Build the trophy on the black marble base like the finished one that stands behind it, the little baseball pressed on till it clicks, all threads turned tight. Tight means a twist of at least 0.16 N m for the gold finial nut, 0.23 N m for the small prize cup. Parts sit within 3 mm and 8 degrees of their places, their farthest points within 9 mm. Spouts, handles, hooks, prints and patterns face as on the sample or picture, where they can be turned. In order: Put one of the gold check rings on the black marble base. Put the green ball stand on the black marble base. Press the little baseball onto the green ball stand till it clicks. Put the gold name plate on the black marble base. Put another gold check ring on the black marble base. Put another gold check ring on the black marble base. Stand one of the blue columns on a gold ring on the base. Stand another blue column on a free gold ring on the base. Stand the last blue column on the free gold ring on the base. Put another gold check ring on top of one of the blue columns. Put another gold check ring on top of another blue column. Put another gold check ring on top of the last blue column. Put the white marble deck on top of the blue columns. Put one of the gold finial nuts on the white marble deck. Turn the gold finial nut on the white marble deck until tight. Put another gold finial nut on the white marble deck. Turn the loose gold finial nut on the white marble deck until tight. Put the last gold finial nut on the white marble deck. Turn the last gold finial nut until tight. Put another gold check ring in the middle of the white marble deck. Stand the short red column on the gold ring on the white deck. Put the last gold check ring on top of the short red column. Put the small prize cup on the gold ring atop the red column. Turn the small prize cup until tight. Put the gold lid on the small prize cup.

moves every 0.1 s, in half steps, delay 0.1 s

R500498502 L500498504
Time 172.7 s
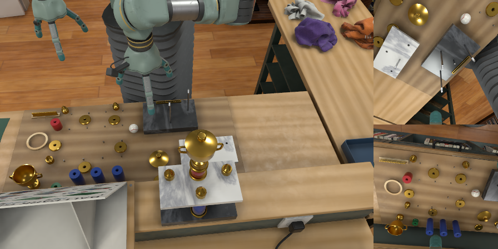C554 R403652441500600500596500471142t500418647i571541647m429541647e350612482 L474652391500600500404500529142t500582647i571459647m429459647e533610427

B501501504
B504502516
B508505532
B511508547
B514510559
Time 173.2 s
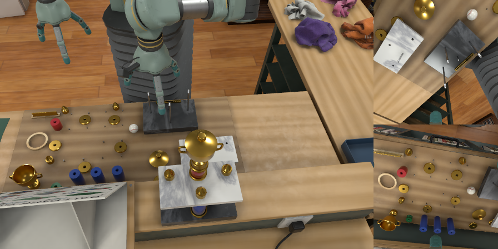C554 R409652435501600500597499477142t500418647i571541647m429541647e353612475 L483651390500600500403500523142t500582647i571459647m429459647e538610428

B516511568
B517512572
B516512572
B515511568
B514510561
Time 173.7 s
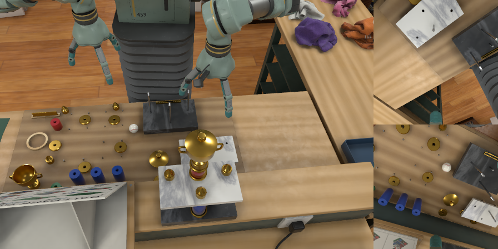C554 R441652414500600500600500502142t500418647i571541647m429541647e374612440 L524652388500600500400500499142t500582647i571459647m429459647e565610440

B512508550
B508506536
R495498502 B504503520
hold
hold
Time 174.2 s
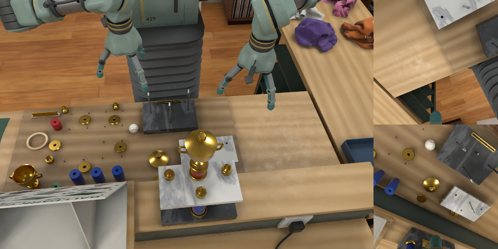C554 R460652407500600500599500516142t500418647i571541647m429541647e393612421 L546652393500600500401500485142t500582647i571459647m429459647e582610451

hold
hold
hold
L504500500
hold
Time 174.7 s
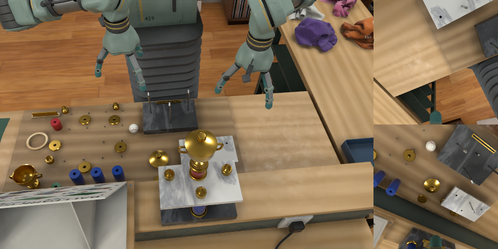C554 R459652407500600500599500515142t500418647i571541647m429541647e393612421 L544652393500600500401500485142t500582647i571459647m429459647e581610451

hold
hold
hold
hold
E498500
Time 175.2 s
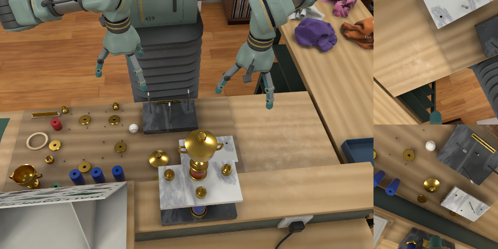C554 R459652407500600500599500516142t500418647i571541647m429541647e393612421 L544652393500600500401500485142t500582647i571459647m429459647e581610451

E482500
E457500
E437500
E436500
E455500
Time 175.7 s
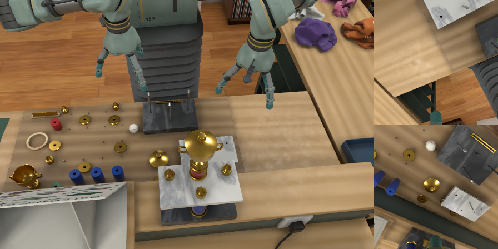C554 R459652407500600500599500515142t500418647i571541647m429541647e393612421 L545652393500600500401500485142t500582647i571459647m429459647e581610451

hold
hold
hold
hold
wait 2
R485514506500494500500t500505500i496498500m504498500 L508500515500492500500t500495500i495503500m505503500
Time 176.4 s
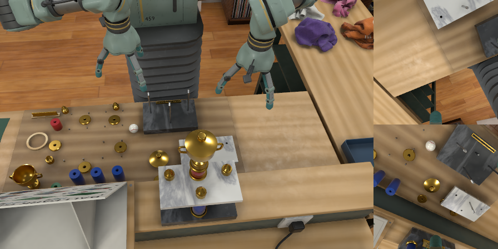C554 R459652407500600500599500515142t500418647i571541647m429541647e393612421 L545652393500600500401500485142t500582647i571459647m429459647e581610451

R471532509500490500500t500512500i490494500m510494500 L517502528500482500500t500488500i489506500m511506500
R455550511500484500500i490494500m510494500 L531504546500470500500t500488500i490506500m510506500
R448556513500482500500t500509499i491495499m509495499 L538506554500462500500t500490500i491505500m509505500
R446560512500480500500t500506500i491495500m509495500 L544508561500456500500t500494500i490505500m509506500
R446562512500480500500t500505500i490494500m510494500 L546508563500454500500t500495500i490506500m510506500
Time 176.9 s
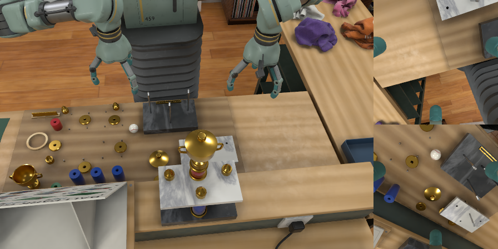C554 R451661409500600500597500525119t500432647i558534647m442534647e385618422 L551653401500600500406500466119t500568647i559466647m441466647e588612456

R446562512500478500500t500506500i490494500m510494500 L545508565500456500500t500495500i491506500m510505500
R444562512500478500500t500507500i490494500m510494500 L546508563500456500500t500494500i491506500m510505500
R444562512500480500500t500508500i490494500m510494500 L546508563500456500500t500493500i490506500m510506500
R444560514500480500500t500508500i490494500m510494500 L546508563502456500500t500492500i490505500m510506500
R446560512500480500500t500508500i490494500m510494500 L546508563502456500500t500491500i490506500m510506500
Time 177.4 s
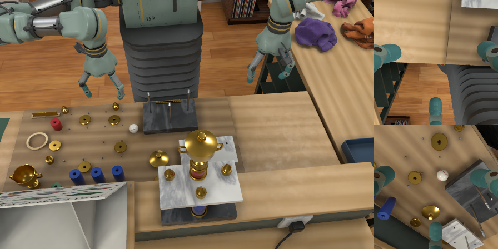C554 R438676411500600500591500541090t500442647i544525647m456525647e372628426 L562656415500600499424500435090t500559647i544475647m457475647e601616468

R446560512500480500500t500508500i490494500m510494500 L546508561500456500500t500491500i490506500m510506500
R446562512500480500500t500509500i495498500m505498500 L546508563500454500500t500491500i495503500m505503500
R444562512500480500500t500511500i496498500m504498500 L546508563500454500500t500490500i495502500m504503500
R444562512500480500500t500512500 L546508563502456500500t500488500
R444560512498480500500t500503500i493496499m507496499 L546508561502456500500t500494499i490506498m510506498
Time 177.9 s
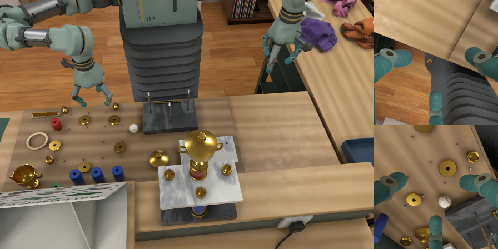C554 R426691413500600501583499556065t500456647i534520647m466520647e360637434 L572658429500600499453499412065t500544647i533481647m466481647e610621482

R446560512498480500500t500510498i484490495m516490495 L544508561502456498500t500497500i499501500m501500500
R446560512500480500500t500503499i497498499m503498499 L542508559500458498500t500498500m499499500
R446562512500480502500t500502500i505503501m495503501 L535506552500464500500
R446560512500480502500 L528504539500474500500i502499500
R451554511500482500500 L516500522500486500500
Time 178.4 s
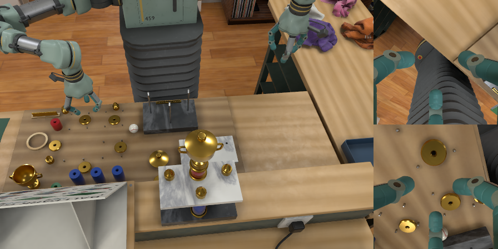C554 R414706416500600500573500569052t500463646i529517646m471517646e350644444 L582660442500600500484500401057t500537647i531482647m468482647e616627497

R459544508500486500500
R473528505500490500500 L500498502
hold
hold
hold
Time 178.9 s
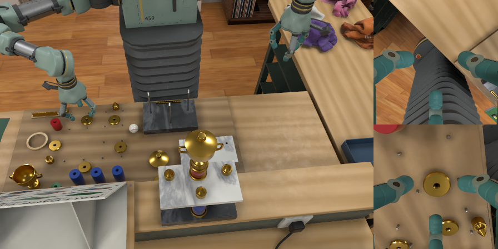C554 R407714417500600501566500575058t500463646i532519647m468519647e345647451 L584661443500600500488500401058t500537647i532482647m468482647e617628500

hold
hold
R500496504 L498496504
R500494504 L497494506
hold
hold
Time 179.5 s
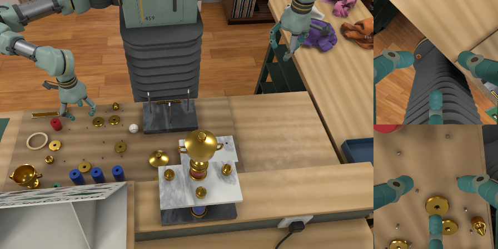C554 R407713417500600500566500575058t500463646i532519647m468519647e345647451 L583661444500600500488500401058t500537647i532482647m468482647e617628500

hold
R504498500498508500500
R506498501498516500500
R512498501500526500500
R514498499500534500500
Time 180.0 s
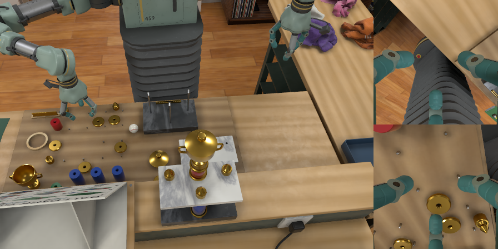C554 R408713417500600500571500570058t500463646i532519647m468519647e346647450 L583660444500600500488500401058t500537647i532482647m468482647e617628500

R516498500500540500500
R516498500500542500500
R518498500500542500500
R518498500500540500500e516502480
R518498500500540500500e516502480
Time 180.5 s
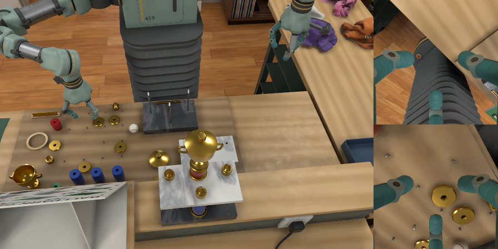C554 R412713416500600500590500545058t500463646i532519647m468519647e348649447 L583660444500600500488500401058t500537647i532482647m468482647e617628500

R516498500500540500500e512500483
R516500500500542500500e516508482
R516498498500542500500
R518498498498540500500
R516498500498540500500
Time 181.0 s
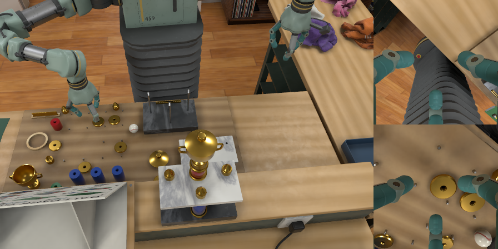C554 R416713416500600500599500513058t500463646i532519647m468519647e351650443 L583660444500600500488500401058t500537647i532482647m468482647e617628500

R516498500500540500500
R516498500500538498500
R514498501500532500500
R510498501500524500500
R504498502500514500500
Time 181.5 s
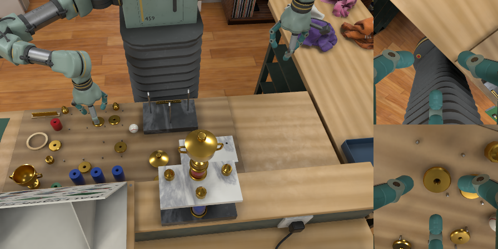C554 R420713415500600500599500483058t500463646i532519647m468519647e354652440 L584660444500600500488500401058t500537647i532482647m468482647e617628500

hold
R500498502
hold
hold
R498522502
R498544502
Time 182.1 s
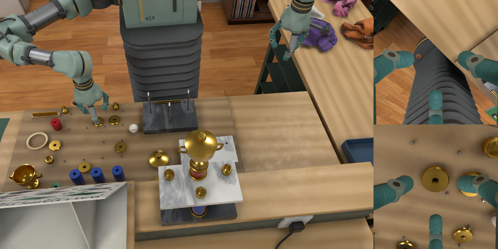C554 R420713415500600500598500479058t500463646i532519647m468519647e354653440 L584660444500600500488500401058t500537647i532482647m468482647e617628500

R498560502
R498554500
R500534502
hold
hold
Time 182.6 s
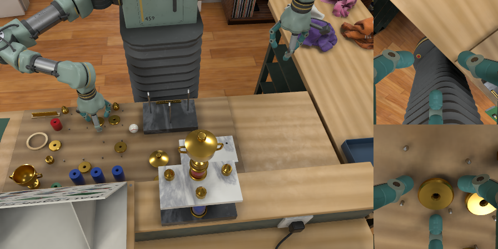C554 R420724415500600500598500479058t500463646i532518646m468518646e355658440 L583660444500600500488500401058t500537647i532482647m468482647e617628500

hold
R498500502t500505500i496498500m504498500
hold
Rt500505500m504498500
Rt500505500i496498500m504498500
Rt500504500i496498500m504498500
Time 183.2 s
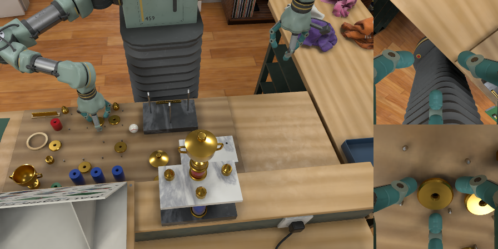C554 R420724415500600500598500480051t500468646i529517646m470517646e355658440 L584660444500600500488500401058t500537647i532482647m468482647e617628500

Rt500504500i496498500m504498500
Rt500504500i496498500m504498500
Rt500504500i496498500m504498500
Rt500504500i496498500m504498500
Rt500501500i499500500m501500500
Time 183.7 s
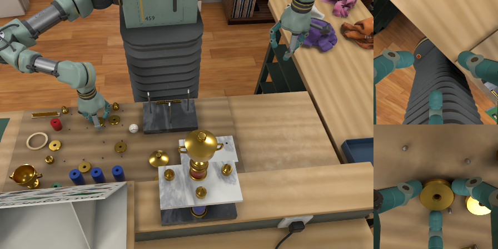C554 R420724415500600500598500480041t500474647i525515647m474515647e355658440 L584660444500600500488500401058t500537647i532482647m468482647e617628500

Rt500503498i495497498m505497498
Rt500505498i494496498m506496498
R498490502i493496498m507496498
R498468502
R512442501500496500500
R532422499500488500500
R559416498500478500500i494496498e546456449
R579420496500472500500
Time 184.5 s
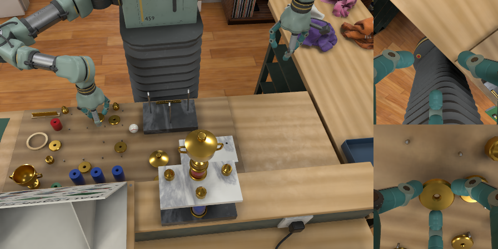C554 R422716415500600500598500482039t500474646i525514646m475514646e356655438 L583660444500600500488500401058t500537647i532482647m468482647e617628500

R593424498500468500500
R601428497500466500500
R601428497500464500500
R601430495500464500500
R599432496500464500500
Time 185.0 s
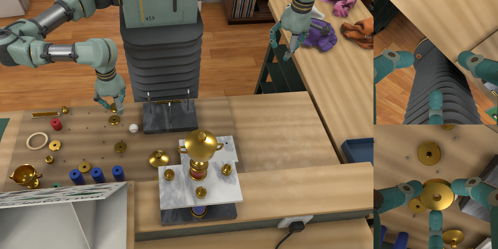C554 R443699413500600500600500507039t500474646i525514646m475514646e374644423 L584660444500600500488500401058t500537647i532482647m468482647e617628500

R601434497500464498500
R603436495500464498500
R605438495500462498500
R605442495500462500500
R605446495498462500500
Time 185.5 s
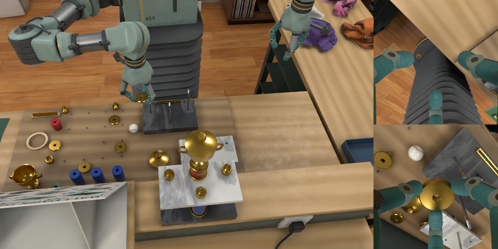C554 R467684412500600500593500536039t500474646i525514646m475514646e398633413 L584660444500600500488500401058t500537647i532482647m468482647e617628500

R593454496498466500500
R575462498500472498500
R546476499500482498500
R520488500
hold
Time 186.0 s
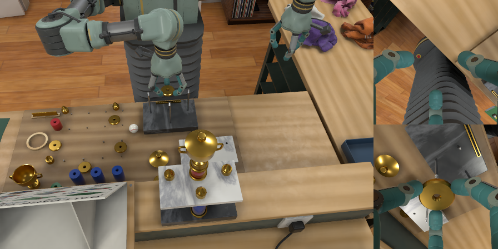C554 R488674411500600500581500558039t500474646i525514646m475514646e418624412 L584661444500600500488500401058t500537647i532482647m468482647e617628500

hold
hold
hold
hold
hold
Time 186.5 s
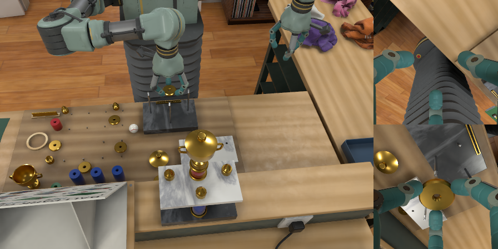C554 R488674410500600500581500559039t500474646i525514646m475514646e418624412 L584660444500600500488500401058t500537647i532482647m468482647e617628500

R496498504
hold
hold
hold
hold
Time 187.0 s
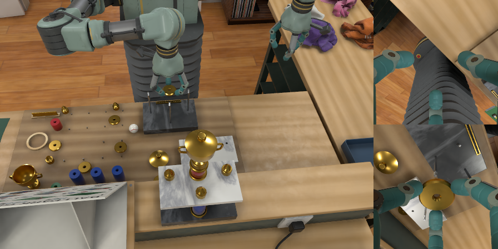C554 R488674411500600500581500559039t500474646i525514646m475514646e418624412 L584660444500600500488500401058t500537647i532482647m468482647e617628500

R496520502m505496498
R496542500
R496560500
R496560500
R496550502
R496540504
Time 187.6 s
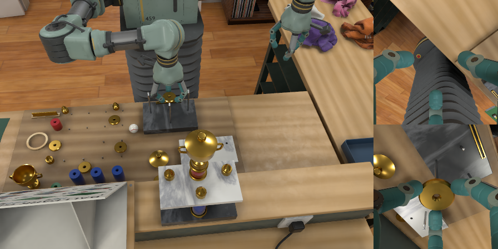C554 R488684410500600500581500559039t500474646i525514646m475514646e418630411 L584660444500600500488500401058t500537647i532482647m468482647e617628500

R498540504
R498550504
R498560502
R498566502
R498568502
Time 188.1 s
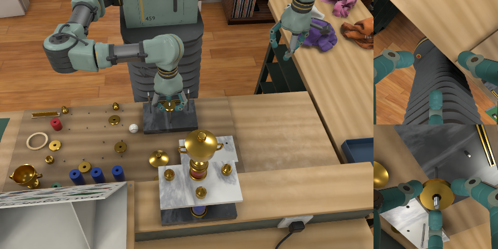C554 R488695410500600500581500559039t500474646i525514646m475514646e417638410 L584660444500600500488500401058t500537647i532482647m468482647e617628500

R498568502
R498562502
R498552502
R498532504
hold
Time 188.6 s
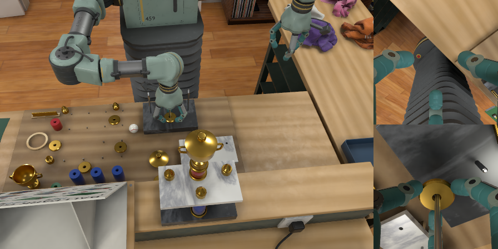C554 R488711410500600500581500559039t500474646i525514646m475514646e417649409 L584660444500600500488500401058t500537647i532482647m468482647e617628500

R498500502
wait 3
Rt500504499i495497499m504497499
Rt500501500i498499500m501499500
Rt500499500i501500500m499500500
Rt500498500i502501500m498501500
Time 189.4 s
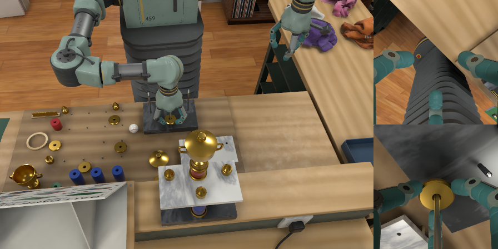C554 R488713410500600500581500559040t500474647i525514647m475514647e417650410 L584660444500600500488500401058t500537647i532482647m468482647e617628500

Rt500497500i503502500m497502500
hold
Rt500497500i501501500m499501500
hold
R498494502t500498500
R498474502
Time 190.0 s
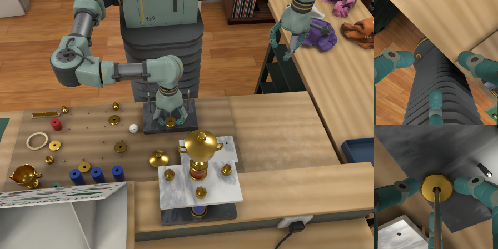C554 R488713410500600500581500559047t500469647i528516647m472516647e417650410 L584660444500600500488500401058t500537647i532482647m468482647e617628500

R498448502
R498422502
R498406502
R498398502
R494398499
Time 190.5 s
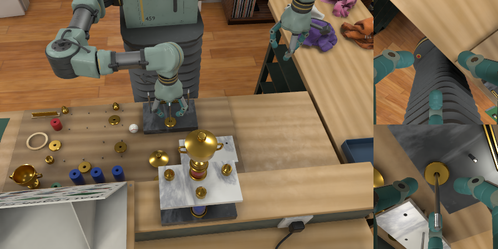C554 R488698410500600500581500559048t500468647i528516647m472516647e417642409 L584660444500600500488500401058t500537647i532482647m468482647e617628500

R477414490
R455436473
R426470454
R408496440
R397514431
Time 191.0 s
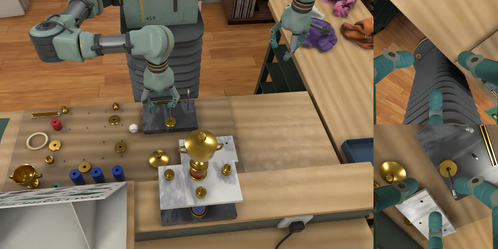C554 R479684404500600500581500559048t500468647i528516647m472516647e411630411 L584660444500600500488500401058t500537647i532482647m468482647e617628500

R397518431
R397520431
R399520433
R397520431
R397520433
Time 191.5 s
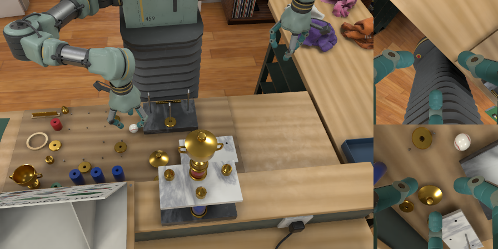C554 R456688388500600500581499559048t500468647i528516647m472516647e392632415 L584660444500600500488500401058t500537647i532482647m468482647e617628500

R397522431
R397522431
R397522431
R397520433
R399520433
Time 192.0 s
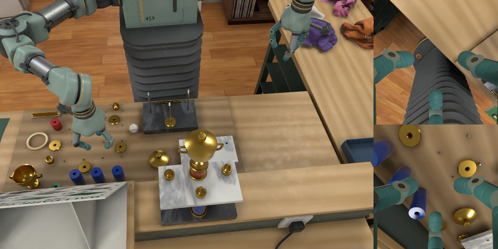C554 R432694371500600500581499559048t500468647i528516647m472516647e381634420 L584660444500600500488500401058t500537647i532482647m468482647e617628500

R397520433
R399526433
R402532433
R410550440
R421562447
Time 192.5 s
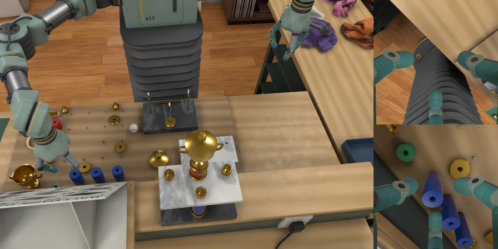C554 R409701355501600501581499559048t500468647i528516647m472516647e380637420 L583660444500600500488500401058t500537647i532482647m468482647e617628500

R440564463
R462554476
R481532490
hold
hold
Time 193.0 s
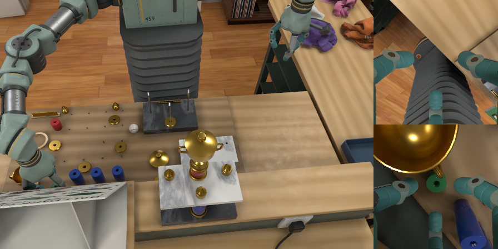C554 R398713347500600500581500559048t500468647i528516647m472516647e386646417 L583660444500600500488500401058t500537647i532482647m468482647e617628500

hold
hold
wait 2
R502496504
hold
R500496504
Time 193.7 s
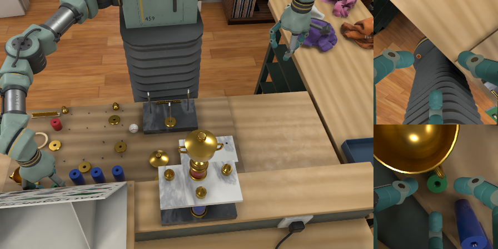C554 R398713347500600500581500559048t500468647i528516647m472516647e386646417 L584660444500600500488500401058t500537647i532482647m468482647e617628500

hold
hold
R499522506
R499544508
R499560508
R500552504
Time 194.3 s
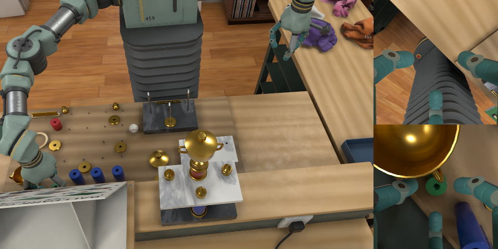C554 R398717348500600500581500559048t500468647i528516647m472516647e386648417 L584660444500600500488500401058t500537647i532482647m468482647e617628500

R500534504
hold
hold
hold
hold
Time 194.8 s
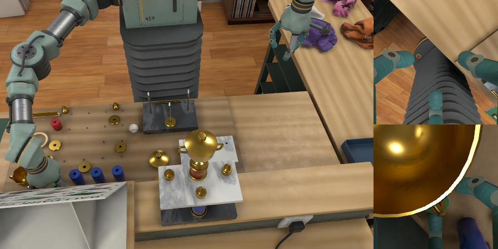C554 R398724348500600500581500559048t500468647i528516647m472516647e386652417 L584660444500600500488500401058t500537647i532482647m468482647e617628500

hold
Rt500506500i495497500m505498500
hold
Rt500506500i495497500m505498500
Rt500506500i495497500m505497500
Rt500505500i495497500m505497500
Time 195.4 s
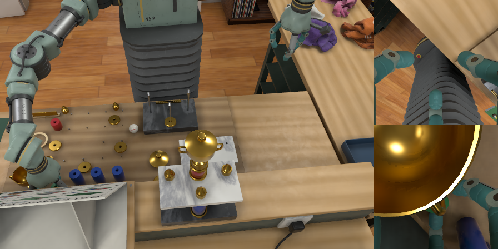C554 R398724348500600500581500559037t500475647i523513647m477514647e386652417 L584660444500600500488500401058t500537647i532482647m468482647e617628500

Rt500506500i495497500m505497500
Rt500506500i495497500m505497500
Rt500505500i495497500m505497500
Rt500502499i498499499m502499499
Rt500504497i494496496m506496496
Rt500508496i490494494m510494494
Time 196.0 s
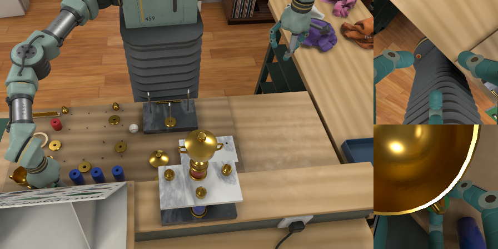C554 R398724348500600500581500559025t500481648i518511648m482511648e386652417 L584660444500600500488500401058t500537647i532482647m468482647e617628500

Rt500510496i488493494m512493494
R500484504m511494495
R500462504t500509496
R503432506m510493495
R512410515
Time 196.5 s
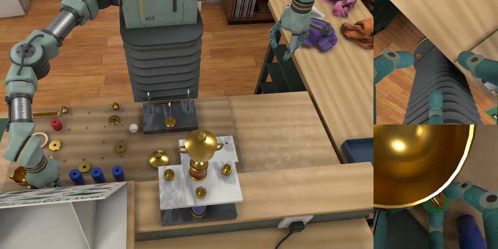C554 R399722348500600500581500559023t500482647i517510646m483511646e386651417 L583660444500600500488500401058t500537647i532482647m468482647e617628500

R529400531
R549402547
R566418563
R581438575
R588456582
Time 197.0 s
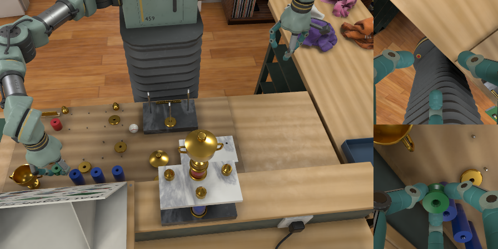C554 R407701355500600499581500559023t500482646i517510646m482510646e379638421 L583660444500600500488500401058t500537647i532482647m468482647e617628500

R592466584
R593470586
R593472586
R593472586
R593472586
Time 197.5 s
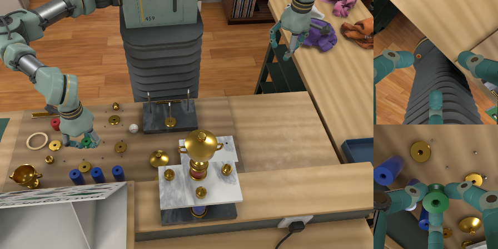C554 R428693374500600499581501559023t500482646i517510646m482510646e376634423 L584660444500600500488500401058t500537647i532482647m468482647e617628500

R593472586i490493495
R591472586
R591472586
R591472586
R593474586
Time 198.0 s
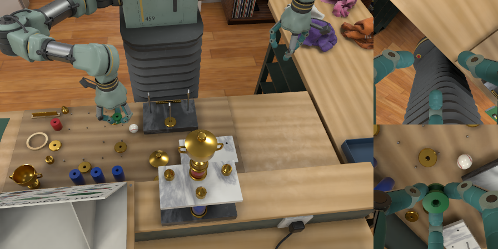C554 R450687393500600499581501559023t500482646i517510646m482510646e384631419 L584660444500600500488500401058t500537647i532482647m468482647e617628500

R593480586
R591494586
R590514584
R584538579
R577560573
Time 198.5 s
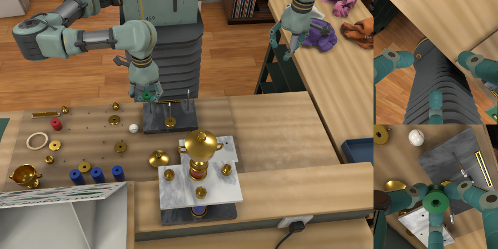C554 R472685413500600500581500559023t500482646i517510646m482510646e402631413 L584660444500600500488500401058t500537647i532482647m468482647e617628500

R564566561
R547560547
R529540531
hold
R501502506
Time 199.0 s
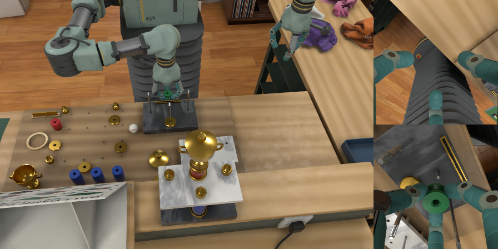C554 R486698426500600500581500559023t500482646i517510646m482510646e418641410 L584661444500600500488500401058t500537647i532482647m468482647e617628500

hold
Ri491492495
hold
hold
hold
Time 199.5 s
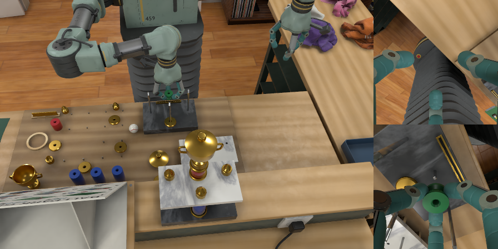C554 R487699426500600500581500559023t500481646i517510646m483510646e418641409 L584660444500600500488500401058t500537647i532482647m468482647e617628500

R496498500
hold
hold
hold
R498522502
R498544502
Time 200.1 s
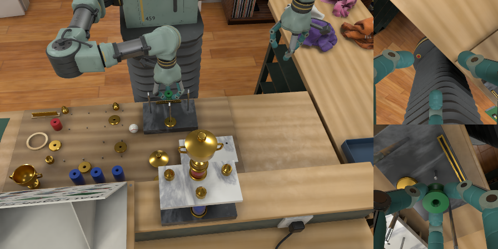C554 R486699426500600500581500559023t500481646i517509646m483510646e418642409 L584660444500600500488500401058t500537647i532482647m468482647e617628500

R496558504
R498552502
R498540502
R498530502
R498524504
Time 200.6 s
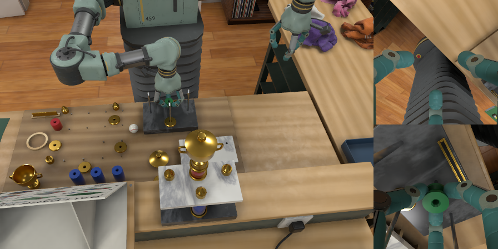C554 R486710426500600500581500559023t500481646i517509646m483510646e418649409 L584660444500600500488500401058t500537647i532482647m468482647e617628500

R498524502
R498524502
R498522502
R498514502
R498506502
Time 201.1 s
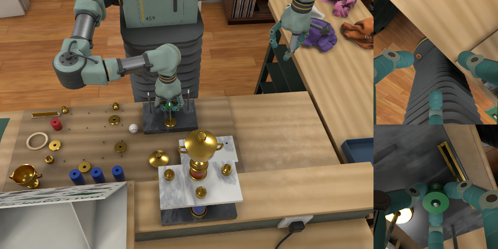C554 R486716426500600500581500559023t500481646i517509646m483510646e418653410 L584660444500600500488500401058t500537647i532482647m468482647e617628500

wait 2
Rt500505498i495497498m505496498
Rt500501500i499500500m501500500
Rt500498500i501501500m499501500
Rt500497500i502501500m498501500
Rt500496500i503501500m497502500
Ri503501500
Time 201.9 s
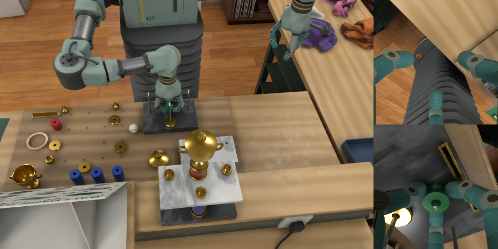C554 R486717426500600500581500559027t500479647i519511647m481511646e418654410 L584660444500600500488500401058t500537647i532482647m468482647e617628500

Rt500498500m499500500
Ri503502500
R498486502i503502500
R498464504i504502501
R498438502t500499500i502501501
R498416502m499500500
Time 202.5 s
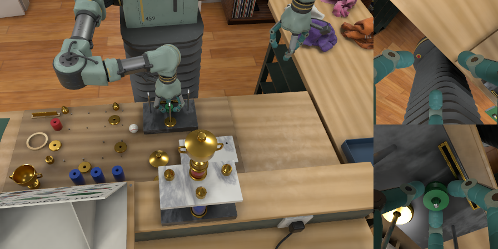C554 R486715426500600500581500559032t500476647i522512646m479512646e418653410 L584660444500600500488500401058t500537647i532482647m468482647e617628500

R494402499i499500500
R490396497500502500500
R477396490500508500500
R460398480500514500500
R439412465500522500500
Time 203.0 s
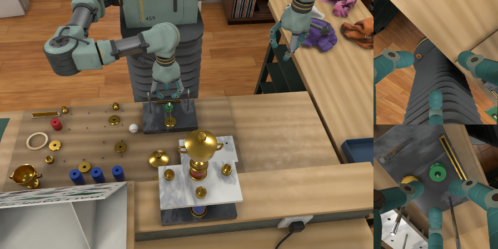C554 R485693425500600500582500558033t500476647i522513647m479512646e416638410 L584660444500600500488500401058t500537647i532482647m468482647e617628500

R420434453500530500500
R411472448500532500500
R411514448500532500500
R422556456500528500500
R438586463500524502500
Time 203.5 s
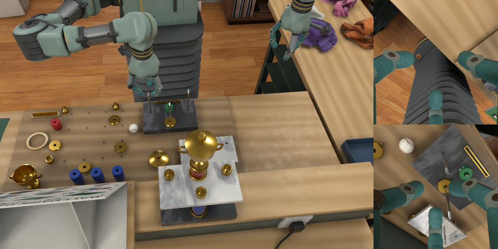C554 R468682415501600500592500538033t500476647i522513647m479512646e398631414 L584660444500600500488500401058t500537647i532482647m468482647e617628500

R451602473500518502500
R460608478500514500500
R466598482500512500500
R471578487500510500500
R479550492498506500500
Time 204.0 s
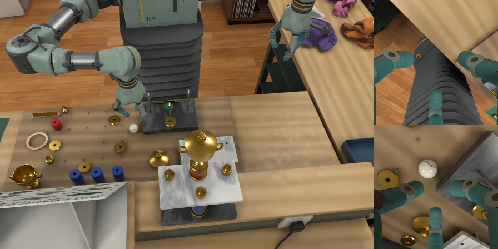C554 R457705407500600500597500524033t500476647i522513647m479512646e387646416 L584661444500600500488500401058t500537647i532482647m468482647e617628500

hold
hold
R500498502
hold
hold
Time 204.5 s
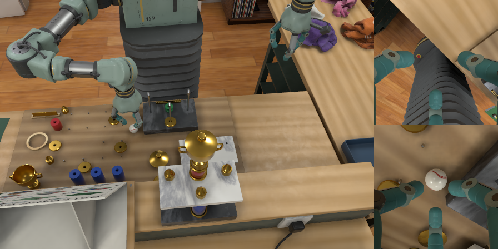C554 R454711406500600500598500521033t500476647i522513647m479512646e385650417 L584660444500600500488500401058t500537647i532482647m468482647e617628500

R498512502t500491500i507504500m493505500
R498526502m492505500
R498538504t500492500
R498540504i503502500
R498540502
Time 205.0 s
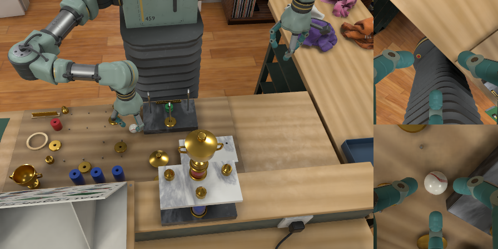C554 R455715406500600500598500522049t500467647i528516647m472516647e385653417 L584660444500600500488500401058t500537647i532482647m468482647e617628500

R498534502
R498522502
hold
hold
hold
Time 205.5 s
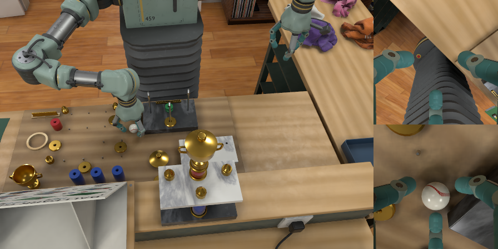C554 R455722406500600500598500522052t500466647i529517647m471517647e385658418 L584660444500600500488500401058t500537647i532482647m468482647e617628500

Rt500504500i496497500m504498500
Rt500505500i495497500
Rt500505500m504498500
Rt500505500i495497500m504497500
Rt500505500i495497500m504497500
Rt500505500i495497500m504497500
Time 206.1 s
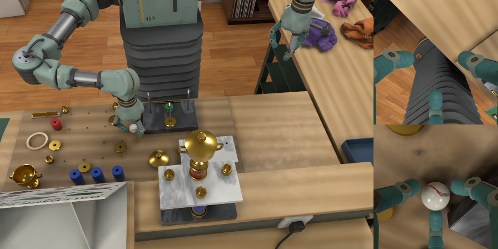C554 R455722406500600500598500522041t500472647i524514647m475515647e385658418 L584660444500600500488500401058t500537647i532482647m468482647e617628500

Rt500505500i495497500m504498500
Rt500505500i495497500m504498500
Rt500501500i499499500m504498500
Rt500502500i498498499m501500500
Rt500507497i491495496m507496497
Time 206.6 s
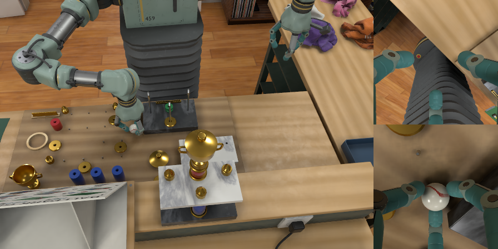C554 R455722406500600500598500522030t500477647i520512648m480512647e385657418 L584660444500600500488500401058t500537647i532482647m468482647e617628500

Rt500512495i485491493m512493494
R498494502t500511495i486492493
R498474504
R500450504500498500500i488492494
R505430507500486500500
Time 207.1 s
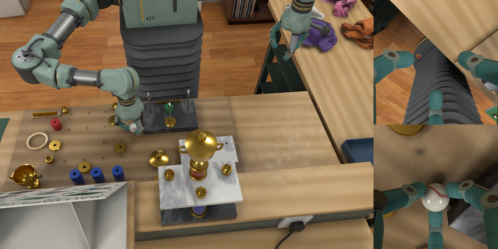C554 R454720406500600500598500522028t500478646i518511647m480511646e385657418 L584660444500600500488500401058t500537647i532482647m468482647e617628500

R511422509500474500500
R517426512500464500500
R519434514500460500500
R520442516500456500500
R518444516500456500500
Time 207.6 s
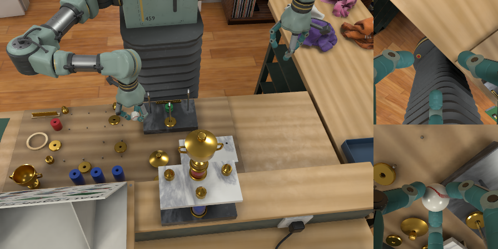C554 R458704408500600500590500544028t500478646i518511647m480511646e387646416 L584660444500600500488500401058t500537647i532482647m468482647e617628500

R518444516500456500500
R518444516502458500500
R520444516502456500500
R521444514500456500500
R521446514500456500500
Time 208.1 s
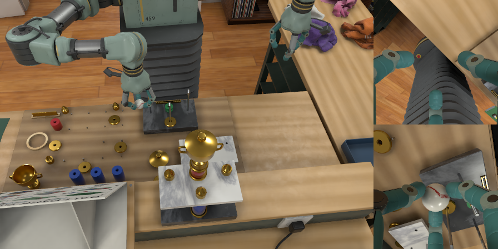C554 R463692411500600500569500572028t500478646i518511647m480511646e392636415 L584660444500600500488500401058t500537647i532482647m468482647e617628500

R518450516500458500500
R518460516500458500500
R518470516500456498500
R519482514500456498500
R518488516500456500500
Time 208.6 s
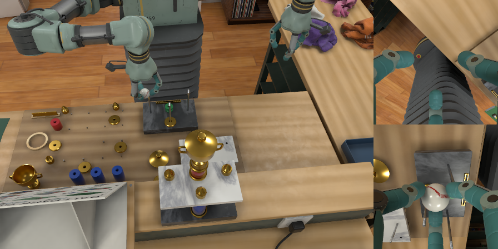C554 R468682415500600500540500592028t500478646i518511647m480511646e397627415 L584660444500600500488500401058t500537647i532482647m468482647e617628500

R518494516500458500500
R518496516500458500500
R520498516500456498500
R520498516500456500500
R518498516500456500500t500509497i489491494
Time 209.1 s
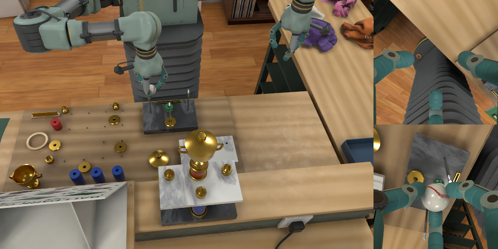C554 R473682418500600500505500600028t500478646i518511647m480511646e402624414 L584660444500600500488500401058t500537647i532482647m468482647e617628500

R519500514500456500500
R519504514500456498500
R518506516500458498500
R518512516500458500500
R518514516500456500500
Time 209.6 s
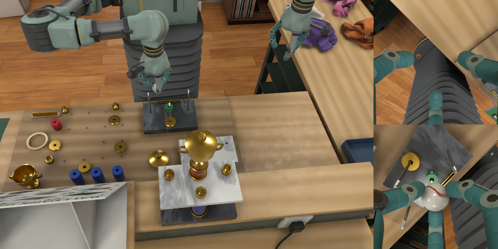C554 R478683421500600500471500596028t500478647i519510647m481511646e407623413 L584660444500600500488500401058t500537647i532482647m468482647e617628500

R520518516500456500500
R518518516500456500500
R518522516500458500500
R518522516500458500500
R518526516500460498500
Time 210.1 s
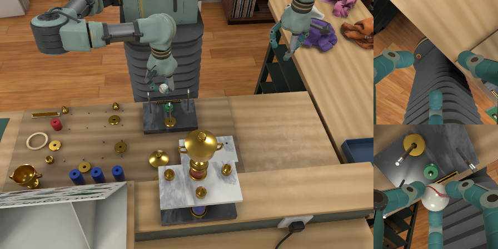C554 R483688424499600500440499580028t500478647i519510647m481511646e414624412 L584660444500600500488500401058t500537647i532482647m468482647e617628500

R517528514500462498500
R509538509500474498500
R503542506498484500500
R500530504
hold
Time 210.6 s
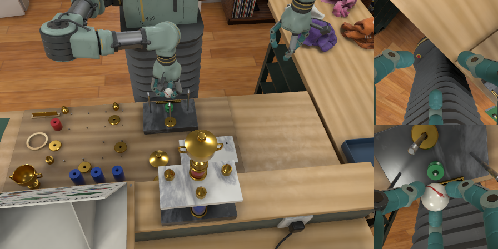C554 R486696426500600500423500564028t500478647i519510647m481511646e418628411 L584660444500600500488500401058t500537647i532482647m468482647e617628500

hold
hold
R498520502500498500500
R498542502
R496556502
R496550502
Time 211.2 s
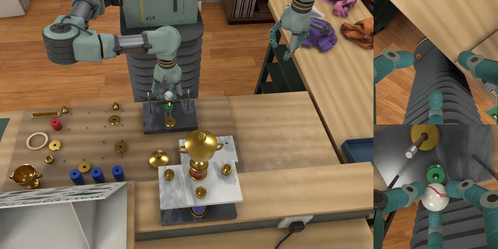C554 R486701426500600500422500563028t500478647i519510647m481511646e419631410 L584660444500600500488500401058t500537647i532482647m468482647e617628500

R496538502
R498528502
R498514502
hold
hold
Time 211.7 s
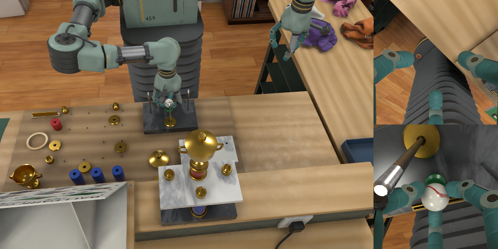C554 R486710426500600500422500563028t500478647i519510647m481511646e419638410 L584660444500600500488500401058t500537647i532482647m468482647e617628500

R498502502t500512495i486491493m513493494
R498506502t500518491i478487487m520489488
R498510502t500520490i477486486m522487487
R498512502t500521489i474484483m525485485
Rt500523488i471482480m527484482
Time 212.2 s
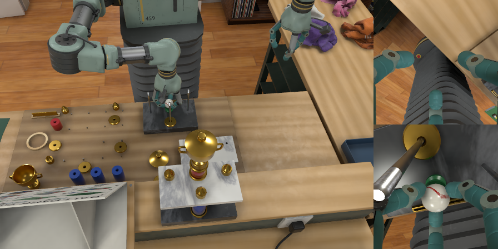C554 R486710426500600500422500563026t500479646i518511646m481511646e419638410 L584660444500600500488500401058t500537647i532482647m468482647e617628500

Rt500525486i469480477m530482479
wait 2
Ri469481478
hold
R496502504
R496498504
R496496504
hold
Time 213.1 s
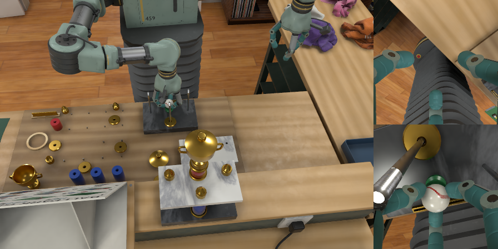C554 R486710426500600500422500563026t500479646i518511646m481511645e419638410 L584661444500600500488500401058t500537647i532482647m468482647e617628500

Rt500523488i471482480m527484482
Rt500518492i477485486m522487488
hold
Rt500522489i473483482m526485484
R498496502t500520490i475485485m523486486
Rt500523488i473484482m526485483
Rt500522489i474484483m525486485
Rt500520490i475485485m523487486
Rt500522489i473483482m526485484
Rt500525487i470482479m529483481
Rt500526485i469481477m530482479
Rt500520490i475485485m524486486
Rt500507497i491495496m509495496
Rt500499500i501500500m499500500
Rt500498500i502501500m498501500
R498496502t500497500i503501500m497501500
Rt500496500i503502500m497502500
hold
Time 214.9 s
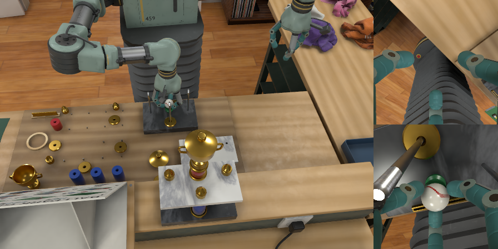C554 R486710426500600500422500563032t500476646i520512647m479512646e419638410 L584660444500600500488500401058t500537647i532482647m468482647e617628500

Ri503502500
R498494502
R498474504
R498448504
R498420502
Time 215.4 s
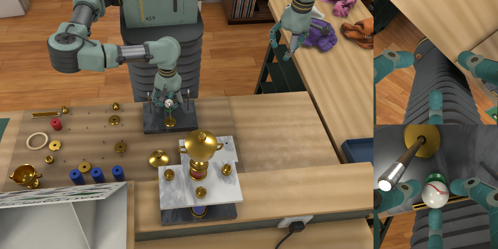C554 R486707426500600500422500563039t500473647i524514647m476513646e419637410 L584661444500600500488500401058t500537647i532482647m468482647e617628500

R494404501
R484400500500506500500
R468410501500514500500
R442434500502526500500m499501500
R418458499502536500500
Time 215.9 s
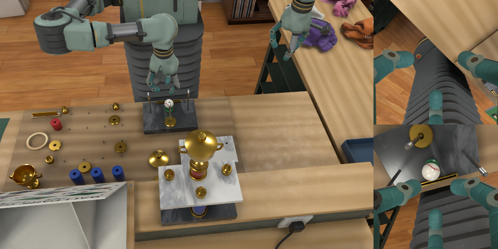C554 R483687426500600500426500567039t500472647i524514647m476513646e415624412 L584660444500600500488500401058t500537647i532482647m468482647e617628500

R404482498500540500500
R400496497500542500500
R400508497500544500500
R400516499500544500500
R401522500500544500500
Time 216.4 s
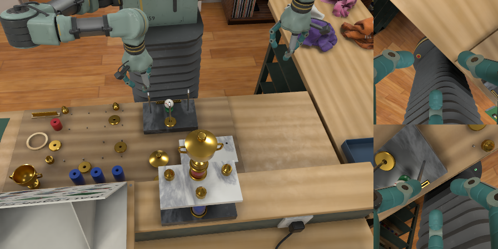C554 R461685425501600500452500588040t500472647i524514647m475514646e394623417 L584660444500600500488500401058t500537647i532482647m468482647e617628500

R402524498500544502500
R400526497500544502500
R400528497500544500500
R400528499500544500500
R400528499500544500500
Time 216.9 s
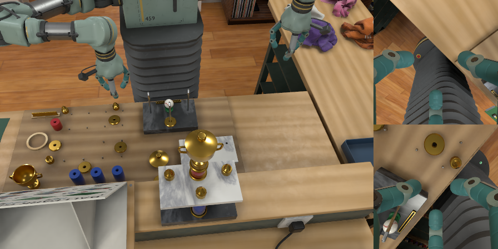C554 R439691424501600500485500599040t500472647i524514647m475514646e370629427 L584660444500600500488500401058t500537647i532482647m468482647e617628500

R400526497500544502500
R400528497500544502500
R402526498500544500500
R402528498500544500500
R402526498500544500500
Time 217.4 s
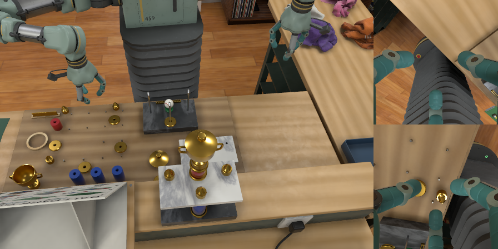C554 R416698423501600500521500598040t500472647i524514647m475514646e351637444 L584660444500600500488500401058t500537647i532482647m468482647e617628500

R402526498500544502500
R402526498500544502500
R402528498500544502500
R402528498500544500500
R402528498500544500500
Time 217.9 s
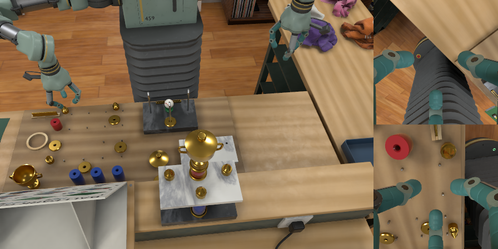C554 R393705422500600500554499584040t500472647i524514647m475514646e338643464 L583660444500600500488500401058t500537647i532482647m468482647e617628500

R404526498498544502500
R407526500500542502500
R422520500500534502500
R442514500500526500500
R468506501
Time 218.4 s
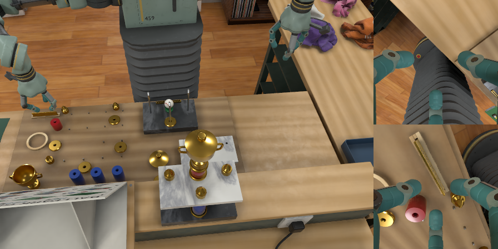C554 R372711421500600501578499563040t500472647i524514647m475514646e333646479 L583660444500600500488500401058t500537647i532482647m468482647e617628500

hold
R498498502
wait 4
R504498502500502500500
hold
hold
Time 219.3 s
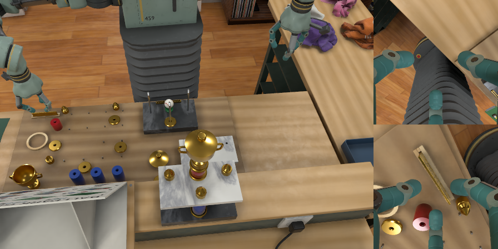C554 R369712421500600500580500559040t500472647i524514647m475514646e333646481 L583660444500600500488500401058t500537647i532482647m468482647e617628500

hold
R500518500t500502500i498499500m502499500
R498538498t500503499i495497498m504498499
R498550500t500501500i498499500m502499500
R498546500
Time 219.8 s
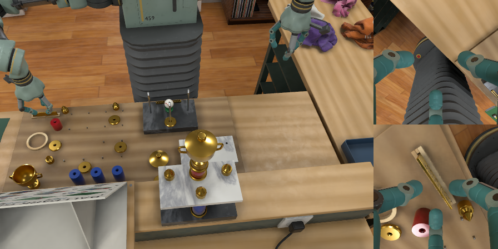C554 R369716421500600500581500559035t500475646i522512646m478513646e333646480 L583660444500600500488500401058t500537647i532482647m468482647e617628500

R500530502
hold
hold
hold
Rt500504500i496498500m503498500
Rt500505500i495497500m504498500
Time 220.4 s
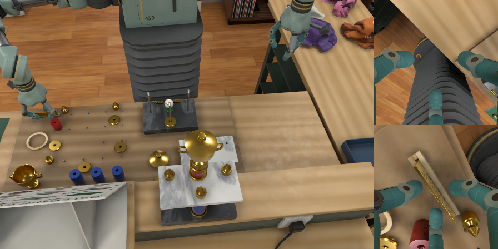C554 R369722421500600500581500559036t500474646i522513647m478513646e333647479 L583660444500600500488500401058t500537647i532482647m468482647e617628500

Ri495497500m504498500
Rt500505500i495497500m504498500
Rt500505500i495497499m504498500
Rt500505500i495497499m504498500
Rt500505500i495497500m504497500
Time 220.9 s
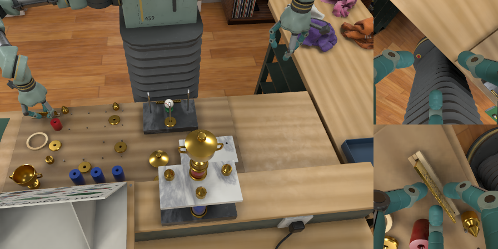C554 R369722421500600500581500559022t500481646i515509647m483510646e333647479 L583660444500600500488500401058t500537647i532482647m468482647e617628500

Rt500505500m504497500
Rt500505500i496498500m504497500
Rt500505500i495497500m504498500
Rt500505500i495497500m504498500
Rt500499500i500500499m504498500
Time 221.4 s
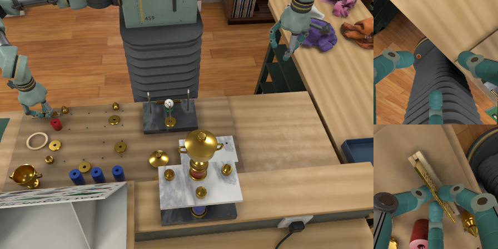C554 R369722421500600500581500559008t500489647i510506647m488507647e333647479 L583660444500600500488500401058t500537647i532482647m468482647e617628500

Rt500499500i500500499m505497500
Rm505497500
Rm505497500
Rt500505498i494497497m505498497
Rt500509496i489494494m509495493
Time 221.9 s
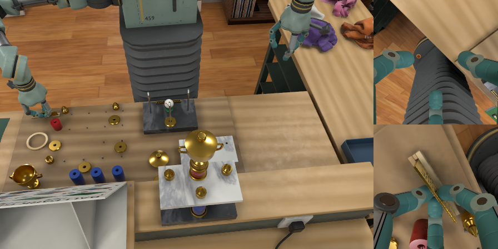C554 R369722420500600500581500559005t500488647i511506647m493503648e333647479 L583660444500600500488500401058t500537647i532482647m468482647e617628500

Rt500511494i485491491m513493490
R500494502
R502474502m512494492
R508450503
R532434505
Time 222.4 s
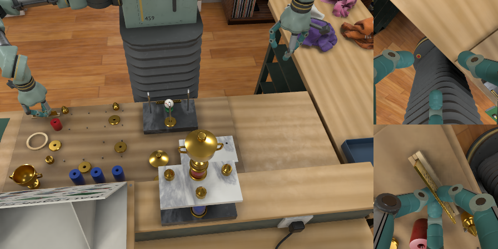C554 R369721421500600500581499559000t500492645i509505646m494502646e333647479 L583660444500600500488500401058t500537647i532482647m468482647e617628500

R561430509
R593440512 L502498502
R611454514e522482430 Le498498496
R621466515e531476415
R623468515
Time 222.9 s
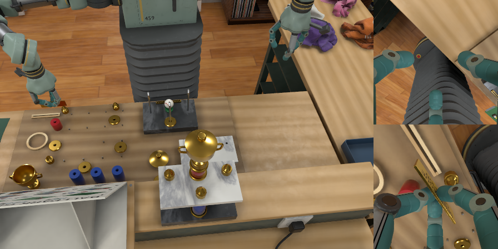C554 R384707422500600500581500559000t500492645i509505646m494502646e335645473 L583660444500600500488500401058t500537647i532482647m468482647e617628500

R623470517500500500500
R623470517
R623470519
R623468517
R623468517
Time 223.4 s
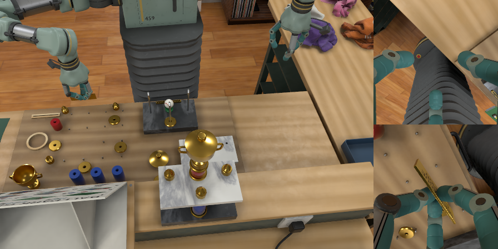C554 R413701425499600500581501559000t500492645i509505646m494502646e347639449 L583660444500600500488500401058t500537647i532482647m468482647e617628500

R623470517e608476395
R623470517
R621470517
R621470517
R621474517
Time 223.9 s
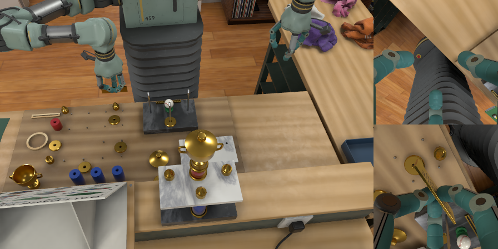C554 R441694429499600500581501559000t500492645i509505646m494502646e372634425 L584660444500600500488500401058t500537647i532482647m468482647e617628500

R623480517
R623490517
R621506517
R615522516
R595548514
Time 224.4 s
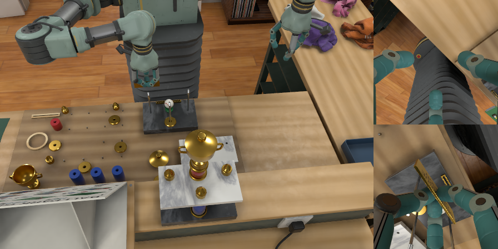C554 R470691432499600500581501559000t500492645i509505646m494502646e404633412 L584660444500600500488500401058t500537647i532482647m468482647e617628500

R571568512
R540572506
R516562504
R500536502
hold
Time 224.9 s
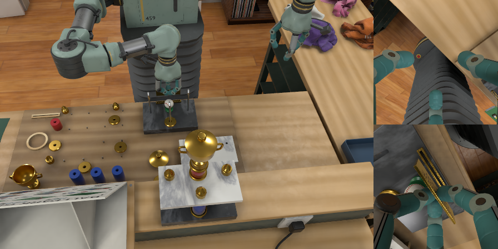C554 R486705434499600500581500559000t500492645i509505646m494502646e421643409 L584660444500600500488500401058t500537647i532482647m468482647e617628500

R498500502
hold
hold
hold
hold
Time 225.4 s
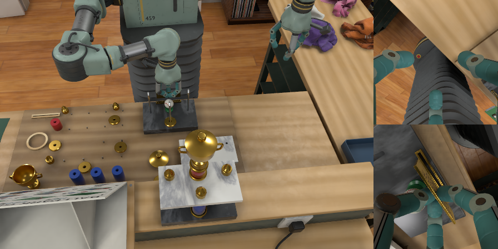C554 R486707434500600500581500559000t500492645i509505646m494502646e421645409 L584660444500600500488500401058t500537647i532482647m468482647e617628500

R494498501
hold
hold
hold
R498506504492498499500
R497516508484498500500
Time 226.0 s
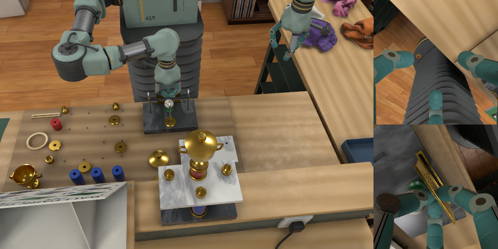C554 R486707434500600500581500559000t500492645i509505646m494502646e420645409 L584660444500600500488500401058t500537647i532482647m468482647e617628500

R497524510478500500500
R497522510478500500500
R497514506
hold
hold
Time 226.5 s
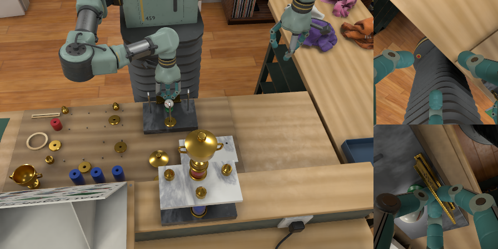C554 R486712435500599486580508559000t500492645i509505646m494502646e425645409 L584660444500600500488500401058t500537647i532482647m468482647e617628500

hold
hold
R498500502498502500500
hold
R500502504
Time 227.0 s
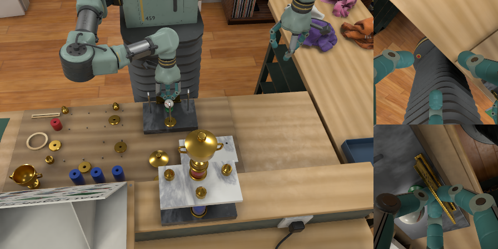C554 R486712435500599486581508559000t500492645i509505646m494502646e425645409 L584660444500600500488500401058t500537647i532482647m468482647e617628500

hold
R498500502
hold
R496500502
R498500504
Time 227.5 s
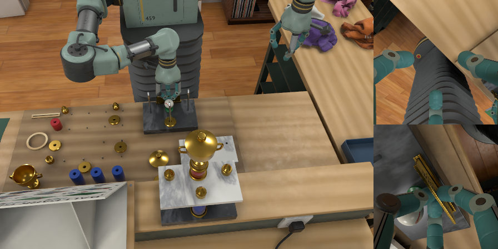C554 R486713435500599485581509558000t500492645i509505646m494502646e425645409 L584660444500600500488500401058t500537647i532482647m468482647e617628500

R497500506
hold
R497498506
R497500506
R498500504506500501500
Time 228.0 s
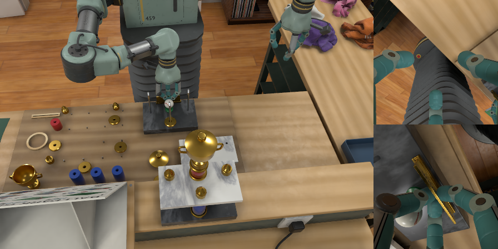C554 R486713435500599485581509558000t500492645i509505646m494502646e426646409 L584660444500600500488500401058t500537647i532482647m468482647e617628500

R498500500512500501500
R498498498518500502500
R496498496520500502500
R499500494520500502500
R499500494520500502500
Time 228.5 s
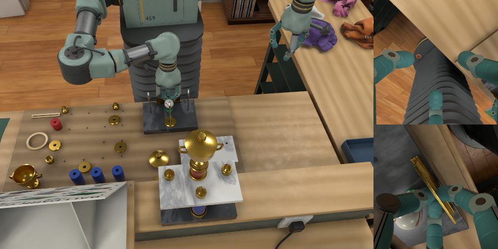C554 R486713435499600496581503559000t500492645i509504646m494502645e423648409 L584660444500600500488500401058t500537647i532482647m468482647e617628500

R499500494516500502500
R498498496512500499500
R498500498508500499500
hold
R498502502
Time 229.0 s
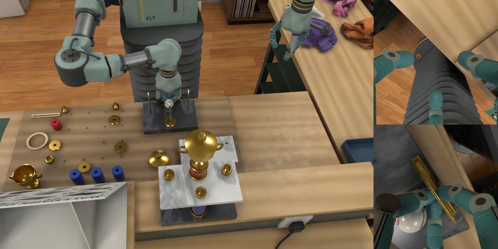C554 R486714434498600507581497559000t500492645i509505646m494502645e420650409 L584660444500600500488500401058t500537647i532482647m468482647e617628500

R498502502
R498502502
R498502502
hold
hold
Ri486493492m511495493
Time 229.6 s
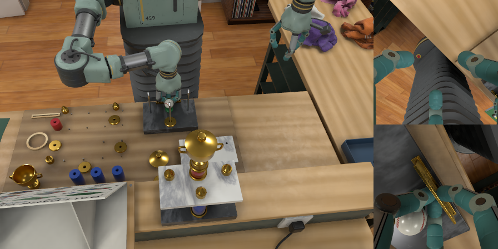C554 R486715434498600507581497559000t500492645i509505646m494502645e420651410 L584660444500600500488500401058t500537647i532482647m468482647e617628500

Rt500504497i491496494m506498495
Rt500495500i501501498m496504499
Rt500489501i508505500m489508501
Rt500488502i508505501m489508502
Ri508505501m490507502
Rt500497501i503502501m496503501
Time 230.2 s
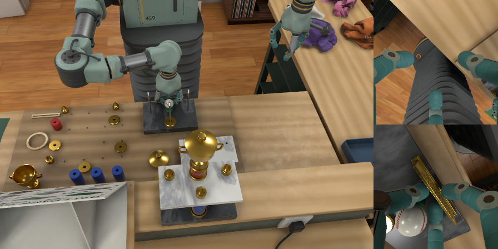C554 R486715434498600507581497559020t500481646i516509646m485509646e420651410 L584660444500600500488500401058t500537647i532482647m468482647e617628500

Rm499501500
Rt500501500
hold
hold
R498474502t500493500i506503500m495503500
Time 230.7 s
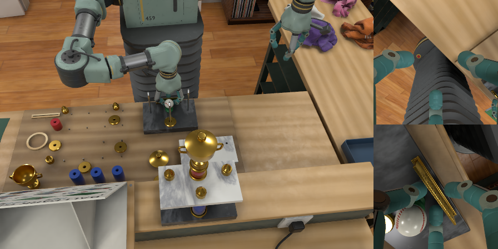C554 R486715434498600507581497559024t500480647i518510647m482511646e420651410 L584660444500600500488500401058t500537647i532482647m468482647e617628500

R498448504t500485500i513508500m487507500
R498418502t500484500i514508500m486508501
R498404502
R494394499498498500500m495503500
R488394499500494500500
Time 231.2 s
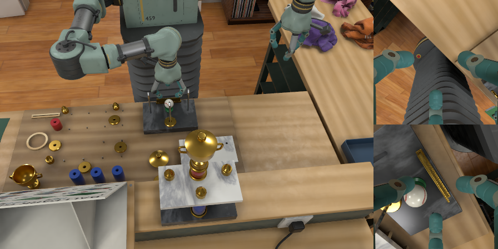C554 R486700434498600507581497559056t500463647i531518647m469518647e420643409 L584660444500600500488500401058t500537647i532482647m468482647e617628500

R471410493500484498500
R451432489498472498500
R433460483498462498500
R426478480498458498500
R424494478498458498500
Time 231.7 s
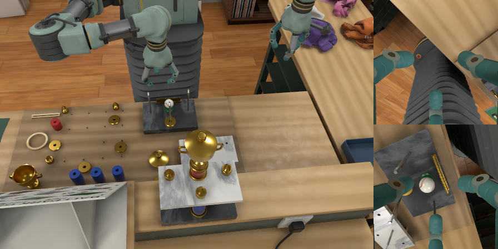C554 R477684431498600506568497573058t500463647i532518647m468519647e411629411 L584660444500600500488500401058t500537647i532482647m468482647e617628500

R424504478498456496500
R424512478496456498500
R424520478496456498500
R424532480496456498500
R424548480498456498500
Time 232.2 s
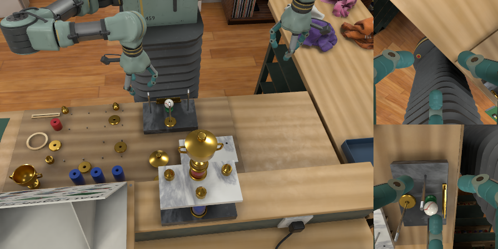C554 R460687425499600503539497592058t500463647i532518647m468519647e392627416 L584660444500600500488500401058t500537647i532482647m468482647e617628500

R422566478498456498500
R422578478496456500500
R424588478496456500500
R428588480496458500500
R437574483496464500500
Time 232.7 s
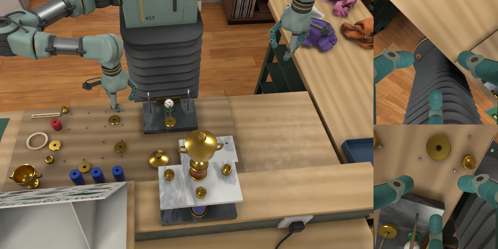C554 R442704420500600501504499600058t500463647i532518647m468519647e374635423 L584660444500600500488500401058t500537647i532482647m468482647e617628500

R453554487496474500500
R474530495498484500500
hold
R498500502
hold
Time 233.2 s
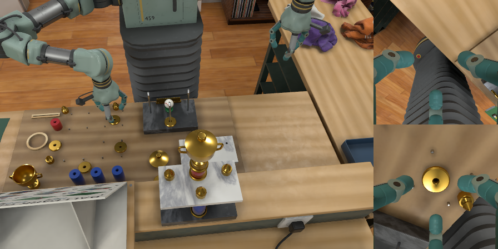C554 R434714417500600500488500599058t500463647i532518647m468519647e366641428 L584660444500600500488500401058t500537647i532482647m468482647e617628500

hold
R498520502
R500544504
R500560504
R500554502
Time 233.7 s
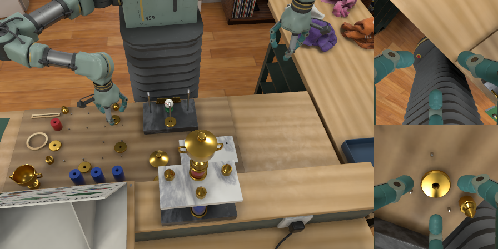C554 R435719418500600500488500599058t500463647i532518647m468519647e366643428 L584660444500600500488500401058t500537647i532482647m468482647e617628500

R498534502
hold
hold
Rt500505500i496498500m503498500
Ri495498500m504498500
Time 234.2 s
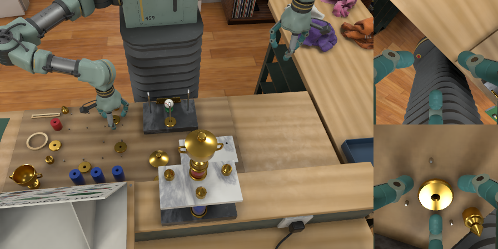C554 R435724418500600500488500599058t500463647i532518647m468518646e367648428 L584660444500600500488500401058t500537647i532482647m468482647e617628500

Rt500506500m504498500
Rt500506500i495498500m504498500
Rt500506500i496498500m504498500
Rt500506500i496497500m504498500
Rt500506500i496497500m504498500
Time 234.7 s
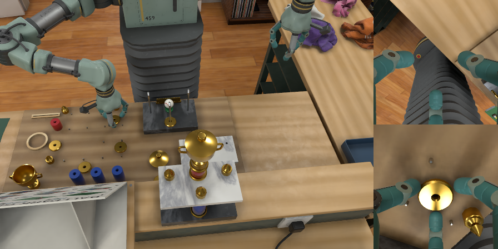C554 R435724417500600500488500599044t500472647i527516647m473516646e367648428 L584660444500600500488500401058t500537647i532482647m468482647e617628500

Rt500506500i496497500m504498500
Rt500502500i499499500m501499500
Rt500504498i495497498m505497498
R498498502t500505497i493496497m506495497
R500476502t500507497i492495497m507495497
R504450502500504500500i493496498
R516422504500514498500e513454493
R529410507500528500500
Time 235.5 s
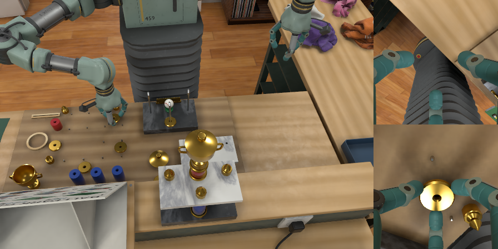C554 R435721417500600500489500599039t500475647i525515646m475515646e367646428 L584660444500600500488500401058t500537647i532482647m468482647e617628500

R541410508500538500500
R547418509500542500500
R550424507500544500500
R550426507500544500500
R550430507500544500500
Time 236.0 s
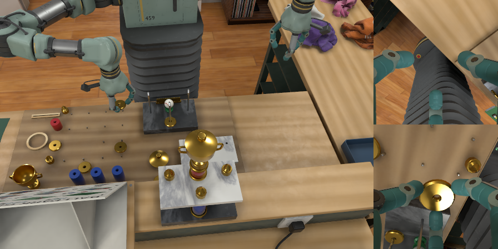C554 R444702419500600499517501599039t500475647i525515646m475515646e374636423 L584660444500600500488500401058t500537647i532482647m468482647e617628500

R550434507500544498500
R550438507500544498500
R549440509500544500500
R547446509500544500500
R548448507500544500500
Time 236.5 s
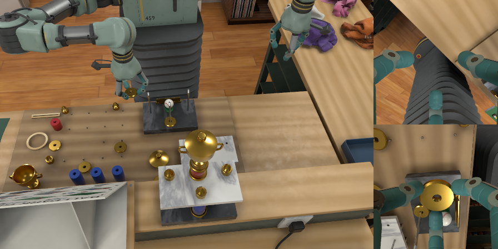C554 R456687420500600499550501586039t500475647i525515646m475515646e386629418 L584660444500600500488500401058t500537647i532482647m468482647e617628500

R548452507500544500500
R548454507500542500500
R539460508500534498500
R527470507500526498500
R513482505
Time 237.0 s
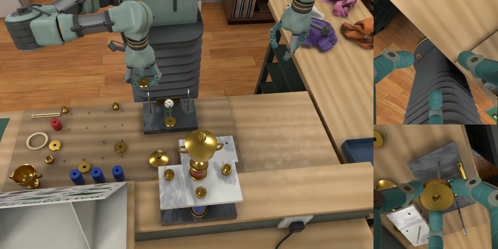C554 R467676421500600499576501565039t500475647i525515646m475515646e398623415 L584660444500600500488500401058t500537647i532482647m468482647e617628500

R504492502500506500500
hold
hold
hold
R496520502t500506498i494495497m507496498
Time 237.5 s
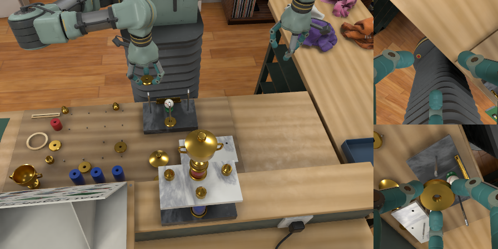C554 R469674421500600500580501560039t500475647i525515646m475515646e400622415 L584660444500600500488500401058t500537647i532482647m468482647e617628500

R496542502
R496562502
R496562502
R496552502
R496540502
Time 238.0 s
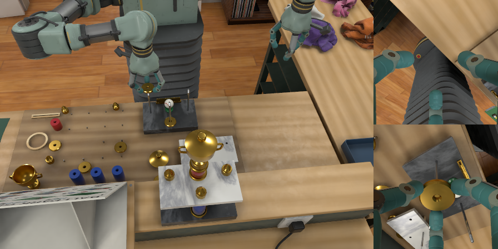C554 R469685421500600500580500560039t500475647i525514646m475515646e400629414 L584660444500600500488500401058t500537647i532482647m468482647e617628500

R498540502
R498548504
R498558502
R496566502
R496568502
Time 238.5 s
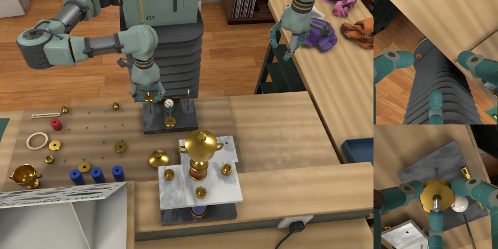C554 R469697421500600500580501560039t500475647i525514646m475515646e400637412 L584660444500600500488500401058t500537647i532482647m468482647e617628500

R498568502
R498562502
R498554502
R498532502
hold
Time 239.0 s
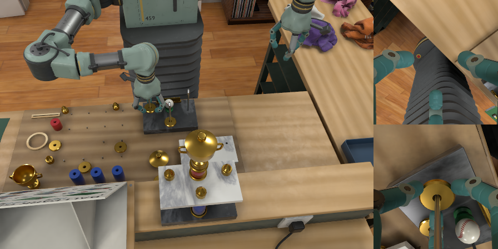C554 R469712421500600500580500560039t500475647i525514646m475515646e400647412 L584660444500600500488500401058t500537647i532482647m468482647e617628500

R498500504
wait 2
Rt500505499i495497499m505496499
Rt500502500i498499500m502499500
Rt500499500i501500500m499500500
Rt500498500i502501500m498501500
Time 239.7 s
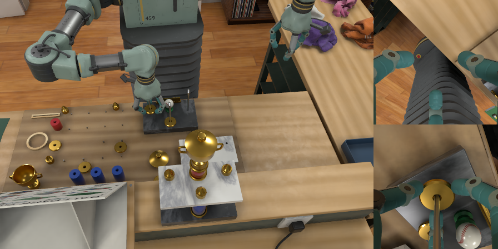C554 R469713421500600500580500560040t500475647i526515647m475515647e400649412 L584660444500600500488500401058t500537647i532482647m468482647e617628500

Rt500497499i503501499m497502499
Rt500496500i504502500m496502500
Rt500490500i506503500m494503500
Ri504502500m496502500
Ri502502500
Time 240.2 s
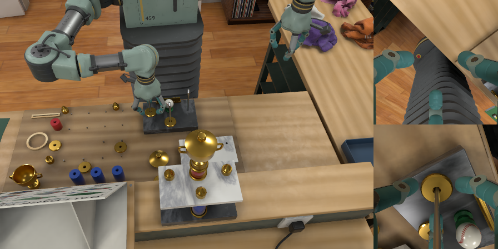C554 R469713421500600500580500560053t500467647i531517646m470518647e400649412 L584660444500600500488500401058t500537647i532482647m468482647e617628500

hold
R498494502
R498472502
R498444502
R498416502
R498400502e500426504
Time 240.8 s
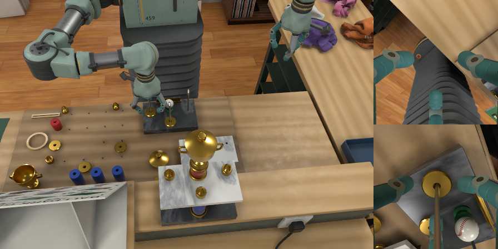C554 R469708421500600500580500560057t500463647i531518646m468519646e400646412 L584660444500600500488500401058t500537647i532482647m468482647e617628500

R498398502e497424506
R494406497500498500500e499436508
R482440480500490500500e483460510
R466482458500482500500
R450528436500472500500
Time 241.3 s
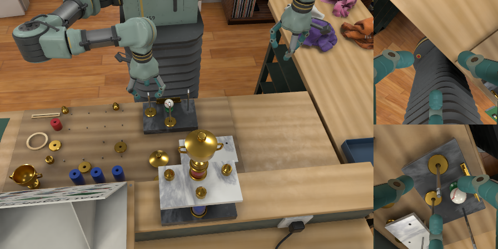C554 R468688420500600499579501561057t500463647i531519646m468519646e398631414 L584660444500600500488500401058t500537647i532482647m468482647e617628500

R440556423500466500500
R434572417500462500500
R433576414500460500500
R435576415500460500500
R436574419498462500500
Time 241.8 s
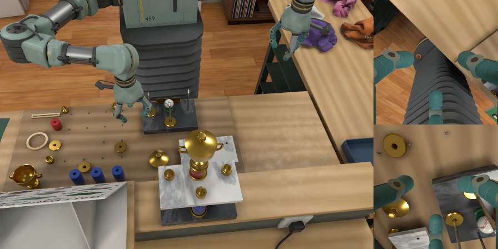C554 R456700403500600500560500580057t500463647i531519646m468519646e387636417 L584660444500600500488500401058t500537647i532482647m468482647e617628500

R445562432498468500500
R459546449498476500500
R477524471498486500500
hold
hold
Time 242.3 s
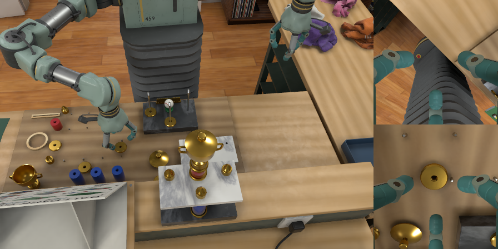C554 R445713388500600500540500592058t500463647i531519646m468519646e382642419 L584660444500600500488500401058t500537647i532482647m468482647e617628500

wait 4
R500498502
hold
hold
hold
R498520504
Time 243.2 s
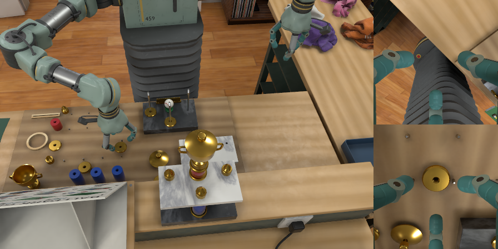C554 R445713387500600499540500592058t500463647i531519646m468519646e382642419 L584660444500600500488500401058t500537647i532482647m468482647e617628500

R498544504
R498560502
R498554502
R498534502
hold
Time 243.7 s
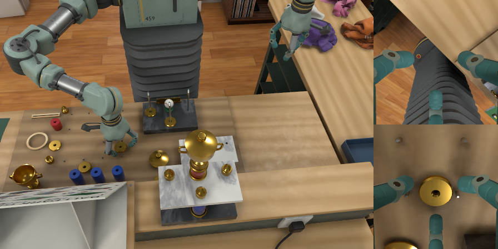C554 R445724388500600500540500592058t500463647i531519646m468519646e383648418 L584660444500600500488500401058t500537647i532482647m468482647e617628500

hold
hold
Ri501500501
Rt500505500i497498501m503498501
hold
Rt500506500i496498500m504497500
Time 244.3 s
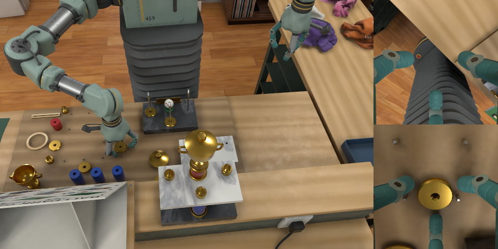C554 R445724388500600500540500592055t500465647i531518647m469518647e383649418 L584660444500600500488500401058t500537647i532482647m468482647e617628500

Rt500506500i495497500m505497500
Rt500506500i495497500m505497500
Rt500506500m505497500
Rt500506500i495497500m505497500
Rt500506500i495497500m505497500
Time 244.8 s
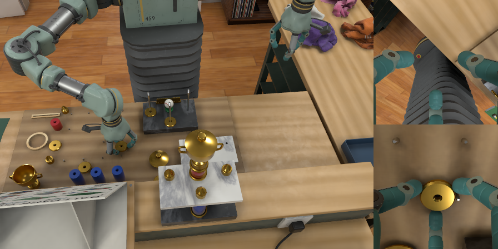C554 R445724388500600500540500592041t500474647i526515647m475515647e383649418 L584660444500600500488500401058t500537647i532482647m468482647e617628500

Rt500502499i498499499m502499499
Rt500504497i494496497m507496497
R496498502t500505497i493496497m508495496
R498478502m507495497
R502452504
R519424514500504500500
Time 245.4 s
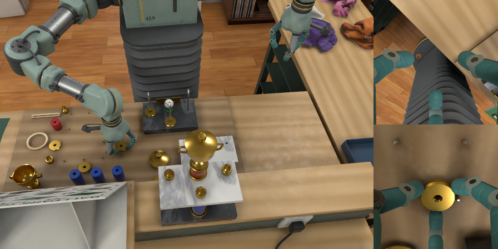C554 R445724388500600500540500592038t500475646i525514646m476514646e383649418 L584661444500600500488500401058t500537647i532482647m468482647e617628500

R537412526500510500500m507496498
R558410540500514500500
R571416548500518500500
R581420553500520500500
R583422555500522500500
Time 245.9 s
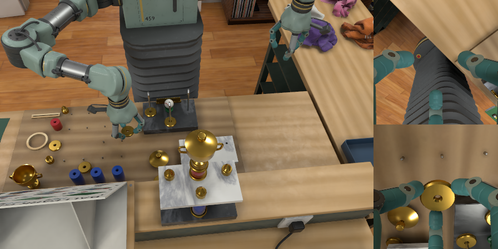C554 R454705394500600499547501588038t500475646i525514646m476514647e387639416 L584660444500600500488500401058t500537647i532482647m468482647e617628500

R582422557500522500500
R582424557500522500500
R586428559502522500500
R588434560502522500500
R592442562500524498500
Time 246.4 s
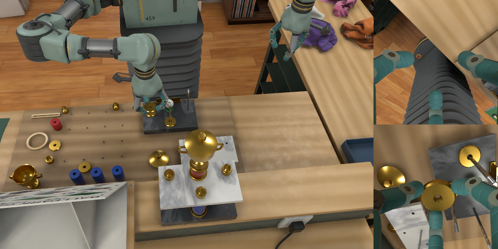C554 R474688406500600499562501579038t500475646i525514646m476514647e404629413 L584660444500600500488500401058t500537647i532482647m468482647e617628500

R594450564500524498500
R596456564500524498500
R594462562500524500500
R577468554500520500500
R556476542500516500500
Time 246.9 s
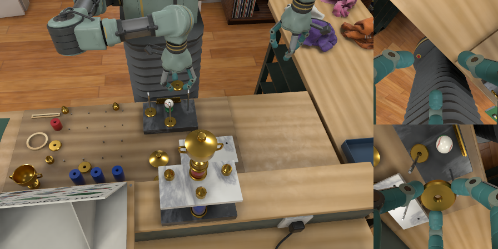C554 R496677420500600499576501565038t500475646i525514646m476514647e427623412 L584660444500600500488500401058t500537647i532482647m468482647e617628500

R530486523
hold
R498498502500500498500
R496498502
hold
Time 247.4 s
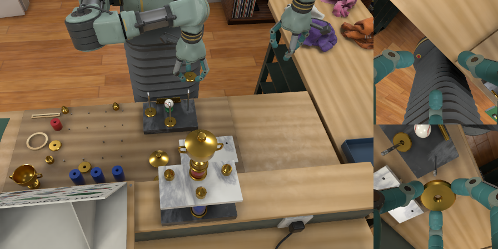C554 R504674426499600499580501560038t500475646i525514646m476514647e436621414 L584660444500600500488500401058t500537647i532482647m468482647e617628500

R498500502
R496520502 L498498504500498500500
R494542499
R492558499
R492560497
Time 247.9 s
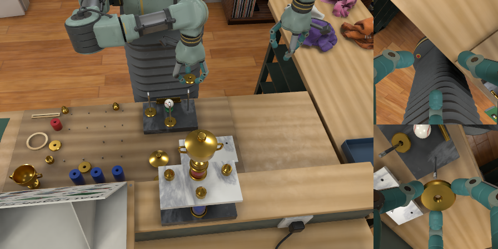C554 R504678426500600500580500560038t500475646i525514646m476514647e435624413 L584661444500600500488500401058t500537647i532482647m468482647e617628500

R494550499 L498496502
R498540502
R500540504
R498550504
R498558502
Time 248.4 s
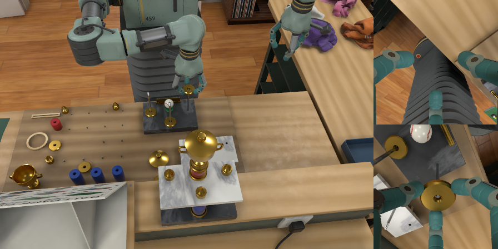C554 R504690425500600500580500560038t500475646i525514646m476514647e435632411 L584660444500600500488500401058t500537647i532482647m468482647e617628500

R496566502
R498568502
R498568502
R498562502
R498552502t500505499i493498498m507495497
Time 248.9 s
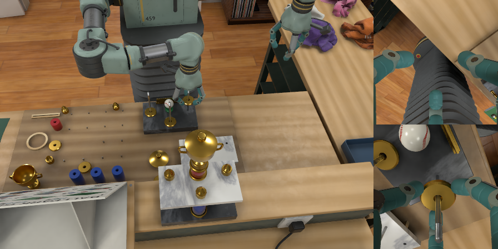C554 R504705425500600500580500560038t500475646i525514646m476514647e435643410 L584660444500600500488500401058t500537647i532482647m468482647e617628500

R498532504
hold
hold
hold
hold
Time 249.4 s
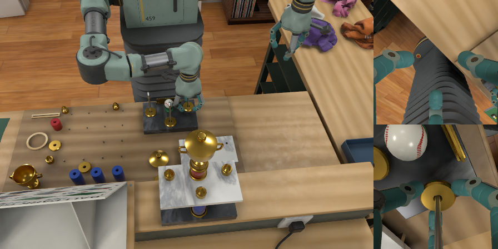C554 R504713425500600500580500560038t500475647i525515646m475514646e435648410 L584660444500600500488500401058t500537647i532482647m468482647e617628500

hold
Rt500503499i497498499m504498499
Rt500501500i500500501m501500500
Rt500498500i501501500m499501500
Rt500497500i502502500m498501500
Rt500496500i503502500m497502500
Rt500493500i504502500m496502500
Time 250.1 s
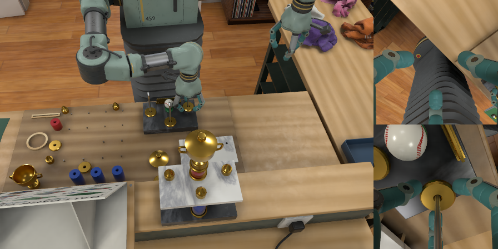C554 R504713425500600500580500560043t500473647i526516647m474515647e435648410 L584660444500600500488500401058t500537647i532482647m468482647e617628500

Ri502501500m498501500
Ri501500500
hold
hold
R496486502
R496464502
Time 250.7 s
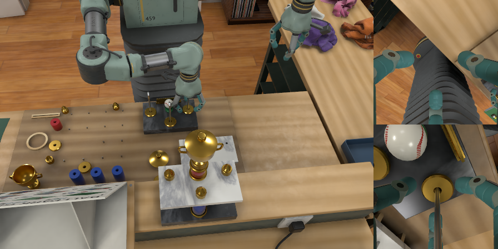C554 R504713425500600500580500560051t500466647i529517647m471516647e435648410 L584660444500600500488500401058t500537647i532482647m468482647e617628500

R498436502t500501500
R498414502
R498402502
R498400502
R491410493
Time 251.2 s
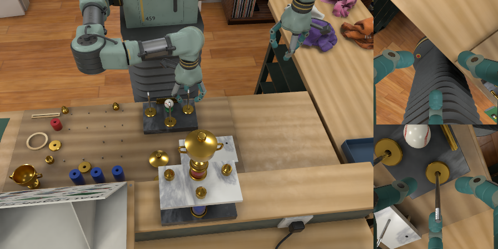C554 R504696425500600499580500560050t500467647i529517647m471516647e435638410 L584660444500600500488500401058t500537647i532482647m468482647e617628500

R476426475
R457450451500498500500
R439474427500496500500
R427492412500496500500
R421504407500496500500
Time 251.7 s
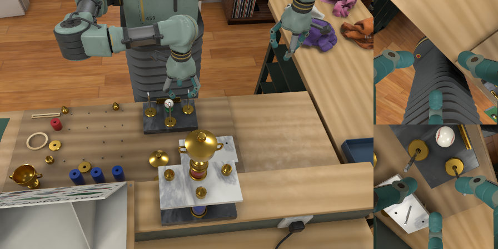C554 R496684415500600499579500561050t500467647i529517647m471516647e427627411 L584660444500600500488500401058t500537647i532482647m468482647e617628500

R421512407500496500500
R423520407
R425526408500496500500
R425530410498496500500
R425532410498496500500
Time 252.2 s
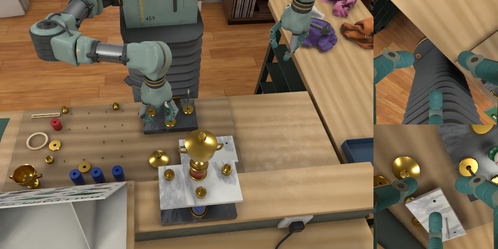C554 R478688393500600500577500563050t500467647i529517647m471516647e411629411 L584660444500600500488500401058t500537647i532482647m468482647e617628500

R423532409498496500500
R423532409
R425532410498496500500
R425534412500496502500
R427532412498496502500
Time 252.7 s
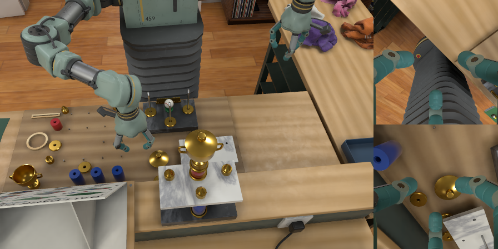C554 R461696371500600500575500566050t500467647i529517647m471516647e403633412 L584660444500600500488500401058t500537647i532482647m468482647e617628500

R434528423498496500500
R448522438
R466514462
R482504482
hold
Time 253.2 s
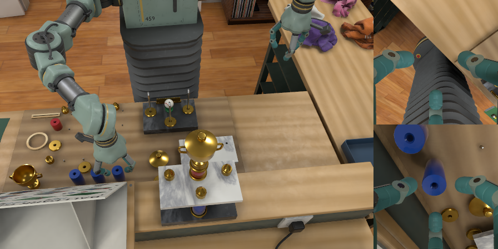C554 R449702356500600500574500567050t500467647i529517647m471516647e405637411 L584660444500600500488500401058t500537647i532482647m468482647e617628500

hold
hold
R498498504
R498508504
R497522506
R497538506
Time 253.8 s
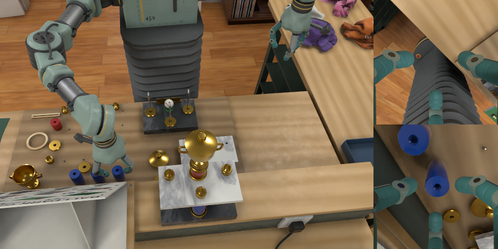C554 R449702355500600499574500567050t500467647i529517647m471516647e405638411 L584660444500600500488500401058t500537647i532482647m468482647e617628500

R497546506
R498546504
R498542504
R498530504
R498516504
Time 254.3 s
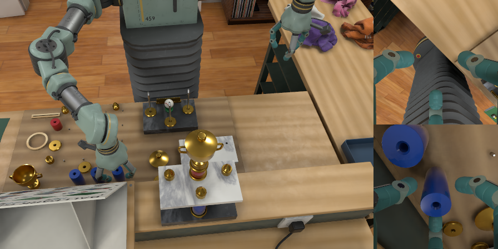C554 R449712356500600499574500567050t500467647i529517647m471516647e404644411 L584660444500600500488500401058t500537647i532482647m468482647e617628500

hold
hold
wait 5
Rt500506500i495497500m505497500
hold
Rt500506500m505497500
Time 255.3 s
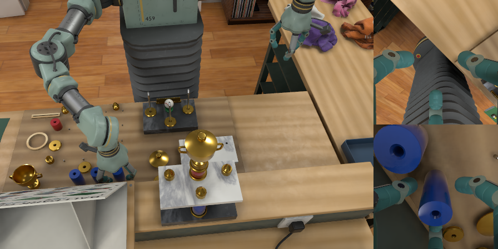C554 R449715356500600499574500567048t500469647i528517647m472516647e404645411 L584660444500600500488500401058t500537647i532482647m468482647e617628500

Rt500506500i495497500m505497500
Rt500506500i495497500m505497500
Rt500506500i495497500m505497500
Ri495497500m505497500
Rt500504498i496497498m504498498
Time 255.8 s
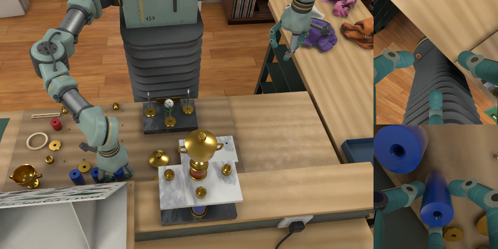C554 R449715356500600499574500567031t500478648i521513647m479512647e404645411 L584660444500600500488500401058t500537647i532482647m468482647e617628500

Rt500509496i490494495m510494495
Rt500514493i484491491m516491491
R498486504i483490491m517490491
R498466504
R504442515500500500500i484491492
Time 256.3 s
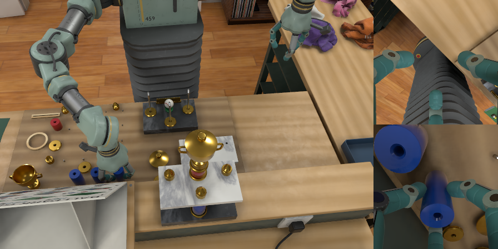C554 R449714356500600499574500567028t500479646i520512646m480511647e404645411 L584660444500600500488500401058t500537647i532482647m468482647e617628500

R519426532
R534422554500502500500
R547426569500504500500
R552432580
R555434584502504500500
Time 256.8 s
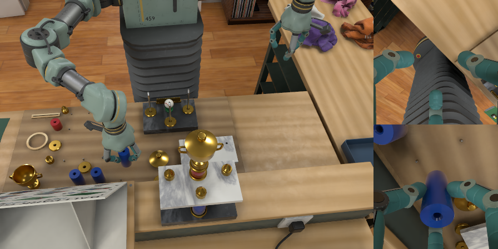C554 R456698366500600499575501566028t500479646i520512646m480511647e402635412 L584660444500600500488500401058t500537647i532482647m468482647e617628500

R557434585502504500500
R557436585502506500500
R557436585
R557436587500504498500
R557436587500504498500
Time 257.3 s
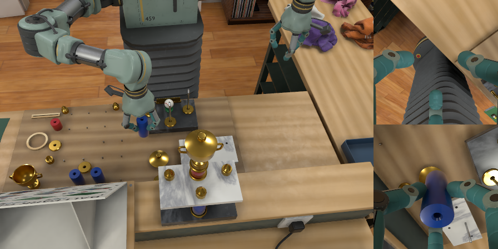C554 R470683385499600499577501564028t500480646i520512646m480511647e404626413 L584660444500600500488500401058t500537647i532482647m468482647e617628500

R557436587500506500500
R557436585
R558438583502504500500
R549444574502504498500
R538456558
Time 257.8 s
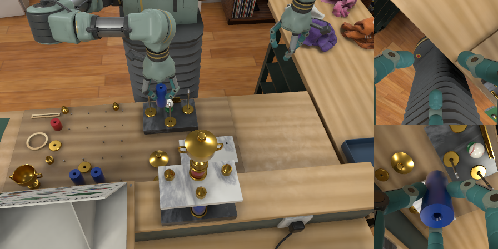C554 R484669404499600499579501561028t500480646i520512646m480511647e413617414 L584660444500600500488500401058t500537647i532482647m468482647e617628500

R522470541500502500500
R510484521
hold
hold
hold
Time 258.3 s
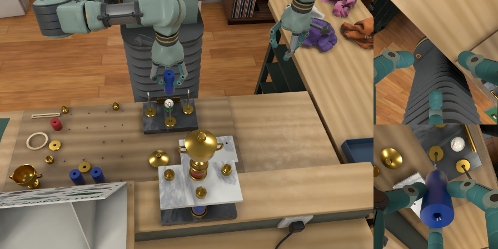C554 R488664411499600499580501560028t500480646i520512646m480511647e418613415 L584660444500600500488500401058t500537647i532482647m468482647e617628500

R496522502500500496500
R494546501
R494564499498500496500
R494562499498500496500
R496552502
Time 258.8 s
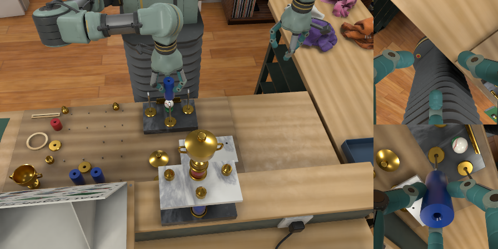C554 R488673410502600499580499560028t500480646i520512646m480511647e417618413 L584660444500600500488500401058t500537647i532482647m468482647e617628500

R496540502
R498542504
R498552502
R498566502
R498570502
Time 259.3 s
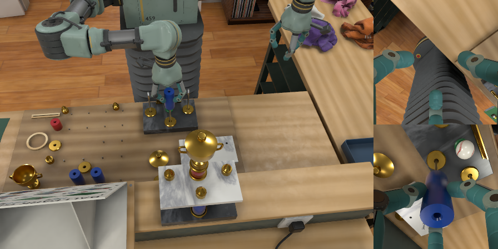C554 R488685410502600499580499560028t500480646i520512646m480511647e416627411 L584660444500600500488500401058t500537647i532482647m468482647e617628500

R498572502
R496570502
R498564504
R498556504
R498534504
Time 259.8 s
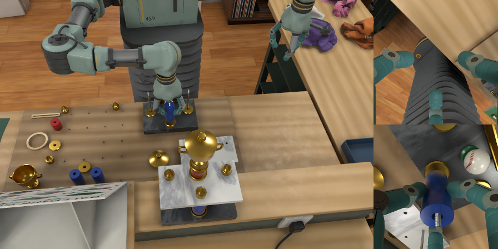C554 R488702410503600499580498560028t500480646i520512646m480511647e416638410 L584660444500600500488500401058t500537647i532482647m468482647e617628500

R498514502
Ri484492493m517490491
hold
hold
Rt500506498i492496497m509494496
Rt500499500i500499500m501500500
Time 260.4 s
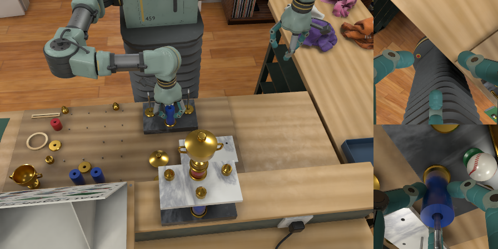C554 R488705410503600499580498560028t500480646i520512646m480511647e416642410 L584660444500600500488500401058t500537647i532482647m468482647e617628500

Rt500498500i501500500m499501500
Rt500498500i502501500m498501500
Rt500497500i503502500m497502500
Rt500492500i507504500m494504500
Rt500491500m494504500
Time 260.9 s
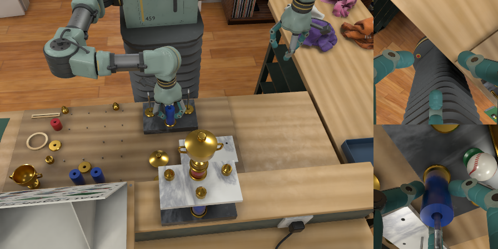C554 R488705410503600499580498560034t500476647i522513647m478513647e416642410 L584660444500600500488500401058t500537647i532482647m468482647e617628500

hold
hold
hold
R498484502
R498462502
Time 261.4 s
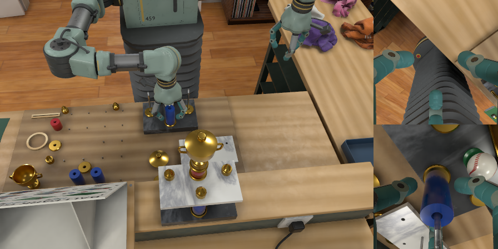C554 R488705410503600499580498560049t500467647i528516647m472516647e416642410 L584660444500600500488500401058t500537647i532482647m468482647e617628500

R498434502
R498412504
R490410497
R478426484
R458458461500498500500
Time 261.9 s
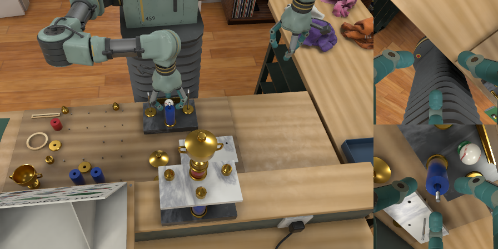C554 R487689410503600499580499560049t500467647i528516647m472516647e415632411 L584660444500600500488500401058t500537647i532482647m468482647e617628500

R436488439500496502500
R418510423500496502500
R411522414500496502500
R411528414500496502500
R413528414500494502500
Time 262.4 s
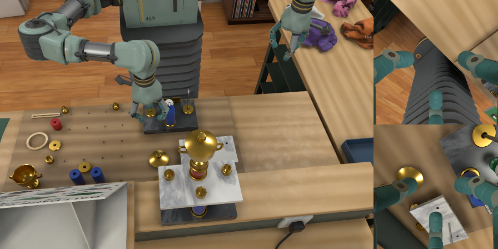C554 R471689394502600499579499562049t500467647i528516647m472516647e403629413 L584660444500600500488500401058t500537647i532482647m468482647e617628500

R413528414
R413528414500496500500
R411528414500496500500
R411528414498494502500
R410526416
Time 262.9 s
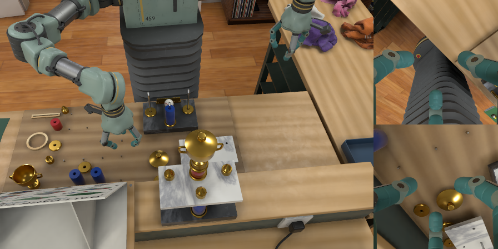C554 R452696373501600500576499565049t500467647i528516647m472516647e394633415 L584660444500600500488500401058t500537647i532482647m468482647e617628500

R412528416498496502500
R421524425500496502500
R438520441500496502500
R460510464
R480504484
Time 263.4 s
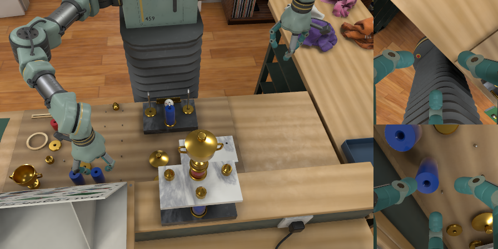C554 R434702356500600500574500567049t500467647i528516647m472516647e394636414 L584660444500600500488500401058t500537647i532482647m468482647e617628500

hold
hold
hold
hold
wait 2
R500498502
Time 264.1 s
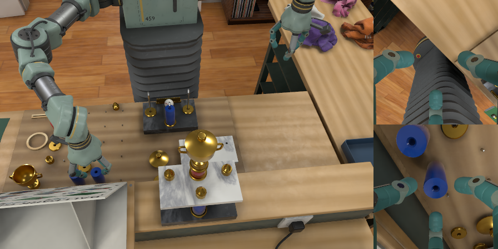C554 R433702354500600500574500567049t500467647i528516647m472516647e394637414 L584660444500600500488500401058t500537647i532482647m468482647e617628500

hold
hold
hold
R498514502
R498530502
R498544504
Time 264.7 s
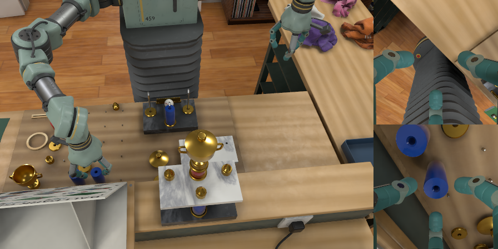C554 R433704354500600500574500567049t500467647i528516647m472516647e395637414 L584660444500600500488500401058t500537647i532482647m468482647e617628500

R498546504
R498544504
R498538502
R498524502
hold
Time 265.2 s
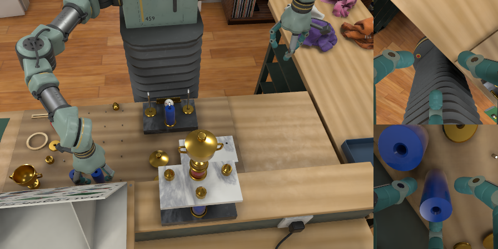C554 R433714354500600500574500567049t500467647i528516647m472516647e395644413 L584660444500600500488500401058t500537647i532482647m468482647e617628500

hold
hold
Rt500505500i496498500m505497500
Ri495497500
Rt500505500m505497500
Rt500505500i495497500m505497500
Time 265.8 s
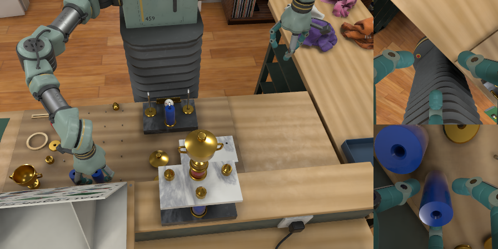C554 R433715354500600500574500567041t500472647i525515647m475514647e395644413 L584660444500600500488500401058t500537647i532482647m468482647e617628500

Rt500505500i495497500m505497500
Rt500505500i495497500m505497500
Rt500505500i495497500m505497500
Rt500503499i496498498m504497498
Rt500507497i490494495m510494495
Rt500512494i484491491m516491491
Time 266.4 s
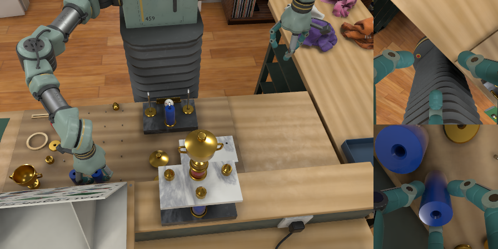C554 R433715354500600500574500567031t500477647i521512648m480512648e395644413 L584660444500600500488500401058t500537647i532482647m468482647e617628500

R500494504t500514493i483490491m518490490
R500474504t500513494i484491492
R503450510m517490491
R513430532t500512495
R526420557500502500500
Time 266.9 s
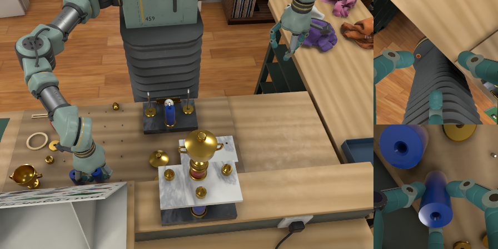C554 R433711354500600500574500567028t500478646i520511646m481511647e394642414 L584660444500600500488500401058t500537647i532482647m468482647e617628500

R540422581500504500500
R548428594
R552436600500504498500
R553438602502504498500
R553438602502506500500
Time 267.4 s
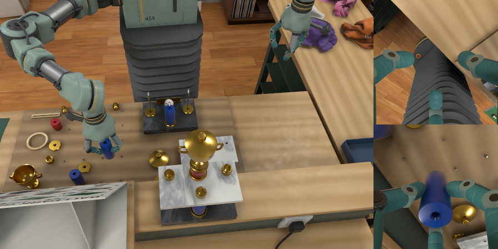C554 R442695372500600499575501566028t500478646i520511646m481511647e388632417 L584660444500600500488500401058t500537647i532482647m468482647e617628500

R553436602502506500500
R553438604
R553438604502504498500
R553438602500504500500
R552436602500504500500
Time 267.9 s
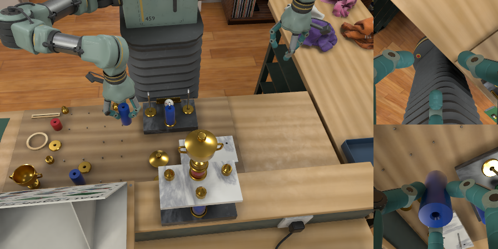C554 R455681395500600499578501563028t500478646i520511646m481511647e388624419 L584660444500600500488500401058t500537647i532482647m468482647e617628500

R552438602502504500500i483492492
R550440598502504498500
R541450583502504498500
R530462561
R514478536
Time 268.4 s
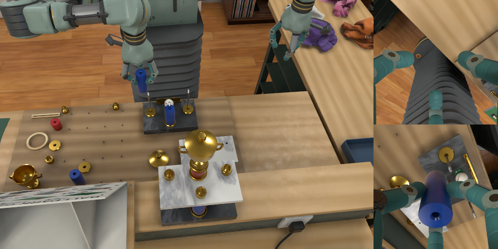C554 R467667417500600499580501560028t500478646i519511646m481511647e397615418 L584660444500600500488500401058t500537647i532482647m468482647e617628500

hold
R498496504
hold
hold
R498522502
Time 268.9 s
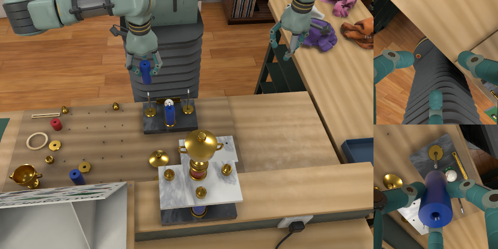C554 R469665422500600500580500560028t500478646i519511646m481511647e400614418 L584660444500600500488500401058t500537647i532482647m468482647e617628500

R498544502
R496564502
R496564502
R496552502
R498540504
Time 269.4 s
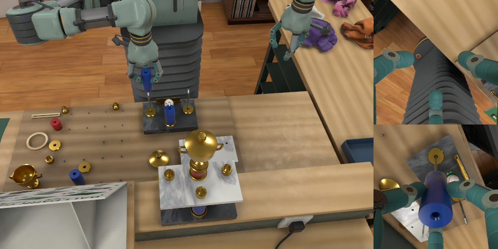C554 R469675421500600500580500560028t500478646i519511646m481511647e399621416 L584660444500600500488500401058t500537647i532482647m468482647e617628500

R498542504
R498554504
R498564502
R498568500
R496572502
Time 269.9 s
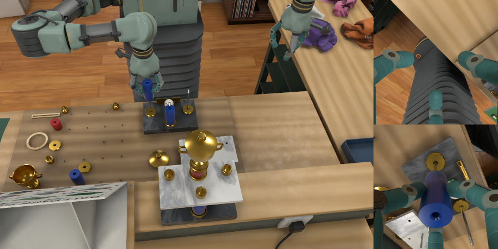C554 R469687422500600500580500560028t500478646i519511646m481511647e400629414 L584660444500600500488500401058t500537647i532482647m468482647e617628500

R498572502
R498566502
R498554502
R498534502
hold
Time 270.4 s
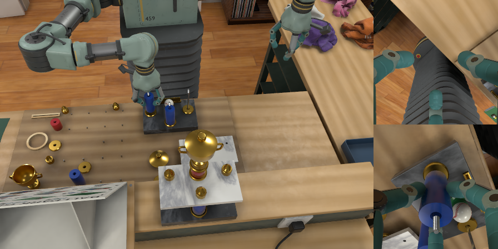C554 R469703422500600500580500560028t500478646i519511646m481511647e400640412 L584660444500600500488500401058t500537647i532482647m468482647e617628500

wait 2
Rt500509497i487494495m513492494
Rt500503499i496498498m505497498
Rt500499500i501500500m499500500
Rt500498500i502501500m498501500
Rt500497500i502502500m497502500
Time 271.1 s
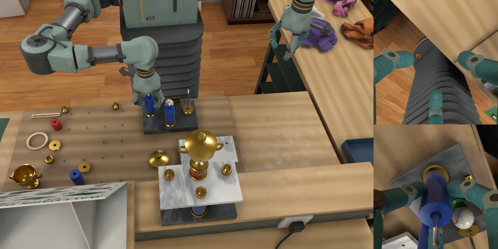C554 R469705422500600500580500560030t500477647i521512647m480511647e400641412 L584660444500600500488500401058t500537647i532482647m468482647e617628500

Rt500496500i503502500m497502500
Rt500492500i507504500m493504500
hold
hold
hold
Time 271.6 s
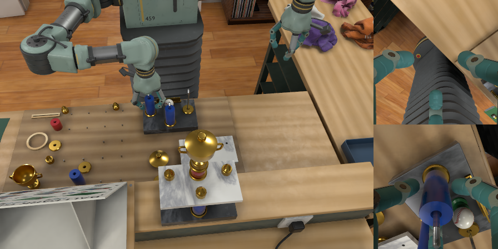C554 R469705421500600500580500560045t500469647i527515647m474515647e400641412 L584660444500600500488500401058t500537647i532482647m468482647e617628500

R498494502
R498476502
R498452502
R498426502
R496410502
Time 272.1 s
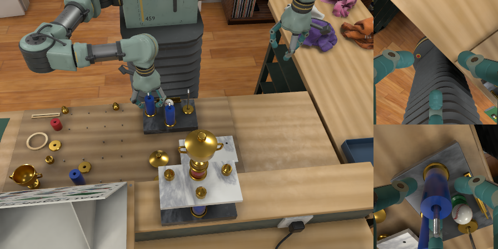C554 R469701421500600500580500560049t500467647i529516647m472516647e400639412 L584660444500600500488500401058t500537647i532482647m468482647e617628500

R489418491
R476436475
R457468449
R440492425
R427514412
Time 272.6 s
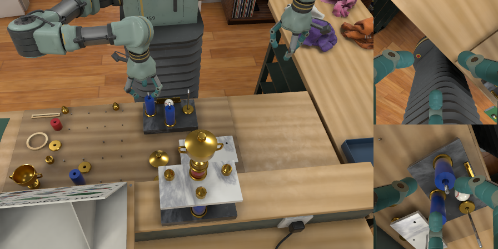C554 R466686417500600500580500560049t500467647i529516647m472516647e395628415 L584660444500600500488500401058t500537647i532482647m468482647e617628500

R423522407
R423524407
R425524408
R425524408
R425526408
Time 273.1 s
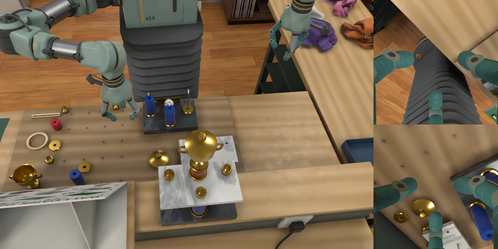C554 R449690395500600500580499560049t500467647i529516647m472516647e383630419 L584660444500600500488500401058t500537647i532482647m468482647e617628500

R424524405
R423526407
R423524407
R425524408
R427522408
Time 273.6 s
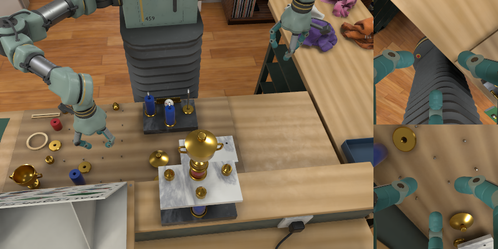C554 R432697373500600501580499560049t500467647i529516647m472516647e380634421 L584660444500600500488500401058t500537647i532482647m468482647e617628500

R431524412
R441520427
R457512447
R475504471
R489500491
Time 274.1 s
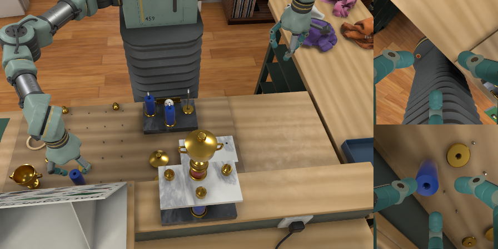C554 R418702354501600500580499560049t500467647i529516647m472516647e386637417 L584660444500600500488500401058t500537647i532482647m468482647e617628500

hold
hold
hold
R502514502
R502530502
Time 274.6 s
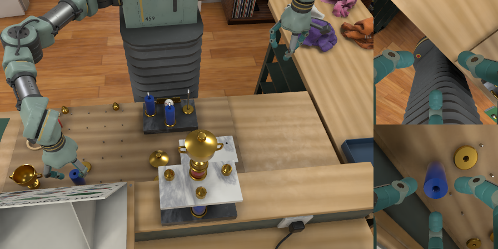C554 R416702352500600500580500560049t500467647i529516647m472516647e386638417 L584660444500600500488500401058t500537647i532482647m468482647e617628500

R502544502
R500546502
R498544502
R498538504
R498522504
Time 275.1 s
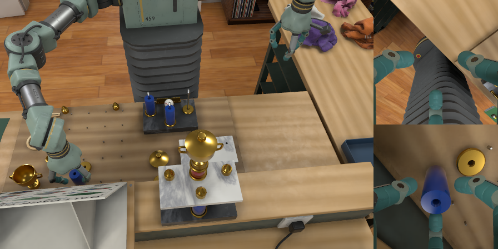C554 R417712352500600500580500560049t500467647i529516647m472516647e387643416 L584660444500600500488500401058t500537647i532482647m468482647e617628500

hold
hold
R500498502
hold
hold
Rt500504500i496498500m505497500
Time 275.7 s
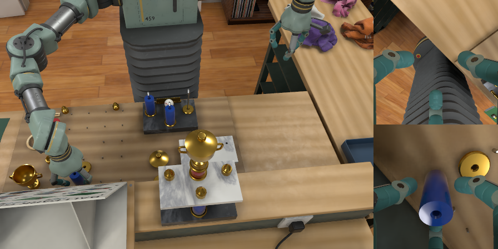C554 R417715352500600500580500560049t500467647i529516647m472516647e387645416 L584660444500600500488500401058t500537647i532482647m468482647e617628500

Rt500505500i495498500
Rt500505500i495498500m505497500
Rt500505500i495497500m505497500
Rt500505500i496497500m505497500
Rt500505500i496497500m505497500
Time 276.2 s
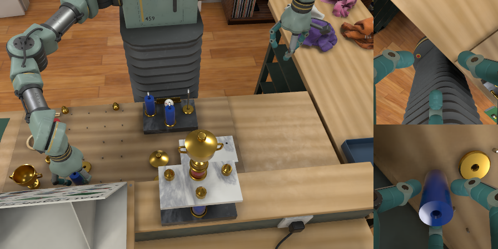C554 R417715352500600500580500560038t500473647i524514647m477513647e387645416 L584660444500600500488500401058t500537647i532482647m468482647e617628500

Rt500505500i495497500m505497500
Rt500501500i498499499m503499499
Rt500506497i492495496m508495495
Rt500511495i486492493m514492492
R498494504t500514494i483490492m517490491
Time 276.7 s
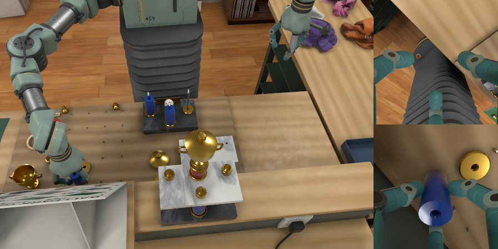C554 R417715352500600500580500560030t500476647i521512647m481511647e387645416 L584660444500600500488500401058t500537647i532482647m468482647e617628500

R500474504
R503452508i484491492
R524434525m515490492
R548430543
R570436562
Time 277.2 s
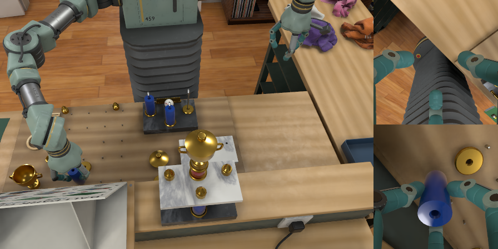C554 R418708353500600500580500560028t500477646i520511646m482511646e386641417 L584660444500600500488500401058t500537647i532482647m468482647e617628500

R583444573
R588450578
R590452578
R590454578
R590454580
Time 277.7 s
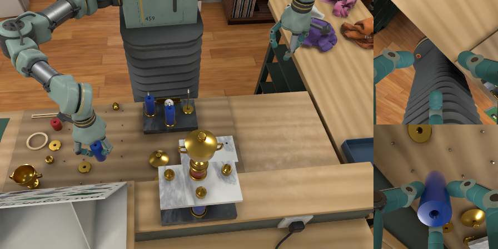C554 R437695369500600499580501560028t500477646i520511646m482511646e385633418 L584660444500600500488500401058t500537647i532482647m468482647e617628500

R590454580
R590454580
R590452578
R590454580
R590452578500500500500
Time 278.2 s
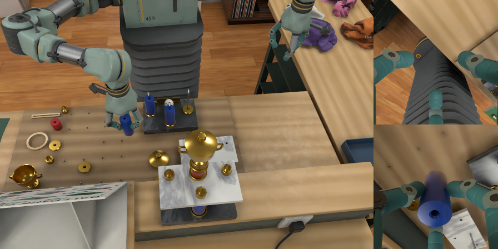C554 R458685387500600499580500560028t500477646i520511646m482511646e393627416 L584660444500600500488500401058t500537647i532482647m468482647e617628500

R590454580
R590454580
R590456580
R590456580
R588458580
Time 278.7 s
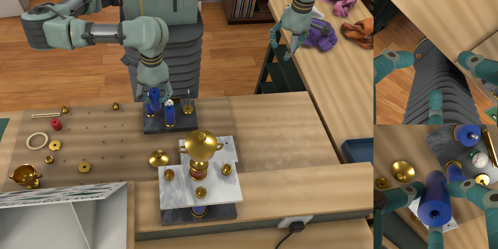C554 R480675405499600499580501560028t500477646i520511646m482511646e410620414 L584660444500600500488500401058t500537647i532482647m468482647e617628500

R588458578
R587460576
R571466566
R553474550
R527484527
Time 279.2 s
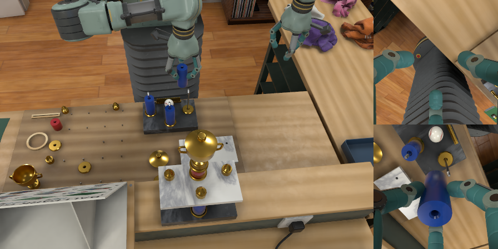C554 R500666422499600499580501560028t500477646i520511646m482511646e431614415 L584660444500600500488500401058t500537647i532482647m468482647e617628500

Ri485490492m514490493
hold
R496498502
hold
R498502504
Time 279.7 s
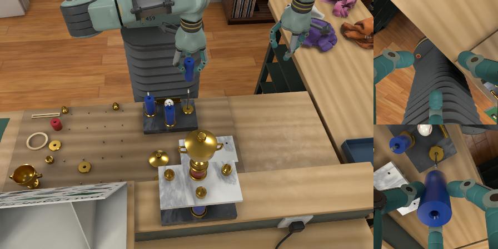C554 R504665425500600499580501560028t500477646i520511646m482510646e435613416 L584660444500600500488500401058t500537647i532482647m468482647e617628500

R498522504
R498544504500500502500
R498560502500500504500
R498562502
R498552502498500502500
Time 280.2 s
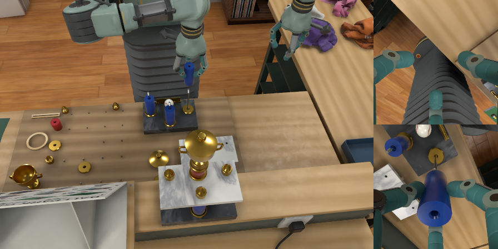C554 R504671426499600499580501560028t500477646i520511646m482510646e436618415 L584660444500600500488500401058t500537647i532482647m468482647e617628500

R498540504
R498542504
R496554504
R498564502
R496568502
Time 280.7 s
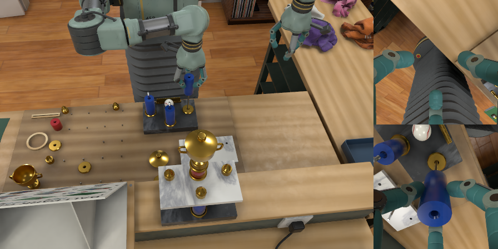C554 R504684426498600499580503560028t500477646i520511646m482510646e437625413 L584660444500600500488500401058t500537647i532482647m468482647e617628500

R498572502
R498570502
R498566502
R498554504
R498534504
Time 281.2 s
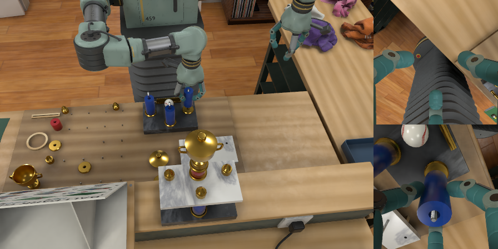C554 R504700426498600499580503560028t500477646i520511646m482510646e437637411 L584660444500600500488500401058t500537647i532482647m468482647e617628500

hold
Rt500514494i486490493
R498498502
hold
Rt500511495i489492495m511492495
Rt500504499i496497499m504497499
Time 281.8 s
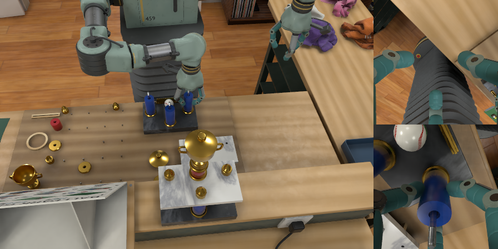C554 R504705426498600499580503560028t500477646i520511646m482510646e437640411 L584660444500600500488500401058t500537647i532482647m468482647e617628500

Rt500499500i501500500m499500500
Rt500498500i502501500m498501500
Rt500497499i503502499m497502499
Rt500496500i503502500m497502500
Rt500489500i510506500m489507500
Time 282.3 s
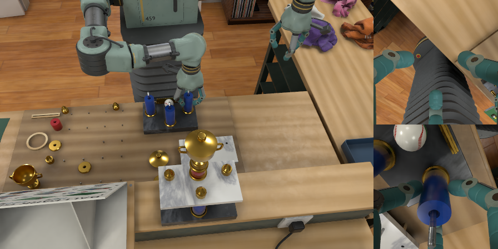C554 R504705426498600499580503560035t500474646i523513646m479512646e437640411 L584660444500600500488500401058t500537647i532482647m468482647e617628500

hold
hold
hold
R498492502
R498472502
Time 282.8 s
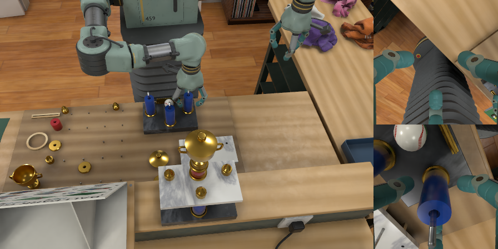C554 R504705426498600499580503560057t500463647i532518646m469518647e437640411 L584660444500600500488500401058t500537647i532482647m468482647e617628500

R498446502
R496418502
R494404499
R477414490500504500500
R454436475500508500500
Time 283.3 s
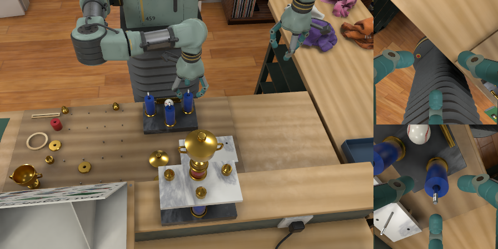C554 R504690425498600498580503560057t500463647i532518646m468518647e437631412 L584660444500600500488500401058t500537647i532482647m468482647e617628500

R424466454500512500500
R404488440500516498500
R391508430500518498500
R389518430500518500500
R391528430500518500500
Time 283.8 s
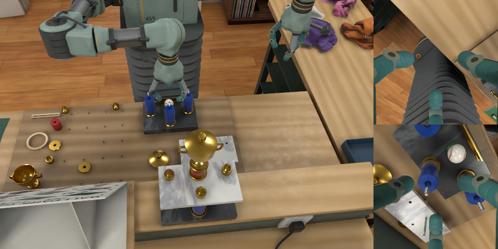C554 R485685413499600499586502550057t500463647i532518646m468518647e418627411 L584660444500600500488500401058t500537647i532482647m468482647e617628500

R395534432500518500500
R394538434500518500500
R395542432500518500500
R395542432500518500500
R395544432500518500500
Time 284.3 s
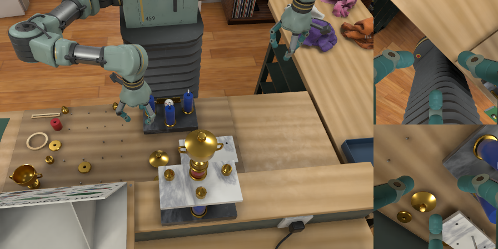C554 R461694397499600500593501537057t500463647i532518646m468518647e395632414 L584660444500600500488500401058t500537647i532482647m468482647e617628500

R394542434498518500500
R395542432498518500500
R395542432498518500500
R395542432500518500500
R396542435500518500500
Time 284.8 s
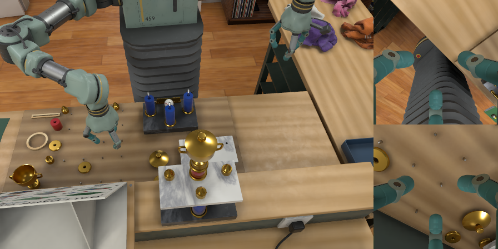C554 R437705380499600500597501523057t500463647i532518646m468518647e380639420 L584660444500600500488500401058t500537647i532482647m468482647e617628500

R400540437500516500500
R415534447498514500500
R436526461498510500500
R464512480498506500500
hold
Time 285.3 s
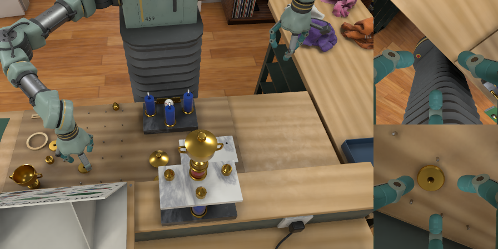C554 R418713367500600500599500512057t500463647i532518646m468518647e374644423 L584660444500600500488500401058t500537647i532482647m468482647e617628500

R498498500
hold
R500498502
R500500502
R500520502
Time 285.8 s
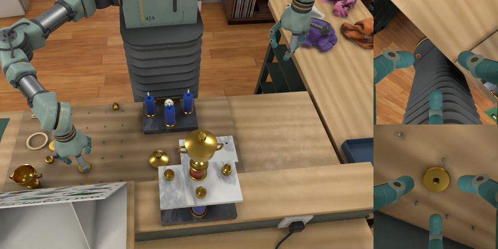C554 R417714367500600500599500512057t500463647i532518646m468518647e374645423 L584660444500600500488500401058t500537647i532482647m468482647e617628500

R500542502
R500556502
R500554502
R500534502
hold
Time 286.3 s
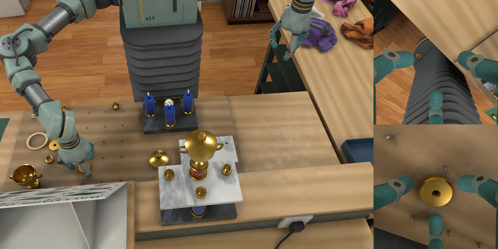C554 R417724367500600500599500512057t500463647i532518646m468518647e375650422 L584660444500600500488500401058t500537647i532482647m468482647e617628500

hold
Rt500504500i497499500m503498500
Rt500505500i496498500m504498500
Rt500505500
Rt500505500i496498500m504498500
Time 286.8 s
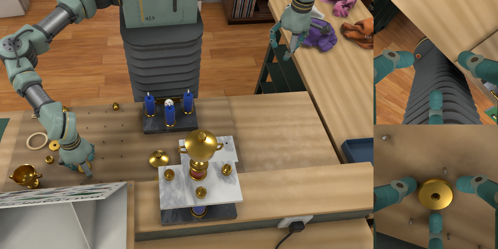C554 R417724367500600500599500512051t500467647i530517646m471517646e375651422 L584660444500600500488500401058t500537647i532482647m468482647e617628500

R498500504t500505500i496498500m504498500
Rt500505500m504498500
Rt500505500i496498500m504498500
Rt500505500m504498500
Rt500505500i497498500m504498500
Rt500502499m502498499
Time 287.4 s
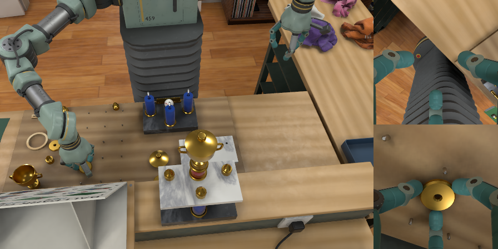C554 R417724367500600499599500512040t500475647i526515646m475515647e375651422 L584660444500600500488500401058t500537647i532482647m468482647e617628500

Rt500505498i494496498m506496498
hold
R498496502t500506498i493496498m507496498
R498478502
R501452506
R520428522500494500500
R540418544500488500500
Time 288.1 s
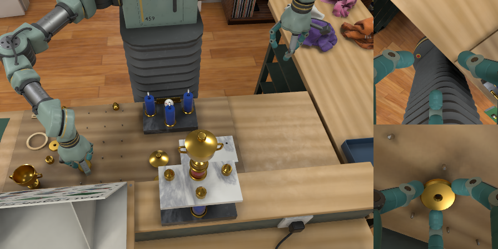C554 R417720367500600500599500512038t500475647i525515646m476514647e375649423 L584660444500600500488500401058t500537647i532482647m468482647e617628500

R560422565500484500500
R570428576500480500500
R576434582500478500500
R578436583500478500500
R578438583502478500500
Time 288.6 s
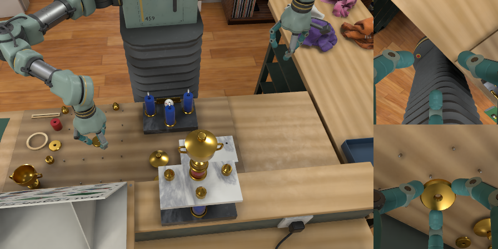C554 R432703383499600499597501526038t500475647i525515646m476514647e374640423 L584660444500600500488500401058t500537647i532482647m468482647e617628500

R577438585502478500500
R577438585502476498500
R577436585500476498500e546458483
R577438585500478500500
R577436585502478500500
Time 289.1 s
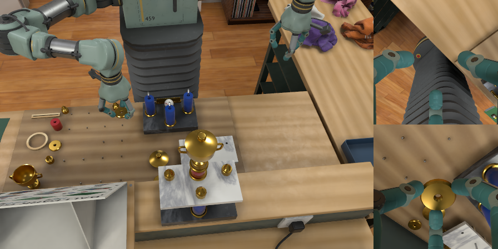C554 R450689402500600499590501544038t500475647i525515646m476514647e381631420 L584660444500600500488500401058t500537647i532482647m468482647e617628500

R576438584502478500500
R574440580502478498500
R561450567500482498500
R545462551500486498500
R523478531 L496496502
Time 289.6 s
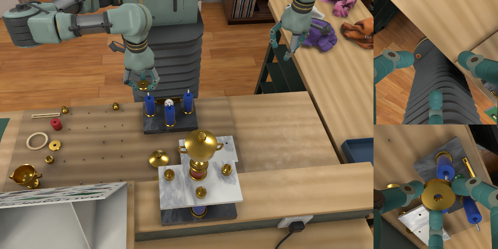C554 R467676419500600499582501558038t500475647i525515646m476514647e396622416 L584661444500600500488500401058t500537647i532482647m468482647e617628500

R506490515502496500500
hold
hold
hold
R498516502
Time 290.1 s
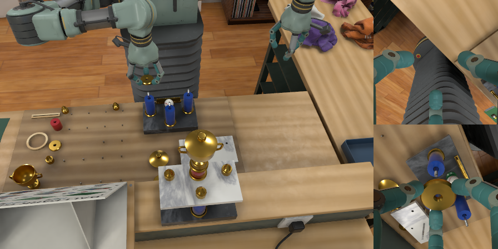C554 R469674421500600500580500560038t500475647i525515646m476514647e400620416 L584660444500600500488500401058t500537647i532482647m468482647e617628500

R498536500
R496554500m507498498
R496560498
R496552500
R496540502
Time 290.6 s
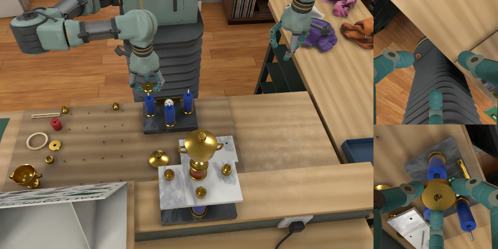C554 R469684421499600500580500560038t500476647i525515647m477515647e400626414 L584660444500600500488500401058t500537647i532482647m468482647e617628500

R496532502
R498532502
R498536502
R498536502
R498526502m506496498
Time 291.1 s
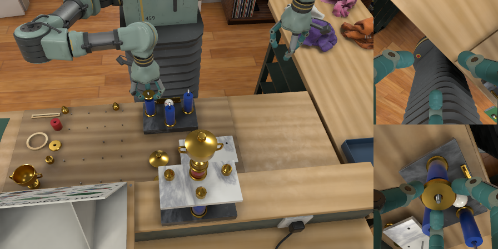C554 R469693421499600500580500560038t500476647i526515647m477515647e400632413 L584660444500600500488500401058t500537647i532482647m468482647e617628500

hold
hold
hold
Rt500503499i494497498m504497498
Rt500501500i498499500m502499500
Rt500499500i501500500m499501500
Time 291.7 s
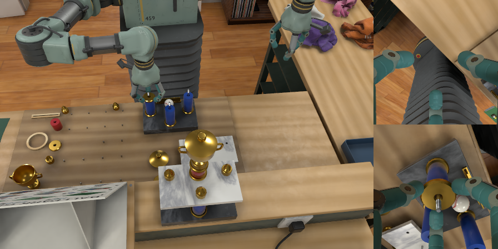C554 R469696421500600500580500560038t500475647i526515647m477514646e400634413 L584660444500600500488500401058t500537647i532482647m468482647e617628500

Rt500498500i502501500m498501500
Rt500497500i503502500m497502500
Rt500496500i504502500m496502500
Rt500493500i504503500m496502500
Ri501501500
hold
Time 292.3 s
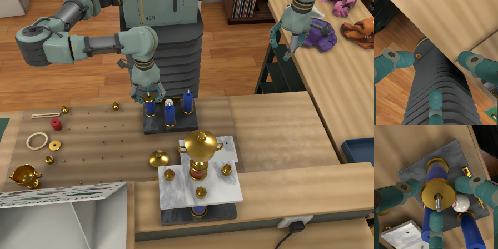C554 R469696421500600500580500560049t500470647i530517647m472517647e400634413 L584660444500600500488500401058t500537647i532482647m468482647e617628500

Rm499500500
R498494502
R498474502
R494452501
R482444496
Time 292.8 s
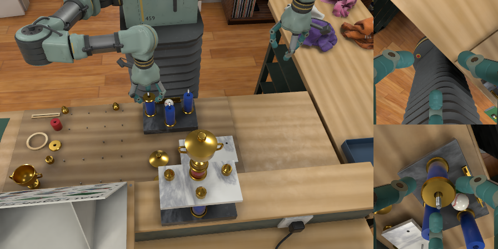C554 R469693421500600500580500560052t500466647i530517647m471517647e400633413 L584660444500600500488500401058t500537647i532482647m468482647e617628500

R463452490500498500500
R432480477500496500500
R405508466500492500500
R388528458500492500500
R384536457500492500500
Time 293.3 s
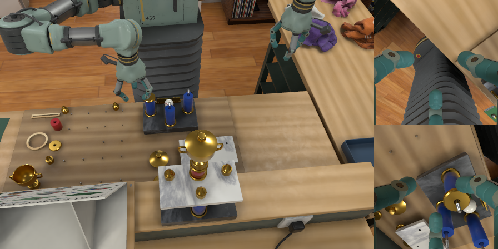C554 R456688416500600500578500562052t500466647i530517647m471517647e388629417 L584660444500600500488500401058t500537647i532482647m468482647e617628500

R384540457498492500500
R384540457498492500500
R386540458500492500500
R386540458500492500500
R386540458500492502500
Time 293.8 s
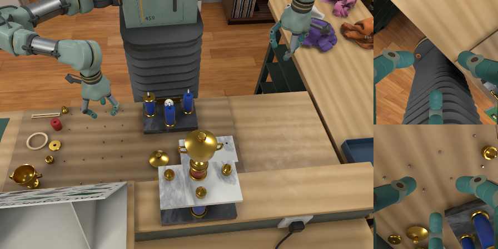C554 R430698405500600500574500567052t500466647i530517647m471517647e366634430 L584660444500600500488500401058t500537647i532482647m468482647e617628500

R384538455498492502500e446512551
R386538456498492502500
R386538458500492500500
R388538458500492500500
R390538460500492500500
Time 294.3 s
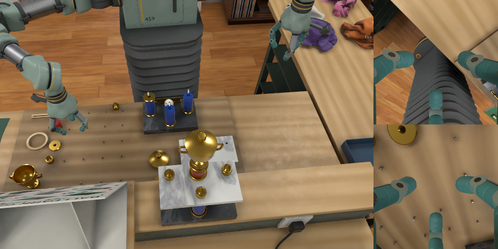C554 R403707395500600500569500572052t500466647i530517647m471517647e353638442 L584660444500600500488500401058t500537647i532482647m468482647e617628500

R407532468498492502500
R432522477498494502500
R463510488
R487502495
hold
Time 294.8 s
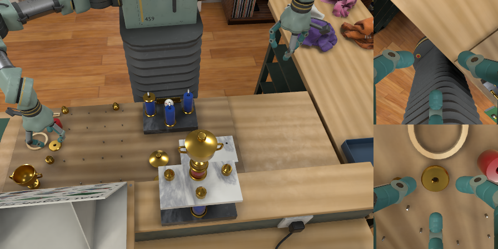C554 R386713388500600500566500575052t500466647i530517647m471517647e348642447 L583660444500600500488500401058t500537647i532482647m468482647e617628500

hold
hold
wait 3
R502496502
hold
hold
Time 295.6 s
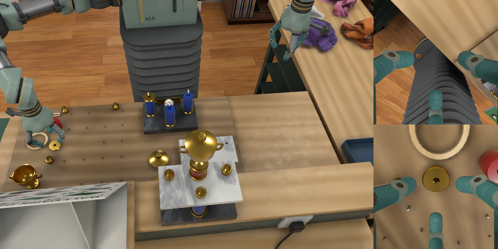C554 R386713388500600499566501575052t500466647i530517647m471517647e348642447 L583660444500600500488500401058t500537647i532482647m468482647e617628500

hold
R500522502
R498544502
R498560504
R498554502
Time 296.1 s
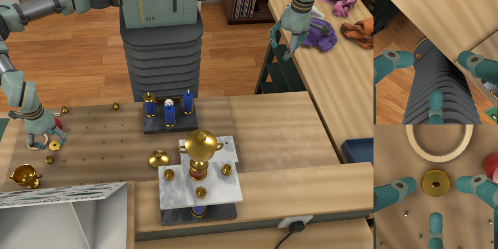C554 R386719388500600500566501575052t500466647i530517647m471517647e349643446 L584660444500600500488500401058t500537647i532482647m468482647e617628500

R500534502
hold
hold
Rt500505500i496498500m504498500
Rt500506500i495498500m504497500
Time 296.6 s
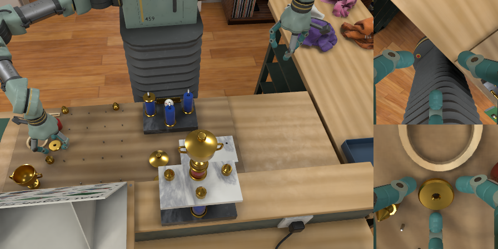C554 R386724388500600500566501575052t500466647i530517647m471517647e349646445 L583660444500600500488500401058t500537647i532482647m468482647e617628500

Rt500506500i495498500m504497500
Rt500506500i495498500m504497500
Rt500506500i495497500m504498500
Rt500501500m505497500
Rt500503499i497498499m503498499
Rt500506497i493496497m507496497
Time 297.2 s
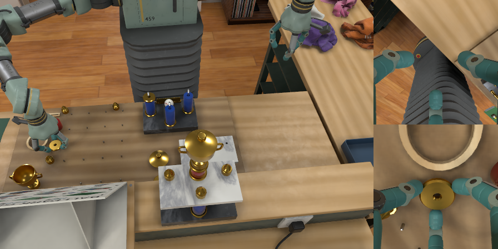C554 R387724388500600499566500575040t500474648i526515647m476514647e349646445 L584660444500600500488500401058t500537647i532482647m468482647e617628500

R498498504
R500478504
R506456505
R531436511e505472494
R558430520500502500500e514466483
R585434529500504500500
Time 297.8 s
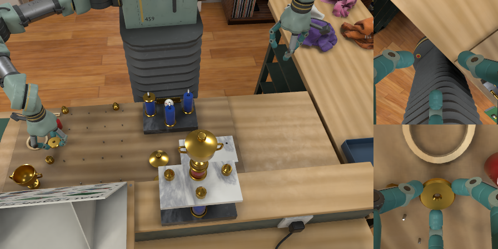C554 R388718389500600499566501575039t500475647i525515646m476514647e349644446 L583660444500600500488500401058t500537647i532482647m468482647e617628500

R601444535500506500500
R611450538500506500500
R613452536500506500500
R611454538502506498500
R611454538502506498500
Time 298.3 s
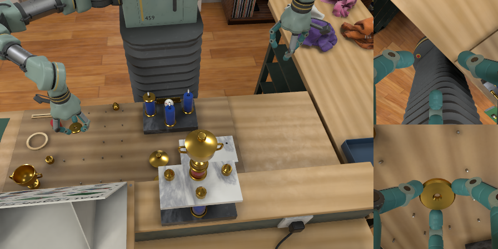C554 R411705396499600499569501572039t500475646i525515646m476514647e355638439 L584660444500600500488500401058t500537647i532482647m468482647e617628500

R611454538500506498500
R613452538500506500500e574472444
R611452538500506500500e578470446
R611454538e588468447
R611454538500504498500e590474451
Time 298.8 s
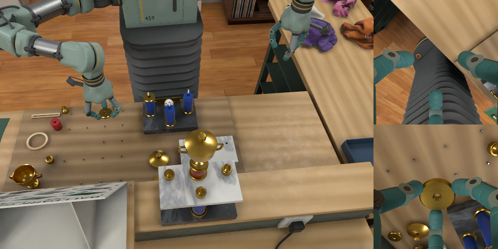C554 R437695404499600499573501569039t500475646i525515646m476514647e370632426 L584660444500600500488500401058t500537647i532482647m468482647e617628500

R611454538500506498500
R611456538500506498500
R611458538500506500500
R613462538500506500500
R613462538500506498500
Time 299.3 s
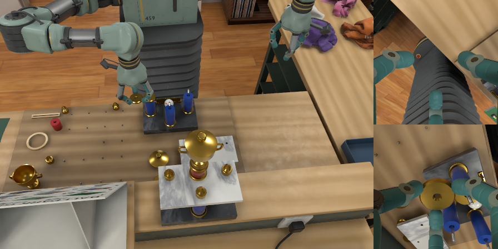C554 R463685412499600499576501566039t500475646i525515646m476514647e393626416 L584660444500600500488500401058t500537647i532482647m468482647e617628500

R613466538500506498500
R612468540500506498500
R612470540500506500500
R609470538500506500500
R589474532
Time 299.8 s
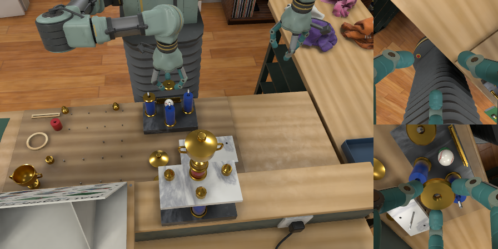C554 R490678421499600499579501562039t500475646i525515646m476514647e421621412 L584660444500600500488500401058t500537647i532482647m468482647e617628500

R566480523500502498500
R535490514500502498500
Rm506495498
hold
hold
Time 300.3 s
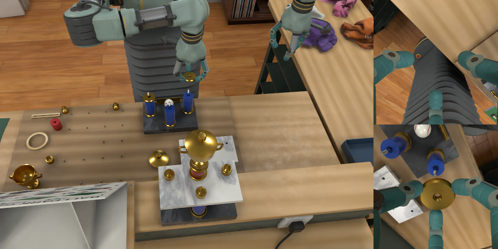C554 R505674426499600500580501560039t500475646i525515646m476514647e435619414 L584660444500600500488500401058t500537647i532482647m468482647e617627500

hold
hold
hold
hold
R494498503
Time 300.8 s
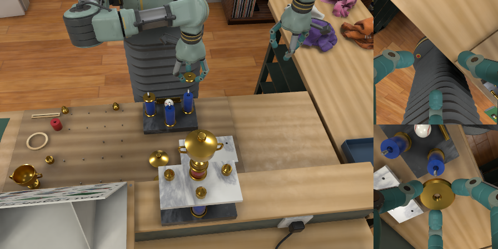C554 R505674426500600500580501560039t500475647i525515646m476514647e435619414 L584660444500600500488500401058t500537647i532482647m468482647e617628500

hold
hold
hold
hold
R498516502
R498534500
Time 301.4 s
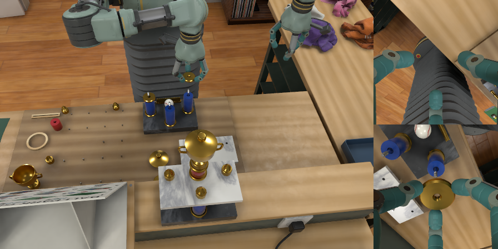C554 R504674426500600500580500560039t500475647i525515646m476514647e435619414 L584660444500600500488500401058t500537647i532482647m468482647e617628500

R498552500
R496556498
R496550500
R496538502
R498530504
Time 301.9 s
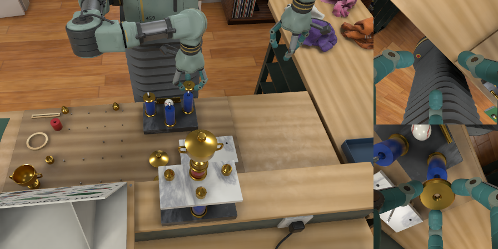C554 R504685425500600500580500560039t500475647i525515646m476514647e435626412 L584660444500600500488500401058t500537647i532482647m468482647e617628500

R498532504
R498536502
R498536502
R498526502
hold
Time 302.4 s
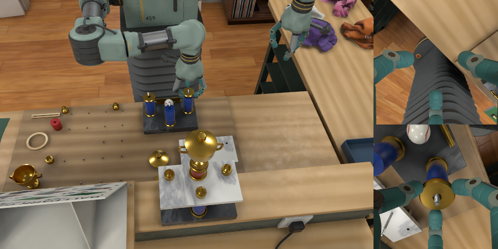C554 R504694425500600500580501560039t500475647i525515646m476514647e435632411 L584660444500600500488500401058t500537647i532482647m468482647e617628500

hold
hold
Rt500503499i496497498m505497498
Rt500501500i499499500m502499500
Rt500499500i501500500m499500500
Rt500498500i502501500m498501500
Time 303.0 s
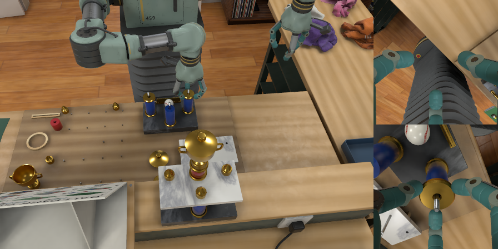C554 R504695425500600500580500560039t500474647i525515646m476514647e435633411 L584660444500600500488500401058t500537647i532482647m468482647e617628500

Rt500497500i503502500m497502500
Rt500496500i504502500m496502500
Rt500494500i503502500
Ri501501500m498502500
hold
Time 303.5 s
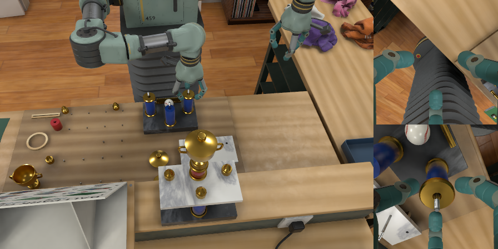C554 R504695425500600500580500560049t500469647i529517647m472516647e435633411 L584660444500600500488500401058t500537647i532482647m468482647e617628500

hold
R498494502
R498474502
R496452500
R492440485498498500500
R485446466498496500500
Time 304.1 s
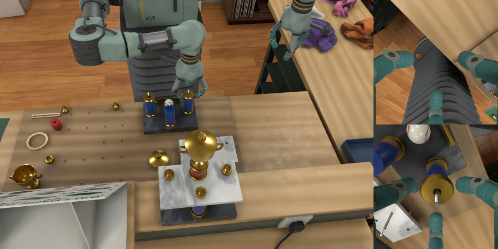C554 R504692425500600500580500560052t500466647i530517647m471517647e435631411 L584660444500600500488500401058t500537647i532482647m468482647e617628500

R475466435498494500500
R466488408500492500500
R459508389498490500500
R458522387498490500500
R459534389498490500500
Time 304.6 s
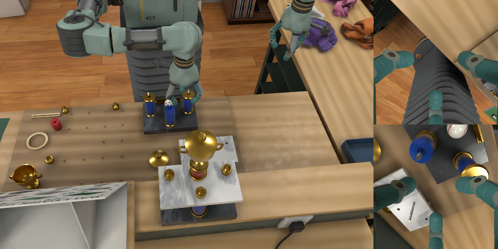C554 R499685409500600499577501564052t500466647i530517647m471517647e428625412 L584660444500600500488500401058t500537647i532482647m468482647e617628500

R461542393498490500500
R463550397496490500500
R462558401496492500500
R462562401496492500500
R464564404496492500500
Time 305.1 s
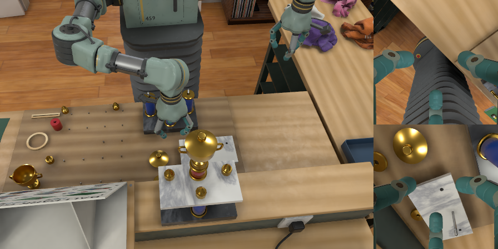C554 R490696384500600498572502570052t500466647i530517647m471517647e424632410 L584660444500600500488500401058t500537647i532482647m468482647e617628500

R464562404496490500500
R466560408496492500500
R470548424498494500500
R478536445498494500500
R487518472
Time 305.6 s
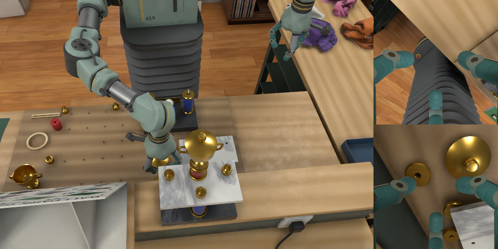C554 R483711361500600497567502574052t500466647i530517647m471517647e429642410 L584660444500600500488500401058t500537647i532482647m468482647e617628500

hold
R498498502
hold
hold
R498500502498500498500t500505500i497498500m504497500
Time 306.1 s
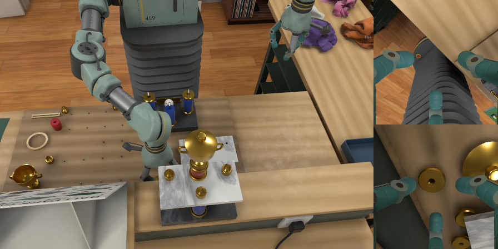C554 R481713357500600496566503575052t500466647i530517647m471517647e432644410 L584660444500600500488500401058t500537647i532482647m468482647e617628500

R498504502t500513500i490494500m511493500
R496506500498500496500t500513500i490494500m511493500
R496506500498500496500t500513500i490494500m512493500
R496506500497502494500t500506500i490494500m506497500
R498506502t500505500i495497500m506497500
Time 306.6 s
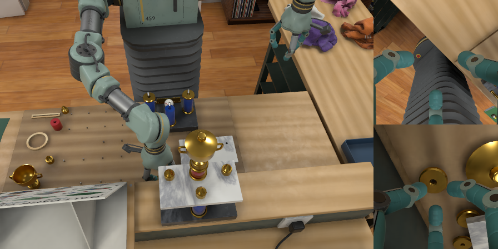C554 R482715357503600495566502575024t500481647i519511647m483510647e430645410 L584660444500600500488500401058t500537647i532482647m468482647e617628500

R496506502496500496500i495497499m503498499
R498506502498498496500t500505498i496498498m506496497
R496508502498500496500t500501500i498499500m501499500
R496508500498500496500
R496506500496500496500
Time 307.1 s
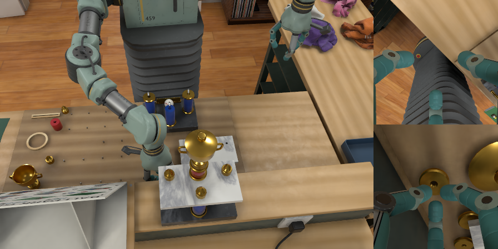C554 R482717356506600493566501575012t500486646i513508646m488507646e428647409 L584660444500600500488500401058t500537647i532482647m468482647e617628500

R496506500496500496500
R498508502499500494500
R498512500499500494500
R498516502498500496500
R496520502498500498500
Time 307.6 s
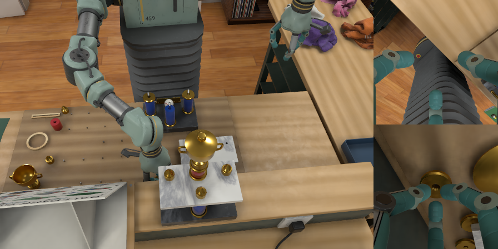C554 R482720355510599492566500575014t500485647i513508647m487507647e425650409 L584660444500600500488500401058t500537647i532482647m468482647e617628500

R498514502
R496506504
R489502509
R480502516i502501501
R474502519i503501501m500500499
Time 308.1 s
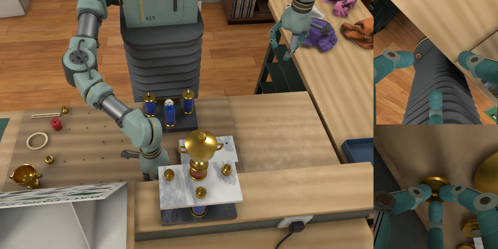C554 R481722356511599491566500575012t500486647i511507646m487507647e424651410 L584660444500600500488500401058t500537647i532482647m468482647e617628500

R474502521
R474502521t500499500i504501502
R473500523
R474500521i504501502
R476500520t500499500
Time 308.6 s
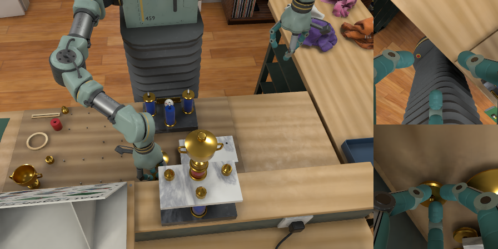C554 R476722360511599491566500575013t500486646i513507647m487507646e416651410 L584660444500600500488500401058t500537647i532482647m468482647e617628500

R484500514t500498500i500500499
R491498509i499500499
R495482506
R498464504i499500500
R498450502t500500501
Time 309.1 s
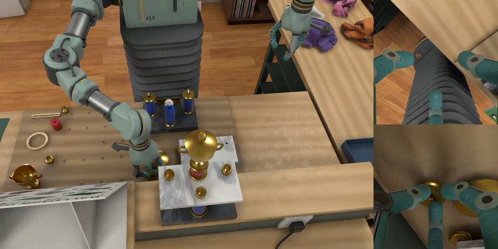C554 R473721362510599491566500575015t500484646i514508647m487507646e412650410 L584660444500600500488500401058t500537647i532482647m468482647e617628500

R498452502
R498466502t500501500
hold
hold
hold
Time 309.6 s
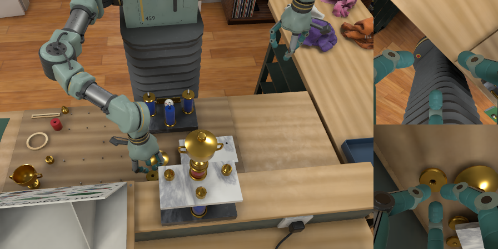C554 R473713362511599491566500575014t500485646i513507647m487507646e411645410 L584660444500600500488500401058t500537647i532482647m468482647e617628500

R498498502500494502500t500495500i504502500m496503500
R500498500502488504500t500487500i511507500m489507500
R502496498503478508500t500480500i518511500m482511500
R506496497507472511500t500483500
R506496497507468513500m490506500
R506498497507468513500
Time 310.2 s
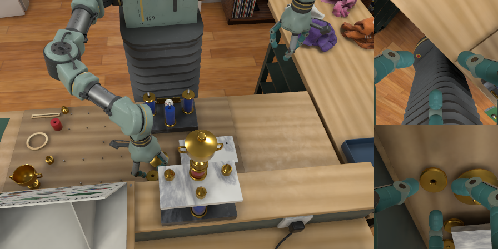C554 R474713361507600494557501582049t500467647i528516647m473516646e416644410 L584660444500600500488500401058t500537647i532482647m468482647e617628500

R502498498505474511500
R500496500505480507500
R500496502
hold
hold
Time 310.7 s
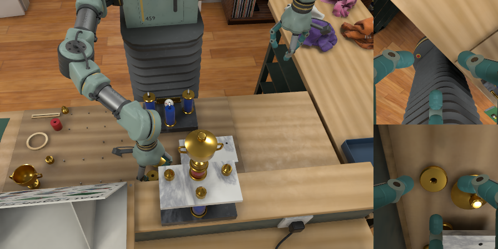C554 R475713360500600500540500592057t500463646i532519647m468519646e424643409 L584660444500600500488500401058t500537647i532482647m468482647e617628500

hold
hold
R496522500
R496544498
R496560498
R498554500
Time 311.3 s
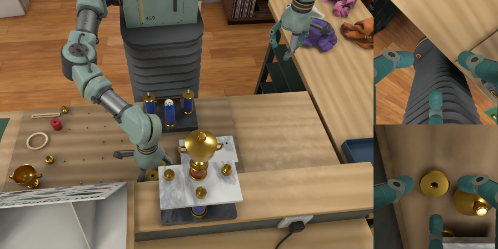C554 R475719360500600500540500592058t500463646i532519647m468519646e425645409 L584660444500600500488500401058t500537647i532482647m468482647e617628500

R498534502
hold
hold
hold
hold
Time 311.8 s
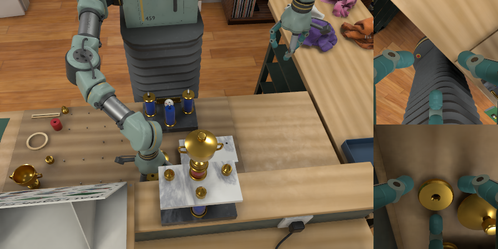C554 R475724360500600500540500592057t500463646i532519646m468519646e427650410 L584660444500600500488500401058t500537647i532482647m468482647e617628500

Rt500504500i497498500m503498500
Rt500505500i496497500
Rm504498500
Rt500505500i496498500m504498500
Rt500505500i496498500m504498500
Rt500505500i496498500m503498500
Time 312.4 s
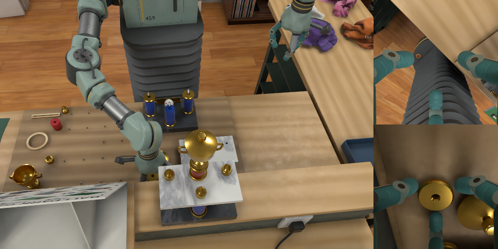C554 R475724360500600500540500592047t500469646i528516646m472516646e427650410 L584660444500600500488500401058t500537647i532482647m468482647e617628500

Rt500505500i496498500m503498500
Rt500505500i496498500m503498500
Rt500502500i496498500m503498500
Ri498499499m502499499
Rt500505498i494496498m506496498
hold
R498498504t500506498m506496498
R498480504
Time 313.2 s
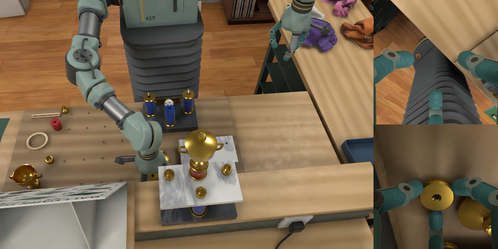C554 R475724359500600500540500592039t500474646i525515646m475515646e427650410 L584660444500600500488500401058t500537647i532482647m468482647e617628500

R497456508
R501430524500506500500
R509416545500512500500
R515414568500520500500
R517418582500524500500
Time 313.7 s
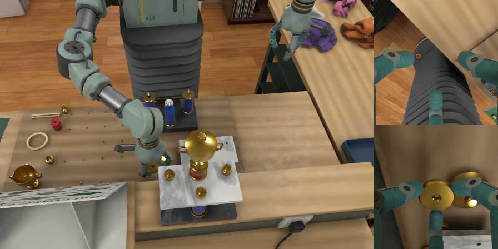C554 R476712364500600499544500590039t500475646i525515646m475515646e423643409 L584660444500600500488500401058t500537647i532482647m468482647e617628500

R519422590500526500500
R520424593500526500500
R522426593502526500500
R522426593502526500500
R520426593502528500500
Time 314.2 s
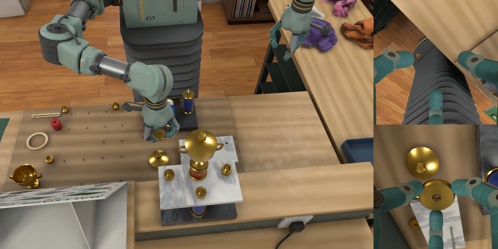C554 R482695385500600499562501579039t500475646i525515646m475515646e416630411 L584660444500600500488500401058t500537647i532482647m468482647e617628500

R520424593500528498500
R520426593500528498500
R519428588502526500500
R516442574502520500500
R512456554502514500500e516484504
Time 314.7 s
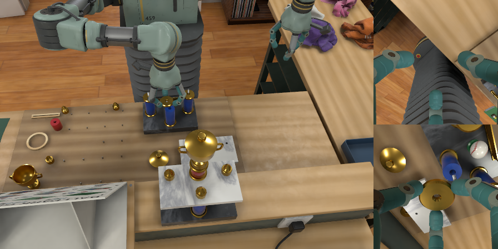C554 R487678405500600499577501564039t500475646i525515646m476515646e416620413 L584660444500600500488500401058t500537647i532482647m468482647e617628500

R505476531500508500500
hold
R498496504
hold
hold
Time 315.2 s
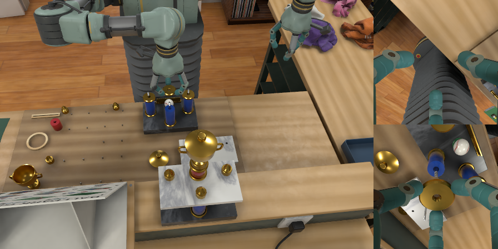C554 R488674411500600499580501560039t500475646i525515646m476515646e418618414 L584660444500600500488500401058t500537647i532482647m468482647e617628500

R498516502
R498536502
R496554502
R496558500
R496550500
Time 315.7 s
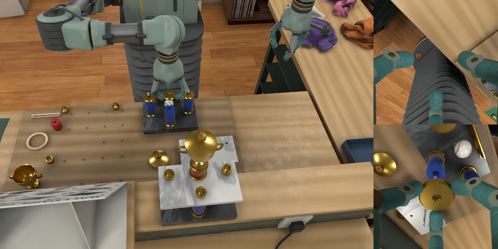C554 R488681411500600499580501560039t500475646i525515646m476515646e418621412 L584660444500600500488500401058t500537647i532482647m468482647e617628500

R496538502
R498530504
R498532504
R498536504
R498538502
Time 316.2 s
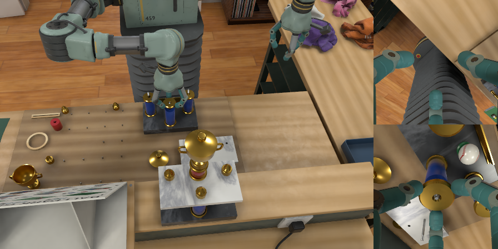C554 R488691411500600499580501560039t500475646i525515646m476515646e418628411 L584660444500600500488500401058t500537647i532482647m468482647e617628500

R498526502
hold
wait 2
Rt500504499i496497499m504497499
Rt500501500i499499500m501499500
Rt500499500i501500500m499500500
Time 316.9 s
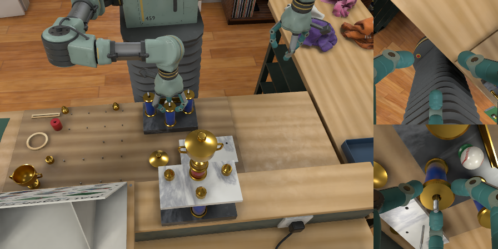C554 R488695411500600499580501560040t500474647i525515647m475515647e418632410 L584660444500600500488500401058t500537647i532482647m468482647e617628500

Rt500498500i502501500m498501500
Rt500497500i503502500m497502500
Rt500496500i504502500m496502500
Rt500487500i510506500m490506500
Rt500480500i516509500m484509500
Rt500475500i522512500m478512500
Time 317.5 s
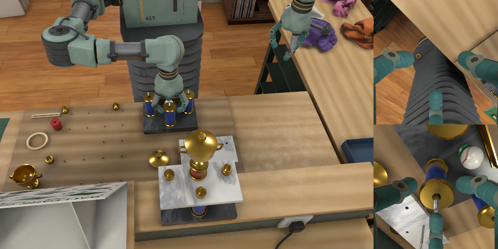C554 R488695411500600499580501560058t500464647i532519647m468519647e418632410 L584660444500600500488500401058t500537647i532482647m468482647e617628500

Rt500473500i524514500m476513500
Rt500475500i525514500m475514500
Rt500479499i519511499m481511499
Ri510506499m489506499
Rt500493499m496502499
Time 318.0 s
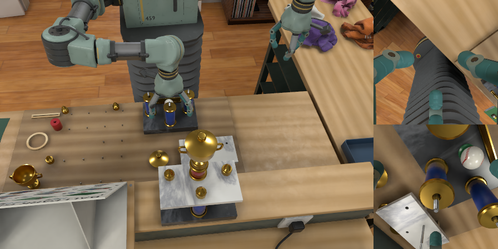C554 R488695411500600499580501560134t500426647i566538647m434538647e418632410 L584660444500600500488500401058t500537647i532482647m468482647e617628500

hold
Rt500499500
hold
hold
R496492502
R496472502
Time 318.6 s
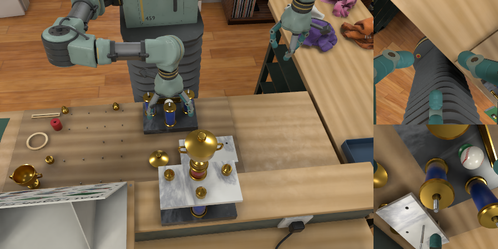C554 R488695411500600499580501560140t500422647i567539647m432539646e418632410 L584660444500600500488500401058t500537647i532482647m468482647e617628500

R498450500
R509446491500506500500
R521458476500514500500
R539494454500526500500
R556528431500534500500
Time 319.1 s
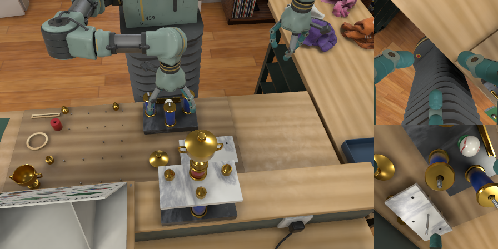C554 R490687408500600499583501555140t500422647i567539647m432539646e419626411 L584660444500600500488500401058t500537647i532482647m468482647e617628500

R567556421500540500500
R569566417500542498500
R567570419498542498500
R562570424498540500500
R553560437498534500500 L496496504
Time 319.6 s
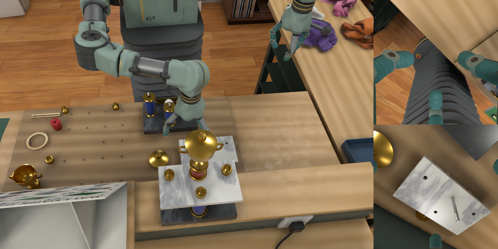C554 R506700389500600501596500526140t500422647i567539647m432539646e437635411 L584661444500600500488500401058t500537647i532482647m468482647e617628500

R539546454498526500500
R521524474
hold
hold
R496498504
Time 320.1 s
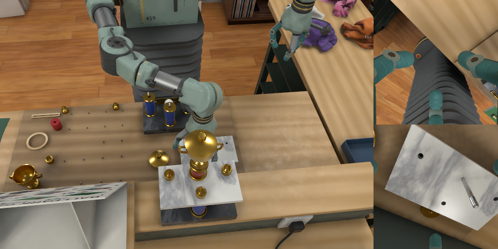C554 R513708380499600500599501512140t500422647i567539647m432539646e451643414 L584660444500600500488500401058t500537647i532482647m468482647e617627500

hold
R498500502
R498514502
R498530502
R496544504500502500500
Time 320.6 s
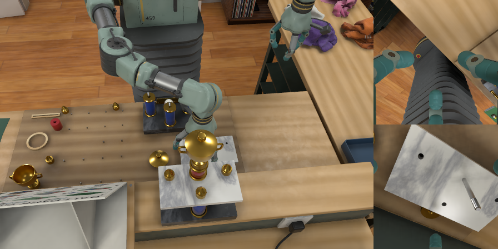C554 R513710380499600500599501512140t500422647i567539647m432539646e451643414 L584660444500600500488500401058t500537647i532482647m468482647e617628500

R496546502
R496544504
R498536504
R498522504
hold
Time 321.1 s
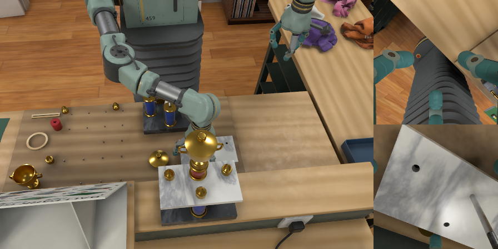C554 R513720380499600500599501511140t500422647i567539647m432539646e452650414 L584660444500600500488500401058t500537647i532482647m468482647e617628500

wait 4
R496496502
hold
R496496504
hold
hold
hold
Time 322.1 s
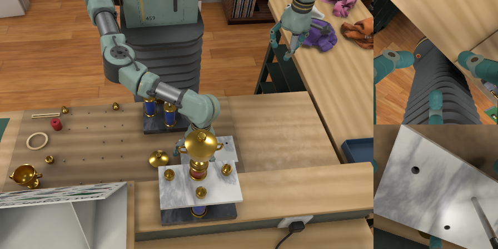C554 R513721380499600500599501511140t500422647i567539647m432539646e452651414 L584660444500600500488500401058t500537647i532482647m468482647e617628500

Rt500506500i496497500m505498500
hold
Ri496498500m505498500
Rt500502500i496498500m504497500
Rt500502500i496498500m504497500
Rt500502500i496498500m504497500
Rt500503500i496498500m501500500
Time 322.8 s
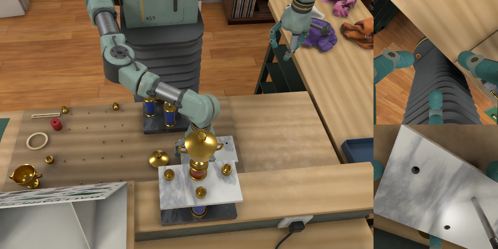C554 R513721380499600500599501511124t500429647i560535647m440535647e452651414 L584660444500600500488500401058t500537647i532482647m468482647e617628500

Rt500503500i501500500
Rt500504500m500501500
Rt500504501i492496501m508496501
Rt500513501i478488501m522487501
Rt500524501i466481499m535480499
R498486502t500526500i464480497m537479497
R496464504t500526500i464482497m537481497
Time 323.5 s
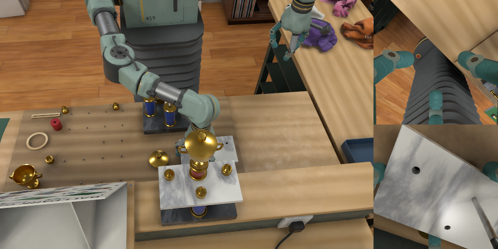C554 R513721380499600500599501511116t500434647i558531647m442531647e452651414 L584660444500600500488500401058t500537647i532482647m468482647e617628500

R493434507m536482497
R484406516i463484497m537484497
R475388528t500520500i462484497m538484497
R464384538
R457388544m538485497
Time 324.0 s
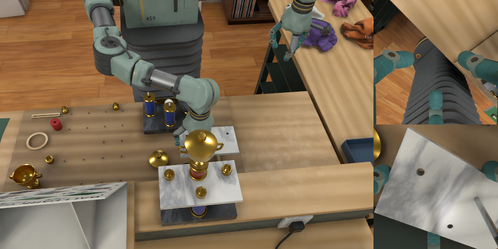C554 R510704383499600500599501511112t500438648i558531647m442530647e447641413 L584661444500600500488500401058t500537647i532482647m468482647e617628500

R455394547
R452410551i461485497m538486497
R446430559
R434454569i461486497m539487497
R425472581
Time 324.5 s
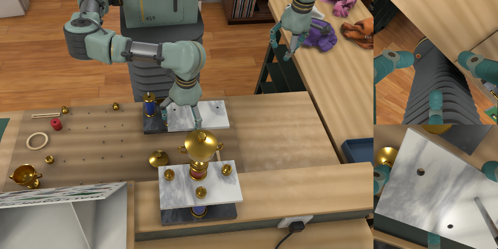C554 R500685395499600499599501511112t500438648i558531647m442530647e433627412 L584660444500600500488500401058t500537647i532482647m468482647e617628500

R418484588
R416492590
R425496581i460485496m540486496
R441496564e443516502
R461496542t500518500i460486497
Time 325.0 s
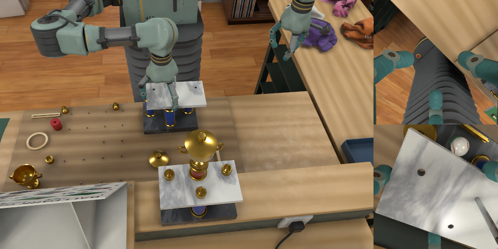C554 R482683414499600499599501511112t500439648i558531647m443531647e413625412 L584660444500600500488500401058t500537647i532482647m468482647e617628500

hold
R493494505500500498500i460487497m540487497
R498494502
hold
R498494504
R498496504500500496500t500516499m541488496
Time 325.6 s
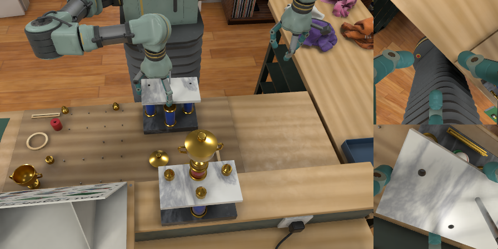C554 R479683417499600499599501511112t500440648i558532647m442532647e409627412 L584661444500600500488500401058t500537647i532482647m468482647e617628500

R496500504
R494504501500500496500
R494508501500500496500
R494508501
R494508501501500494500t500514500i459487497m540488497
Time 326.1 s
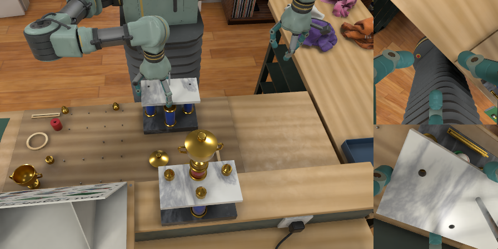C554 R478685417500600500599500511112t500440648i558533647m443532647e408629412 L584660444500600500488500401058t500537647i532482647m468482647e617628500

R494506501
R494506501
R494506501
R496506502
R498506504
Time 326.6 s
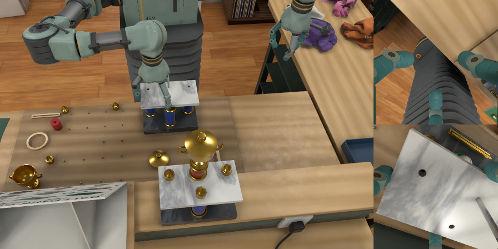C554 R477688417502600500599498511112t500440648i558533647m443532647e406631412 L584660444500600500488500401058t500537647i532482647m468482647e617628500

R498504504t500513500i458488496m541489496
R498504504
R498506502
R498506502t500512500
R498506502i458488496
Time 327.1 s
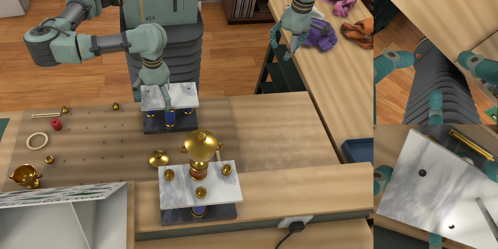C554 R477691417502600500599498511112t500440648i558533647m443533647e406633412 L584660444500600500488500401058t500537647i532482647m468482647e617628500

R498506504m541490496
R498506504i458489496
R498506504t500511500
R498508502
R498494502500500498500
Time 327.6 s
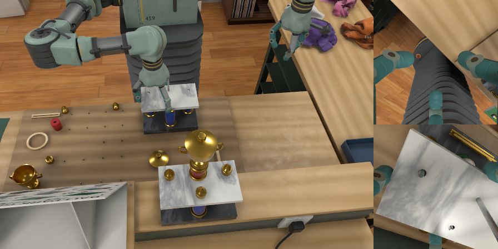C554 R477692417503600499599497511112t500440648i558533647m443533647e406635411 L584660444500600500488500401058t500537647i532482647m468482647e617628500

hold
hold
R498494502502500500500t500510500i457489496m541491496
Ri457490496
hold
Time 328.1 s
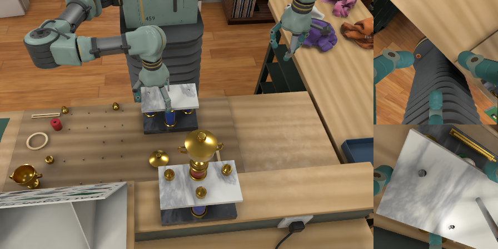C554 R477692417503600499599497511112t500440648i558533647m443533647e405635411 L584661444500600500488500401058t500537647i532482647m468482647e617628500

Rm542491496
Rt500509500
R498494500
R498498500
R498502500
R498506502
R498508502
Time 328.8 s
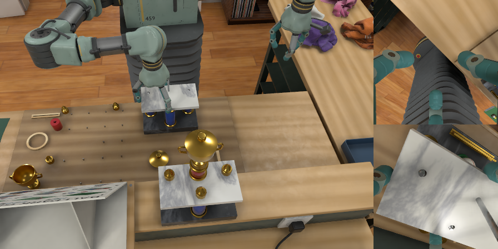C554 R477692417503600499599497511113t500440648i558533647m443533647e406635411 L584660444500600500488500401058t500537647i532482647m468482647e617628500

R498508502
hold
hold
R498500502
R498496502
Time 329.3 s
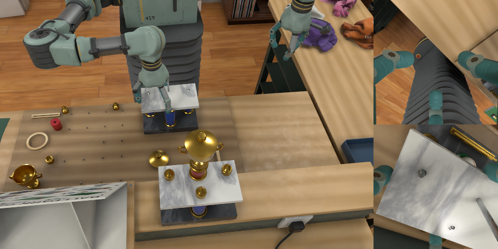C554 R477693416504600498599496511113t500440648i558533647m443533647e405636411 L584660444500600500488500401058t500537647i532482647m468482647e617628500

R498494502504502502500
hold
hold
hold
R500494504
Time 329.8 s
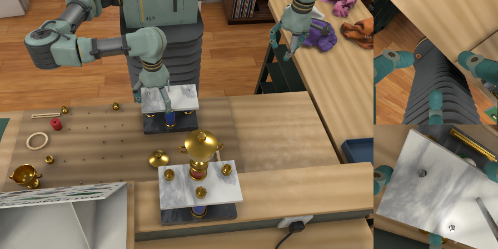C554 R477693416503600500599497511112t500440648i558533647m443533647e406635411 L584661444500600500488500401058t500537647i532482647m468482647e617628500

R500496504
R500500504
R500502504
R500502504
R500500502
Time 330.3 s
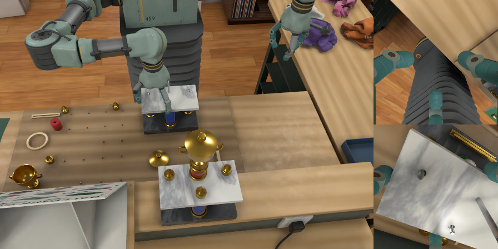C554 R477694417502600500599498510113t500440648i558533647m443533647e406636411 L584660444500600500488500401058t500537647i532482647m468482647e617628500

hold
hold
R498494502
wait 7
R498498504500500500500t500507501i469491500m530492500
Rt500502500i491498501m509498501
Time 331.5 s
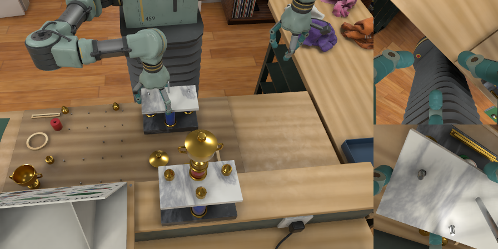C554 R477694416502600500599498511113t500440648i558533647m443533647e406636411 L584660444500600500488500401058t500537647i532482647m468482647e617628500

R500500504t500499500i501501500m499500500
Rt500498500i502501500m498501500
Rt500497500i503502500m498502500
Rt500495500i503503500m497503500
Rt500489500i506505500m493506500
Rt500490499i504503500m495504500
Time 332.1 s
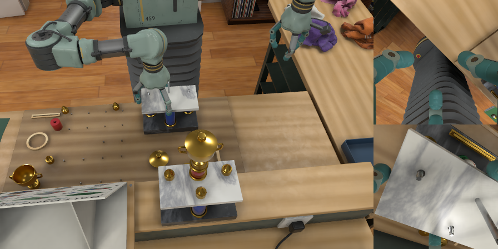C554 R478694417502600500599498511121t500435648i562535647m439534647e406636411 L584660444500600500488500401058t500537647i532482647m468482647e617628500

Rt500493499i502501500m498502500
hold
R498494502
R498486502t500499500
R498476502
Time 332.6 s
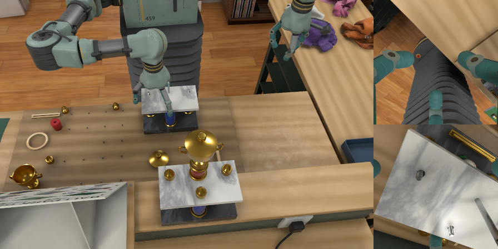C554 R478694417502600500599498511135t500425647i565538647m434538647e406636411 L584660444500600500488500401058t500537647i532482647m468482647e617628500

R498470502
R498472502
R498482502
hold
hold
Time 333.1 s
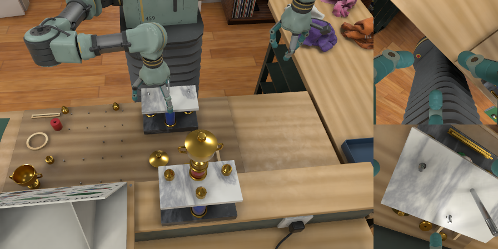C554 R478689417502600500599498511135t500424647i565538647m434538647e406633412 L584660444500600500488500401058t500537647i532482647m468482647e617628500

hold
hold
R498472504t500505500i496498500m504498500
R496444504t500512500i490494500m510494500
R498416502
R492412499t500508500i491495500m509495500
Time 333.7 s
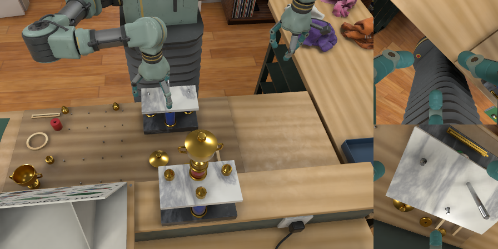C554 R478683417502600500599498511120t500432647i559534647m441534647e406630412 L584660444500600500488500401058t500537647i532482647m468482647e617628500

R475430491500496500500t500505500i491495500m510495500
R450460481500492500500t500504500i491495500m510494500
R421500465500488500500t500505500i491495500m509494500
R400528455500484502500t500507500i490494500m510494500
R389546450500482502500t500508500i490494500m510494500
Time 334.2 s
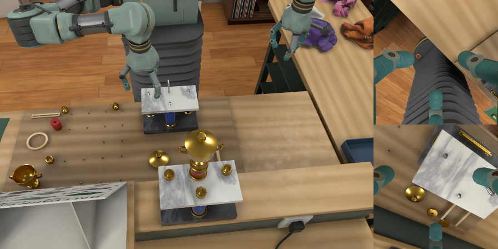C554 R468673412502600500599498516094t500441647i546527647m454526647e399622416 L584660444500600500488500401058t500537647i532482647m468482647e617628500

R387550450500482502500t500508500i490494500m510494500
R389550450500482500500t500508500i490494500m511494500
R390550452500482502500t500508500i489494500m511494500
R390550452500482502500t500511500i489494500m510494500
R389550450498482502500t500512500i495497500m505497500
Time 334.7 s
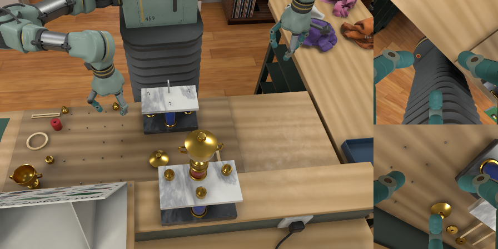C554 R442685400501600501595499530062t500454647i531518647m470518647e377628423 L584660444500600500488500401058t500537647i532482647m468482647e617628500

R389550450498482502500t500512500i496497500m504498500
R389550450500482502500t500506499i498499499m502499499
R389550450500484502500t500506498i490494496m510494496
R389550450500484500500t500504500i499499500m501500500
R390550452498482502500t500504499i495497498m505497498
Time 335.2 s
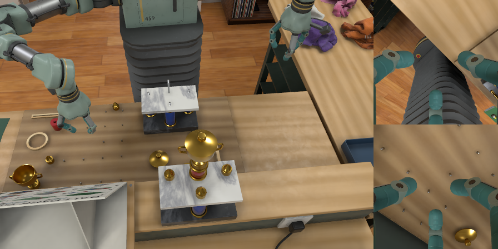C554 R417698388500600501590499543039t500468646i522513645m478513645e363635431 L584660444500600500488500401058t500537647i532482647m468482647e617628500

R390550452498482502500t500511497i489494496m511494496
R393550450498482502500t500501500i500501500m499500500
R394548453500484502500i506504502m494504502
R412540460500484502500t500496502
R433528471498488502500
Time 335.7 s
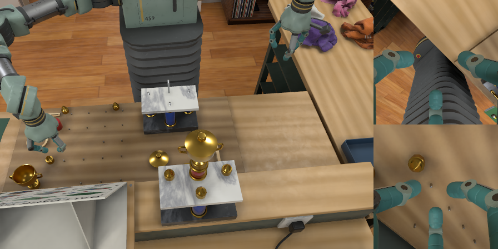C554 R392710376500600501583500555036t500472646i522513645m478513645e357640436 L583660444500600500488500401058t500537647i532482647m468482647e617628500

R463514484i502501501m498501501
R484504496
R498498502500500500500
hold
hold
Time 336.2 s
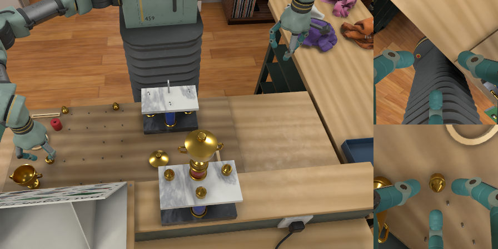C554 R385713373499600500581500559042t500471646i525515647m475515647e357642437 L583660444500600500488500401058t500537647i532482647m468482647e617628500

R506522503
R508544503
R508558505
R504552502
R502534502
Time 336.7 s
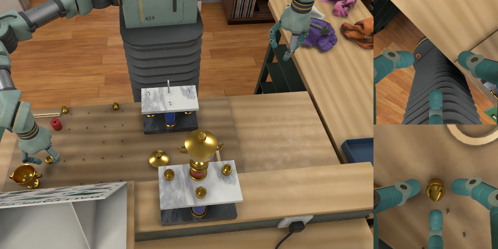C554 R386721373499600501581500559042t500471646i525515647m475515647e358646436 L583660444500600500488500401058t500537647i532482647m468482647e617628500

Re507500493
hold
hold
hold
hold
hold
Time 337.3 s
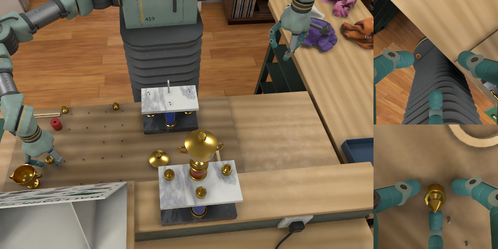C554 R386724373499600501581500559042t500471646i525515647m475514647e358647435 L583660444500600500488500401058t500537647i532482647m468482647e617628500

hold
R502498502
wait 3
Rt500503500i496498500m504498500
Rt500504500i496497500m504497500
Rt500504500i496497500m504497500
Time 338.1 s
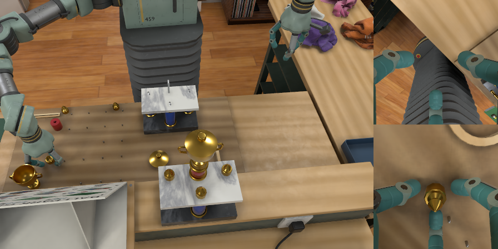C554 R387724373499600501581500559038t500473646i524514647m477514647e359647435 L583660444500600500488500401058t500537647i532482647m468482647e617628500

Rt500504500i495497500m504497500
Rt500504500i495497500m505498500
Rt500504501i495497500m505498500
Rt500504501i495497500m505498500
Rt500505500i495497500m505497500
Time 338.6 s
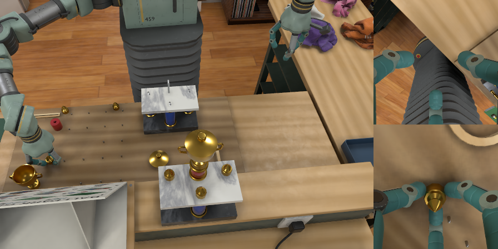C554 R387724373499600501581500559024t500479647i517510647m483510647e359647435 L583660444500600500488500401058t500537647i532482647m468482647e617628500

Rt500501500i499500500m504497500
Rt500504498i496498498m503498498
Rt500508496i490494494m508495495
Rt500511495i486492493m512493493
R500494502t500509497i490493495m509494495
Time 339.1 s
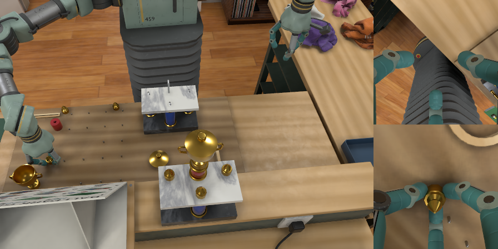C554 R387724373499600501581500559020t500481647i515509647m485509646e359647435 L583660444500600500488500401058t500537647i532482647m468482647e617628500

R502474502t500508497
R508450505500496500500
R531432515500486500500
R559426528500474500500
R584432541500464500500
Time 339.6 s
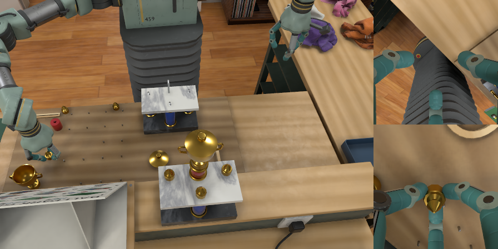C554 R390716374499600501578500563019t500481647i515509647m486509646e358643435 L583660444500600500488500401058t500537647i532482647m468482647e617628500

R598442547500458500500
R604450547500456500500
R606452547500456500500
R604450547500456500500
R603450549502456500500
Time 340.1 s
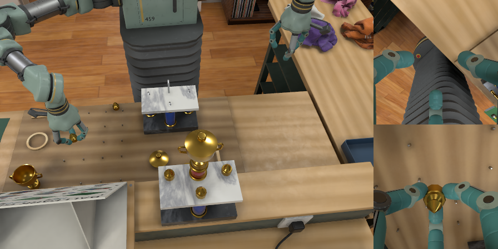C554 R413703384499600500553501585019t500481647i515509647m486509646e361636433 L584660444500600500488500401058t500537647i532482647m468482647e617628500

R603450549502456498500
R603452549502456498500
R603452549500456498500
R603452549500454500500
R603450549500454500500
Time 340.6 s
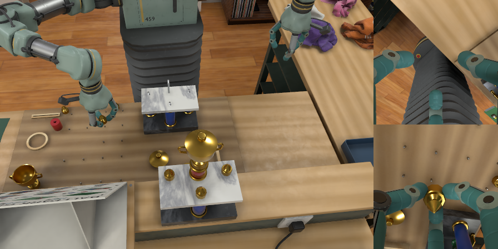C554 R437692395499600500520500598019t500481647i515509647m486509646e372629426 L584660444500600500488500401058t500537647i532482647m468482647e617628500

R603452549500456500500
R601452549500456498500
R601452549500456498500
R601452549502456498500
R602450547500456500500
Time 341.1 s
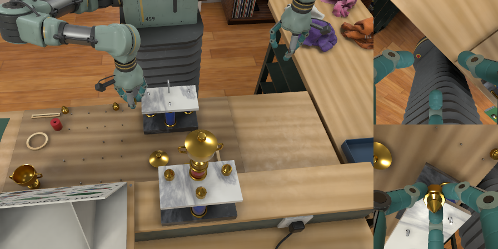C554 R461682406499600499483501599019t500481647i515509647m486509646e390621419 L584660444500600500488500401058t500537647i532482647m468482647e617628500

R602452547500456500500
R601454549500456498500
R597462549500456498500
R594474546500458498500
R594502544500458500500
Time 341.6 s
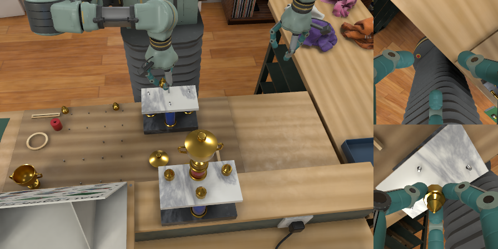C554 R485672417499600499450500587019t500481647i515509647m486509646e413612416 L584660444500600500488500401058t500537647i532482647m468482647e617628500

R592526544500460500500
R578538538500466500500
R557534528500474498500
R530522517
R509508509500494498500
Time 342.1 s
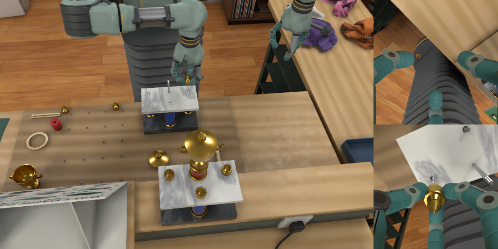C554 R504678425499600499428500570019t500481647i515509647m486509646e434614416 L584661444500600500488500401058t500537647i532482647m468482647e617628500

hold
Rt500509496i491492495
hold
R498500502
R496518502
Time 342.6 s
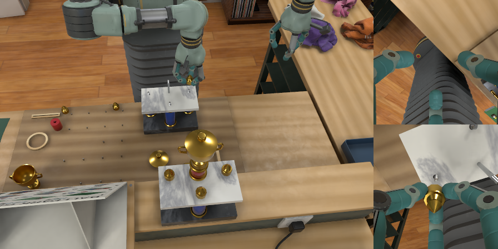C554 R505678425499600499428500569019t500481647i515508647m486509646e435615416 L584660444500600500488500401058t500537647i532482647m468482647e617628500

R494536501
R492544501
R494540501i490492494m509494495
R496532502t500510496
R498524502i489492494m510494495
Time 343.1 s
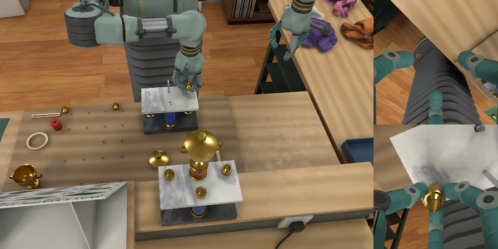C554 R504687425499600499428500569019t500481647i515508647m486509646e435619414 L584660444500600500488500401058t500537647i532482647m468482647e617628500

R498514504
Rt500511495i487492493m510493495
Rt500512495i486492493m510492495
Rt500512494m509492495
hold
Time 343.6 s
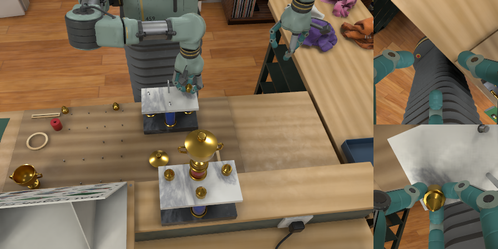C554 R504688425500600499428501569019t500481647i515507646m487509645e435621414 L584660444500600500488500401058t500537647i532482647m468482647e617628500

hold
hold
R496504502
R496502504
hold
R498500504
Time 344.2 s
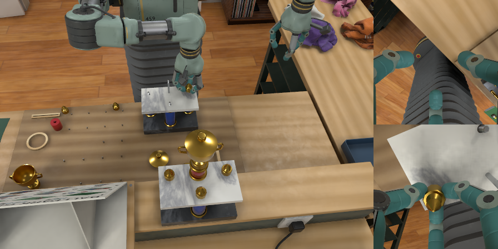C554 R504688425500600499428500569019t500480646i515508646m487508645e435621414 L584660444500600500488500401058t500537647i532482647m468482647e617628500

R500498504
hold
R498496502
R498496500
hold
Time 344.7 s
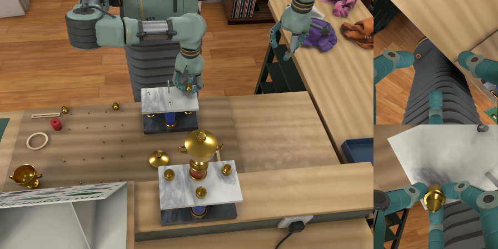C554 R504688425499600499428500569019t500481646i515508646m487508645e435621414 L584660444500600500488500401058t500537647i532482647m468482647e617628500

R498494500
R496494502
R494496501
R496500504
R496502502
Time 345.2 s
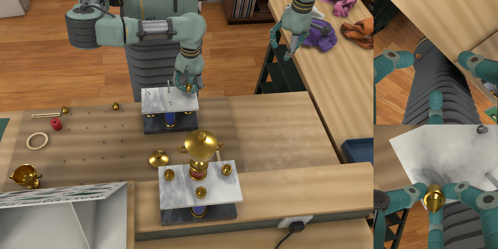C554 R504687425499600499428500569019t500481646i515508646m486508646e435620414 L584660444500600500488500401058t500537647i532482647m468482647e617628500

R498504502
R498504502
hold
Rm509491495
R496500504
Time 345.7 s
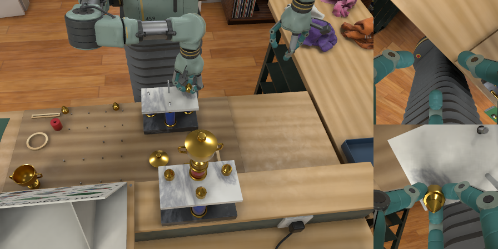C554 R504688425500600499428500569019t500481646i515508646m486508646e435621414 L584660444500600500488500401058t500537647i532482647m468482647e617628500

R493498505
R495500506
R497498506
R497496508
R497496508
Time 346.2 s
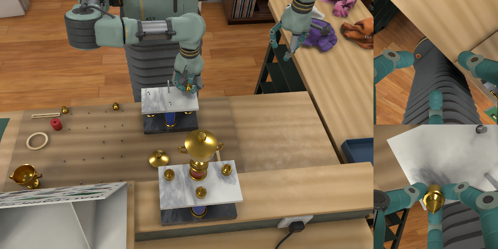C554 R504688425500600499428500569019t500480646i514508646m485507646e435621414 L584661444500600500488500401058t500537647i532482647m468482647e617628500

R501496508t500513495i488491493m511493494
hold
hold
R498500502
R498502502
hold
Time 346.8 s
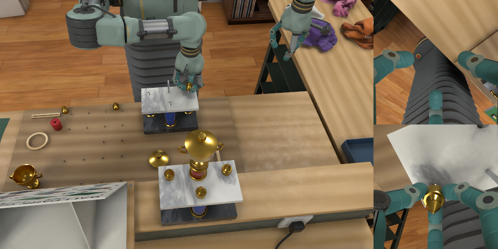C554 R504687426499600499428500569019t500481647i514508646m485508646e436620414 L584660444500600500488500401058t500537647i532482647m468482647e617628500

R498504502
R496502500
R496500498i489490493
R498498496
hold
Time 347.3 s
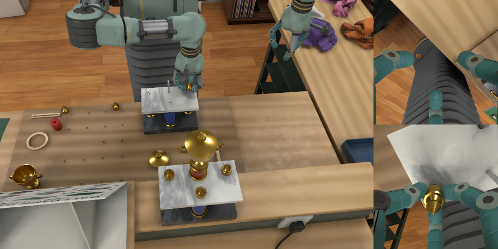C554 R504688426500600499428500569019t500481647i514508646m485508646e436621414 L584660444500600500488500401058t500537647i532482647m468482647e617628500

R500498498
R498496498
R498498500
hold
R498502504
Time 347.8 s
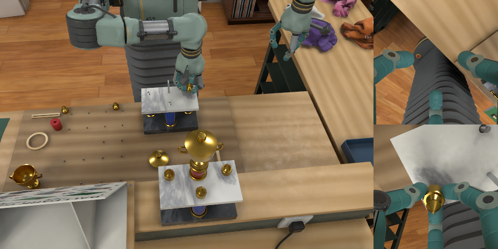C554 R505688425499600499428500569019t500481647i514508646m485508646e436620414 L584660444500600500488500401058t500537647i532482647m468482647e617628500

R498502504
hold
R496502504
R498500504
R496498502
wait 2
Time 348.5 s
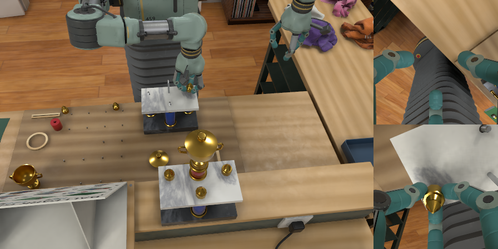C554 R505688425500600499428500569019t500481647i514508646m486508646e436620414 L584660444500600500488500401058t500537647i532482647m468482647e617628500

R494496499
hold
R496500500
R498502502
hold
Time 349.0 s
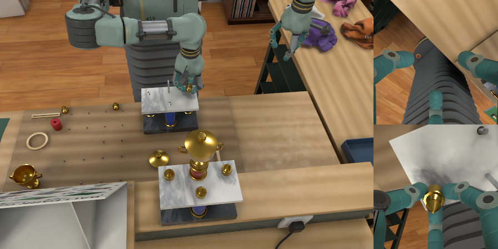C554 R504688425499600499428500569019t500481647i514508646m486508646e435620414 L584660444500600500488500401058t500537647i532482647m468482647e617628500

R498504504
R500502502
R498500502
R496498504
hold
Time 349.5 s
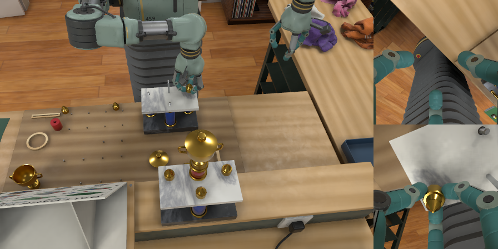C554 R504688425500600499428500569019t500481647i515508646m486508646e435621414 L584660444500600500488500401058t500537647i532482647m468482647e617628500

R496500504
R496502504
R496504504
hold
R494500503
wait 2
Rt500514493m510494495
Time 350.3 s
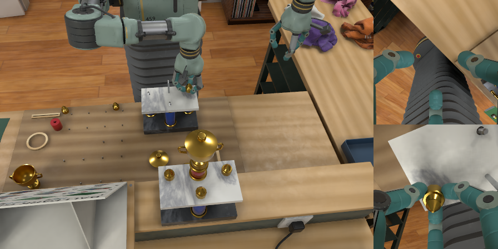C554 R504688425500600499428500569019t500480647i515508646m486508646e435621414 L584660444500600500488500401058t500537647i532482647m468482647e617628500

R496502502
hold
R496502504
R493500505
hold
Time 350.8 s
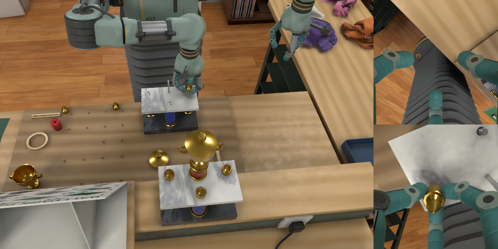C554 R504688425500600499428500569019t500481646i515508646m486508646e435621414 L584660444500600500488500401058t500537647i532482647m468482647e617628500

R496500504
hold
R498502504
hold
R495502506
R493500507
R493498509m509492496
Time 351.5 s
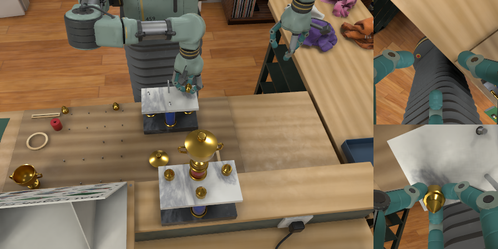C554 R504688425500600499428500569019t500481646i515508646m486508646e435621414 L584660444500600500488500401058t500537647i532482647m468482647e617628500

R497496510
R498496504
R498500502
hold
R498502500
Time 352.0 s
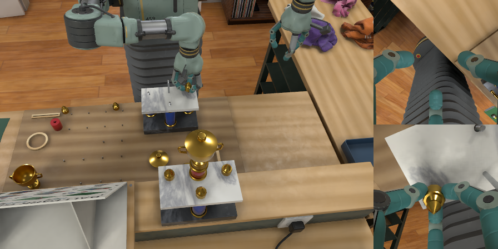C554 R503688426499600499428500569019t500481646i514508646m485508647e435620414 L584660444500600500488500401058t500537647i532482647m468482647e617628500

hold
R498502502i489490494m511492494
R500500504
R501500506
R502498504
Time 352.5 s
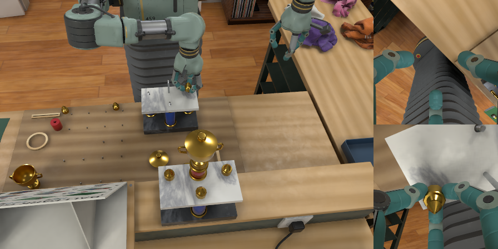C554 R503688426500600499428500569019t500481646i515508646m486508646e435620414 L584660444500600500488500401058t500537647i532482647m468482647e617628500

R502496504
R500496504
hold
R496500504
R496502502
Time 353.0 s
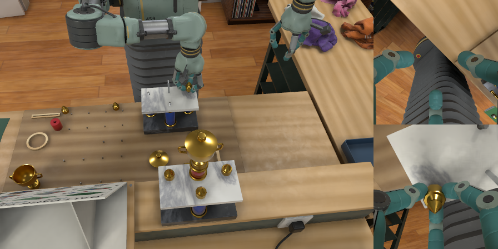C554 R504688426499600499428500569019t500481646i515508647m486509646e436620414 L584660444500600500488500401058t500537647i532482647m468482647e617628500

R498504502
R498504502
hold
R498502504
R498502504
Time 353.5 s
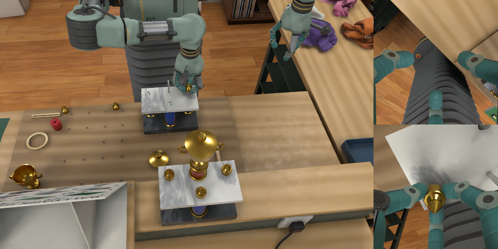C554 R504689426499600499428500569019t500481646i515508647m486509646e436621414 L584660444500600500488500401058t500537647i532482647m468482647e617628500

R498502502
R498502502t500513494i487490492m509491494
R498502504
R498502504
hold
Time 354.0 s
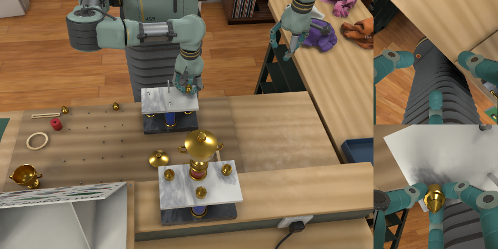C554 R504690426499600499428500569019t500481646i515508647m486508646e436622414 L584660444500600500488500401058t500537647i532482647m468482647e617628500

R498504502498500500500
hold
hold
Ri487492493
R496502502500500502500
R496502502498500502500
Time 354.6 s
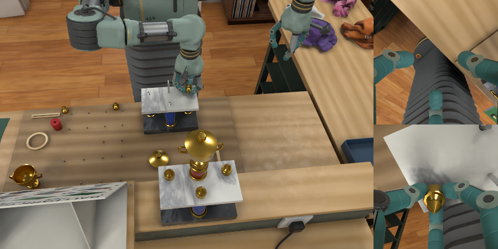C554 R504690426499600498428501569019t500481646i515507646m487508646e436622414 L584660444500600500488500401058t500537647i532482647m468482647e617628500

R498498502500500500500
hold
hold
hold
hold
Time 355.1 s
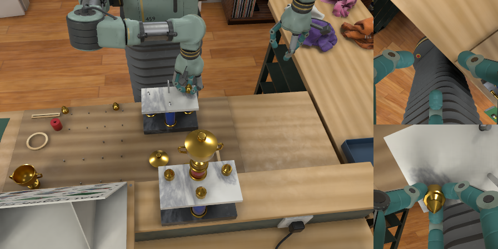C554 R504690426499600498427501569019t500481646i515508646m486508646e436621414 L584660444500600500488500401058t500537647i532482647m468482647e617628500

Rt500511495i489493494m508492495
Rt500505498i495497498m503497498
Rt500499500i501500500m499500500
Rt500498500i502501500m498501500
Rt500497500i502501500m497501500
Rt500497500i503502500m497502500
Ri502501500
Rt500499500i503502500m497502500
Rm497501500
R498498502500500498500
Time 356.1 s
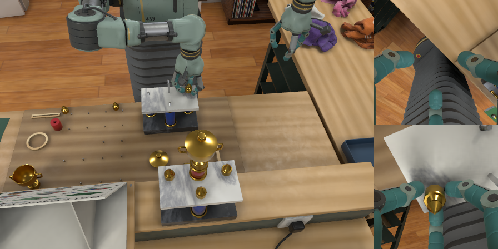C554 R504690426499600498428501569028t500476646i519510647m482511646e436621414 L584660444500600500488500401058t500537647i532482647m468482647e617628500

R500498500502496498500i501501500
R500498500504464498500
R498498500502424498500
R498498502500394500500
R498498502500382500500
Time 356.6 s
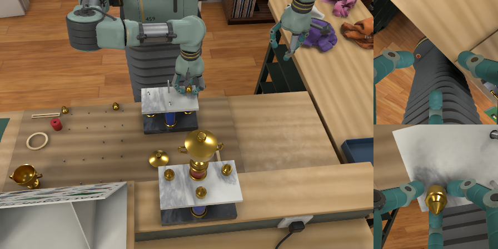C554 R504690426500600500415500552031t500476646i521512647m480512646e435621414 L584660444500600500488500401058t500537647i532482647m468482647e617628500

R498498504500380500500
R496498502500380500500
R496498502500380500500
R498498502500378500500
R498496502500378498500
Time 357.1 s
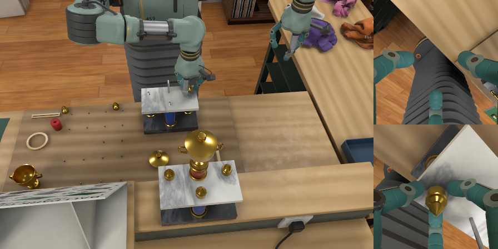C554 R504690426500600500408500461031t500476646i521512647m480512646e436617415 L584660444500600500488500401058t500537647i532482647m468482647e617628500

R498496502500378500500
R498498502500380500500
R498498502500380500500
R498498504500380500500
R498498502500378500500
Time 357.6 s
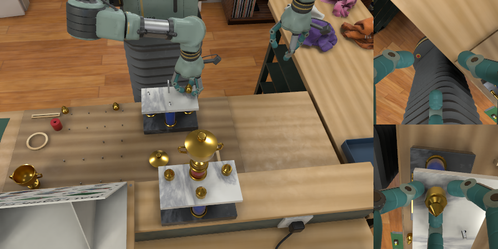C554 R504690426500600500479500402031t500476646i521512647m480512646e436614416 L584660444500600500488500401058t500537647i532482647m468482647e617628500

R498498504500378500500
R498498502500382500500
R498496502500414500500
R498496502500456500500
hold
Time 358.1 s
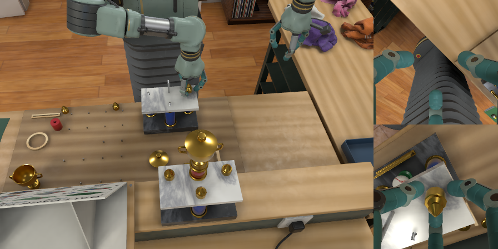C554 R504690426500600500565500424031t500476646i521512647m480512646e437612417 L584660444500600500488500401058t500537647i532482647m468482647e617628500

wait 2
R496498502500500500500
Rt500502500i498499500m501499500
R498498502500502500500t500505500i495498500m504498500
R498498504500508500500
R498498504500542500500t500504500i496498500m504498500
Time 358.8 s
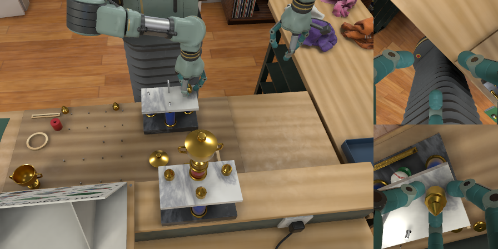C554 R504690425499600500569501427028t500478646i519511647m481511646e437612417 L584660444500600500488500401058t500537647i532482647m468482647e617628500

R498498502500582500500t500503499i496498498m503498499
R498498502500610500500t500506497i492495496m508495496
R498498502500620500500t500506497i491495496m508494496
R498498502498622500500t500508497i491496496m509494496e499516494
R498496502498624500500i490496496
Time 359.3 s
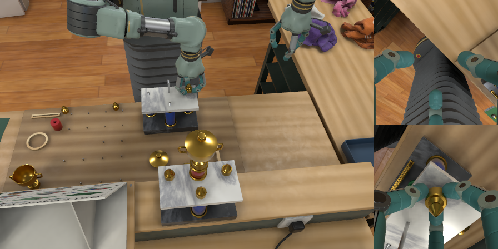C554 R504690426499600501514501401021t500482646i516508646m484510646e437613417 L584660444500600500488500401058t500537647i532482647m468482647e617628500

R496496502498622500500
R496496502500622498500t500506497i491497496m508494496
R496496502500622498500i492498496m507495496
R496498504500624500500t500505498i492498497m506495497
R498496504500624500500m505495497
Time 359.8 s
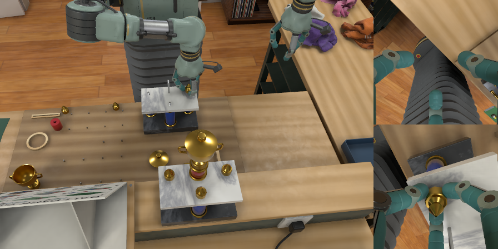C554 R504690426500600501426501433020t500482646i516508646m484510646e436617415 L584660444500600500488500401058t500537647i532482647m468482647e617628500

R498496504500624500500t500506498m506495497
R498496504500622500500t500507497i490497496m507494496
R498496504500622500500
R498496504500622500500t500506498i491498497m506494497e501526492
R498496504500624500500t500506497i491497496
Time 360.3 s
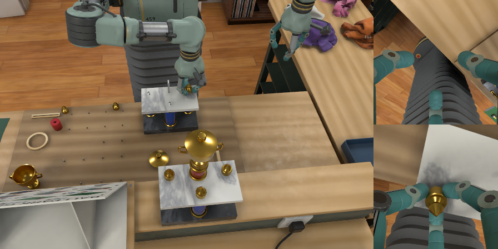C554 R504690425500600500403500524020t500482646i516508646m484510646e435619414 L584660444500600500488500401058t500537647i532482647m468482647e617628500

R498496504500624500500t500507497i490497495m507494496
R498496504500622500500t500506497i491497496m506494496
R498496504500622500500i491498496
R498496504500622500500t500505498i492499497m505495497
R498496504500622500500t500507497i491498496m507495496
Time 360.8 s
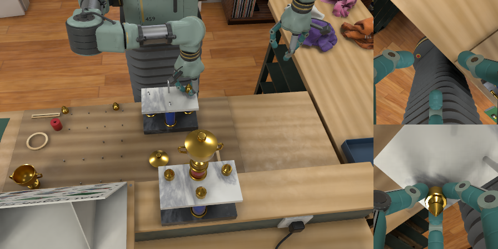C554 R504690425500600500466500594020t500482646i516508646m484509646e435624413 L584660444500600500488500401058t500537647i532482647m468482647e617628500

R500496504500622500500t500508496i489497495m509494495
R500496504500622500500
R500496504500624500500t500509496i489496495
R500496504500624500500i488496494m510493495
R500496504500622500500t500510496i488495494m511492494
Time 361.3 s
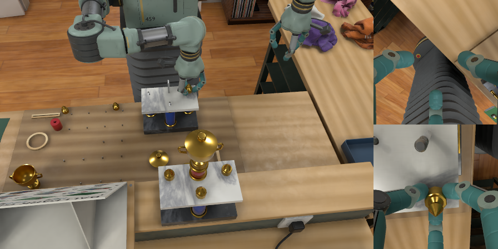C554 R504690425500600500559500581020t500482646i515508646m484509646e435630412 L584660444500600500488500401058t500537647i532482647m468482647e617628500

R500496502500622500500
R500496502500622500500
R498496502500606500500i488496495m511493495
R498496502498586500500e504540496
R498496502498572500500e516578498
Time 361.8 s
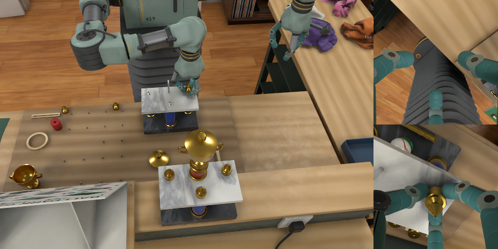C554 R504690426500600500600500498020t500482646i515508646m484509646e436636411 L584660444500600500488500401058t500537647i532482647m468482647e617628500

R498496502500562500500t500506498i493499497m506495497e524600503
R498498502500542500500
hold
Rt500504498i495499498m504496498
Rm504497498
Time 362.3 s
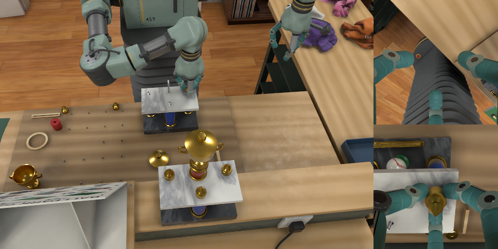C554 R504690426499600500591501458020t500482647i515509646m484509646e439650411 L584660444500600500488500401058t500537647i532482647m468482647e617628500

R498496502i496500498
Rm504497498
Ri495499498
Rt500505498i494499498m505496497
Rt500506498i493498498m506496497
hold
R496496502
Ri494498497
Rt500505498i495499498m505496498
R498496502t500504498m504497498
R498496502500498500500t500502499i498499499m502498499
R498496502500494500500t500499500i500500501m500500499
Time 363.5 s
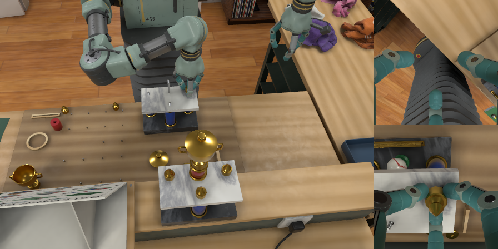C554 R504690426499600500591501458021t500482646i516509647m483510646e439650411 L584660444500600500488500401058t500537647i532482647m468482647e617628500

R498496502500466500500t500499500i501501500m499501500
R498496502500426500500t500497500i502501500m498501500e498488500
R498496502500394500500t500496500i503502499m497502500
R498498504500382500500i503502500m497502500
R496500504500378500500i503502500m499501500
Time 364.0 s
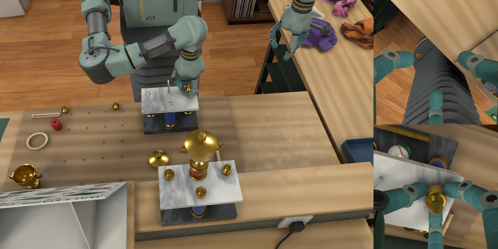C554 R504689425499600500600501495026t500478647i518510647m481511646e438648411 L584660444500600500488500401058t500537647i532482647m468482647e617627500

R496498504502378500500i502501500m499500500
R498496502502378500500
R498498502500378500500
R498496502500378498500
R496498502500378498500m500501500
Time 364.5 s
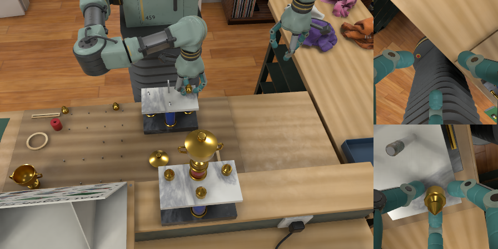C554 R504690426499600500560501580031t500476647i521512647m479511646e436639411 L584660444500600500488500401058t500537647i532482647m468482647e617627500

R496496502500378500500e498474504
R498498502500378500500
R498498502500378500500
R498494502500378500500
R498496502500378500500
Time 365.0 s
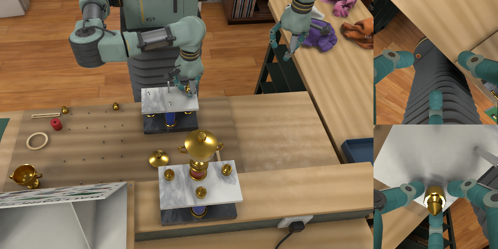C554 R504690426500600500467500594032t500476647i521512647m479512646e435632411 L584661444500600500488500401058t500537647i532482647m468482647e617628500

R498498504500378500500
R498498502500378498500
R498498502500376498500
R496498502500376500500
R498498502500378500500
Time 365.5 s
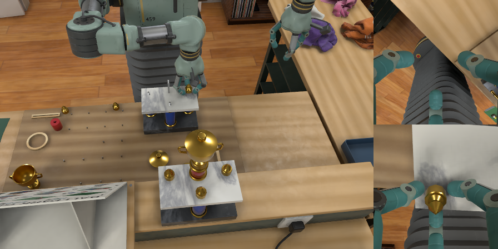C554 R504690426500600500403500525032t500476647i521512647m479512646e435626413 L584660444500600500488500401058t500537647i532482647m468482647e617628500

R498496502500378500500e502490502
R498496502500378500500
R496498502500378500500
R496498502500378500500
R498498504500378500500
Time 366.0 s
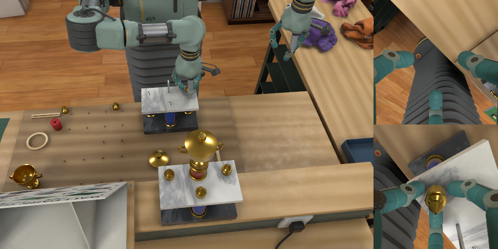C554 R504690425500600500425500434032t500476647i521512647m479512646e435622414 L584660444500600500488500401058t500537647i532482647m468482647e617628500

R498496504500376500500
R498498502500376500500
R498496502500378500500
R498498502500378500500
R498498502500378500500
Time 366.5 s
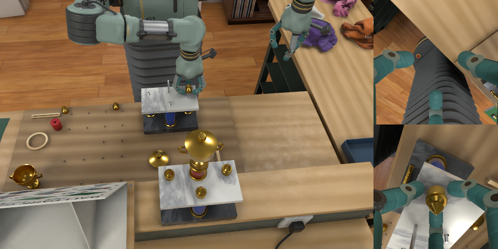C554 R504690426500600500513500401032t500476647i521512647m479512646e436617415 L584660444500600500488500401058t500537647i532482647m468482647e617628500

R498498502500404500500
R498498502500446500500
hold
hold
hold
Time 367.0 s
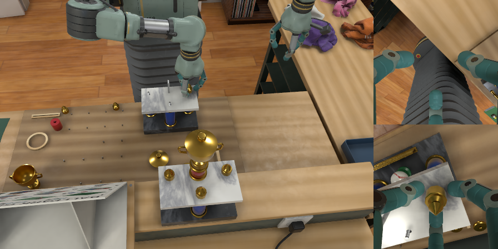C554 R504690426500600500569500428032t500476647i521512647m479512646e436615416 L584660444500600500488500401058t500537647i532482647m468482647e617628500

R496498502500504500500t500505500i496497500m504497500
R496498504500514500500
R496498504500550500500t500505500i496497500
R498496502500588500500t500503499i497498499m503498499
R498498502500614500500t500506497i492496496m507496496e497522492
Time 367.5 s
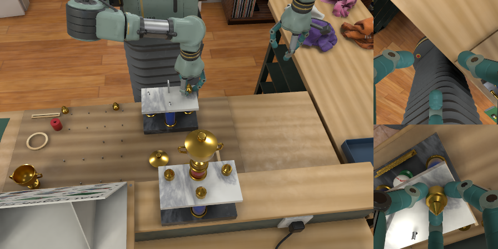C554 R504690426499600500554500416023t500481647i518510647m482510647e436615416 L584660444500600500488500401058t500537647i532482647m468482647e617628500

R498498502500622500500t500506497i491496496m508495496
R498498502500622498500t500507497
R498496502500622500500t500508496i489494494m509494495
R498496502498622500500t500509496i488494494m510494495
R498496502498624500500
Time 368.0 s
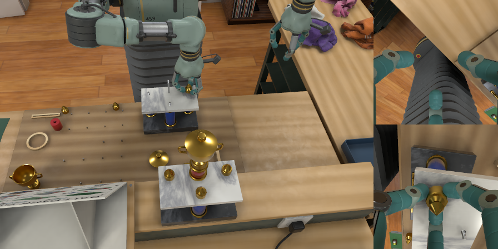C554 R504690426500600501463501407020t500482646i517508646m485509645e435619414 L584660444500600500488500401058t500537647i532482647m468482647e617628500

R496496502498624500500t500510496i487494494m511493495
R496496502500624500500
R496496502500622500500m510493495
R496496502500622500500t500509496i488495494m509494495
R496496502500622500500e503526494
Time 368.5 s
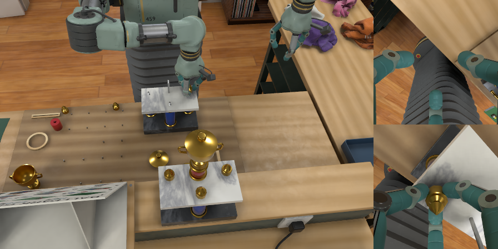C554 R504690426500600500402500480020t500482646i516508646m485508646e435623413 L584660444500600500488500401058t500537647i532482647m468482647e617628500

R496496502500624500500t500508496i490496495m508496496
R496496502500624500500m507496496
R496496504498622500500t500507497i491496496
R496496504498622500500t500508496
R496496504500622500500t500509496i490495495m509495496
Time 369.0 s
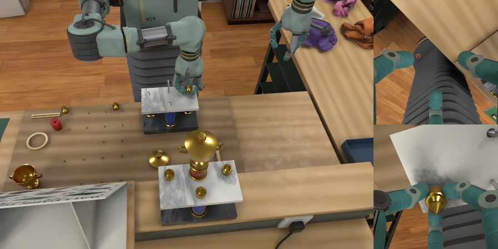C554 R504690425500600500429501570020t500482646i516508646m484509646e435628412 L584660444500600500488500401058t500537647i532482647m468482647e617628500

R496496504500622500500e505536494
R496496504500622500500t500510495i489495494m510494495
R497496506500624500500t500510496i489495495
R498496504500624500500
R498496504500622500500
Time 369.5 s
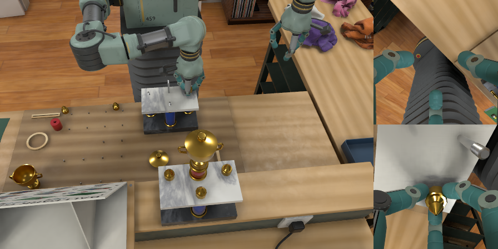C554 R504690425500600499519500598020t500482646i516508646m484508646e435635411 L584660444500600500488500401058t500537647i532482647m468482647e617628500

R498496504500622500500
R497496506500622500500t500508496i490494495m509495496
R498496504500622500500i491495495m508495496
R498496504500622500500t500507497i492495496
R498496504500622500500
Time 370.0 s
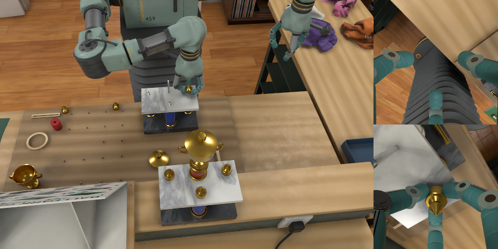C554 R504690425500600500592501540020t500482646i516508646m484509646e437642411 L584660444500600500488500401058t500537647i532482647m468482647e617628500

R498496504500622500500
R498496504500616500500t500508496e514542503
R498496504500580500500
hold
hold
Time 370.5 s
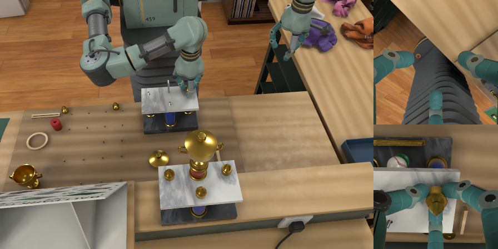C554 R504690426499600500591501459020t500483646i516508646m484509646e439651411 L584661444500600500488500401058t500537647i532482647m468482647e617628500

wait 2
Ri491495495
Rt500504498i495497498m504497498
R498496502500496500500t500499500i500499500m501500500
R498496502500470500500t500499500i501501500m499501500
R498496502500430500500t500498500i502501500m498501500
R498496502500398498500t500497500i503502500m497502500
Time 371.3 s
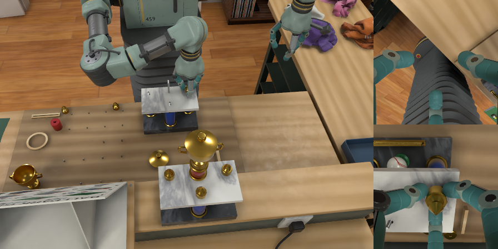C554 R504690426499600500593501463023t500481646i517509646m483509646e439650411 L584660444500600500488500401058t500537647i532482647m468482647e617628500

R498498502500382498500
R498498502500378500500
R498498504500378500500t500499500i501501500
R498498502500378500500t500499500i501501500
R496498502500378500500t500499500e498470502
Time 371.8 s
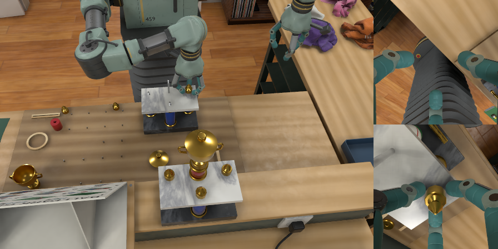C554 R504690426499600500587501550029t500478646i520510646m480511646e437642411 L584660444500600500488500401058t500537647i532482647m468482647e617628500

R496498502500378500500t500499500m499501500
R496496502500378500500i500501500
R498496502500378500500
R498496502500378500500
R498498504500378498500
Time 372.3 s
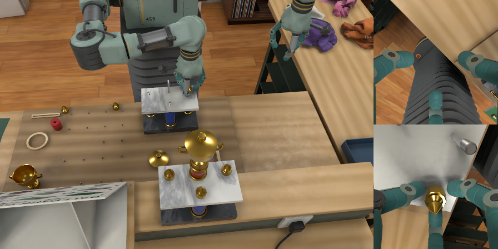C554 R504690425500600499507501600031t500477646i521512647m479512646e436634411 L584660444500600500488500401058t500537647i532482647m468482647e617628500

R498498504500378500500
R498498502500378500500e498484502
R498496502500378500500
R498498502500378500500
R496498502500376500500
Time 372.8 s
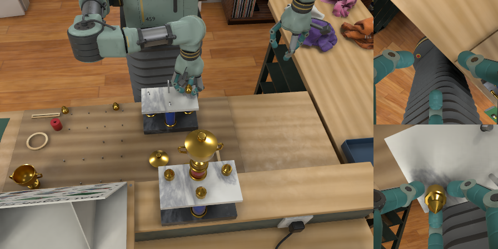C554 R504690426500600500422500562031t500477646i520512647m479512646e435629412 L584660444500600500488500401058t500537647i532482647m468482647e617628500

R498498502500376500500
R498496502500378500500
R498496502500378500500
R498498502500378500500
R498498502502378500500
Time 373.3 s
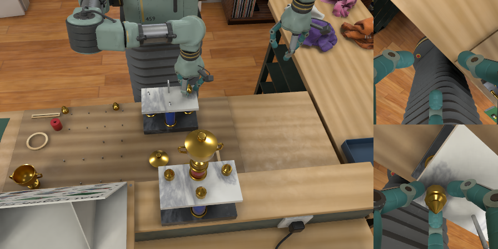C554 R504690426500600500405500469031t500477646i520512647m479512646e435623413 L584660444500600500488500401058t500537647i532482647m468482647e617628500

R498498502502378500500
R496496502500378500500
R496498504500376498500
R498496504500376498500e502494502
R498498502500378500500
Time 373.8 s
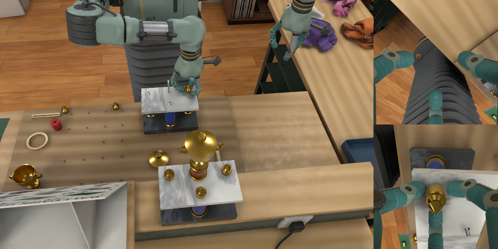C554 R504690426500600500473500404031t500477646i520512647m479512646e436618415 L584660444500600500488500401058t500537647i532482647m468482647e617628500

R498498502500378500500
R498498502500378500500
R498496502500400500500
R498498502500442500500
hold
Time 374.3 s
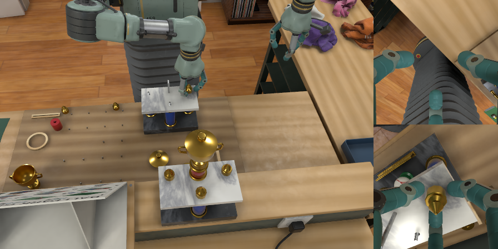C554 R504690426500600500562500421031t500477646i520512647m479512646e436616416 L584660444500600500488500401058t500537647i532482647m468482647e617628500

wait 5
R496498504
hold
hold
hold
R498498502500504500500t500503500i497498500m503498500
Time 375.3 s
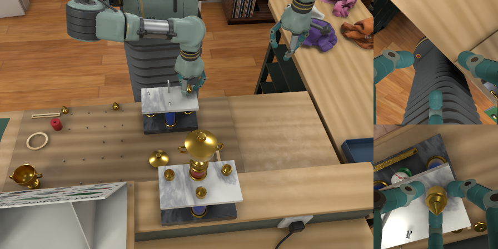C554 R504690426500600501569501427031t500477646i520512647m479512646e436616416 L584660444500600500488500401058t500537647i532482647m468482647e617628500

R498498502500514500500t500504500i496498500m504498500
R498498502500548500500t500504500i496498500
R498498502500586500500t500501500i499499500m501500500
R498498502498614500500t500503499i495497498m505497498
R496496502498622500500t500507497i489494495m511494495
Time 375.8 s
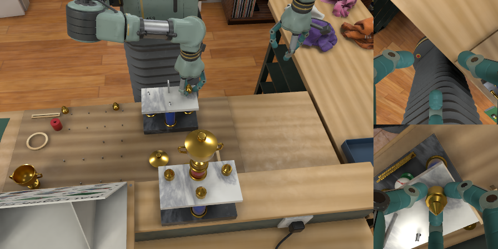C554 R504690426500600501547501412024t500481646i517510647m482511647e436616415 L584660444500600500488500401058t500537647i532482647m468482647e617628500

R496496502500622500500t500513494i483491491m516490491
R496496504500622500500t500510496i486494493m512492494e497524492
R496496504500622500500t500510496i484494492m512491493
R496496504500624500500t500506498i489497495m508494496
R496496504500624500500t500507497i487496494m509493495
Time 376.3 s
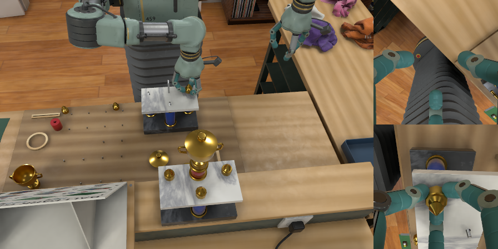C554 R504690426500600501454500411019t500483646i516507646m485510645e435620414 L584660444500600500488500401058t500537647i532482647m468482647e617628500

R496496504500624500500i486496494m510493495
R496496504498622500500t500509496i486496493m510492494
R496496504500622500500t500508496
R496496504500622500500i486497494m509493495
R496496504500624500500i487497494
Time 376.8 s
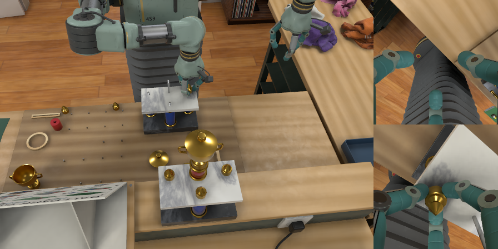C554 R504690425501600500401501489019t500482646i516507646m485509646e435624413 L584660444500600500488500401058t500537647i532482647m468482647e617628500

R495496506500622502500
R497496506500622500500t500509496i486496494m511494494e505532494
R497496506500622500500
R498496504500624500500
R498496504500622500500
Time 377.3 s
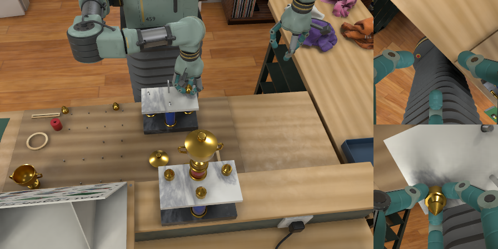C554 R504690425501600500436501577019t500482646i516508646m484509646e435630412 L584661444500600500488500401058t500537647i532482647m468482647e617628500

R498496504500622500500
R497496506500622500500
R498496504500624500500
R498496504500624500500
R498496504500622500500i487497494
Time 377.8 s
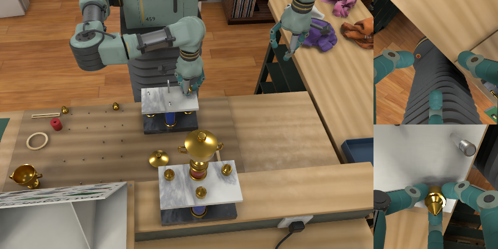C554 R504690426500600500528500596019t500482646i515508646m484509646e435636411 L584660444500600500488500401058t500537647i532482647m468482647e617628500

R498496504500622500500t500505498i491499496m507496497e510538499
R498496504500622500500
R498496502500622500500
R498496502500622500500t500506497i491498495m509495495
R498496502500622500500t500505498i492498496m508496496
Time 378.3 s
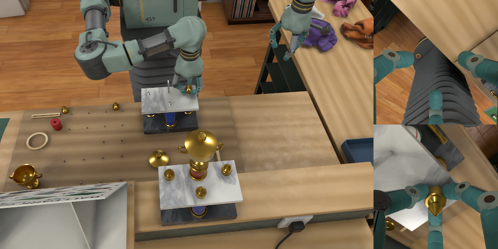C554 R504690426500600500595500530020t500482646i515509646m483509646e437644411 L584660444500600500488500401058t500537647i532482647m468482647e617628500

R498496502500616500500e512540503
R498496502500580500500t500506498i490497496m509495496
Rt500506497i489497495
hold
Rm509494496
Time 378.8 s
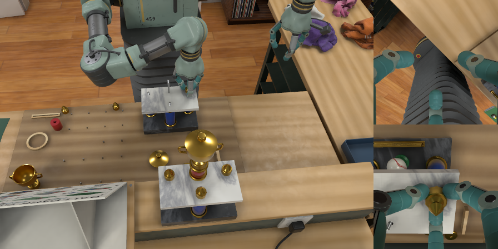C554 R504690426499600500591501458020t500483646i516509646m484510646e439651411 L584660444500600500488500401058t500537647i532482647m468482647e617628500

Rt500505498i490497496
Ri489497495
hold
R498494502
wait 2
R496494502500498500500t500503499i495499498m505497498
R496494502500488500500t500501500i499500500m501500500
R496494502500452500500t500499500i501501500m499501500
R498496502500412500500t500497500i502501500m498501500
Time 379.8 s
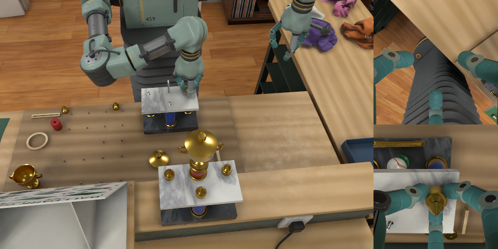C554 R504690426499600500592501461021t500482646i516509646m483510646e439651411 L584660444500600500488500401058t500537647i532482647m468482647e617628500

R498496502500386498500t500497499i503501499m498502499
R498498502500380498500
R498498502500378500500t500499500m499501500
R498498502500378500500t500499501
R498498504500378500500t500498501i501501501m499500501e498470502
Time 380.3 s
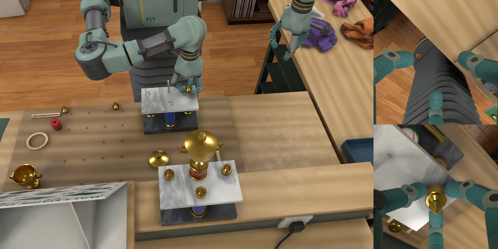C554 R504690425500600500591500541028t500479645i519511646m481511646e437643411 L584660444500600500488500401058t500537647i532482647m468482647e617628500

R498498502500378500500i501501501
R496498502500378500500i501501501m499500500
R496496502500378500500t500499500
R496496504500378498500
R498496504500378500500
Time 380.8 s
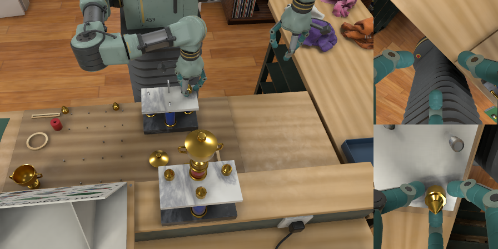C554 R504690425500600500517500598031t500477646i520512647m480512646e436635411 L584660444500600500488500401058t500537647i532482647m468482647e617628500

R498496502500378500500
R498498502500378500500e502480502
R498498502500378500500
R498498502500376500500
R498498502500376500500
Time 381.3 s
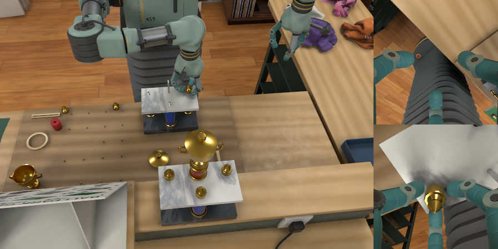C554 R504690426500600500428500569031t500476646i520512647m479512646e435629412 L584660444500600500488500401058t500537647i532482647m468482647e617628500

R498498502500378500500
R498496502500378500500
R498498502500378500500
R496498502500378500500
R496498502502378500500e502488504
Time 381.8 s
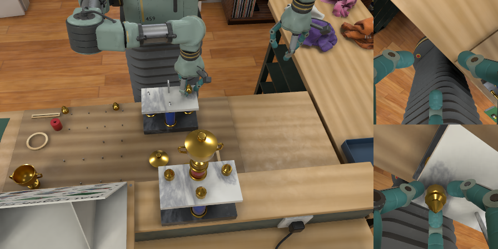C554 R504690425500600500402500479031t500476646i520512647m479512646e435623413 L584660444500600500488500401058t500537647i532482647m468482647e617628500

R496496502502378500500
R498496502500378498500
R498496504500378498500
R498498504500376500500
R498498502500376500500
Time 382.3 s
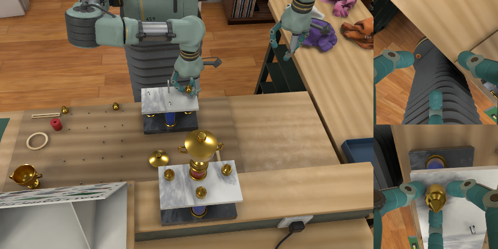C554 R504690426500600500463500407031t500476646i520512647m479512646e435619414 L584660444500600500488500401058t500537647i532482647m468482647e617628500

R498498502500378500500
R498498502500378500500
R498496502500384500500
R498498502500420500500
hold
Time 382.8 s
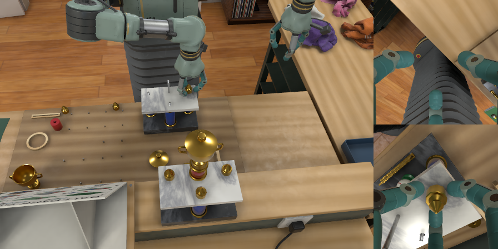C554 R504690426500600500556500417031t500476646i520512647m479512646e436615416 L584660444500600500488500401058t500537647i532482647m468482647e617628500

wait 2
R498496502500500500500
hold
R498498502500502500500t500505500i496497500m504498500
R496498504500506500500
R496498504500530500500i496497500m504498500
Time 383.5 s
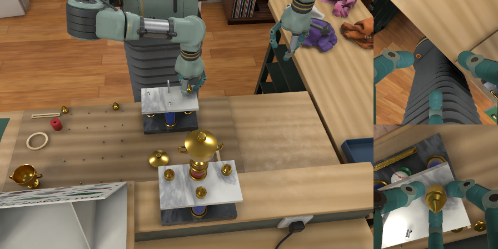C554 R504690425499600500568501427027t500479646i519511647m481511646e436615416 L584660444500600500488500401058t500537647i532482647m468482647e617628500

R496498502500568500500i497498498m502499499e499516494
R498498502500602500500t500505498i492496496m507496497
R498498502500618500500t500508496i488494494m510494494
R498496502498622500500t500509496i487495494m511493494
R496496502498624500500i487495494m511493494
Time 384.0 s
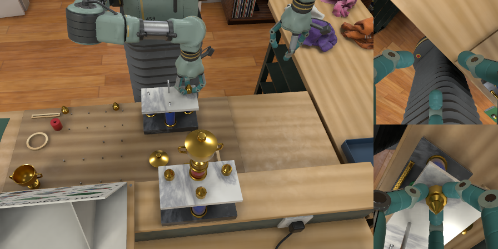C554 R504690426500600501511501401020t500482646i516507646m484510645e436617415 L584660444500600500488500401058t500537647i532482647m468482647e617628500

R496496502498624500500t500507497i488497495m509493496
R496496502500624500500t500506497i489497495m508494496
R496496502500622500500t500508496i487497494m509493495
R496496502500622500500t500509496i486496494m511492494e501522494
R496496504498622500500t500510495i485495493m512492493
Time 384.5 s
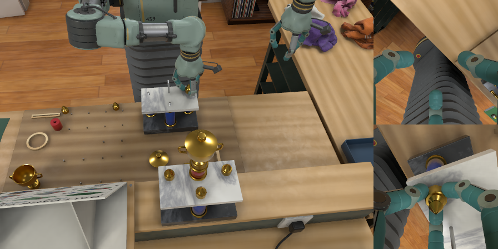C554 R504690425500600501423500436020t500482646i516507646m484509646e435620414 L584660444500600500488500401058t500537647i532482647m468482647e617628500

R496496504500624500500
R496496504500624500500i485496493m512492493
R496496504500622500500
R496496504500622500500e503528494
R496496504500622500500t500511495m513491493
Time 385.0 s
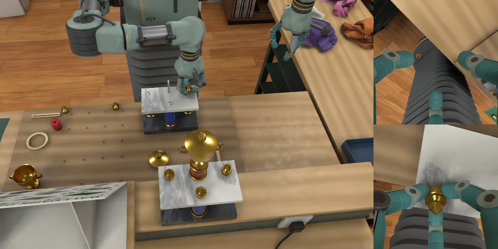C554 R504690425500600500404500528019t500482645i516507646m484509645e435625413 L584660444500600500488500401058t500537647i532482647m468482647e617628500

R496496504500624500500
R498494504500622500500
R498496504500622500500
R498496504500622500500
R498496504500622500500t500507497i490499496m509494495e508530497
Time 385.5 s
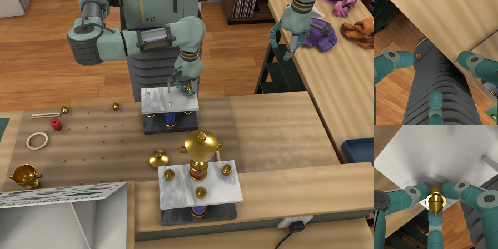C554 R504690425501600500470500595019t500482645i515507646m484509646e435631411 L584660444500600500488500401058t500537647i532482647m468482647e617628500

R498494504500622502500t500508497i489498496m510493495
R498496504500624500500t500509496i487497494m512492493
R498496504500624500500t500508496i489497495m510493494
R498496504500622500500t500506497i491498496m508494496e510536499
R498496504500622500500t500507497i490498496m509494495
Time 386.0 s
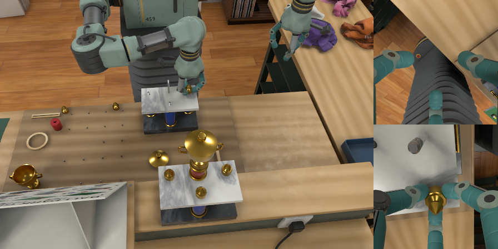C554 R504690425500600500563500578020t500482646i515508646m484509646e436638411 L584660444500600500488500401058t500537647i532482647m468482647e617628500

R498496502500622500500t500506498i491499497m508494496
R498494502500622500500t500506497i491498496
R498496502500622500500
R498496502500622500500e514542503
R498496502500600500500
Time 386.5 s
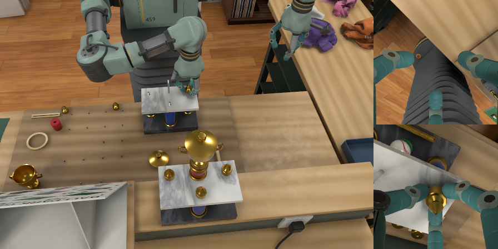C554 R504690426500600500600500492020t500482645i516508646m483509646e437646411 L584660444500600500488500401058t500537647i532482647m468482647e617628500

R498496502500558500500
Rm509494495
hold
Rt500507497i490497496m510494495
hold
Rt500503499i495498498m505497498
R498496502498496500500t500499500i499500500m500499500
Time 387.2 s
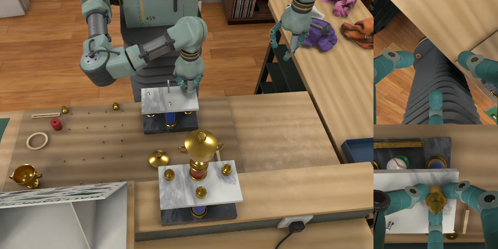C554 R504690426500600501591501458020t500482645i516508646m484509646e438651411 L584660444500600500488500401058t500537647i532482647m468482647e617628500

R498496502498470500500t500498500i501501500m499501500
R498496502500430500500t500497500i502502500m497501500
R496496502500396500500m498502500
R496496502500382500500
R498498504500378500500i501500500
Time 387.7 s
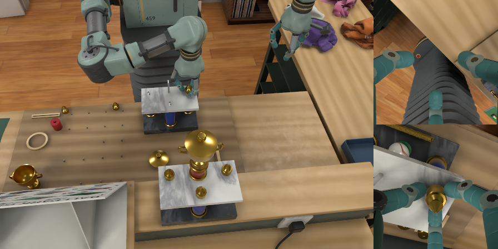C554 R504690425500600500600500503026t500479646i518510646m481510646e438647411 L584660444500600500488500401058t500537647i532482647m468482647e617628500

R498498504500378500500e494474499
R498498502500378500500t500499500i502501500
R496498502500378500500i502502500m499501500
R498496502500378500500t500498501
R498496502500378500500
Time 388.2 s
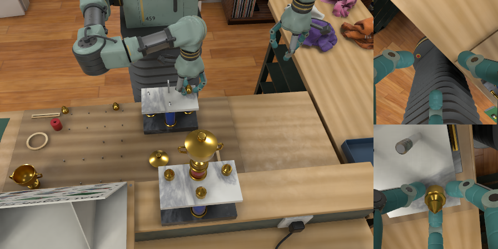C554 R504690426500600500553501585029t500478646i520511646m480511646e436640411 L584660444500600500488500401058t500537647i532482647m468482647e617628500

R498496502500378500500
R498496502500378500500
R498498502500378500500
R496498502500378500500
R496498502500378498500e498482504
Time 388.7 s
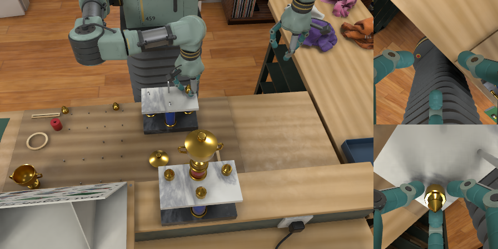C554 R504690426500600499460500592031t500476647i520512647m480512646e435631411 L584660444500600500488500401058t500537647i532482647m468482647e617628500

R498498502500378498500
R498498502500378500500
R498496502500378500500
R498496504500376500500
R498498504500376500500
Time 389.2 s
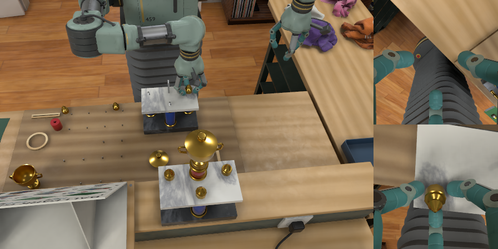C554 R504690425500600500402500518031t500476647i520512647m480512646e435626413 L584660444500600500488500401058t500537647i532482647m468482647e617628500

R498498502500378500500
R498498502500378500500
R496496502500378500500
R496496502500378500500e504492502
R498498502500378500500
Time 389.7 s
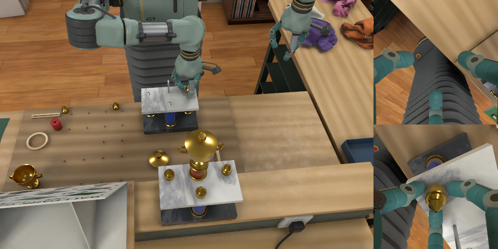C554 R504690426500600500431500428031t500476647i520512647m480512646e435620414 L584660444500600500488500401058t500537647i532482647m468482647e617628500

R498498502500378500500
R498498502500376500500
R498496502500376500500
R498498502500378500500
R498498502500378500500
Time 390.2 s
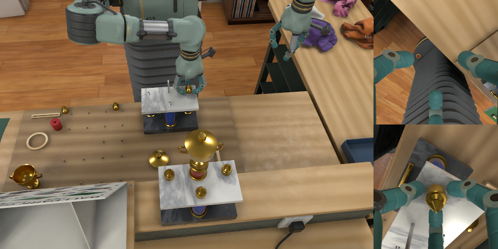C554 R504690426500600500521500402031t500476647i520512647m480512646e436617415 L584660444500600500488500401058t500537647i532482647m468482647e617628500

R498498504500402500500
R496498504500442500500
hold
hold
hold
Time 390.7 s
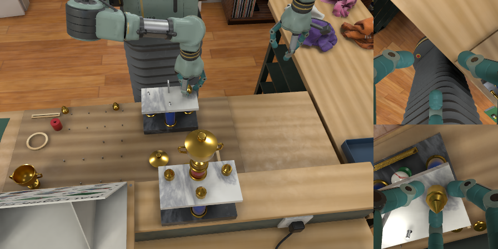C554 R504690426500600500569500427031t500476647i520512647m479512646e436615416 L584660444500600500488500401058t500537647i532482647m468482647e617628500

hold
hold
R498498502
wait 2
R498498502500502500500t500505500i496498500m504498500
R498498504500514500500
R498498504500550500500t500505500i496498500m504498500
R498498504500590500500t500505500i496497500m504498500
R498498502500616500500t500505500i495497500m500499500
R498498502500626500500t500505498i494497497m506496497
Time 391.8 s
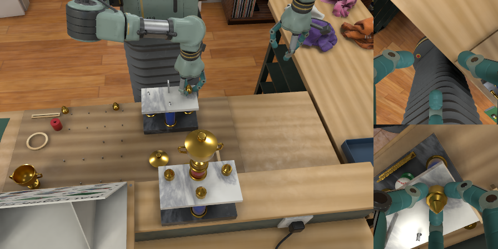C554 R504690426499600500546500411023t500482647i517510647m483511647e436616415 L584660444500600500488500401058t500537647i532482647m468482647e617628500

R496498500500626500500t500514492i481491489m518489489e497524492
R496498500500626500500t500523486i470486479m528483480
R496496500498626500500t500519489i474489483m524485484
R496496502498628500500t500519489i473490483m524485484
R494496501498628500500t500521487i470489480m526483481
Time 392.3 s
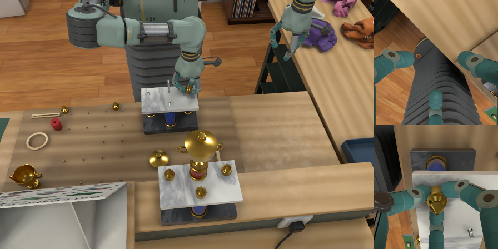C554 R504690426500600501450501413018t500484646i516506646m485510646e436620414 L584661444500600500488500401058t500537647i532482647m468482647e617628500

R494496501500628500500t500524485i468488477m529481478
R494494501500626500500i467488477
R494494503500626500500
R494494503500626500500e501526494
R493494505500628500500
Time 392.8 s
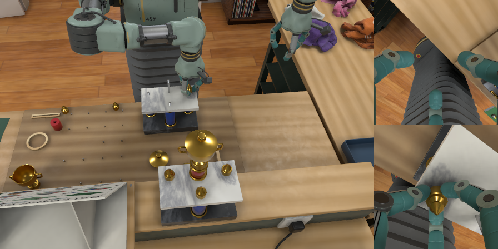C554 R505690425500600500400500496017t500485646i516506646m485509646e435624413 L584661444500600500488500401058t500537647i532482647m468482647e617628500

R493494505500628500500
R495494506500626502500i467489478
R495494506500626502500
R495494508500626500500e508528497
R495494508498626500500e508532497
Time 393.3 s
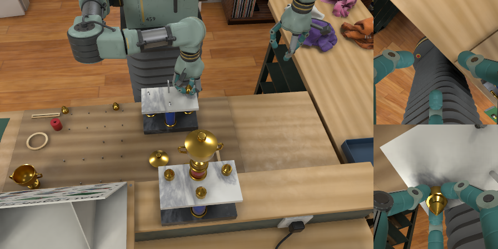C554 R504690425500600500444500583017t500485646i515506646m484509646e435630412 L584660444500600500488500401058t500537647i532482647m468482647e617628500

R497494508500622500500e508532497
R497494508500602500500e508524499
R499494506500580500500i468490478e506518499
R499494506500562500500
R499494506500558500500
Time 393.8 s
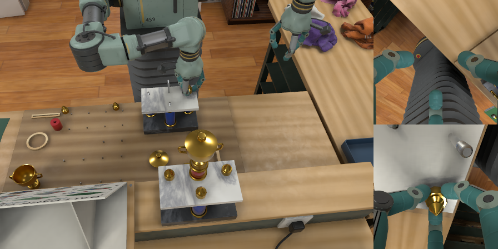C554 R504690425500600499528501596017t500485646i515507646m484509646e435636411 L584661444500600500488500401058t500537647i532482647m468482647e617628500

R499494506500556500500
R499494506500556500500
R499494506500556500500
R500494504500556500500
R500494504500556500500
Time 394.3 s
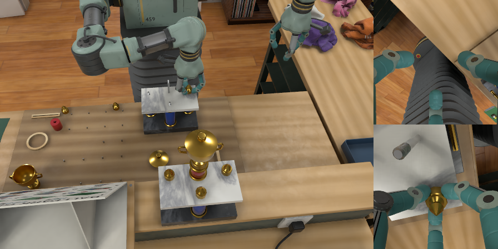C554 R504690425500600500568501574017t500485646i515507646m484509646e436640411 L584660444500600500488500401058t500537647i532482647m468482647e617628500

R500494504500556500500
R500494504500558500500
R500494504500558500500
R500494504500556500500
R500494504500556500500e508520501
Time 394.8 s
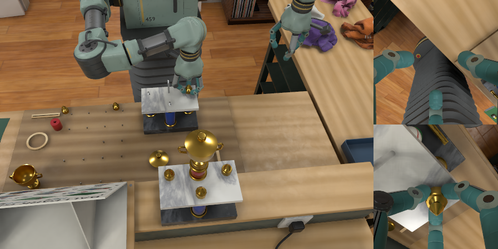C554 R504690426499600500593501536017t500485646i515507646m484509646e437643411 L584660444500600500488500401058t500537647i532482647m468482647e617628500

R500494504500556500500t500523486i467490477
R500494502500558500500
R500494502498558500500
R500494502498558500500
R500494502500556500500
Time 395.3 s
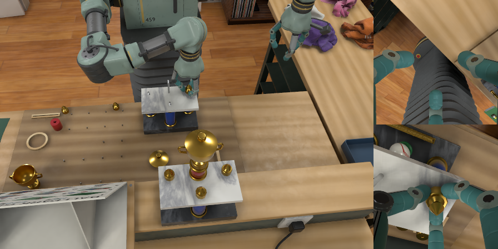C554 R504690426499600500600501491017t500485646i515507646m484510646e438647411 L584660444500600500488500401058t500537647i532482647m468482647e617628500

R500494502500554498500e510524503
R500494502500538498500t500522487i466492477m530480477
Ri465493477m530479476
hold
hold
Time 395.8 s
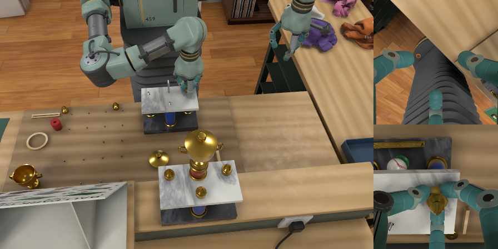C554 R504690426500600500591500458017t500485645i516506646m485511646e439652411 L584660444500600500488500401058t500537647i532482647m468482647e617628500

R500494502500496500500t500517491i472492483m523483484
R500494502500486500500t500506497i490498496m508494496
R500494502500448500500t500499500i501500500m499500500
R498494502500406500500t500498500i501501500m498501500
R498494502500378500500t500498500i502502500m498503500
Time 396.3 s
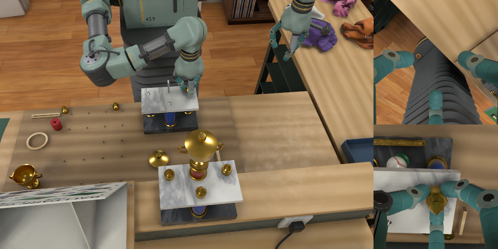C554 R504690426500600500595501468020t500483646i517506646m484510646e439651411 L584660444500600500488500401058t500537647i532482647m468482647e617628500

R498496502500370500500t500498499i503502499m498503499
R498498502500370500500t500498499
R496498502500370500500i502501500m500501500
R496498502500370498500
R498498502500376498500e496472502
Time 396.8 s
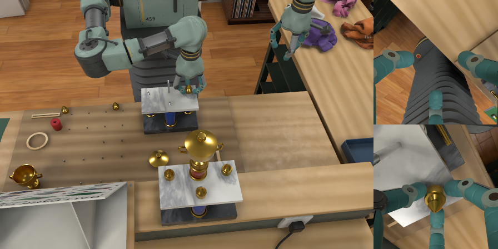C554 R504690426499600500578501563028t500479646i520508645m481513646e437641411 L584660444500600500488500401058t500537647i532482647m468482647e617628500

R498496502500416500500t500499500i501501500m499499500
R498498504500460500500t500498501i500502501
Rt500498501i500503501m498499501
Rt500498501
Ri500501500
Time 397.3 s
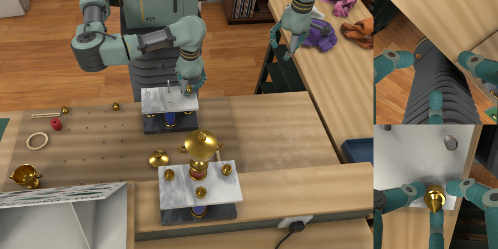C554 R504690426500600500530500595030t500477646i521511647m481513646e436637411 L584660444500600500488500401058t500537647i532482647m468482647e617628500

Rt500504500i496498500m503497500
Rt500505500i495497500m505497500
R498496502500502500500t500505500m505497500
R498496502500504500500t500501500i495497500m505497500
R498496502500508500500i497499500m503498500
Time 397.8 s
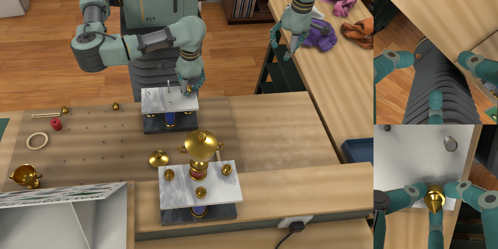C554 R504690426500600500531500595023t500480647i517509647m483510647e436637411 L584660444500600500488500401058t500537647i532482647m468482647e617628500

R498498502500524500500t500510495i487493493m513492493
R496498502500542500500t500521490i476486484m524486484
R496498502500554500500t500527484i468482474m531481474
R496496502500558500500t500526485i468484476m529481476
R496496502500558500500m527479477
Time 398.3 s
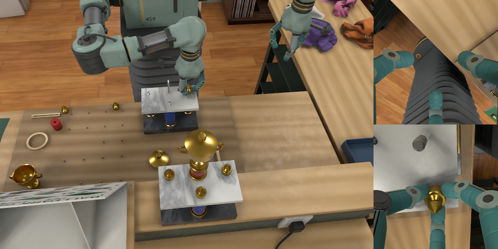C554 R504690426500600500555500583018t500483646i516507646m488511646e436639411 L584661444500600500488500401058t500537647i532482647m468482647e617628500

R496494504500558500500t500524486m525477478
R496494504498560500500i467487476m523475478
R495494506498558500500
R495494506500546500500i465489476m521473479e508516501
R495494506500532500500
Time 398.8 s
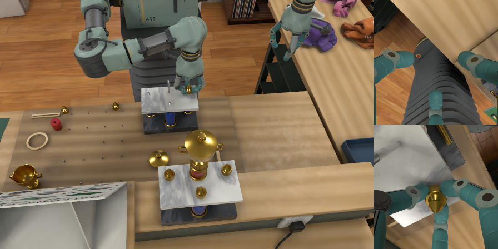C554 R504690425500600499586501551018t500483646i517504646m491513645e437642411 L584660444500600500488500401058t500537647i532482647m468482647e617628500

R495494506500524500500i464491476m520472479
R498498504500492500500
Rt501524486m519470479
hold
Rt501524486i464491476m520470478
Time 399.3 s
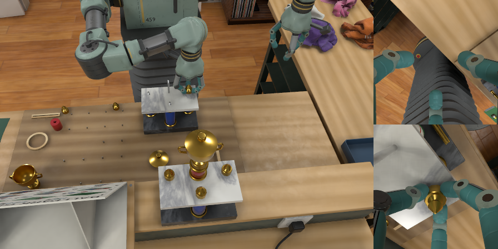C554 R504690425499600500588501548018t500483646i516505646m490512645e437643411 L584660444500600500488500401058t500537647i532482647m468482647e617628500

hold
R496496502t500513494i482493490m512483490
Rt500501500i500499500m501500500
Rt500499500i501501500m499501500
Rt500498500i501502500m498501500
Rt500497499i502502499m497500499
Rt500492500i507505500m491502500
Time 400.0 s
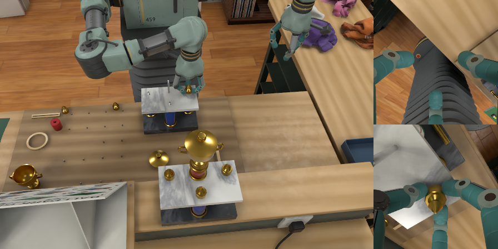C554 R504690426499600500588501548023t500480646i518507646m487515646e437643411 L584660444500600500488500401058t500537647i532482647m468482647e617628500

Rt500491500i507507500m487502500
Rt500494501m488501501
Rm494499500
Ri501502500m498499500
R498484502m500499500
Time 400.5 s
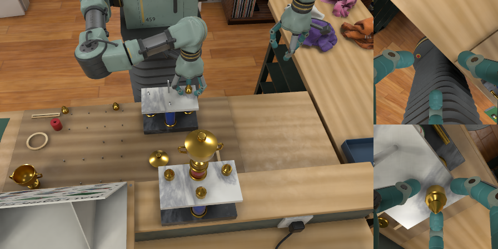C554 R504690425499600500588501547042t500471647i525513646m475515646e437643411 L584660444500600500488500401058t500537647i532482647m468482647e617628500

R498462502
R492432503498498500500
R481410504498494500500
R455408503500486500500
R421424504500476498500
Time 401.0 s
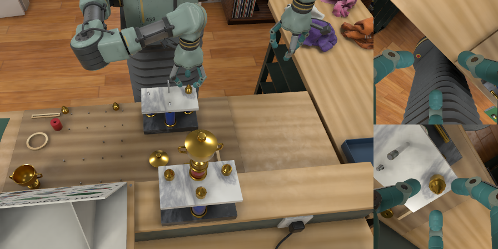C554 R503678426499600499587501550042t500471647i525514646m475515646e436635411 L584660444500600500488500401058t500537647i532482647m468482647e617628500

R391452503502468498500
R373478503500462500500
R369502502500460500500
R371520504500460500500
R377534505502462502500
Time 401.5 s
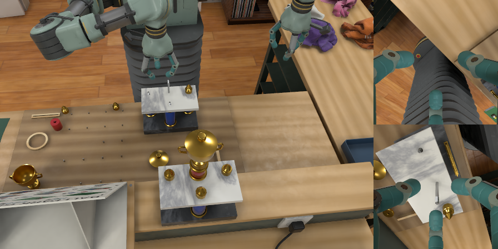C554 R477671426501600499570500571042t500471647i525514646m475515646e413628412 L583660444500600500488500401058t500537647i532482647m468482647e617628500

R381544505502464502500
R381550505500464502500
R381554503500464500500
R379554503500464500500
R381554503500464500500
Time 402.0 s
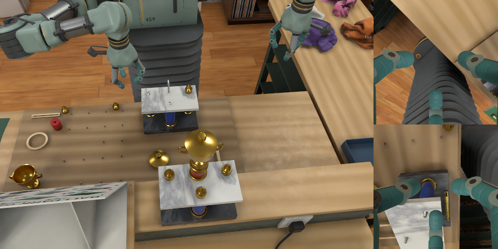C554 R450682426501600499546500589042t500471647i525514646m475515646e383634419 L584660444500600500488500401058t500537647i532482647m468482647e617628500

R381554505500464500500
R383554506500464500500
R383554504500464502500
R383554504500462502500
R383554504500462500500
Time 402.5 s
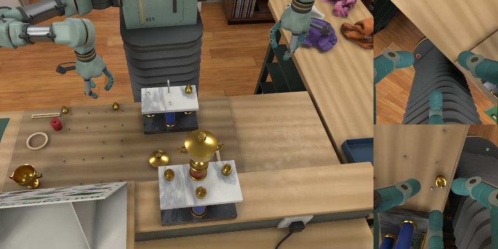C554 R422695427501600500519500598042t500471647i525514646m475515646e355641438 L584660444500600500488500401058t500537647i532482647m468482647e617628500

R381554503500462500500
R381552503500464500500
R383552504500464502500
R397548505500468502500
R417538503498472502500
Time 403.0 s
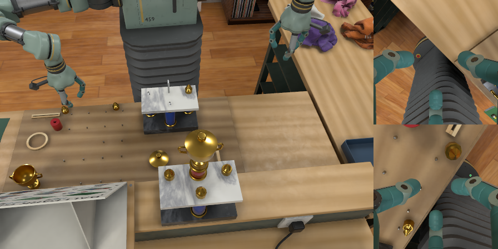C554 R395708427501600501490499599042t500471647i525514646m475515646e338646465 L583660444500600500488500401058t500537647i532482647m468482647e617628500

R445522502498482500500
R474510501
hold
hold
hold
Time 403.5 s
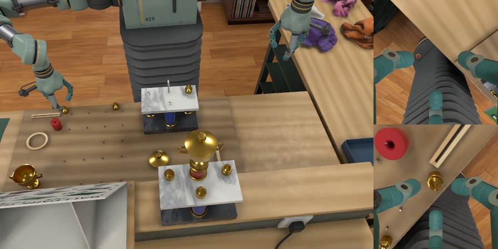C554 R386713427501600500479500598042t500471647i525514646m475515646e334647475 L583660444500600500488500401058t500537647i532482647m468482647e617628500

hold
hold
hold
R504496502
hold
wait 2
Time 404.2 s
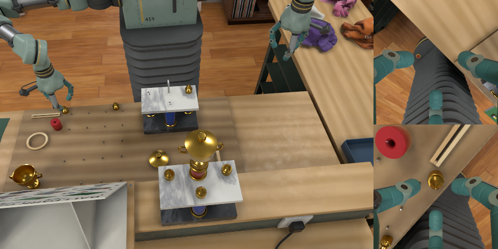C554 R386713427501600500479500598042t500471647i525514646m475515646e334647475 L583660444500600500488500401058t500537647i532482647m468482647e617628500

R500522502
R500546502
R500560502
R500552502
R500534502
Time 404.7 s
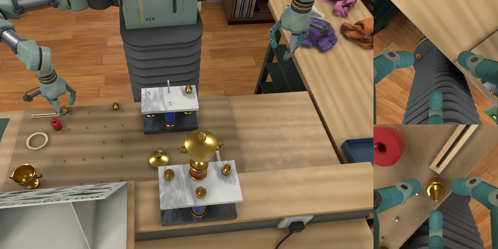C554 R386721427501600500479500598042t500471647i525514646m475515646e334649474 L583660444500600500488500401058t500537647i532482647m468482647e617628500

hold
hold
hold
Rt500505499i497499500m503498500
Ri496498500
Rt500505500m504498500
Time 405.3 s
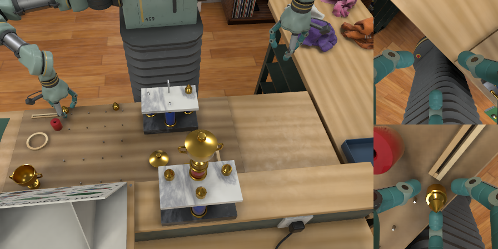C554 R386724427501600500479500598039t500474646i524514646m476514646e335649473 L583660444500600500488500401058t500537647i532482647m468482647e617628500

Rt500504500i496498500m504498500
Rt500504500i496498500m504498500
Rt500505500i496498500m504498500
Rt500504500i496498500m504498500
Rt500504500i496498500m504498500
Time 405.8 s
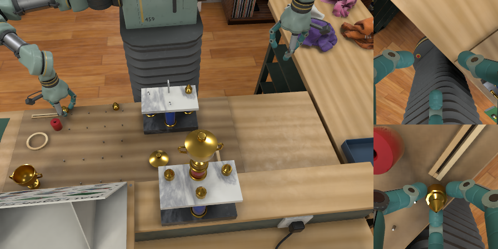C554 R386724427501600500479500598026t500481646i519511646m481511646e335649473 L583660444500600500488500401058t500537647i532482647m468482647e617628500

Rt500504500i496498500m504497500
Rt500501500i499499500m500499500
Rt500504498i494496497m505497497
Rt500508496i489493494m511494494
R500494502t500511495i486492493m514492493
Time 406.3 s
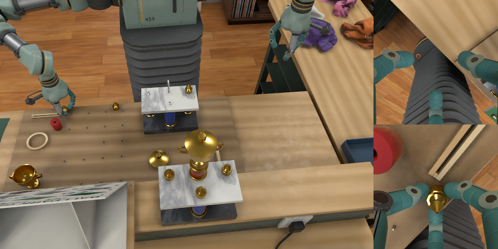C554 R386724427501600500479500598021t500483647i517510647m483510646e335649473 L583660444500600500488500401058t500537647i532482647m468482647e617628500

R500476502t500510495m513493494
R506454501500498500500i487493493
R533434495500494500500m512494494
R561428490500490500500i487492493
R590432485500486500500e534484409
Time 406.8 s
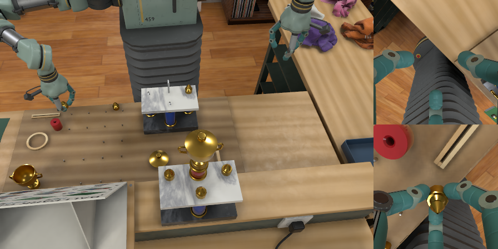C554 R389716427501600500477500597019t500484646i516510646m484509646e335648473 L583660444500600500488500401058t500537647i532482647m468482647e617628500

R606442483500484500500
R614448484500482500500
R616450484500482500500
R614450484500482500500
R614448484500482500500
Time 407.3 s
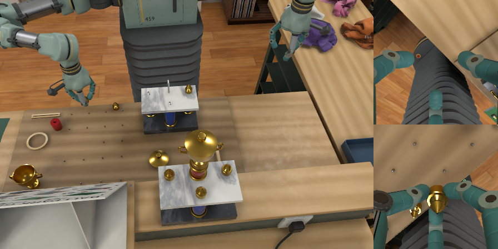C554 R414703422500600500464500593019t500484646i516509646m484509646e346645450 L584660444500600500488500401058t500537647i532482647m468482647e617628500

R614450484500482500500
R616450484500482498500e604466408
R616450484500482498500
R614448484500482498500
R614448484500482500500
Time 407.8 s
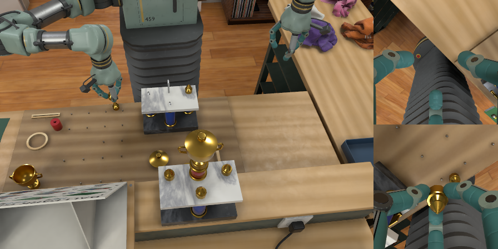C554 R441692418500600500451500587019t500484646i516509646m484509646e369638427 L584660444500600500488500401058t500537647i532482647m468482647e617628500

R614450484500482500500
R614450484500482500500
R612452484500482498500
R613450482498482498500
R610452484498482498500
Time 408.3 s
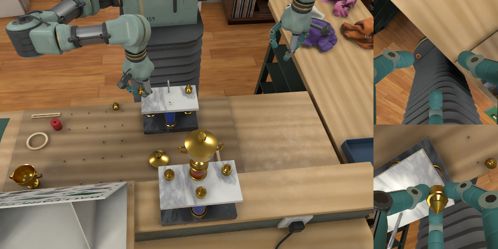C554 R468680414500600501439499579019t500484646i516509646m484509646e396629415 L584660444500600500488500401058t500537647i532482647m468482647e617628500

R598460486498484498500
R580476488500486498500
R551502493
R526522497500494500500
R506524499
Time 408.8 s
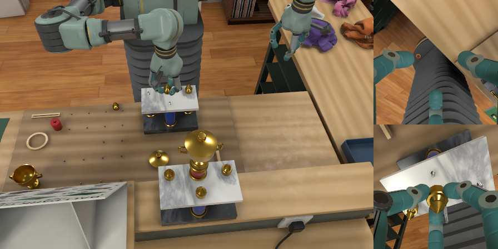C554 R488675411500600501431499572019t500484646i516509646m484509646e417622412 L584660444500600500488500401058t500537647i532482647m468482647e617628500

hold
hold
R498498504
hold
hold
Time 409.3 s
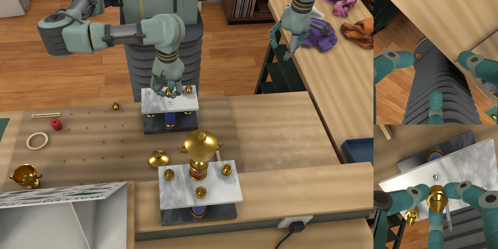C554 R488678410500600501430499572019t500484646i516509646m484509646e418624412 L584660444500600500488500401058t500537647i532482647m468482647e617628500

hold
R496498502
R494498501
hold
hold
hold
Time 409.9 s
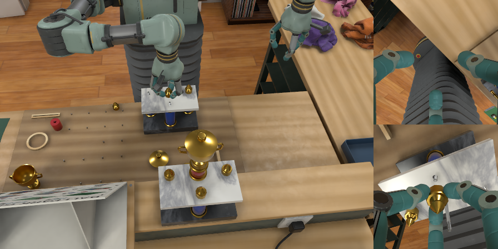C554 R488678410500600501430499572019t500484646i516509646m484509646e418625412 L584660444500600500488500401058t500537647i532482647m468482647e617628500

R500514502
R500532502
R500542502
R498538502
R498524502
hold
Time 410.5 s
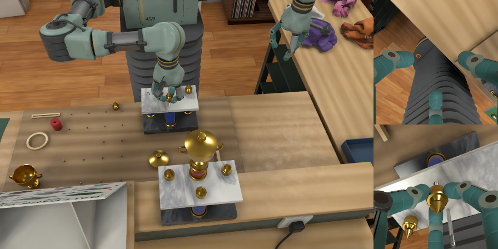C554 R489685410500600501430499572019t500484646i516509646m484509646e418629411 L584660444500600500488500401058t500537647i532482647m468482647e617628500

Rt500509496m513495494
hold
hold
R498502502
R498506502
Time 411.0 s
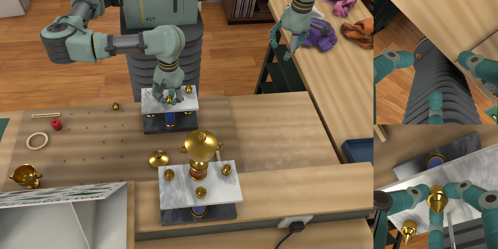C554 R489686410500600501430499572019t500484646i517509646m485510646e418630411 L584660444500600500488500401058t500537647i532482647m468482647e617628500

R498512502
R498514502
R498510504
hold
hold
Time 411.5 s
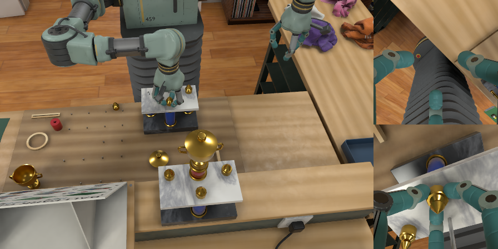C554 R489689410500600501430499572019t500484646i516509646m485510646e418632410 L584660444500600500488500401058t500537647i532482647m468482647e617628500

Rt500506497i489495495m509495496
Rt500502499i496498499m503498499
Rt500499500i501500500m499500500
Rt500498500i502501500m498501500
Rt500497500i503502500m497502500
Rt500497500i503502500m497502500
hold
Rt500497500i501501500
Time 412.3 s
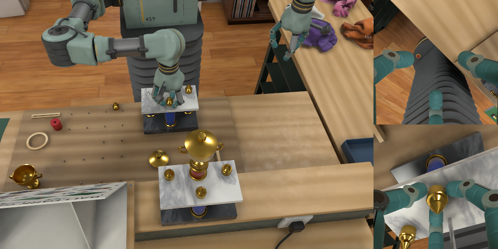C554 R489689410500600501430499572028t500480646i520511647m481511646e418632410 L584660444500600500488500401058t500537647i532482647m468482647e617628500

Rm499500500
R496492502504500500500t500498500
R496486502508500499500m499500500
R496482500510500499500
R496484500510500501500t500499500
R496484500510500501500
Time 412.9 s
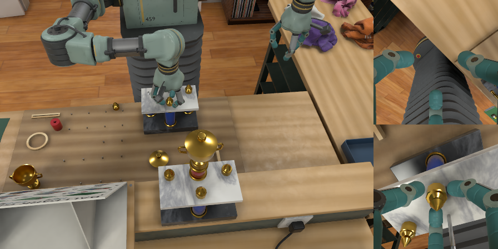C554 R488688410500600505430497571031t500477646i521512647m480512646e418632411 L584660444500600500488500401058t500537647i532482647m468482647e617628500

R498484502510500501500
R498488502508500501500
hold
hold
hold
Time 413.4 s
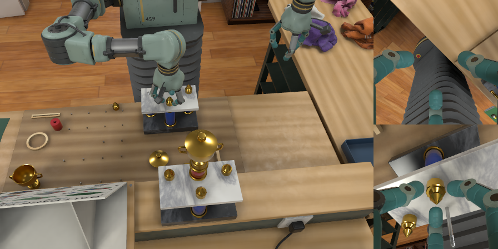C554 R488685410499599512430491571032t500476646i521512647m480512646e419630411 L584660444500600500488500401058t500537647i532482647m468482647e617628500

Rt500504500i496498500m504498500
hold
Rt500504500
Rt500503499i495497498m504498498
Rt500501500i499500500m501499500
Rt500502499i496498498m504498498
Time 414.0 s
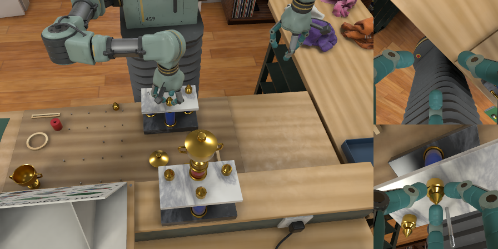C554 R488685410499599512430491571022t500481646i517509646m484510646e419630411 L584660444500600500488500401058t500537647i532482647m468482647e617628500

Rt500505498i492496497m507496497
R498498504500496500500t500500501i501501501m499501501
R498498504500470496500
R498498502501428492500i505503502m495502503
R498498502501392488500m498501501
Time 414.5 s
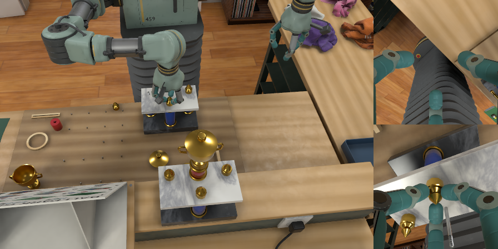C554 R488685410499599512426491567018t500482646i514509646m485509646e419630411 L584660444500600500488500401058t500537647i532482647m468482647e617628500

R498496502501376486500i501500500
R496498504502372484500e502488502
R496496502502372484500
R496498502501372486500
R498498502501372486500
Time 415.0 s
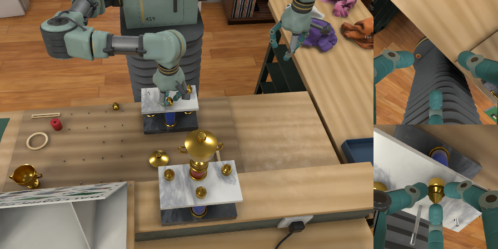C554 R488685410498599512402501480022t500481647i517510647m483510647e419626412 L584660444500600500488500401058t500537647i532482647m468482647e617628500

R498498502501372486500
R498496504502372484500
R498498502502372484500
R498498502501372486500
R498498502501372486500e508498501
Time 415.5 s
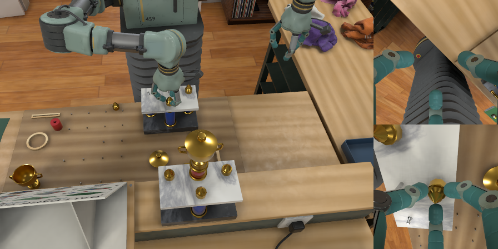C554 R488685410498599511466510406022t500481647i517510647m484510647e419622413 L584660444500600500488500401058t500537647i532482647m468482647e617628500

R498496504501372486500
R498498504501396488500
R498496502501440494500
R498498502500478498500
hold
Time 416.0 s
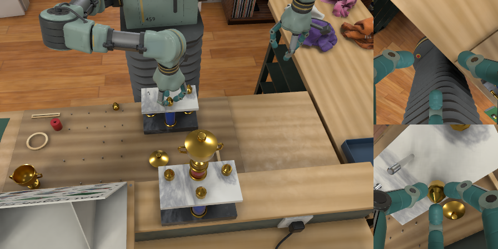C554 R488685410498599511550510414022t500481647i517510647m484510647e419620413 L584660444500600500488500401058t500537647i532482647m468482647e617628500

hold
hold
R496498502500504500500t500505500i495497500m505497500
R496498502500514500500
R496496502500548504500t500505500
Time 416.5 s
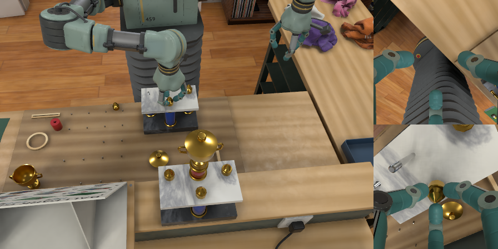C554 R488685410498599511550510414018t500484647i515509647m485509647e420620413 L584660444500600500488500401058t500537647i532482647m468482647e617628500

R498496502499586510500t500501500i495497500m505497500
R498498502499612512500t500502499i498499499m502499499
R498498502499620514500t500506497i492497496m506496496
R498498504499622514500t500511495i487494493m511492493
R498498504499622514500i486494493m511491493
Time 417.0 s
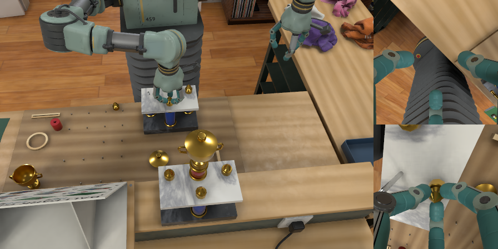C554 R488685410498599511479511403013t500485647i513507647m489508647e419622413 L584660444500600500488500401058t500537647i532482647m468482647e617628500

R498498504499622514500t500510495i486494492
R496498502499622514500m511491493
R496498504499622514500i485493491e501524494
R496498504499622514500t500510495m512491492
R498498504499622514500
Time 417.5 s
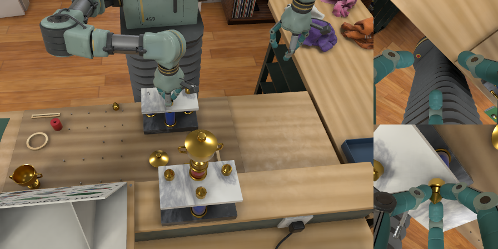C554 R488685410498599511407503463012t500486646i513507647m488507647e419625412 L584660444500600500488500401058t500537647i532482647m468482647e617628500

R498498504499622514500i484493491m513491492
R498496504499622514500
R498496504499622514500
R498496502499622512500
R498496502499622512500
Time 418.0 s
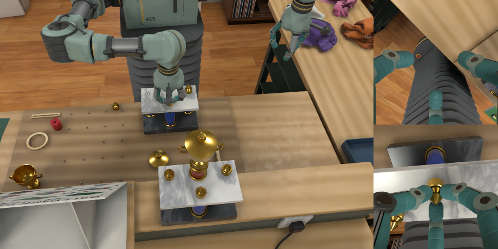C554 R488685410499599512417492556011t500487646i512507647m488507647e419629411 L584660444500600500488500401058t500537647i532482647m468482647e617628500

R498496504499622514500t500506497i489495494m510493494e502524496
R498496504499622514500
R498496502499622514500m510492494
R498496502499622514500m509492494
R498496502499622514500
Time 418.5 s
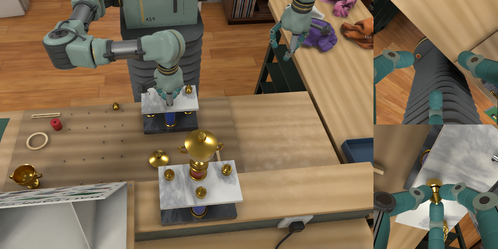C554 R488685410500599511501489599011t500487646i512506647m489508647e419634410 L584660444500600500488500401058t500537647i532482647m468482647e617628500

R498496502499622514500e508530497
R498496502499622514500
R498498502499622514500
R498496502499622514500i489497494m509491494
R498496502499622514500
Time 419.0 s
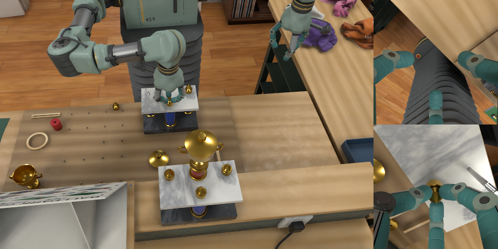C554 R488685410499599511583495555011t500486646i512506647m489508646e420640410 L584660444500600500488500401058t500537647i532482647m468482647e617628500

R498498502499622514500
R498498502499622514500
R496498502497622514500e512534499 Le499500494
R496498502497614512500
R496496504499578508500
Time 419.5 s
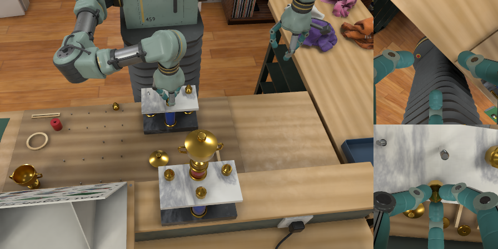C554 R488685410498599510592505462011t500486646i512506646m489507646e422646409 L584660444500600500488500401058t500537647i532482647m468482647e617628500

R496496502500538504500
hold
hold
Rt500509496i487496494m510490493
Rt500507497i490497495m508492495
R498498502500496500500t500502499i497499498m503497498
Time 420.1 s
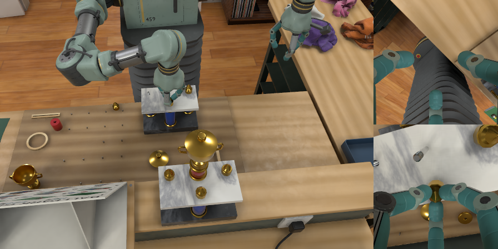C554 R488685410498599510579508440011t500486646i512506646m489507646e423649409 L584660444500600500488500401058t500537647i532482647m468482647e617628500

R498498504500486498500t500499500i501500500m499501500
R498498504501450494500t500498500i502501500m498501500
R496498504501412490500t500497500i503502500m497502500
R496500502501388488500t500497500
R498498502501380486500m498502500
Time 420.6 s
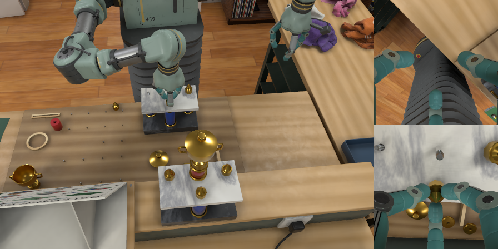C554 R488685410499599510596504472017t500483647i514508646m486508646e422647409 L584660444500600500488500401058t500537647i532482647m468482647e617628500

R498498502501378486500i501501500m498501500
R498496502501378486500t500499500
R498498502501378486500
R498498502501380486500i501501500
R498498502501380486500m499500500e498480502
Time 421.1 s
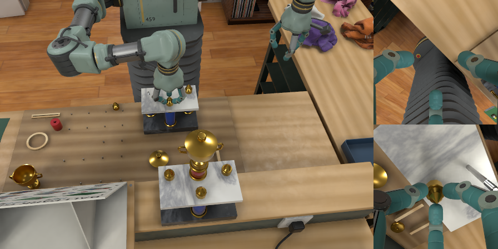C554 R488685410499599511577494564021t500481647i516509646m484509646e420640410 L584660444500600500488500401058t500537647i532482647m468482647e617628500

R498496502501378486500
R498496502501378486500
R498496502501378486500
R496498504501378486500
R496498502501378486500
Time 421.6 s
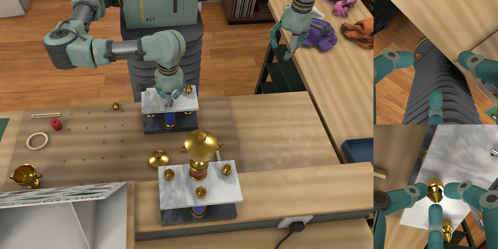C554 R488685410499599511490489599022t500481647i517510646m483509646e419634410 L584660444500600500488500401058t500537647i532482647m468482647e617628500

R496498502501378486500
R498498502501380486500e502486502
R498498504499378486500
R498496504501378486500
R498496502501378486500
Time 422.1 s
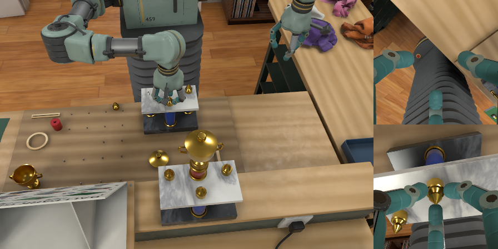C554 R488685410499599511412494547022t500481647i517510646m483509646e419629411 L584660444500600500488500401058t500537647i532482647m468482647e617628500

R498498502501378486500
R498498502501378486500
R498498504501378486500
R498498502501380486500
R498496502501378486500
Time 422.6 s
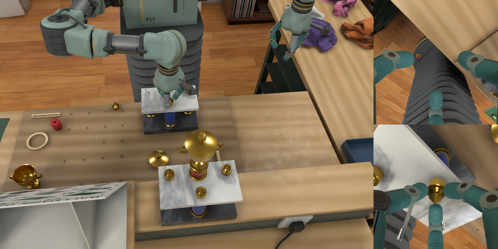C554 R488685410498599512412504453022t500481647i517510646m483509646e419625412 L584660444500600500488500401058t500537647i532482647m468482647e617628500

R496498502501378486500
R498496502501378486500e504498500
R498498502501378486500
R498498504501378486500
R498498502501378486500
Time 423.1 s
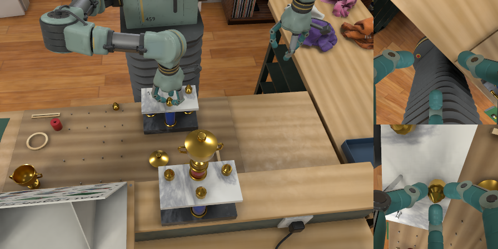C554 R488685410498599511490511401022t500481647i517510646m483509646e419622412 L584660444500600500488500401058t500537647i532482647m468482647e617628500

R498498504501386488500
R498498502501422492500
R496498502500462496500
hold
hold
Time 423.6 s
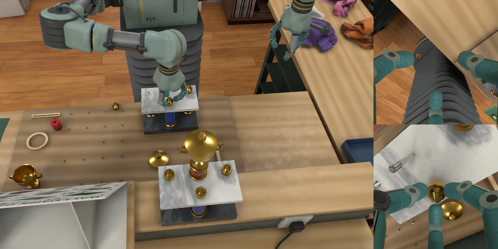C554 R488685410498599511552510415022t500481647i517510646m483509646e420620413 L584660444500600500488500401058t500537647i532482647m468482647e617628500

hold
R498496504500504500500t500504500i497498500m503498500
R498496504500514500500t500505500m504498500
R498496504500550504500t500505500m504498500
R498498502499588510500t500505500i497498500m504498500
R498498502499612514500t500503500i497498500m504498500
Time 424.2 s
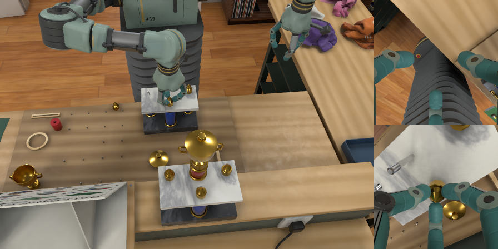C554 R488685411498599511542511410015t500485647i514508646m486508646e419620413 L584660444500600500488500401058t500537647i532482647m468482647e617628500

R498498502499620514500t500500499i500501501m504497500
R498498502497622514500t500504498i496499498m503497498
R498500502497622512500t500509496i490496495m508494495
R498498502499622512500t500513494i487492492m512492491
R498498502499622512500t500511495i488493493m511492493e501522494
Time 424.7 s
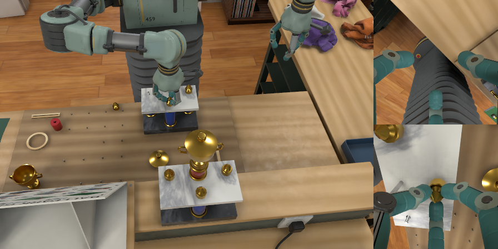C554 R488685410498599511451509413013t500486647i514508647m489507647e419622413 L584660444500600500488500401058t500537647i532482647m468482647e617628500

R498498502499622514500i487492492m512492492
R498498502499622514500t500511494i486493492
R498498502499622514500m512491492
R496498502499622514500
R496498502499622514500
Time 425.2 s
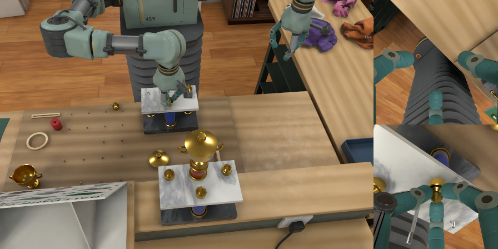C554 R488685411499599511400500491012t500487646i514507647m489508646e419626412 L584660444500600500488500401058t500537647i532482647m468482647e617628500

R496498502499622514500
R496498502499622514500e500524496
R496498502499622512500
R496498502499622512500
R496496502499622514500
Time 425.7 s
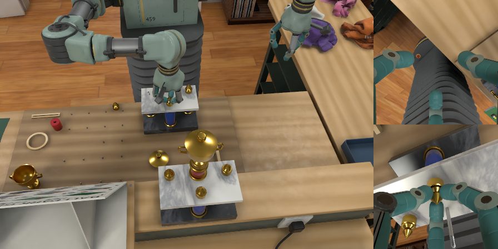C554 R489686410499599511437491577010t500488646i513507646m489507646e418631411 L584661444500600500488500401058t500537647i532482647m468482647e617628500

R496498504499622514500
R496498504499622514500i488494493m512489492e511528495
R496498504499622514500
R496498504499622514500
R496498504499622514500
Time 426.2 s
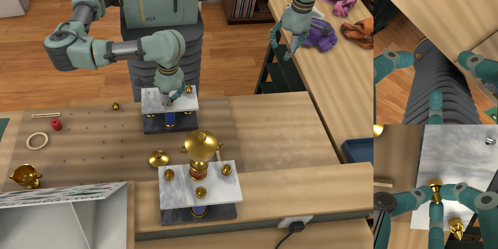C554 R488685410500599510530490595010t500488646i513507646m489507646e419636410 L584660444500600500488500401058t500537647i532482647m468482647e617628500

R498498504499622514500t500509496i490495495m510490493
R498498504501622514500t500510495i488494494m512489492
R498498504499622514500
R498498504499622514500t500510496i490495495m510490493
R498498504499622514500t500508497i493497497m507492495
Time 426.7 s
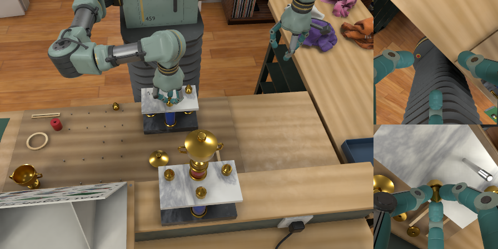C554 R488685410499599510596498528010t500487646i512506646m489507646e420642409 L584660444500600500488500401058t500537647i532482647m468482647e617628500

R498498504499622512500i492497496m508492494e512534499
R498498504499614512500t500509496
R498498504499578508500t500510495i491496495m510491493
R498498502500538504500t500511495i490495495m511490493
Rt500510495i492495496m510491494
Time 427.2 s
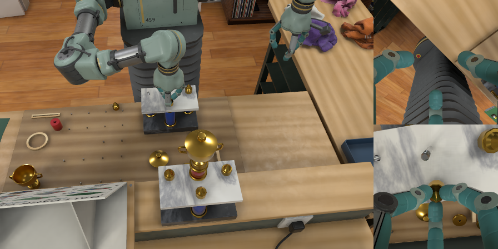C554 R488685410498599511582507443011t500487647i512507646m488506646e422648409 L584661444500600500488500401058t500537647i532482647m468482647e617629500

Rt500508496i494497497m508492495
hold
Rt500506497i495498498m506494496
R498498502500496500500t500502499i498499499m502498499
R498500502500486498500t500499500i501500500m499500500
R498500504501450494500t500498500i502501500m498501500
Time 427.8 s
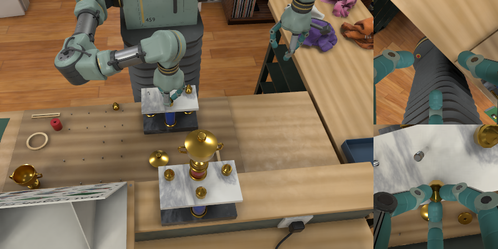C554 R488685410499599511580508440011t500486647i512507646m488506646e422648409 L584660444500600500488500401058t500537647i532482647m468482647e617629500

R498500504501412490500t500497500i503502500m497502500
R496498502501388488500t500497500i503502500
R498498502501380486500i502501500m498503500
R498498502501380486500t500497499i501500500e494476501
R498498502501378486500
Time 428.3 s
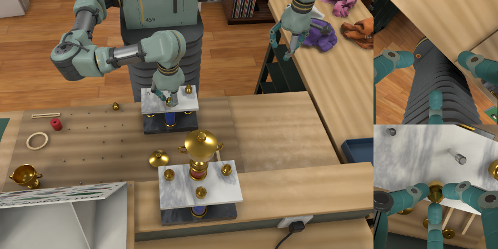C554 R488686410499599511600501501019t500482647i516509646m485508646e421643409 L584660444500600500488500401058t500537647i532482647m468482647e617629500

R498498502501378486500t500499500i500501501
R498496502501378486500i501501501m499500501
R496496502501380486500
R496496502501380486500
R498498502501378486500
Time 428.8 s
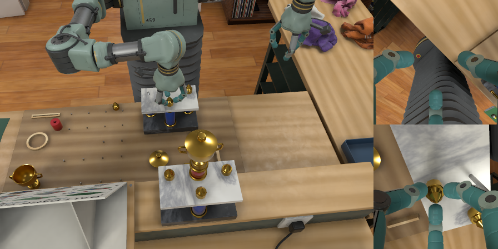C554 R488686410499599511555491583022t500481647i516509647m483509647e419637410 L584660444500600500488500401058t500537647i532482647m468482647e617629500

R498498504501378486500e502486500
R498498504501378486500
R498496502501378486500
R496500502501378486500
R496498502501378486500
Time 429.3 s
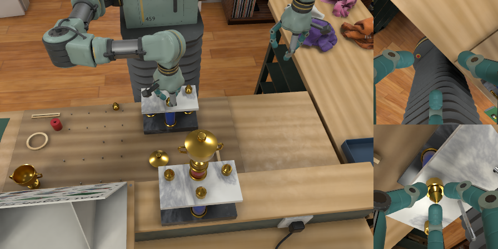C554 R488686410499599511462489592022t500481647i516509647m483509647e419632410 L584660444500600500488500401058t500537647i532482647m468482647e617628500

R498498502501378486500
R498496502501378486500
R498498504501378486500
R498496504501378486500
R498498502501378486500
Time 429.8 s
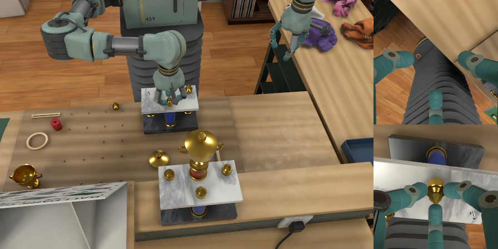C554 R488686410498599512402496519022t500481647i517509647m483509647e419627411 L584660444500600500488500401058t500537647i532482647m468482647e617628500

R498498502501380486500
R498498502501380486500e504492502
R498496502501378486500
R496498502501378486500
R498496502501378486500
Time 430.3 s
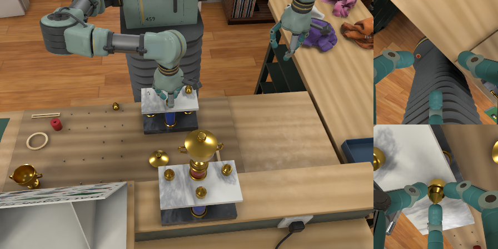C554 R488686410498599511429506430022t500481647i517509647m483509647e419623412 L584661444500600500488500401058t500537647i532482647m468482647e617628500

R498498504501378486500
R498498504501378486500
R498498504501378486500
R496496502501386488500
R496498502501422492500
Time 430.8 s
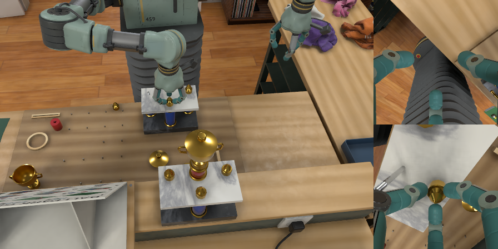C554 R488686411498599511519511402022t500481647i517509647m483509647e419620413 L584660444500600500488500401058t500537647i532482647m468482647e617628500

R498498502500462496500
hold
hold
hold
R498498502500504500500t500505500i496498500m504498500
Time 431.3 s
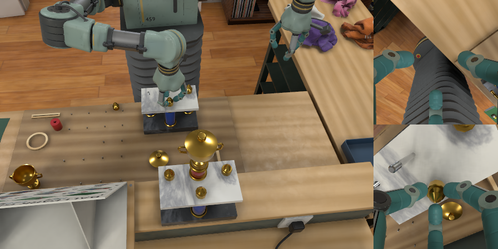C554 R488686410498599510552510415022t500481647i517509647m483509647e419619413 L584660444500600500488500401058t500537647i532482647m468482647e617628500

R498498502500514502500t500506500m505498500
R498498502499550506500t500506500i495497500m505498500
R496496504499586510500t500501500i495497500m505497500e500514496
R498496502499612512500i495497500m505497500
R498498502499620512500t500505498i496498498m504497498
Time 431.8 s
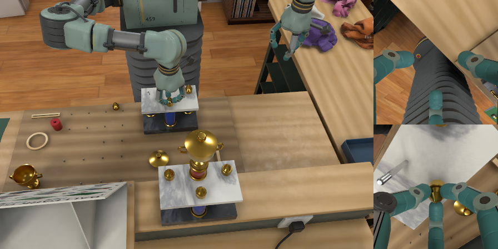C554 R488686410498599511518511402014t500485648i513507648m488508648e420620413 L584660444500600500488500401058t500537647i532482647m468482647e617628500

R496498502499622514500t500509496i490496494m508494494
R496498504499622514500t500513494i486494491m513491491
R496498504499622514500t500513494i484493491m514490491
R496498504497622514500m513490491
R496498504497622514500
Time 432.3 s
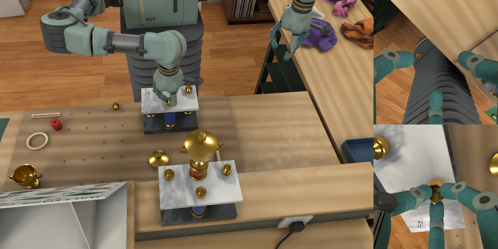C554 R488686410498599512428507430012t500486647i513506647m489508647e419623412 L584660444500600500488500401058t500537647i532482647m468482647e617628500

R496498504499622514500i484494491m513489491e501524494
R496498502499622512500t500510495i485495492m512490492
R498498502501622512500t500511495i483494491m513489491
R498496504499622514500
R498496504499624514500
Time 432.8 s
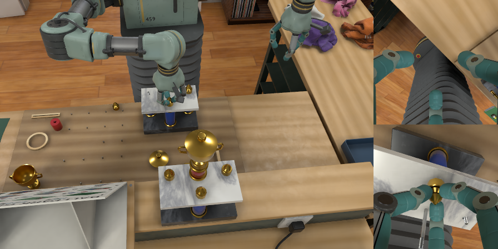C554 R488686410499599511402497520011t500487647i513506647m489508647e418627411 L584660444500600500488500401058t500537647i532482647m468482647e617628500

R498496504499622514500i483495491
R498496502499622512500
R498496504499622512500
R498496504499622514500
R498496504499622514500
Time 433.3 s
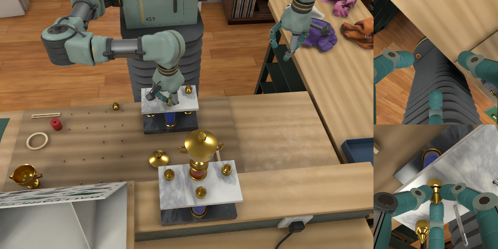C554 R488686410499599511463490592010t500487647i511507647m489508647e418631411 L584660444500600500488500401058t500537647i532482647m468482647e617628500

R498496502499622514500e504528496
R498496502499622512500
R498496502499622512500
R498496502499622514500
R498496502499622514500
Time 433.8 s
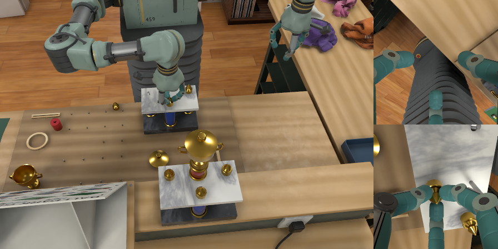C554 R488686410500599510556492582010t500487647i511507647m488508647e419637410 L584660444500600500488500401058t500537647i532482647m468482647e617628500

R498498502499622514500
R498498502499622514500
R498498502499622514500
R498498502499622514500e514534498
R498498502499622514500i486493491m513488491
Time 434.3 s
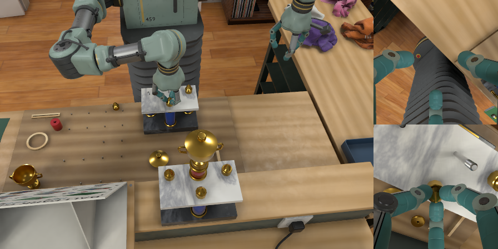C554 R488686411499600510600501500010t500487647i511507647m489507647e420642409 L584660444500600500488500401058t500537647i532482647m468482647e617628500

R498498502499616512500
R496498502499580508500
hold
R496496502
hold
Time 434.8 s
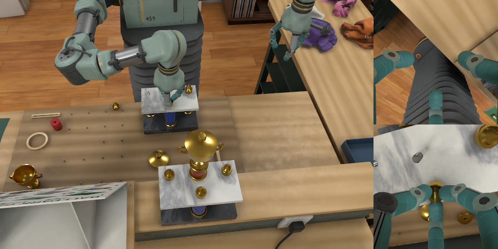C554 R488686410498599510579507439010t500486647i511507646m489507646e422648409 L584661444500600500488500401058t500537647i532482647m468482647e617628500

Rt500512494i487494493m512489492
Rt500509496i490495495m509491494
R496498502500496500500t500503498i496498498m503497498
R496498502500486498500t500499500i501500500m499500500
R496498502501452494500t500498500i502501500m498501500
R496498502501412490500t500497500i502501500m497502500
R498498502501386488500t500496500i503502499m496503500
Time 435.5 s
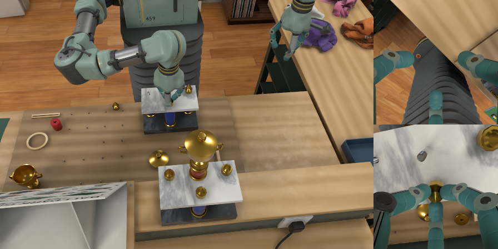C554 R488686410499599510586506449014t500485648i513508647m488507646e422647409 L584660444500600500488500401058t500537647i532482647m468482647e617628500

R498498504501380488500i504502499m496503500
R498498504501380486500t500498499
R498498504501378486500i502500500m499500500
R498498502501378486500i500500501
R498498502501378486500e500478502
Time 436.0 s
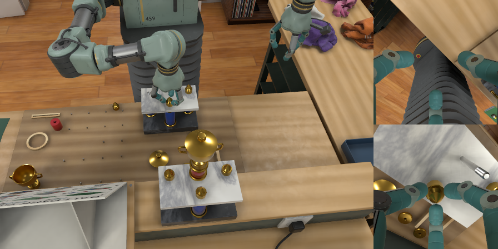C554 R488686410499599510592497538023t500481647i517510646m483510646e419640409 L584660444500600500488500401058t500537647i532482647m468482647e617628500

R498496502501378486500
R498498502501378486500
R498496500501378486500
R496498502501378488500
R496496502501378486500
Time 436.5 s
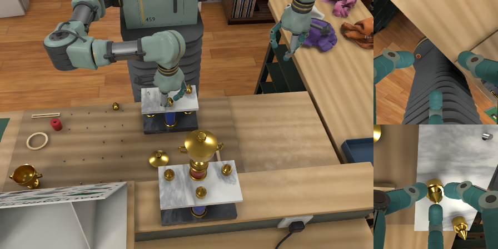C554 R488686410500599511519489598022t500481646i516510647m483510646e419634410 L584660444500600500488500401058t500537647i532482647m468482647e617628500

R498496504501378486500
R498498502501380486500e502486502
R498498502501380486500
R498498502501378486500
R498498504501378486500
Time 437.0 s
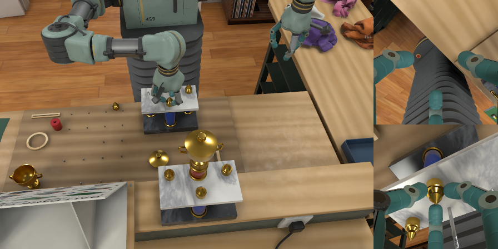C554 R488686410499599512429491570022t500481646i516510647m483510646e419630411 L584660444500600500488500401058t500537647i532482647m468482647e617628500

R498498504501378486500
R496496502501378486500
R498496502501378486500
R498498502501378486500
R498498502501378486500
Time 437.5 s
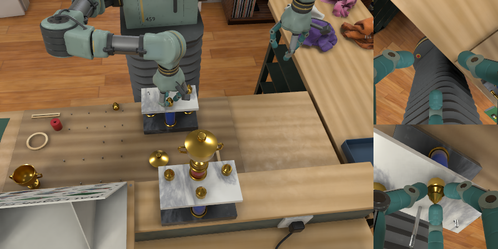C554 R488686410498599512402500481022t500481646i516510647m483510646e419625412 L584660444500600500488500401058t500537647i532482647m468482647e617628500

R496498502501378486500
R498498502501378486500e504498500
R498498504501378486500
R498498504501378486500
R498496502501378486500
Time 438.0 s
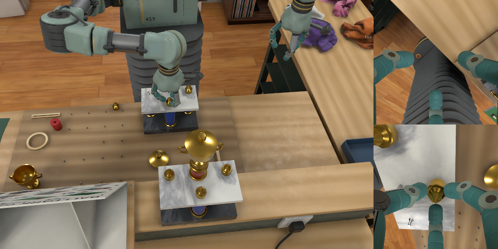C554 R488686410498599511462509408022t500481646i516510647m483510646e419622412 L584660444500600500488500401058t500537647i532482647m468482647e617628500

R498496502501378486500
R498498502501386488500
R496498502501422492500
R498498504500462496500
hold
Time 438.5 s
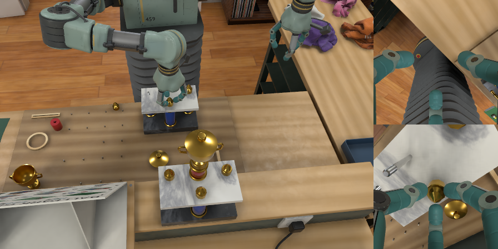C554 R488686410498599510548510413022t500481646i516510647m483510646e420620413 L584660444500600500488500401058t500537647i532482647m468482647e617628500

hold
hold
R496498502500504500500t500505500i496497500m504498500
R496498502500514502500
R498498502500550504500t500505500i496497500m504498500
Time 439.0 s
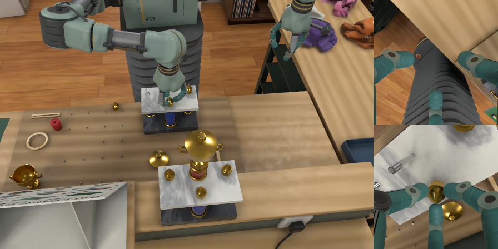C554 R488686410498599510551510414018t500483647i515509647m485509646e420620413 L584660444500600500488500401058t500537647i532482647m468482647e617628500

R498498502499588510500t500505500i495497500m504498500
R498498502499614512500t500499500i499500500m504498500
R498498502499620514500t500502498i496498497m503497498
R498498502499622512500t500507496i490495494m507494495
R498498502499622514500t500512494i485493491m511491492
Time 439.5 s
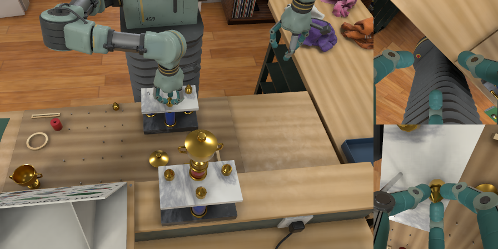C554 R488686410498599511479511403013t500485646i513507647m488508647e420621413 L584660444500600500488500401058t500537647i532482647m468482647e617628500

R496496504499622514500m512491492e501522494
R496496504499622514500t500509496i487494493m509492494
R496496504497622514500t500507497i489495494m508493495
R496496504499622514500i487494493m509492494
R498496504499622514500i488496494m508493495
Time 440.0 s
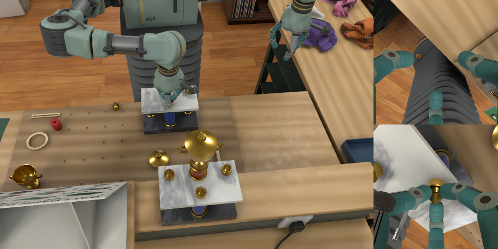C554 R488686410498599511407503463012t500486646i513506647m488508646e419625412 L584660444500600500488500401058t500537647i532482647m468482647e617628500

R498496504499622512500
R498496504499622514500t500508496i486495493m509492494
R498496504499622514500t500508497
R498496502499622514500m510491494
R498498502499622514500t500509496m510491493
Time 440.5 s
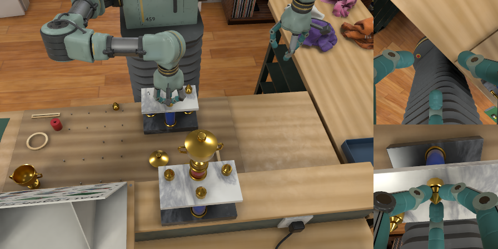C554 R488686410499599512418493556011t500487646i512506646m489508646e419628411 L584660444500600500488500401058t500537647i532482647m468482647e617628500

R498498504499622512500t500507497i489497495m508492495
R498498504499622514500t500506497i490497495m507492495e502526496
R498498502499622514500
R498498502499622514500t500507497i489496495m508491495
R498498502499622514500t500508496i488496494m509491494
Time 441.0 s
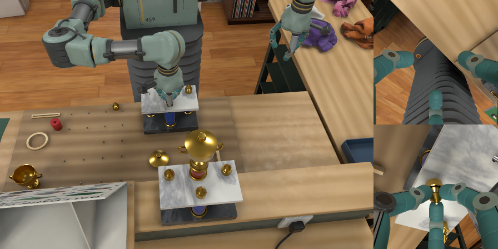C554 R488686410499599511501489599011t500487646i512506646m489508646e418633410 L584661444500600500488500401058t500537647i532482647m468482647e617628500

R498498502499622514500
R498498502499622514500i487496493e506528497
R498498502499622514500
R498498502499622514500m509490493
R498498502499622514500t500509496
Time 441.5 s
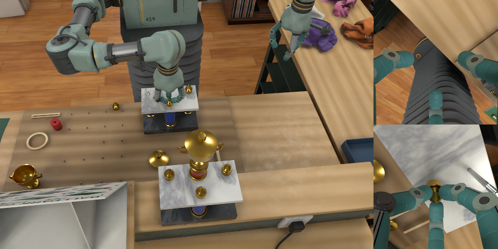C554 R488686410499599511584495555010t500487646i511506646m489507646e419638410 L584660444500600500488500401058t500537647i532482647m468482647e617628500

R498498502499622514500i486495493m510489493
R498498502499622514500t500510495
R498498502499622514500e514534498
R496498502499614512500
R496498502499578508500
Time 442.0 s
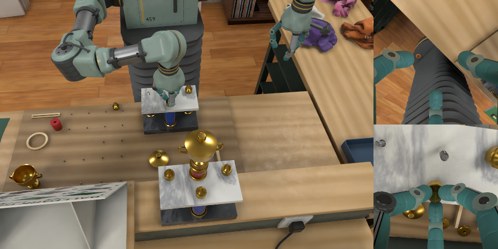C554 R488686410499599511592506461010t500486646i511506646m488507646e421644409 L584660444500600500488500401058t500537647i532482647m468482647e617628500

R496498502500538504500
hold
hold
hold
R496500502500496500500t500505498i493498497m506495497
R496500502500486500500t500499500i500499500m501500500
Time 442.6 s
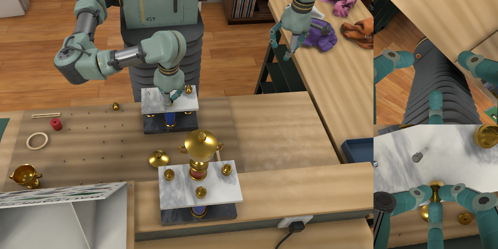C554 R488686410499599511579508439010t500487646i511506646m488507646e422648409 L584660444500600500488500401058t500537647i532482647m468482647e617628500

R496500502499450494500t500498500i501501500m499501500
R496500502501412490500t500497500i502501500m497501500
R496500504501386488500t500497500i503502500m497502500
R498498504501380486500
R498496502501378486500i501500499m499500500
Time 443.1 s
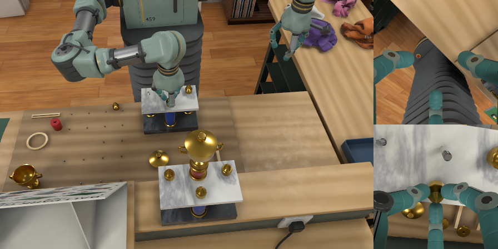C554 R488686410498599511598504481017t500483647i514508647m486508646e421644409 L584660444500600500488500401058t500537647i532482647m468482647e617628500

R498496502501378486500i502501500
R498498502501378486500t500499500m499500500
R498498502501378486500m499501500
R498498502501378486500e500482502
R498496502501378486500
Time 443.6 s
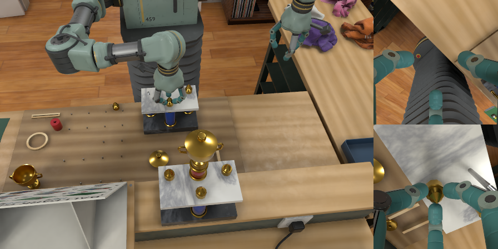C554 R488686410499599511570493571021t500481647i516509647m484509646e419637410 L584660444500600500488500401058t500537647i532482647m468482647e617628500

R498498504501378486500m499501501
R498496502501378486500
R496498502501380486500
R496498502501380486500
R498498502501378486500
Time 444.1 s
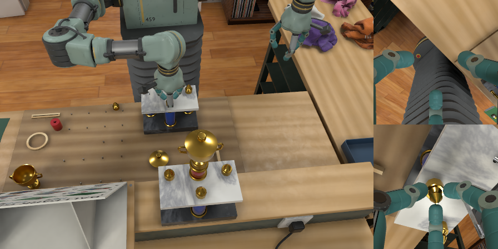C554 R488686410499599511480489597022t500481647i516509647m483510647e419632410 L584660444500600500488500401058t500537647i532482647m468482647e617628500

R498498504501378486500
R498496502501378486500
R498496502501378486500
R498496502501378486500e504488502
R498498504501378486500
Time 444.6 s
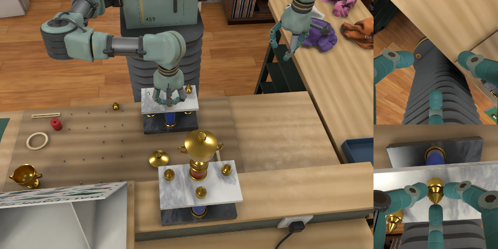C554 R488686410499599512408494538022t500481647i516509647m483510647e419627411 L584660444500600500488500401058t500537647i532482647m468482647e617628500

R496498502501378486500
R498498502501378486500
R498496502501378486500
R498498504501378486500
R498498504501378486500
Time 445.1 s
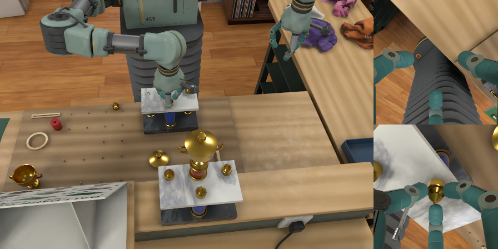C554 R488686410498599511417505445022t500481647i516509647m483510647e419623412 L584660444500600500488500401058t500537647i532482647m468482647e617628500

R498498502501378486500
R498498502501378486500
R498498502501378486500
R498498502501378486500
R498498502501386488500
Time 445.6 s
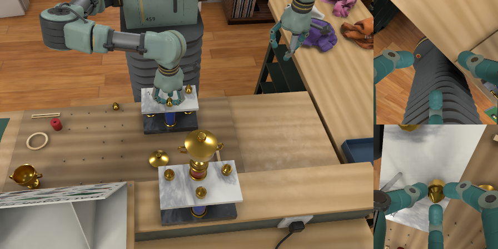C554 R488686410498599511500511401022t500481647i516509647m483510647e420620413 L584660444500600500488500401058t500537647i532482647m468482647e617628500

R498496504501422492500
R496498504500462496500
hold
R496498502
hold
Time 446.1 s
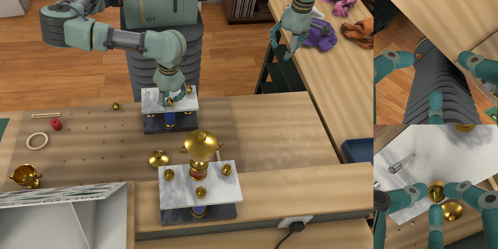C554 R488686411498599510552510415022t500481647i516509647m483510647e420619413 L584660444500600500488500401058t500537647i532482647m468482647e617628500

R498498502500502500500t500504500i496498500m504497500
R498498502500504500500t500505500m505497500
R498498502500514502500t500505500i495498500m505497500
R498496502500548504500t500505500i495497500m505497500e502512496
R498498502499588510500t500500499i499500500m505497500
R498498502499614512500t500503499i497498498m504498498
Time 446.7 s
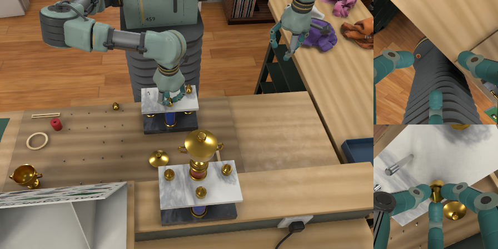C554 R488686410498599511542511410013t500485647i513507647m487507648e420619413 L584660444500600500488500401058t500537647i532482647m468482647e617628500

R498498502499620514500t500507496i491496495m509494494
R498498504499620512500t500512495i486493492m512491491
R498498504497622514500t500510495
R498498504499622514500t500510495
R498498502499622514500m512492492
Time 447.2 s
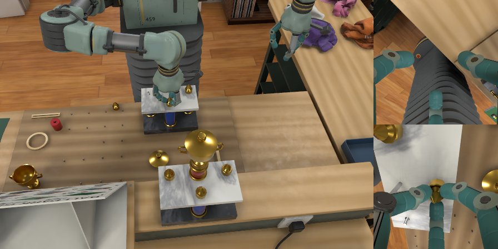C554 R488686410498599511452509413012t500486647i513507647m489508647e419622413 L584660444500600500488500401058t500537647i532482647m468482647e617628500

R498498502499622512500e501522494
R498498502499622514500
R498498504499622514500t500510495i486492492m513491492
R498496502499622514500
R498496502499622512500
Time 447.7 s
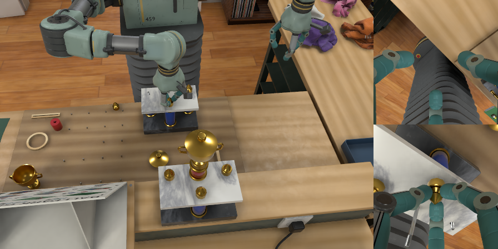C554 R488686410499599511400500491012t500487646i513507647m489508647e419625412 L584660444500600500488500401058t500537647i532482647m468482647e617628500

R496496502499622512500
R496496502499624512500i485492492
R496496502499624514500i484492491m514490491e500522496
R498496504499622514500
R498496502499622514500
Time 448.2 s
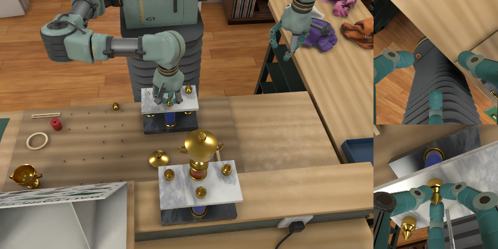C554 R488686410499599511438491578011t500487646i513506647m489508647e418629411 L584660444500600500488500401058t500537647i532482647m468482647e617628500

R498496502499622512500
R498496504499622512500
R498496504499622512500
R498496502501622514500e506526497
R498496502501622514500
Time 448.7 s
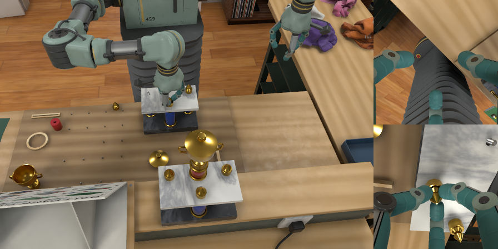C554 R488686410500599510530490595010t500487646i512506647m489508647e418634410 L584660444500600500488500401058t500537647i532482647m468482647e617628500

R498496502499622514500i485494492
R498496504499622514500
R498496502499622514500
R498496502499622514500e514534498
R498498502499622514500
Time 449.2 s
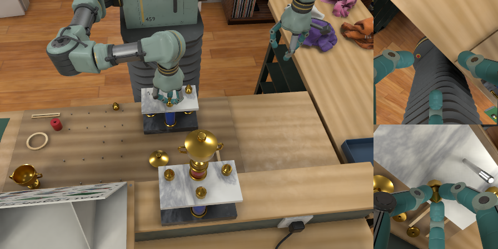C554 R488686410499599510596498528011t500487646i512506647m490508647e420640410 L584660444500600500488500401058t500537647i532482647m468482647e617628500

R498498502499622514500m512489492
R498496502499614512500
R498496502499578508500
R498496502500538504500
hold
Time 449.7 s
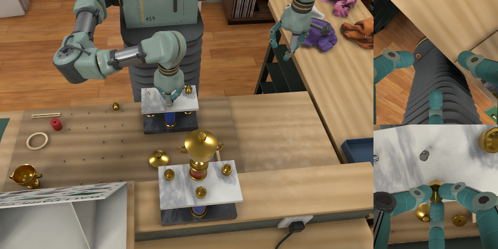C554 R488686410498599510582507443010t500486646i512505647m490508646e422647409 L584660444500600500488500401058t500537647i532482647m468482647e617628500

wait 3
Rt500511495i484495491m511489492
hold
hold
R496496504500496500500t500506497i492498496m506494496
R496496504500486498500t500500499i500500501m501500500
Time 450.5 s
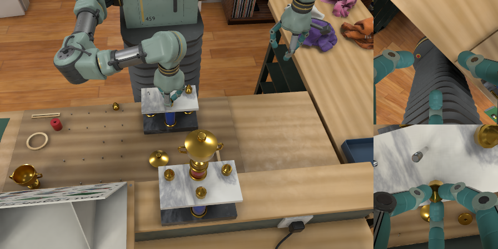C554 R488686410498599510579508440010t500486647i512505646m490507646e422647409 L584660444500600500488500401058t500537647i532482647m468482647e617628500

R496496504501452494500t500499500i501501500m499501500
R498496502501414490500t500497500i502501500m498501500
R498498502501386488500t500496500i503501499m497502499
R498498502501378486500t500496500
R498498502501378486500t500498500i503502500m497502500
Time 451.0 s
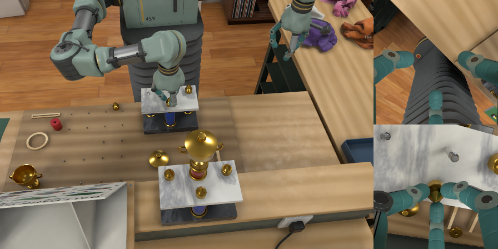C554 R488686410498599510600502491017t500482646i515507647m487509646e421643409 L584660444500600500488500401058t500537647i532482647m468482647e617628500

R498498504501378486500m498501500
R498498502501378486500i501502500m498500500
R498496502501378486500i500501500
R496498502501378486500
R496496502501384488500
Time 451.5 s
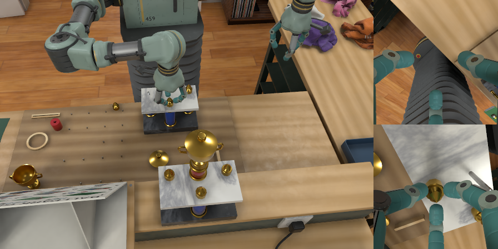C554 R488686410499599511562492578022t500481647i517509647m484510646e419636410 L584660444500600500488500401058t500537647i532482647m468482647e617628500

R496498502501422492500e500490502
R498496502500462496500
hold
hold
hold
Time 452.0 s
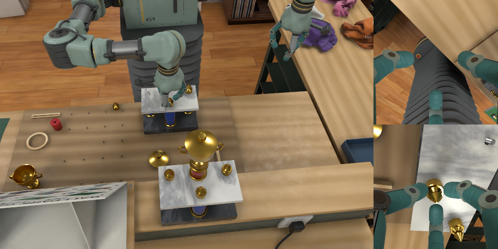C554 R488686410499599511522490597022t500481647i517509647m484510646e419634410 L584660444500600500488500401058t500537647i532482647m468482647e617628500

hold
hold
R498500504
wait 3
R498498502500504500500t500504500i496498500m503498500
R498498502500514500500t500505500i495498500
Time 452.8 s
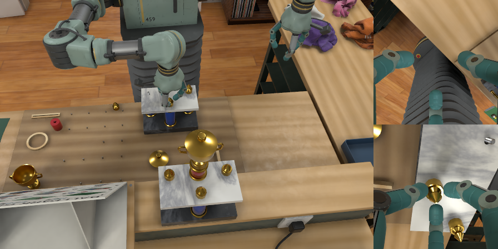C554 R488686411499599511522490597022t500481647i517509647m484510646e419634410 L584660444500600500488500401058t500537647i532482647m468482647e617628500

R498498502500550504500t500505500i495498500m503498500
R496498502499588510500t500505500i495497500m503498500
R496498504499612512500t500500499i499500500m503498501
R498498504499620514500t500499499m501499500
R498498504499622514500t500505498i493497496m505496497e508532497
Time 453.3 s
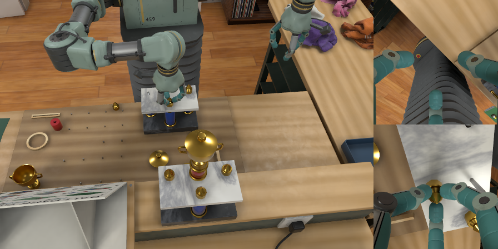C554 R488686410499599511564492577013t500486647i513507648m487508647e419636410 L584660444500600500488500401058t500537647i532482647m468482647e617628500

R498498502499624514500t500510497i488494494m509493494
R498498502497622514500t500513494i485492491m513491491
R498498502499622514500t500508496i489496495m509492494
R498498504499622514500m508490494
R498498504499616512500i488498495m507488495
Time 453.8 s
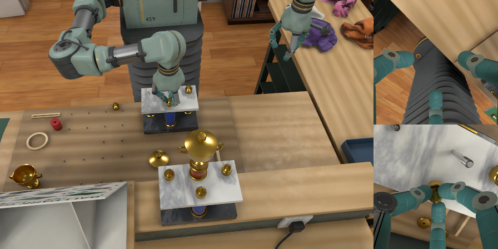C554 R488686410499599510600502490012t500487646i513504646m489511646e420643409 L584660444500600500488500401058t500537647i532482647m468482647e617628500

R498498504499580510500t500508496i487499494m507487494
R498498502500488498500t500509496i485499494m508485493
Ri485501494m508483492
hold
hold
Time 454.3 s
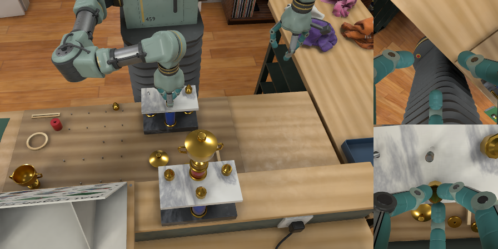C554 R488686411499599510590505457012t500487647i511504646m487510647e421645409 L584660444500600500488500401058t500537647i532482647m468482647e617628500

hold
R496498500502498500500t500508497i491498496m510491494
R494500497502488500500t500503499i496500499m503495498
R494500497502452496500t500499500i501500500m499500500
R496500498501412490500t500498500i501501500m498501500
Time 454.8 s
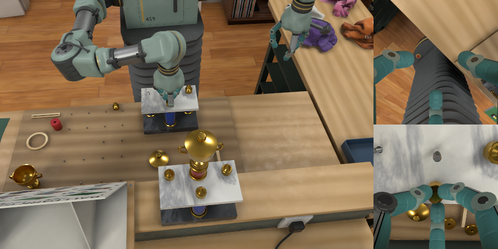C554 R488686411498599511593506464013t500487647i512505647m487510647e421644409 L584660444500600500488500401058t500537647i532482647m468482647e617628500

R496500500501384486500t500496500i502501499m496502500
R496498500501376486500t500496500i502501499m496503500
R498498502501376486500m498501500
R498496502501376486500
R498496504501376486500e500480502
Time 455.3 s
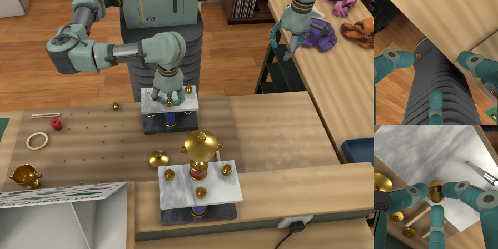C554 R488687410498599511586496551021t500482647i516507646m483512647e419638410 L584660444500600500488500401058t500537647i532482647m468482647e617628500

R498496504501376486500i501500500
R498498504501376486500i501501500
R498498502501376486500i501502500m500499500
R498498502502376484500m500498500
R496498502502376484500
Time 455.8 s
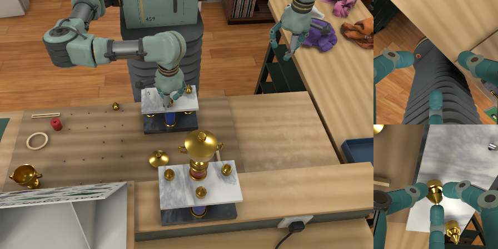C554 R488686410498599511503489599022t500481647i516508646m483511647e419633410 L584660444500600500488500401058t500537647i532482647m468482647e617628500

R496496502501376486500
R498496502501384486500
R498496502501420490500
hold
hold
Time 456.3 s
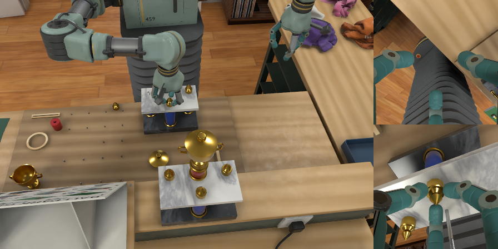C554 R488686410499599511428492568022t500481647i517509646m483510647e418628411 L584660444500600500488500401058t500537647i532482647m468482647e617628500

hold
R498498502500498500500t500496500i503502501m497501500
R498498504500496500500t500495500i504503501m496502500
R498498504500498500500i504503500
R498498504498502500500
R498502502496504500500
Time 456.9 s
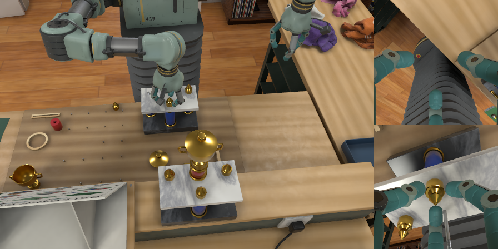C554 R488686410499599511426492566030t500477647i520511647m480511647e418628411 L584660444500600500488500401058t500537647i532482647m468482647e617628500

R498504502494502499500
R498506504492500499500
R498508504490500499500
R498508504490500499500
R496508504492500499500
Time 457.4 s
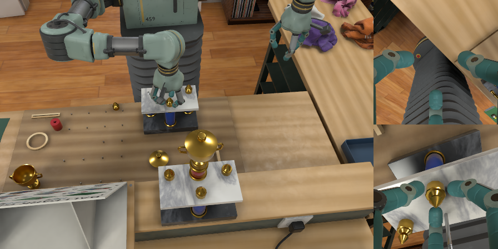C554 R488688410499600506426495568032t500476647i521512646m479512647e418628411 L584660444500600500488500401058t500537647i532482647m468482647e617628500

R496508504492500499500
R498506504492500499500
R498504504
R498500502
hold
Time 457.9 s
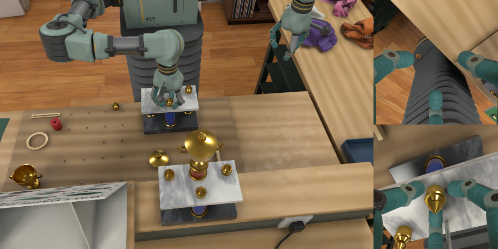C554 R488690410500600500426500568032t500476647i521512646m479512647e418629411 L584660444500600500488500401058t500537647i532482647m468482647e617628500

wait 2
Rt500506500i496498500m505497500
R498498502500502500500
R498498502500504500500t500506500i496498500m505497500
R498498502500510500500t500506499i496497500m501499499
R498498502500524498500t500501499i496497500
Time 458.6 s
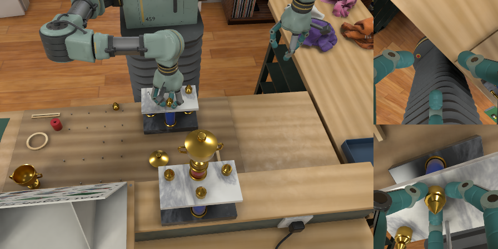C554 R488690410500600500427500569024t500481647i518510647m482510647e418629411 L584660444500600500488500401058t500537647i532482647m468482647e617628500

R498498502500542500500i496497500
R496498504500552500500t500507497i493496496m509494496e502520496
R498498502498556500500t500518492i481490489m521487489
R498498502498556500500t500526485i471486479m531480478
R498496502500556500500t500528484i469485477m531478476
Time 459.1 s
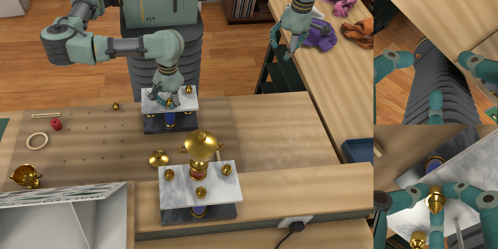C554 R488690410500600500452500588020t500483647i516507646m484512647e418632411 L584660444500600500488500401058t500537647i532482647m468482647e617628500

R496496504500556500500t500526484i468486476m529476476
R496496504500556500500i467488477
R496496504500556500500i467490477m526474477
R498494504500556500500t500525485i467493478m525472477
R498494504500558500500
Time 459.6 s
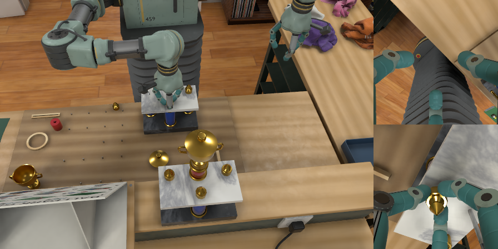C554 R488690410500600500495500600017t500485646i516502645m489515646e417634410 L584660444500600500488500401058t500537647i532482647m468482647e617628500

R498494504498558500500i466496478m522469477
R498494504500556500500
R498494504500554500500i465498478m522467476
R498494502500544500500
R498494502500532500500t501525485i465499478m521466476
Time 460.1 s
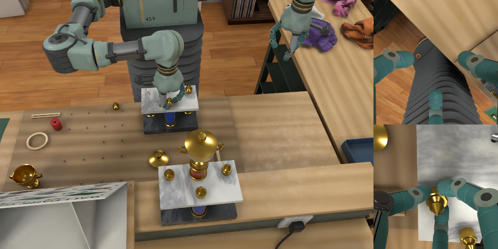C554 R488690410500600500538500592017t500485646i516501645m489515645e418637410 L584660444500600500488500401058t500537647i532482647m468482647e617628500

R500494502500522500500t501525485i465500479m520465476
R500494502500520500500
R500494502500520500500t501525485i464502479m520463476
R498498502500498500500t501525485m519463475
Rt501525485i464503479m519462475
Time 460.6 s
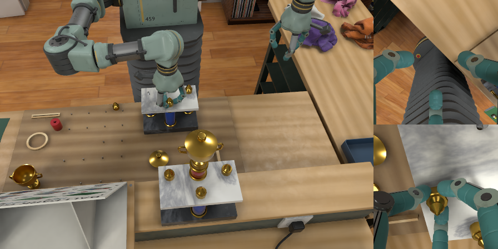C554 R488690410500600500556500583017t500485646i516502645m489515646e418639410 L584660444500600500488500401058t500537647i532482647m468482647e617628500

Rt502525485i464504479
Rt502524485i464503478
Rt502524485
R498498502500500500500t501524486m527470475
R500498500t501524486m528473475
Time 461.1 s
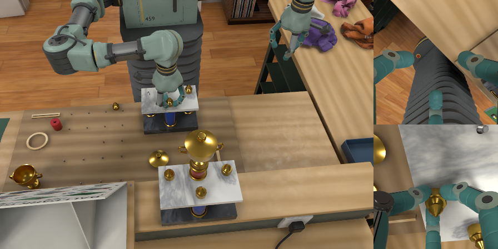C554 R487690411500600500552500585017t500486645i512507645m480506646e417639410 L583660444500600500488500401058t500537647i532482647m468482647e617628500

hold
Rt501524486i470494479m531476475
Rt501521488i473491481m530481479
Rt500510495i487496493m514489492
R504498498t500499500i500501500m500499500
Rt500498500i501501500m499500500
R502498500498502500500t500497500i501502500m497501500
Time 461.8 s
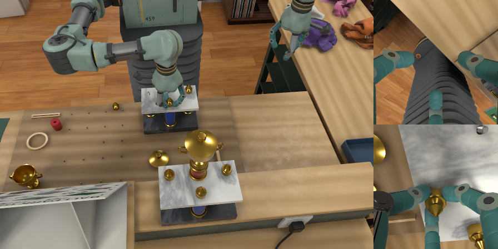C554 R487690411500600500552499585020t500484646i513510646m479506647e417639410 L584660444500600500488500401058t500537647i532482647m468482647e617628500

Rt500497499i501502499m496501500
R500498502t500490500i507505500m492506500
Rt500489500i510505500m495507500
Rt500492501i510504501m497508500
Ri505501501m501504500
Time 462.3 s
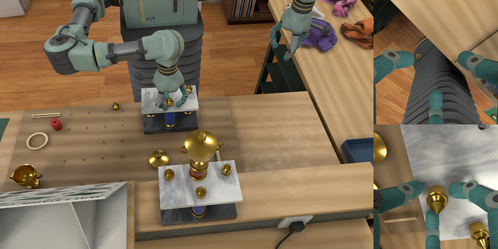C554 R488690410500600500553500585040t500473646i522515646m472512647e418638410 L584661444500600500488500401058t500537647i532482647m468482647e617628500

Ri502499500m502502500
R496480502i500499500m502500500
R498458502
R496430502
R493414505500498500500
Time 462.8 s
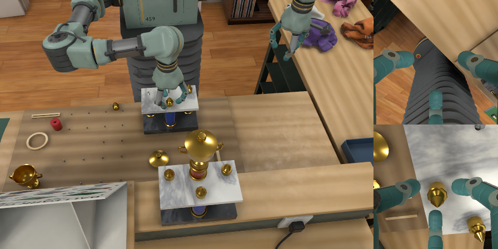C554 R488686410500600500553500585042t500471647i525515646m474514647e418636410 L584660444500600500488500401058t500537647i532482647m468482647e617628500

R475424511500490500500
R451452523500480500500
R422490532500470500500
R403518540500462500500
R393538543500458500500
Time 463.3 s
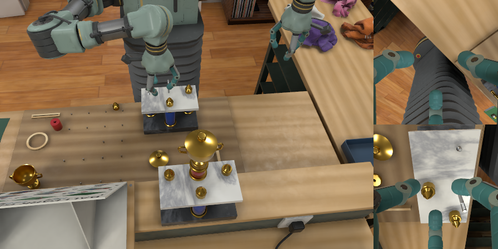C554 R478675414500600499540500591042t500471647i525515646m475514647e411627412 L584660444500600500488500401058t500537647i532482647m468482647e617628500

R390550547502456500500
R395560545502458500500
R401568544502460500500
R409578541500462500500
R414586537500466502500
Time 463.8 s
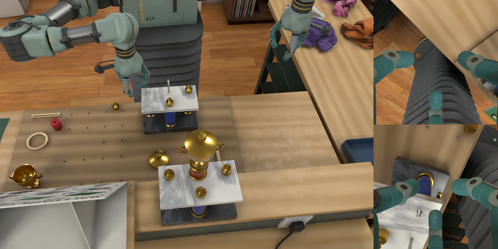C554 R455688424501600500508500600042t500471647i525515646m475514647e387635417 L584660444500600500488500401058t500537647i532482647m468482647e617628500

R418590536500468502500
R422592534500470500500
R433582529500474500500
R447564523500480500500
R468538515500486500500
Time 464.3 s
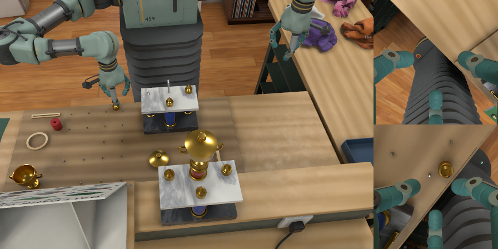C554 R437709431500600500483500599042t500471647i525515646m475514647e368647427 L584660444500600500488500401058t500537647i532482647m468482647e617628500

hold
hold
R500498502
hold
hold
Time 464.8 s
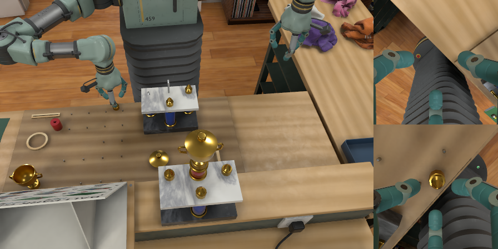C554 R435713432501600500479500598042t500471647i525515646m475514647e364649430 L584660444500600500488500401058t500537647i532482647m468482647e617628500

R498514504
R498538504
R498556504
R498556502
R498540502
R498520502
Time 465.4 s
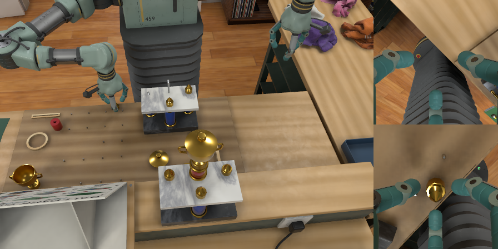C554 R434721433500600500479500598042t500471647i525515646m475514647e364655430 L584660444500600500488500401058t500537647i532482647m468482647e617628500

hold
hold
hold
Rt500505500i496497500m505498500
hold
Rt500505500m505498500
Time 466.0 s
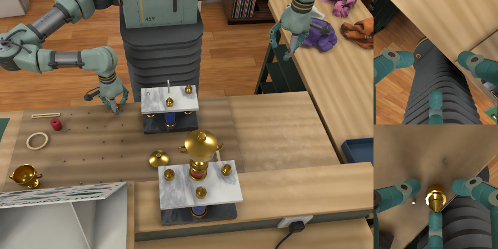C554 R434724433501600500479500598040t500472647i525514646m475514647e364656431 L584660444500600500488500401058t500537647i532482647m468482647e617628500

Rt500505500i496498500m505497500
Rt500505500i496498500m504497500
Rt500505500i496498500m504497500
Rt500505500i496498500m505497500
Rt500505500i496498500m505497500
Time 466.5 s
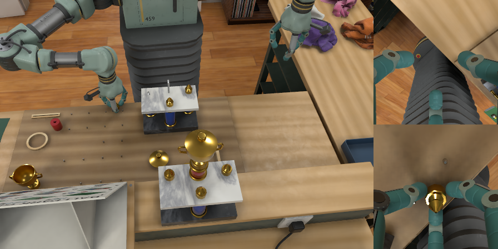C554 R434724433501600500479500598025t500481647i519511647m482510647e364656431 L584660444500600500488500401058t500537647i532482647m468482647e617628500

Rt500501499i498499499m502499499
Rt500505497i493496496m507496496
Rt500509495i488493493m512493493
Rt500511495i487492493m514492492
R500490502
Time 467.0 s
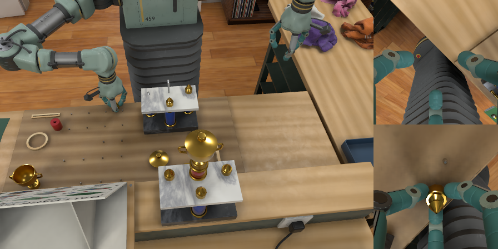C554 R434724433501600500479500598020t500482646i517510646m485509646e364656431 L584660444500600500488500401058t500537647i532482647m468482647e617628500

R500468502
R502446500500496500500m512492493
R510434497500484500500
R519434496500472500500
R525442493500462500500
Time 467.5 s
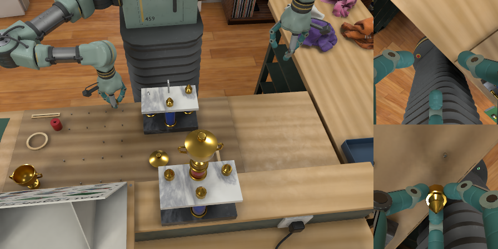C554 R435716432501600500476500597020t500483646i516510646m485509646e365652430 L584660444500600500488500401058t500537647i532482647m468482647e617628500

R529452491500458500500
R531458491500456500500
R529460493500456500500
R529460493500456500500
R529460493500456500500
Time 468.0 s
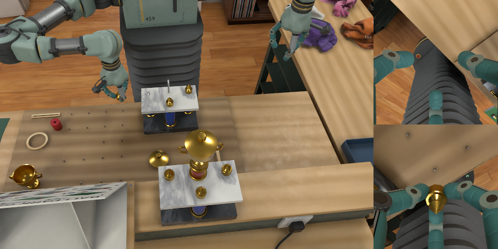C554 R442705430500600500446500584020t500483646i516510646m485509646e372643424 L584660444500600500488500401058t500537647i532482647m468482647e617628500

R529458493500456500500
R529458491500456500500
R529460491500458498500
R529460493500458498500
R529462493500456498500
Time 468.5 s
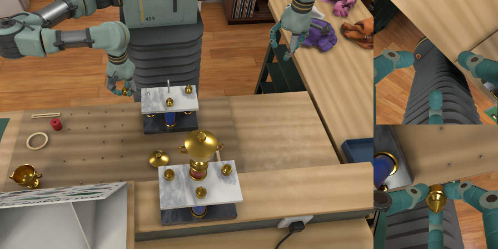C554 R449696428500600501420500560020t500483646i516510646m485509646e379635421 L584660444500600500488500401058t500537647i532482647m468482647e617628500

R529464493500456500500m511491494
R529466491498456500500
R529468491498456500500
R529472493500456500500
R529474493500456500500
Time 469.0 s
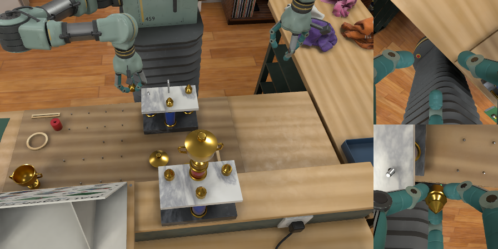C554 R456688426500600500404500528020t500483646i516510646m485508646e386627419 L584660444500600500488500401058t500537647i532482647m468482647e617628500

R529476493500456500500i489492494
R529476493500456498500
R527476493500456498500
R527474493500456500500
R527474491500458500500
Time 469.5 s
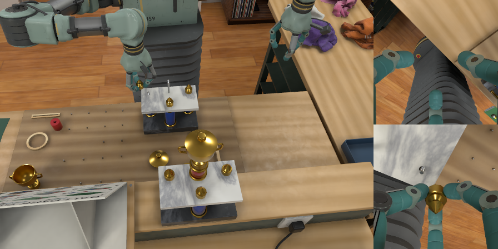C554 R463683424500600501400500493020t500483646i516509646m485508646e393622417 L584660444500600500488500401058t500537647i532482647m468482647e617628500

R527476493500460500500
R523480494500466498500
R514486498498476498500
R506492501498488500500
R500496502500496500500
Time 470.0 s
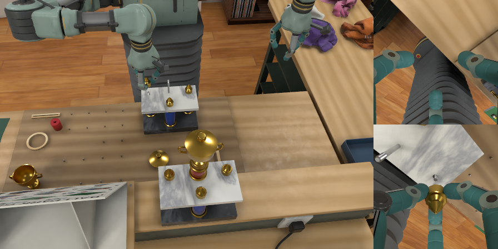C554 R469678422500600501407500464020t500483646i516509646m485508646e399617417 L584661444500600500488500401058t500537647i532482647m468482647e617628500

hold
hold
R498516502t500511495i490491494
R496532502
R496544504
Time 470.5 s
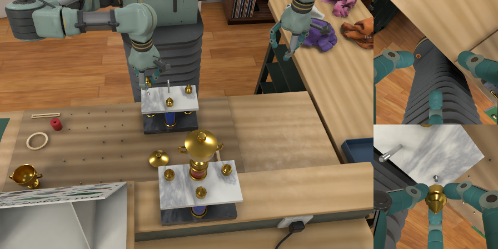C554 R470679421500600501407500462020t500483646i516509646m485508646e400617417 L584660444500600500488500401058t500537647i532482647m468482647e617628500

R496538502
R498526504
hold
hold
hold
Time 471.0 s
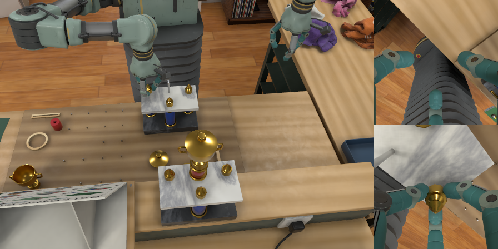C554 R470687422500600501407500463020t500483646i517509646m485508646e400622415 L584660444500600500488500401058t500537647i532482647m468482647e617628500

R496502502
R496506502
R496512502
R498514504
hold
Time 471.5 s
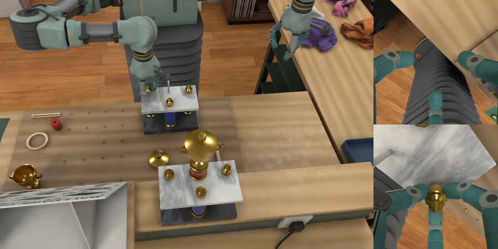C554 R469688422500600501407500463020t500483646i517509646m485508646e400623415 L584660444500600500488500401058t500537647i532482647m468482647e617628500

hold
R498498502
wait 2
R498498502500542500500t500510496i491493496m510492495
R498498502500584500500t500509496i492494496m508492495
R498498502500614500500t500508497i493495497m507493496
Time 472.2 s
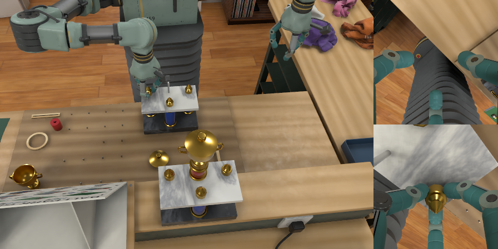C554 R469689422500600501405500468020t500483646i517509646m485509646e400624415 L584660444500600500488500401058t500537647i532482647m468482647e617628500

R498500502500618500500
R498500502498620500500t500507497i494496498m506494497
R498498502500620500500m505494497
R498498502500620500500t500506497i495497498m504494497
R498500502500620500500m504495497
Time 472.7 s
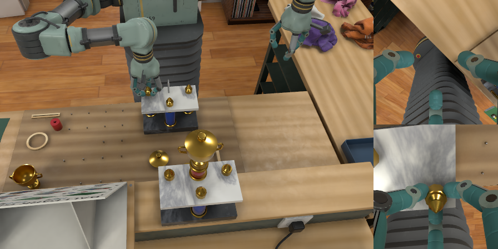C554 R470689422501600500418500557020t500482646i517509646m485509646e399630414 L584660444500600500488500401058t500537647i532482647m468482647e617628500

R498500502500620500500t500505498i496498498m503495498
R498498502500620500500t500506498i496497498m504495498
R496498502500620500500t500507497i494496497m506494497
R498498502500620500500
R498500504500620500500
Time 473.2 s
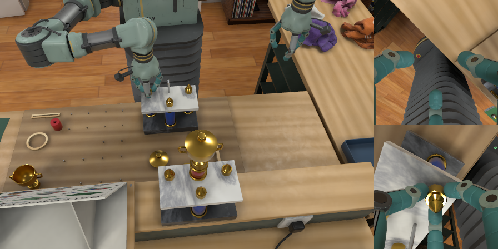C554 R470689422501600500500500600021t500482646i517509646m484509646e400636413 L584660444500600500488500401058t500537647i532482647m468482647e617628500

R498498504500620500500
R496498504500620500500
R498498504500620500500
R498498504500620500500
R498498504500620500500
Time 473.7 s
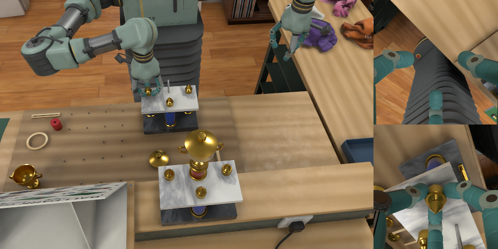C554 R470689422500600499582500558020t500482646i517509646m484508646e401643412 L584660444500600500488500401058t500537647i532482647m468482647e617628500

R498498504500618500500
R498498504500618500500
R498498504500610500500e510540499
R498498504500604500500e520558500
R498498504502580500500
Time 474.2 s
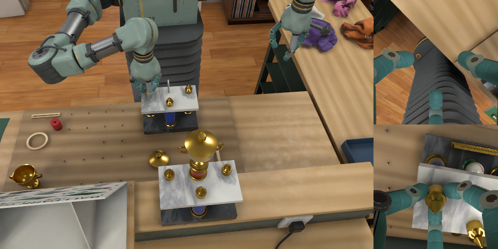C554 R469689421500600499595500468020t500482646i516509646m484508646e403651411 L584660444500600500488500401058t500537647i532482647m468482647e617628500

R498498504502546500500
hold
hold
hold
Rt500504498i497498499m504497498
Rt500499500i500499500m501500500
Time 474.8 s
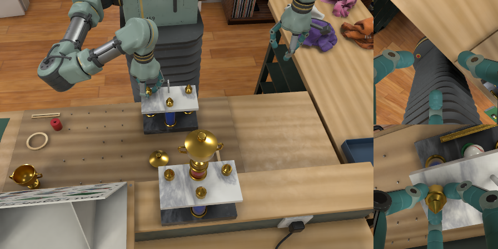C554 R469689422499600500577501436022t500482646i517510646m483509647e406658412 L584660444500600500488500401058t500537647i532482647m468482647e617628500

Rt500498500i501501500m499501500
Rt500497500i503501500m498501500
Rt500497500i504502500m497501500
Rt500497500i503501500
R498500502i501500500
Rm498501500
Rt500499500i500501500m499501500
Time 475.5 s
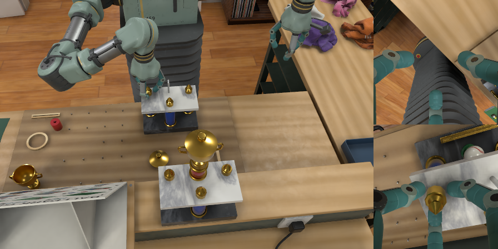C554 R469689422499600500577501437029t500477646i520511646m480510647e406658412 L584660444500600500488500401058t500537647i532482647m468482647e617628500

R498500502498498500500i500501500
R498500502498474500500
R498498502500432500500i501500500
R498498502500396500500
R498498502500378498500
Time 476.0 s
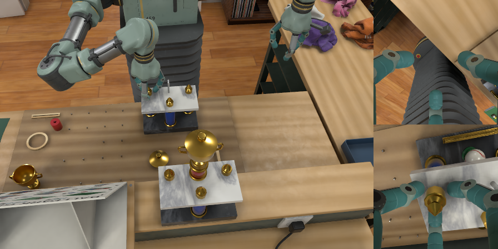C554 R470690422499600500587500451031t500476646i520512646m479511647e406657411 L584660444500600500488500401058t500537647i532482647m468482647e617628500

R498498504500374498500
R498496504500374500500
R498496504500374500500
R498498502500374500500
R498498502500374500500
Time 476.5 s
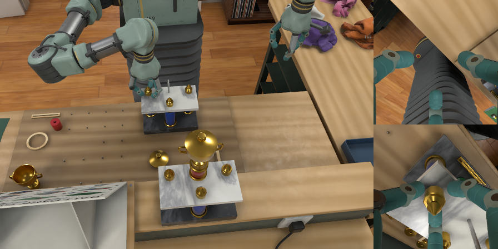C554 R470690422500600499589500546031t500476646i521512646m479511647e403648411 L584660444500600500488500401058t500537647i532482647m468482647e617628500

R498498502500374500500
R498496502500374500500
R496498502500374500500
R496498502500374500500
R498498502500374498500
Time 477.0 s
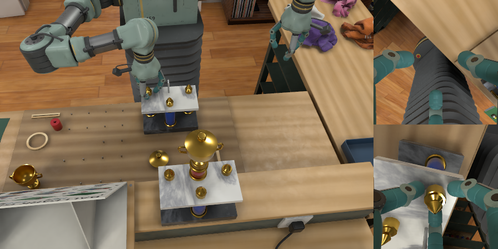C554 R470690422500600500508500600031t500476646i521512646m479511647e401639412 L584660444500600500488500401058t500537647i532482647m468482647e617628500

R498496502500374498500
R498498502500374500500
R498498502500374500500
R498498502500372500500
R498498502500372500500
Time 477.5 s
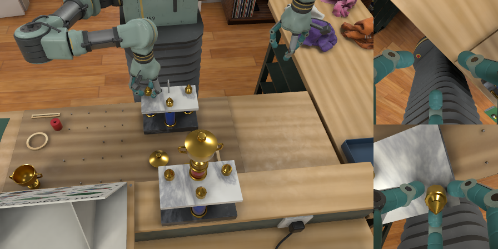C554 R470690422500600500420500560031t500476646i521512646m479511647e400631413 L584660444500600500488500401058t500537647i532482647m468482647e617628500

R498496502500374500500
R498498504500374500500
R498496502500374500500e502486502
R496498502500372500500
R498498502500372500500
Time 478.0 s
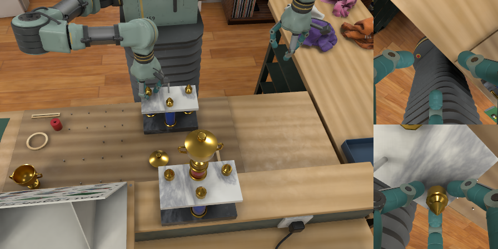C554 R470690422500600500407500464031t500476646i521512646m479511647e400625414 L584660444500600500488500401058t500537647i532482647m468482647e617628500

R498498502500374500500
R498498502500374500500
R498498502502374500500
R498498504502372500500
R498498502500374500500
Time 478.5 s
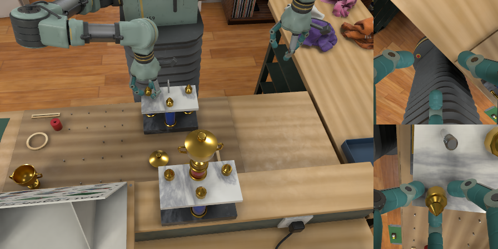C554 R470690422499600500482500402031t500476646i521512646m479511647e401620415 L584660444500600500488500401058t500537647i532482647m468482647e617628500

R498498502500374498500
R496498502500398500500
R496496504500440500500
hold
R498498502
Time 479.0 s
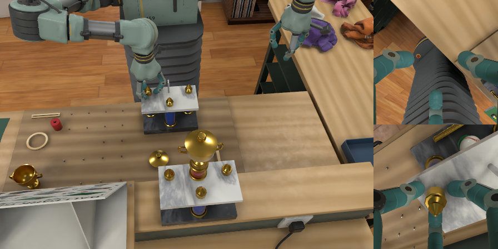C554 R469690422499600500562500421031t500476646i521512646m479511647e401617417 L584660444500600500488500401058t500537647i532482647m468482647e617628500

hold
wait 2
R498498502500502500500t500504500i497498500m505498499
R498496502500512500500i496498500
R498496502500550500500t500504500
R498498502500590500500t500500499i500501500m501500500
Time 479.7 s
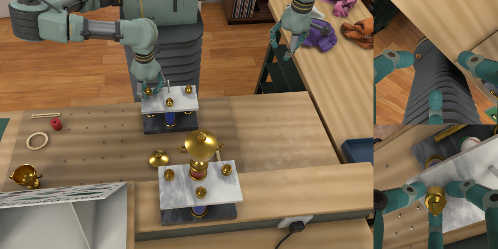C554 R470690422499600500561500421026t500479646i519511646m482510647e401617417 L584660444500600500488500401058t500537647i532482647m468482647e617628500

R498498502500618500500t500503499i496498498m505497498
R498498504500626500500t500508497i491495496m510494495
R498498504500626500500t500513495i485491492m516490491
R498498504498626500500t500509496i488493494m513491493
R498498504498626500500t500507497i490495495m510491494
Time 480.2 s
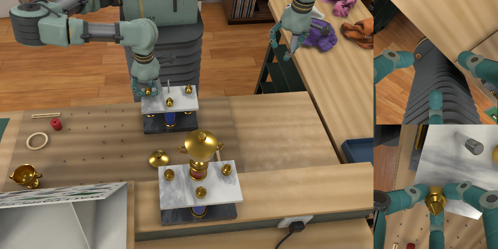C554 R470690422499600501481500402020t500483645i516509645m485511646e401620415 L584660444500600500488500401058t500537647i532482647m468482647e617628500

R498498504498626500500t500508496i489494494m511490493
R498498504500626498500t500509495i487493493m512489492
R498498504500626498500t500510495i486493493m513488492
R498496504500626500500
R498496504500626500500
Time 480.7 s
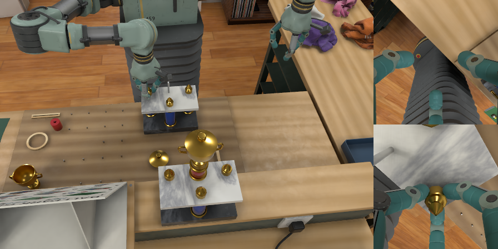C554 R469690422500600500407500464019t500483645i516509645m486511646e400625414 L584660444500600500488500401058t500537647i532482647m468482647e617628500

R500496504500626500500
R500496504500628500500
R500496504500628500500
R500496504500626500500e501534494
R500496504500626500500
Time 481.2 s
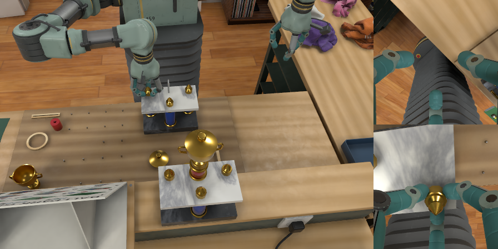C554 R469690422500600500420500560019t500483645i516509645m486510646e400631413 L584660444500600500488500401058t500537647i532482647m468482647e617628500

R500496504500626500500
R500496504500626500500
R500496504500626500500i486494493m511488493
R500496502500626500500
R500496502500626500500
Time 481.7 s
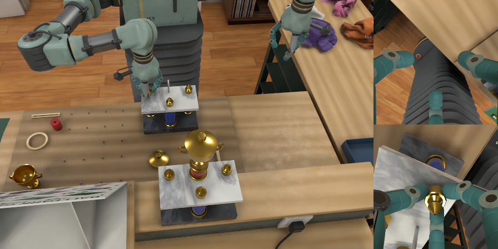C554 R469690422501600500508500600019t500482645i515508645m486510646e400639412 L584660444500600500488500401058t500537647i532482647m468482647e617628500

R500496502500626500500e513540495
R500496502500626500500
R498496502500626500500
R498496502500626500500
R498496502500626502500t500510496i490496495m510491494
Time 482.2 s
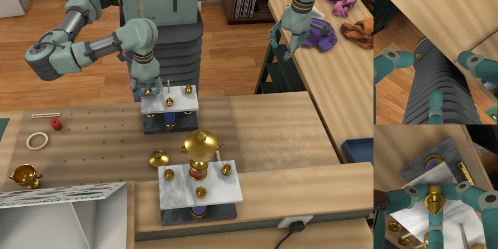C554 R470690422500600500588500547019t500482645i515509645m485509646e402647412 L584660444500600500488500401058t500537647i532482647m468482647e617628500

R498496502500624500500t500508497i492497496m508492495
R498496504500618500500
R498496504498608500500e516540500
R498498504500584500500
R498498504500548500500i493496497
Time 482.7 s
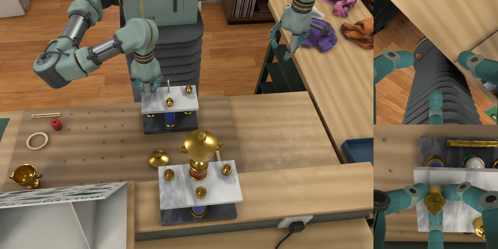C554 R470690422500600500589500454020t500482646i514509645m484509646e405655411 L584660444500600500488500401058t500537647i532482647m468482647e617628500

hold
Rt500509495i491494495m512490493
Rt500510496i491493495
hold
R498496504500498500500t500505498i495497498m506495497
R498496504500494500500t500499500i500500501m501500500
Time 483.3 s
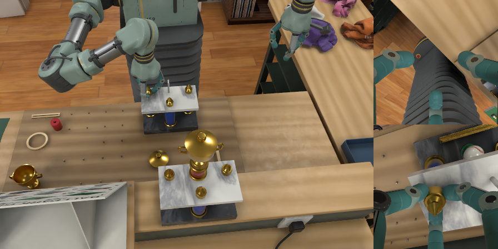C554 R470690422500600500577500437019t500482646i514510645m484509646e406659411 L584660444500600500488500401058t500537647i532482647m468482647e617628500

R496496502500470500500t500498500i501501500m499501500
R496498502500428500500t500497500i503501500m498501500
R498498502500394500500i503501499m498501499
R498498502500378500500t500498500
R498498502500376500500i501500500
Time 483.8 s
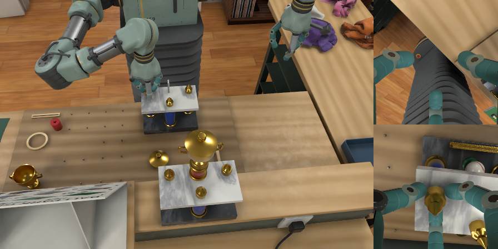C554 R470690422499600500598500480026t500479646i517511645m481511646e405656411 L584660444500600500488500401058t500537647i532482647m468482647e617628500

R498498502500374500500m499501500
R498496502500374498500t500499500i502500501
R498496502500374498500m499501501
R498498502500374500500t500498501i502501501
R498498502500374500500
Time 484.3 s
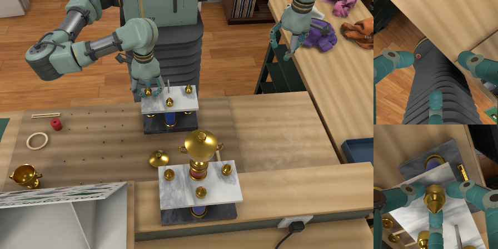C554 R470690422500600500570500572029t500477646i519511646m480512646e402647412 L584660444500600500488500401058t500537647i532482647m468482647e617628500

R498498502500374500500
R496496502500374500500i501500500
R496498502500374500500
R498498502500374500500
R498498502500374500500
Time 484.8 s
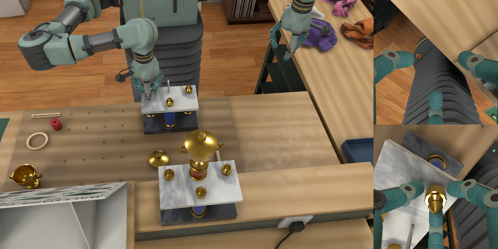C554 R470690422500600500476500597032t500476647i520512646m480512647e400638412 L584660444500600500488500401058t500537647i532482647m468482647e617628500

R498496502500374500500
R498496502500374498500
R498498504500374498500
R498498504500374500500
R498498502500374500500
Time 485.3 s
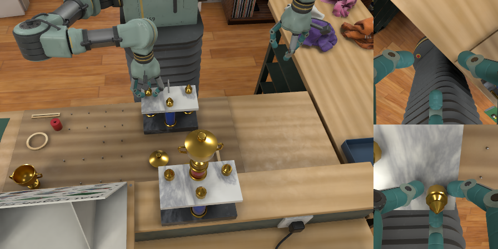C554 R470690422500600500405500532032t500476647i521512646m480512647e400630414 L584660444500600500488500401058t500537647i532482647m468482647e617628500

R498498502500374500500
R498498502500374500500
R498498502500374500500
R498496502500374500500
R498498502500374500500
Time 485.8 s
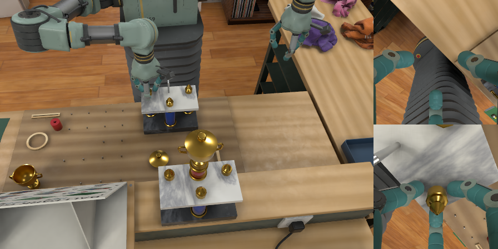C554 R470690422500600500423500437032t500476647i521512646m480512647e400624415 L584660444500600500488500401058t500537647i532482647m468482647e617628500

R498498502500374500500
R496498502500374500500
R496498502500374500500
R498496502500374500500
R498498504500374500500
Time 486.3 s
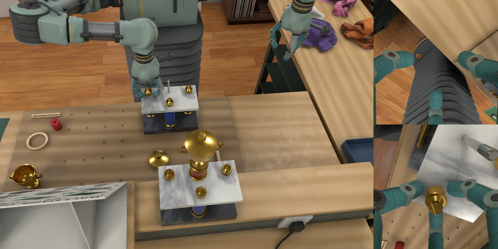C554 R470690422499600500512500401032t500476647i521512646m480512647e401619416 L584660444500600500488500401058t500537647i532482647m468482647e617628500

R498498504502398500500
R498498502500440500500
hold
hold
hold
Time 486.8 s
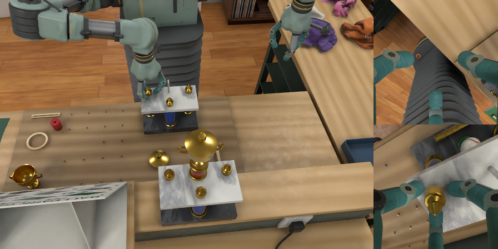C554 R470690422500600500564500423032t500476647i521512646m480512647e401616417 L584660444500600500488500401058t500537647i532482647m468482647e617628500

R498498504500504500500t500505500i497498500m504497500
R498498504500514500500t500506500i496498500m505497500
R498498502500552500500
R496498502500590500500t500501499i499499500m502499499
R498498502500618498500t500504498i496497498m506495497
R498498502500624500500t500506497i495497497m507495496
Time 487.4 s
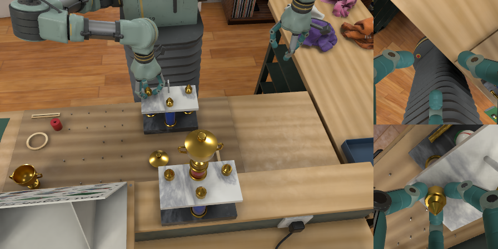C554 R470690422499600500539500408024t500480647i517510646m483511647e401617417 L584660444500600500488500401058t500537647i532482647m468482647e617628500

R498498502500626500500i493497496m508495495
R498498504500626500500t500506497i492496496m510493495e495526491
R498496504498626500500i492497497m508493496
R498496504500626500500t500506497i491497496m509493495
R498496504500626500500t500507497i490496495m510492494
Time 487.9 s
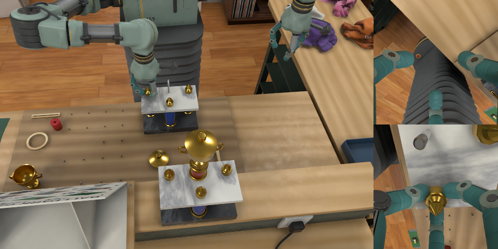C554 R470690422500600501444500417020t500483646i517509645m485510646e400622415 L584660444500600500488500401058t500537647i532482647m468482647e617628500

R498496504500628500500i490497496m509492495
R498496504498628500500i489496495m510491494
R498496504498626500500t500509496i487495494m512490493
R498496504500626500500t500510496i485494493m513489492
R498496504500626500500e499532494
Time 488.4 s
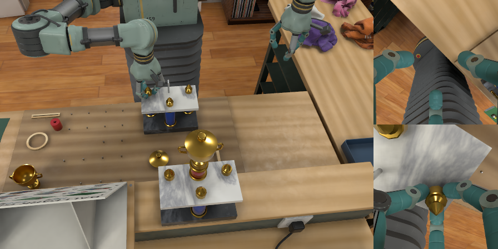C554 R470690422500600500400500504020t500483645i517509645m485510646e400628414 L584660444500600500488500401058t500537647i532482647m468482647e617628500

R498496504500626500500t500510495
R498496504500626500500i486495493
R500496504500626500500i487496494m512490493
R500496504500626500500
R500496504500626500500
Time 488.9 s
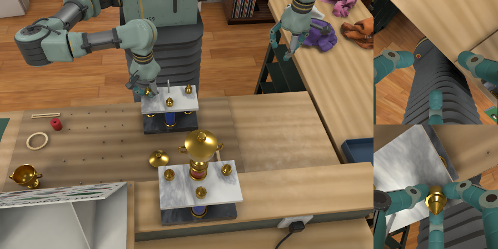C554 R469690422500600500450500586019t500483646i516508645m485510646e400635413 L584660444500600500488500401058t500537647i532482647m468482647e617628500

R500496504500626500500
R500496504500626500500e511540495
R500496504500626500500
R500496504500626500500
R500496504498626500500
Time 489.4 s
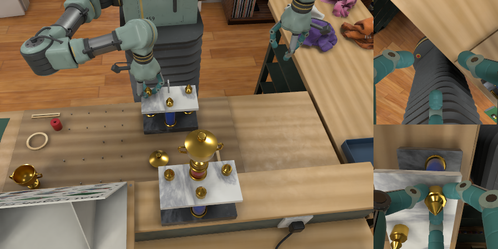C554 R469690422500600500546500589019t500482646i516508645m485509646e401643412 L584660444500600500488500401058t500537647i532482647m468482647e617628500

R500496504498626500500
R500496504500626500500
R500496502500626500500
R500496502500624500500
R500496502500618500500t500508496i490497495m511493493
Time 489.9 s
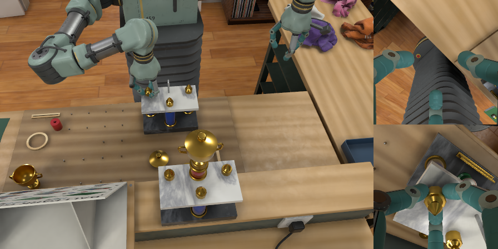C554 R469690422500600500600500508019t500482646i515508645m484509646e403651411 L584660444500600500488500401058t500537647i532482647m468482647e617628500

R498496502500610500500t500507497i491498496m510494495e516542502
R498496502500584500500t500508497i490497496m511493494
R498496502500546500500i491498496m510493495
R498496502500516500500t500507497
Rm509493495
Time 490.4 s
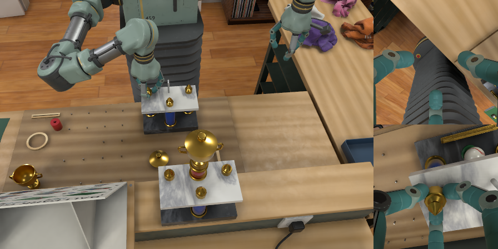C554 R470690422500600500578500438020t500482646i516509645m484509646e406658412 L584660444500600500488500401058t500537647i532482647m468482647e617628500

Rt500506497i492498496
hold
Ri492498497m509494495
hold
R498494502
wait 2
R498494502500496500500t500505498i493498497m507495496
R498494502500486500500t500502499i498499499m503498499
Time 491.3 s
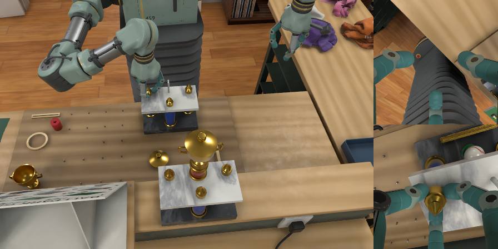C554 R470690422500600500578500437020t500482646i516509646m484509646e406658412 L584660444500600500488500401058t500537647i532482647m468482647e617628500

R498494502498450500500t500499500i501500500m499500500
R498494502498410500500t500498500i502501500m498501500
R498496502500384500500t500497500i503502500m498502500
R498498502502376500500
R498498502502374500500i501501500
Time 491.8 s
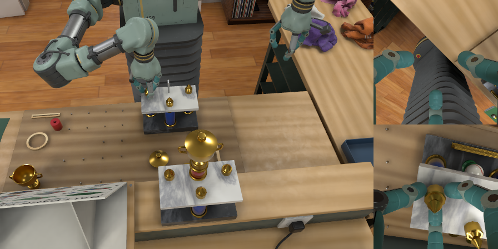C554 R470690422499600499599500489026t500479646i518510646m482510646e405654411 L584660444500600500488500401058t500537647i532482647m468482647e617628500

R496498502500374498500t500499500i501501500m499501500
R496498504500374498500t500499500i501501501m498501500
R498498504500374500500t500498500i502501501
R498498504500374500500
R498498502500374500500
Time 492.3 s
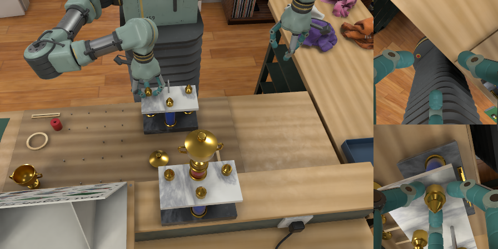C554 R470690422500600500562500579031t500477646i520512646m480512647e402645412 L584660444500600500488500401058t500537647i532482647m468482647e617628500

R498498502500374500500
R498496502500374500500
R498496502500376500500
R496498502500376498500
R498498502500374498500
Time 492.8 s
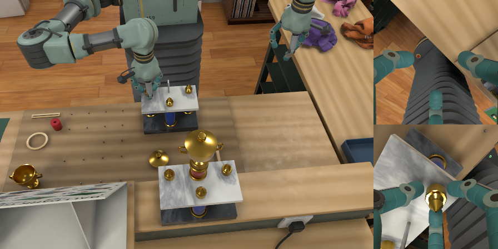C554 R470690422500600500467500594032t500476646i520512647m479512647e400636412 L584660444500600500488500401058t500537647i532482647m468482647e617628500

R498498502500374500500e498478504
R498498502500374500500
R498498502500374500500
R498496502500374500500
R498496502500374500500
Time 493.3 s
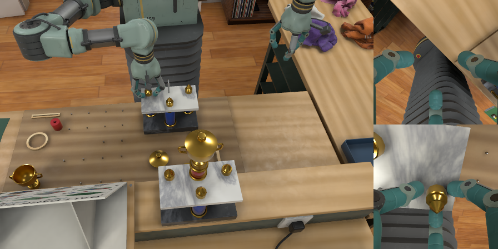C554 R470690422500600500403500522032t500476646i520512647m479512647e400630413 L584660444500600500488500401058t500537647i532482647m468482647e617628500

R498498502500374500500
R498498504500374500500
R498498502500374498500
R498498504502374500500
R496498502500374500500
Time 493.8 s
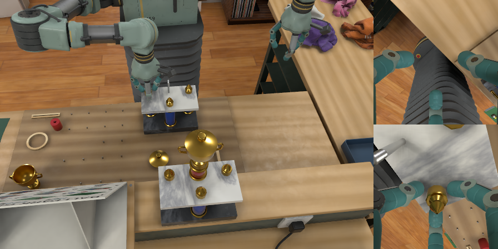C554 R470690422500600500429500429032t500476646i520512647m479512647e400624415 L584660444500600500488500401058t500537647i532482647m468482647e617628500

R498498502500374500500
R498496502500374498500
R498498502500374500500
R498498502500372500500
R496498502500380500500
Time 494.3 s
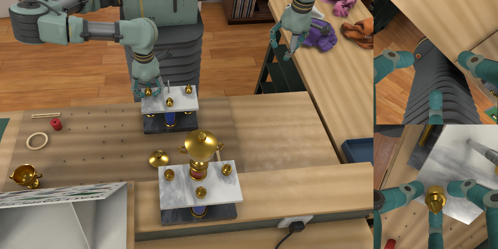C554 R470690422500600500522500402032t500476646i520512647m479512647e401619416 L584660444500600500488500401058t500537647i532482647m468482647e617628500

R498496502500418500500
R498496502500462500500
hold
hold
hold
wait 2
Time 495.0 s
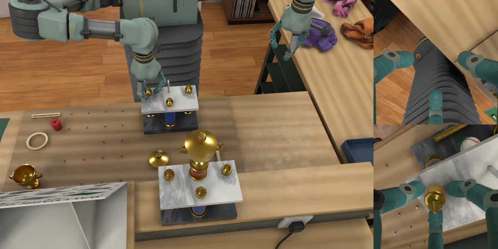C554 R470689422499600500563500423032t500476646i520512647m479512647e401616417 L584660444500600500488500401058t500537647i532482647m468482647e617628500

R496500504
hold
hold
R498498502
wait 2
R498498502500502500500t500504500i496497500m504498500
R498498502500512500500
R498498502500550500500t500504500i496497500m504498500
R498498502500590500500t500500501i498499499m501499499
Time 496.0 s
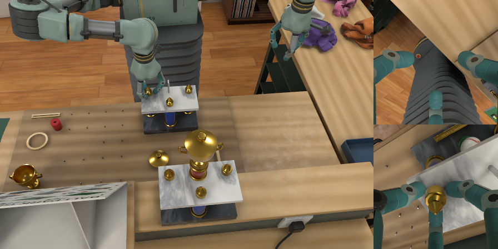C554 R470690422499600500561500421026t500479646i518510647m482511647e401616417 L584660444500600500488500401058t500537647i532482647m468482647e617628500

R498498502500618500500t500503498i495497497m505496497
R498498502498626500500t500508496i489494494m511493494
R498498504498626500500t500512495i484492492m516491492
R496498504500626500500t500508496i487494493m513492493
R496496504500626498500t500508497i486494493m513491493e495530493
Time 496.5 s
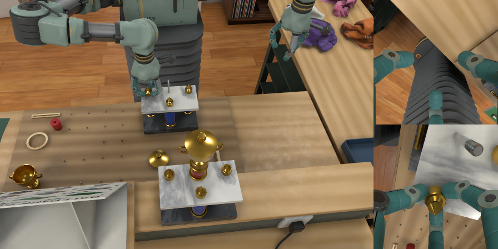C554 R470690422499600500481500402019t500482645i516507645m484510646e401620416 L584660444500600500488500401058t500537647i532482647m468482647e617628500

R496496504500626500500
R498496504500626500500t500508496i485495492m514490492
R498496504500626500500
R498496504500626500500
R497496506500626500500
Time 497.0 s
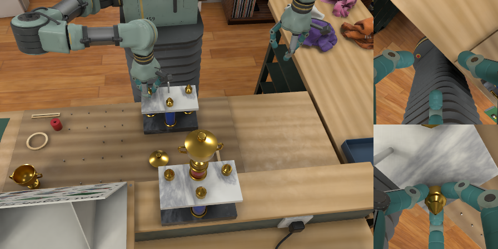C554 R470690421500600501407500464019t500483645i516507645m485510645e400626414 L584660444500600500488500401058t500537647i532482647m468482647e617628500

R497496506500626500500
R499496506500628500500
R500496504500626500500
R500496504500626500500i484496492m513491492
R500496504500626500500e507534495
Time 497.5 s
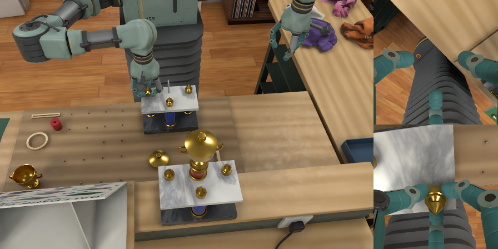C554 R469690422501600501420500560019t500482645i516506645m485510645e399632413 L584660444500600500488500401058t500537647i532482647m468482647e617628500

R500496504500626502500
R500496504500626500500
R500496504500626500500
R500496504498626500500
R500496504500626500500
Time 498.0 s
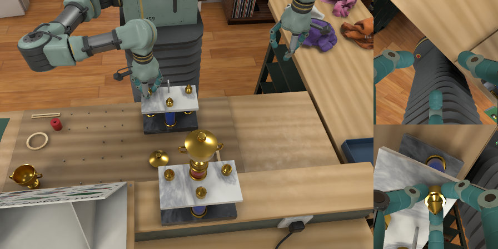C554 R469690422500600500508500600019t500482645i516506645m485509645e400639412 L584660444500600500488500401058t500537647i532482647m468482647e617628500

R500496502500626500500e513538495
R500496502500626500500i484497493
R500496502500626500500
R500496502500626500500
R500496502500626500500
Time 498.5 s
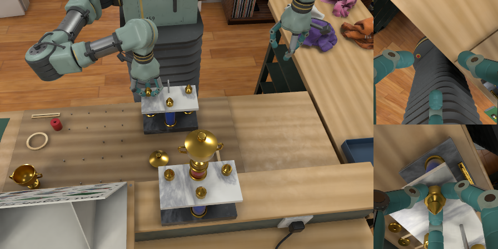C554 R469690422500600500588500547019t500482645i515507645m485509645e402648412 L584660444500600500488500401058t500537647i532482647m468482647e617628500

R498496502500624500500
R498496502500618500500
R498494502498610500500t500508497i486498494m512492493e516538502
R498496502500584500500t500505498i489499496m509494495e518540502
R498496502500546500500
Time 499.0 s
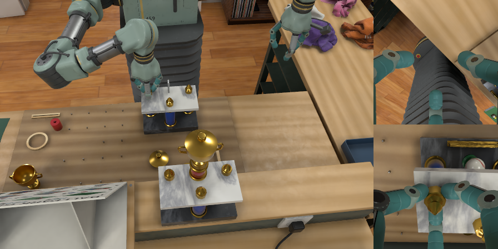C554 R470690422500600500589500454019t500482645i515507645m484509645e405656411 L584661444500600500488500401058t500537647i532482647m468482647e617628500

R498496502500516500500m510494495
Ri490498496
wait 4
R496494502
hold
hold
R498494502500496500500t500504498i491498496m509495496
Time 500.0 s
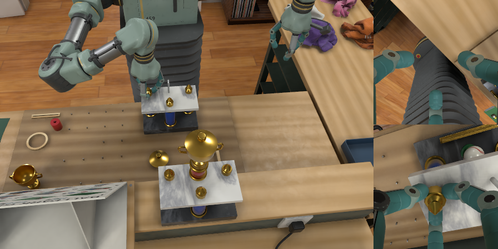C554 R470690422500600500578500437020t500482645i515508646m484509646e406659412 L584660444500600500488500401058t500537647i532482647m468482647e617628500

R498494502500486500500t500501500i497499499m503498499
R496494502500450500500t500499500i501500500m499500500
R496494502500410500500t500498500i502501500m498501500e484464498
R498496502500384500500t500498500i502501500m498502500
R498496502500376500500
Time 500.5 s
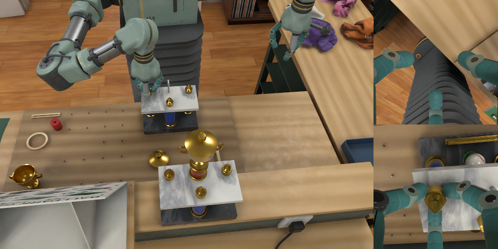C554 R469690422500600500592500461024t500480646i517509646m482509646e405656411 L584660444500600500488500401058t500537647i532482647m468482647e617628500

R498498502500374500500
R498498502500374498500
R498498502500374498500
R498498502500374500500
R498498502500374500500m501500499
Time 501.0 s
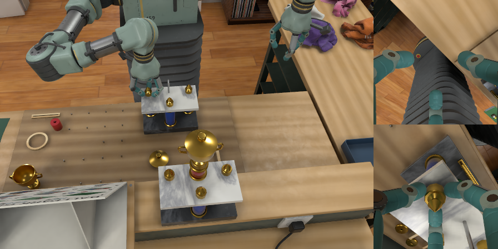C554 R470690422500600500582500557026t500479646i518510646m480511646e402646412 L584661444500600500488500401058t500537647i532482647m468482647e617628500

R498498502500374500500
R498498502500376500500e492472503
R496498502500374500500
R498498502500374500500
R498494502500374498500
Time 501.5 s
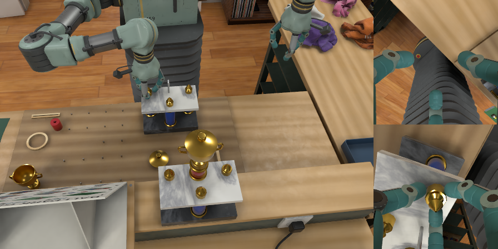C554 R470690422500600500496500600026t500479646i518510646m481511645e400638412 L584661444500600500488500401058t500537647i532482647m468482647e617629500

R498496502500374498500
R498498502500374500500
R498498502500374500500i500499499
R498498502500374500500
R498498502500374498500
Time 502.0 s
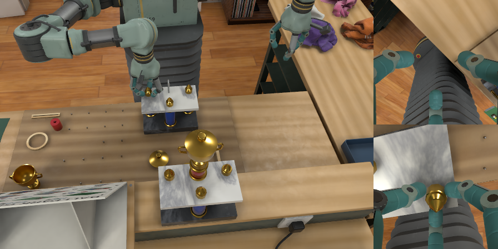C554 R470690422500600500413500550026t500479646i518510646m481511645e400631413 L584660444500600500488500401058t500537647i532482647m468482647e617629500

R498498504500374500500
R498498504500374500500
R498496502500374500500
R498498502500374500500
R498498502500374500500
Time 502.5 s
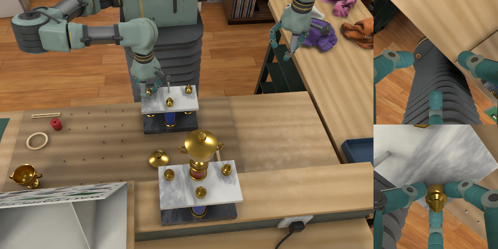C554 R470690422500600500411500454026t500479646i518510646m481511645e400624415 L584660444500600500488500401058t500537647i532482647m468482647e617629500

R498498504500374500500i501501501m499500501
R498498502500374500500
R498496502500374500500t500499501i502502501m499501501
R496498502502374500500t500498500m499501500
R498496502502374500500t500498500m499501500
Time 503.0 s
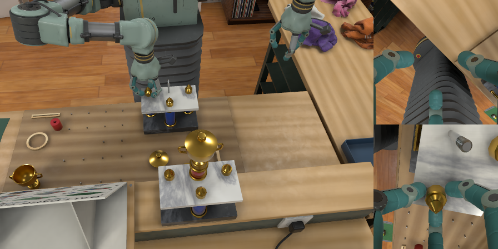C554 R470690422499600500492500400028t500479646i519510646m480511646e401619416 L584660444500600500488500401058t500537647i532482647m468482647e617629500

R498498502500382500500t500498500i501501500
R498498502500418498500
R496498504500460500500
hold
R498498502
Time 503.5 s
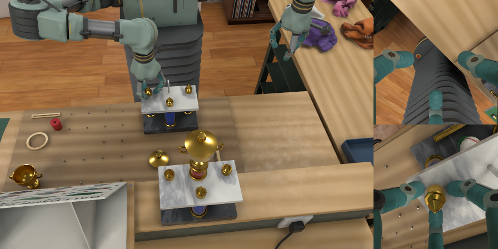C554 R470690422500600500563500422031t500476646i521512647m480512646e401616417 L584660444500600500488500401058t500537647i532482647m468482647e617629500

hold
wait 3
R498500502
hold
hold
hold
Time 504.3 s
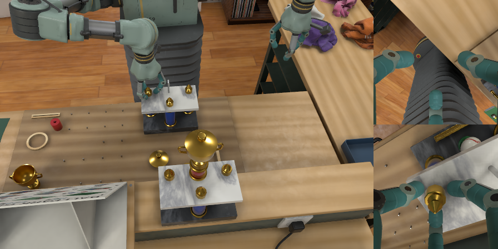C554 R470690422499600500563500423031t500476646i521512647m480512646e401616417 L584660444500600500488500401058t500537647i532482647m468482647e617629500

R498498504500504500500t500503500i496498500m503498500
R498498504500514500500t500504500m504498500
R498498504500550498500t500504500i496498500
R498498502500588498500t500504500i496498500m504498500
R496498502500614500500t500504500i496498500m499500500
R498498502500622500500t500499500i496498500
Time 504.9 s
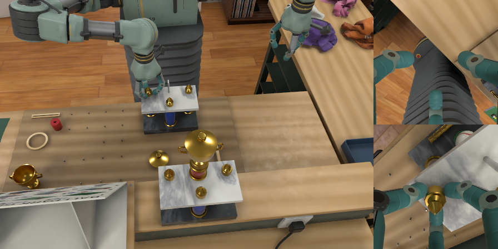C554 R470690422500600500540500408024t500480646i517510647m482511647e401618417 L584660444500600500488500401058t500537647i532482647m468482647e617629500

R498496502498624500500t500504498i493497497m506496497
R498498502500624500500t500514493i481491488m520488489e499530490
R496498502500624500500t500523488i471485479m530482480
R496498504500624500500t500521488i471486479m529483480
R496496504500624500500t500522487i470487478m529482478
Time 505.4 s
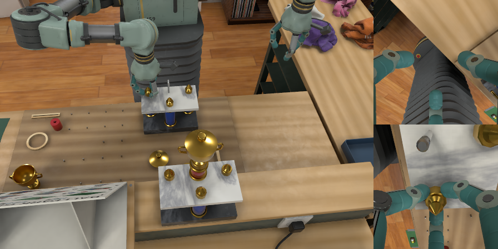C554 R470690422500600501446500416018t500484645i515506646m484510646e400623415 L584660444500600500488500401058t500537647i532482647m468482647e617628500

R496496504500624500500t500523486i468487477m530481477
R496496504500624500500m529480478
R498494504500624500500t500522487i468488477
R497494506500624500500
R497494506500624500500
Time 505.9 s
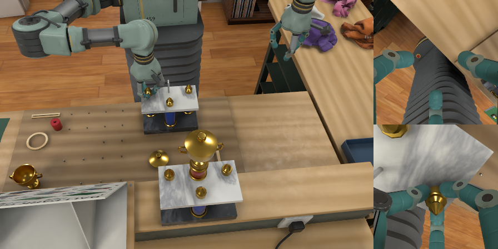C554 R470690421500600501400500499017t500484645i516505646m485511646e400628414 L584661444500600500488500401058t500537647i532482647m468482647e617628500

R497494506500622500500
R497494506500622500500
R499494506498624500500i467489478
R499494506498624500500
R499494506500624500500
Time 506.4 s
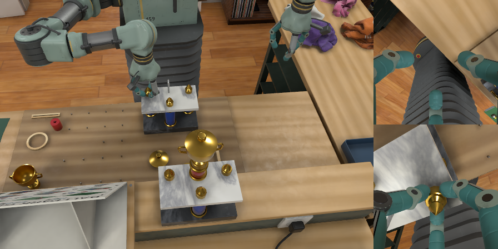C554 R469690421500600500444500583017t500484645i516505646m485511646e400634413 L584660444500600500488500401058t500537647i532482647m468482647e617628500

R499494506500622500500i467490477m528479477
R501494506500622500500e509538495
R502494504500624500500
R502494504500624500500
R502494504498624500500
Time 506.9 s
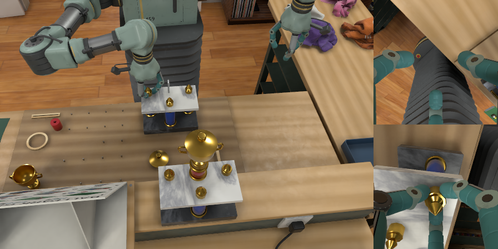C554 R469690422500600500538500592017t500484645i515505646m484509646e401642412 L584660444500600500488500401058t500537647i532482647m468482647e617628500

R502494502498622500500
R502494502498618500500
R502494500500600500500
R502494500500578500500
R500494500500562500500i469489478m531482477
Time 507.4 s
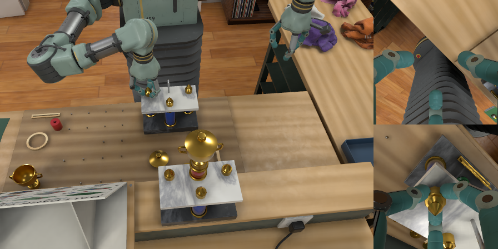C554 R469690422500600500597500523017t500484645i514506646m484509646e403650411 L584660444500600500488500401058t500537647i532482647m468482647e617628500

R500494500498558500500
R500494500498556500500
R500494500500556500500
R500494500500556500500
R500494500500556500500
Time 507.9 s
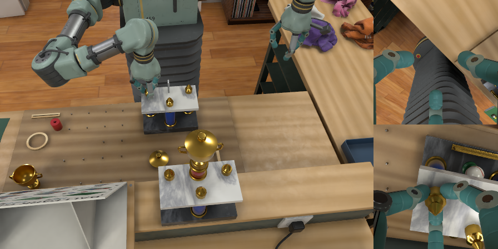C554 R469690422500600500597500476017t500484645i514506646m484509646e404653411 L584660444500600500488500401058t500537647i532482647m468482647e617628500

R500494500498556500500e510520499
R500494500498554500500
R498494500500538500500
hold
hold
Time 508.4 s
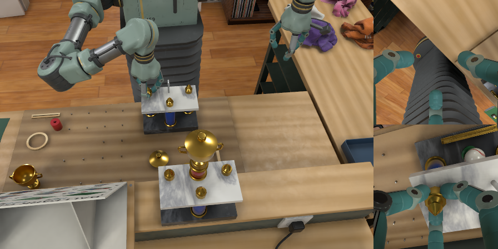C554 R470690422499600500578500438017t500484645i514506646m484509646e406659411 L584661444500600500488500401058t500537647i532482647m468482647e617629500

R498494502
hold
hold
R498494500500496500500t500516492i479491488m523487486
R498494500500486500500t500505498i492497497m508495497
R498494500500456500500t500499500i501500500m499500500
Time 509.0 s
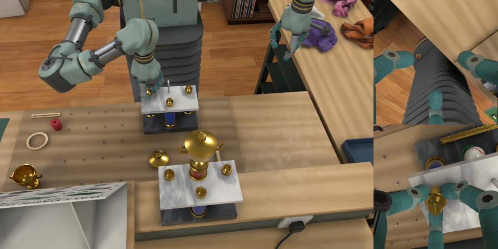C554 R470690422499600500578501437018t500484645i514506646m484509646e406659411 L584660444500600500488500401058t500537647i532482647m468482647e617629500

R498494500500424500500t500498500i501501500m499501500e488470499
R498496500500402500500t500498499i502502499m498502499
R498496502500396498500t500498499i502501499m498502499
R498498504500394498500
R496498504500396500500m499501500
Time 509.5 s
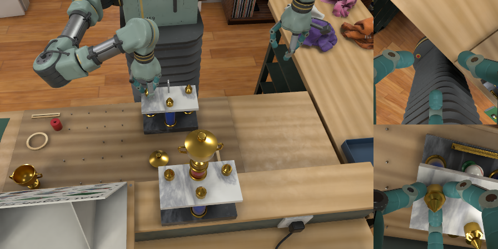C554 R470690422500600500599500489025t500479646i517508646m481510646e404653411 L584660444500600500488500401058t500537647i532482647m468482647e617628500

R498498502500396500500
R498498502500396500500
R498498502500394500500i502502500
R498498502500400500500
R498498504500432500500
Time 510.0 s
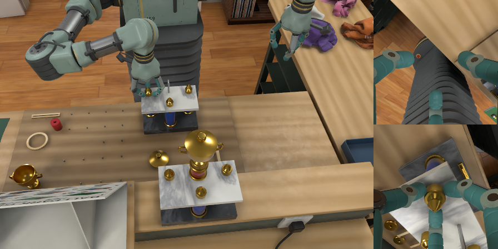C554 R470690422500600500575500567027t500479645i519509646m480511646e402645412 L584660444500600500488500401058t500537647i532482647m468482647e617628500

hold
hold
hold
Rt500501501i498500501m502499501
R498498502500502500500t500502501i497500501
R498498502500504500500t500503501i497499501m503498501
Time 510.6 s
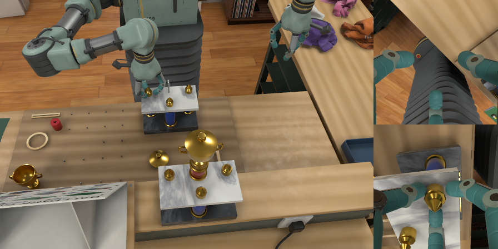C554 R470690422500600500552500586028t500479646i520510646m481511646e401643412 L584660444500600500488500401058t500537647i532482647m468482647e617628500

R498498502500508500500t500499500i496498500m504498500
R498498502500524498500t500498500i495498500m505497500
R498498502500542498500i499500500m505497500
R498498502500556500500t500501500i498499499m501499499
R496498502500558500500t500511495i486492492m513492492
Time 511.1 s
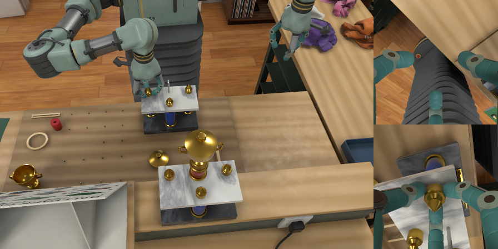C554 R470690422500600500567500575023t500478647i517509647m485509647e401644412 L584660444500600500488500401058t500537647i532482647m468482647e617628500

R496498502500558500500t500520490i476486484m523486483
R496498502500558500500t500519491m522486485
R496496502500558500500t500518491i477487484m522484484
R496494502500558500500t500517492i479488486m520485486
R496494504500558500500i477487485m521484485
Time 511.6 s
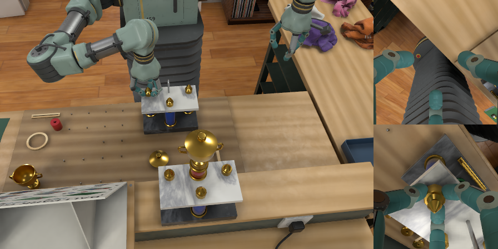C554 R470690422500600500593500536018t500481645i514508646m487510645e402648411 L584661444500600500488500401058t500537647i532482647m468482647e617628500

R496494504500558500500t500520490i474485482m524482482
R496494504500558500500t500522488i472484479m526480479
R496494504500558500500t500523487i471483477m527479477e512522499
R498494504500558500500
R496494504500558500500i470483477m527479478
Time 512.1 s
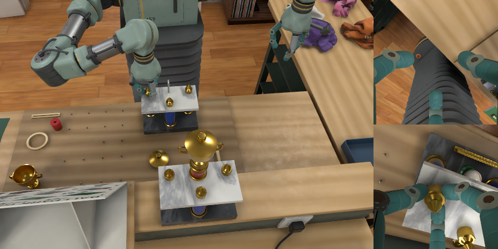C554 R470690422500600500600500491017t500482645i514508645m488510645e403652411 L584661444500600500488500401058t500537647i532482647m468482647e617628500

R496494504500558500500
R497494506500558500500
R497494506500560500500i469485477m525478478
R497494506500556500500
R497494506500538500500
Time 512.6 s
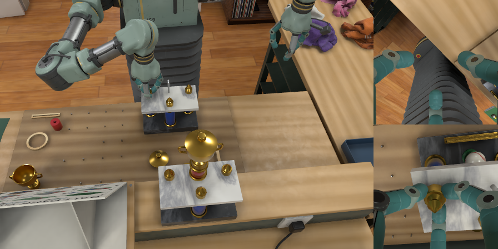C554 R470690421500600500585500447018t500482645i515507646m489511645e405656411 L584660444500600500488500401058t500537647i532482647m468482647e617629500

R497494508500518500500m524476479
hold
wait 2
R498498504i468486477m523475478
hold
hold
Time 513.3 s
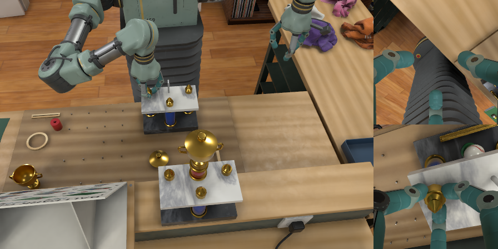C554 R470690421500600500578500437018t500481645i515507646m489511645e406659411 L584661444500600500488500401058t500537647i532482647m468482647e617629500

hold
R498496504t500515493i479491488m516487489
R497494506t500503499i496498499m503497499
Rt500499500i501500500m499500500
Rt500497500i501501500m498500500
R497496506t500496499i502501499m497501499
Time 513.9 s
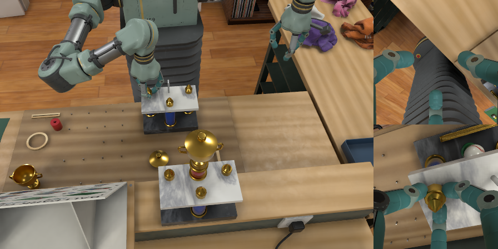C554 R470690421500600500577500437021t500480646i516508647m488513646e406659411 L584660444500600500488500401058t500537647i532482647m468482647e617629500

Rt500494500i506504499m493502499
Rt500485501i514509500m482506500
Rt500487501i514509501m479507500
Rm487504501
Rm495501500
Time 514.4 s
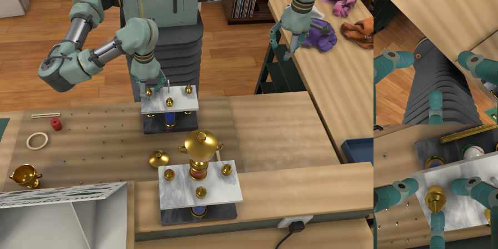C554 R470690422500600500577500437049t500466646i528515646m472518646e406659411 L584660444500600500488500401058t500537647i532482647m468482647e617629500

Rm500499500
Rm501499500
R498490502
R498468502
R498444502
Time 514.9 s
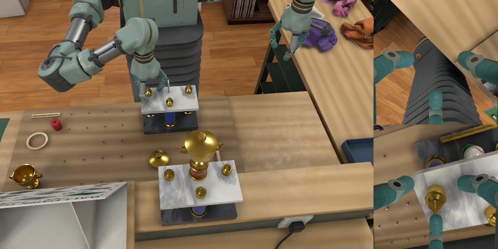C554 R470689422500600500577500437058t500464646i532518647m468519646e406658411 L584660444500600500488500401058t500537647i532482647m468482647e617629500

R500420500500498500500
R505418492500494500500
R512436479500486500500
R524464462500478500500
R534492445500468500500
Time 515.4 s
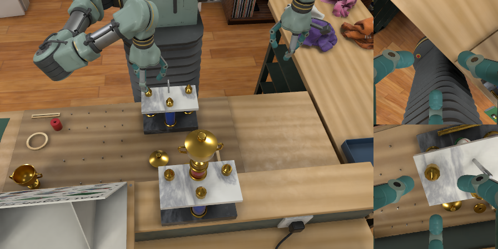C554 R471674419499600500581500441057t500464646i532518647m468519646e408645410 L584660444500600500488500401058t500537647i532482647m468482647e617629500

R539508434500462500500
R542522430500458500500
R544528430498458498500
R544538430498458498500
R544546430498458498500
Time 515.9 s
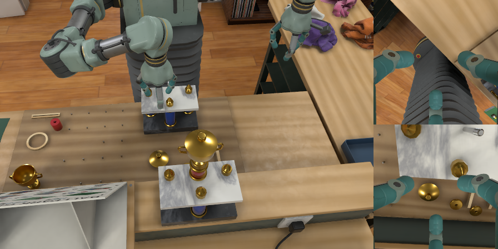C554 R481678403499600500595501469057t500464646i532518647m468519646e415641410 L584661444500600500488500401058t500537647i532482647m468482647e617629500

R544558430498458500500
R544566430498458500500
R544572430498458500500
R544574430498458498500
R544574430498458498500
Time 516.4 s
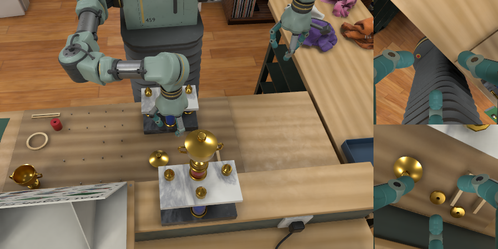C554 R492692386499600500600501502057t500464646i532518647m468519646e426646409 L584660444500600500488500401058t500537647i532482647m468482647e617629500

R542574430498458498500
R541574432498458500500
R539570438498462500500
R534556449498470500500
R522538466498480498500
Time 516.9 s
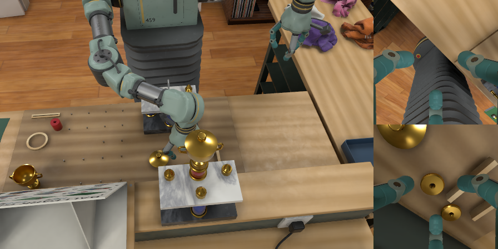C554 R502710370499600500594500534057t500464646i532518647m468519646e443652412 L584660444500600500488500401058t500537647i532482647m468482647e617629500

R510516485
R500504498498496500500
hold
hold
hold
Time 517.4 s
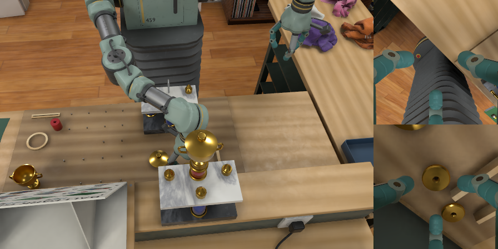C554 R505714367500600500591500540057t500464646i532518647m468519646e452654415 L584660444500600500488500401058t500537647i532482647m468482647e617629500

hold
hold
R495496506
R495496506
hold
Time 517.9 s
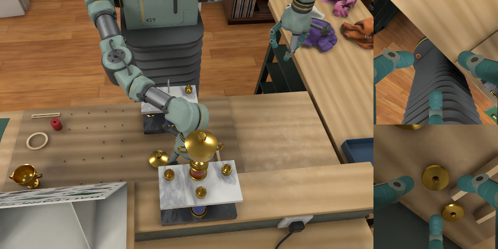C554 R505713367500600499591501540057t500464646i532518647m468519646e452654415 L584660444500600500488500401058t500537647i532482647m468482647e617629500

hold
hold
R495520506
R495544506
R493558505
R496552504
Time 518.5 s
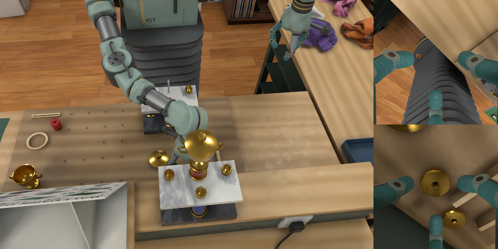C554 R505719367500600500591501540057t500464646i532518647m468519646e452656415 L584660444500600500488500401058t500537647i532482647m468482647e617629500

R496534504
hold
hold
Rt500504500i496499500m503498500
Ri496498500m504498500
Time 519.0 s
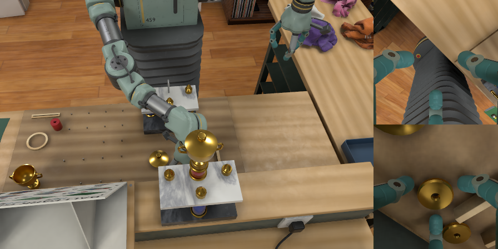C554 R504724367500600500591500540057t500464646i532518646m468519646e453660416 L584660444500600500488500401058t500537647i532482647m468482647e617629500

Rt500504500m504498500
Rt500504500i496498500m504498500
Rt500504500i496498500m504498500
Rt500504500i496498500m504498500
Rt500504500i496498500m504497500
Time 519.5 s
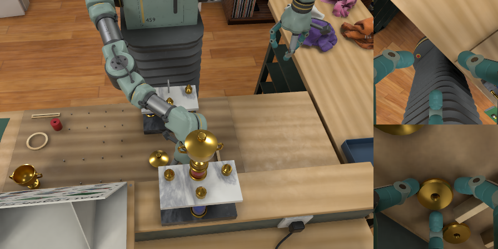C554 R505724367500600500591500540046t500470646i528516646m474516646e453660416 L584660444500600500488500401058t500537647i532482647m468482647e617629500

Rt500504500i496498500
Rt500504500i496498500m504497500
Rt500499500i500500501m500499500
Rt500503499i496498499m504497499
Rt500505498i494497498m506496498
R496496504t500506498i494496498m507496498
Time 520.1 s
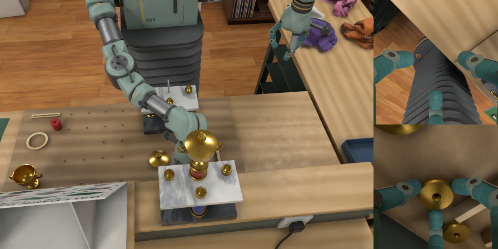C554 R505724367500600500591500541041t500473647i526515647m476514647e453660416 L584660444500600500488500401058t500537647i532482647m468482647e617629499

R495478506i494496498
R493452509m506496498
R489424525500498500500
R485410545500496500500
R477406564500494500500
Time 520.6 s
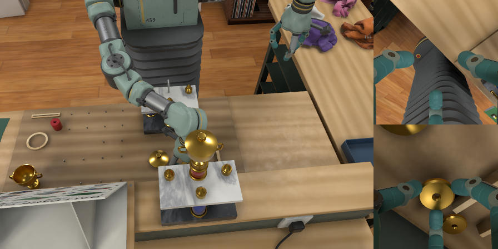C554 R504718368500600499591501541039t500474646i525514646m477514647e449656414 L584661444500600500488500401058t500537647i532482647m468482647e617629500

R474408576500492498500
R473410584502490498500
R473412586502490500500
R473412586502492500500
R473410588502492500500
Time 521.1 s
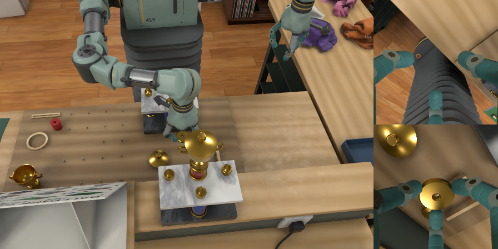C554 R499697385500600499589500547039t500474646i525514646m477514647e433646410 L584660444500600500488500401058t500537647i532482647m468482647e617629500

R473412588502492500500
R472414590502490500500
R470416589502490500500
R472416592502490500500e483456506
R470420591502490500500e489460507
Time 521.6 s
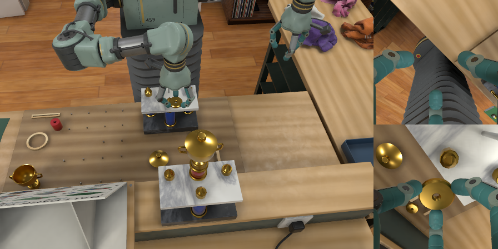C554 R493677405500600499585500553039t500474646i525514646m477514647e424634410 L584660444500600500488500401058t500537647i532482647m468482647e617629500

R472426590500490500500
R476438576
R482452556502494500500
R489474531
R493488513
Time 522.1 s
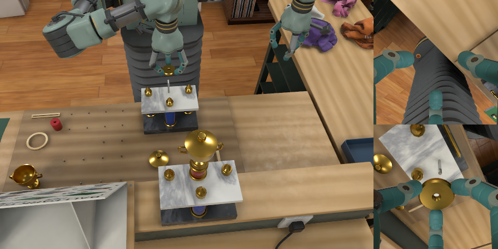C554 R488662423500600499582500558039t500474646i525514646m477514647e422625412 L584660444500600500488500401058t500537647i532482647m468482647e617629500

hold
hold
R498498502
hold
hold
hold
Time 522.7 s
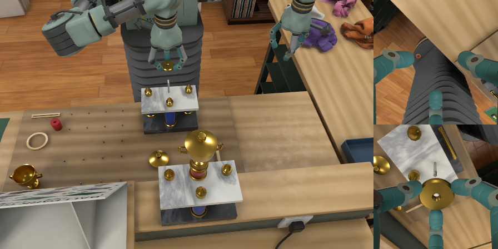C554 R487661424500600500581500559039t500474646i525514646m477514647e422624412 L584660444500600500488500401058t500537647i532482647m468482647e617629500

R498500500
hold
hold
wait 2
R498516504i495495498m506495497
R496538504
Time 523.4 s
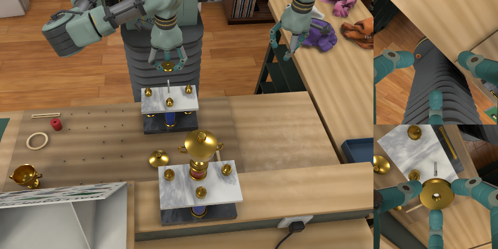C554 R487661424500600500581500559039t500474646i525514646m477514647e422624412 L584660444500600500488500401058t500537647i532482647m468482647e617629500

R496556502
R496558500
R496550500
R498538502i494497498m504496498
R498534504498500500500
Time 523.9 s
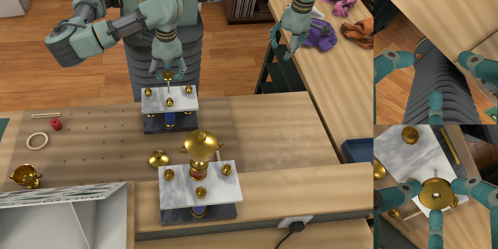C554 R487672424500600500581500559039t500473646i526513646m477514646e421633410 L584660444500600500488500401058t500537647i532482647m468482647e617629500

R498540504
R498550504
R498558502
R496556502
R498548502
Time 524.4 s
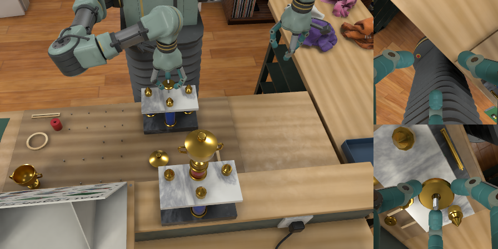C554 R487683424500600500581500559039t500473646i525514646m476513646e420641409 L584660444500600500488500401058t500537647i532482647m468482647e617629500

R498530502
hold
hold
hold
hold
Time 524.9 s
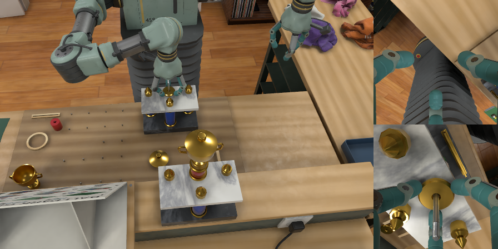C554 R487690424500600500581500559039t500473646i525514646m476513646e420646409 L584660444500600500488500401058t500537647i532482647m468482647e617629500

hold
R496496502
Ri496495498m505496498
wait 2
Rt500503499i498498499m503498499
Rt500501500i500501500m500499500
Rt500499500i501501500m499501500
Rt500497500i502502500m497501500
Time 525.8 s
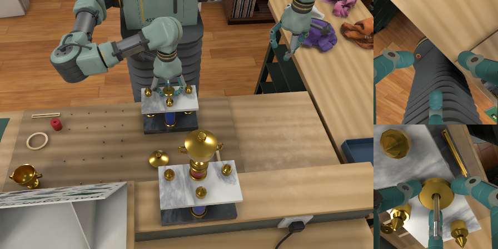C554 R487690424500600500581500559040t500473647i526514646m476514646e420646409 L584660444500600500488500401058t500537647i532482647m468482647e617629500

Rt500496500i503502500m497502500
hold
Rt500497500i501501500m498501500
hold
R498484502m499501500
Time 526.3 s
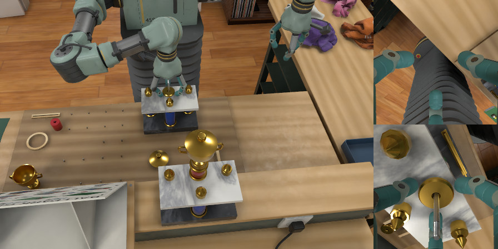C554 R487690424500600500581500559048t500468647i529516646m473516646e420646409 L584660444500600500488500401058t500537647i532482647m468482647e617629500

R498462502
R498436502
R498416502
R490414501
R476428499
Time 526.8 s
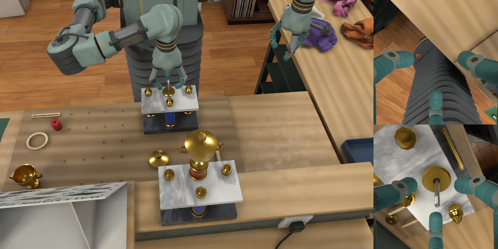C554 R487678424500600499581500559049t500467647i528516646m472516646e420639410 L584660444500600500488500401058t500537647i532482647m468482647e617629500

R448460497
R421496490
R397524487
R385538486
R383542486
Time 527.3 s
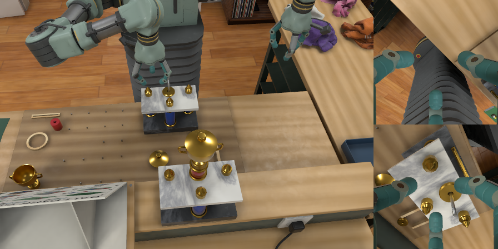C554 R472674421500600499581500559049t500467647i528516646m472516646e407634411 L584660444500600500488500401058t500537647i532482647m468482647e617629499

R385544486
R385544486
R385544486
R383544486
R383544486
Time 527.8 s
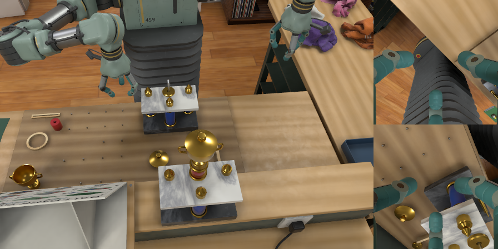C554 R445685417501600500581500559049t500467647i528516646m472516646e379641420 L584660444500600500488500401058t500537647i532482647m468482647e617629500

R383542486
R385544486
R385544486
R385544486
R385542486
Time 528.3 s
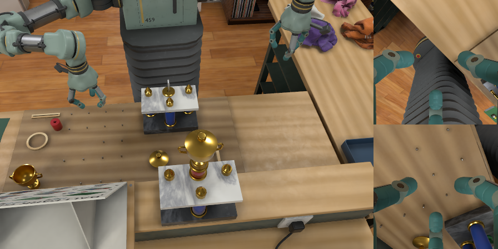C554 R418696414501600500581500559049t500467647i528516646m472516646e355646438 L584660444500600500488500401058t500537647i532482647m468482647e617629500

R385542484
R385544484
R387544484
R399538487
R420528492
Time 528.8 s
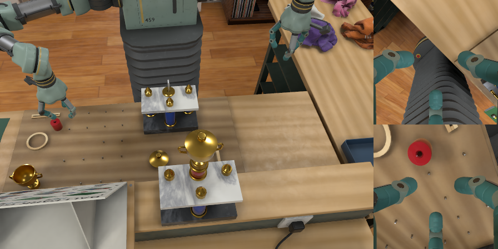C554 R392706410501600500581500559049t500467647i528516646m472516646e342649457 L583660444500600500488500401058t500537647i532482647m468482647e617629500

R448518495
R476508497
hold
hold
R502496502
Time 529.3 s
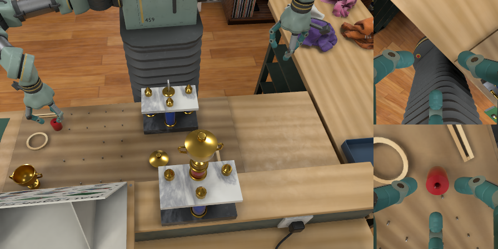C554 R383710408500600500581500559049t500467647i528516646m472516646e338650464 L583660444500600500488500401058t500537647i532482647m468482647e617629499

hold
hold
hold
R504498502
hold
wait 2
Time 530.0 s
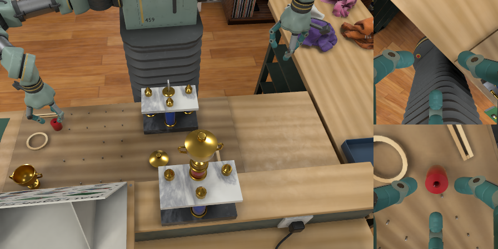C554 R383710408500600499581500559049t500467647i528516646m472516646e339650463 L583660444500600500488500401058t500537647i532482647m468482647e617629499

R500502502500508500500e505492492
R500508504500516500500
R500516504500524500500
R500526504500528500500
R500528504500524500500
R500530502500518500500
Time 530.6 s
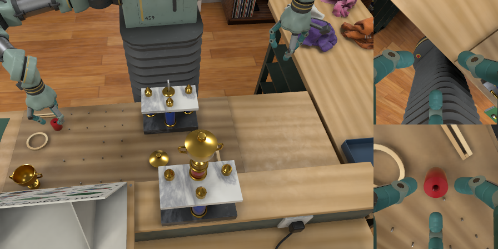C554 R383713409500600500588500548049t500467647i528516646m472516646e339649463 L583660444500600500488500401058t500537647i532482647m468482647e617628500

R500534502
R500536502
R500524504
R500510504
hold
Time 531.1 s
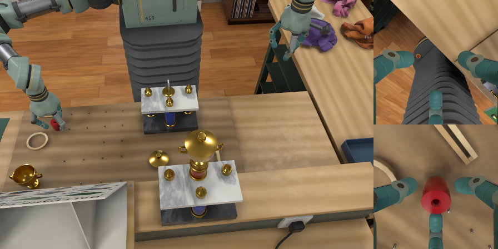C554 R383721409500600500591500541049t500467647i528516646m472516646e339652463 L583660444500600500488500401058t500537647i532482647m468482647e617628500

hold
Rt500504500i497498500m503498500
Rt500505500i496498500m504498500
Rt500505500m504498500
Rt500505500i496498500m504498500
Rt500505500i496498500m504498500
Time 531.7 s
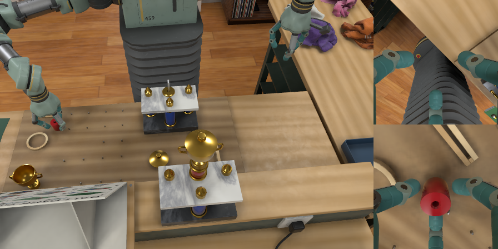C554 R383721409500600500591500541042t500472647i525515646m475515646e339652463 L583660444500600500488500401058t500537647i532482647m468482647e617628500

Rt500505500i496498500m504498500
Rt500505500i496498500m504498500
Rt500505500i496498500m504497500
Rt500501500i500499500m500499500
Rt500504498i495496498m505496498
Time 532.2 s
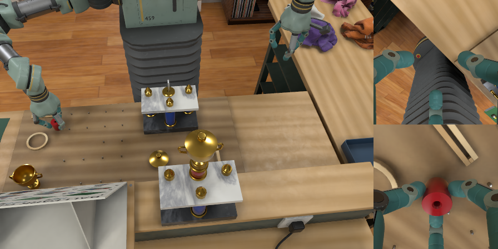C554 R383721409500600500591500541031t500478647i521513647m479513647e339652463 L583660444500600500488500401058t500537647i532482647m468482647e617628500

Rt500508496i489493495m511493495
Rt500511495i486492493m514492493
R500494502
R502476502
R508454503m512493494
R530434505
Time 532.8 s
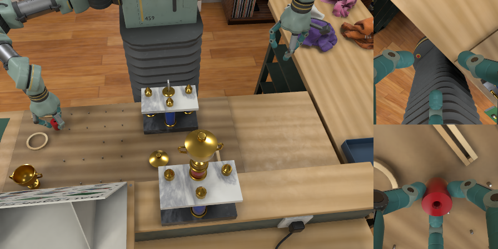C554 R383720409500600500591500541029t500479646i520512646m481512646e339652463 L583660444500600500488500401058t500537647i532482647m468482647e617628500

R555426510500498500500
R583426515500496500500
R599434517500494500500
R609440518500494500500
R611442518500494500500
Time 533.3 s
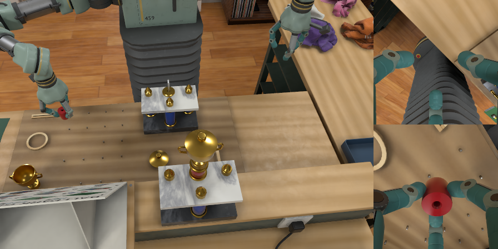C554 R397705411500600499590500543029t500479646i520512646m480511646e342649456 L583660444500600500488500401058t500537647i532482647m468482647e617628500

R611442518500492500500
R609442518e570476413
R609442518500494500500
R609442518500494498500
R611444520502492498500
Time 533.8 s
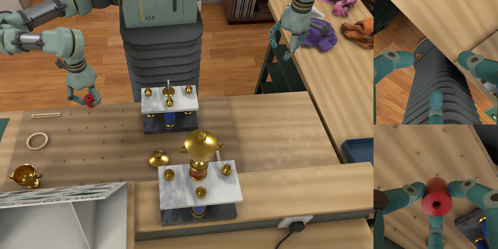C554 R422692414499600499588501547029t500479646i520512646m481511646e357645436 L584660444500600500488500401058t500537647i532482647m468482647e617628500

R611442518500492498500
R609442518500494500500
R609442518500494500500
R609444520500494500500
R609444520500494498500
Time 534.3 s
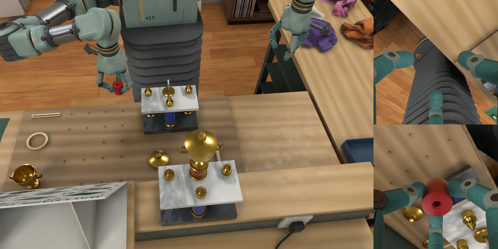C554 R448679418499600499586501552028t500479646i520512646m481511646e381637420 L584660444500600500488500401058t500537647i532482647m468482647e617628500

R607442519500494498500
R607442517500494498500
R605444519500494500500
R601446517500494500500
R583454515500494498500
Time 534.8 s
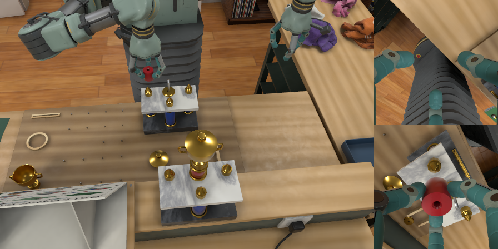C554 R474666422500600500583500556028t500479646i520512646m481511646e408627412 L584660444500600500488500401058t500537647i532482647m468482647e617628500

R561466513500496498500
R531480507
hold
R498496502
Rm512494495
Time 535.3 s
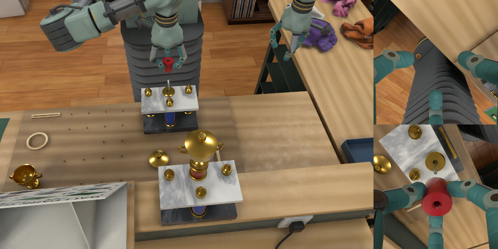C554 R488659424500600500581500558028t500479646i520512646m481511646e421621413 L584660444500600500488500401058t500537647i532482647m468482647e617628500

hold
hold
hold
hold
R496498502
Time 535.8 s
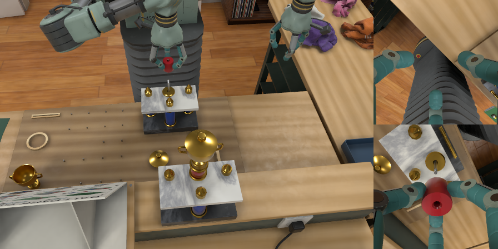C554 R488659424500600500581500558029t500479646i520512646m481512646e421621412 L584660444500600500488500401058t500537647i532482647m468482647e617628500

R494498501
hold
hold
hold
R498520504
R496542504
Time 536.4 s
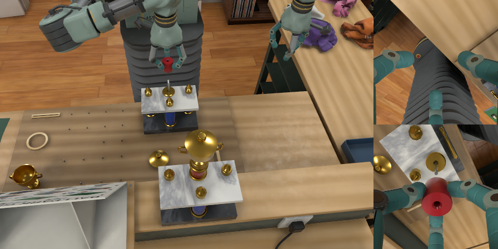C554 R487659424500600500581500558029t500479646i520512646m481512646e421621412 L584660444500600500488500401058t500537647i532482647m468482647e617628500

R496558502
R494556501
R496544502
R498536504
R498542502
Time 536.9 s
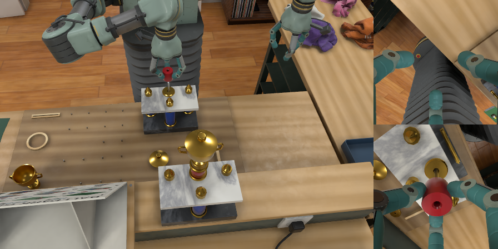C554 R487671424500600500581500558029t500479646i520512646m481512646e420630411 L584660444500600500488500401058t500537647i532482647m468482647e617628500

R498554502
R498560502
R498552502
R498534504
hold
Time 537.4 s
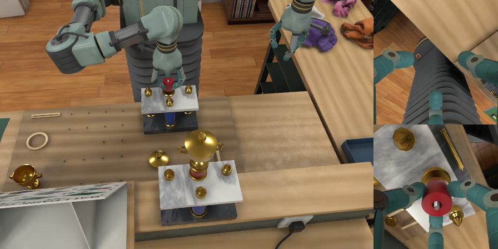C554 R487683424500600500581500558029t500479646i520512646m481512646e420639410 L584660444500600500488500401058t500537647i532482647m468482647e617628500

hold
hold
Rt500508497i490495496m510496496 L485508486500494500500
R496492502t500503499i497498499m503498499 L471520469500486500500
R496472502t500499500i501500500m499500500 L454534443500476500500
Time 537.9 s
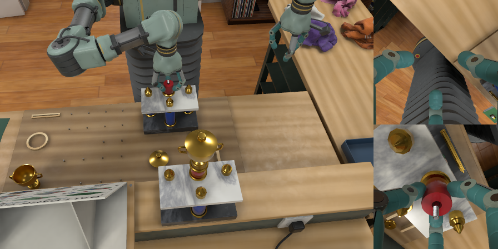C554 R487685424500600500581500558029t500479646i520512646m480512646e420640409 L583662442500600500490500400058t500537647i532482647m468482647e617628499

R494448501t500498500i502501500m498501500 L441544427500468500500
R486428501t500497500i503501500m498502500 L434552419500464500500
R468424499t500496500i503502500m497502500 L432554416498464500500
R432438495t500487500i510506500m490506500e441464510 L432554416498464500500
R398456491i508505500m490506500e406482514 L431554414498464500500
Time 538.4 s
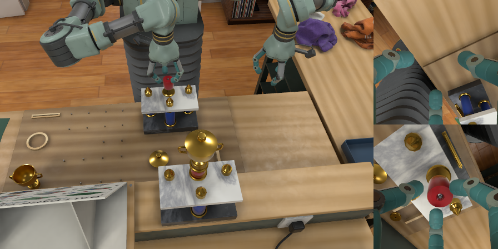C554 R484672423500600500581500558038t500474647i524514646m477514647e418632410 L570673425500600500516500401058t500537647i532482647m468482647e612631481

R376474489m493504500 L431554414500464500500
R369480488i503502500m497501500 L431554414498464500500
R367484488t500499500 L432552416498462500500
R368484490 L434554417498462500500
R371484488 L434554417498464500500
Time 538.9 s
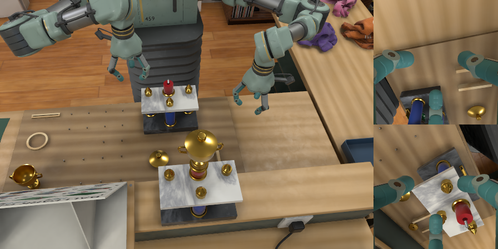C554 R455667420501600500581500558057t500464647i532518646m468518647e391629416 L554686404500600500544500410058t500537647i532482647m468482647e600640460

R371484488 L435554415498464500500
R369486488 L435554415498464500500
R369486488 L434554417498464500500
R369486488 L434554417498464500500
R371484488 L434554417498464500500
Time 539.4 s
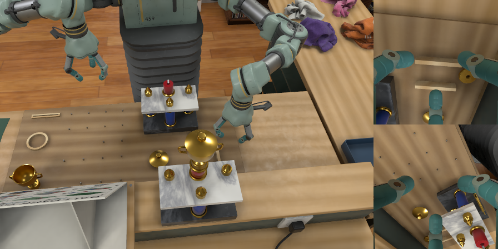C554 R425664417501600500581499558057t500463647i532519646m468518647e363627433 L539700384500600500568500427058t500537647i532482647m468482647e582648443

R373484488 L436554417498464500500
R378484489 L440552419498466500500
R398488491 L451542432498472500500
R424490494 L465530452498478500500
R458492498 L483514474
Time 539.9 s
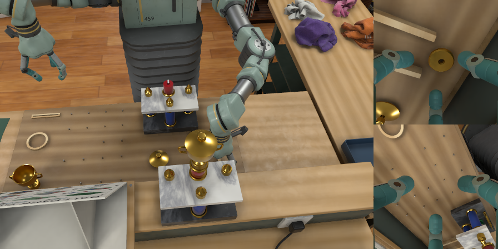C554 R397661414501600500581499558057t500463647i532519646m468518647e346628453 L525712365500600501585500447058t500537647i532482647m468482647e556655430

hold
hold
hold
hold
L500498504
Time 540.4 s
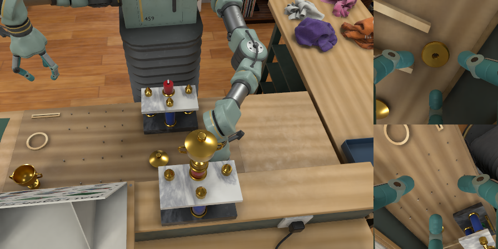C554 R393661413500600500581500558057t500463647i532519646m468518647e344628456 L523713363500600500587500450058t500537647i532482647m468482647e550655429

hold
hold
R506496503
hold
hold
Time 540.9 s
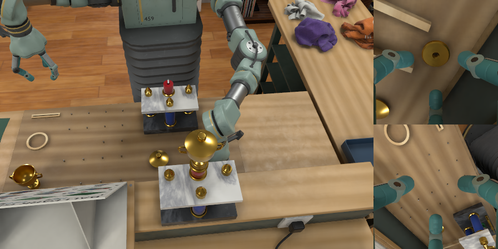C554 R393661413500600500581500558057t500463647i532519646m468518647e344628456 L523713363500600500587500450058t500537647i532482647m468482647e550655429

hold
hold
L502520504
L502544504
L502558504
L502552504
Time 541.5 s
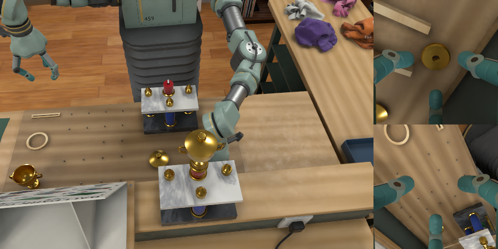C554 R393661413500600500581500558057t500463647i532519646m468518647e344628456 L523717363500600500587500450058t500537647i532482647m468482647e550657429

L502532504
L502514504
R502496504
hold
hold
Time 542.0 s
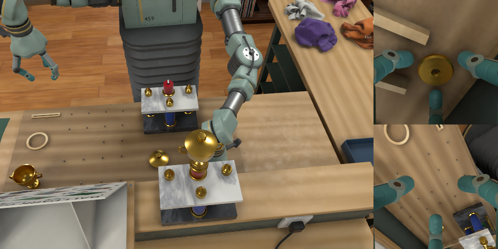C554 R393661413500600500581500558057t500463647i532519646m468518647e344628456 L523724363500600500587500450058t500537647i532482647m468482647e548662429

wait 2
Lt500495500i496502500m504502500
hold
Lt500494500i496502500m504503500
Lt500495500i496502500m504503500
Lt500495500i496502500m504503500
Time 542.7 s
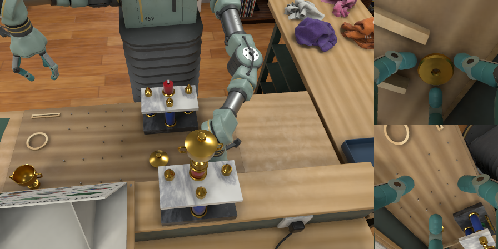C554 R393661413500600500581500558057t500463647i532519646m468518647e344628456 L523724363500600500587500450049t500531647i529484647m472484647e548662429

Lt500495500i496502500m504502500
Lt500495500i496502500m504502500
Lt500495500i496502500m504502500
Lt500498499i499501499m502501499
Lt500496498i494504498m506503498
Lt500495497i493504497m507504497
Lt500495498
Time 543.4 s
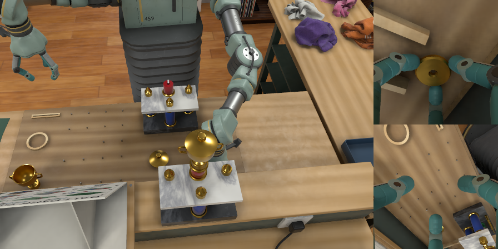C554 R393661413500600500581500558057t500463647i532519646m468518647e344628456 L523724363500600500587500450039t500526647i525485646m476486647e548662429

L501484506
L501460506i494504498m506503498
L492432519500498500500
L479416542e530468501
L465410567500496500500
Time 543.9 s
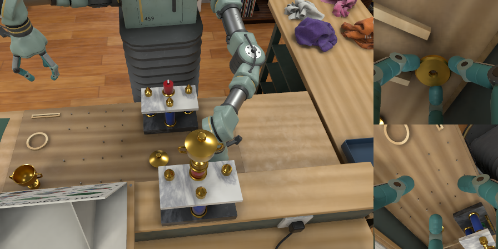C554 R393661413500600500581500558057t500463647i532519646m468518647e344628456 L523719364500600500587500450038t500525646i525485646m476486646e551659429

L455412582
L450414589500496500500
L448416593502496500500
L448416595502496500500
L446418595502496502500
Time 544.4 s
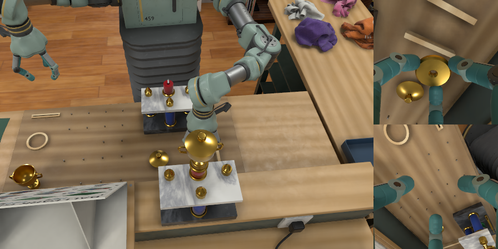C554 R393661413500600500581500558057t500463647i532519646m468518647e344628456 L513699381501600499588499453038t500525646i525485646m476486646e561651432

Re503502494 L446418595502496502500e498452498
L446418595502494500500
L448416595
L446416595502496500500
L448418593502496502500e468444495
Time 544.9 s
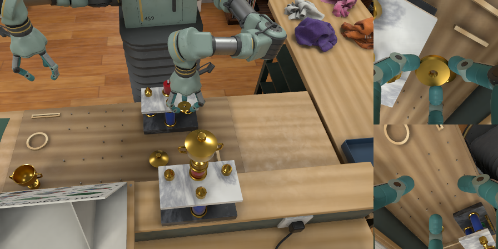C554 R393661413500600500581500558057t500463647i532519646m468518647e344628456 L500680402501600499590499456038t500525646i525485646m476486646e561640432

L448418593502496500500
L453426583502496500500
L463440568
L477462546
L491480523500498500500
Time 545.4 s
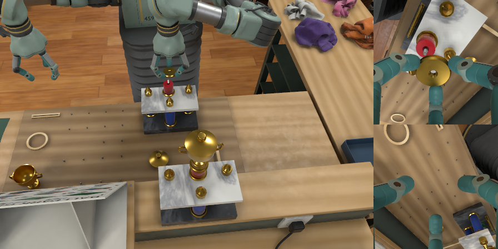C554 R393661413500600500581500558057t500463647i532519646m468518647e344628456 L488663422501600500591499459038t500525646i525485646m476486646e553628431

L499492508
hold
hold
hold
L502520502
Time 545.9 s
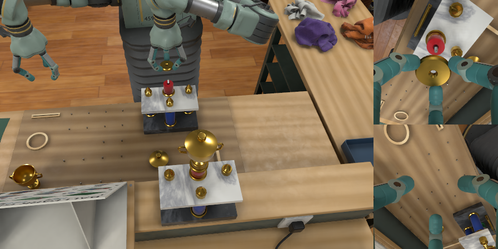C554 R394661413500600500581500558057t500463647i532519646m468518647e344628456 L487661424501600500592499460038t500525646i525485646m476486646e552627431

L504542500
L506560499
L506562497500500502500
L506552501
L504538502
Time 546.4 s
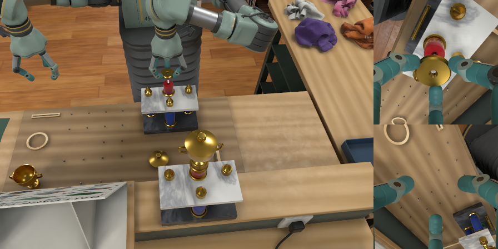C554 R393661413500600500581500558057t500463647i532519646m468518647e344628456 L487670423501600500592499460038t500525646i525485646m476486646e553634430

L502532504
L500530504
L502522504
hold
Lt500497499i494503498m505502498
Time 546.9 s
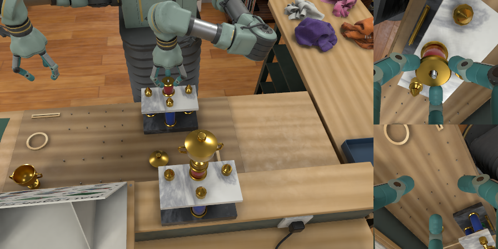C554 R393661413500600500581500558057t500463647i532519646m468518647e344628456 L487679423500600500592500460038t500525646i525486646m476486646e554641429

Li495502499m504501499
hold
hold
Li495503498
hold
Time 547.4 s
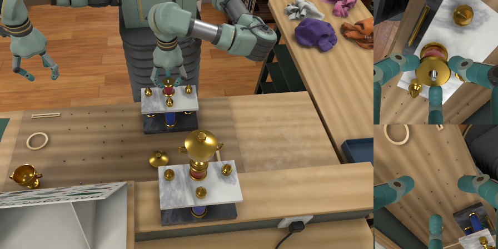C554 R393661413500600500581500558057t500463647i532519646m468518647e344628456 L487679423500600500592500460039t500525646i525485647m476486646e554641429

L504498502
hold
hold
Lm505503498
hold
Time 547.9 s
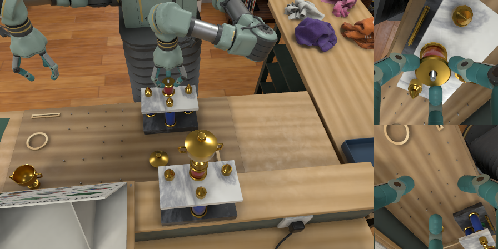C554 R393661413500600500581500558057t500463647i532519646m468518647e344628456 L488679423500600500592500460039t500525646i525485646m476486646e554641429

hold
R496510481t500491500i507504500m493504500 Lt500499499i497502499m503501499
R491524457t500489500i510505500m490506500 L502494502t500499500i499500500m500499500
R484542426t500490500 L504476502t500501500i501499500m499499500
R480552407500502500500m495503500 L510454503t500503500i503498500m498498500
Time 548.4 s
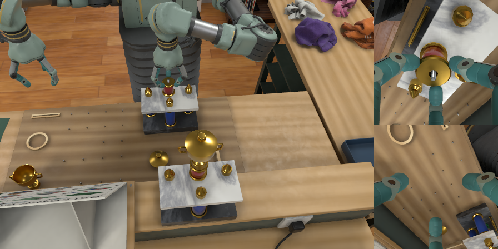C554 R392664408500600500581500558073t500455647i539522647m462522647e345629455 L488679423500600500592500460040t500526646i525485646m475486646e554641429

R477560395 L537444510t500504500i504498500m497498500
R477562393498504500500 L571448518t500509500i507496500m493496500
R477562391 L602462525t500508500i504498500m494497500
R479560391 L620474529t500506500
R477560391498502502500 L628484530e609498558
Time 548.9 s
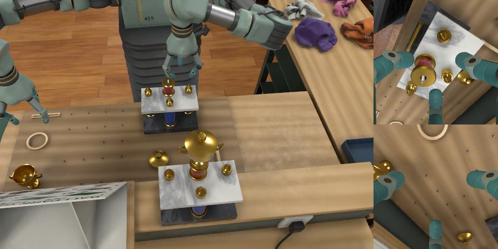C554 R386678383501600501583499556080t500452647i542524646m459524647e351633444 L501668426500600500592500460056t500535646i531481647m469482646e564634434

R477562391 L628486530
R475560393498504502500 L624486529
R477558397 L620486529
R481548414 L619486531
R487536434 L623486531
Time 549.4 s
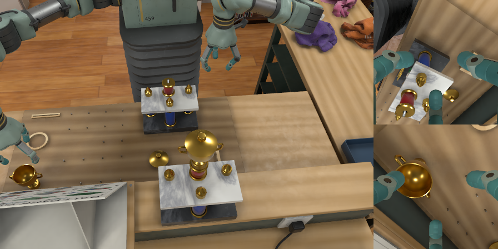C554 R381693358500600501584499555080t500452647i542524646m459524647e366638429 L530666432500600500592500460057t500537646i531481647m468481646e590633450

R492518463 L627486532
L628484530
R500498500 L625486531
R502496504498502500500 L623486531
L624486529
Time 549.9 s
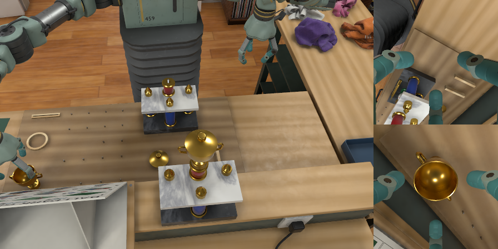C554 R379697351500600500584500555080t500452647i542524646m459524647e376640422 L559663439499600500592500460057t500537646i531481647m468481646e609630476

L620486527
L602488523
L577490518
L543494511
L517496506
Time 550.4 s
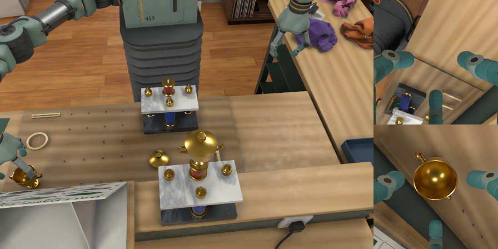C554 R379697351500600500584500554080t500452647i542524646m459524647e376640422 L583660444499600500592501460057t500537646i531481647m468481646e617630498

hold
hold
R500498504
hold
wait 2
R499498506 L496496502
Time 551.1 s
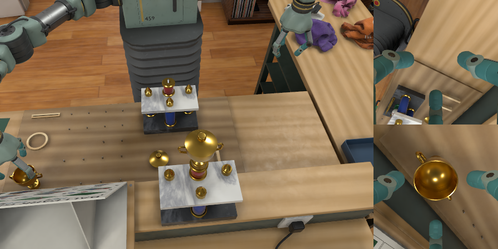C554 R379697351500600500584500554080t500452647i542524646m459524647e376640422 L584660444500600500592500460057t500537646i531481646m468481646e618630499

hold
hold
hold
hold
R500520504500492500500
R500544504500488500500
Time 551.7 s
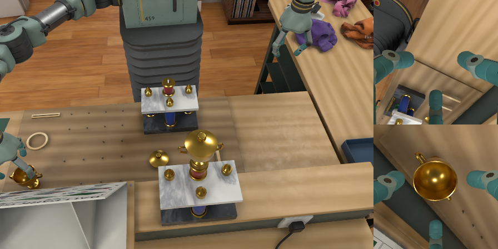C554 R379697351500600500584500554080t500452647i542524646m459524647e376641422 L584660444500600500592500460057t500537646i531481646m468481646e617630499

R498560504500488500500
R498554502
R498534502
hold
hold
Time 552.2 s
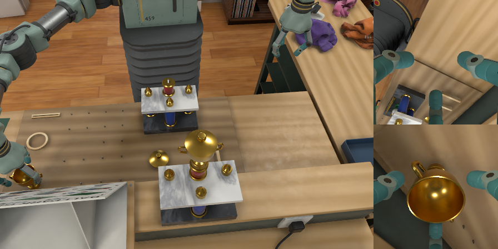C554 R379708351500600500580500559080t500452647i542524646m459524647e376647422 L583660444500600500592500460057t500537646i531481647m468481646e617630499

hold
Rt500505500i495498500m504497500
hold
Rt500505500m504497500
Rt500505500i496498500m505498500
Rt500505500i496497500m505498500
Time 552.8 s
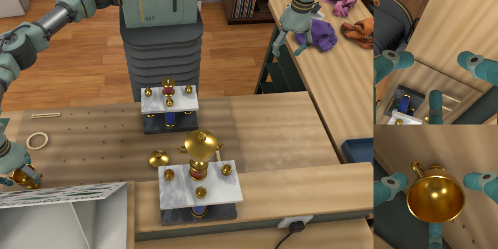C554 R379708351500600500580500559071t500457647i538522646m462522647e376647422 L584660444500600500592500460057t500537646i531481647m468481646e617630499

Rt500505500i496497500m505498500
Rt500505500i496497500m505497500
Rt500505500i496498500m505497500
Rt500503499m503498499
Rt500507498i490495498m510494497
Rt500512496i484491495m516490494
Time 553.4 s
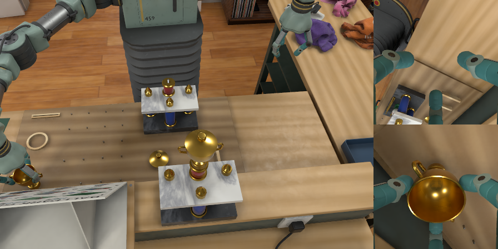C554 R379708351500600500580500559060t500463647i534519647m467519647e376647422 L584660444500600500592500460057t500537646i531481647m468481646e617630499

Rt500514496i482490494m518490494
R502484504i483490494m517490494
R503462506
R516440516500492500500
R539426530500480500500
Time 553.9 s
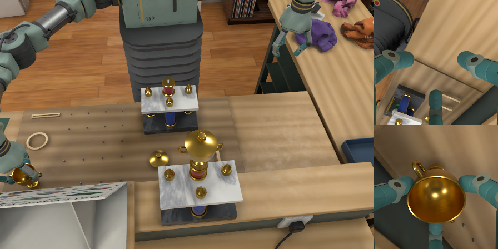C554 R379706351500600500580500559058t500464646i532519646m468518646e376645422 L583660444500600500592500460057t500537646i531481647m468481646e617630499

R561428547500468500500
R576438556500460500500
R584448561500456500500
R586452561500456500500
R588452562500456498500
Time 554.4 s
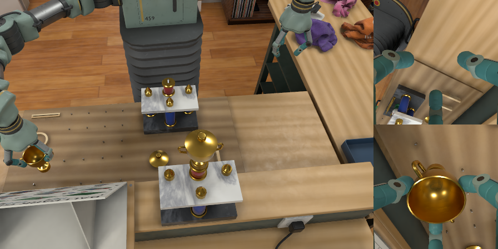C554 R393691360500600499564501577058t500464646i532519646m468518646e368637427 L584660444500600500592500460057t500537646i531481646m468481646e617630499

R586454561502456498500
R588452562502456498500
R588452562500456500500
R588452562500456500500
R586452561500456500500
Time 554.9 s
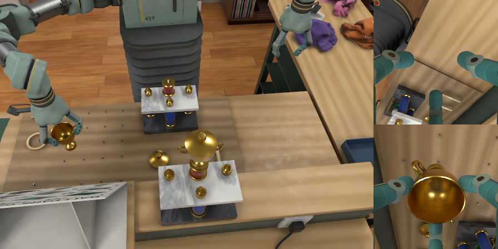C554 R413681374500600500533500595058t500464646i532519646m468518646e368631428 L584660444500600500592500460057t500537646i531481647m468481646e617630499

R586454561502456498500m517492494
R586454561502456498500
R586454561502456498500
R586452561500456500500
R586452561500456500500
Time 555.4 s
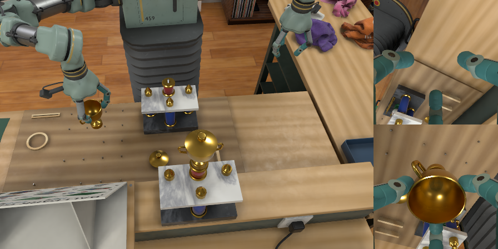C554 R434671388500600500497500600057t500464646i533518646m469519646e375624425 L584660444500600500592500460057t500537646i531481647m468481646e617630499

R584452561500456500500
R584452563500456498500
R584454561500456498500
R586454561500456498500
R586454561502456500500
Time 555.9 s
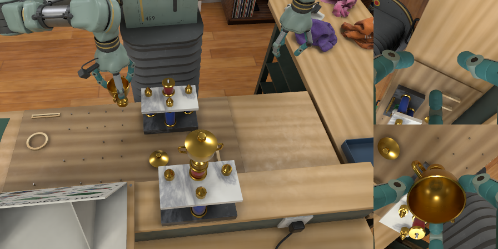C554 R454660402500600500463500593057t500464646i533518646m469519646e388616421 L584660444500600500592500460057t500537646i531481647m468481646e617630499

R584452561502456500500
R584452561500456500500
R584452561500456498500m516491495
R582454561500456498500
R573458554500460498500
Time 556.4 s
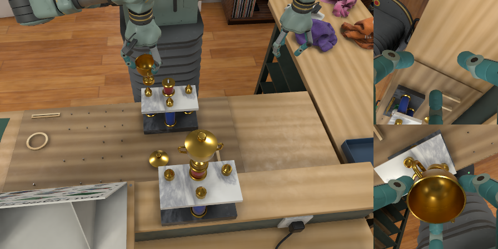C554 R474650416500600500432500574057t500464646i533518646m469519646e406606420 L584660444500600500592500460057t500537646i531481647m468481646e617630499

R558466544500468498500
R537478530500480500500
R516488516
hold
R496498502500500498500
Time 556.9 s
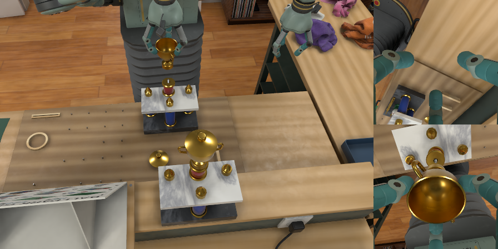C554 R487643424500600500417500556057t500464646i533518646m469519646e419600421 L584660444500600500592500460057t500537646i531481647m468481646e617630499

hold
hold
R498524502
R498550502
R496570502
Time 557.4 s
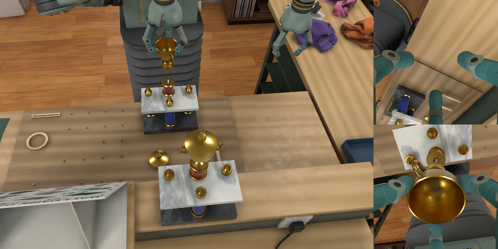C554 R487644424500600500417500556057t500464646i533518646m469519646e418601421 L584660444500600500592500460057t500537646i531481647m468481646e617630499

R496566500e501554476
R496544502
hold
hold
hold
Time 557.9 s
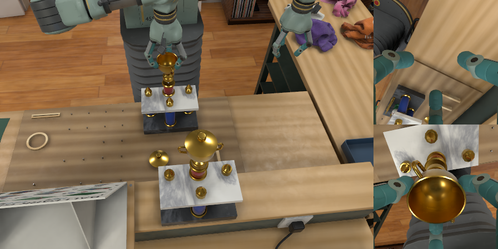C554 R487657424500600500417500556057t500464646i533518646m469519646e418611416 L584660444500600500592500460057t500537646i531481647m468481646e617630499

L498498504
hold
hold
R494498499
R494498497
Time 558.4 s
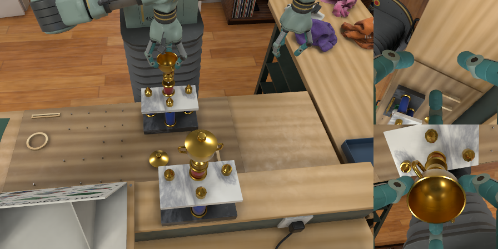C554 R487657424500600500417500556057t500464646i533518646m469519646e418611416 L584661444500600500592500460057t500537646i531481647m468481646e617630499

R494498499
hold
hold
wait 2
R499500506498500502500
R499502506
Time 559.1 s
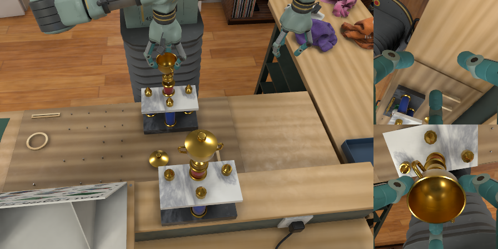C554 R487657424500600500417500556057t500464646i533518646m469519646e417611416 L584660444500600500592500460057t500537646i531481647m468481646e617630499

R499504506
R498506504498500500500
R498508504
R498508504
R498506502
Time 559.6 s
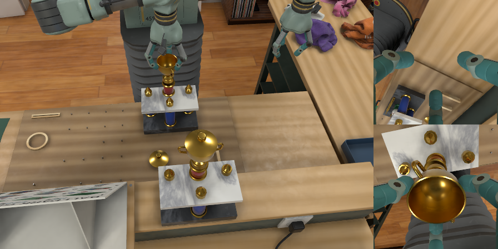C554 R487659424500600499417500556057t500464646i533518646m469519646e418611416 L584660444500600500592500460057t500537646i531481647m468481646e617630499

R498504502
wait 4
R496498504
hold
hold
Rt500508498i489494497m510495498
Rt500501500i498499500m502499500
R496498504502500500500t500499500i501501500m499501500
R496498504t500498500i502501500m498501500
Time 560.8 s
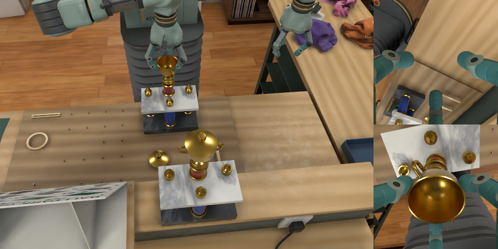C554 R487660424500600499417500556059t500462647i533518647m468519646e418612416 L584661444500600500592500460057t500537646i531481647m468481646e617630499

Rt500497500i503502500m497502500
R496498502500500498500t500495500i505503500m495503500
Rt500492500i506504500m493504500
R496496502t500494500
R498496504502500500500t500497500
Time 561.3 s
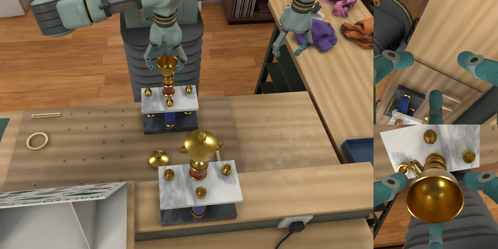C554 R487660424500600500417500556074t500455647i539522647m462522646e418612416 L584660444500600500592500460057t500537646i531481647m468481646e617630499

hold
hold
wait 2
Rt500502500i497499500m502499500
Rt500507499i492496499m508495499
Rt500502500i497499500m503498500
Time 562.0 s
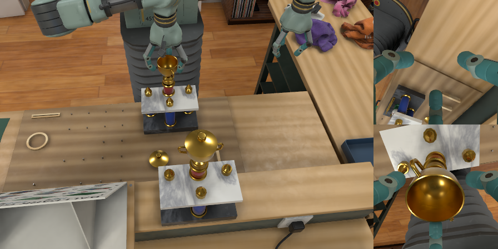C554 R487660424500600501417499556077t500453647i540523647m460523646e418612416 L584660444500600500592500460057t500537646i531481647m468481646e617630499

Rt500508499i491495499m509495499
R498490500498494500500t500499500i502501500m498501500
R498476500498484500500
R498470500500458500500t500496501m495503501
R496480502500424500500
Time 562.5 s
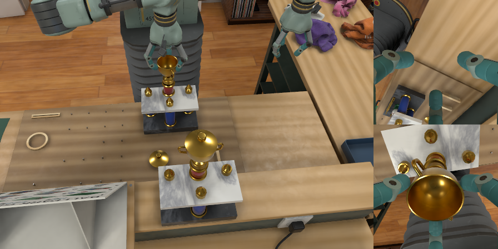C554 R487658424500600500415500553067t500458646i536521646m464520646e418611416 L584661444500600500592500460057t500537646i531481647m468481646e617630499

R496492502500398498500t500499500
R496498502500386498500
R498498502500382500500
R498498502500382500500
R498498502500382500500e504494502
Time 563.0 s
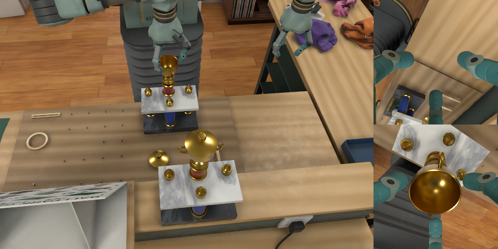C554 R487656424500600500402500480072t500456646i537522646m462522647e417606418 L584660444500600500592500460057t500537646i531481647m468481646e617630499

R498498502500382500500
R498498502500382500500
R498498504500382500500
R498500504500398500500
R496504504500426500500
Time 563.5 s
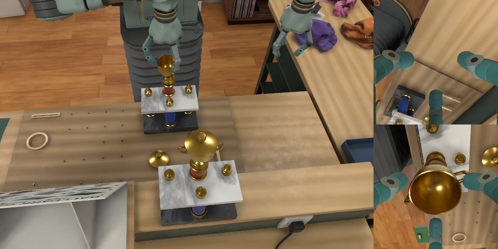C554 R487656424499600500458500409072t500456646i537522646m462522647e417604420 L584660444500600500592500460057t500537646i531481647m468481646e617630499

R496510502500456500500
R496518502
R498518502
hold
hold
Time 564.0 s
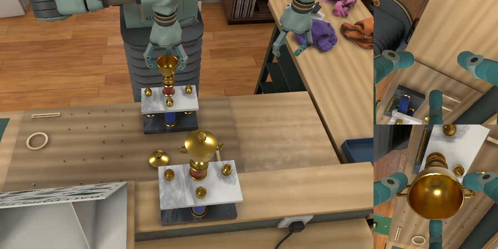C554 R487659424499600500493500400072t500456646i537522646m462522647e417604419 L584660444500600500592500460057t500537646i531481647m468481646e617630499

hold
Rt500504500i497498500m504498500
R498498502500502500500t500505500i496498500
R498498502500504500500m505497500
R498500502500512500500t500505500i496498500m505497500
R496498502500548500500t500505500i496498500m505497500
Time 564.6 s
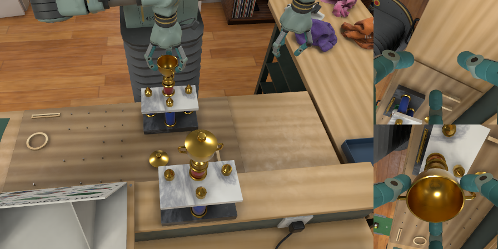C554 R487660424499600500491500400063t500460646i534520646m466520647e417605419 L584660444500600500592500460057t500537646i531481647m468481646e617630499

R496498502500590500500t500501500i499500500m501499499
R496498502500618498500t500505499i492496499m507495498e501520490
R498498502500624498500t500510497i486493496m513491495
R496498502500626500500t500514496i482491494m517489494
R498498502500626500500
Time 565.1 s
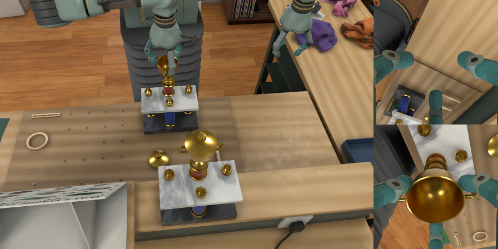C554 R487660424500600501425501433058t500462646i533518646m468518646e417607418 L584660444500600500592500460057t500537646i531481647m468481646e617630499

R498496504500626500500i484492495m516491495
R498496504500626500500
R498496502500626500500m516490495e507522491
R498496502500628502500
R498496502500628502500
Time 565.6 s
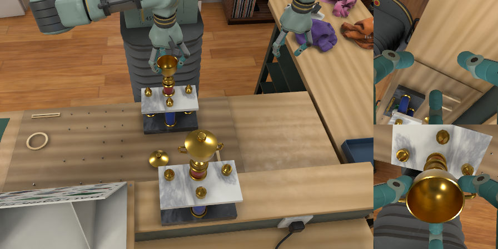C554 R487660424500600501404500527058t500463646i532518646m468519646e417611416 L584660444500600500592500460057t500537646i531481647m468481646e617630499

R498496502498626500500
R498496502498626500500
R496496502500626500500e509526491
R498496502500626500500
R498496502500626500500
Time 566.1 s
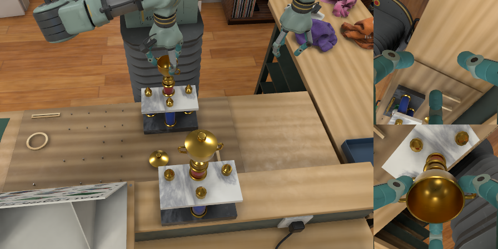C554 R487660424500600500472500596058t500463646i532519646m468519646e419616414 L584660444500600500592500460057t500537646i531481646m468481646e617630499

R498496502500626500500
R496496502500626500500
R496496502500626500500
R498496502500626500500e515526494
R498496502500626500500
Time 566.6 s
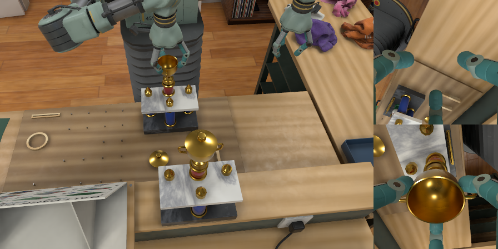C554 R487660424501600500566500575058t500463646i532519646m468519646e420621412 L584661444500600500592500460057t500537646i531481647m468481646e617630499

R496496502500626500500
R496496502500626500500e510514497
R496496502500626500500
R496496502500626500500
R496496502500620500500
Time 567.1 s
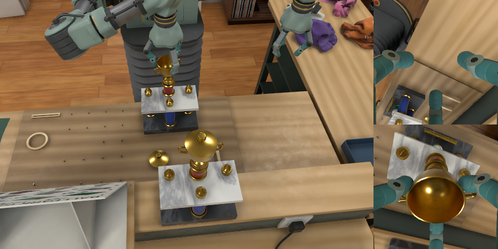C554 R487660424500600499599500484058t500463646i533519646m469519646e423627411 L584661444500600500592500460057t500537646i531481647m468481646e617630499

R498496502500582500500i483492495m515488495
R498496502500540500500
hold
R496496504
hold
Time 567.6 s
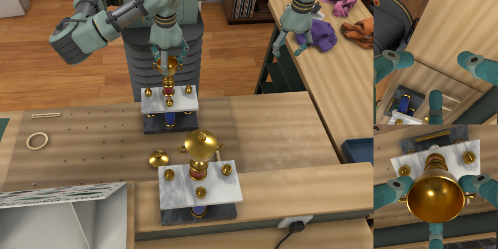C554 R487660424500600500581500441058t500463646i532519646m469519646e425630411 L584660444500600500592500460057t500537646i531481647m468481646e617630499

hold
Rt500509498i487494497m511491497
Rt500503499i496498499m504497499
R496494502t500499500i501500500m499500500
Rt500498500i502501500m498501500
Rt500497500i502501500m497501500
Rt500496500i503502500m497502500
Rt500496500i504502500m496502500
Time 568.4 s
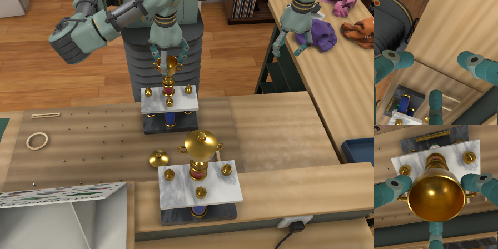C554 R487659424500600500581500441064t500460646i535520646m466520647e424629411 L584660444500600500592500460057t500537646i531481647m468481646e617630499

Ri503502500
Ri501501500
hold
R498496504500498500500
R498486504500488500500m499500500
R498474504500472500500
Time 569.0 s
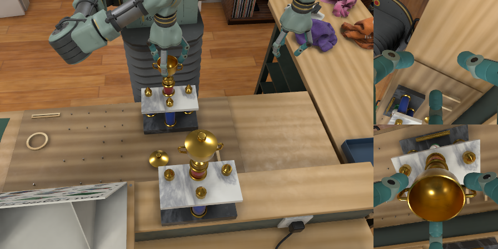C554 R487659424500600500581500442071t500457646i538522646m463522647e424629411 L584661444500600500592500460057t500537646i531481647m468481646e617630499

R496476504500436500500
R496486504500400500500
R496496502500378500500e489478505
R498498502500372500500
R498498502500370500500
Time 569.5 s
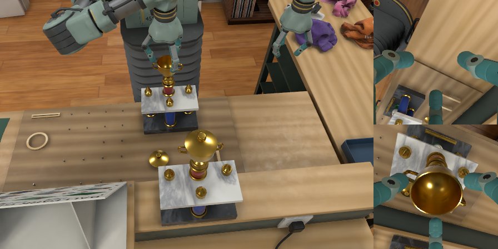C554 R487656424500600500600500504071t500457646i538522646m462522647e423623412 L584660444500600500592500460057t500537646i531481647m468481646e617630499

R498498502500370500500
R498498502500370500500
R496498504500370500500
R496496504500370500500
R498496502500368498500e493484505
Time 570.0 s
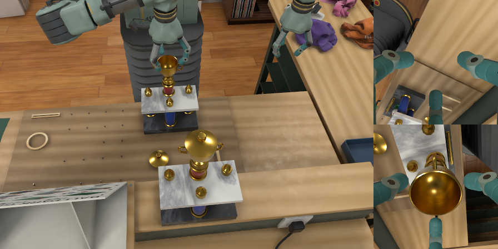C554 R487656424500600500547500588071t500457646i538522646m462522647e420616414 L584661444500600500592500460057t500537646i531481647m468481646e617630499

R498498502500368498500
R498498502500370500500
R496498502500370500500
R498496502500370500500
R498498502500370500500
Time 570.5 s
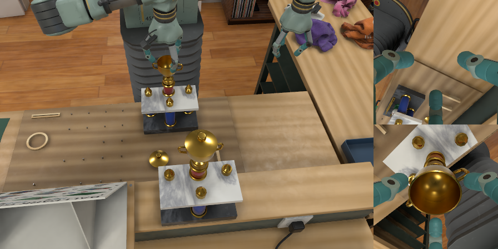C554 R487656424500600500447500585071t500457646i538522646m462522647e418611416 L584661444500600500592500460057t500537646i531481647m468481646e617630499

R498498504500370500500
R496498504500370500500
R496496502500370498500e498492504
R496498502500370498500
R498498502500368498500
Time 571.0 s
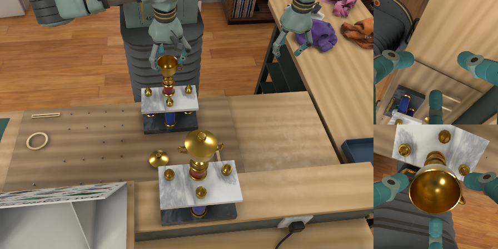C554 R487656424500600500400500497071t500457646i538522646m462522647e417607418 L584660444500600500592500460057t500537646i531481647m468481646e617630499

R498498502500368500500
R498496502500370500500
R498498504500370500500
R498498504500374500500
R496502502500402500500
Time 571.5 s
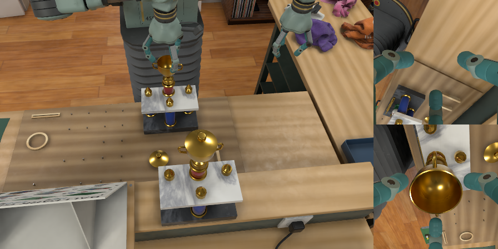C554 R487656424500600500452500412071t500457646i538522646m462522647e417604419 L584660444500600500592500460057t500537646i531481647m468481646e617630499

R496506502500436500500
R498514502500470500500
R498520502500488500500
R498516502
hold
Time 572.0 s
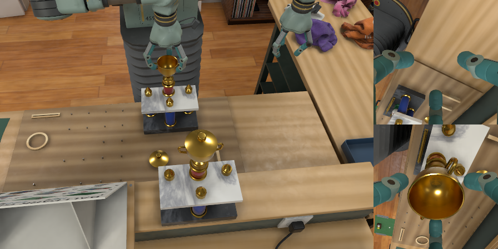C554 R487659424499600500490500401071t500457646i538522646m462522647e417604419 L584660444500600500592500460057t500537646i531481646m468481646e617630499

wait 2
Rt500504500i497498500m504498500
R498498504500502498500i496497500
R498498502500504498500t500505500m504498500
R498498502500512500500t500504500i496497500m504497500
R496498502500548500500t500504500i496498500m504498500
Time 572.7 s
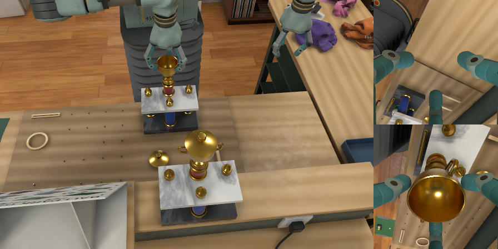C554 R487660424500600500489500401064t500461646i535520646m465520647e417605419 L584660444500600500592500460057t500537646i531481647m468481646e617630499

R498498504500588500500t500501500i497499500e505516492
R498498502500616500500t500507499i491496498m508495498
R498498502500624500500t500512497i484492495m514491495
R496498502500626500500t500513496i482491494m516490494
R496498502498626500500t500513496
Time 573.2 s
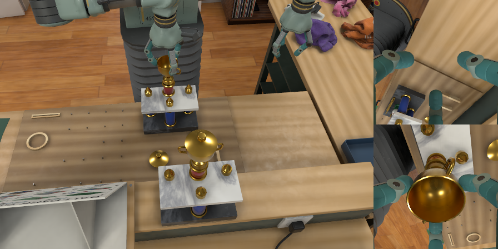C554 R487660424500600501430500428058t500463647i533518646m468518647e417607418 L584661444500600500592500460057t500537646i531481647m468481646e617630499

R496496502498626500500i484492495
R496496502500626500500e507520491
R496496502500626500500
R496496502500626500500
R496496502500626500500
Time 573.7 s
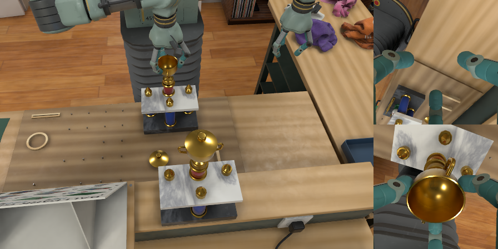C554 R487660424500600501402500520058t500463646i532518646m468518646e417611416 L584660444500600500592500460057t500537646i531481647m468481646e617630499

R496496502500626500500
R496496502500626500500
R496496502500626502500e511524491
R496496504500626500500
R496496504500626500500
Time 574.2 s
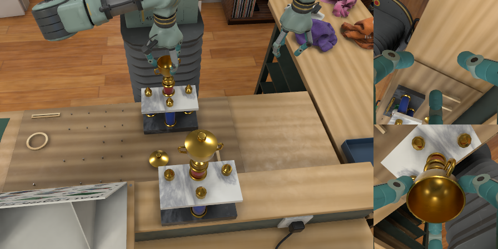C554 R487660424501600500464500593058t500463646i532519646m468518646e418615414 L584661444500600500592500460057t500537646i531481647m468481646e617630499

R496496504500624500500i485490495
R496496504500624500500
R496496504500624500500
R496496504500626500500
R496496504502626500500e515532492
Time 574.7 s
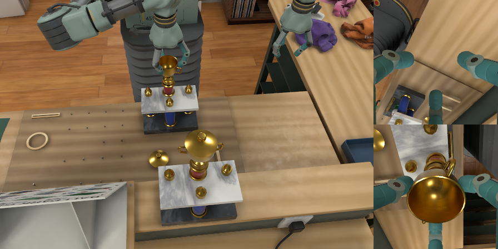C554 R487660424500600499559500581058t500463646i532518646m468518646e420621413 L584661444500600500592500460057t500537646i531481647m468481646e617630499

R496496504500626500500
R496496504500626500500
R496496504500624500500
R496496504500624500500
R496496504500618500500
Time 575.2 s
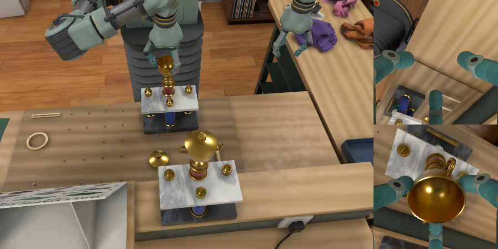C554 R487660424500600499600500493058t500463646i533518646m468518646e423627411 L584661444500600500592500460057t500537646i531481647m468481646e617630499

R498496504500582500500
hold
hold
hold
R498496504500500500500
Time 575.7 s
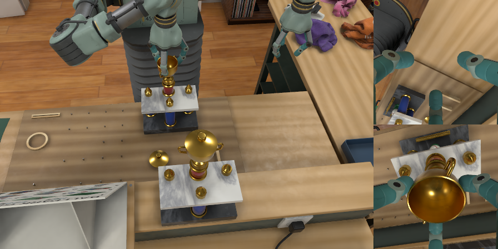C554 R487660424500600500581500442058t500463646i533518646m468518646e425630411 L584660444500600500592500460057t500537646i531481647m468481646e617630499

hold
Rt500506499i492495498m508495498
R498494504t500501500i500500501m501500500
Rt500499500i501501500m499501500
Rt500497500i502501500m498501500
Rt500496500i503501500m497501500
Rt500495500i504502500m496502500
Ri503502500m496502500
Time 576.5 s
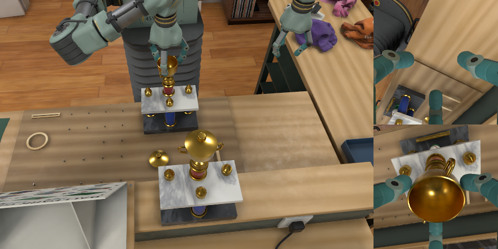C554 R487660424500600500581500441064t500460646i535520647m465520647e425630411 L584660444500600500592500460057t500537646i531481646m468481646e617630499

Rm498502500
Rm499501500
R496498502
R496492504500494500500
R498478504500484500500
R498474504500456500500
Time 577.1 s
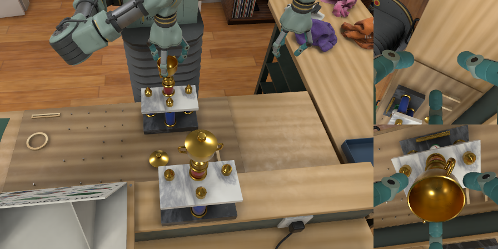C554 R487659424500600500582500442071t500457646i538521647m462522647e425630411 L584661444500600500592500460057t500537646i531481647m468481646e617630499

R498480504500420500500
R498492502500392498500e491478505
R498496502500380498500e489480505
R496498502500378500500
R496498502500376500500
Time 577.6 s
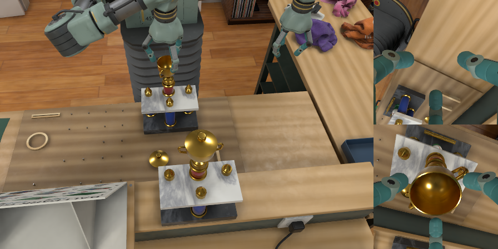C554 R487656424500600500600500501071t500457646i538522647m462522647e423624412 L584661444500600500592500460057t500537646i531481647m468481646e617630499

R498498502500376500500
R498498502500376498500
R498496504500376500500
R496496504500376500500e493482505
R498498502500376500500
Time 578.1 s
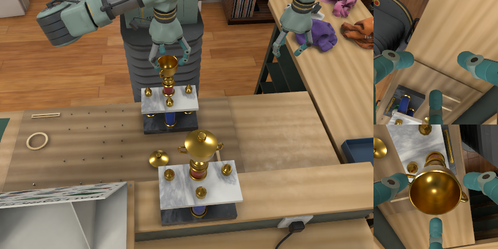C554 R487656424500600500554500584071t500457646i538522647m462522647e420617414 L584660444500600500592500460057t500537646i531481647m468481646e617630499

R498498502500376498500
R498498502500376498500
R498498504500376498500
R496498504500376500500
R496498502500376500500
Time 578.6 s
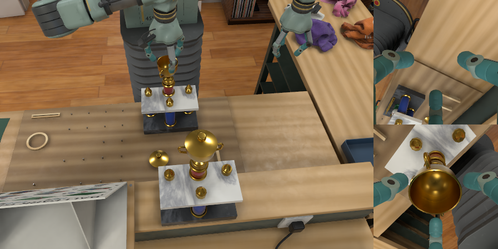C554 R487656424500600500459500591071t500457646i538522647m462522647e418612416 L584661444500600500592500460057t500537646i531481647m468481646e617630499

R498496502500378500500
R498498502500378498500
R498498502500376498500e500490504
R496498502500376498500
R496496502500376500500
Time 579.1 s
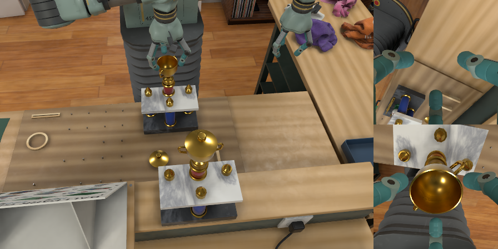C554 R487656424500600501401500516071t500457646i538522647m462522647e417608417 L584660444500600500592500460057t500537646i531481647m468481646e617630499

R498498502498376500500
R498498504500376500500
R498498504500376500500
R498496504500376500500
R498496502500376498500e502496502
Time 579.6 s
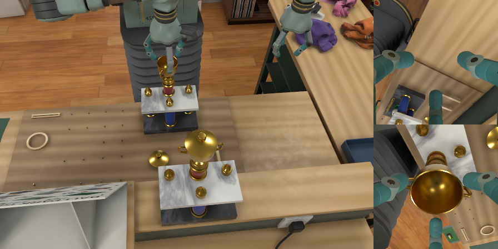C554 R487656424499600500433500426071t500457646i538522647m462522647e417604419 L584661444500600500592500460057t500537646i531481647m468481646e617630499

R496500502500392500500
R496504502500422500500
R496512502500454500500
R498518502
R498518502
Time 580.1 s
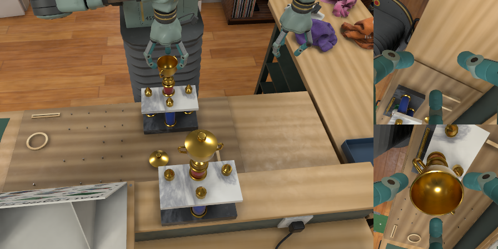C554 R487657424499600500501500400071t500457646i538522647m462522647e417603420 L584660444500600500592500460057t500537646i531481647m468481646e617630499

R498512504
hold
hold
hold
Rt500504500i496498500m504498500
R498496502500502500500t500505500m504497500
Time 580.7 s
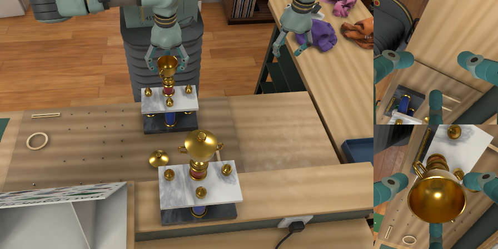C554 R487660424499600500504500400071t500457646i538522647m462522647e417605419 L584660444500600500592500460057t500537646i531481647m468481646e617630499

R498498502500504500500i495498500m504497500
R498498502500514500500t500505500i495498500m504497500
R496498502500550500500t500501500i499499500m501499500
R496498502500590500500t500504499i494497498m506497498
R496498502500618500500t500509498i487493496m512493496
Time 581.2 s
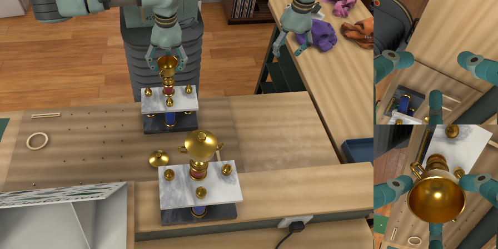C554 R487660424499600500492500400061t500462647i534519647m466519647e417605419 L584660444500600500592500460057t500537646i531481647m468481646e617630499

R498498502500628500500t500513496i481491494m517490494
R498496502498630500500t500512497m515491496e503522490
R496496502498630500500
R496496504498628500500i483492495
R496496504500628500500
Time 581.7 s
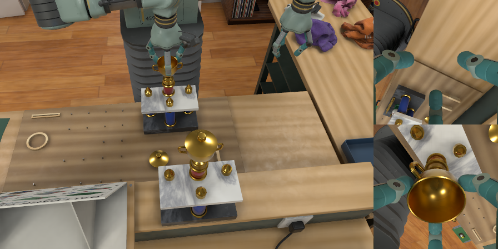C554 R487660424500600500413500451058t500463646i533518646m468518646e417609417 L584661444500600500592500460057t500537646i531481647m468481646e617630499

R496496504500628500500
R496496504500630500500
R496496504500630500500
R496496504500630500500
R496496504500628500500
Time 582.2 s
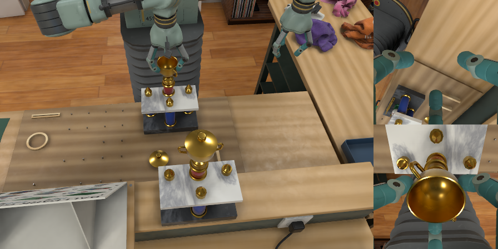C554 R487660424500600501413500550058t500463646i533518646m468517646e418613415 L584661444500600500592500460057t500537646i531481647m468481646e617630499

R496496504500628502500e511524491
R496496504500628502500
R496496504500630500500
R496496504500630500500
R495496506500628500500i484493495m516493495
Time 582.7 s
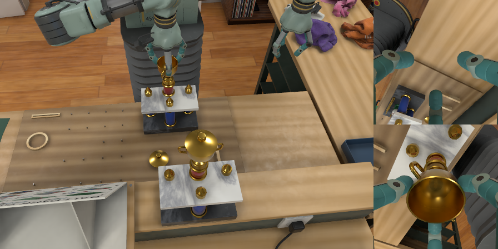C554 R487660424501600500498500600058t500463646i532518646m468517646e419618414 L584661444500600500592500460057t500537646i531481647m468481646e617630499

R497496506500628502500e517528492
R497496506500628502500
R497496506500630500500
R497496506500630500500
R498496504500628500500
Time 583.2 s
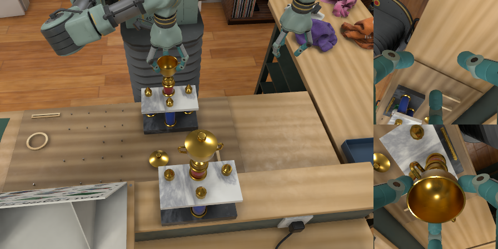C554 R487660424500600499584500554058t500463646i532518646m467517646e421624412 L584661444500600500592500460057t500537646i531481647m468481646e617630499

R498496504502628500500
R498496504500628500500
R498496504500622500500
R498496504500584500500
hold
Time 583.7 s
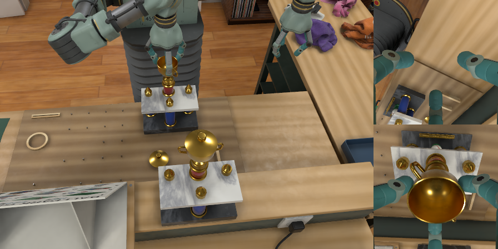C554 R487660424500600499590500456058t500463646i532518646m467518646e424630411 L584660444500600500592500460057t500537646i531481647m468481646e617630499

hold
Ri484491495m517494495
hold
Rt500509498i488493497m513495497
Rt500503499i496498499m504498499
R498494504t500499500i501500500m499500500
Rt500498500i502501500m498501500
Rt500497500i503501500m498501500
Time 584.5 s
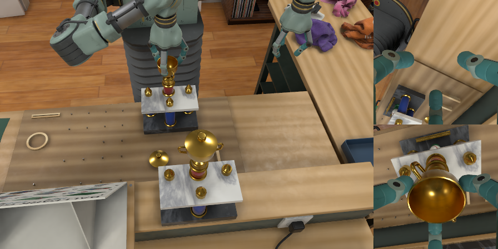C554 R487660424499600500581500442060t500462646i533519647m466518646e425630411 L584660444500600500592500460057t500537646i531481647m468481646e617630499

Rt500496500i503502500m497502500
Rt500495500i503502500m497503500
hold
Ri502501500
hold
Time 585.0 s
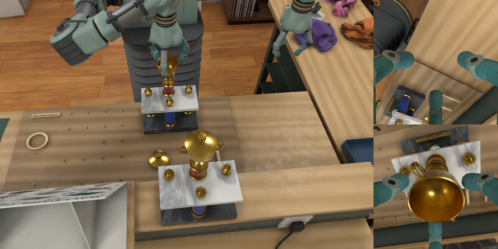C554 R487660424500600500581500442070t500456646i537521647m462521647e425630411 L584660444500600500592500460057t500537646i531481647m468481646e617630499

R498496502
R498486502500490500500
R498474504500474500500
R498476504500438500500e498478504
R498486504500406500500
R498496502500386500500
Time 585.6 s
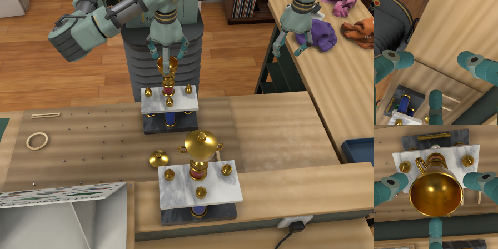C554 R487657424499600500590500456071t500456646i538522647m462522647e425627411 L584660444500600500592500460057t500537646i531481647m468481646e617630499

R496498502500380498500
R496498502500378498500
R496498502500378500500
R498496502500378500500
R498496502500380500500
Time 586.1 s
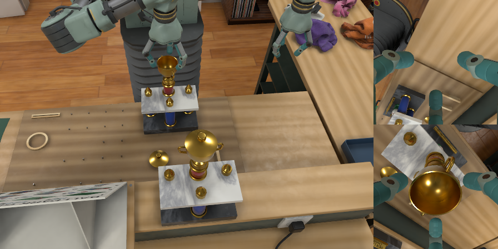C554 R487657424500600500588500547071t500456646i538522647m462522647e422621413 L584660444500600500592500460057t500537646i531481647m468481646e617630499

R498498502500380500500e493482505
R498498502500380498500
R498498504500378498500
R496498502500378500500
R496498504498378500500
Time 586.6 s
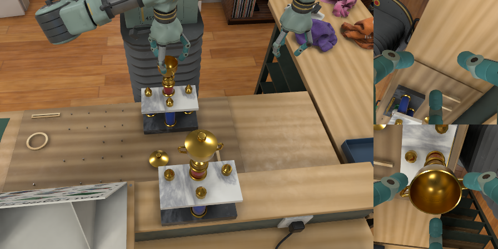C554 R487657424500600500511500599071t500456646i538522647m462522647e419616414 L584660444500600500592500460057t500537646i531481647m468481646e617630499

R498498502500378500500
R498496504500378500500
R498496502500380500500e497488506
R498496502500380498500
R496498502500378498500
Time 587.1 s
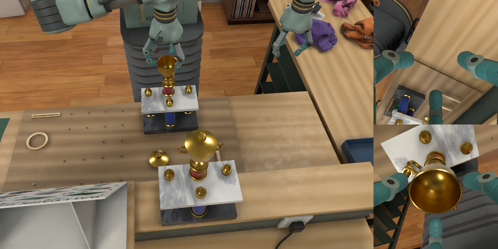C554 R487656424500600500424500565071t500456646i538522647m462522647e418610416 L584660444500600500592500460057t500537646i531481646m468481646e617630499

R496498502500378500500
R496498502500378500500
R498498504500378500500
R498498502500378500500
R498498502500380500500
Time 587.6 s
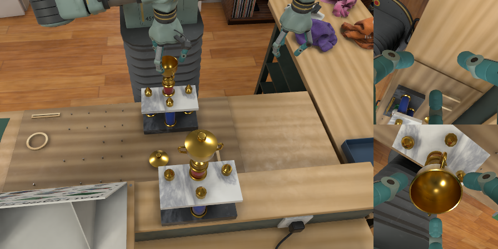C554 R487657424500600501404500474071t500456646i538522647m462522647e417606418 L584660444500600500592500460057t500537646i531481647m468481646e617630499

R498498502500380500500
R498496504500378498500
R498498504500382498500e500498500
R496502502500408500500
R496508502500440500500
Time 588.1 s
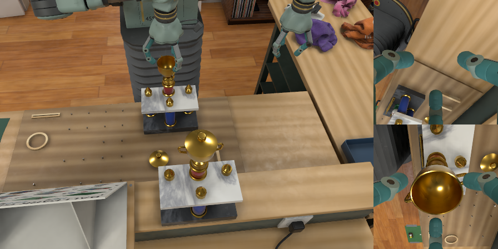C554 R487656424500600500467500406071t500456646i538522647m462522647e417603420 L584661444500600500592500460057t500537646i531481647m468481646e617630499

R498516502500470500500
R498520504
R498514504
R498506502500500500500
hold
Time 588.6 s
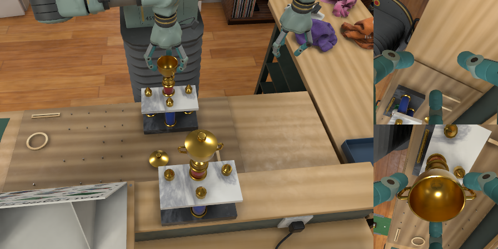C554 R487660424500600500494500400071t500456646i538522647m462522647e417605419 L584661444500600500592500460057t500537646i531481647m468481646e617630499

hold
hold
Rt500505500i496498500m504498500
R496498504500502500500
R496498504500504500500i496498500m504498500
R496498502500514500500t500505500i496498500m504497500
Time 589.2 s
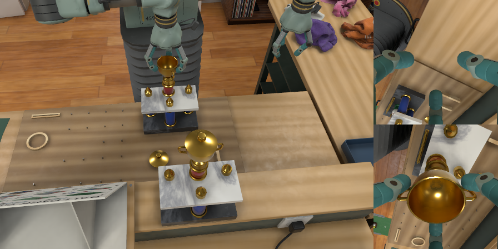C554 R487660424499600500493500400065t500460646i535520647m465520647e417606418 L584660444500600500592500460057t500537646i531481647m468481646e617630499

R498496502500550500500i496498500m504497500
R498496502500590500500t500502500i496498499m504498499
R498498502498616500500t500506498i489495497m510494497
R498498502498624500500t500512497i483491495m516491495
R496498504500626500500i482491495m516490495e503520490
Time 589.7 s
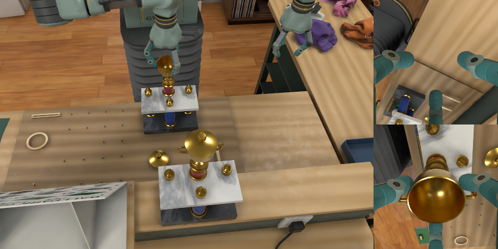C554 R487660424499600500441500420059t500463646i534518646m468519646e417607418 L584661444500600500592500460057t500537646i531481646m468481646e617630499

R496496504500626500500t500512497i483492495
R496496504500626500500
R498496504500628500500
R496496504500628500500i483493495
R496496504500626500500e507522493
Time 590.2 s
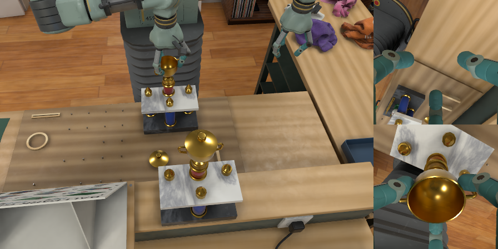C554 R487660424500600501400500508058t500464646i534517646m468519646e417610416 L584661444500600500592500460057t500537646i531481647m468481646e617630499

R496496504500626500500
R498496504500626500500
R498496504500628500500
R498496504500626502500
R497496506500626502500e511524491
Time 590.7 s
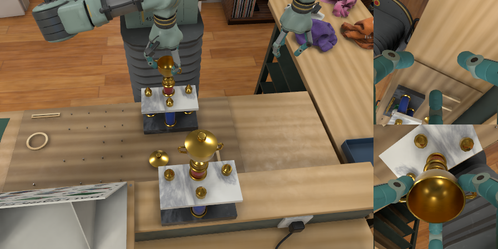C554 R487660424501600500453500588058t500463646i533517646m468518646e418615415 L584660444500600500592500460057t500537646i531481647m468481646e617630499

R498496504500626500500
R498496504500626500500
R498496504500626500500
R497496506500626500500e515528492
R498496504500628500500
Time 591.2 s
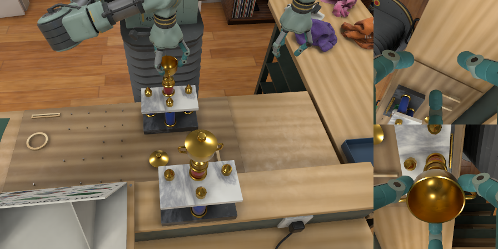C554 R487660424500600500550500587058t500463646i533517646m468518646e420620413 L584660444500600500592500460057t500537646i531481646m468481646e617630499

R498496504500628500500
R498496504500626500500
R498496504500626500500e508516497
R498496504500626500500
R498496504500626500500
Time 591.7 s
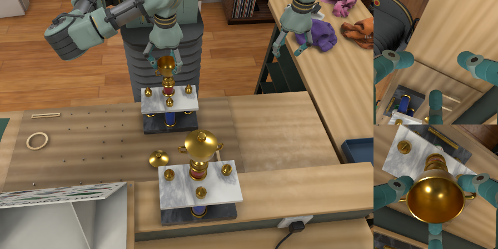C554 R487661424500600499600500504058t500463646i533518646m468518646e423626411 L584661444500600500592500460057t500537646i531481647m468481646e617630499

R498496504500618500500
R498496504500582500500
R498496504500540500500
hold
hold
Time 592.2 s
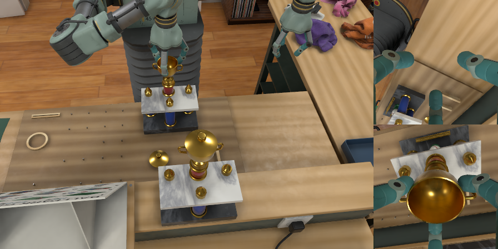C554 R487661424499600500581500441058t500464646i532518646m467518646e425630411 L584661444500600500592500460057t500537646i531481647m468481646e617630499

hold
Rt500506499i492496498m508495498
R498494504t500499500i500499500m501500500
Rt500498500i501501500m499501500
Rt500497500i502501500m498501500
Rt500497500i503502500m497502500
Rt500495500i504503500m497502500
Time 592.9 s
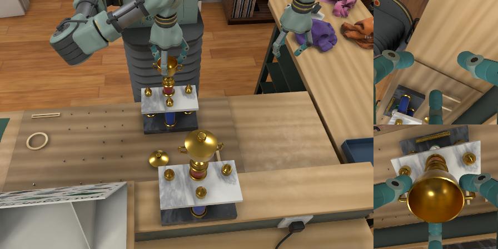C554 R487660424499600500581500441063t500461647i534519647m465520647e425630411 L584660444500600500592500460057t500537646i531481647m468481646e617630499

Rm497502500
hold
Rm499501500
hold
R496492502500494500500
R496478502500484500500
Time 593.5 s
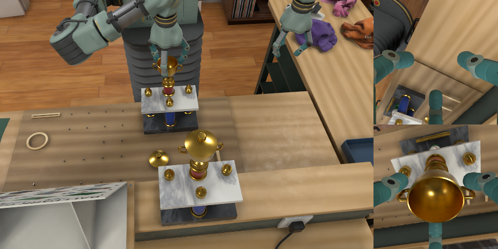C554 R487660424499600500581500441071t500456646i538522647m462522647e425630411 L584661444500600500592500460057t500537646i531481646m468481646e617630499

R496474502500456500500
R498480502500422498500e493474505
R498492502500394498500e491478505
R498496502500382500500e489478505
R496498502500380500500
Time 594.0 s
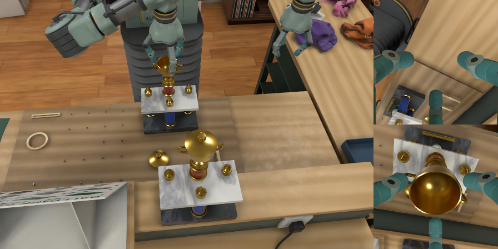C554 R487657424500600500600500490071t500456646i538522647m462522647e424625412 L584661444500600500592500460057t500537646i531481647m468481646e617630499

R496498504500378500500
R498498504500378500500
R498498504500378500500
R498498502500380500500
R496498502500380498500e493484505
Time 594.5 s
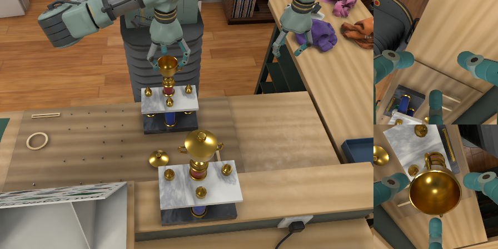C554 R487657424500600500564500577071t500456646i538522647m462522647e421618413 L584660444500600500592500460057t500537646i531481647m468481646e617630499

R498496502500380498500
R496498502500378500500
R498498502500378500500
R498498504500378500500
R498496504500378498500
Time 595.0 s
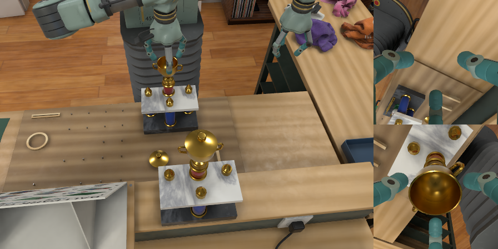C554 R487657424500600500473500596071t500456646i538522647m462522647e419613415 L584660444500600500592500460057t500537646i531481647m468481646e617630499

R496496502500378498500
R496498502500380500500
R498498502500380500500e500490504
R498498502500378500500
R498498502500378498500
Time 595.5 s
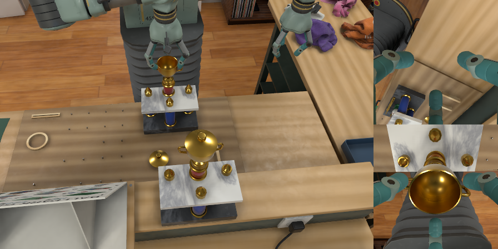C554 R487657424500600501405500532071t500456646i538522647m462522647e418609417 L584660444500600500592500460057t500537646i531481647m468481646e617630499

R498498502500378498500
R496498504500380500500
R496496504500378500500
R498496502500378500500
R498498502500378498500
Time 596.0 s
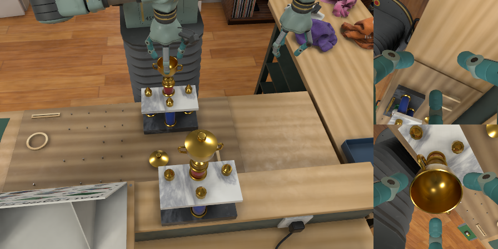C554 R487657424499600501420500439071t500456646i538522647m462522647e417605419 L584660444500600500592500460057t500537646i531481647m468481646e617630499

R498498502500380498500
R496500502500396500500
R496504504500424500500
R498510504500454500500
R498518504
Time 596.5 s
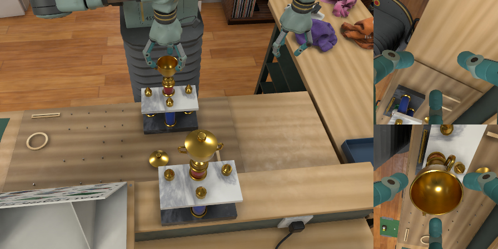C554 R487657424500600500488500401071t500456646i538522647m462522647e417603420 L584660444500600500592500460057t500537646i531481647m468481646e617630499

R498518502e503522488
R498512502e503518490
hold
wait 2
Rt500505500i496498500m505498500
R498498502500502500500
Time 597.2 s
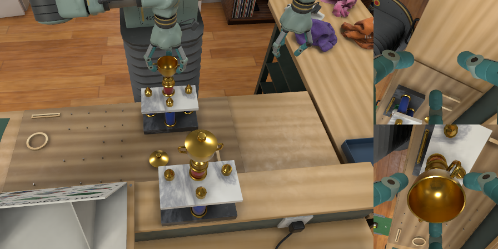C554 R487660424499600500493500400071t500456646i538522647m462522647e417606418 L584660444500600500592500460057t500537646i531481647m468481646e617630499

R498498502500504500500t500505500i496498500m505498500
R496498502500512500500t500505500i496497500m505497500
R496498502498548500500t500501500i499499500m501499500
R496498502498586500500t500504499i494497498m506496498
R498498502500614500500t500509497i487494496m512492496
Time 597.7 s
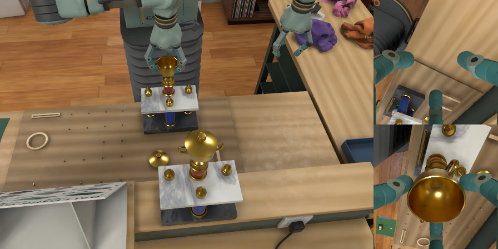C554 R487660424499600500482500402061t500462647i535519647m467520647e417606418 L584661444500600500592500460057t500537646i531481647m468481646e617630499

R498498504500620498500t500514496i482491494m517489494
R498496502500622500500m516490495
R498496502498622500500t500512497
R498496502500624500500i483492495e505520492
R498496504500624500500
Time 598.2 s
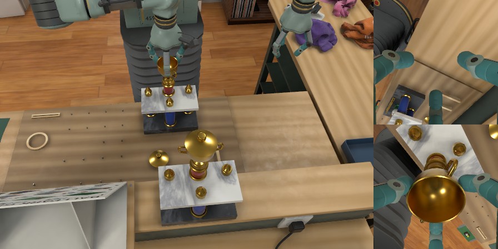C554 R487661424500600501410500456058t500463646i533518646m468519646e417608417 L584661444500600500592500460057t500537646i531481647m468481646e617630499

R496496502500624500500
R496496502500622500500
R496496504498622500500
R496496504500622500500e507522491
R496496504500622500500
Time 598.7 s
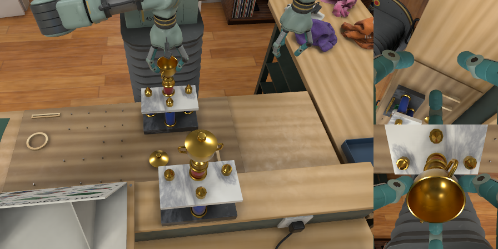C554 R487661424501600501413500550058t500463646i533518646m468519646e417613416 L584661444500600500592500460057t500537646i531481647m468481646e617630499

R496496504500622500500
R496496504500622502500
R496496504500624502500
R496496504500624500500e513526491
R496496504500622500500
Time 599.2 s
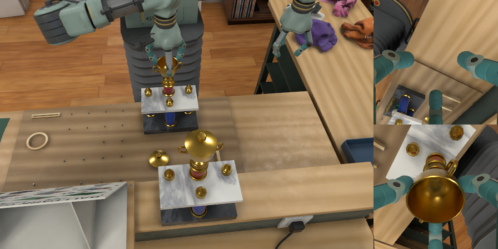C554 R487661424500600500493500600058t500463646i532518646m468518646e419617414 L584661444500600500592500460057t500537646i531481647m468481646e617630499

R496496504500622500500i485491496
R496496504500622500500
R496496504500622500500
R496496504500622500500
R496496504500622500500e517530494
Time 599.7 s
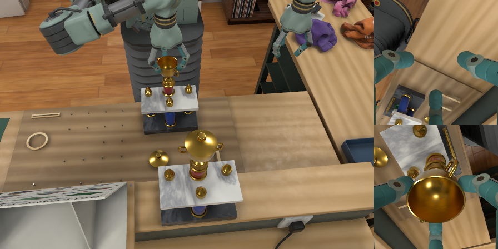C554 R487661424500600499579500562058t500463646i532518646m468519646e421623412 L584661444500600500592500460057t500537646i531481647m468481646e617630499

R498496504500624500500
R497496506500624500500
R497496506500616500500
R497496506500578500500
hold
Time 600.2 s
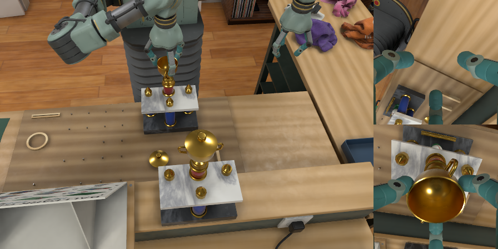C554 R487661424500600499595500470058t500463646i533518646m468519646e424630411 L584661444500600500592500460057t500537646i531481646m468481646e617630499

R498496504500510500500
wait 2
R498496504500498500500t500509498i488493497m512492497
Rt500503499i496498499m504497499
R498494504t500499500i501500500m499500500
Rt500498500i502501500m498501500
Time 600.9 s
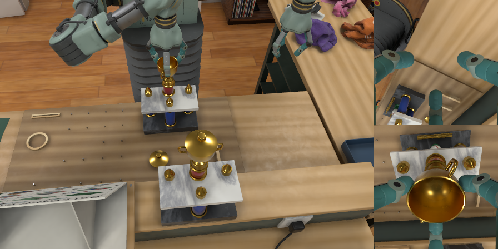C554 R487661424500600500589500454059t500463646i533519647m468519647e425630411 L584660444500600500592500460057t500537646i531481647m468481646e617630499

Rt500497500i503501500m498502500
Rt500496500i504502500m497502500
Rt500496500m496502500
Rt500497500m497501500
Rt500498500i501501500
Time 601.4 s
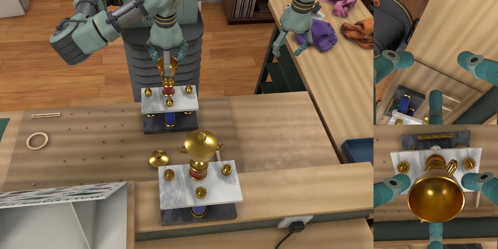C554 R487660424500600500589500455068t500458646i537521647m463522647e425630411 L584660444500600500592500460057t500537646i531481647m468481646e617630499

hold
R498496504500498500500
R498484504500488500500
R498474504500472500500
R498476504500440500500
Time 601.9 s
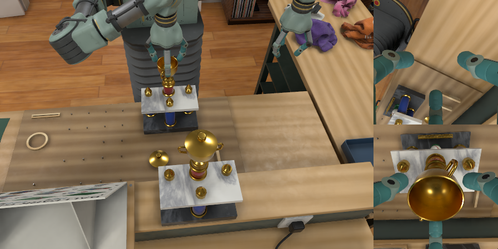C554 R487659424500600500591500459071t500457646i538521647m462522647e425629411 L584661444500600500592500460057t500537646i531481647m468481646e617630499

R496486504500408500500
R496496502500386500500
R496498502500380498500e487480505
R498498502500380498500
R498498502500380500500
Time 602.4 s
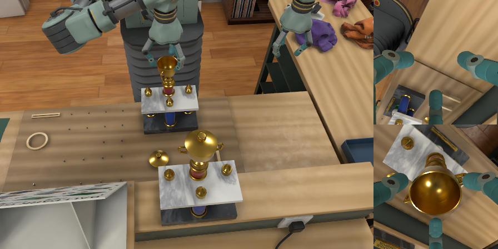C554 R487657424500600500594500534071t500457646i538521647m462522647e422622412 L584660444500600500592500460057t500537646i531481647m468481646e617630499

R498498502500378500500
R498498504500378500500
R498496504500380500500e491482505
R496498504500384500500
R496502502500408500500
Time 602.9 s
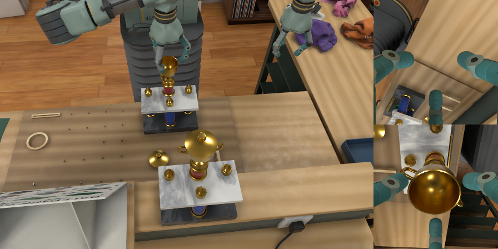C554 R487657424500600500525500597071t500457646i538521647m462522647e420617414 L584660444500600500592500460057t500537646i531481647m468481646e617630499

R496508502500438498500
R498514502500470498500
R498520502
R498516502
hold
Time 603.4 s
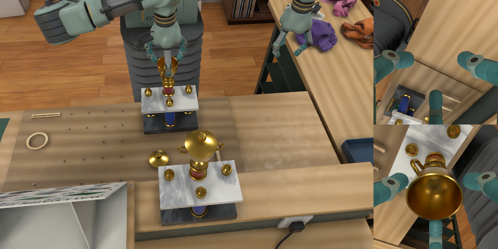C554 R487660424500600500488500599071t500457646i538521647m462522647e419617414 L584660444500600500592500460057t500537646i531481647m468481646e617630499

hold
hold
Rt500504500i496498500m504498500
R498498502500502500500
R498498502500504500500t500505500i496498500m505498500
R498498502500508500500t500505500i495498500m505497500
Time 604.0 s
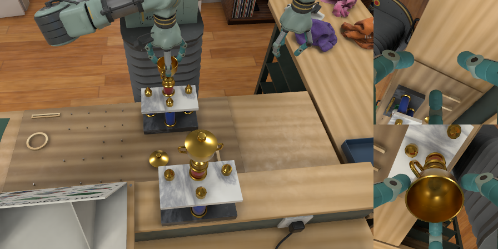C554 R487661424501600500489500599065t500459646i535520647m465520647e419617414 L584660444500600500592500460057t500537646i531481647m468481646e617630499

R498498504500518500500t500499500i496498500m504497500
R496496504500528500500t500504499i494497498m505497498
R496498504500534500500t500511497i487492496m512492496
R498498502500536500500t500519495i480489493m519488493
R498496504500536500500i480490493m519488493
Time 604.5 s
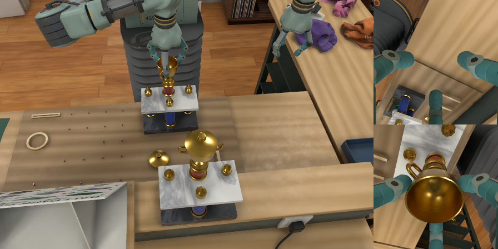C554 R487661424500600500507500600058t500461646i532517646m468519646e419618413 L584661444500600500592500460057t500537646i531481647m468481646e617630499

R498496504500536500500
R498496504500536500500m518487493
R498496504500538500500
R498496504498538500500
R496496504498538500500
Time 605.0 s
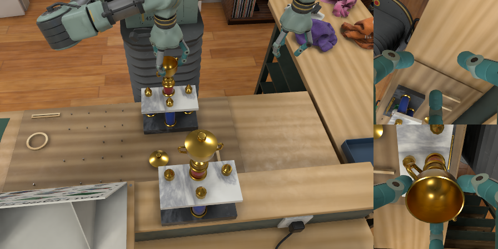C554 R487661424500600500536500593058t500462646i532517646m469519646e420620413 L584661444500600500592500460057t500537646i531481647m468481646e617630499

R496496504500536500500
R498496504500536500500i480491493m517486493
R498496504500536500500
R496496504500538500500
R496496504500538500500
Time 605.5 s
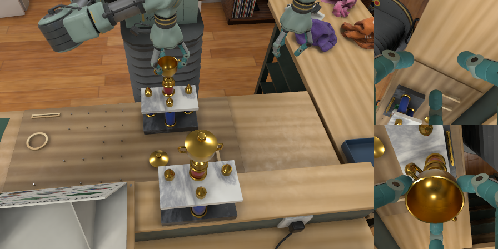C554 R487661424500600500561500579057t500462646i532517646m469519646e420621413 L584660444500600500592500460057t500537646i531481647m468481646e617630499

R496496504500538500500e506514497
R496496504500536500500
R496496504500534500500
R496496504500524500500
Ri480492493m517485493
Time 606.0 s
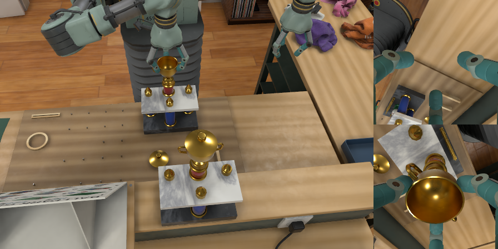C554 R487661424500600500581500559057t500462646i531517646m469519646e421624412 L584661444500600500592500460057t500537646i531481647m468481646e617630499

hold
R496496504500502500500
hold
R496496504500504500500
R496496504500514500500
R496496504500522500500m516484493
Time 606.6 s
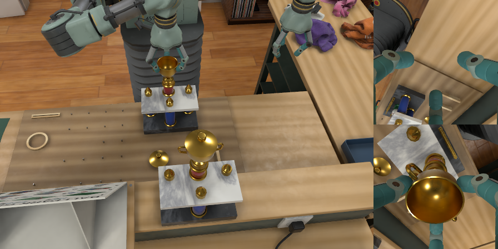C554 R487661424500600500583500556057t500462646i531517646m469519646e421624412 L584661444500600500592500460057t500537646i531481647m468481646e617630499

R496496504500520500500
hold
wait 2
Rt500508498i490496497m508491497
Rt500499500i500500501m501500500
R496494504t500498500i501501500m499501500
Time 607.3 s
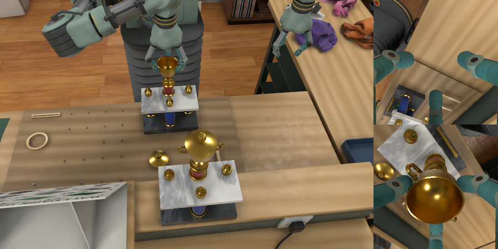C554 R487661424500600500588500548058t500462646i532517646m468519646e422624412 L584661444500600500592500460057t500537646i531481647m468481646e617630499

Rt500497500i502501500m498501500
Rt500497500i503502500m497501500
Rt500496500i505503500m496501500
Rt500498500i504503500m496501500
Rm498501500
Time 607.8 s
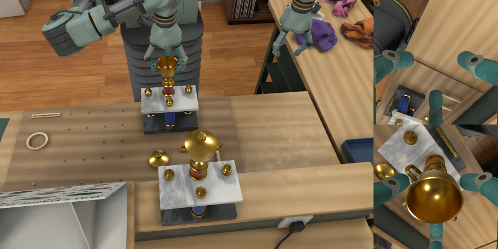C554 R487660425500600500588500547068t500457646i536520646m464522647e422624412 L584660444500600500592500460057t500537646i531481647m468481646e617630499

R498492502t500499500i502502500
R498482502i501501500
R498474502
R498472502
R498478504
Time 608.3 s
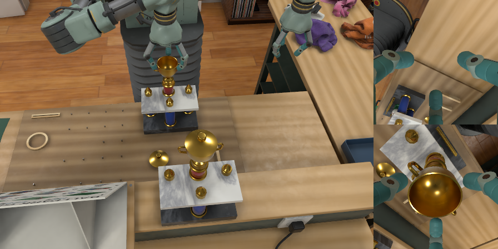C554 R487657424500600500588500547071t500456646i538521646m462522646e422622412 L584661444500600500592500460057t500537646i531481647m468481646e617630499

R498486504
hold
hold
hold
R495480493t500508500i493496500m507495500
R492466479t500512500i490494500m510494500
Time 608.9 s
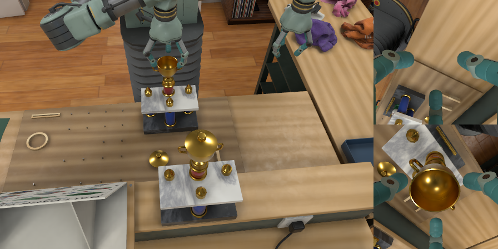C554 R487655424500600500588500547071t500456646i538521646m463522646e422620413 L584661444500600500592500460057t500537646i531481647m468481646e617630499

R488468446t500512500i490494500m510494500
R483486414t500511500i490494500m510494500
R478506389t500502500i496498499m504498499
R478520385t500507498i490494497m510494497
R480534401t500501500i499500500m501499500
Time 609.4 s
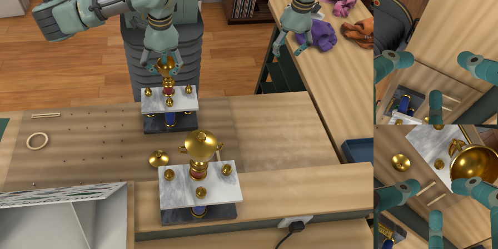C554 R484652407500600500588500547042t500471646i525514646m475514646e418615415 L584660444500600500592500460057t500537646i531481647m468481646e617630499

R484548424t500507499i492496498m508495498
R488572444t500500502i501501502m499501502
R489592453t500503499i496498499m504498499
R491610457t500498501i503502502m497502502e496586481
R489614457i502501501m498501501
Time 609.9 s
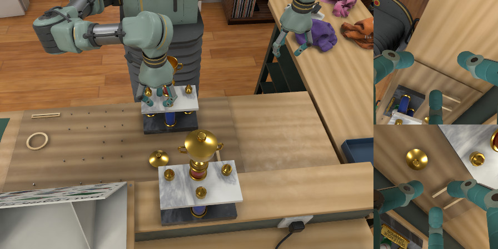C554 R481668391500600500588500547031t500476646i520512645m480511646e416623412 L584660444500600500592500460057t500537646i531481647m468481646e617630499

R490618459
R490616459
R490616459
R490610461
R491592467
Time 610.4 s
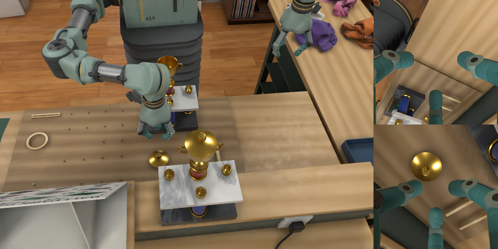C554 R480695380500600500588500547035t500474647i522513647m478513647e415642410 L584660444500600500592500460057t500537646i531481647m468481646e617630499

R494568477
R495536487
hold
hold
hold
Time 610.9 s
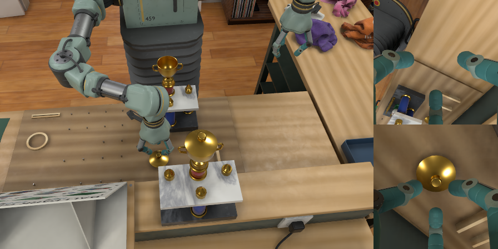C554 R479708376500600500588500547035t500474647i522513647m478513647e417651410 L584660444500600500592500460057t500537646i531481647m468481646e617630499

hold
hold
hold
R500496502
hold
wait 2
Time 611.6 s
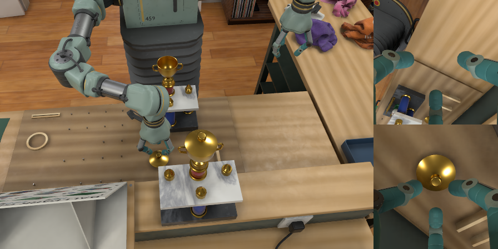C554 R479707376500600500588500547035t500474647i522513647m478513647e417651410 L584661444500600500592500460057t500537646i531481647m468481646e617630499

R498520502
R498544502
R496560504
R498554504
R498534502
hold
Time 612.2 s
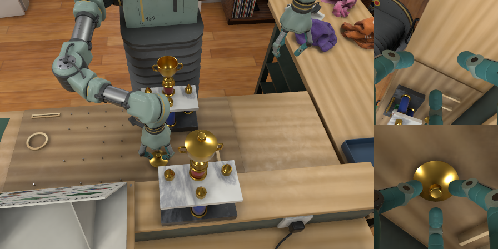C554 R479716376500600500588500547035t500474647i522513647m478513647e417657410 L584661444500600500592500460057t500537646i531481647m468481646e617630499

hold
hold
Rt500504500i496498500m504498500
Rt500505500m505497500
Rt500505500i496497500
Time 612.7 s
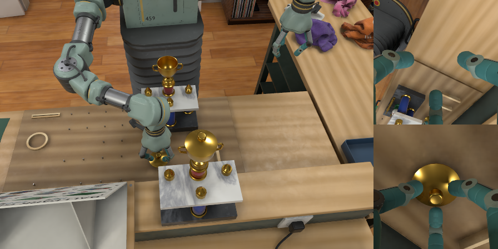C554 R479718376500600500588500547032t500476647i521512647m480512647e417658410 L584660444500600500592500460057t500537646i531481647m468481646e617630499

Rt500505500i496497500m505497500
Rt500505500i496497500m505497500
Rt500505500i495498500m505497500
Rt500505500i495498500m505497500
Rt500505500i495498500m505497500
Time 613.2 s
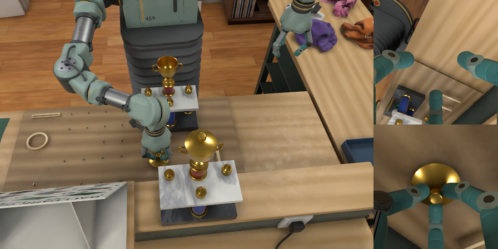C554 R479718376500600500588500547016t500484647i515508647m487508647e417658410 L584660444500600500592500460057t500537646i531481647m468481646e617630499

Rt500501499i499499499m501499499
Rt500504497i494496496m506496496
Rt500508495i489493493m511493492
Rt500511495i486492492m515492491
R498494504m514493492
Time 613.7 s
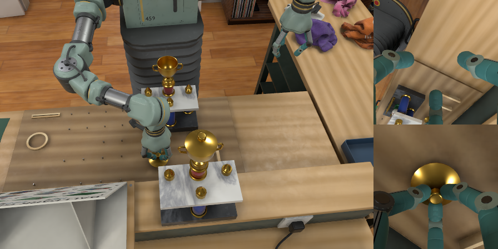C554 R479718376500600500588500547012t500485646i513507646m489506646e417658410 L584661444500600500592500460057t500537646i531481647m468481646e617630499

R498474504m513493493
R498450504
R499422510
R500404518
R501390528
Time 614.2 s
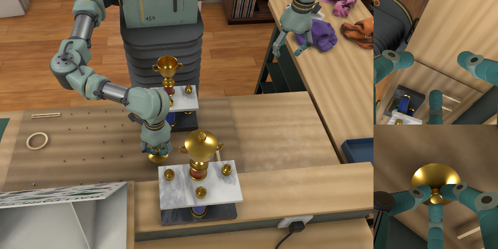C554 R479709377500600500588500547012t500486646i513507646m489506646e417653410 L584661444500600500592500460057t500537646i531481647m468481646e617630499

R502386536
R503384545e504436500
R505384547
R505386549
R507384549
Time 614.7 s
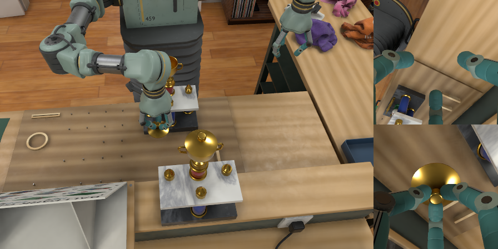C554 R481683385500600499588500547012t500486646i513507646m489506646e415638410 L584661444500600500592500460057t500537646i531481646m468481646e617630499

R507386551
R505386549
R505386551
R506390557
R509400571
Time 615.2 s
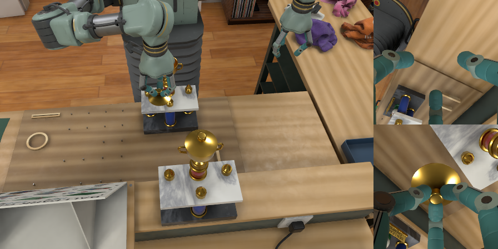C554 R482657396500600499588500547012t500486646i513507646m489506646e416620413 L584660444500600500592500460057t500537646i531481647m468481646e617630499

R511416586
R513440602
R513460606
R510478594
R507488571
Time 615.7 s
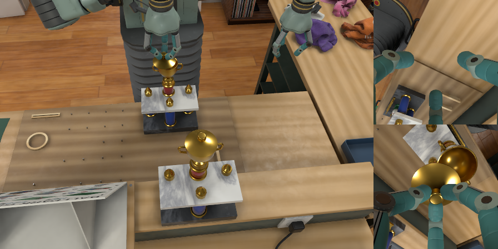C554 R486642417500600499588500547012t500486646i513507646m489506646e419608417 L584660444500600500592500460057t500537646i531481647m468481646e617630499

R502496540
R500498518
hold
hold
hold
hold
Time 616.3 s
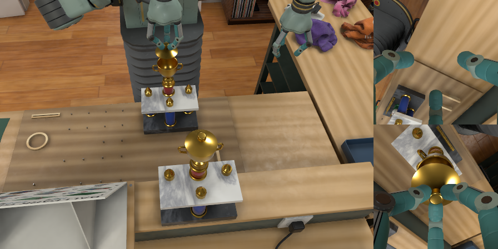C554 R487641424500600500588500547012t500486646i513507646m489506646e422608417 L584661444500600500592500460057t500537646i531481646m468481646e617630499

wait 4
R498516502e505522490
R498534502
R498546500
R498544500
R498534502
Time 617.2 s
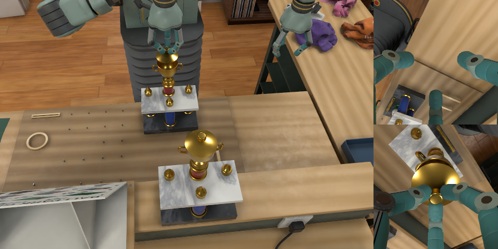C554 R487646424500600500588500547012t500486646i513507646m489506646e422613415 L584660444500600500592500460057t500537646i531481647m468481646e617630499

R498524504
R496512504
hold
hold
R498498502
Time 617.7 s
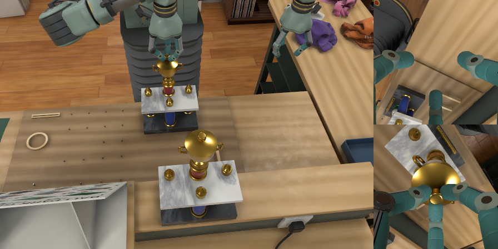C554 R487652424500600500588500547012t500486646i513507646m489506646e422617414 L584660444500600500592500460057t500537646i531481647m468481646e617630499

hold
Rt500508497i490494495m510495495
Rt500503499i496498499m503498499
Rt500499500i501500500m499500500
Rt500498500i502501500m498501500
Rt500497499i503502499m497502499
Rt500496500i503502500m497502500
Rt500488500i510506500m489507500
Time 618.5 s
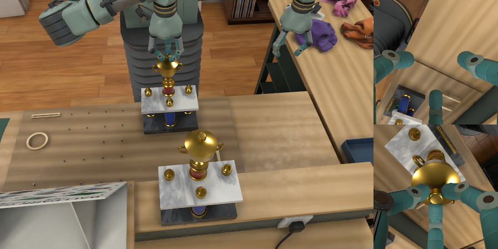C554 R487652424500600500588500547017t500483646i515509646m487508646e422617414 L584660444500600500592500460057t500537646i531481647m468481646e617630499

Rt500481500i516509500m483510500
Rt500484500i514508500m485509500
hold
hold
Rm498501500
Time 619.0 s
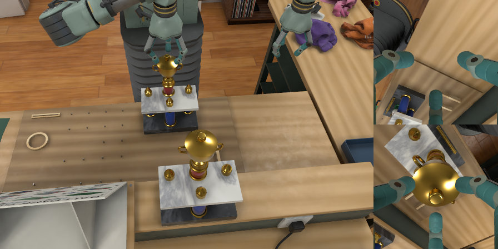C554 R487652424500600500588500547055t500464646i531518646m470518646e422617414 L584660444500600500592500460057t500537646i531481647m468481646e617630499

R498494502
R496478502
R490462501
R468454497
R441458490
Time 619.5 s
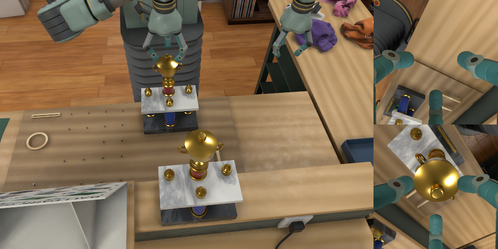C554 R486648424500600500588500547057t500463646i532518646m468519646e422615415 L584661444500600500592500460057t500537646i531481647m468481646e617630499

R411474483
R392488476
R384498476
R382502475
R386504476
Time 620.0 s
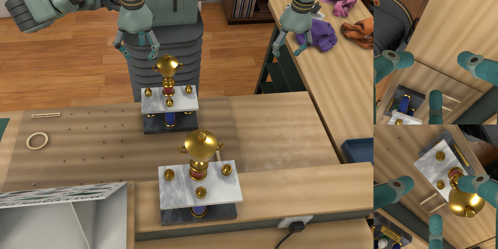C554 R465644418500600500588500547058t500463646i532518646m468519646e402611418 L584660444500600500592500460057t500537646i531481646m468481646e617630499

R386504476
R388502476
R390502478
R409502482
R433500487
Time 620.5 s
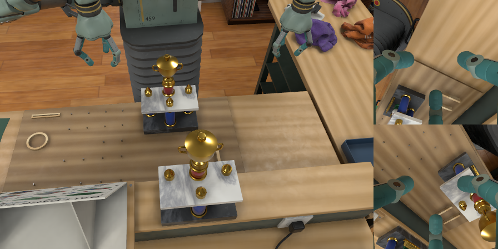C554 R439645412500600500588500547058t500463646i532518646m468519646e378613427 L584660444500600500592500460057t500537646i531481647m468481646e617630499

R462500494
hold
R498498502
hold
hold
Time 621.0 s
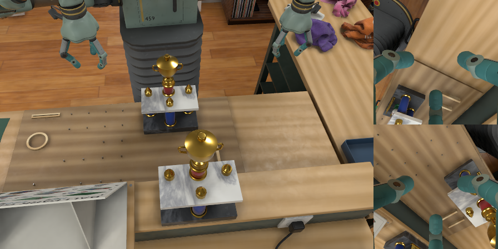C554 R433646411500600500588500547058t500463646i532518646m468519646e371613432 L584660444500600500592500460057t500537646i531481647m468481646e617630499

hold
hold
hold
hold
hold
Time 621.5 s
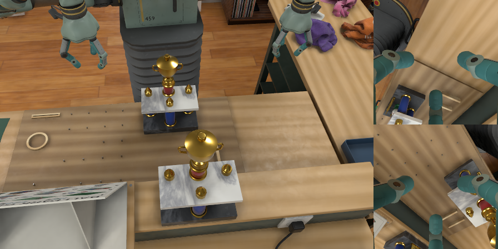C554 R433645411500600500588500547058t500463646i532518646m468519646e371613432 L584660444500600500592500460057t500537646i531481647m468481646e617630499

hold
hold
hold
hold
hold
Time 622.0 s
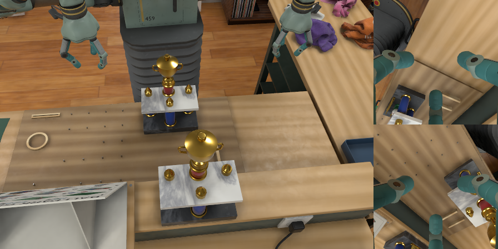C554 R433645411500600500588500547058t500463646i532518646m468519646e371613432 L584660444500600500592500460057t500537646i531481647m468481646e617630499

done
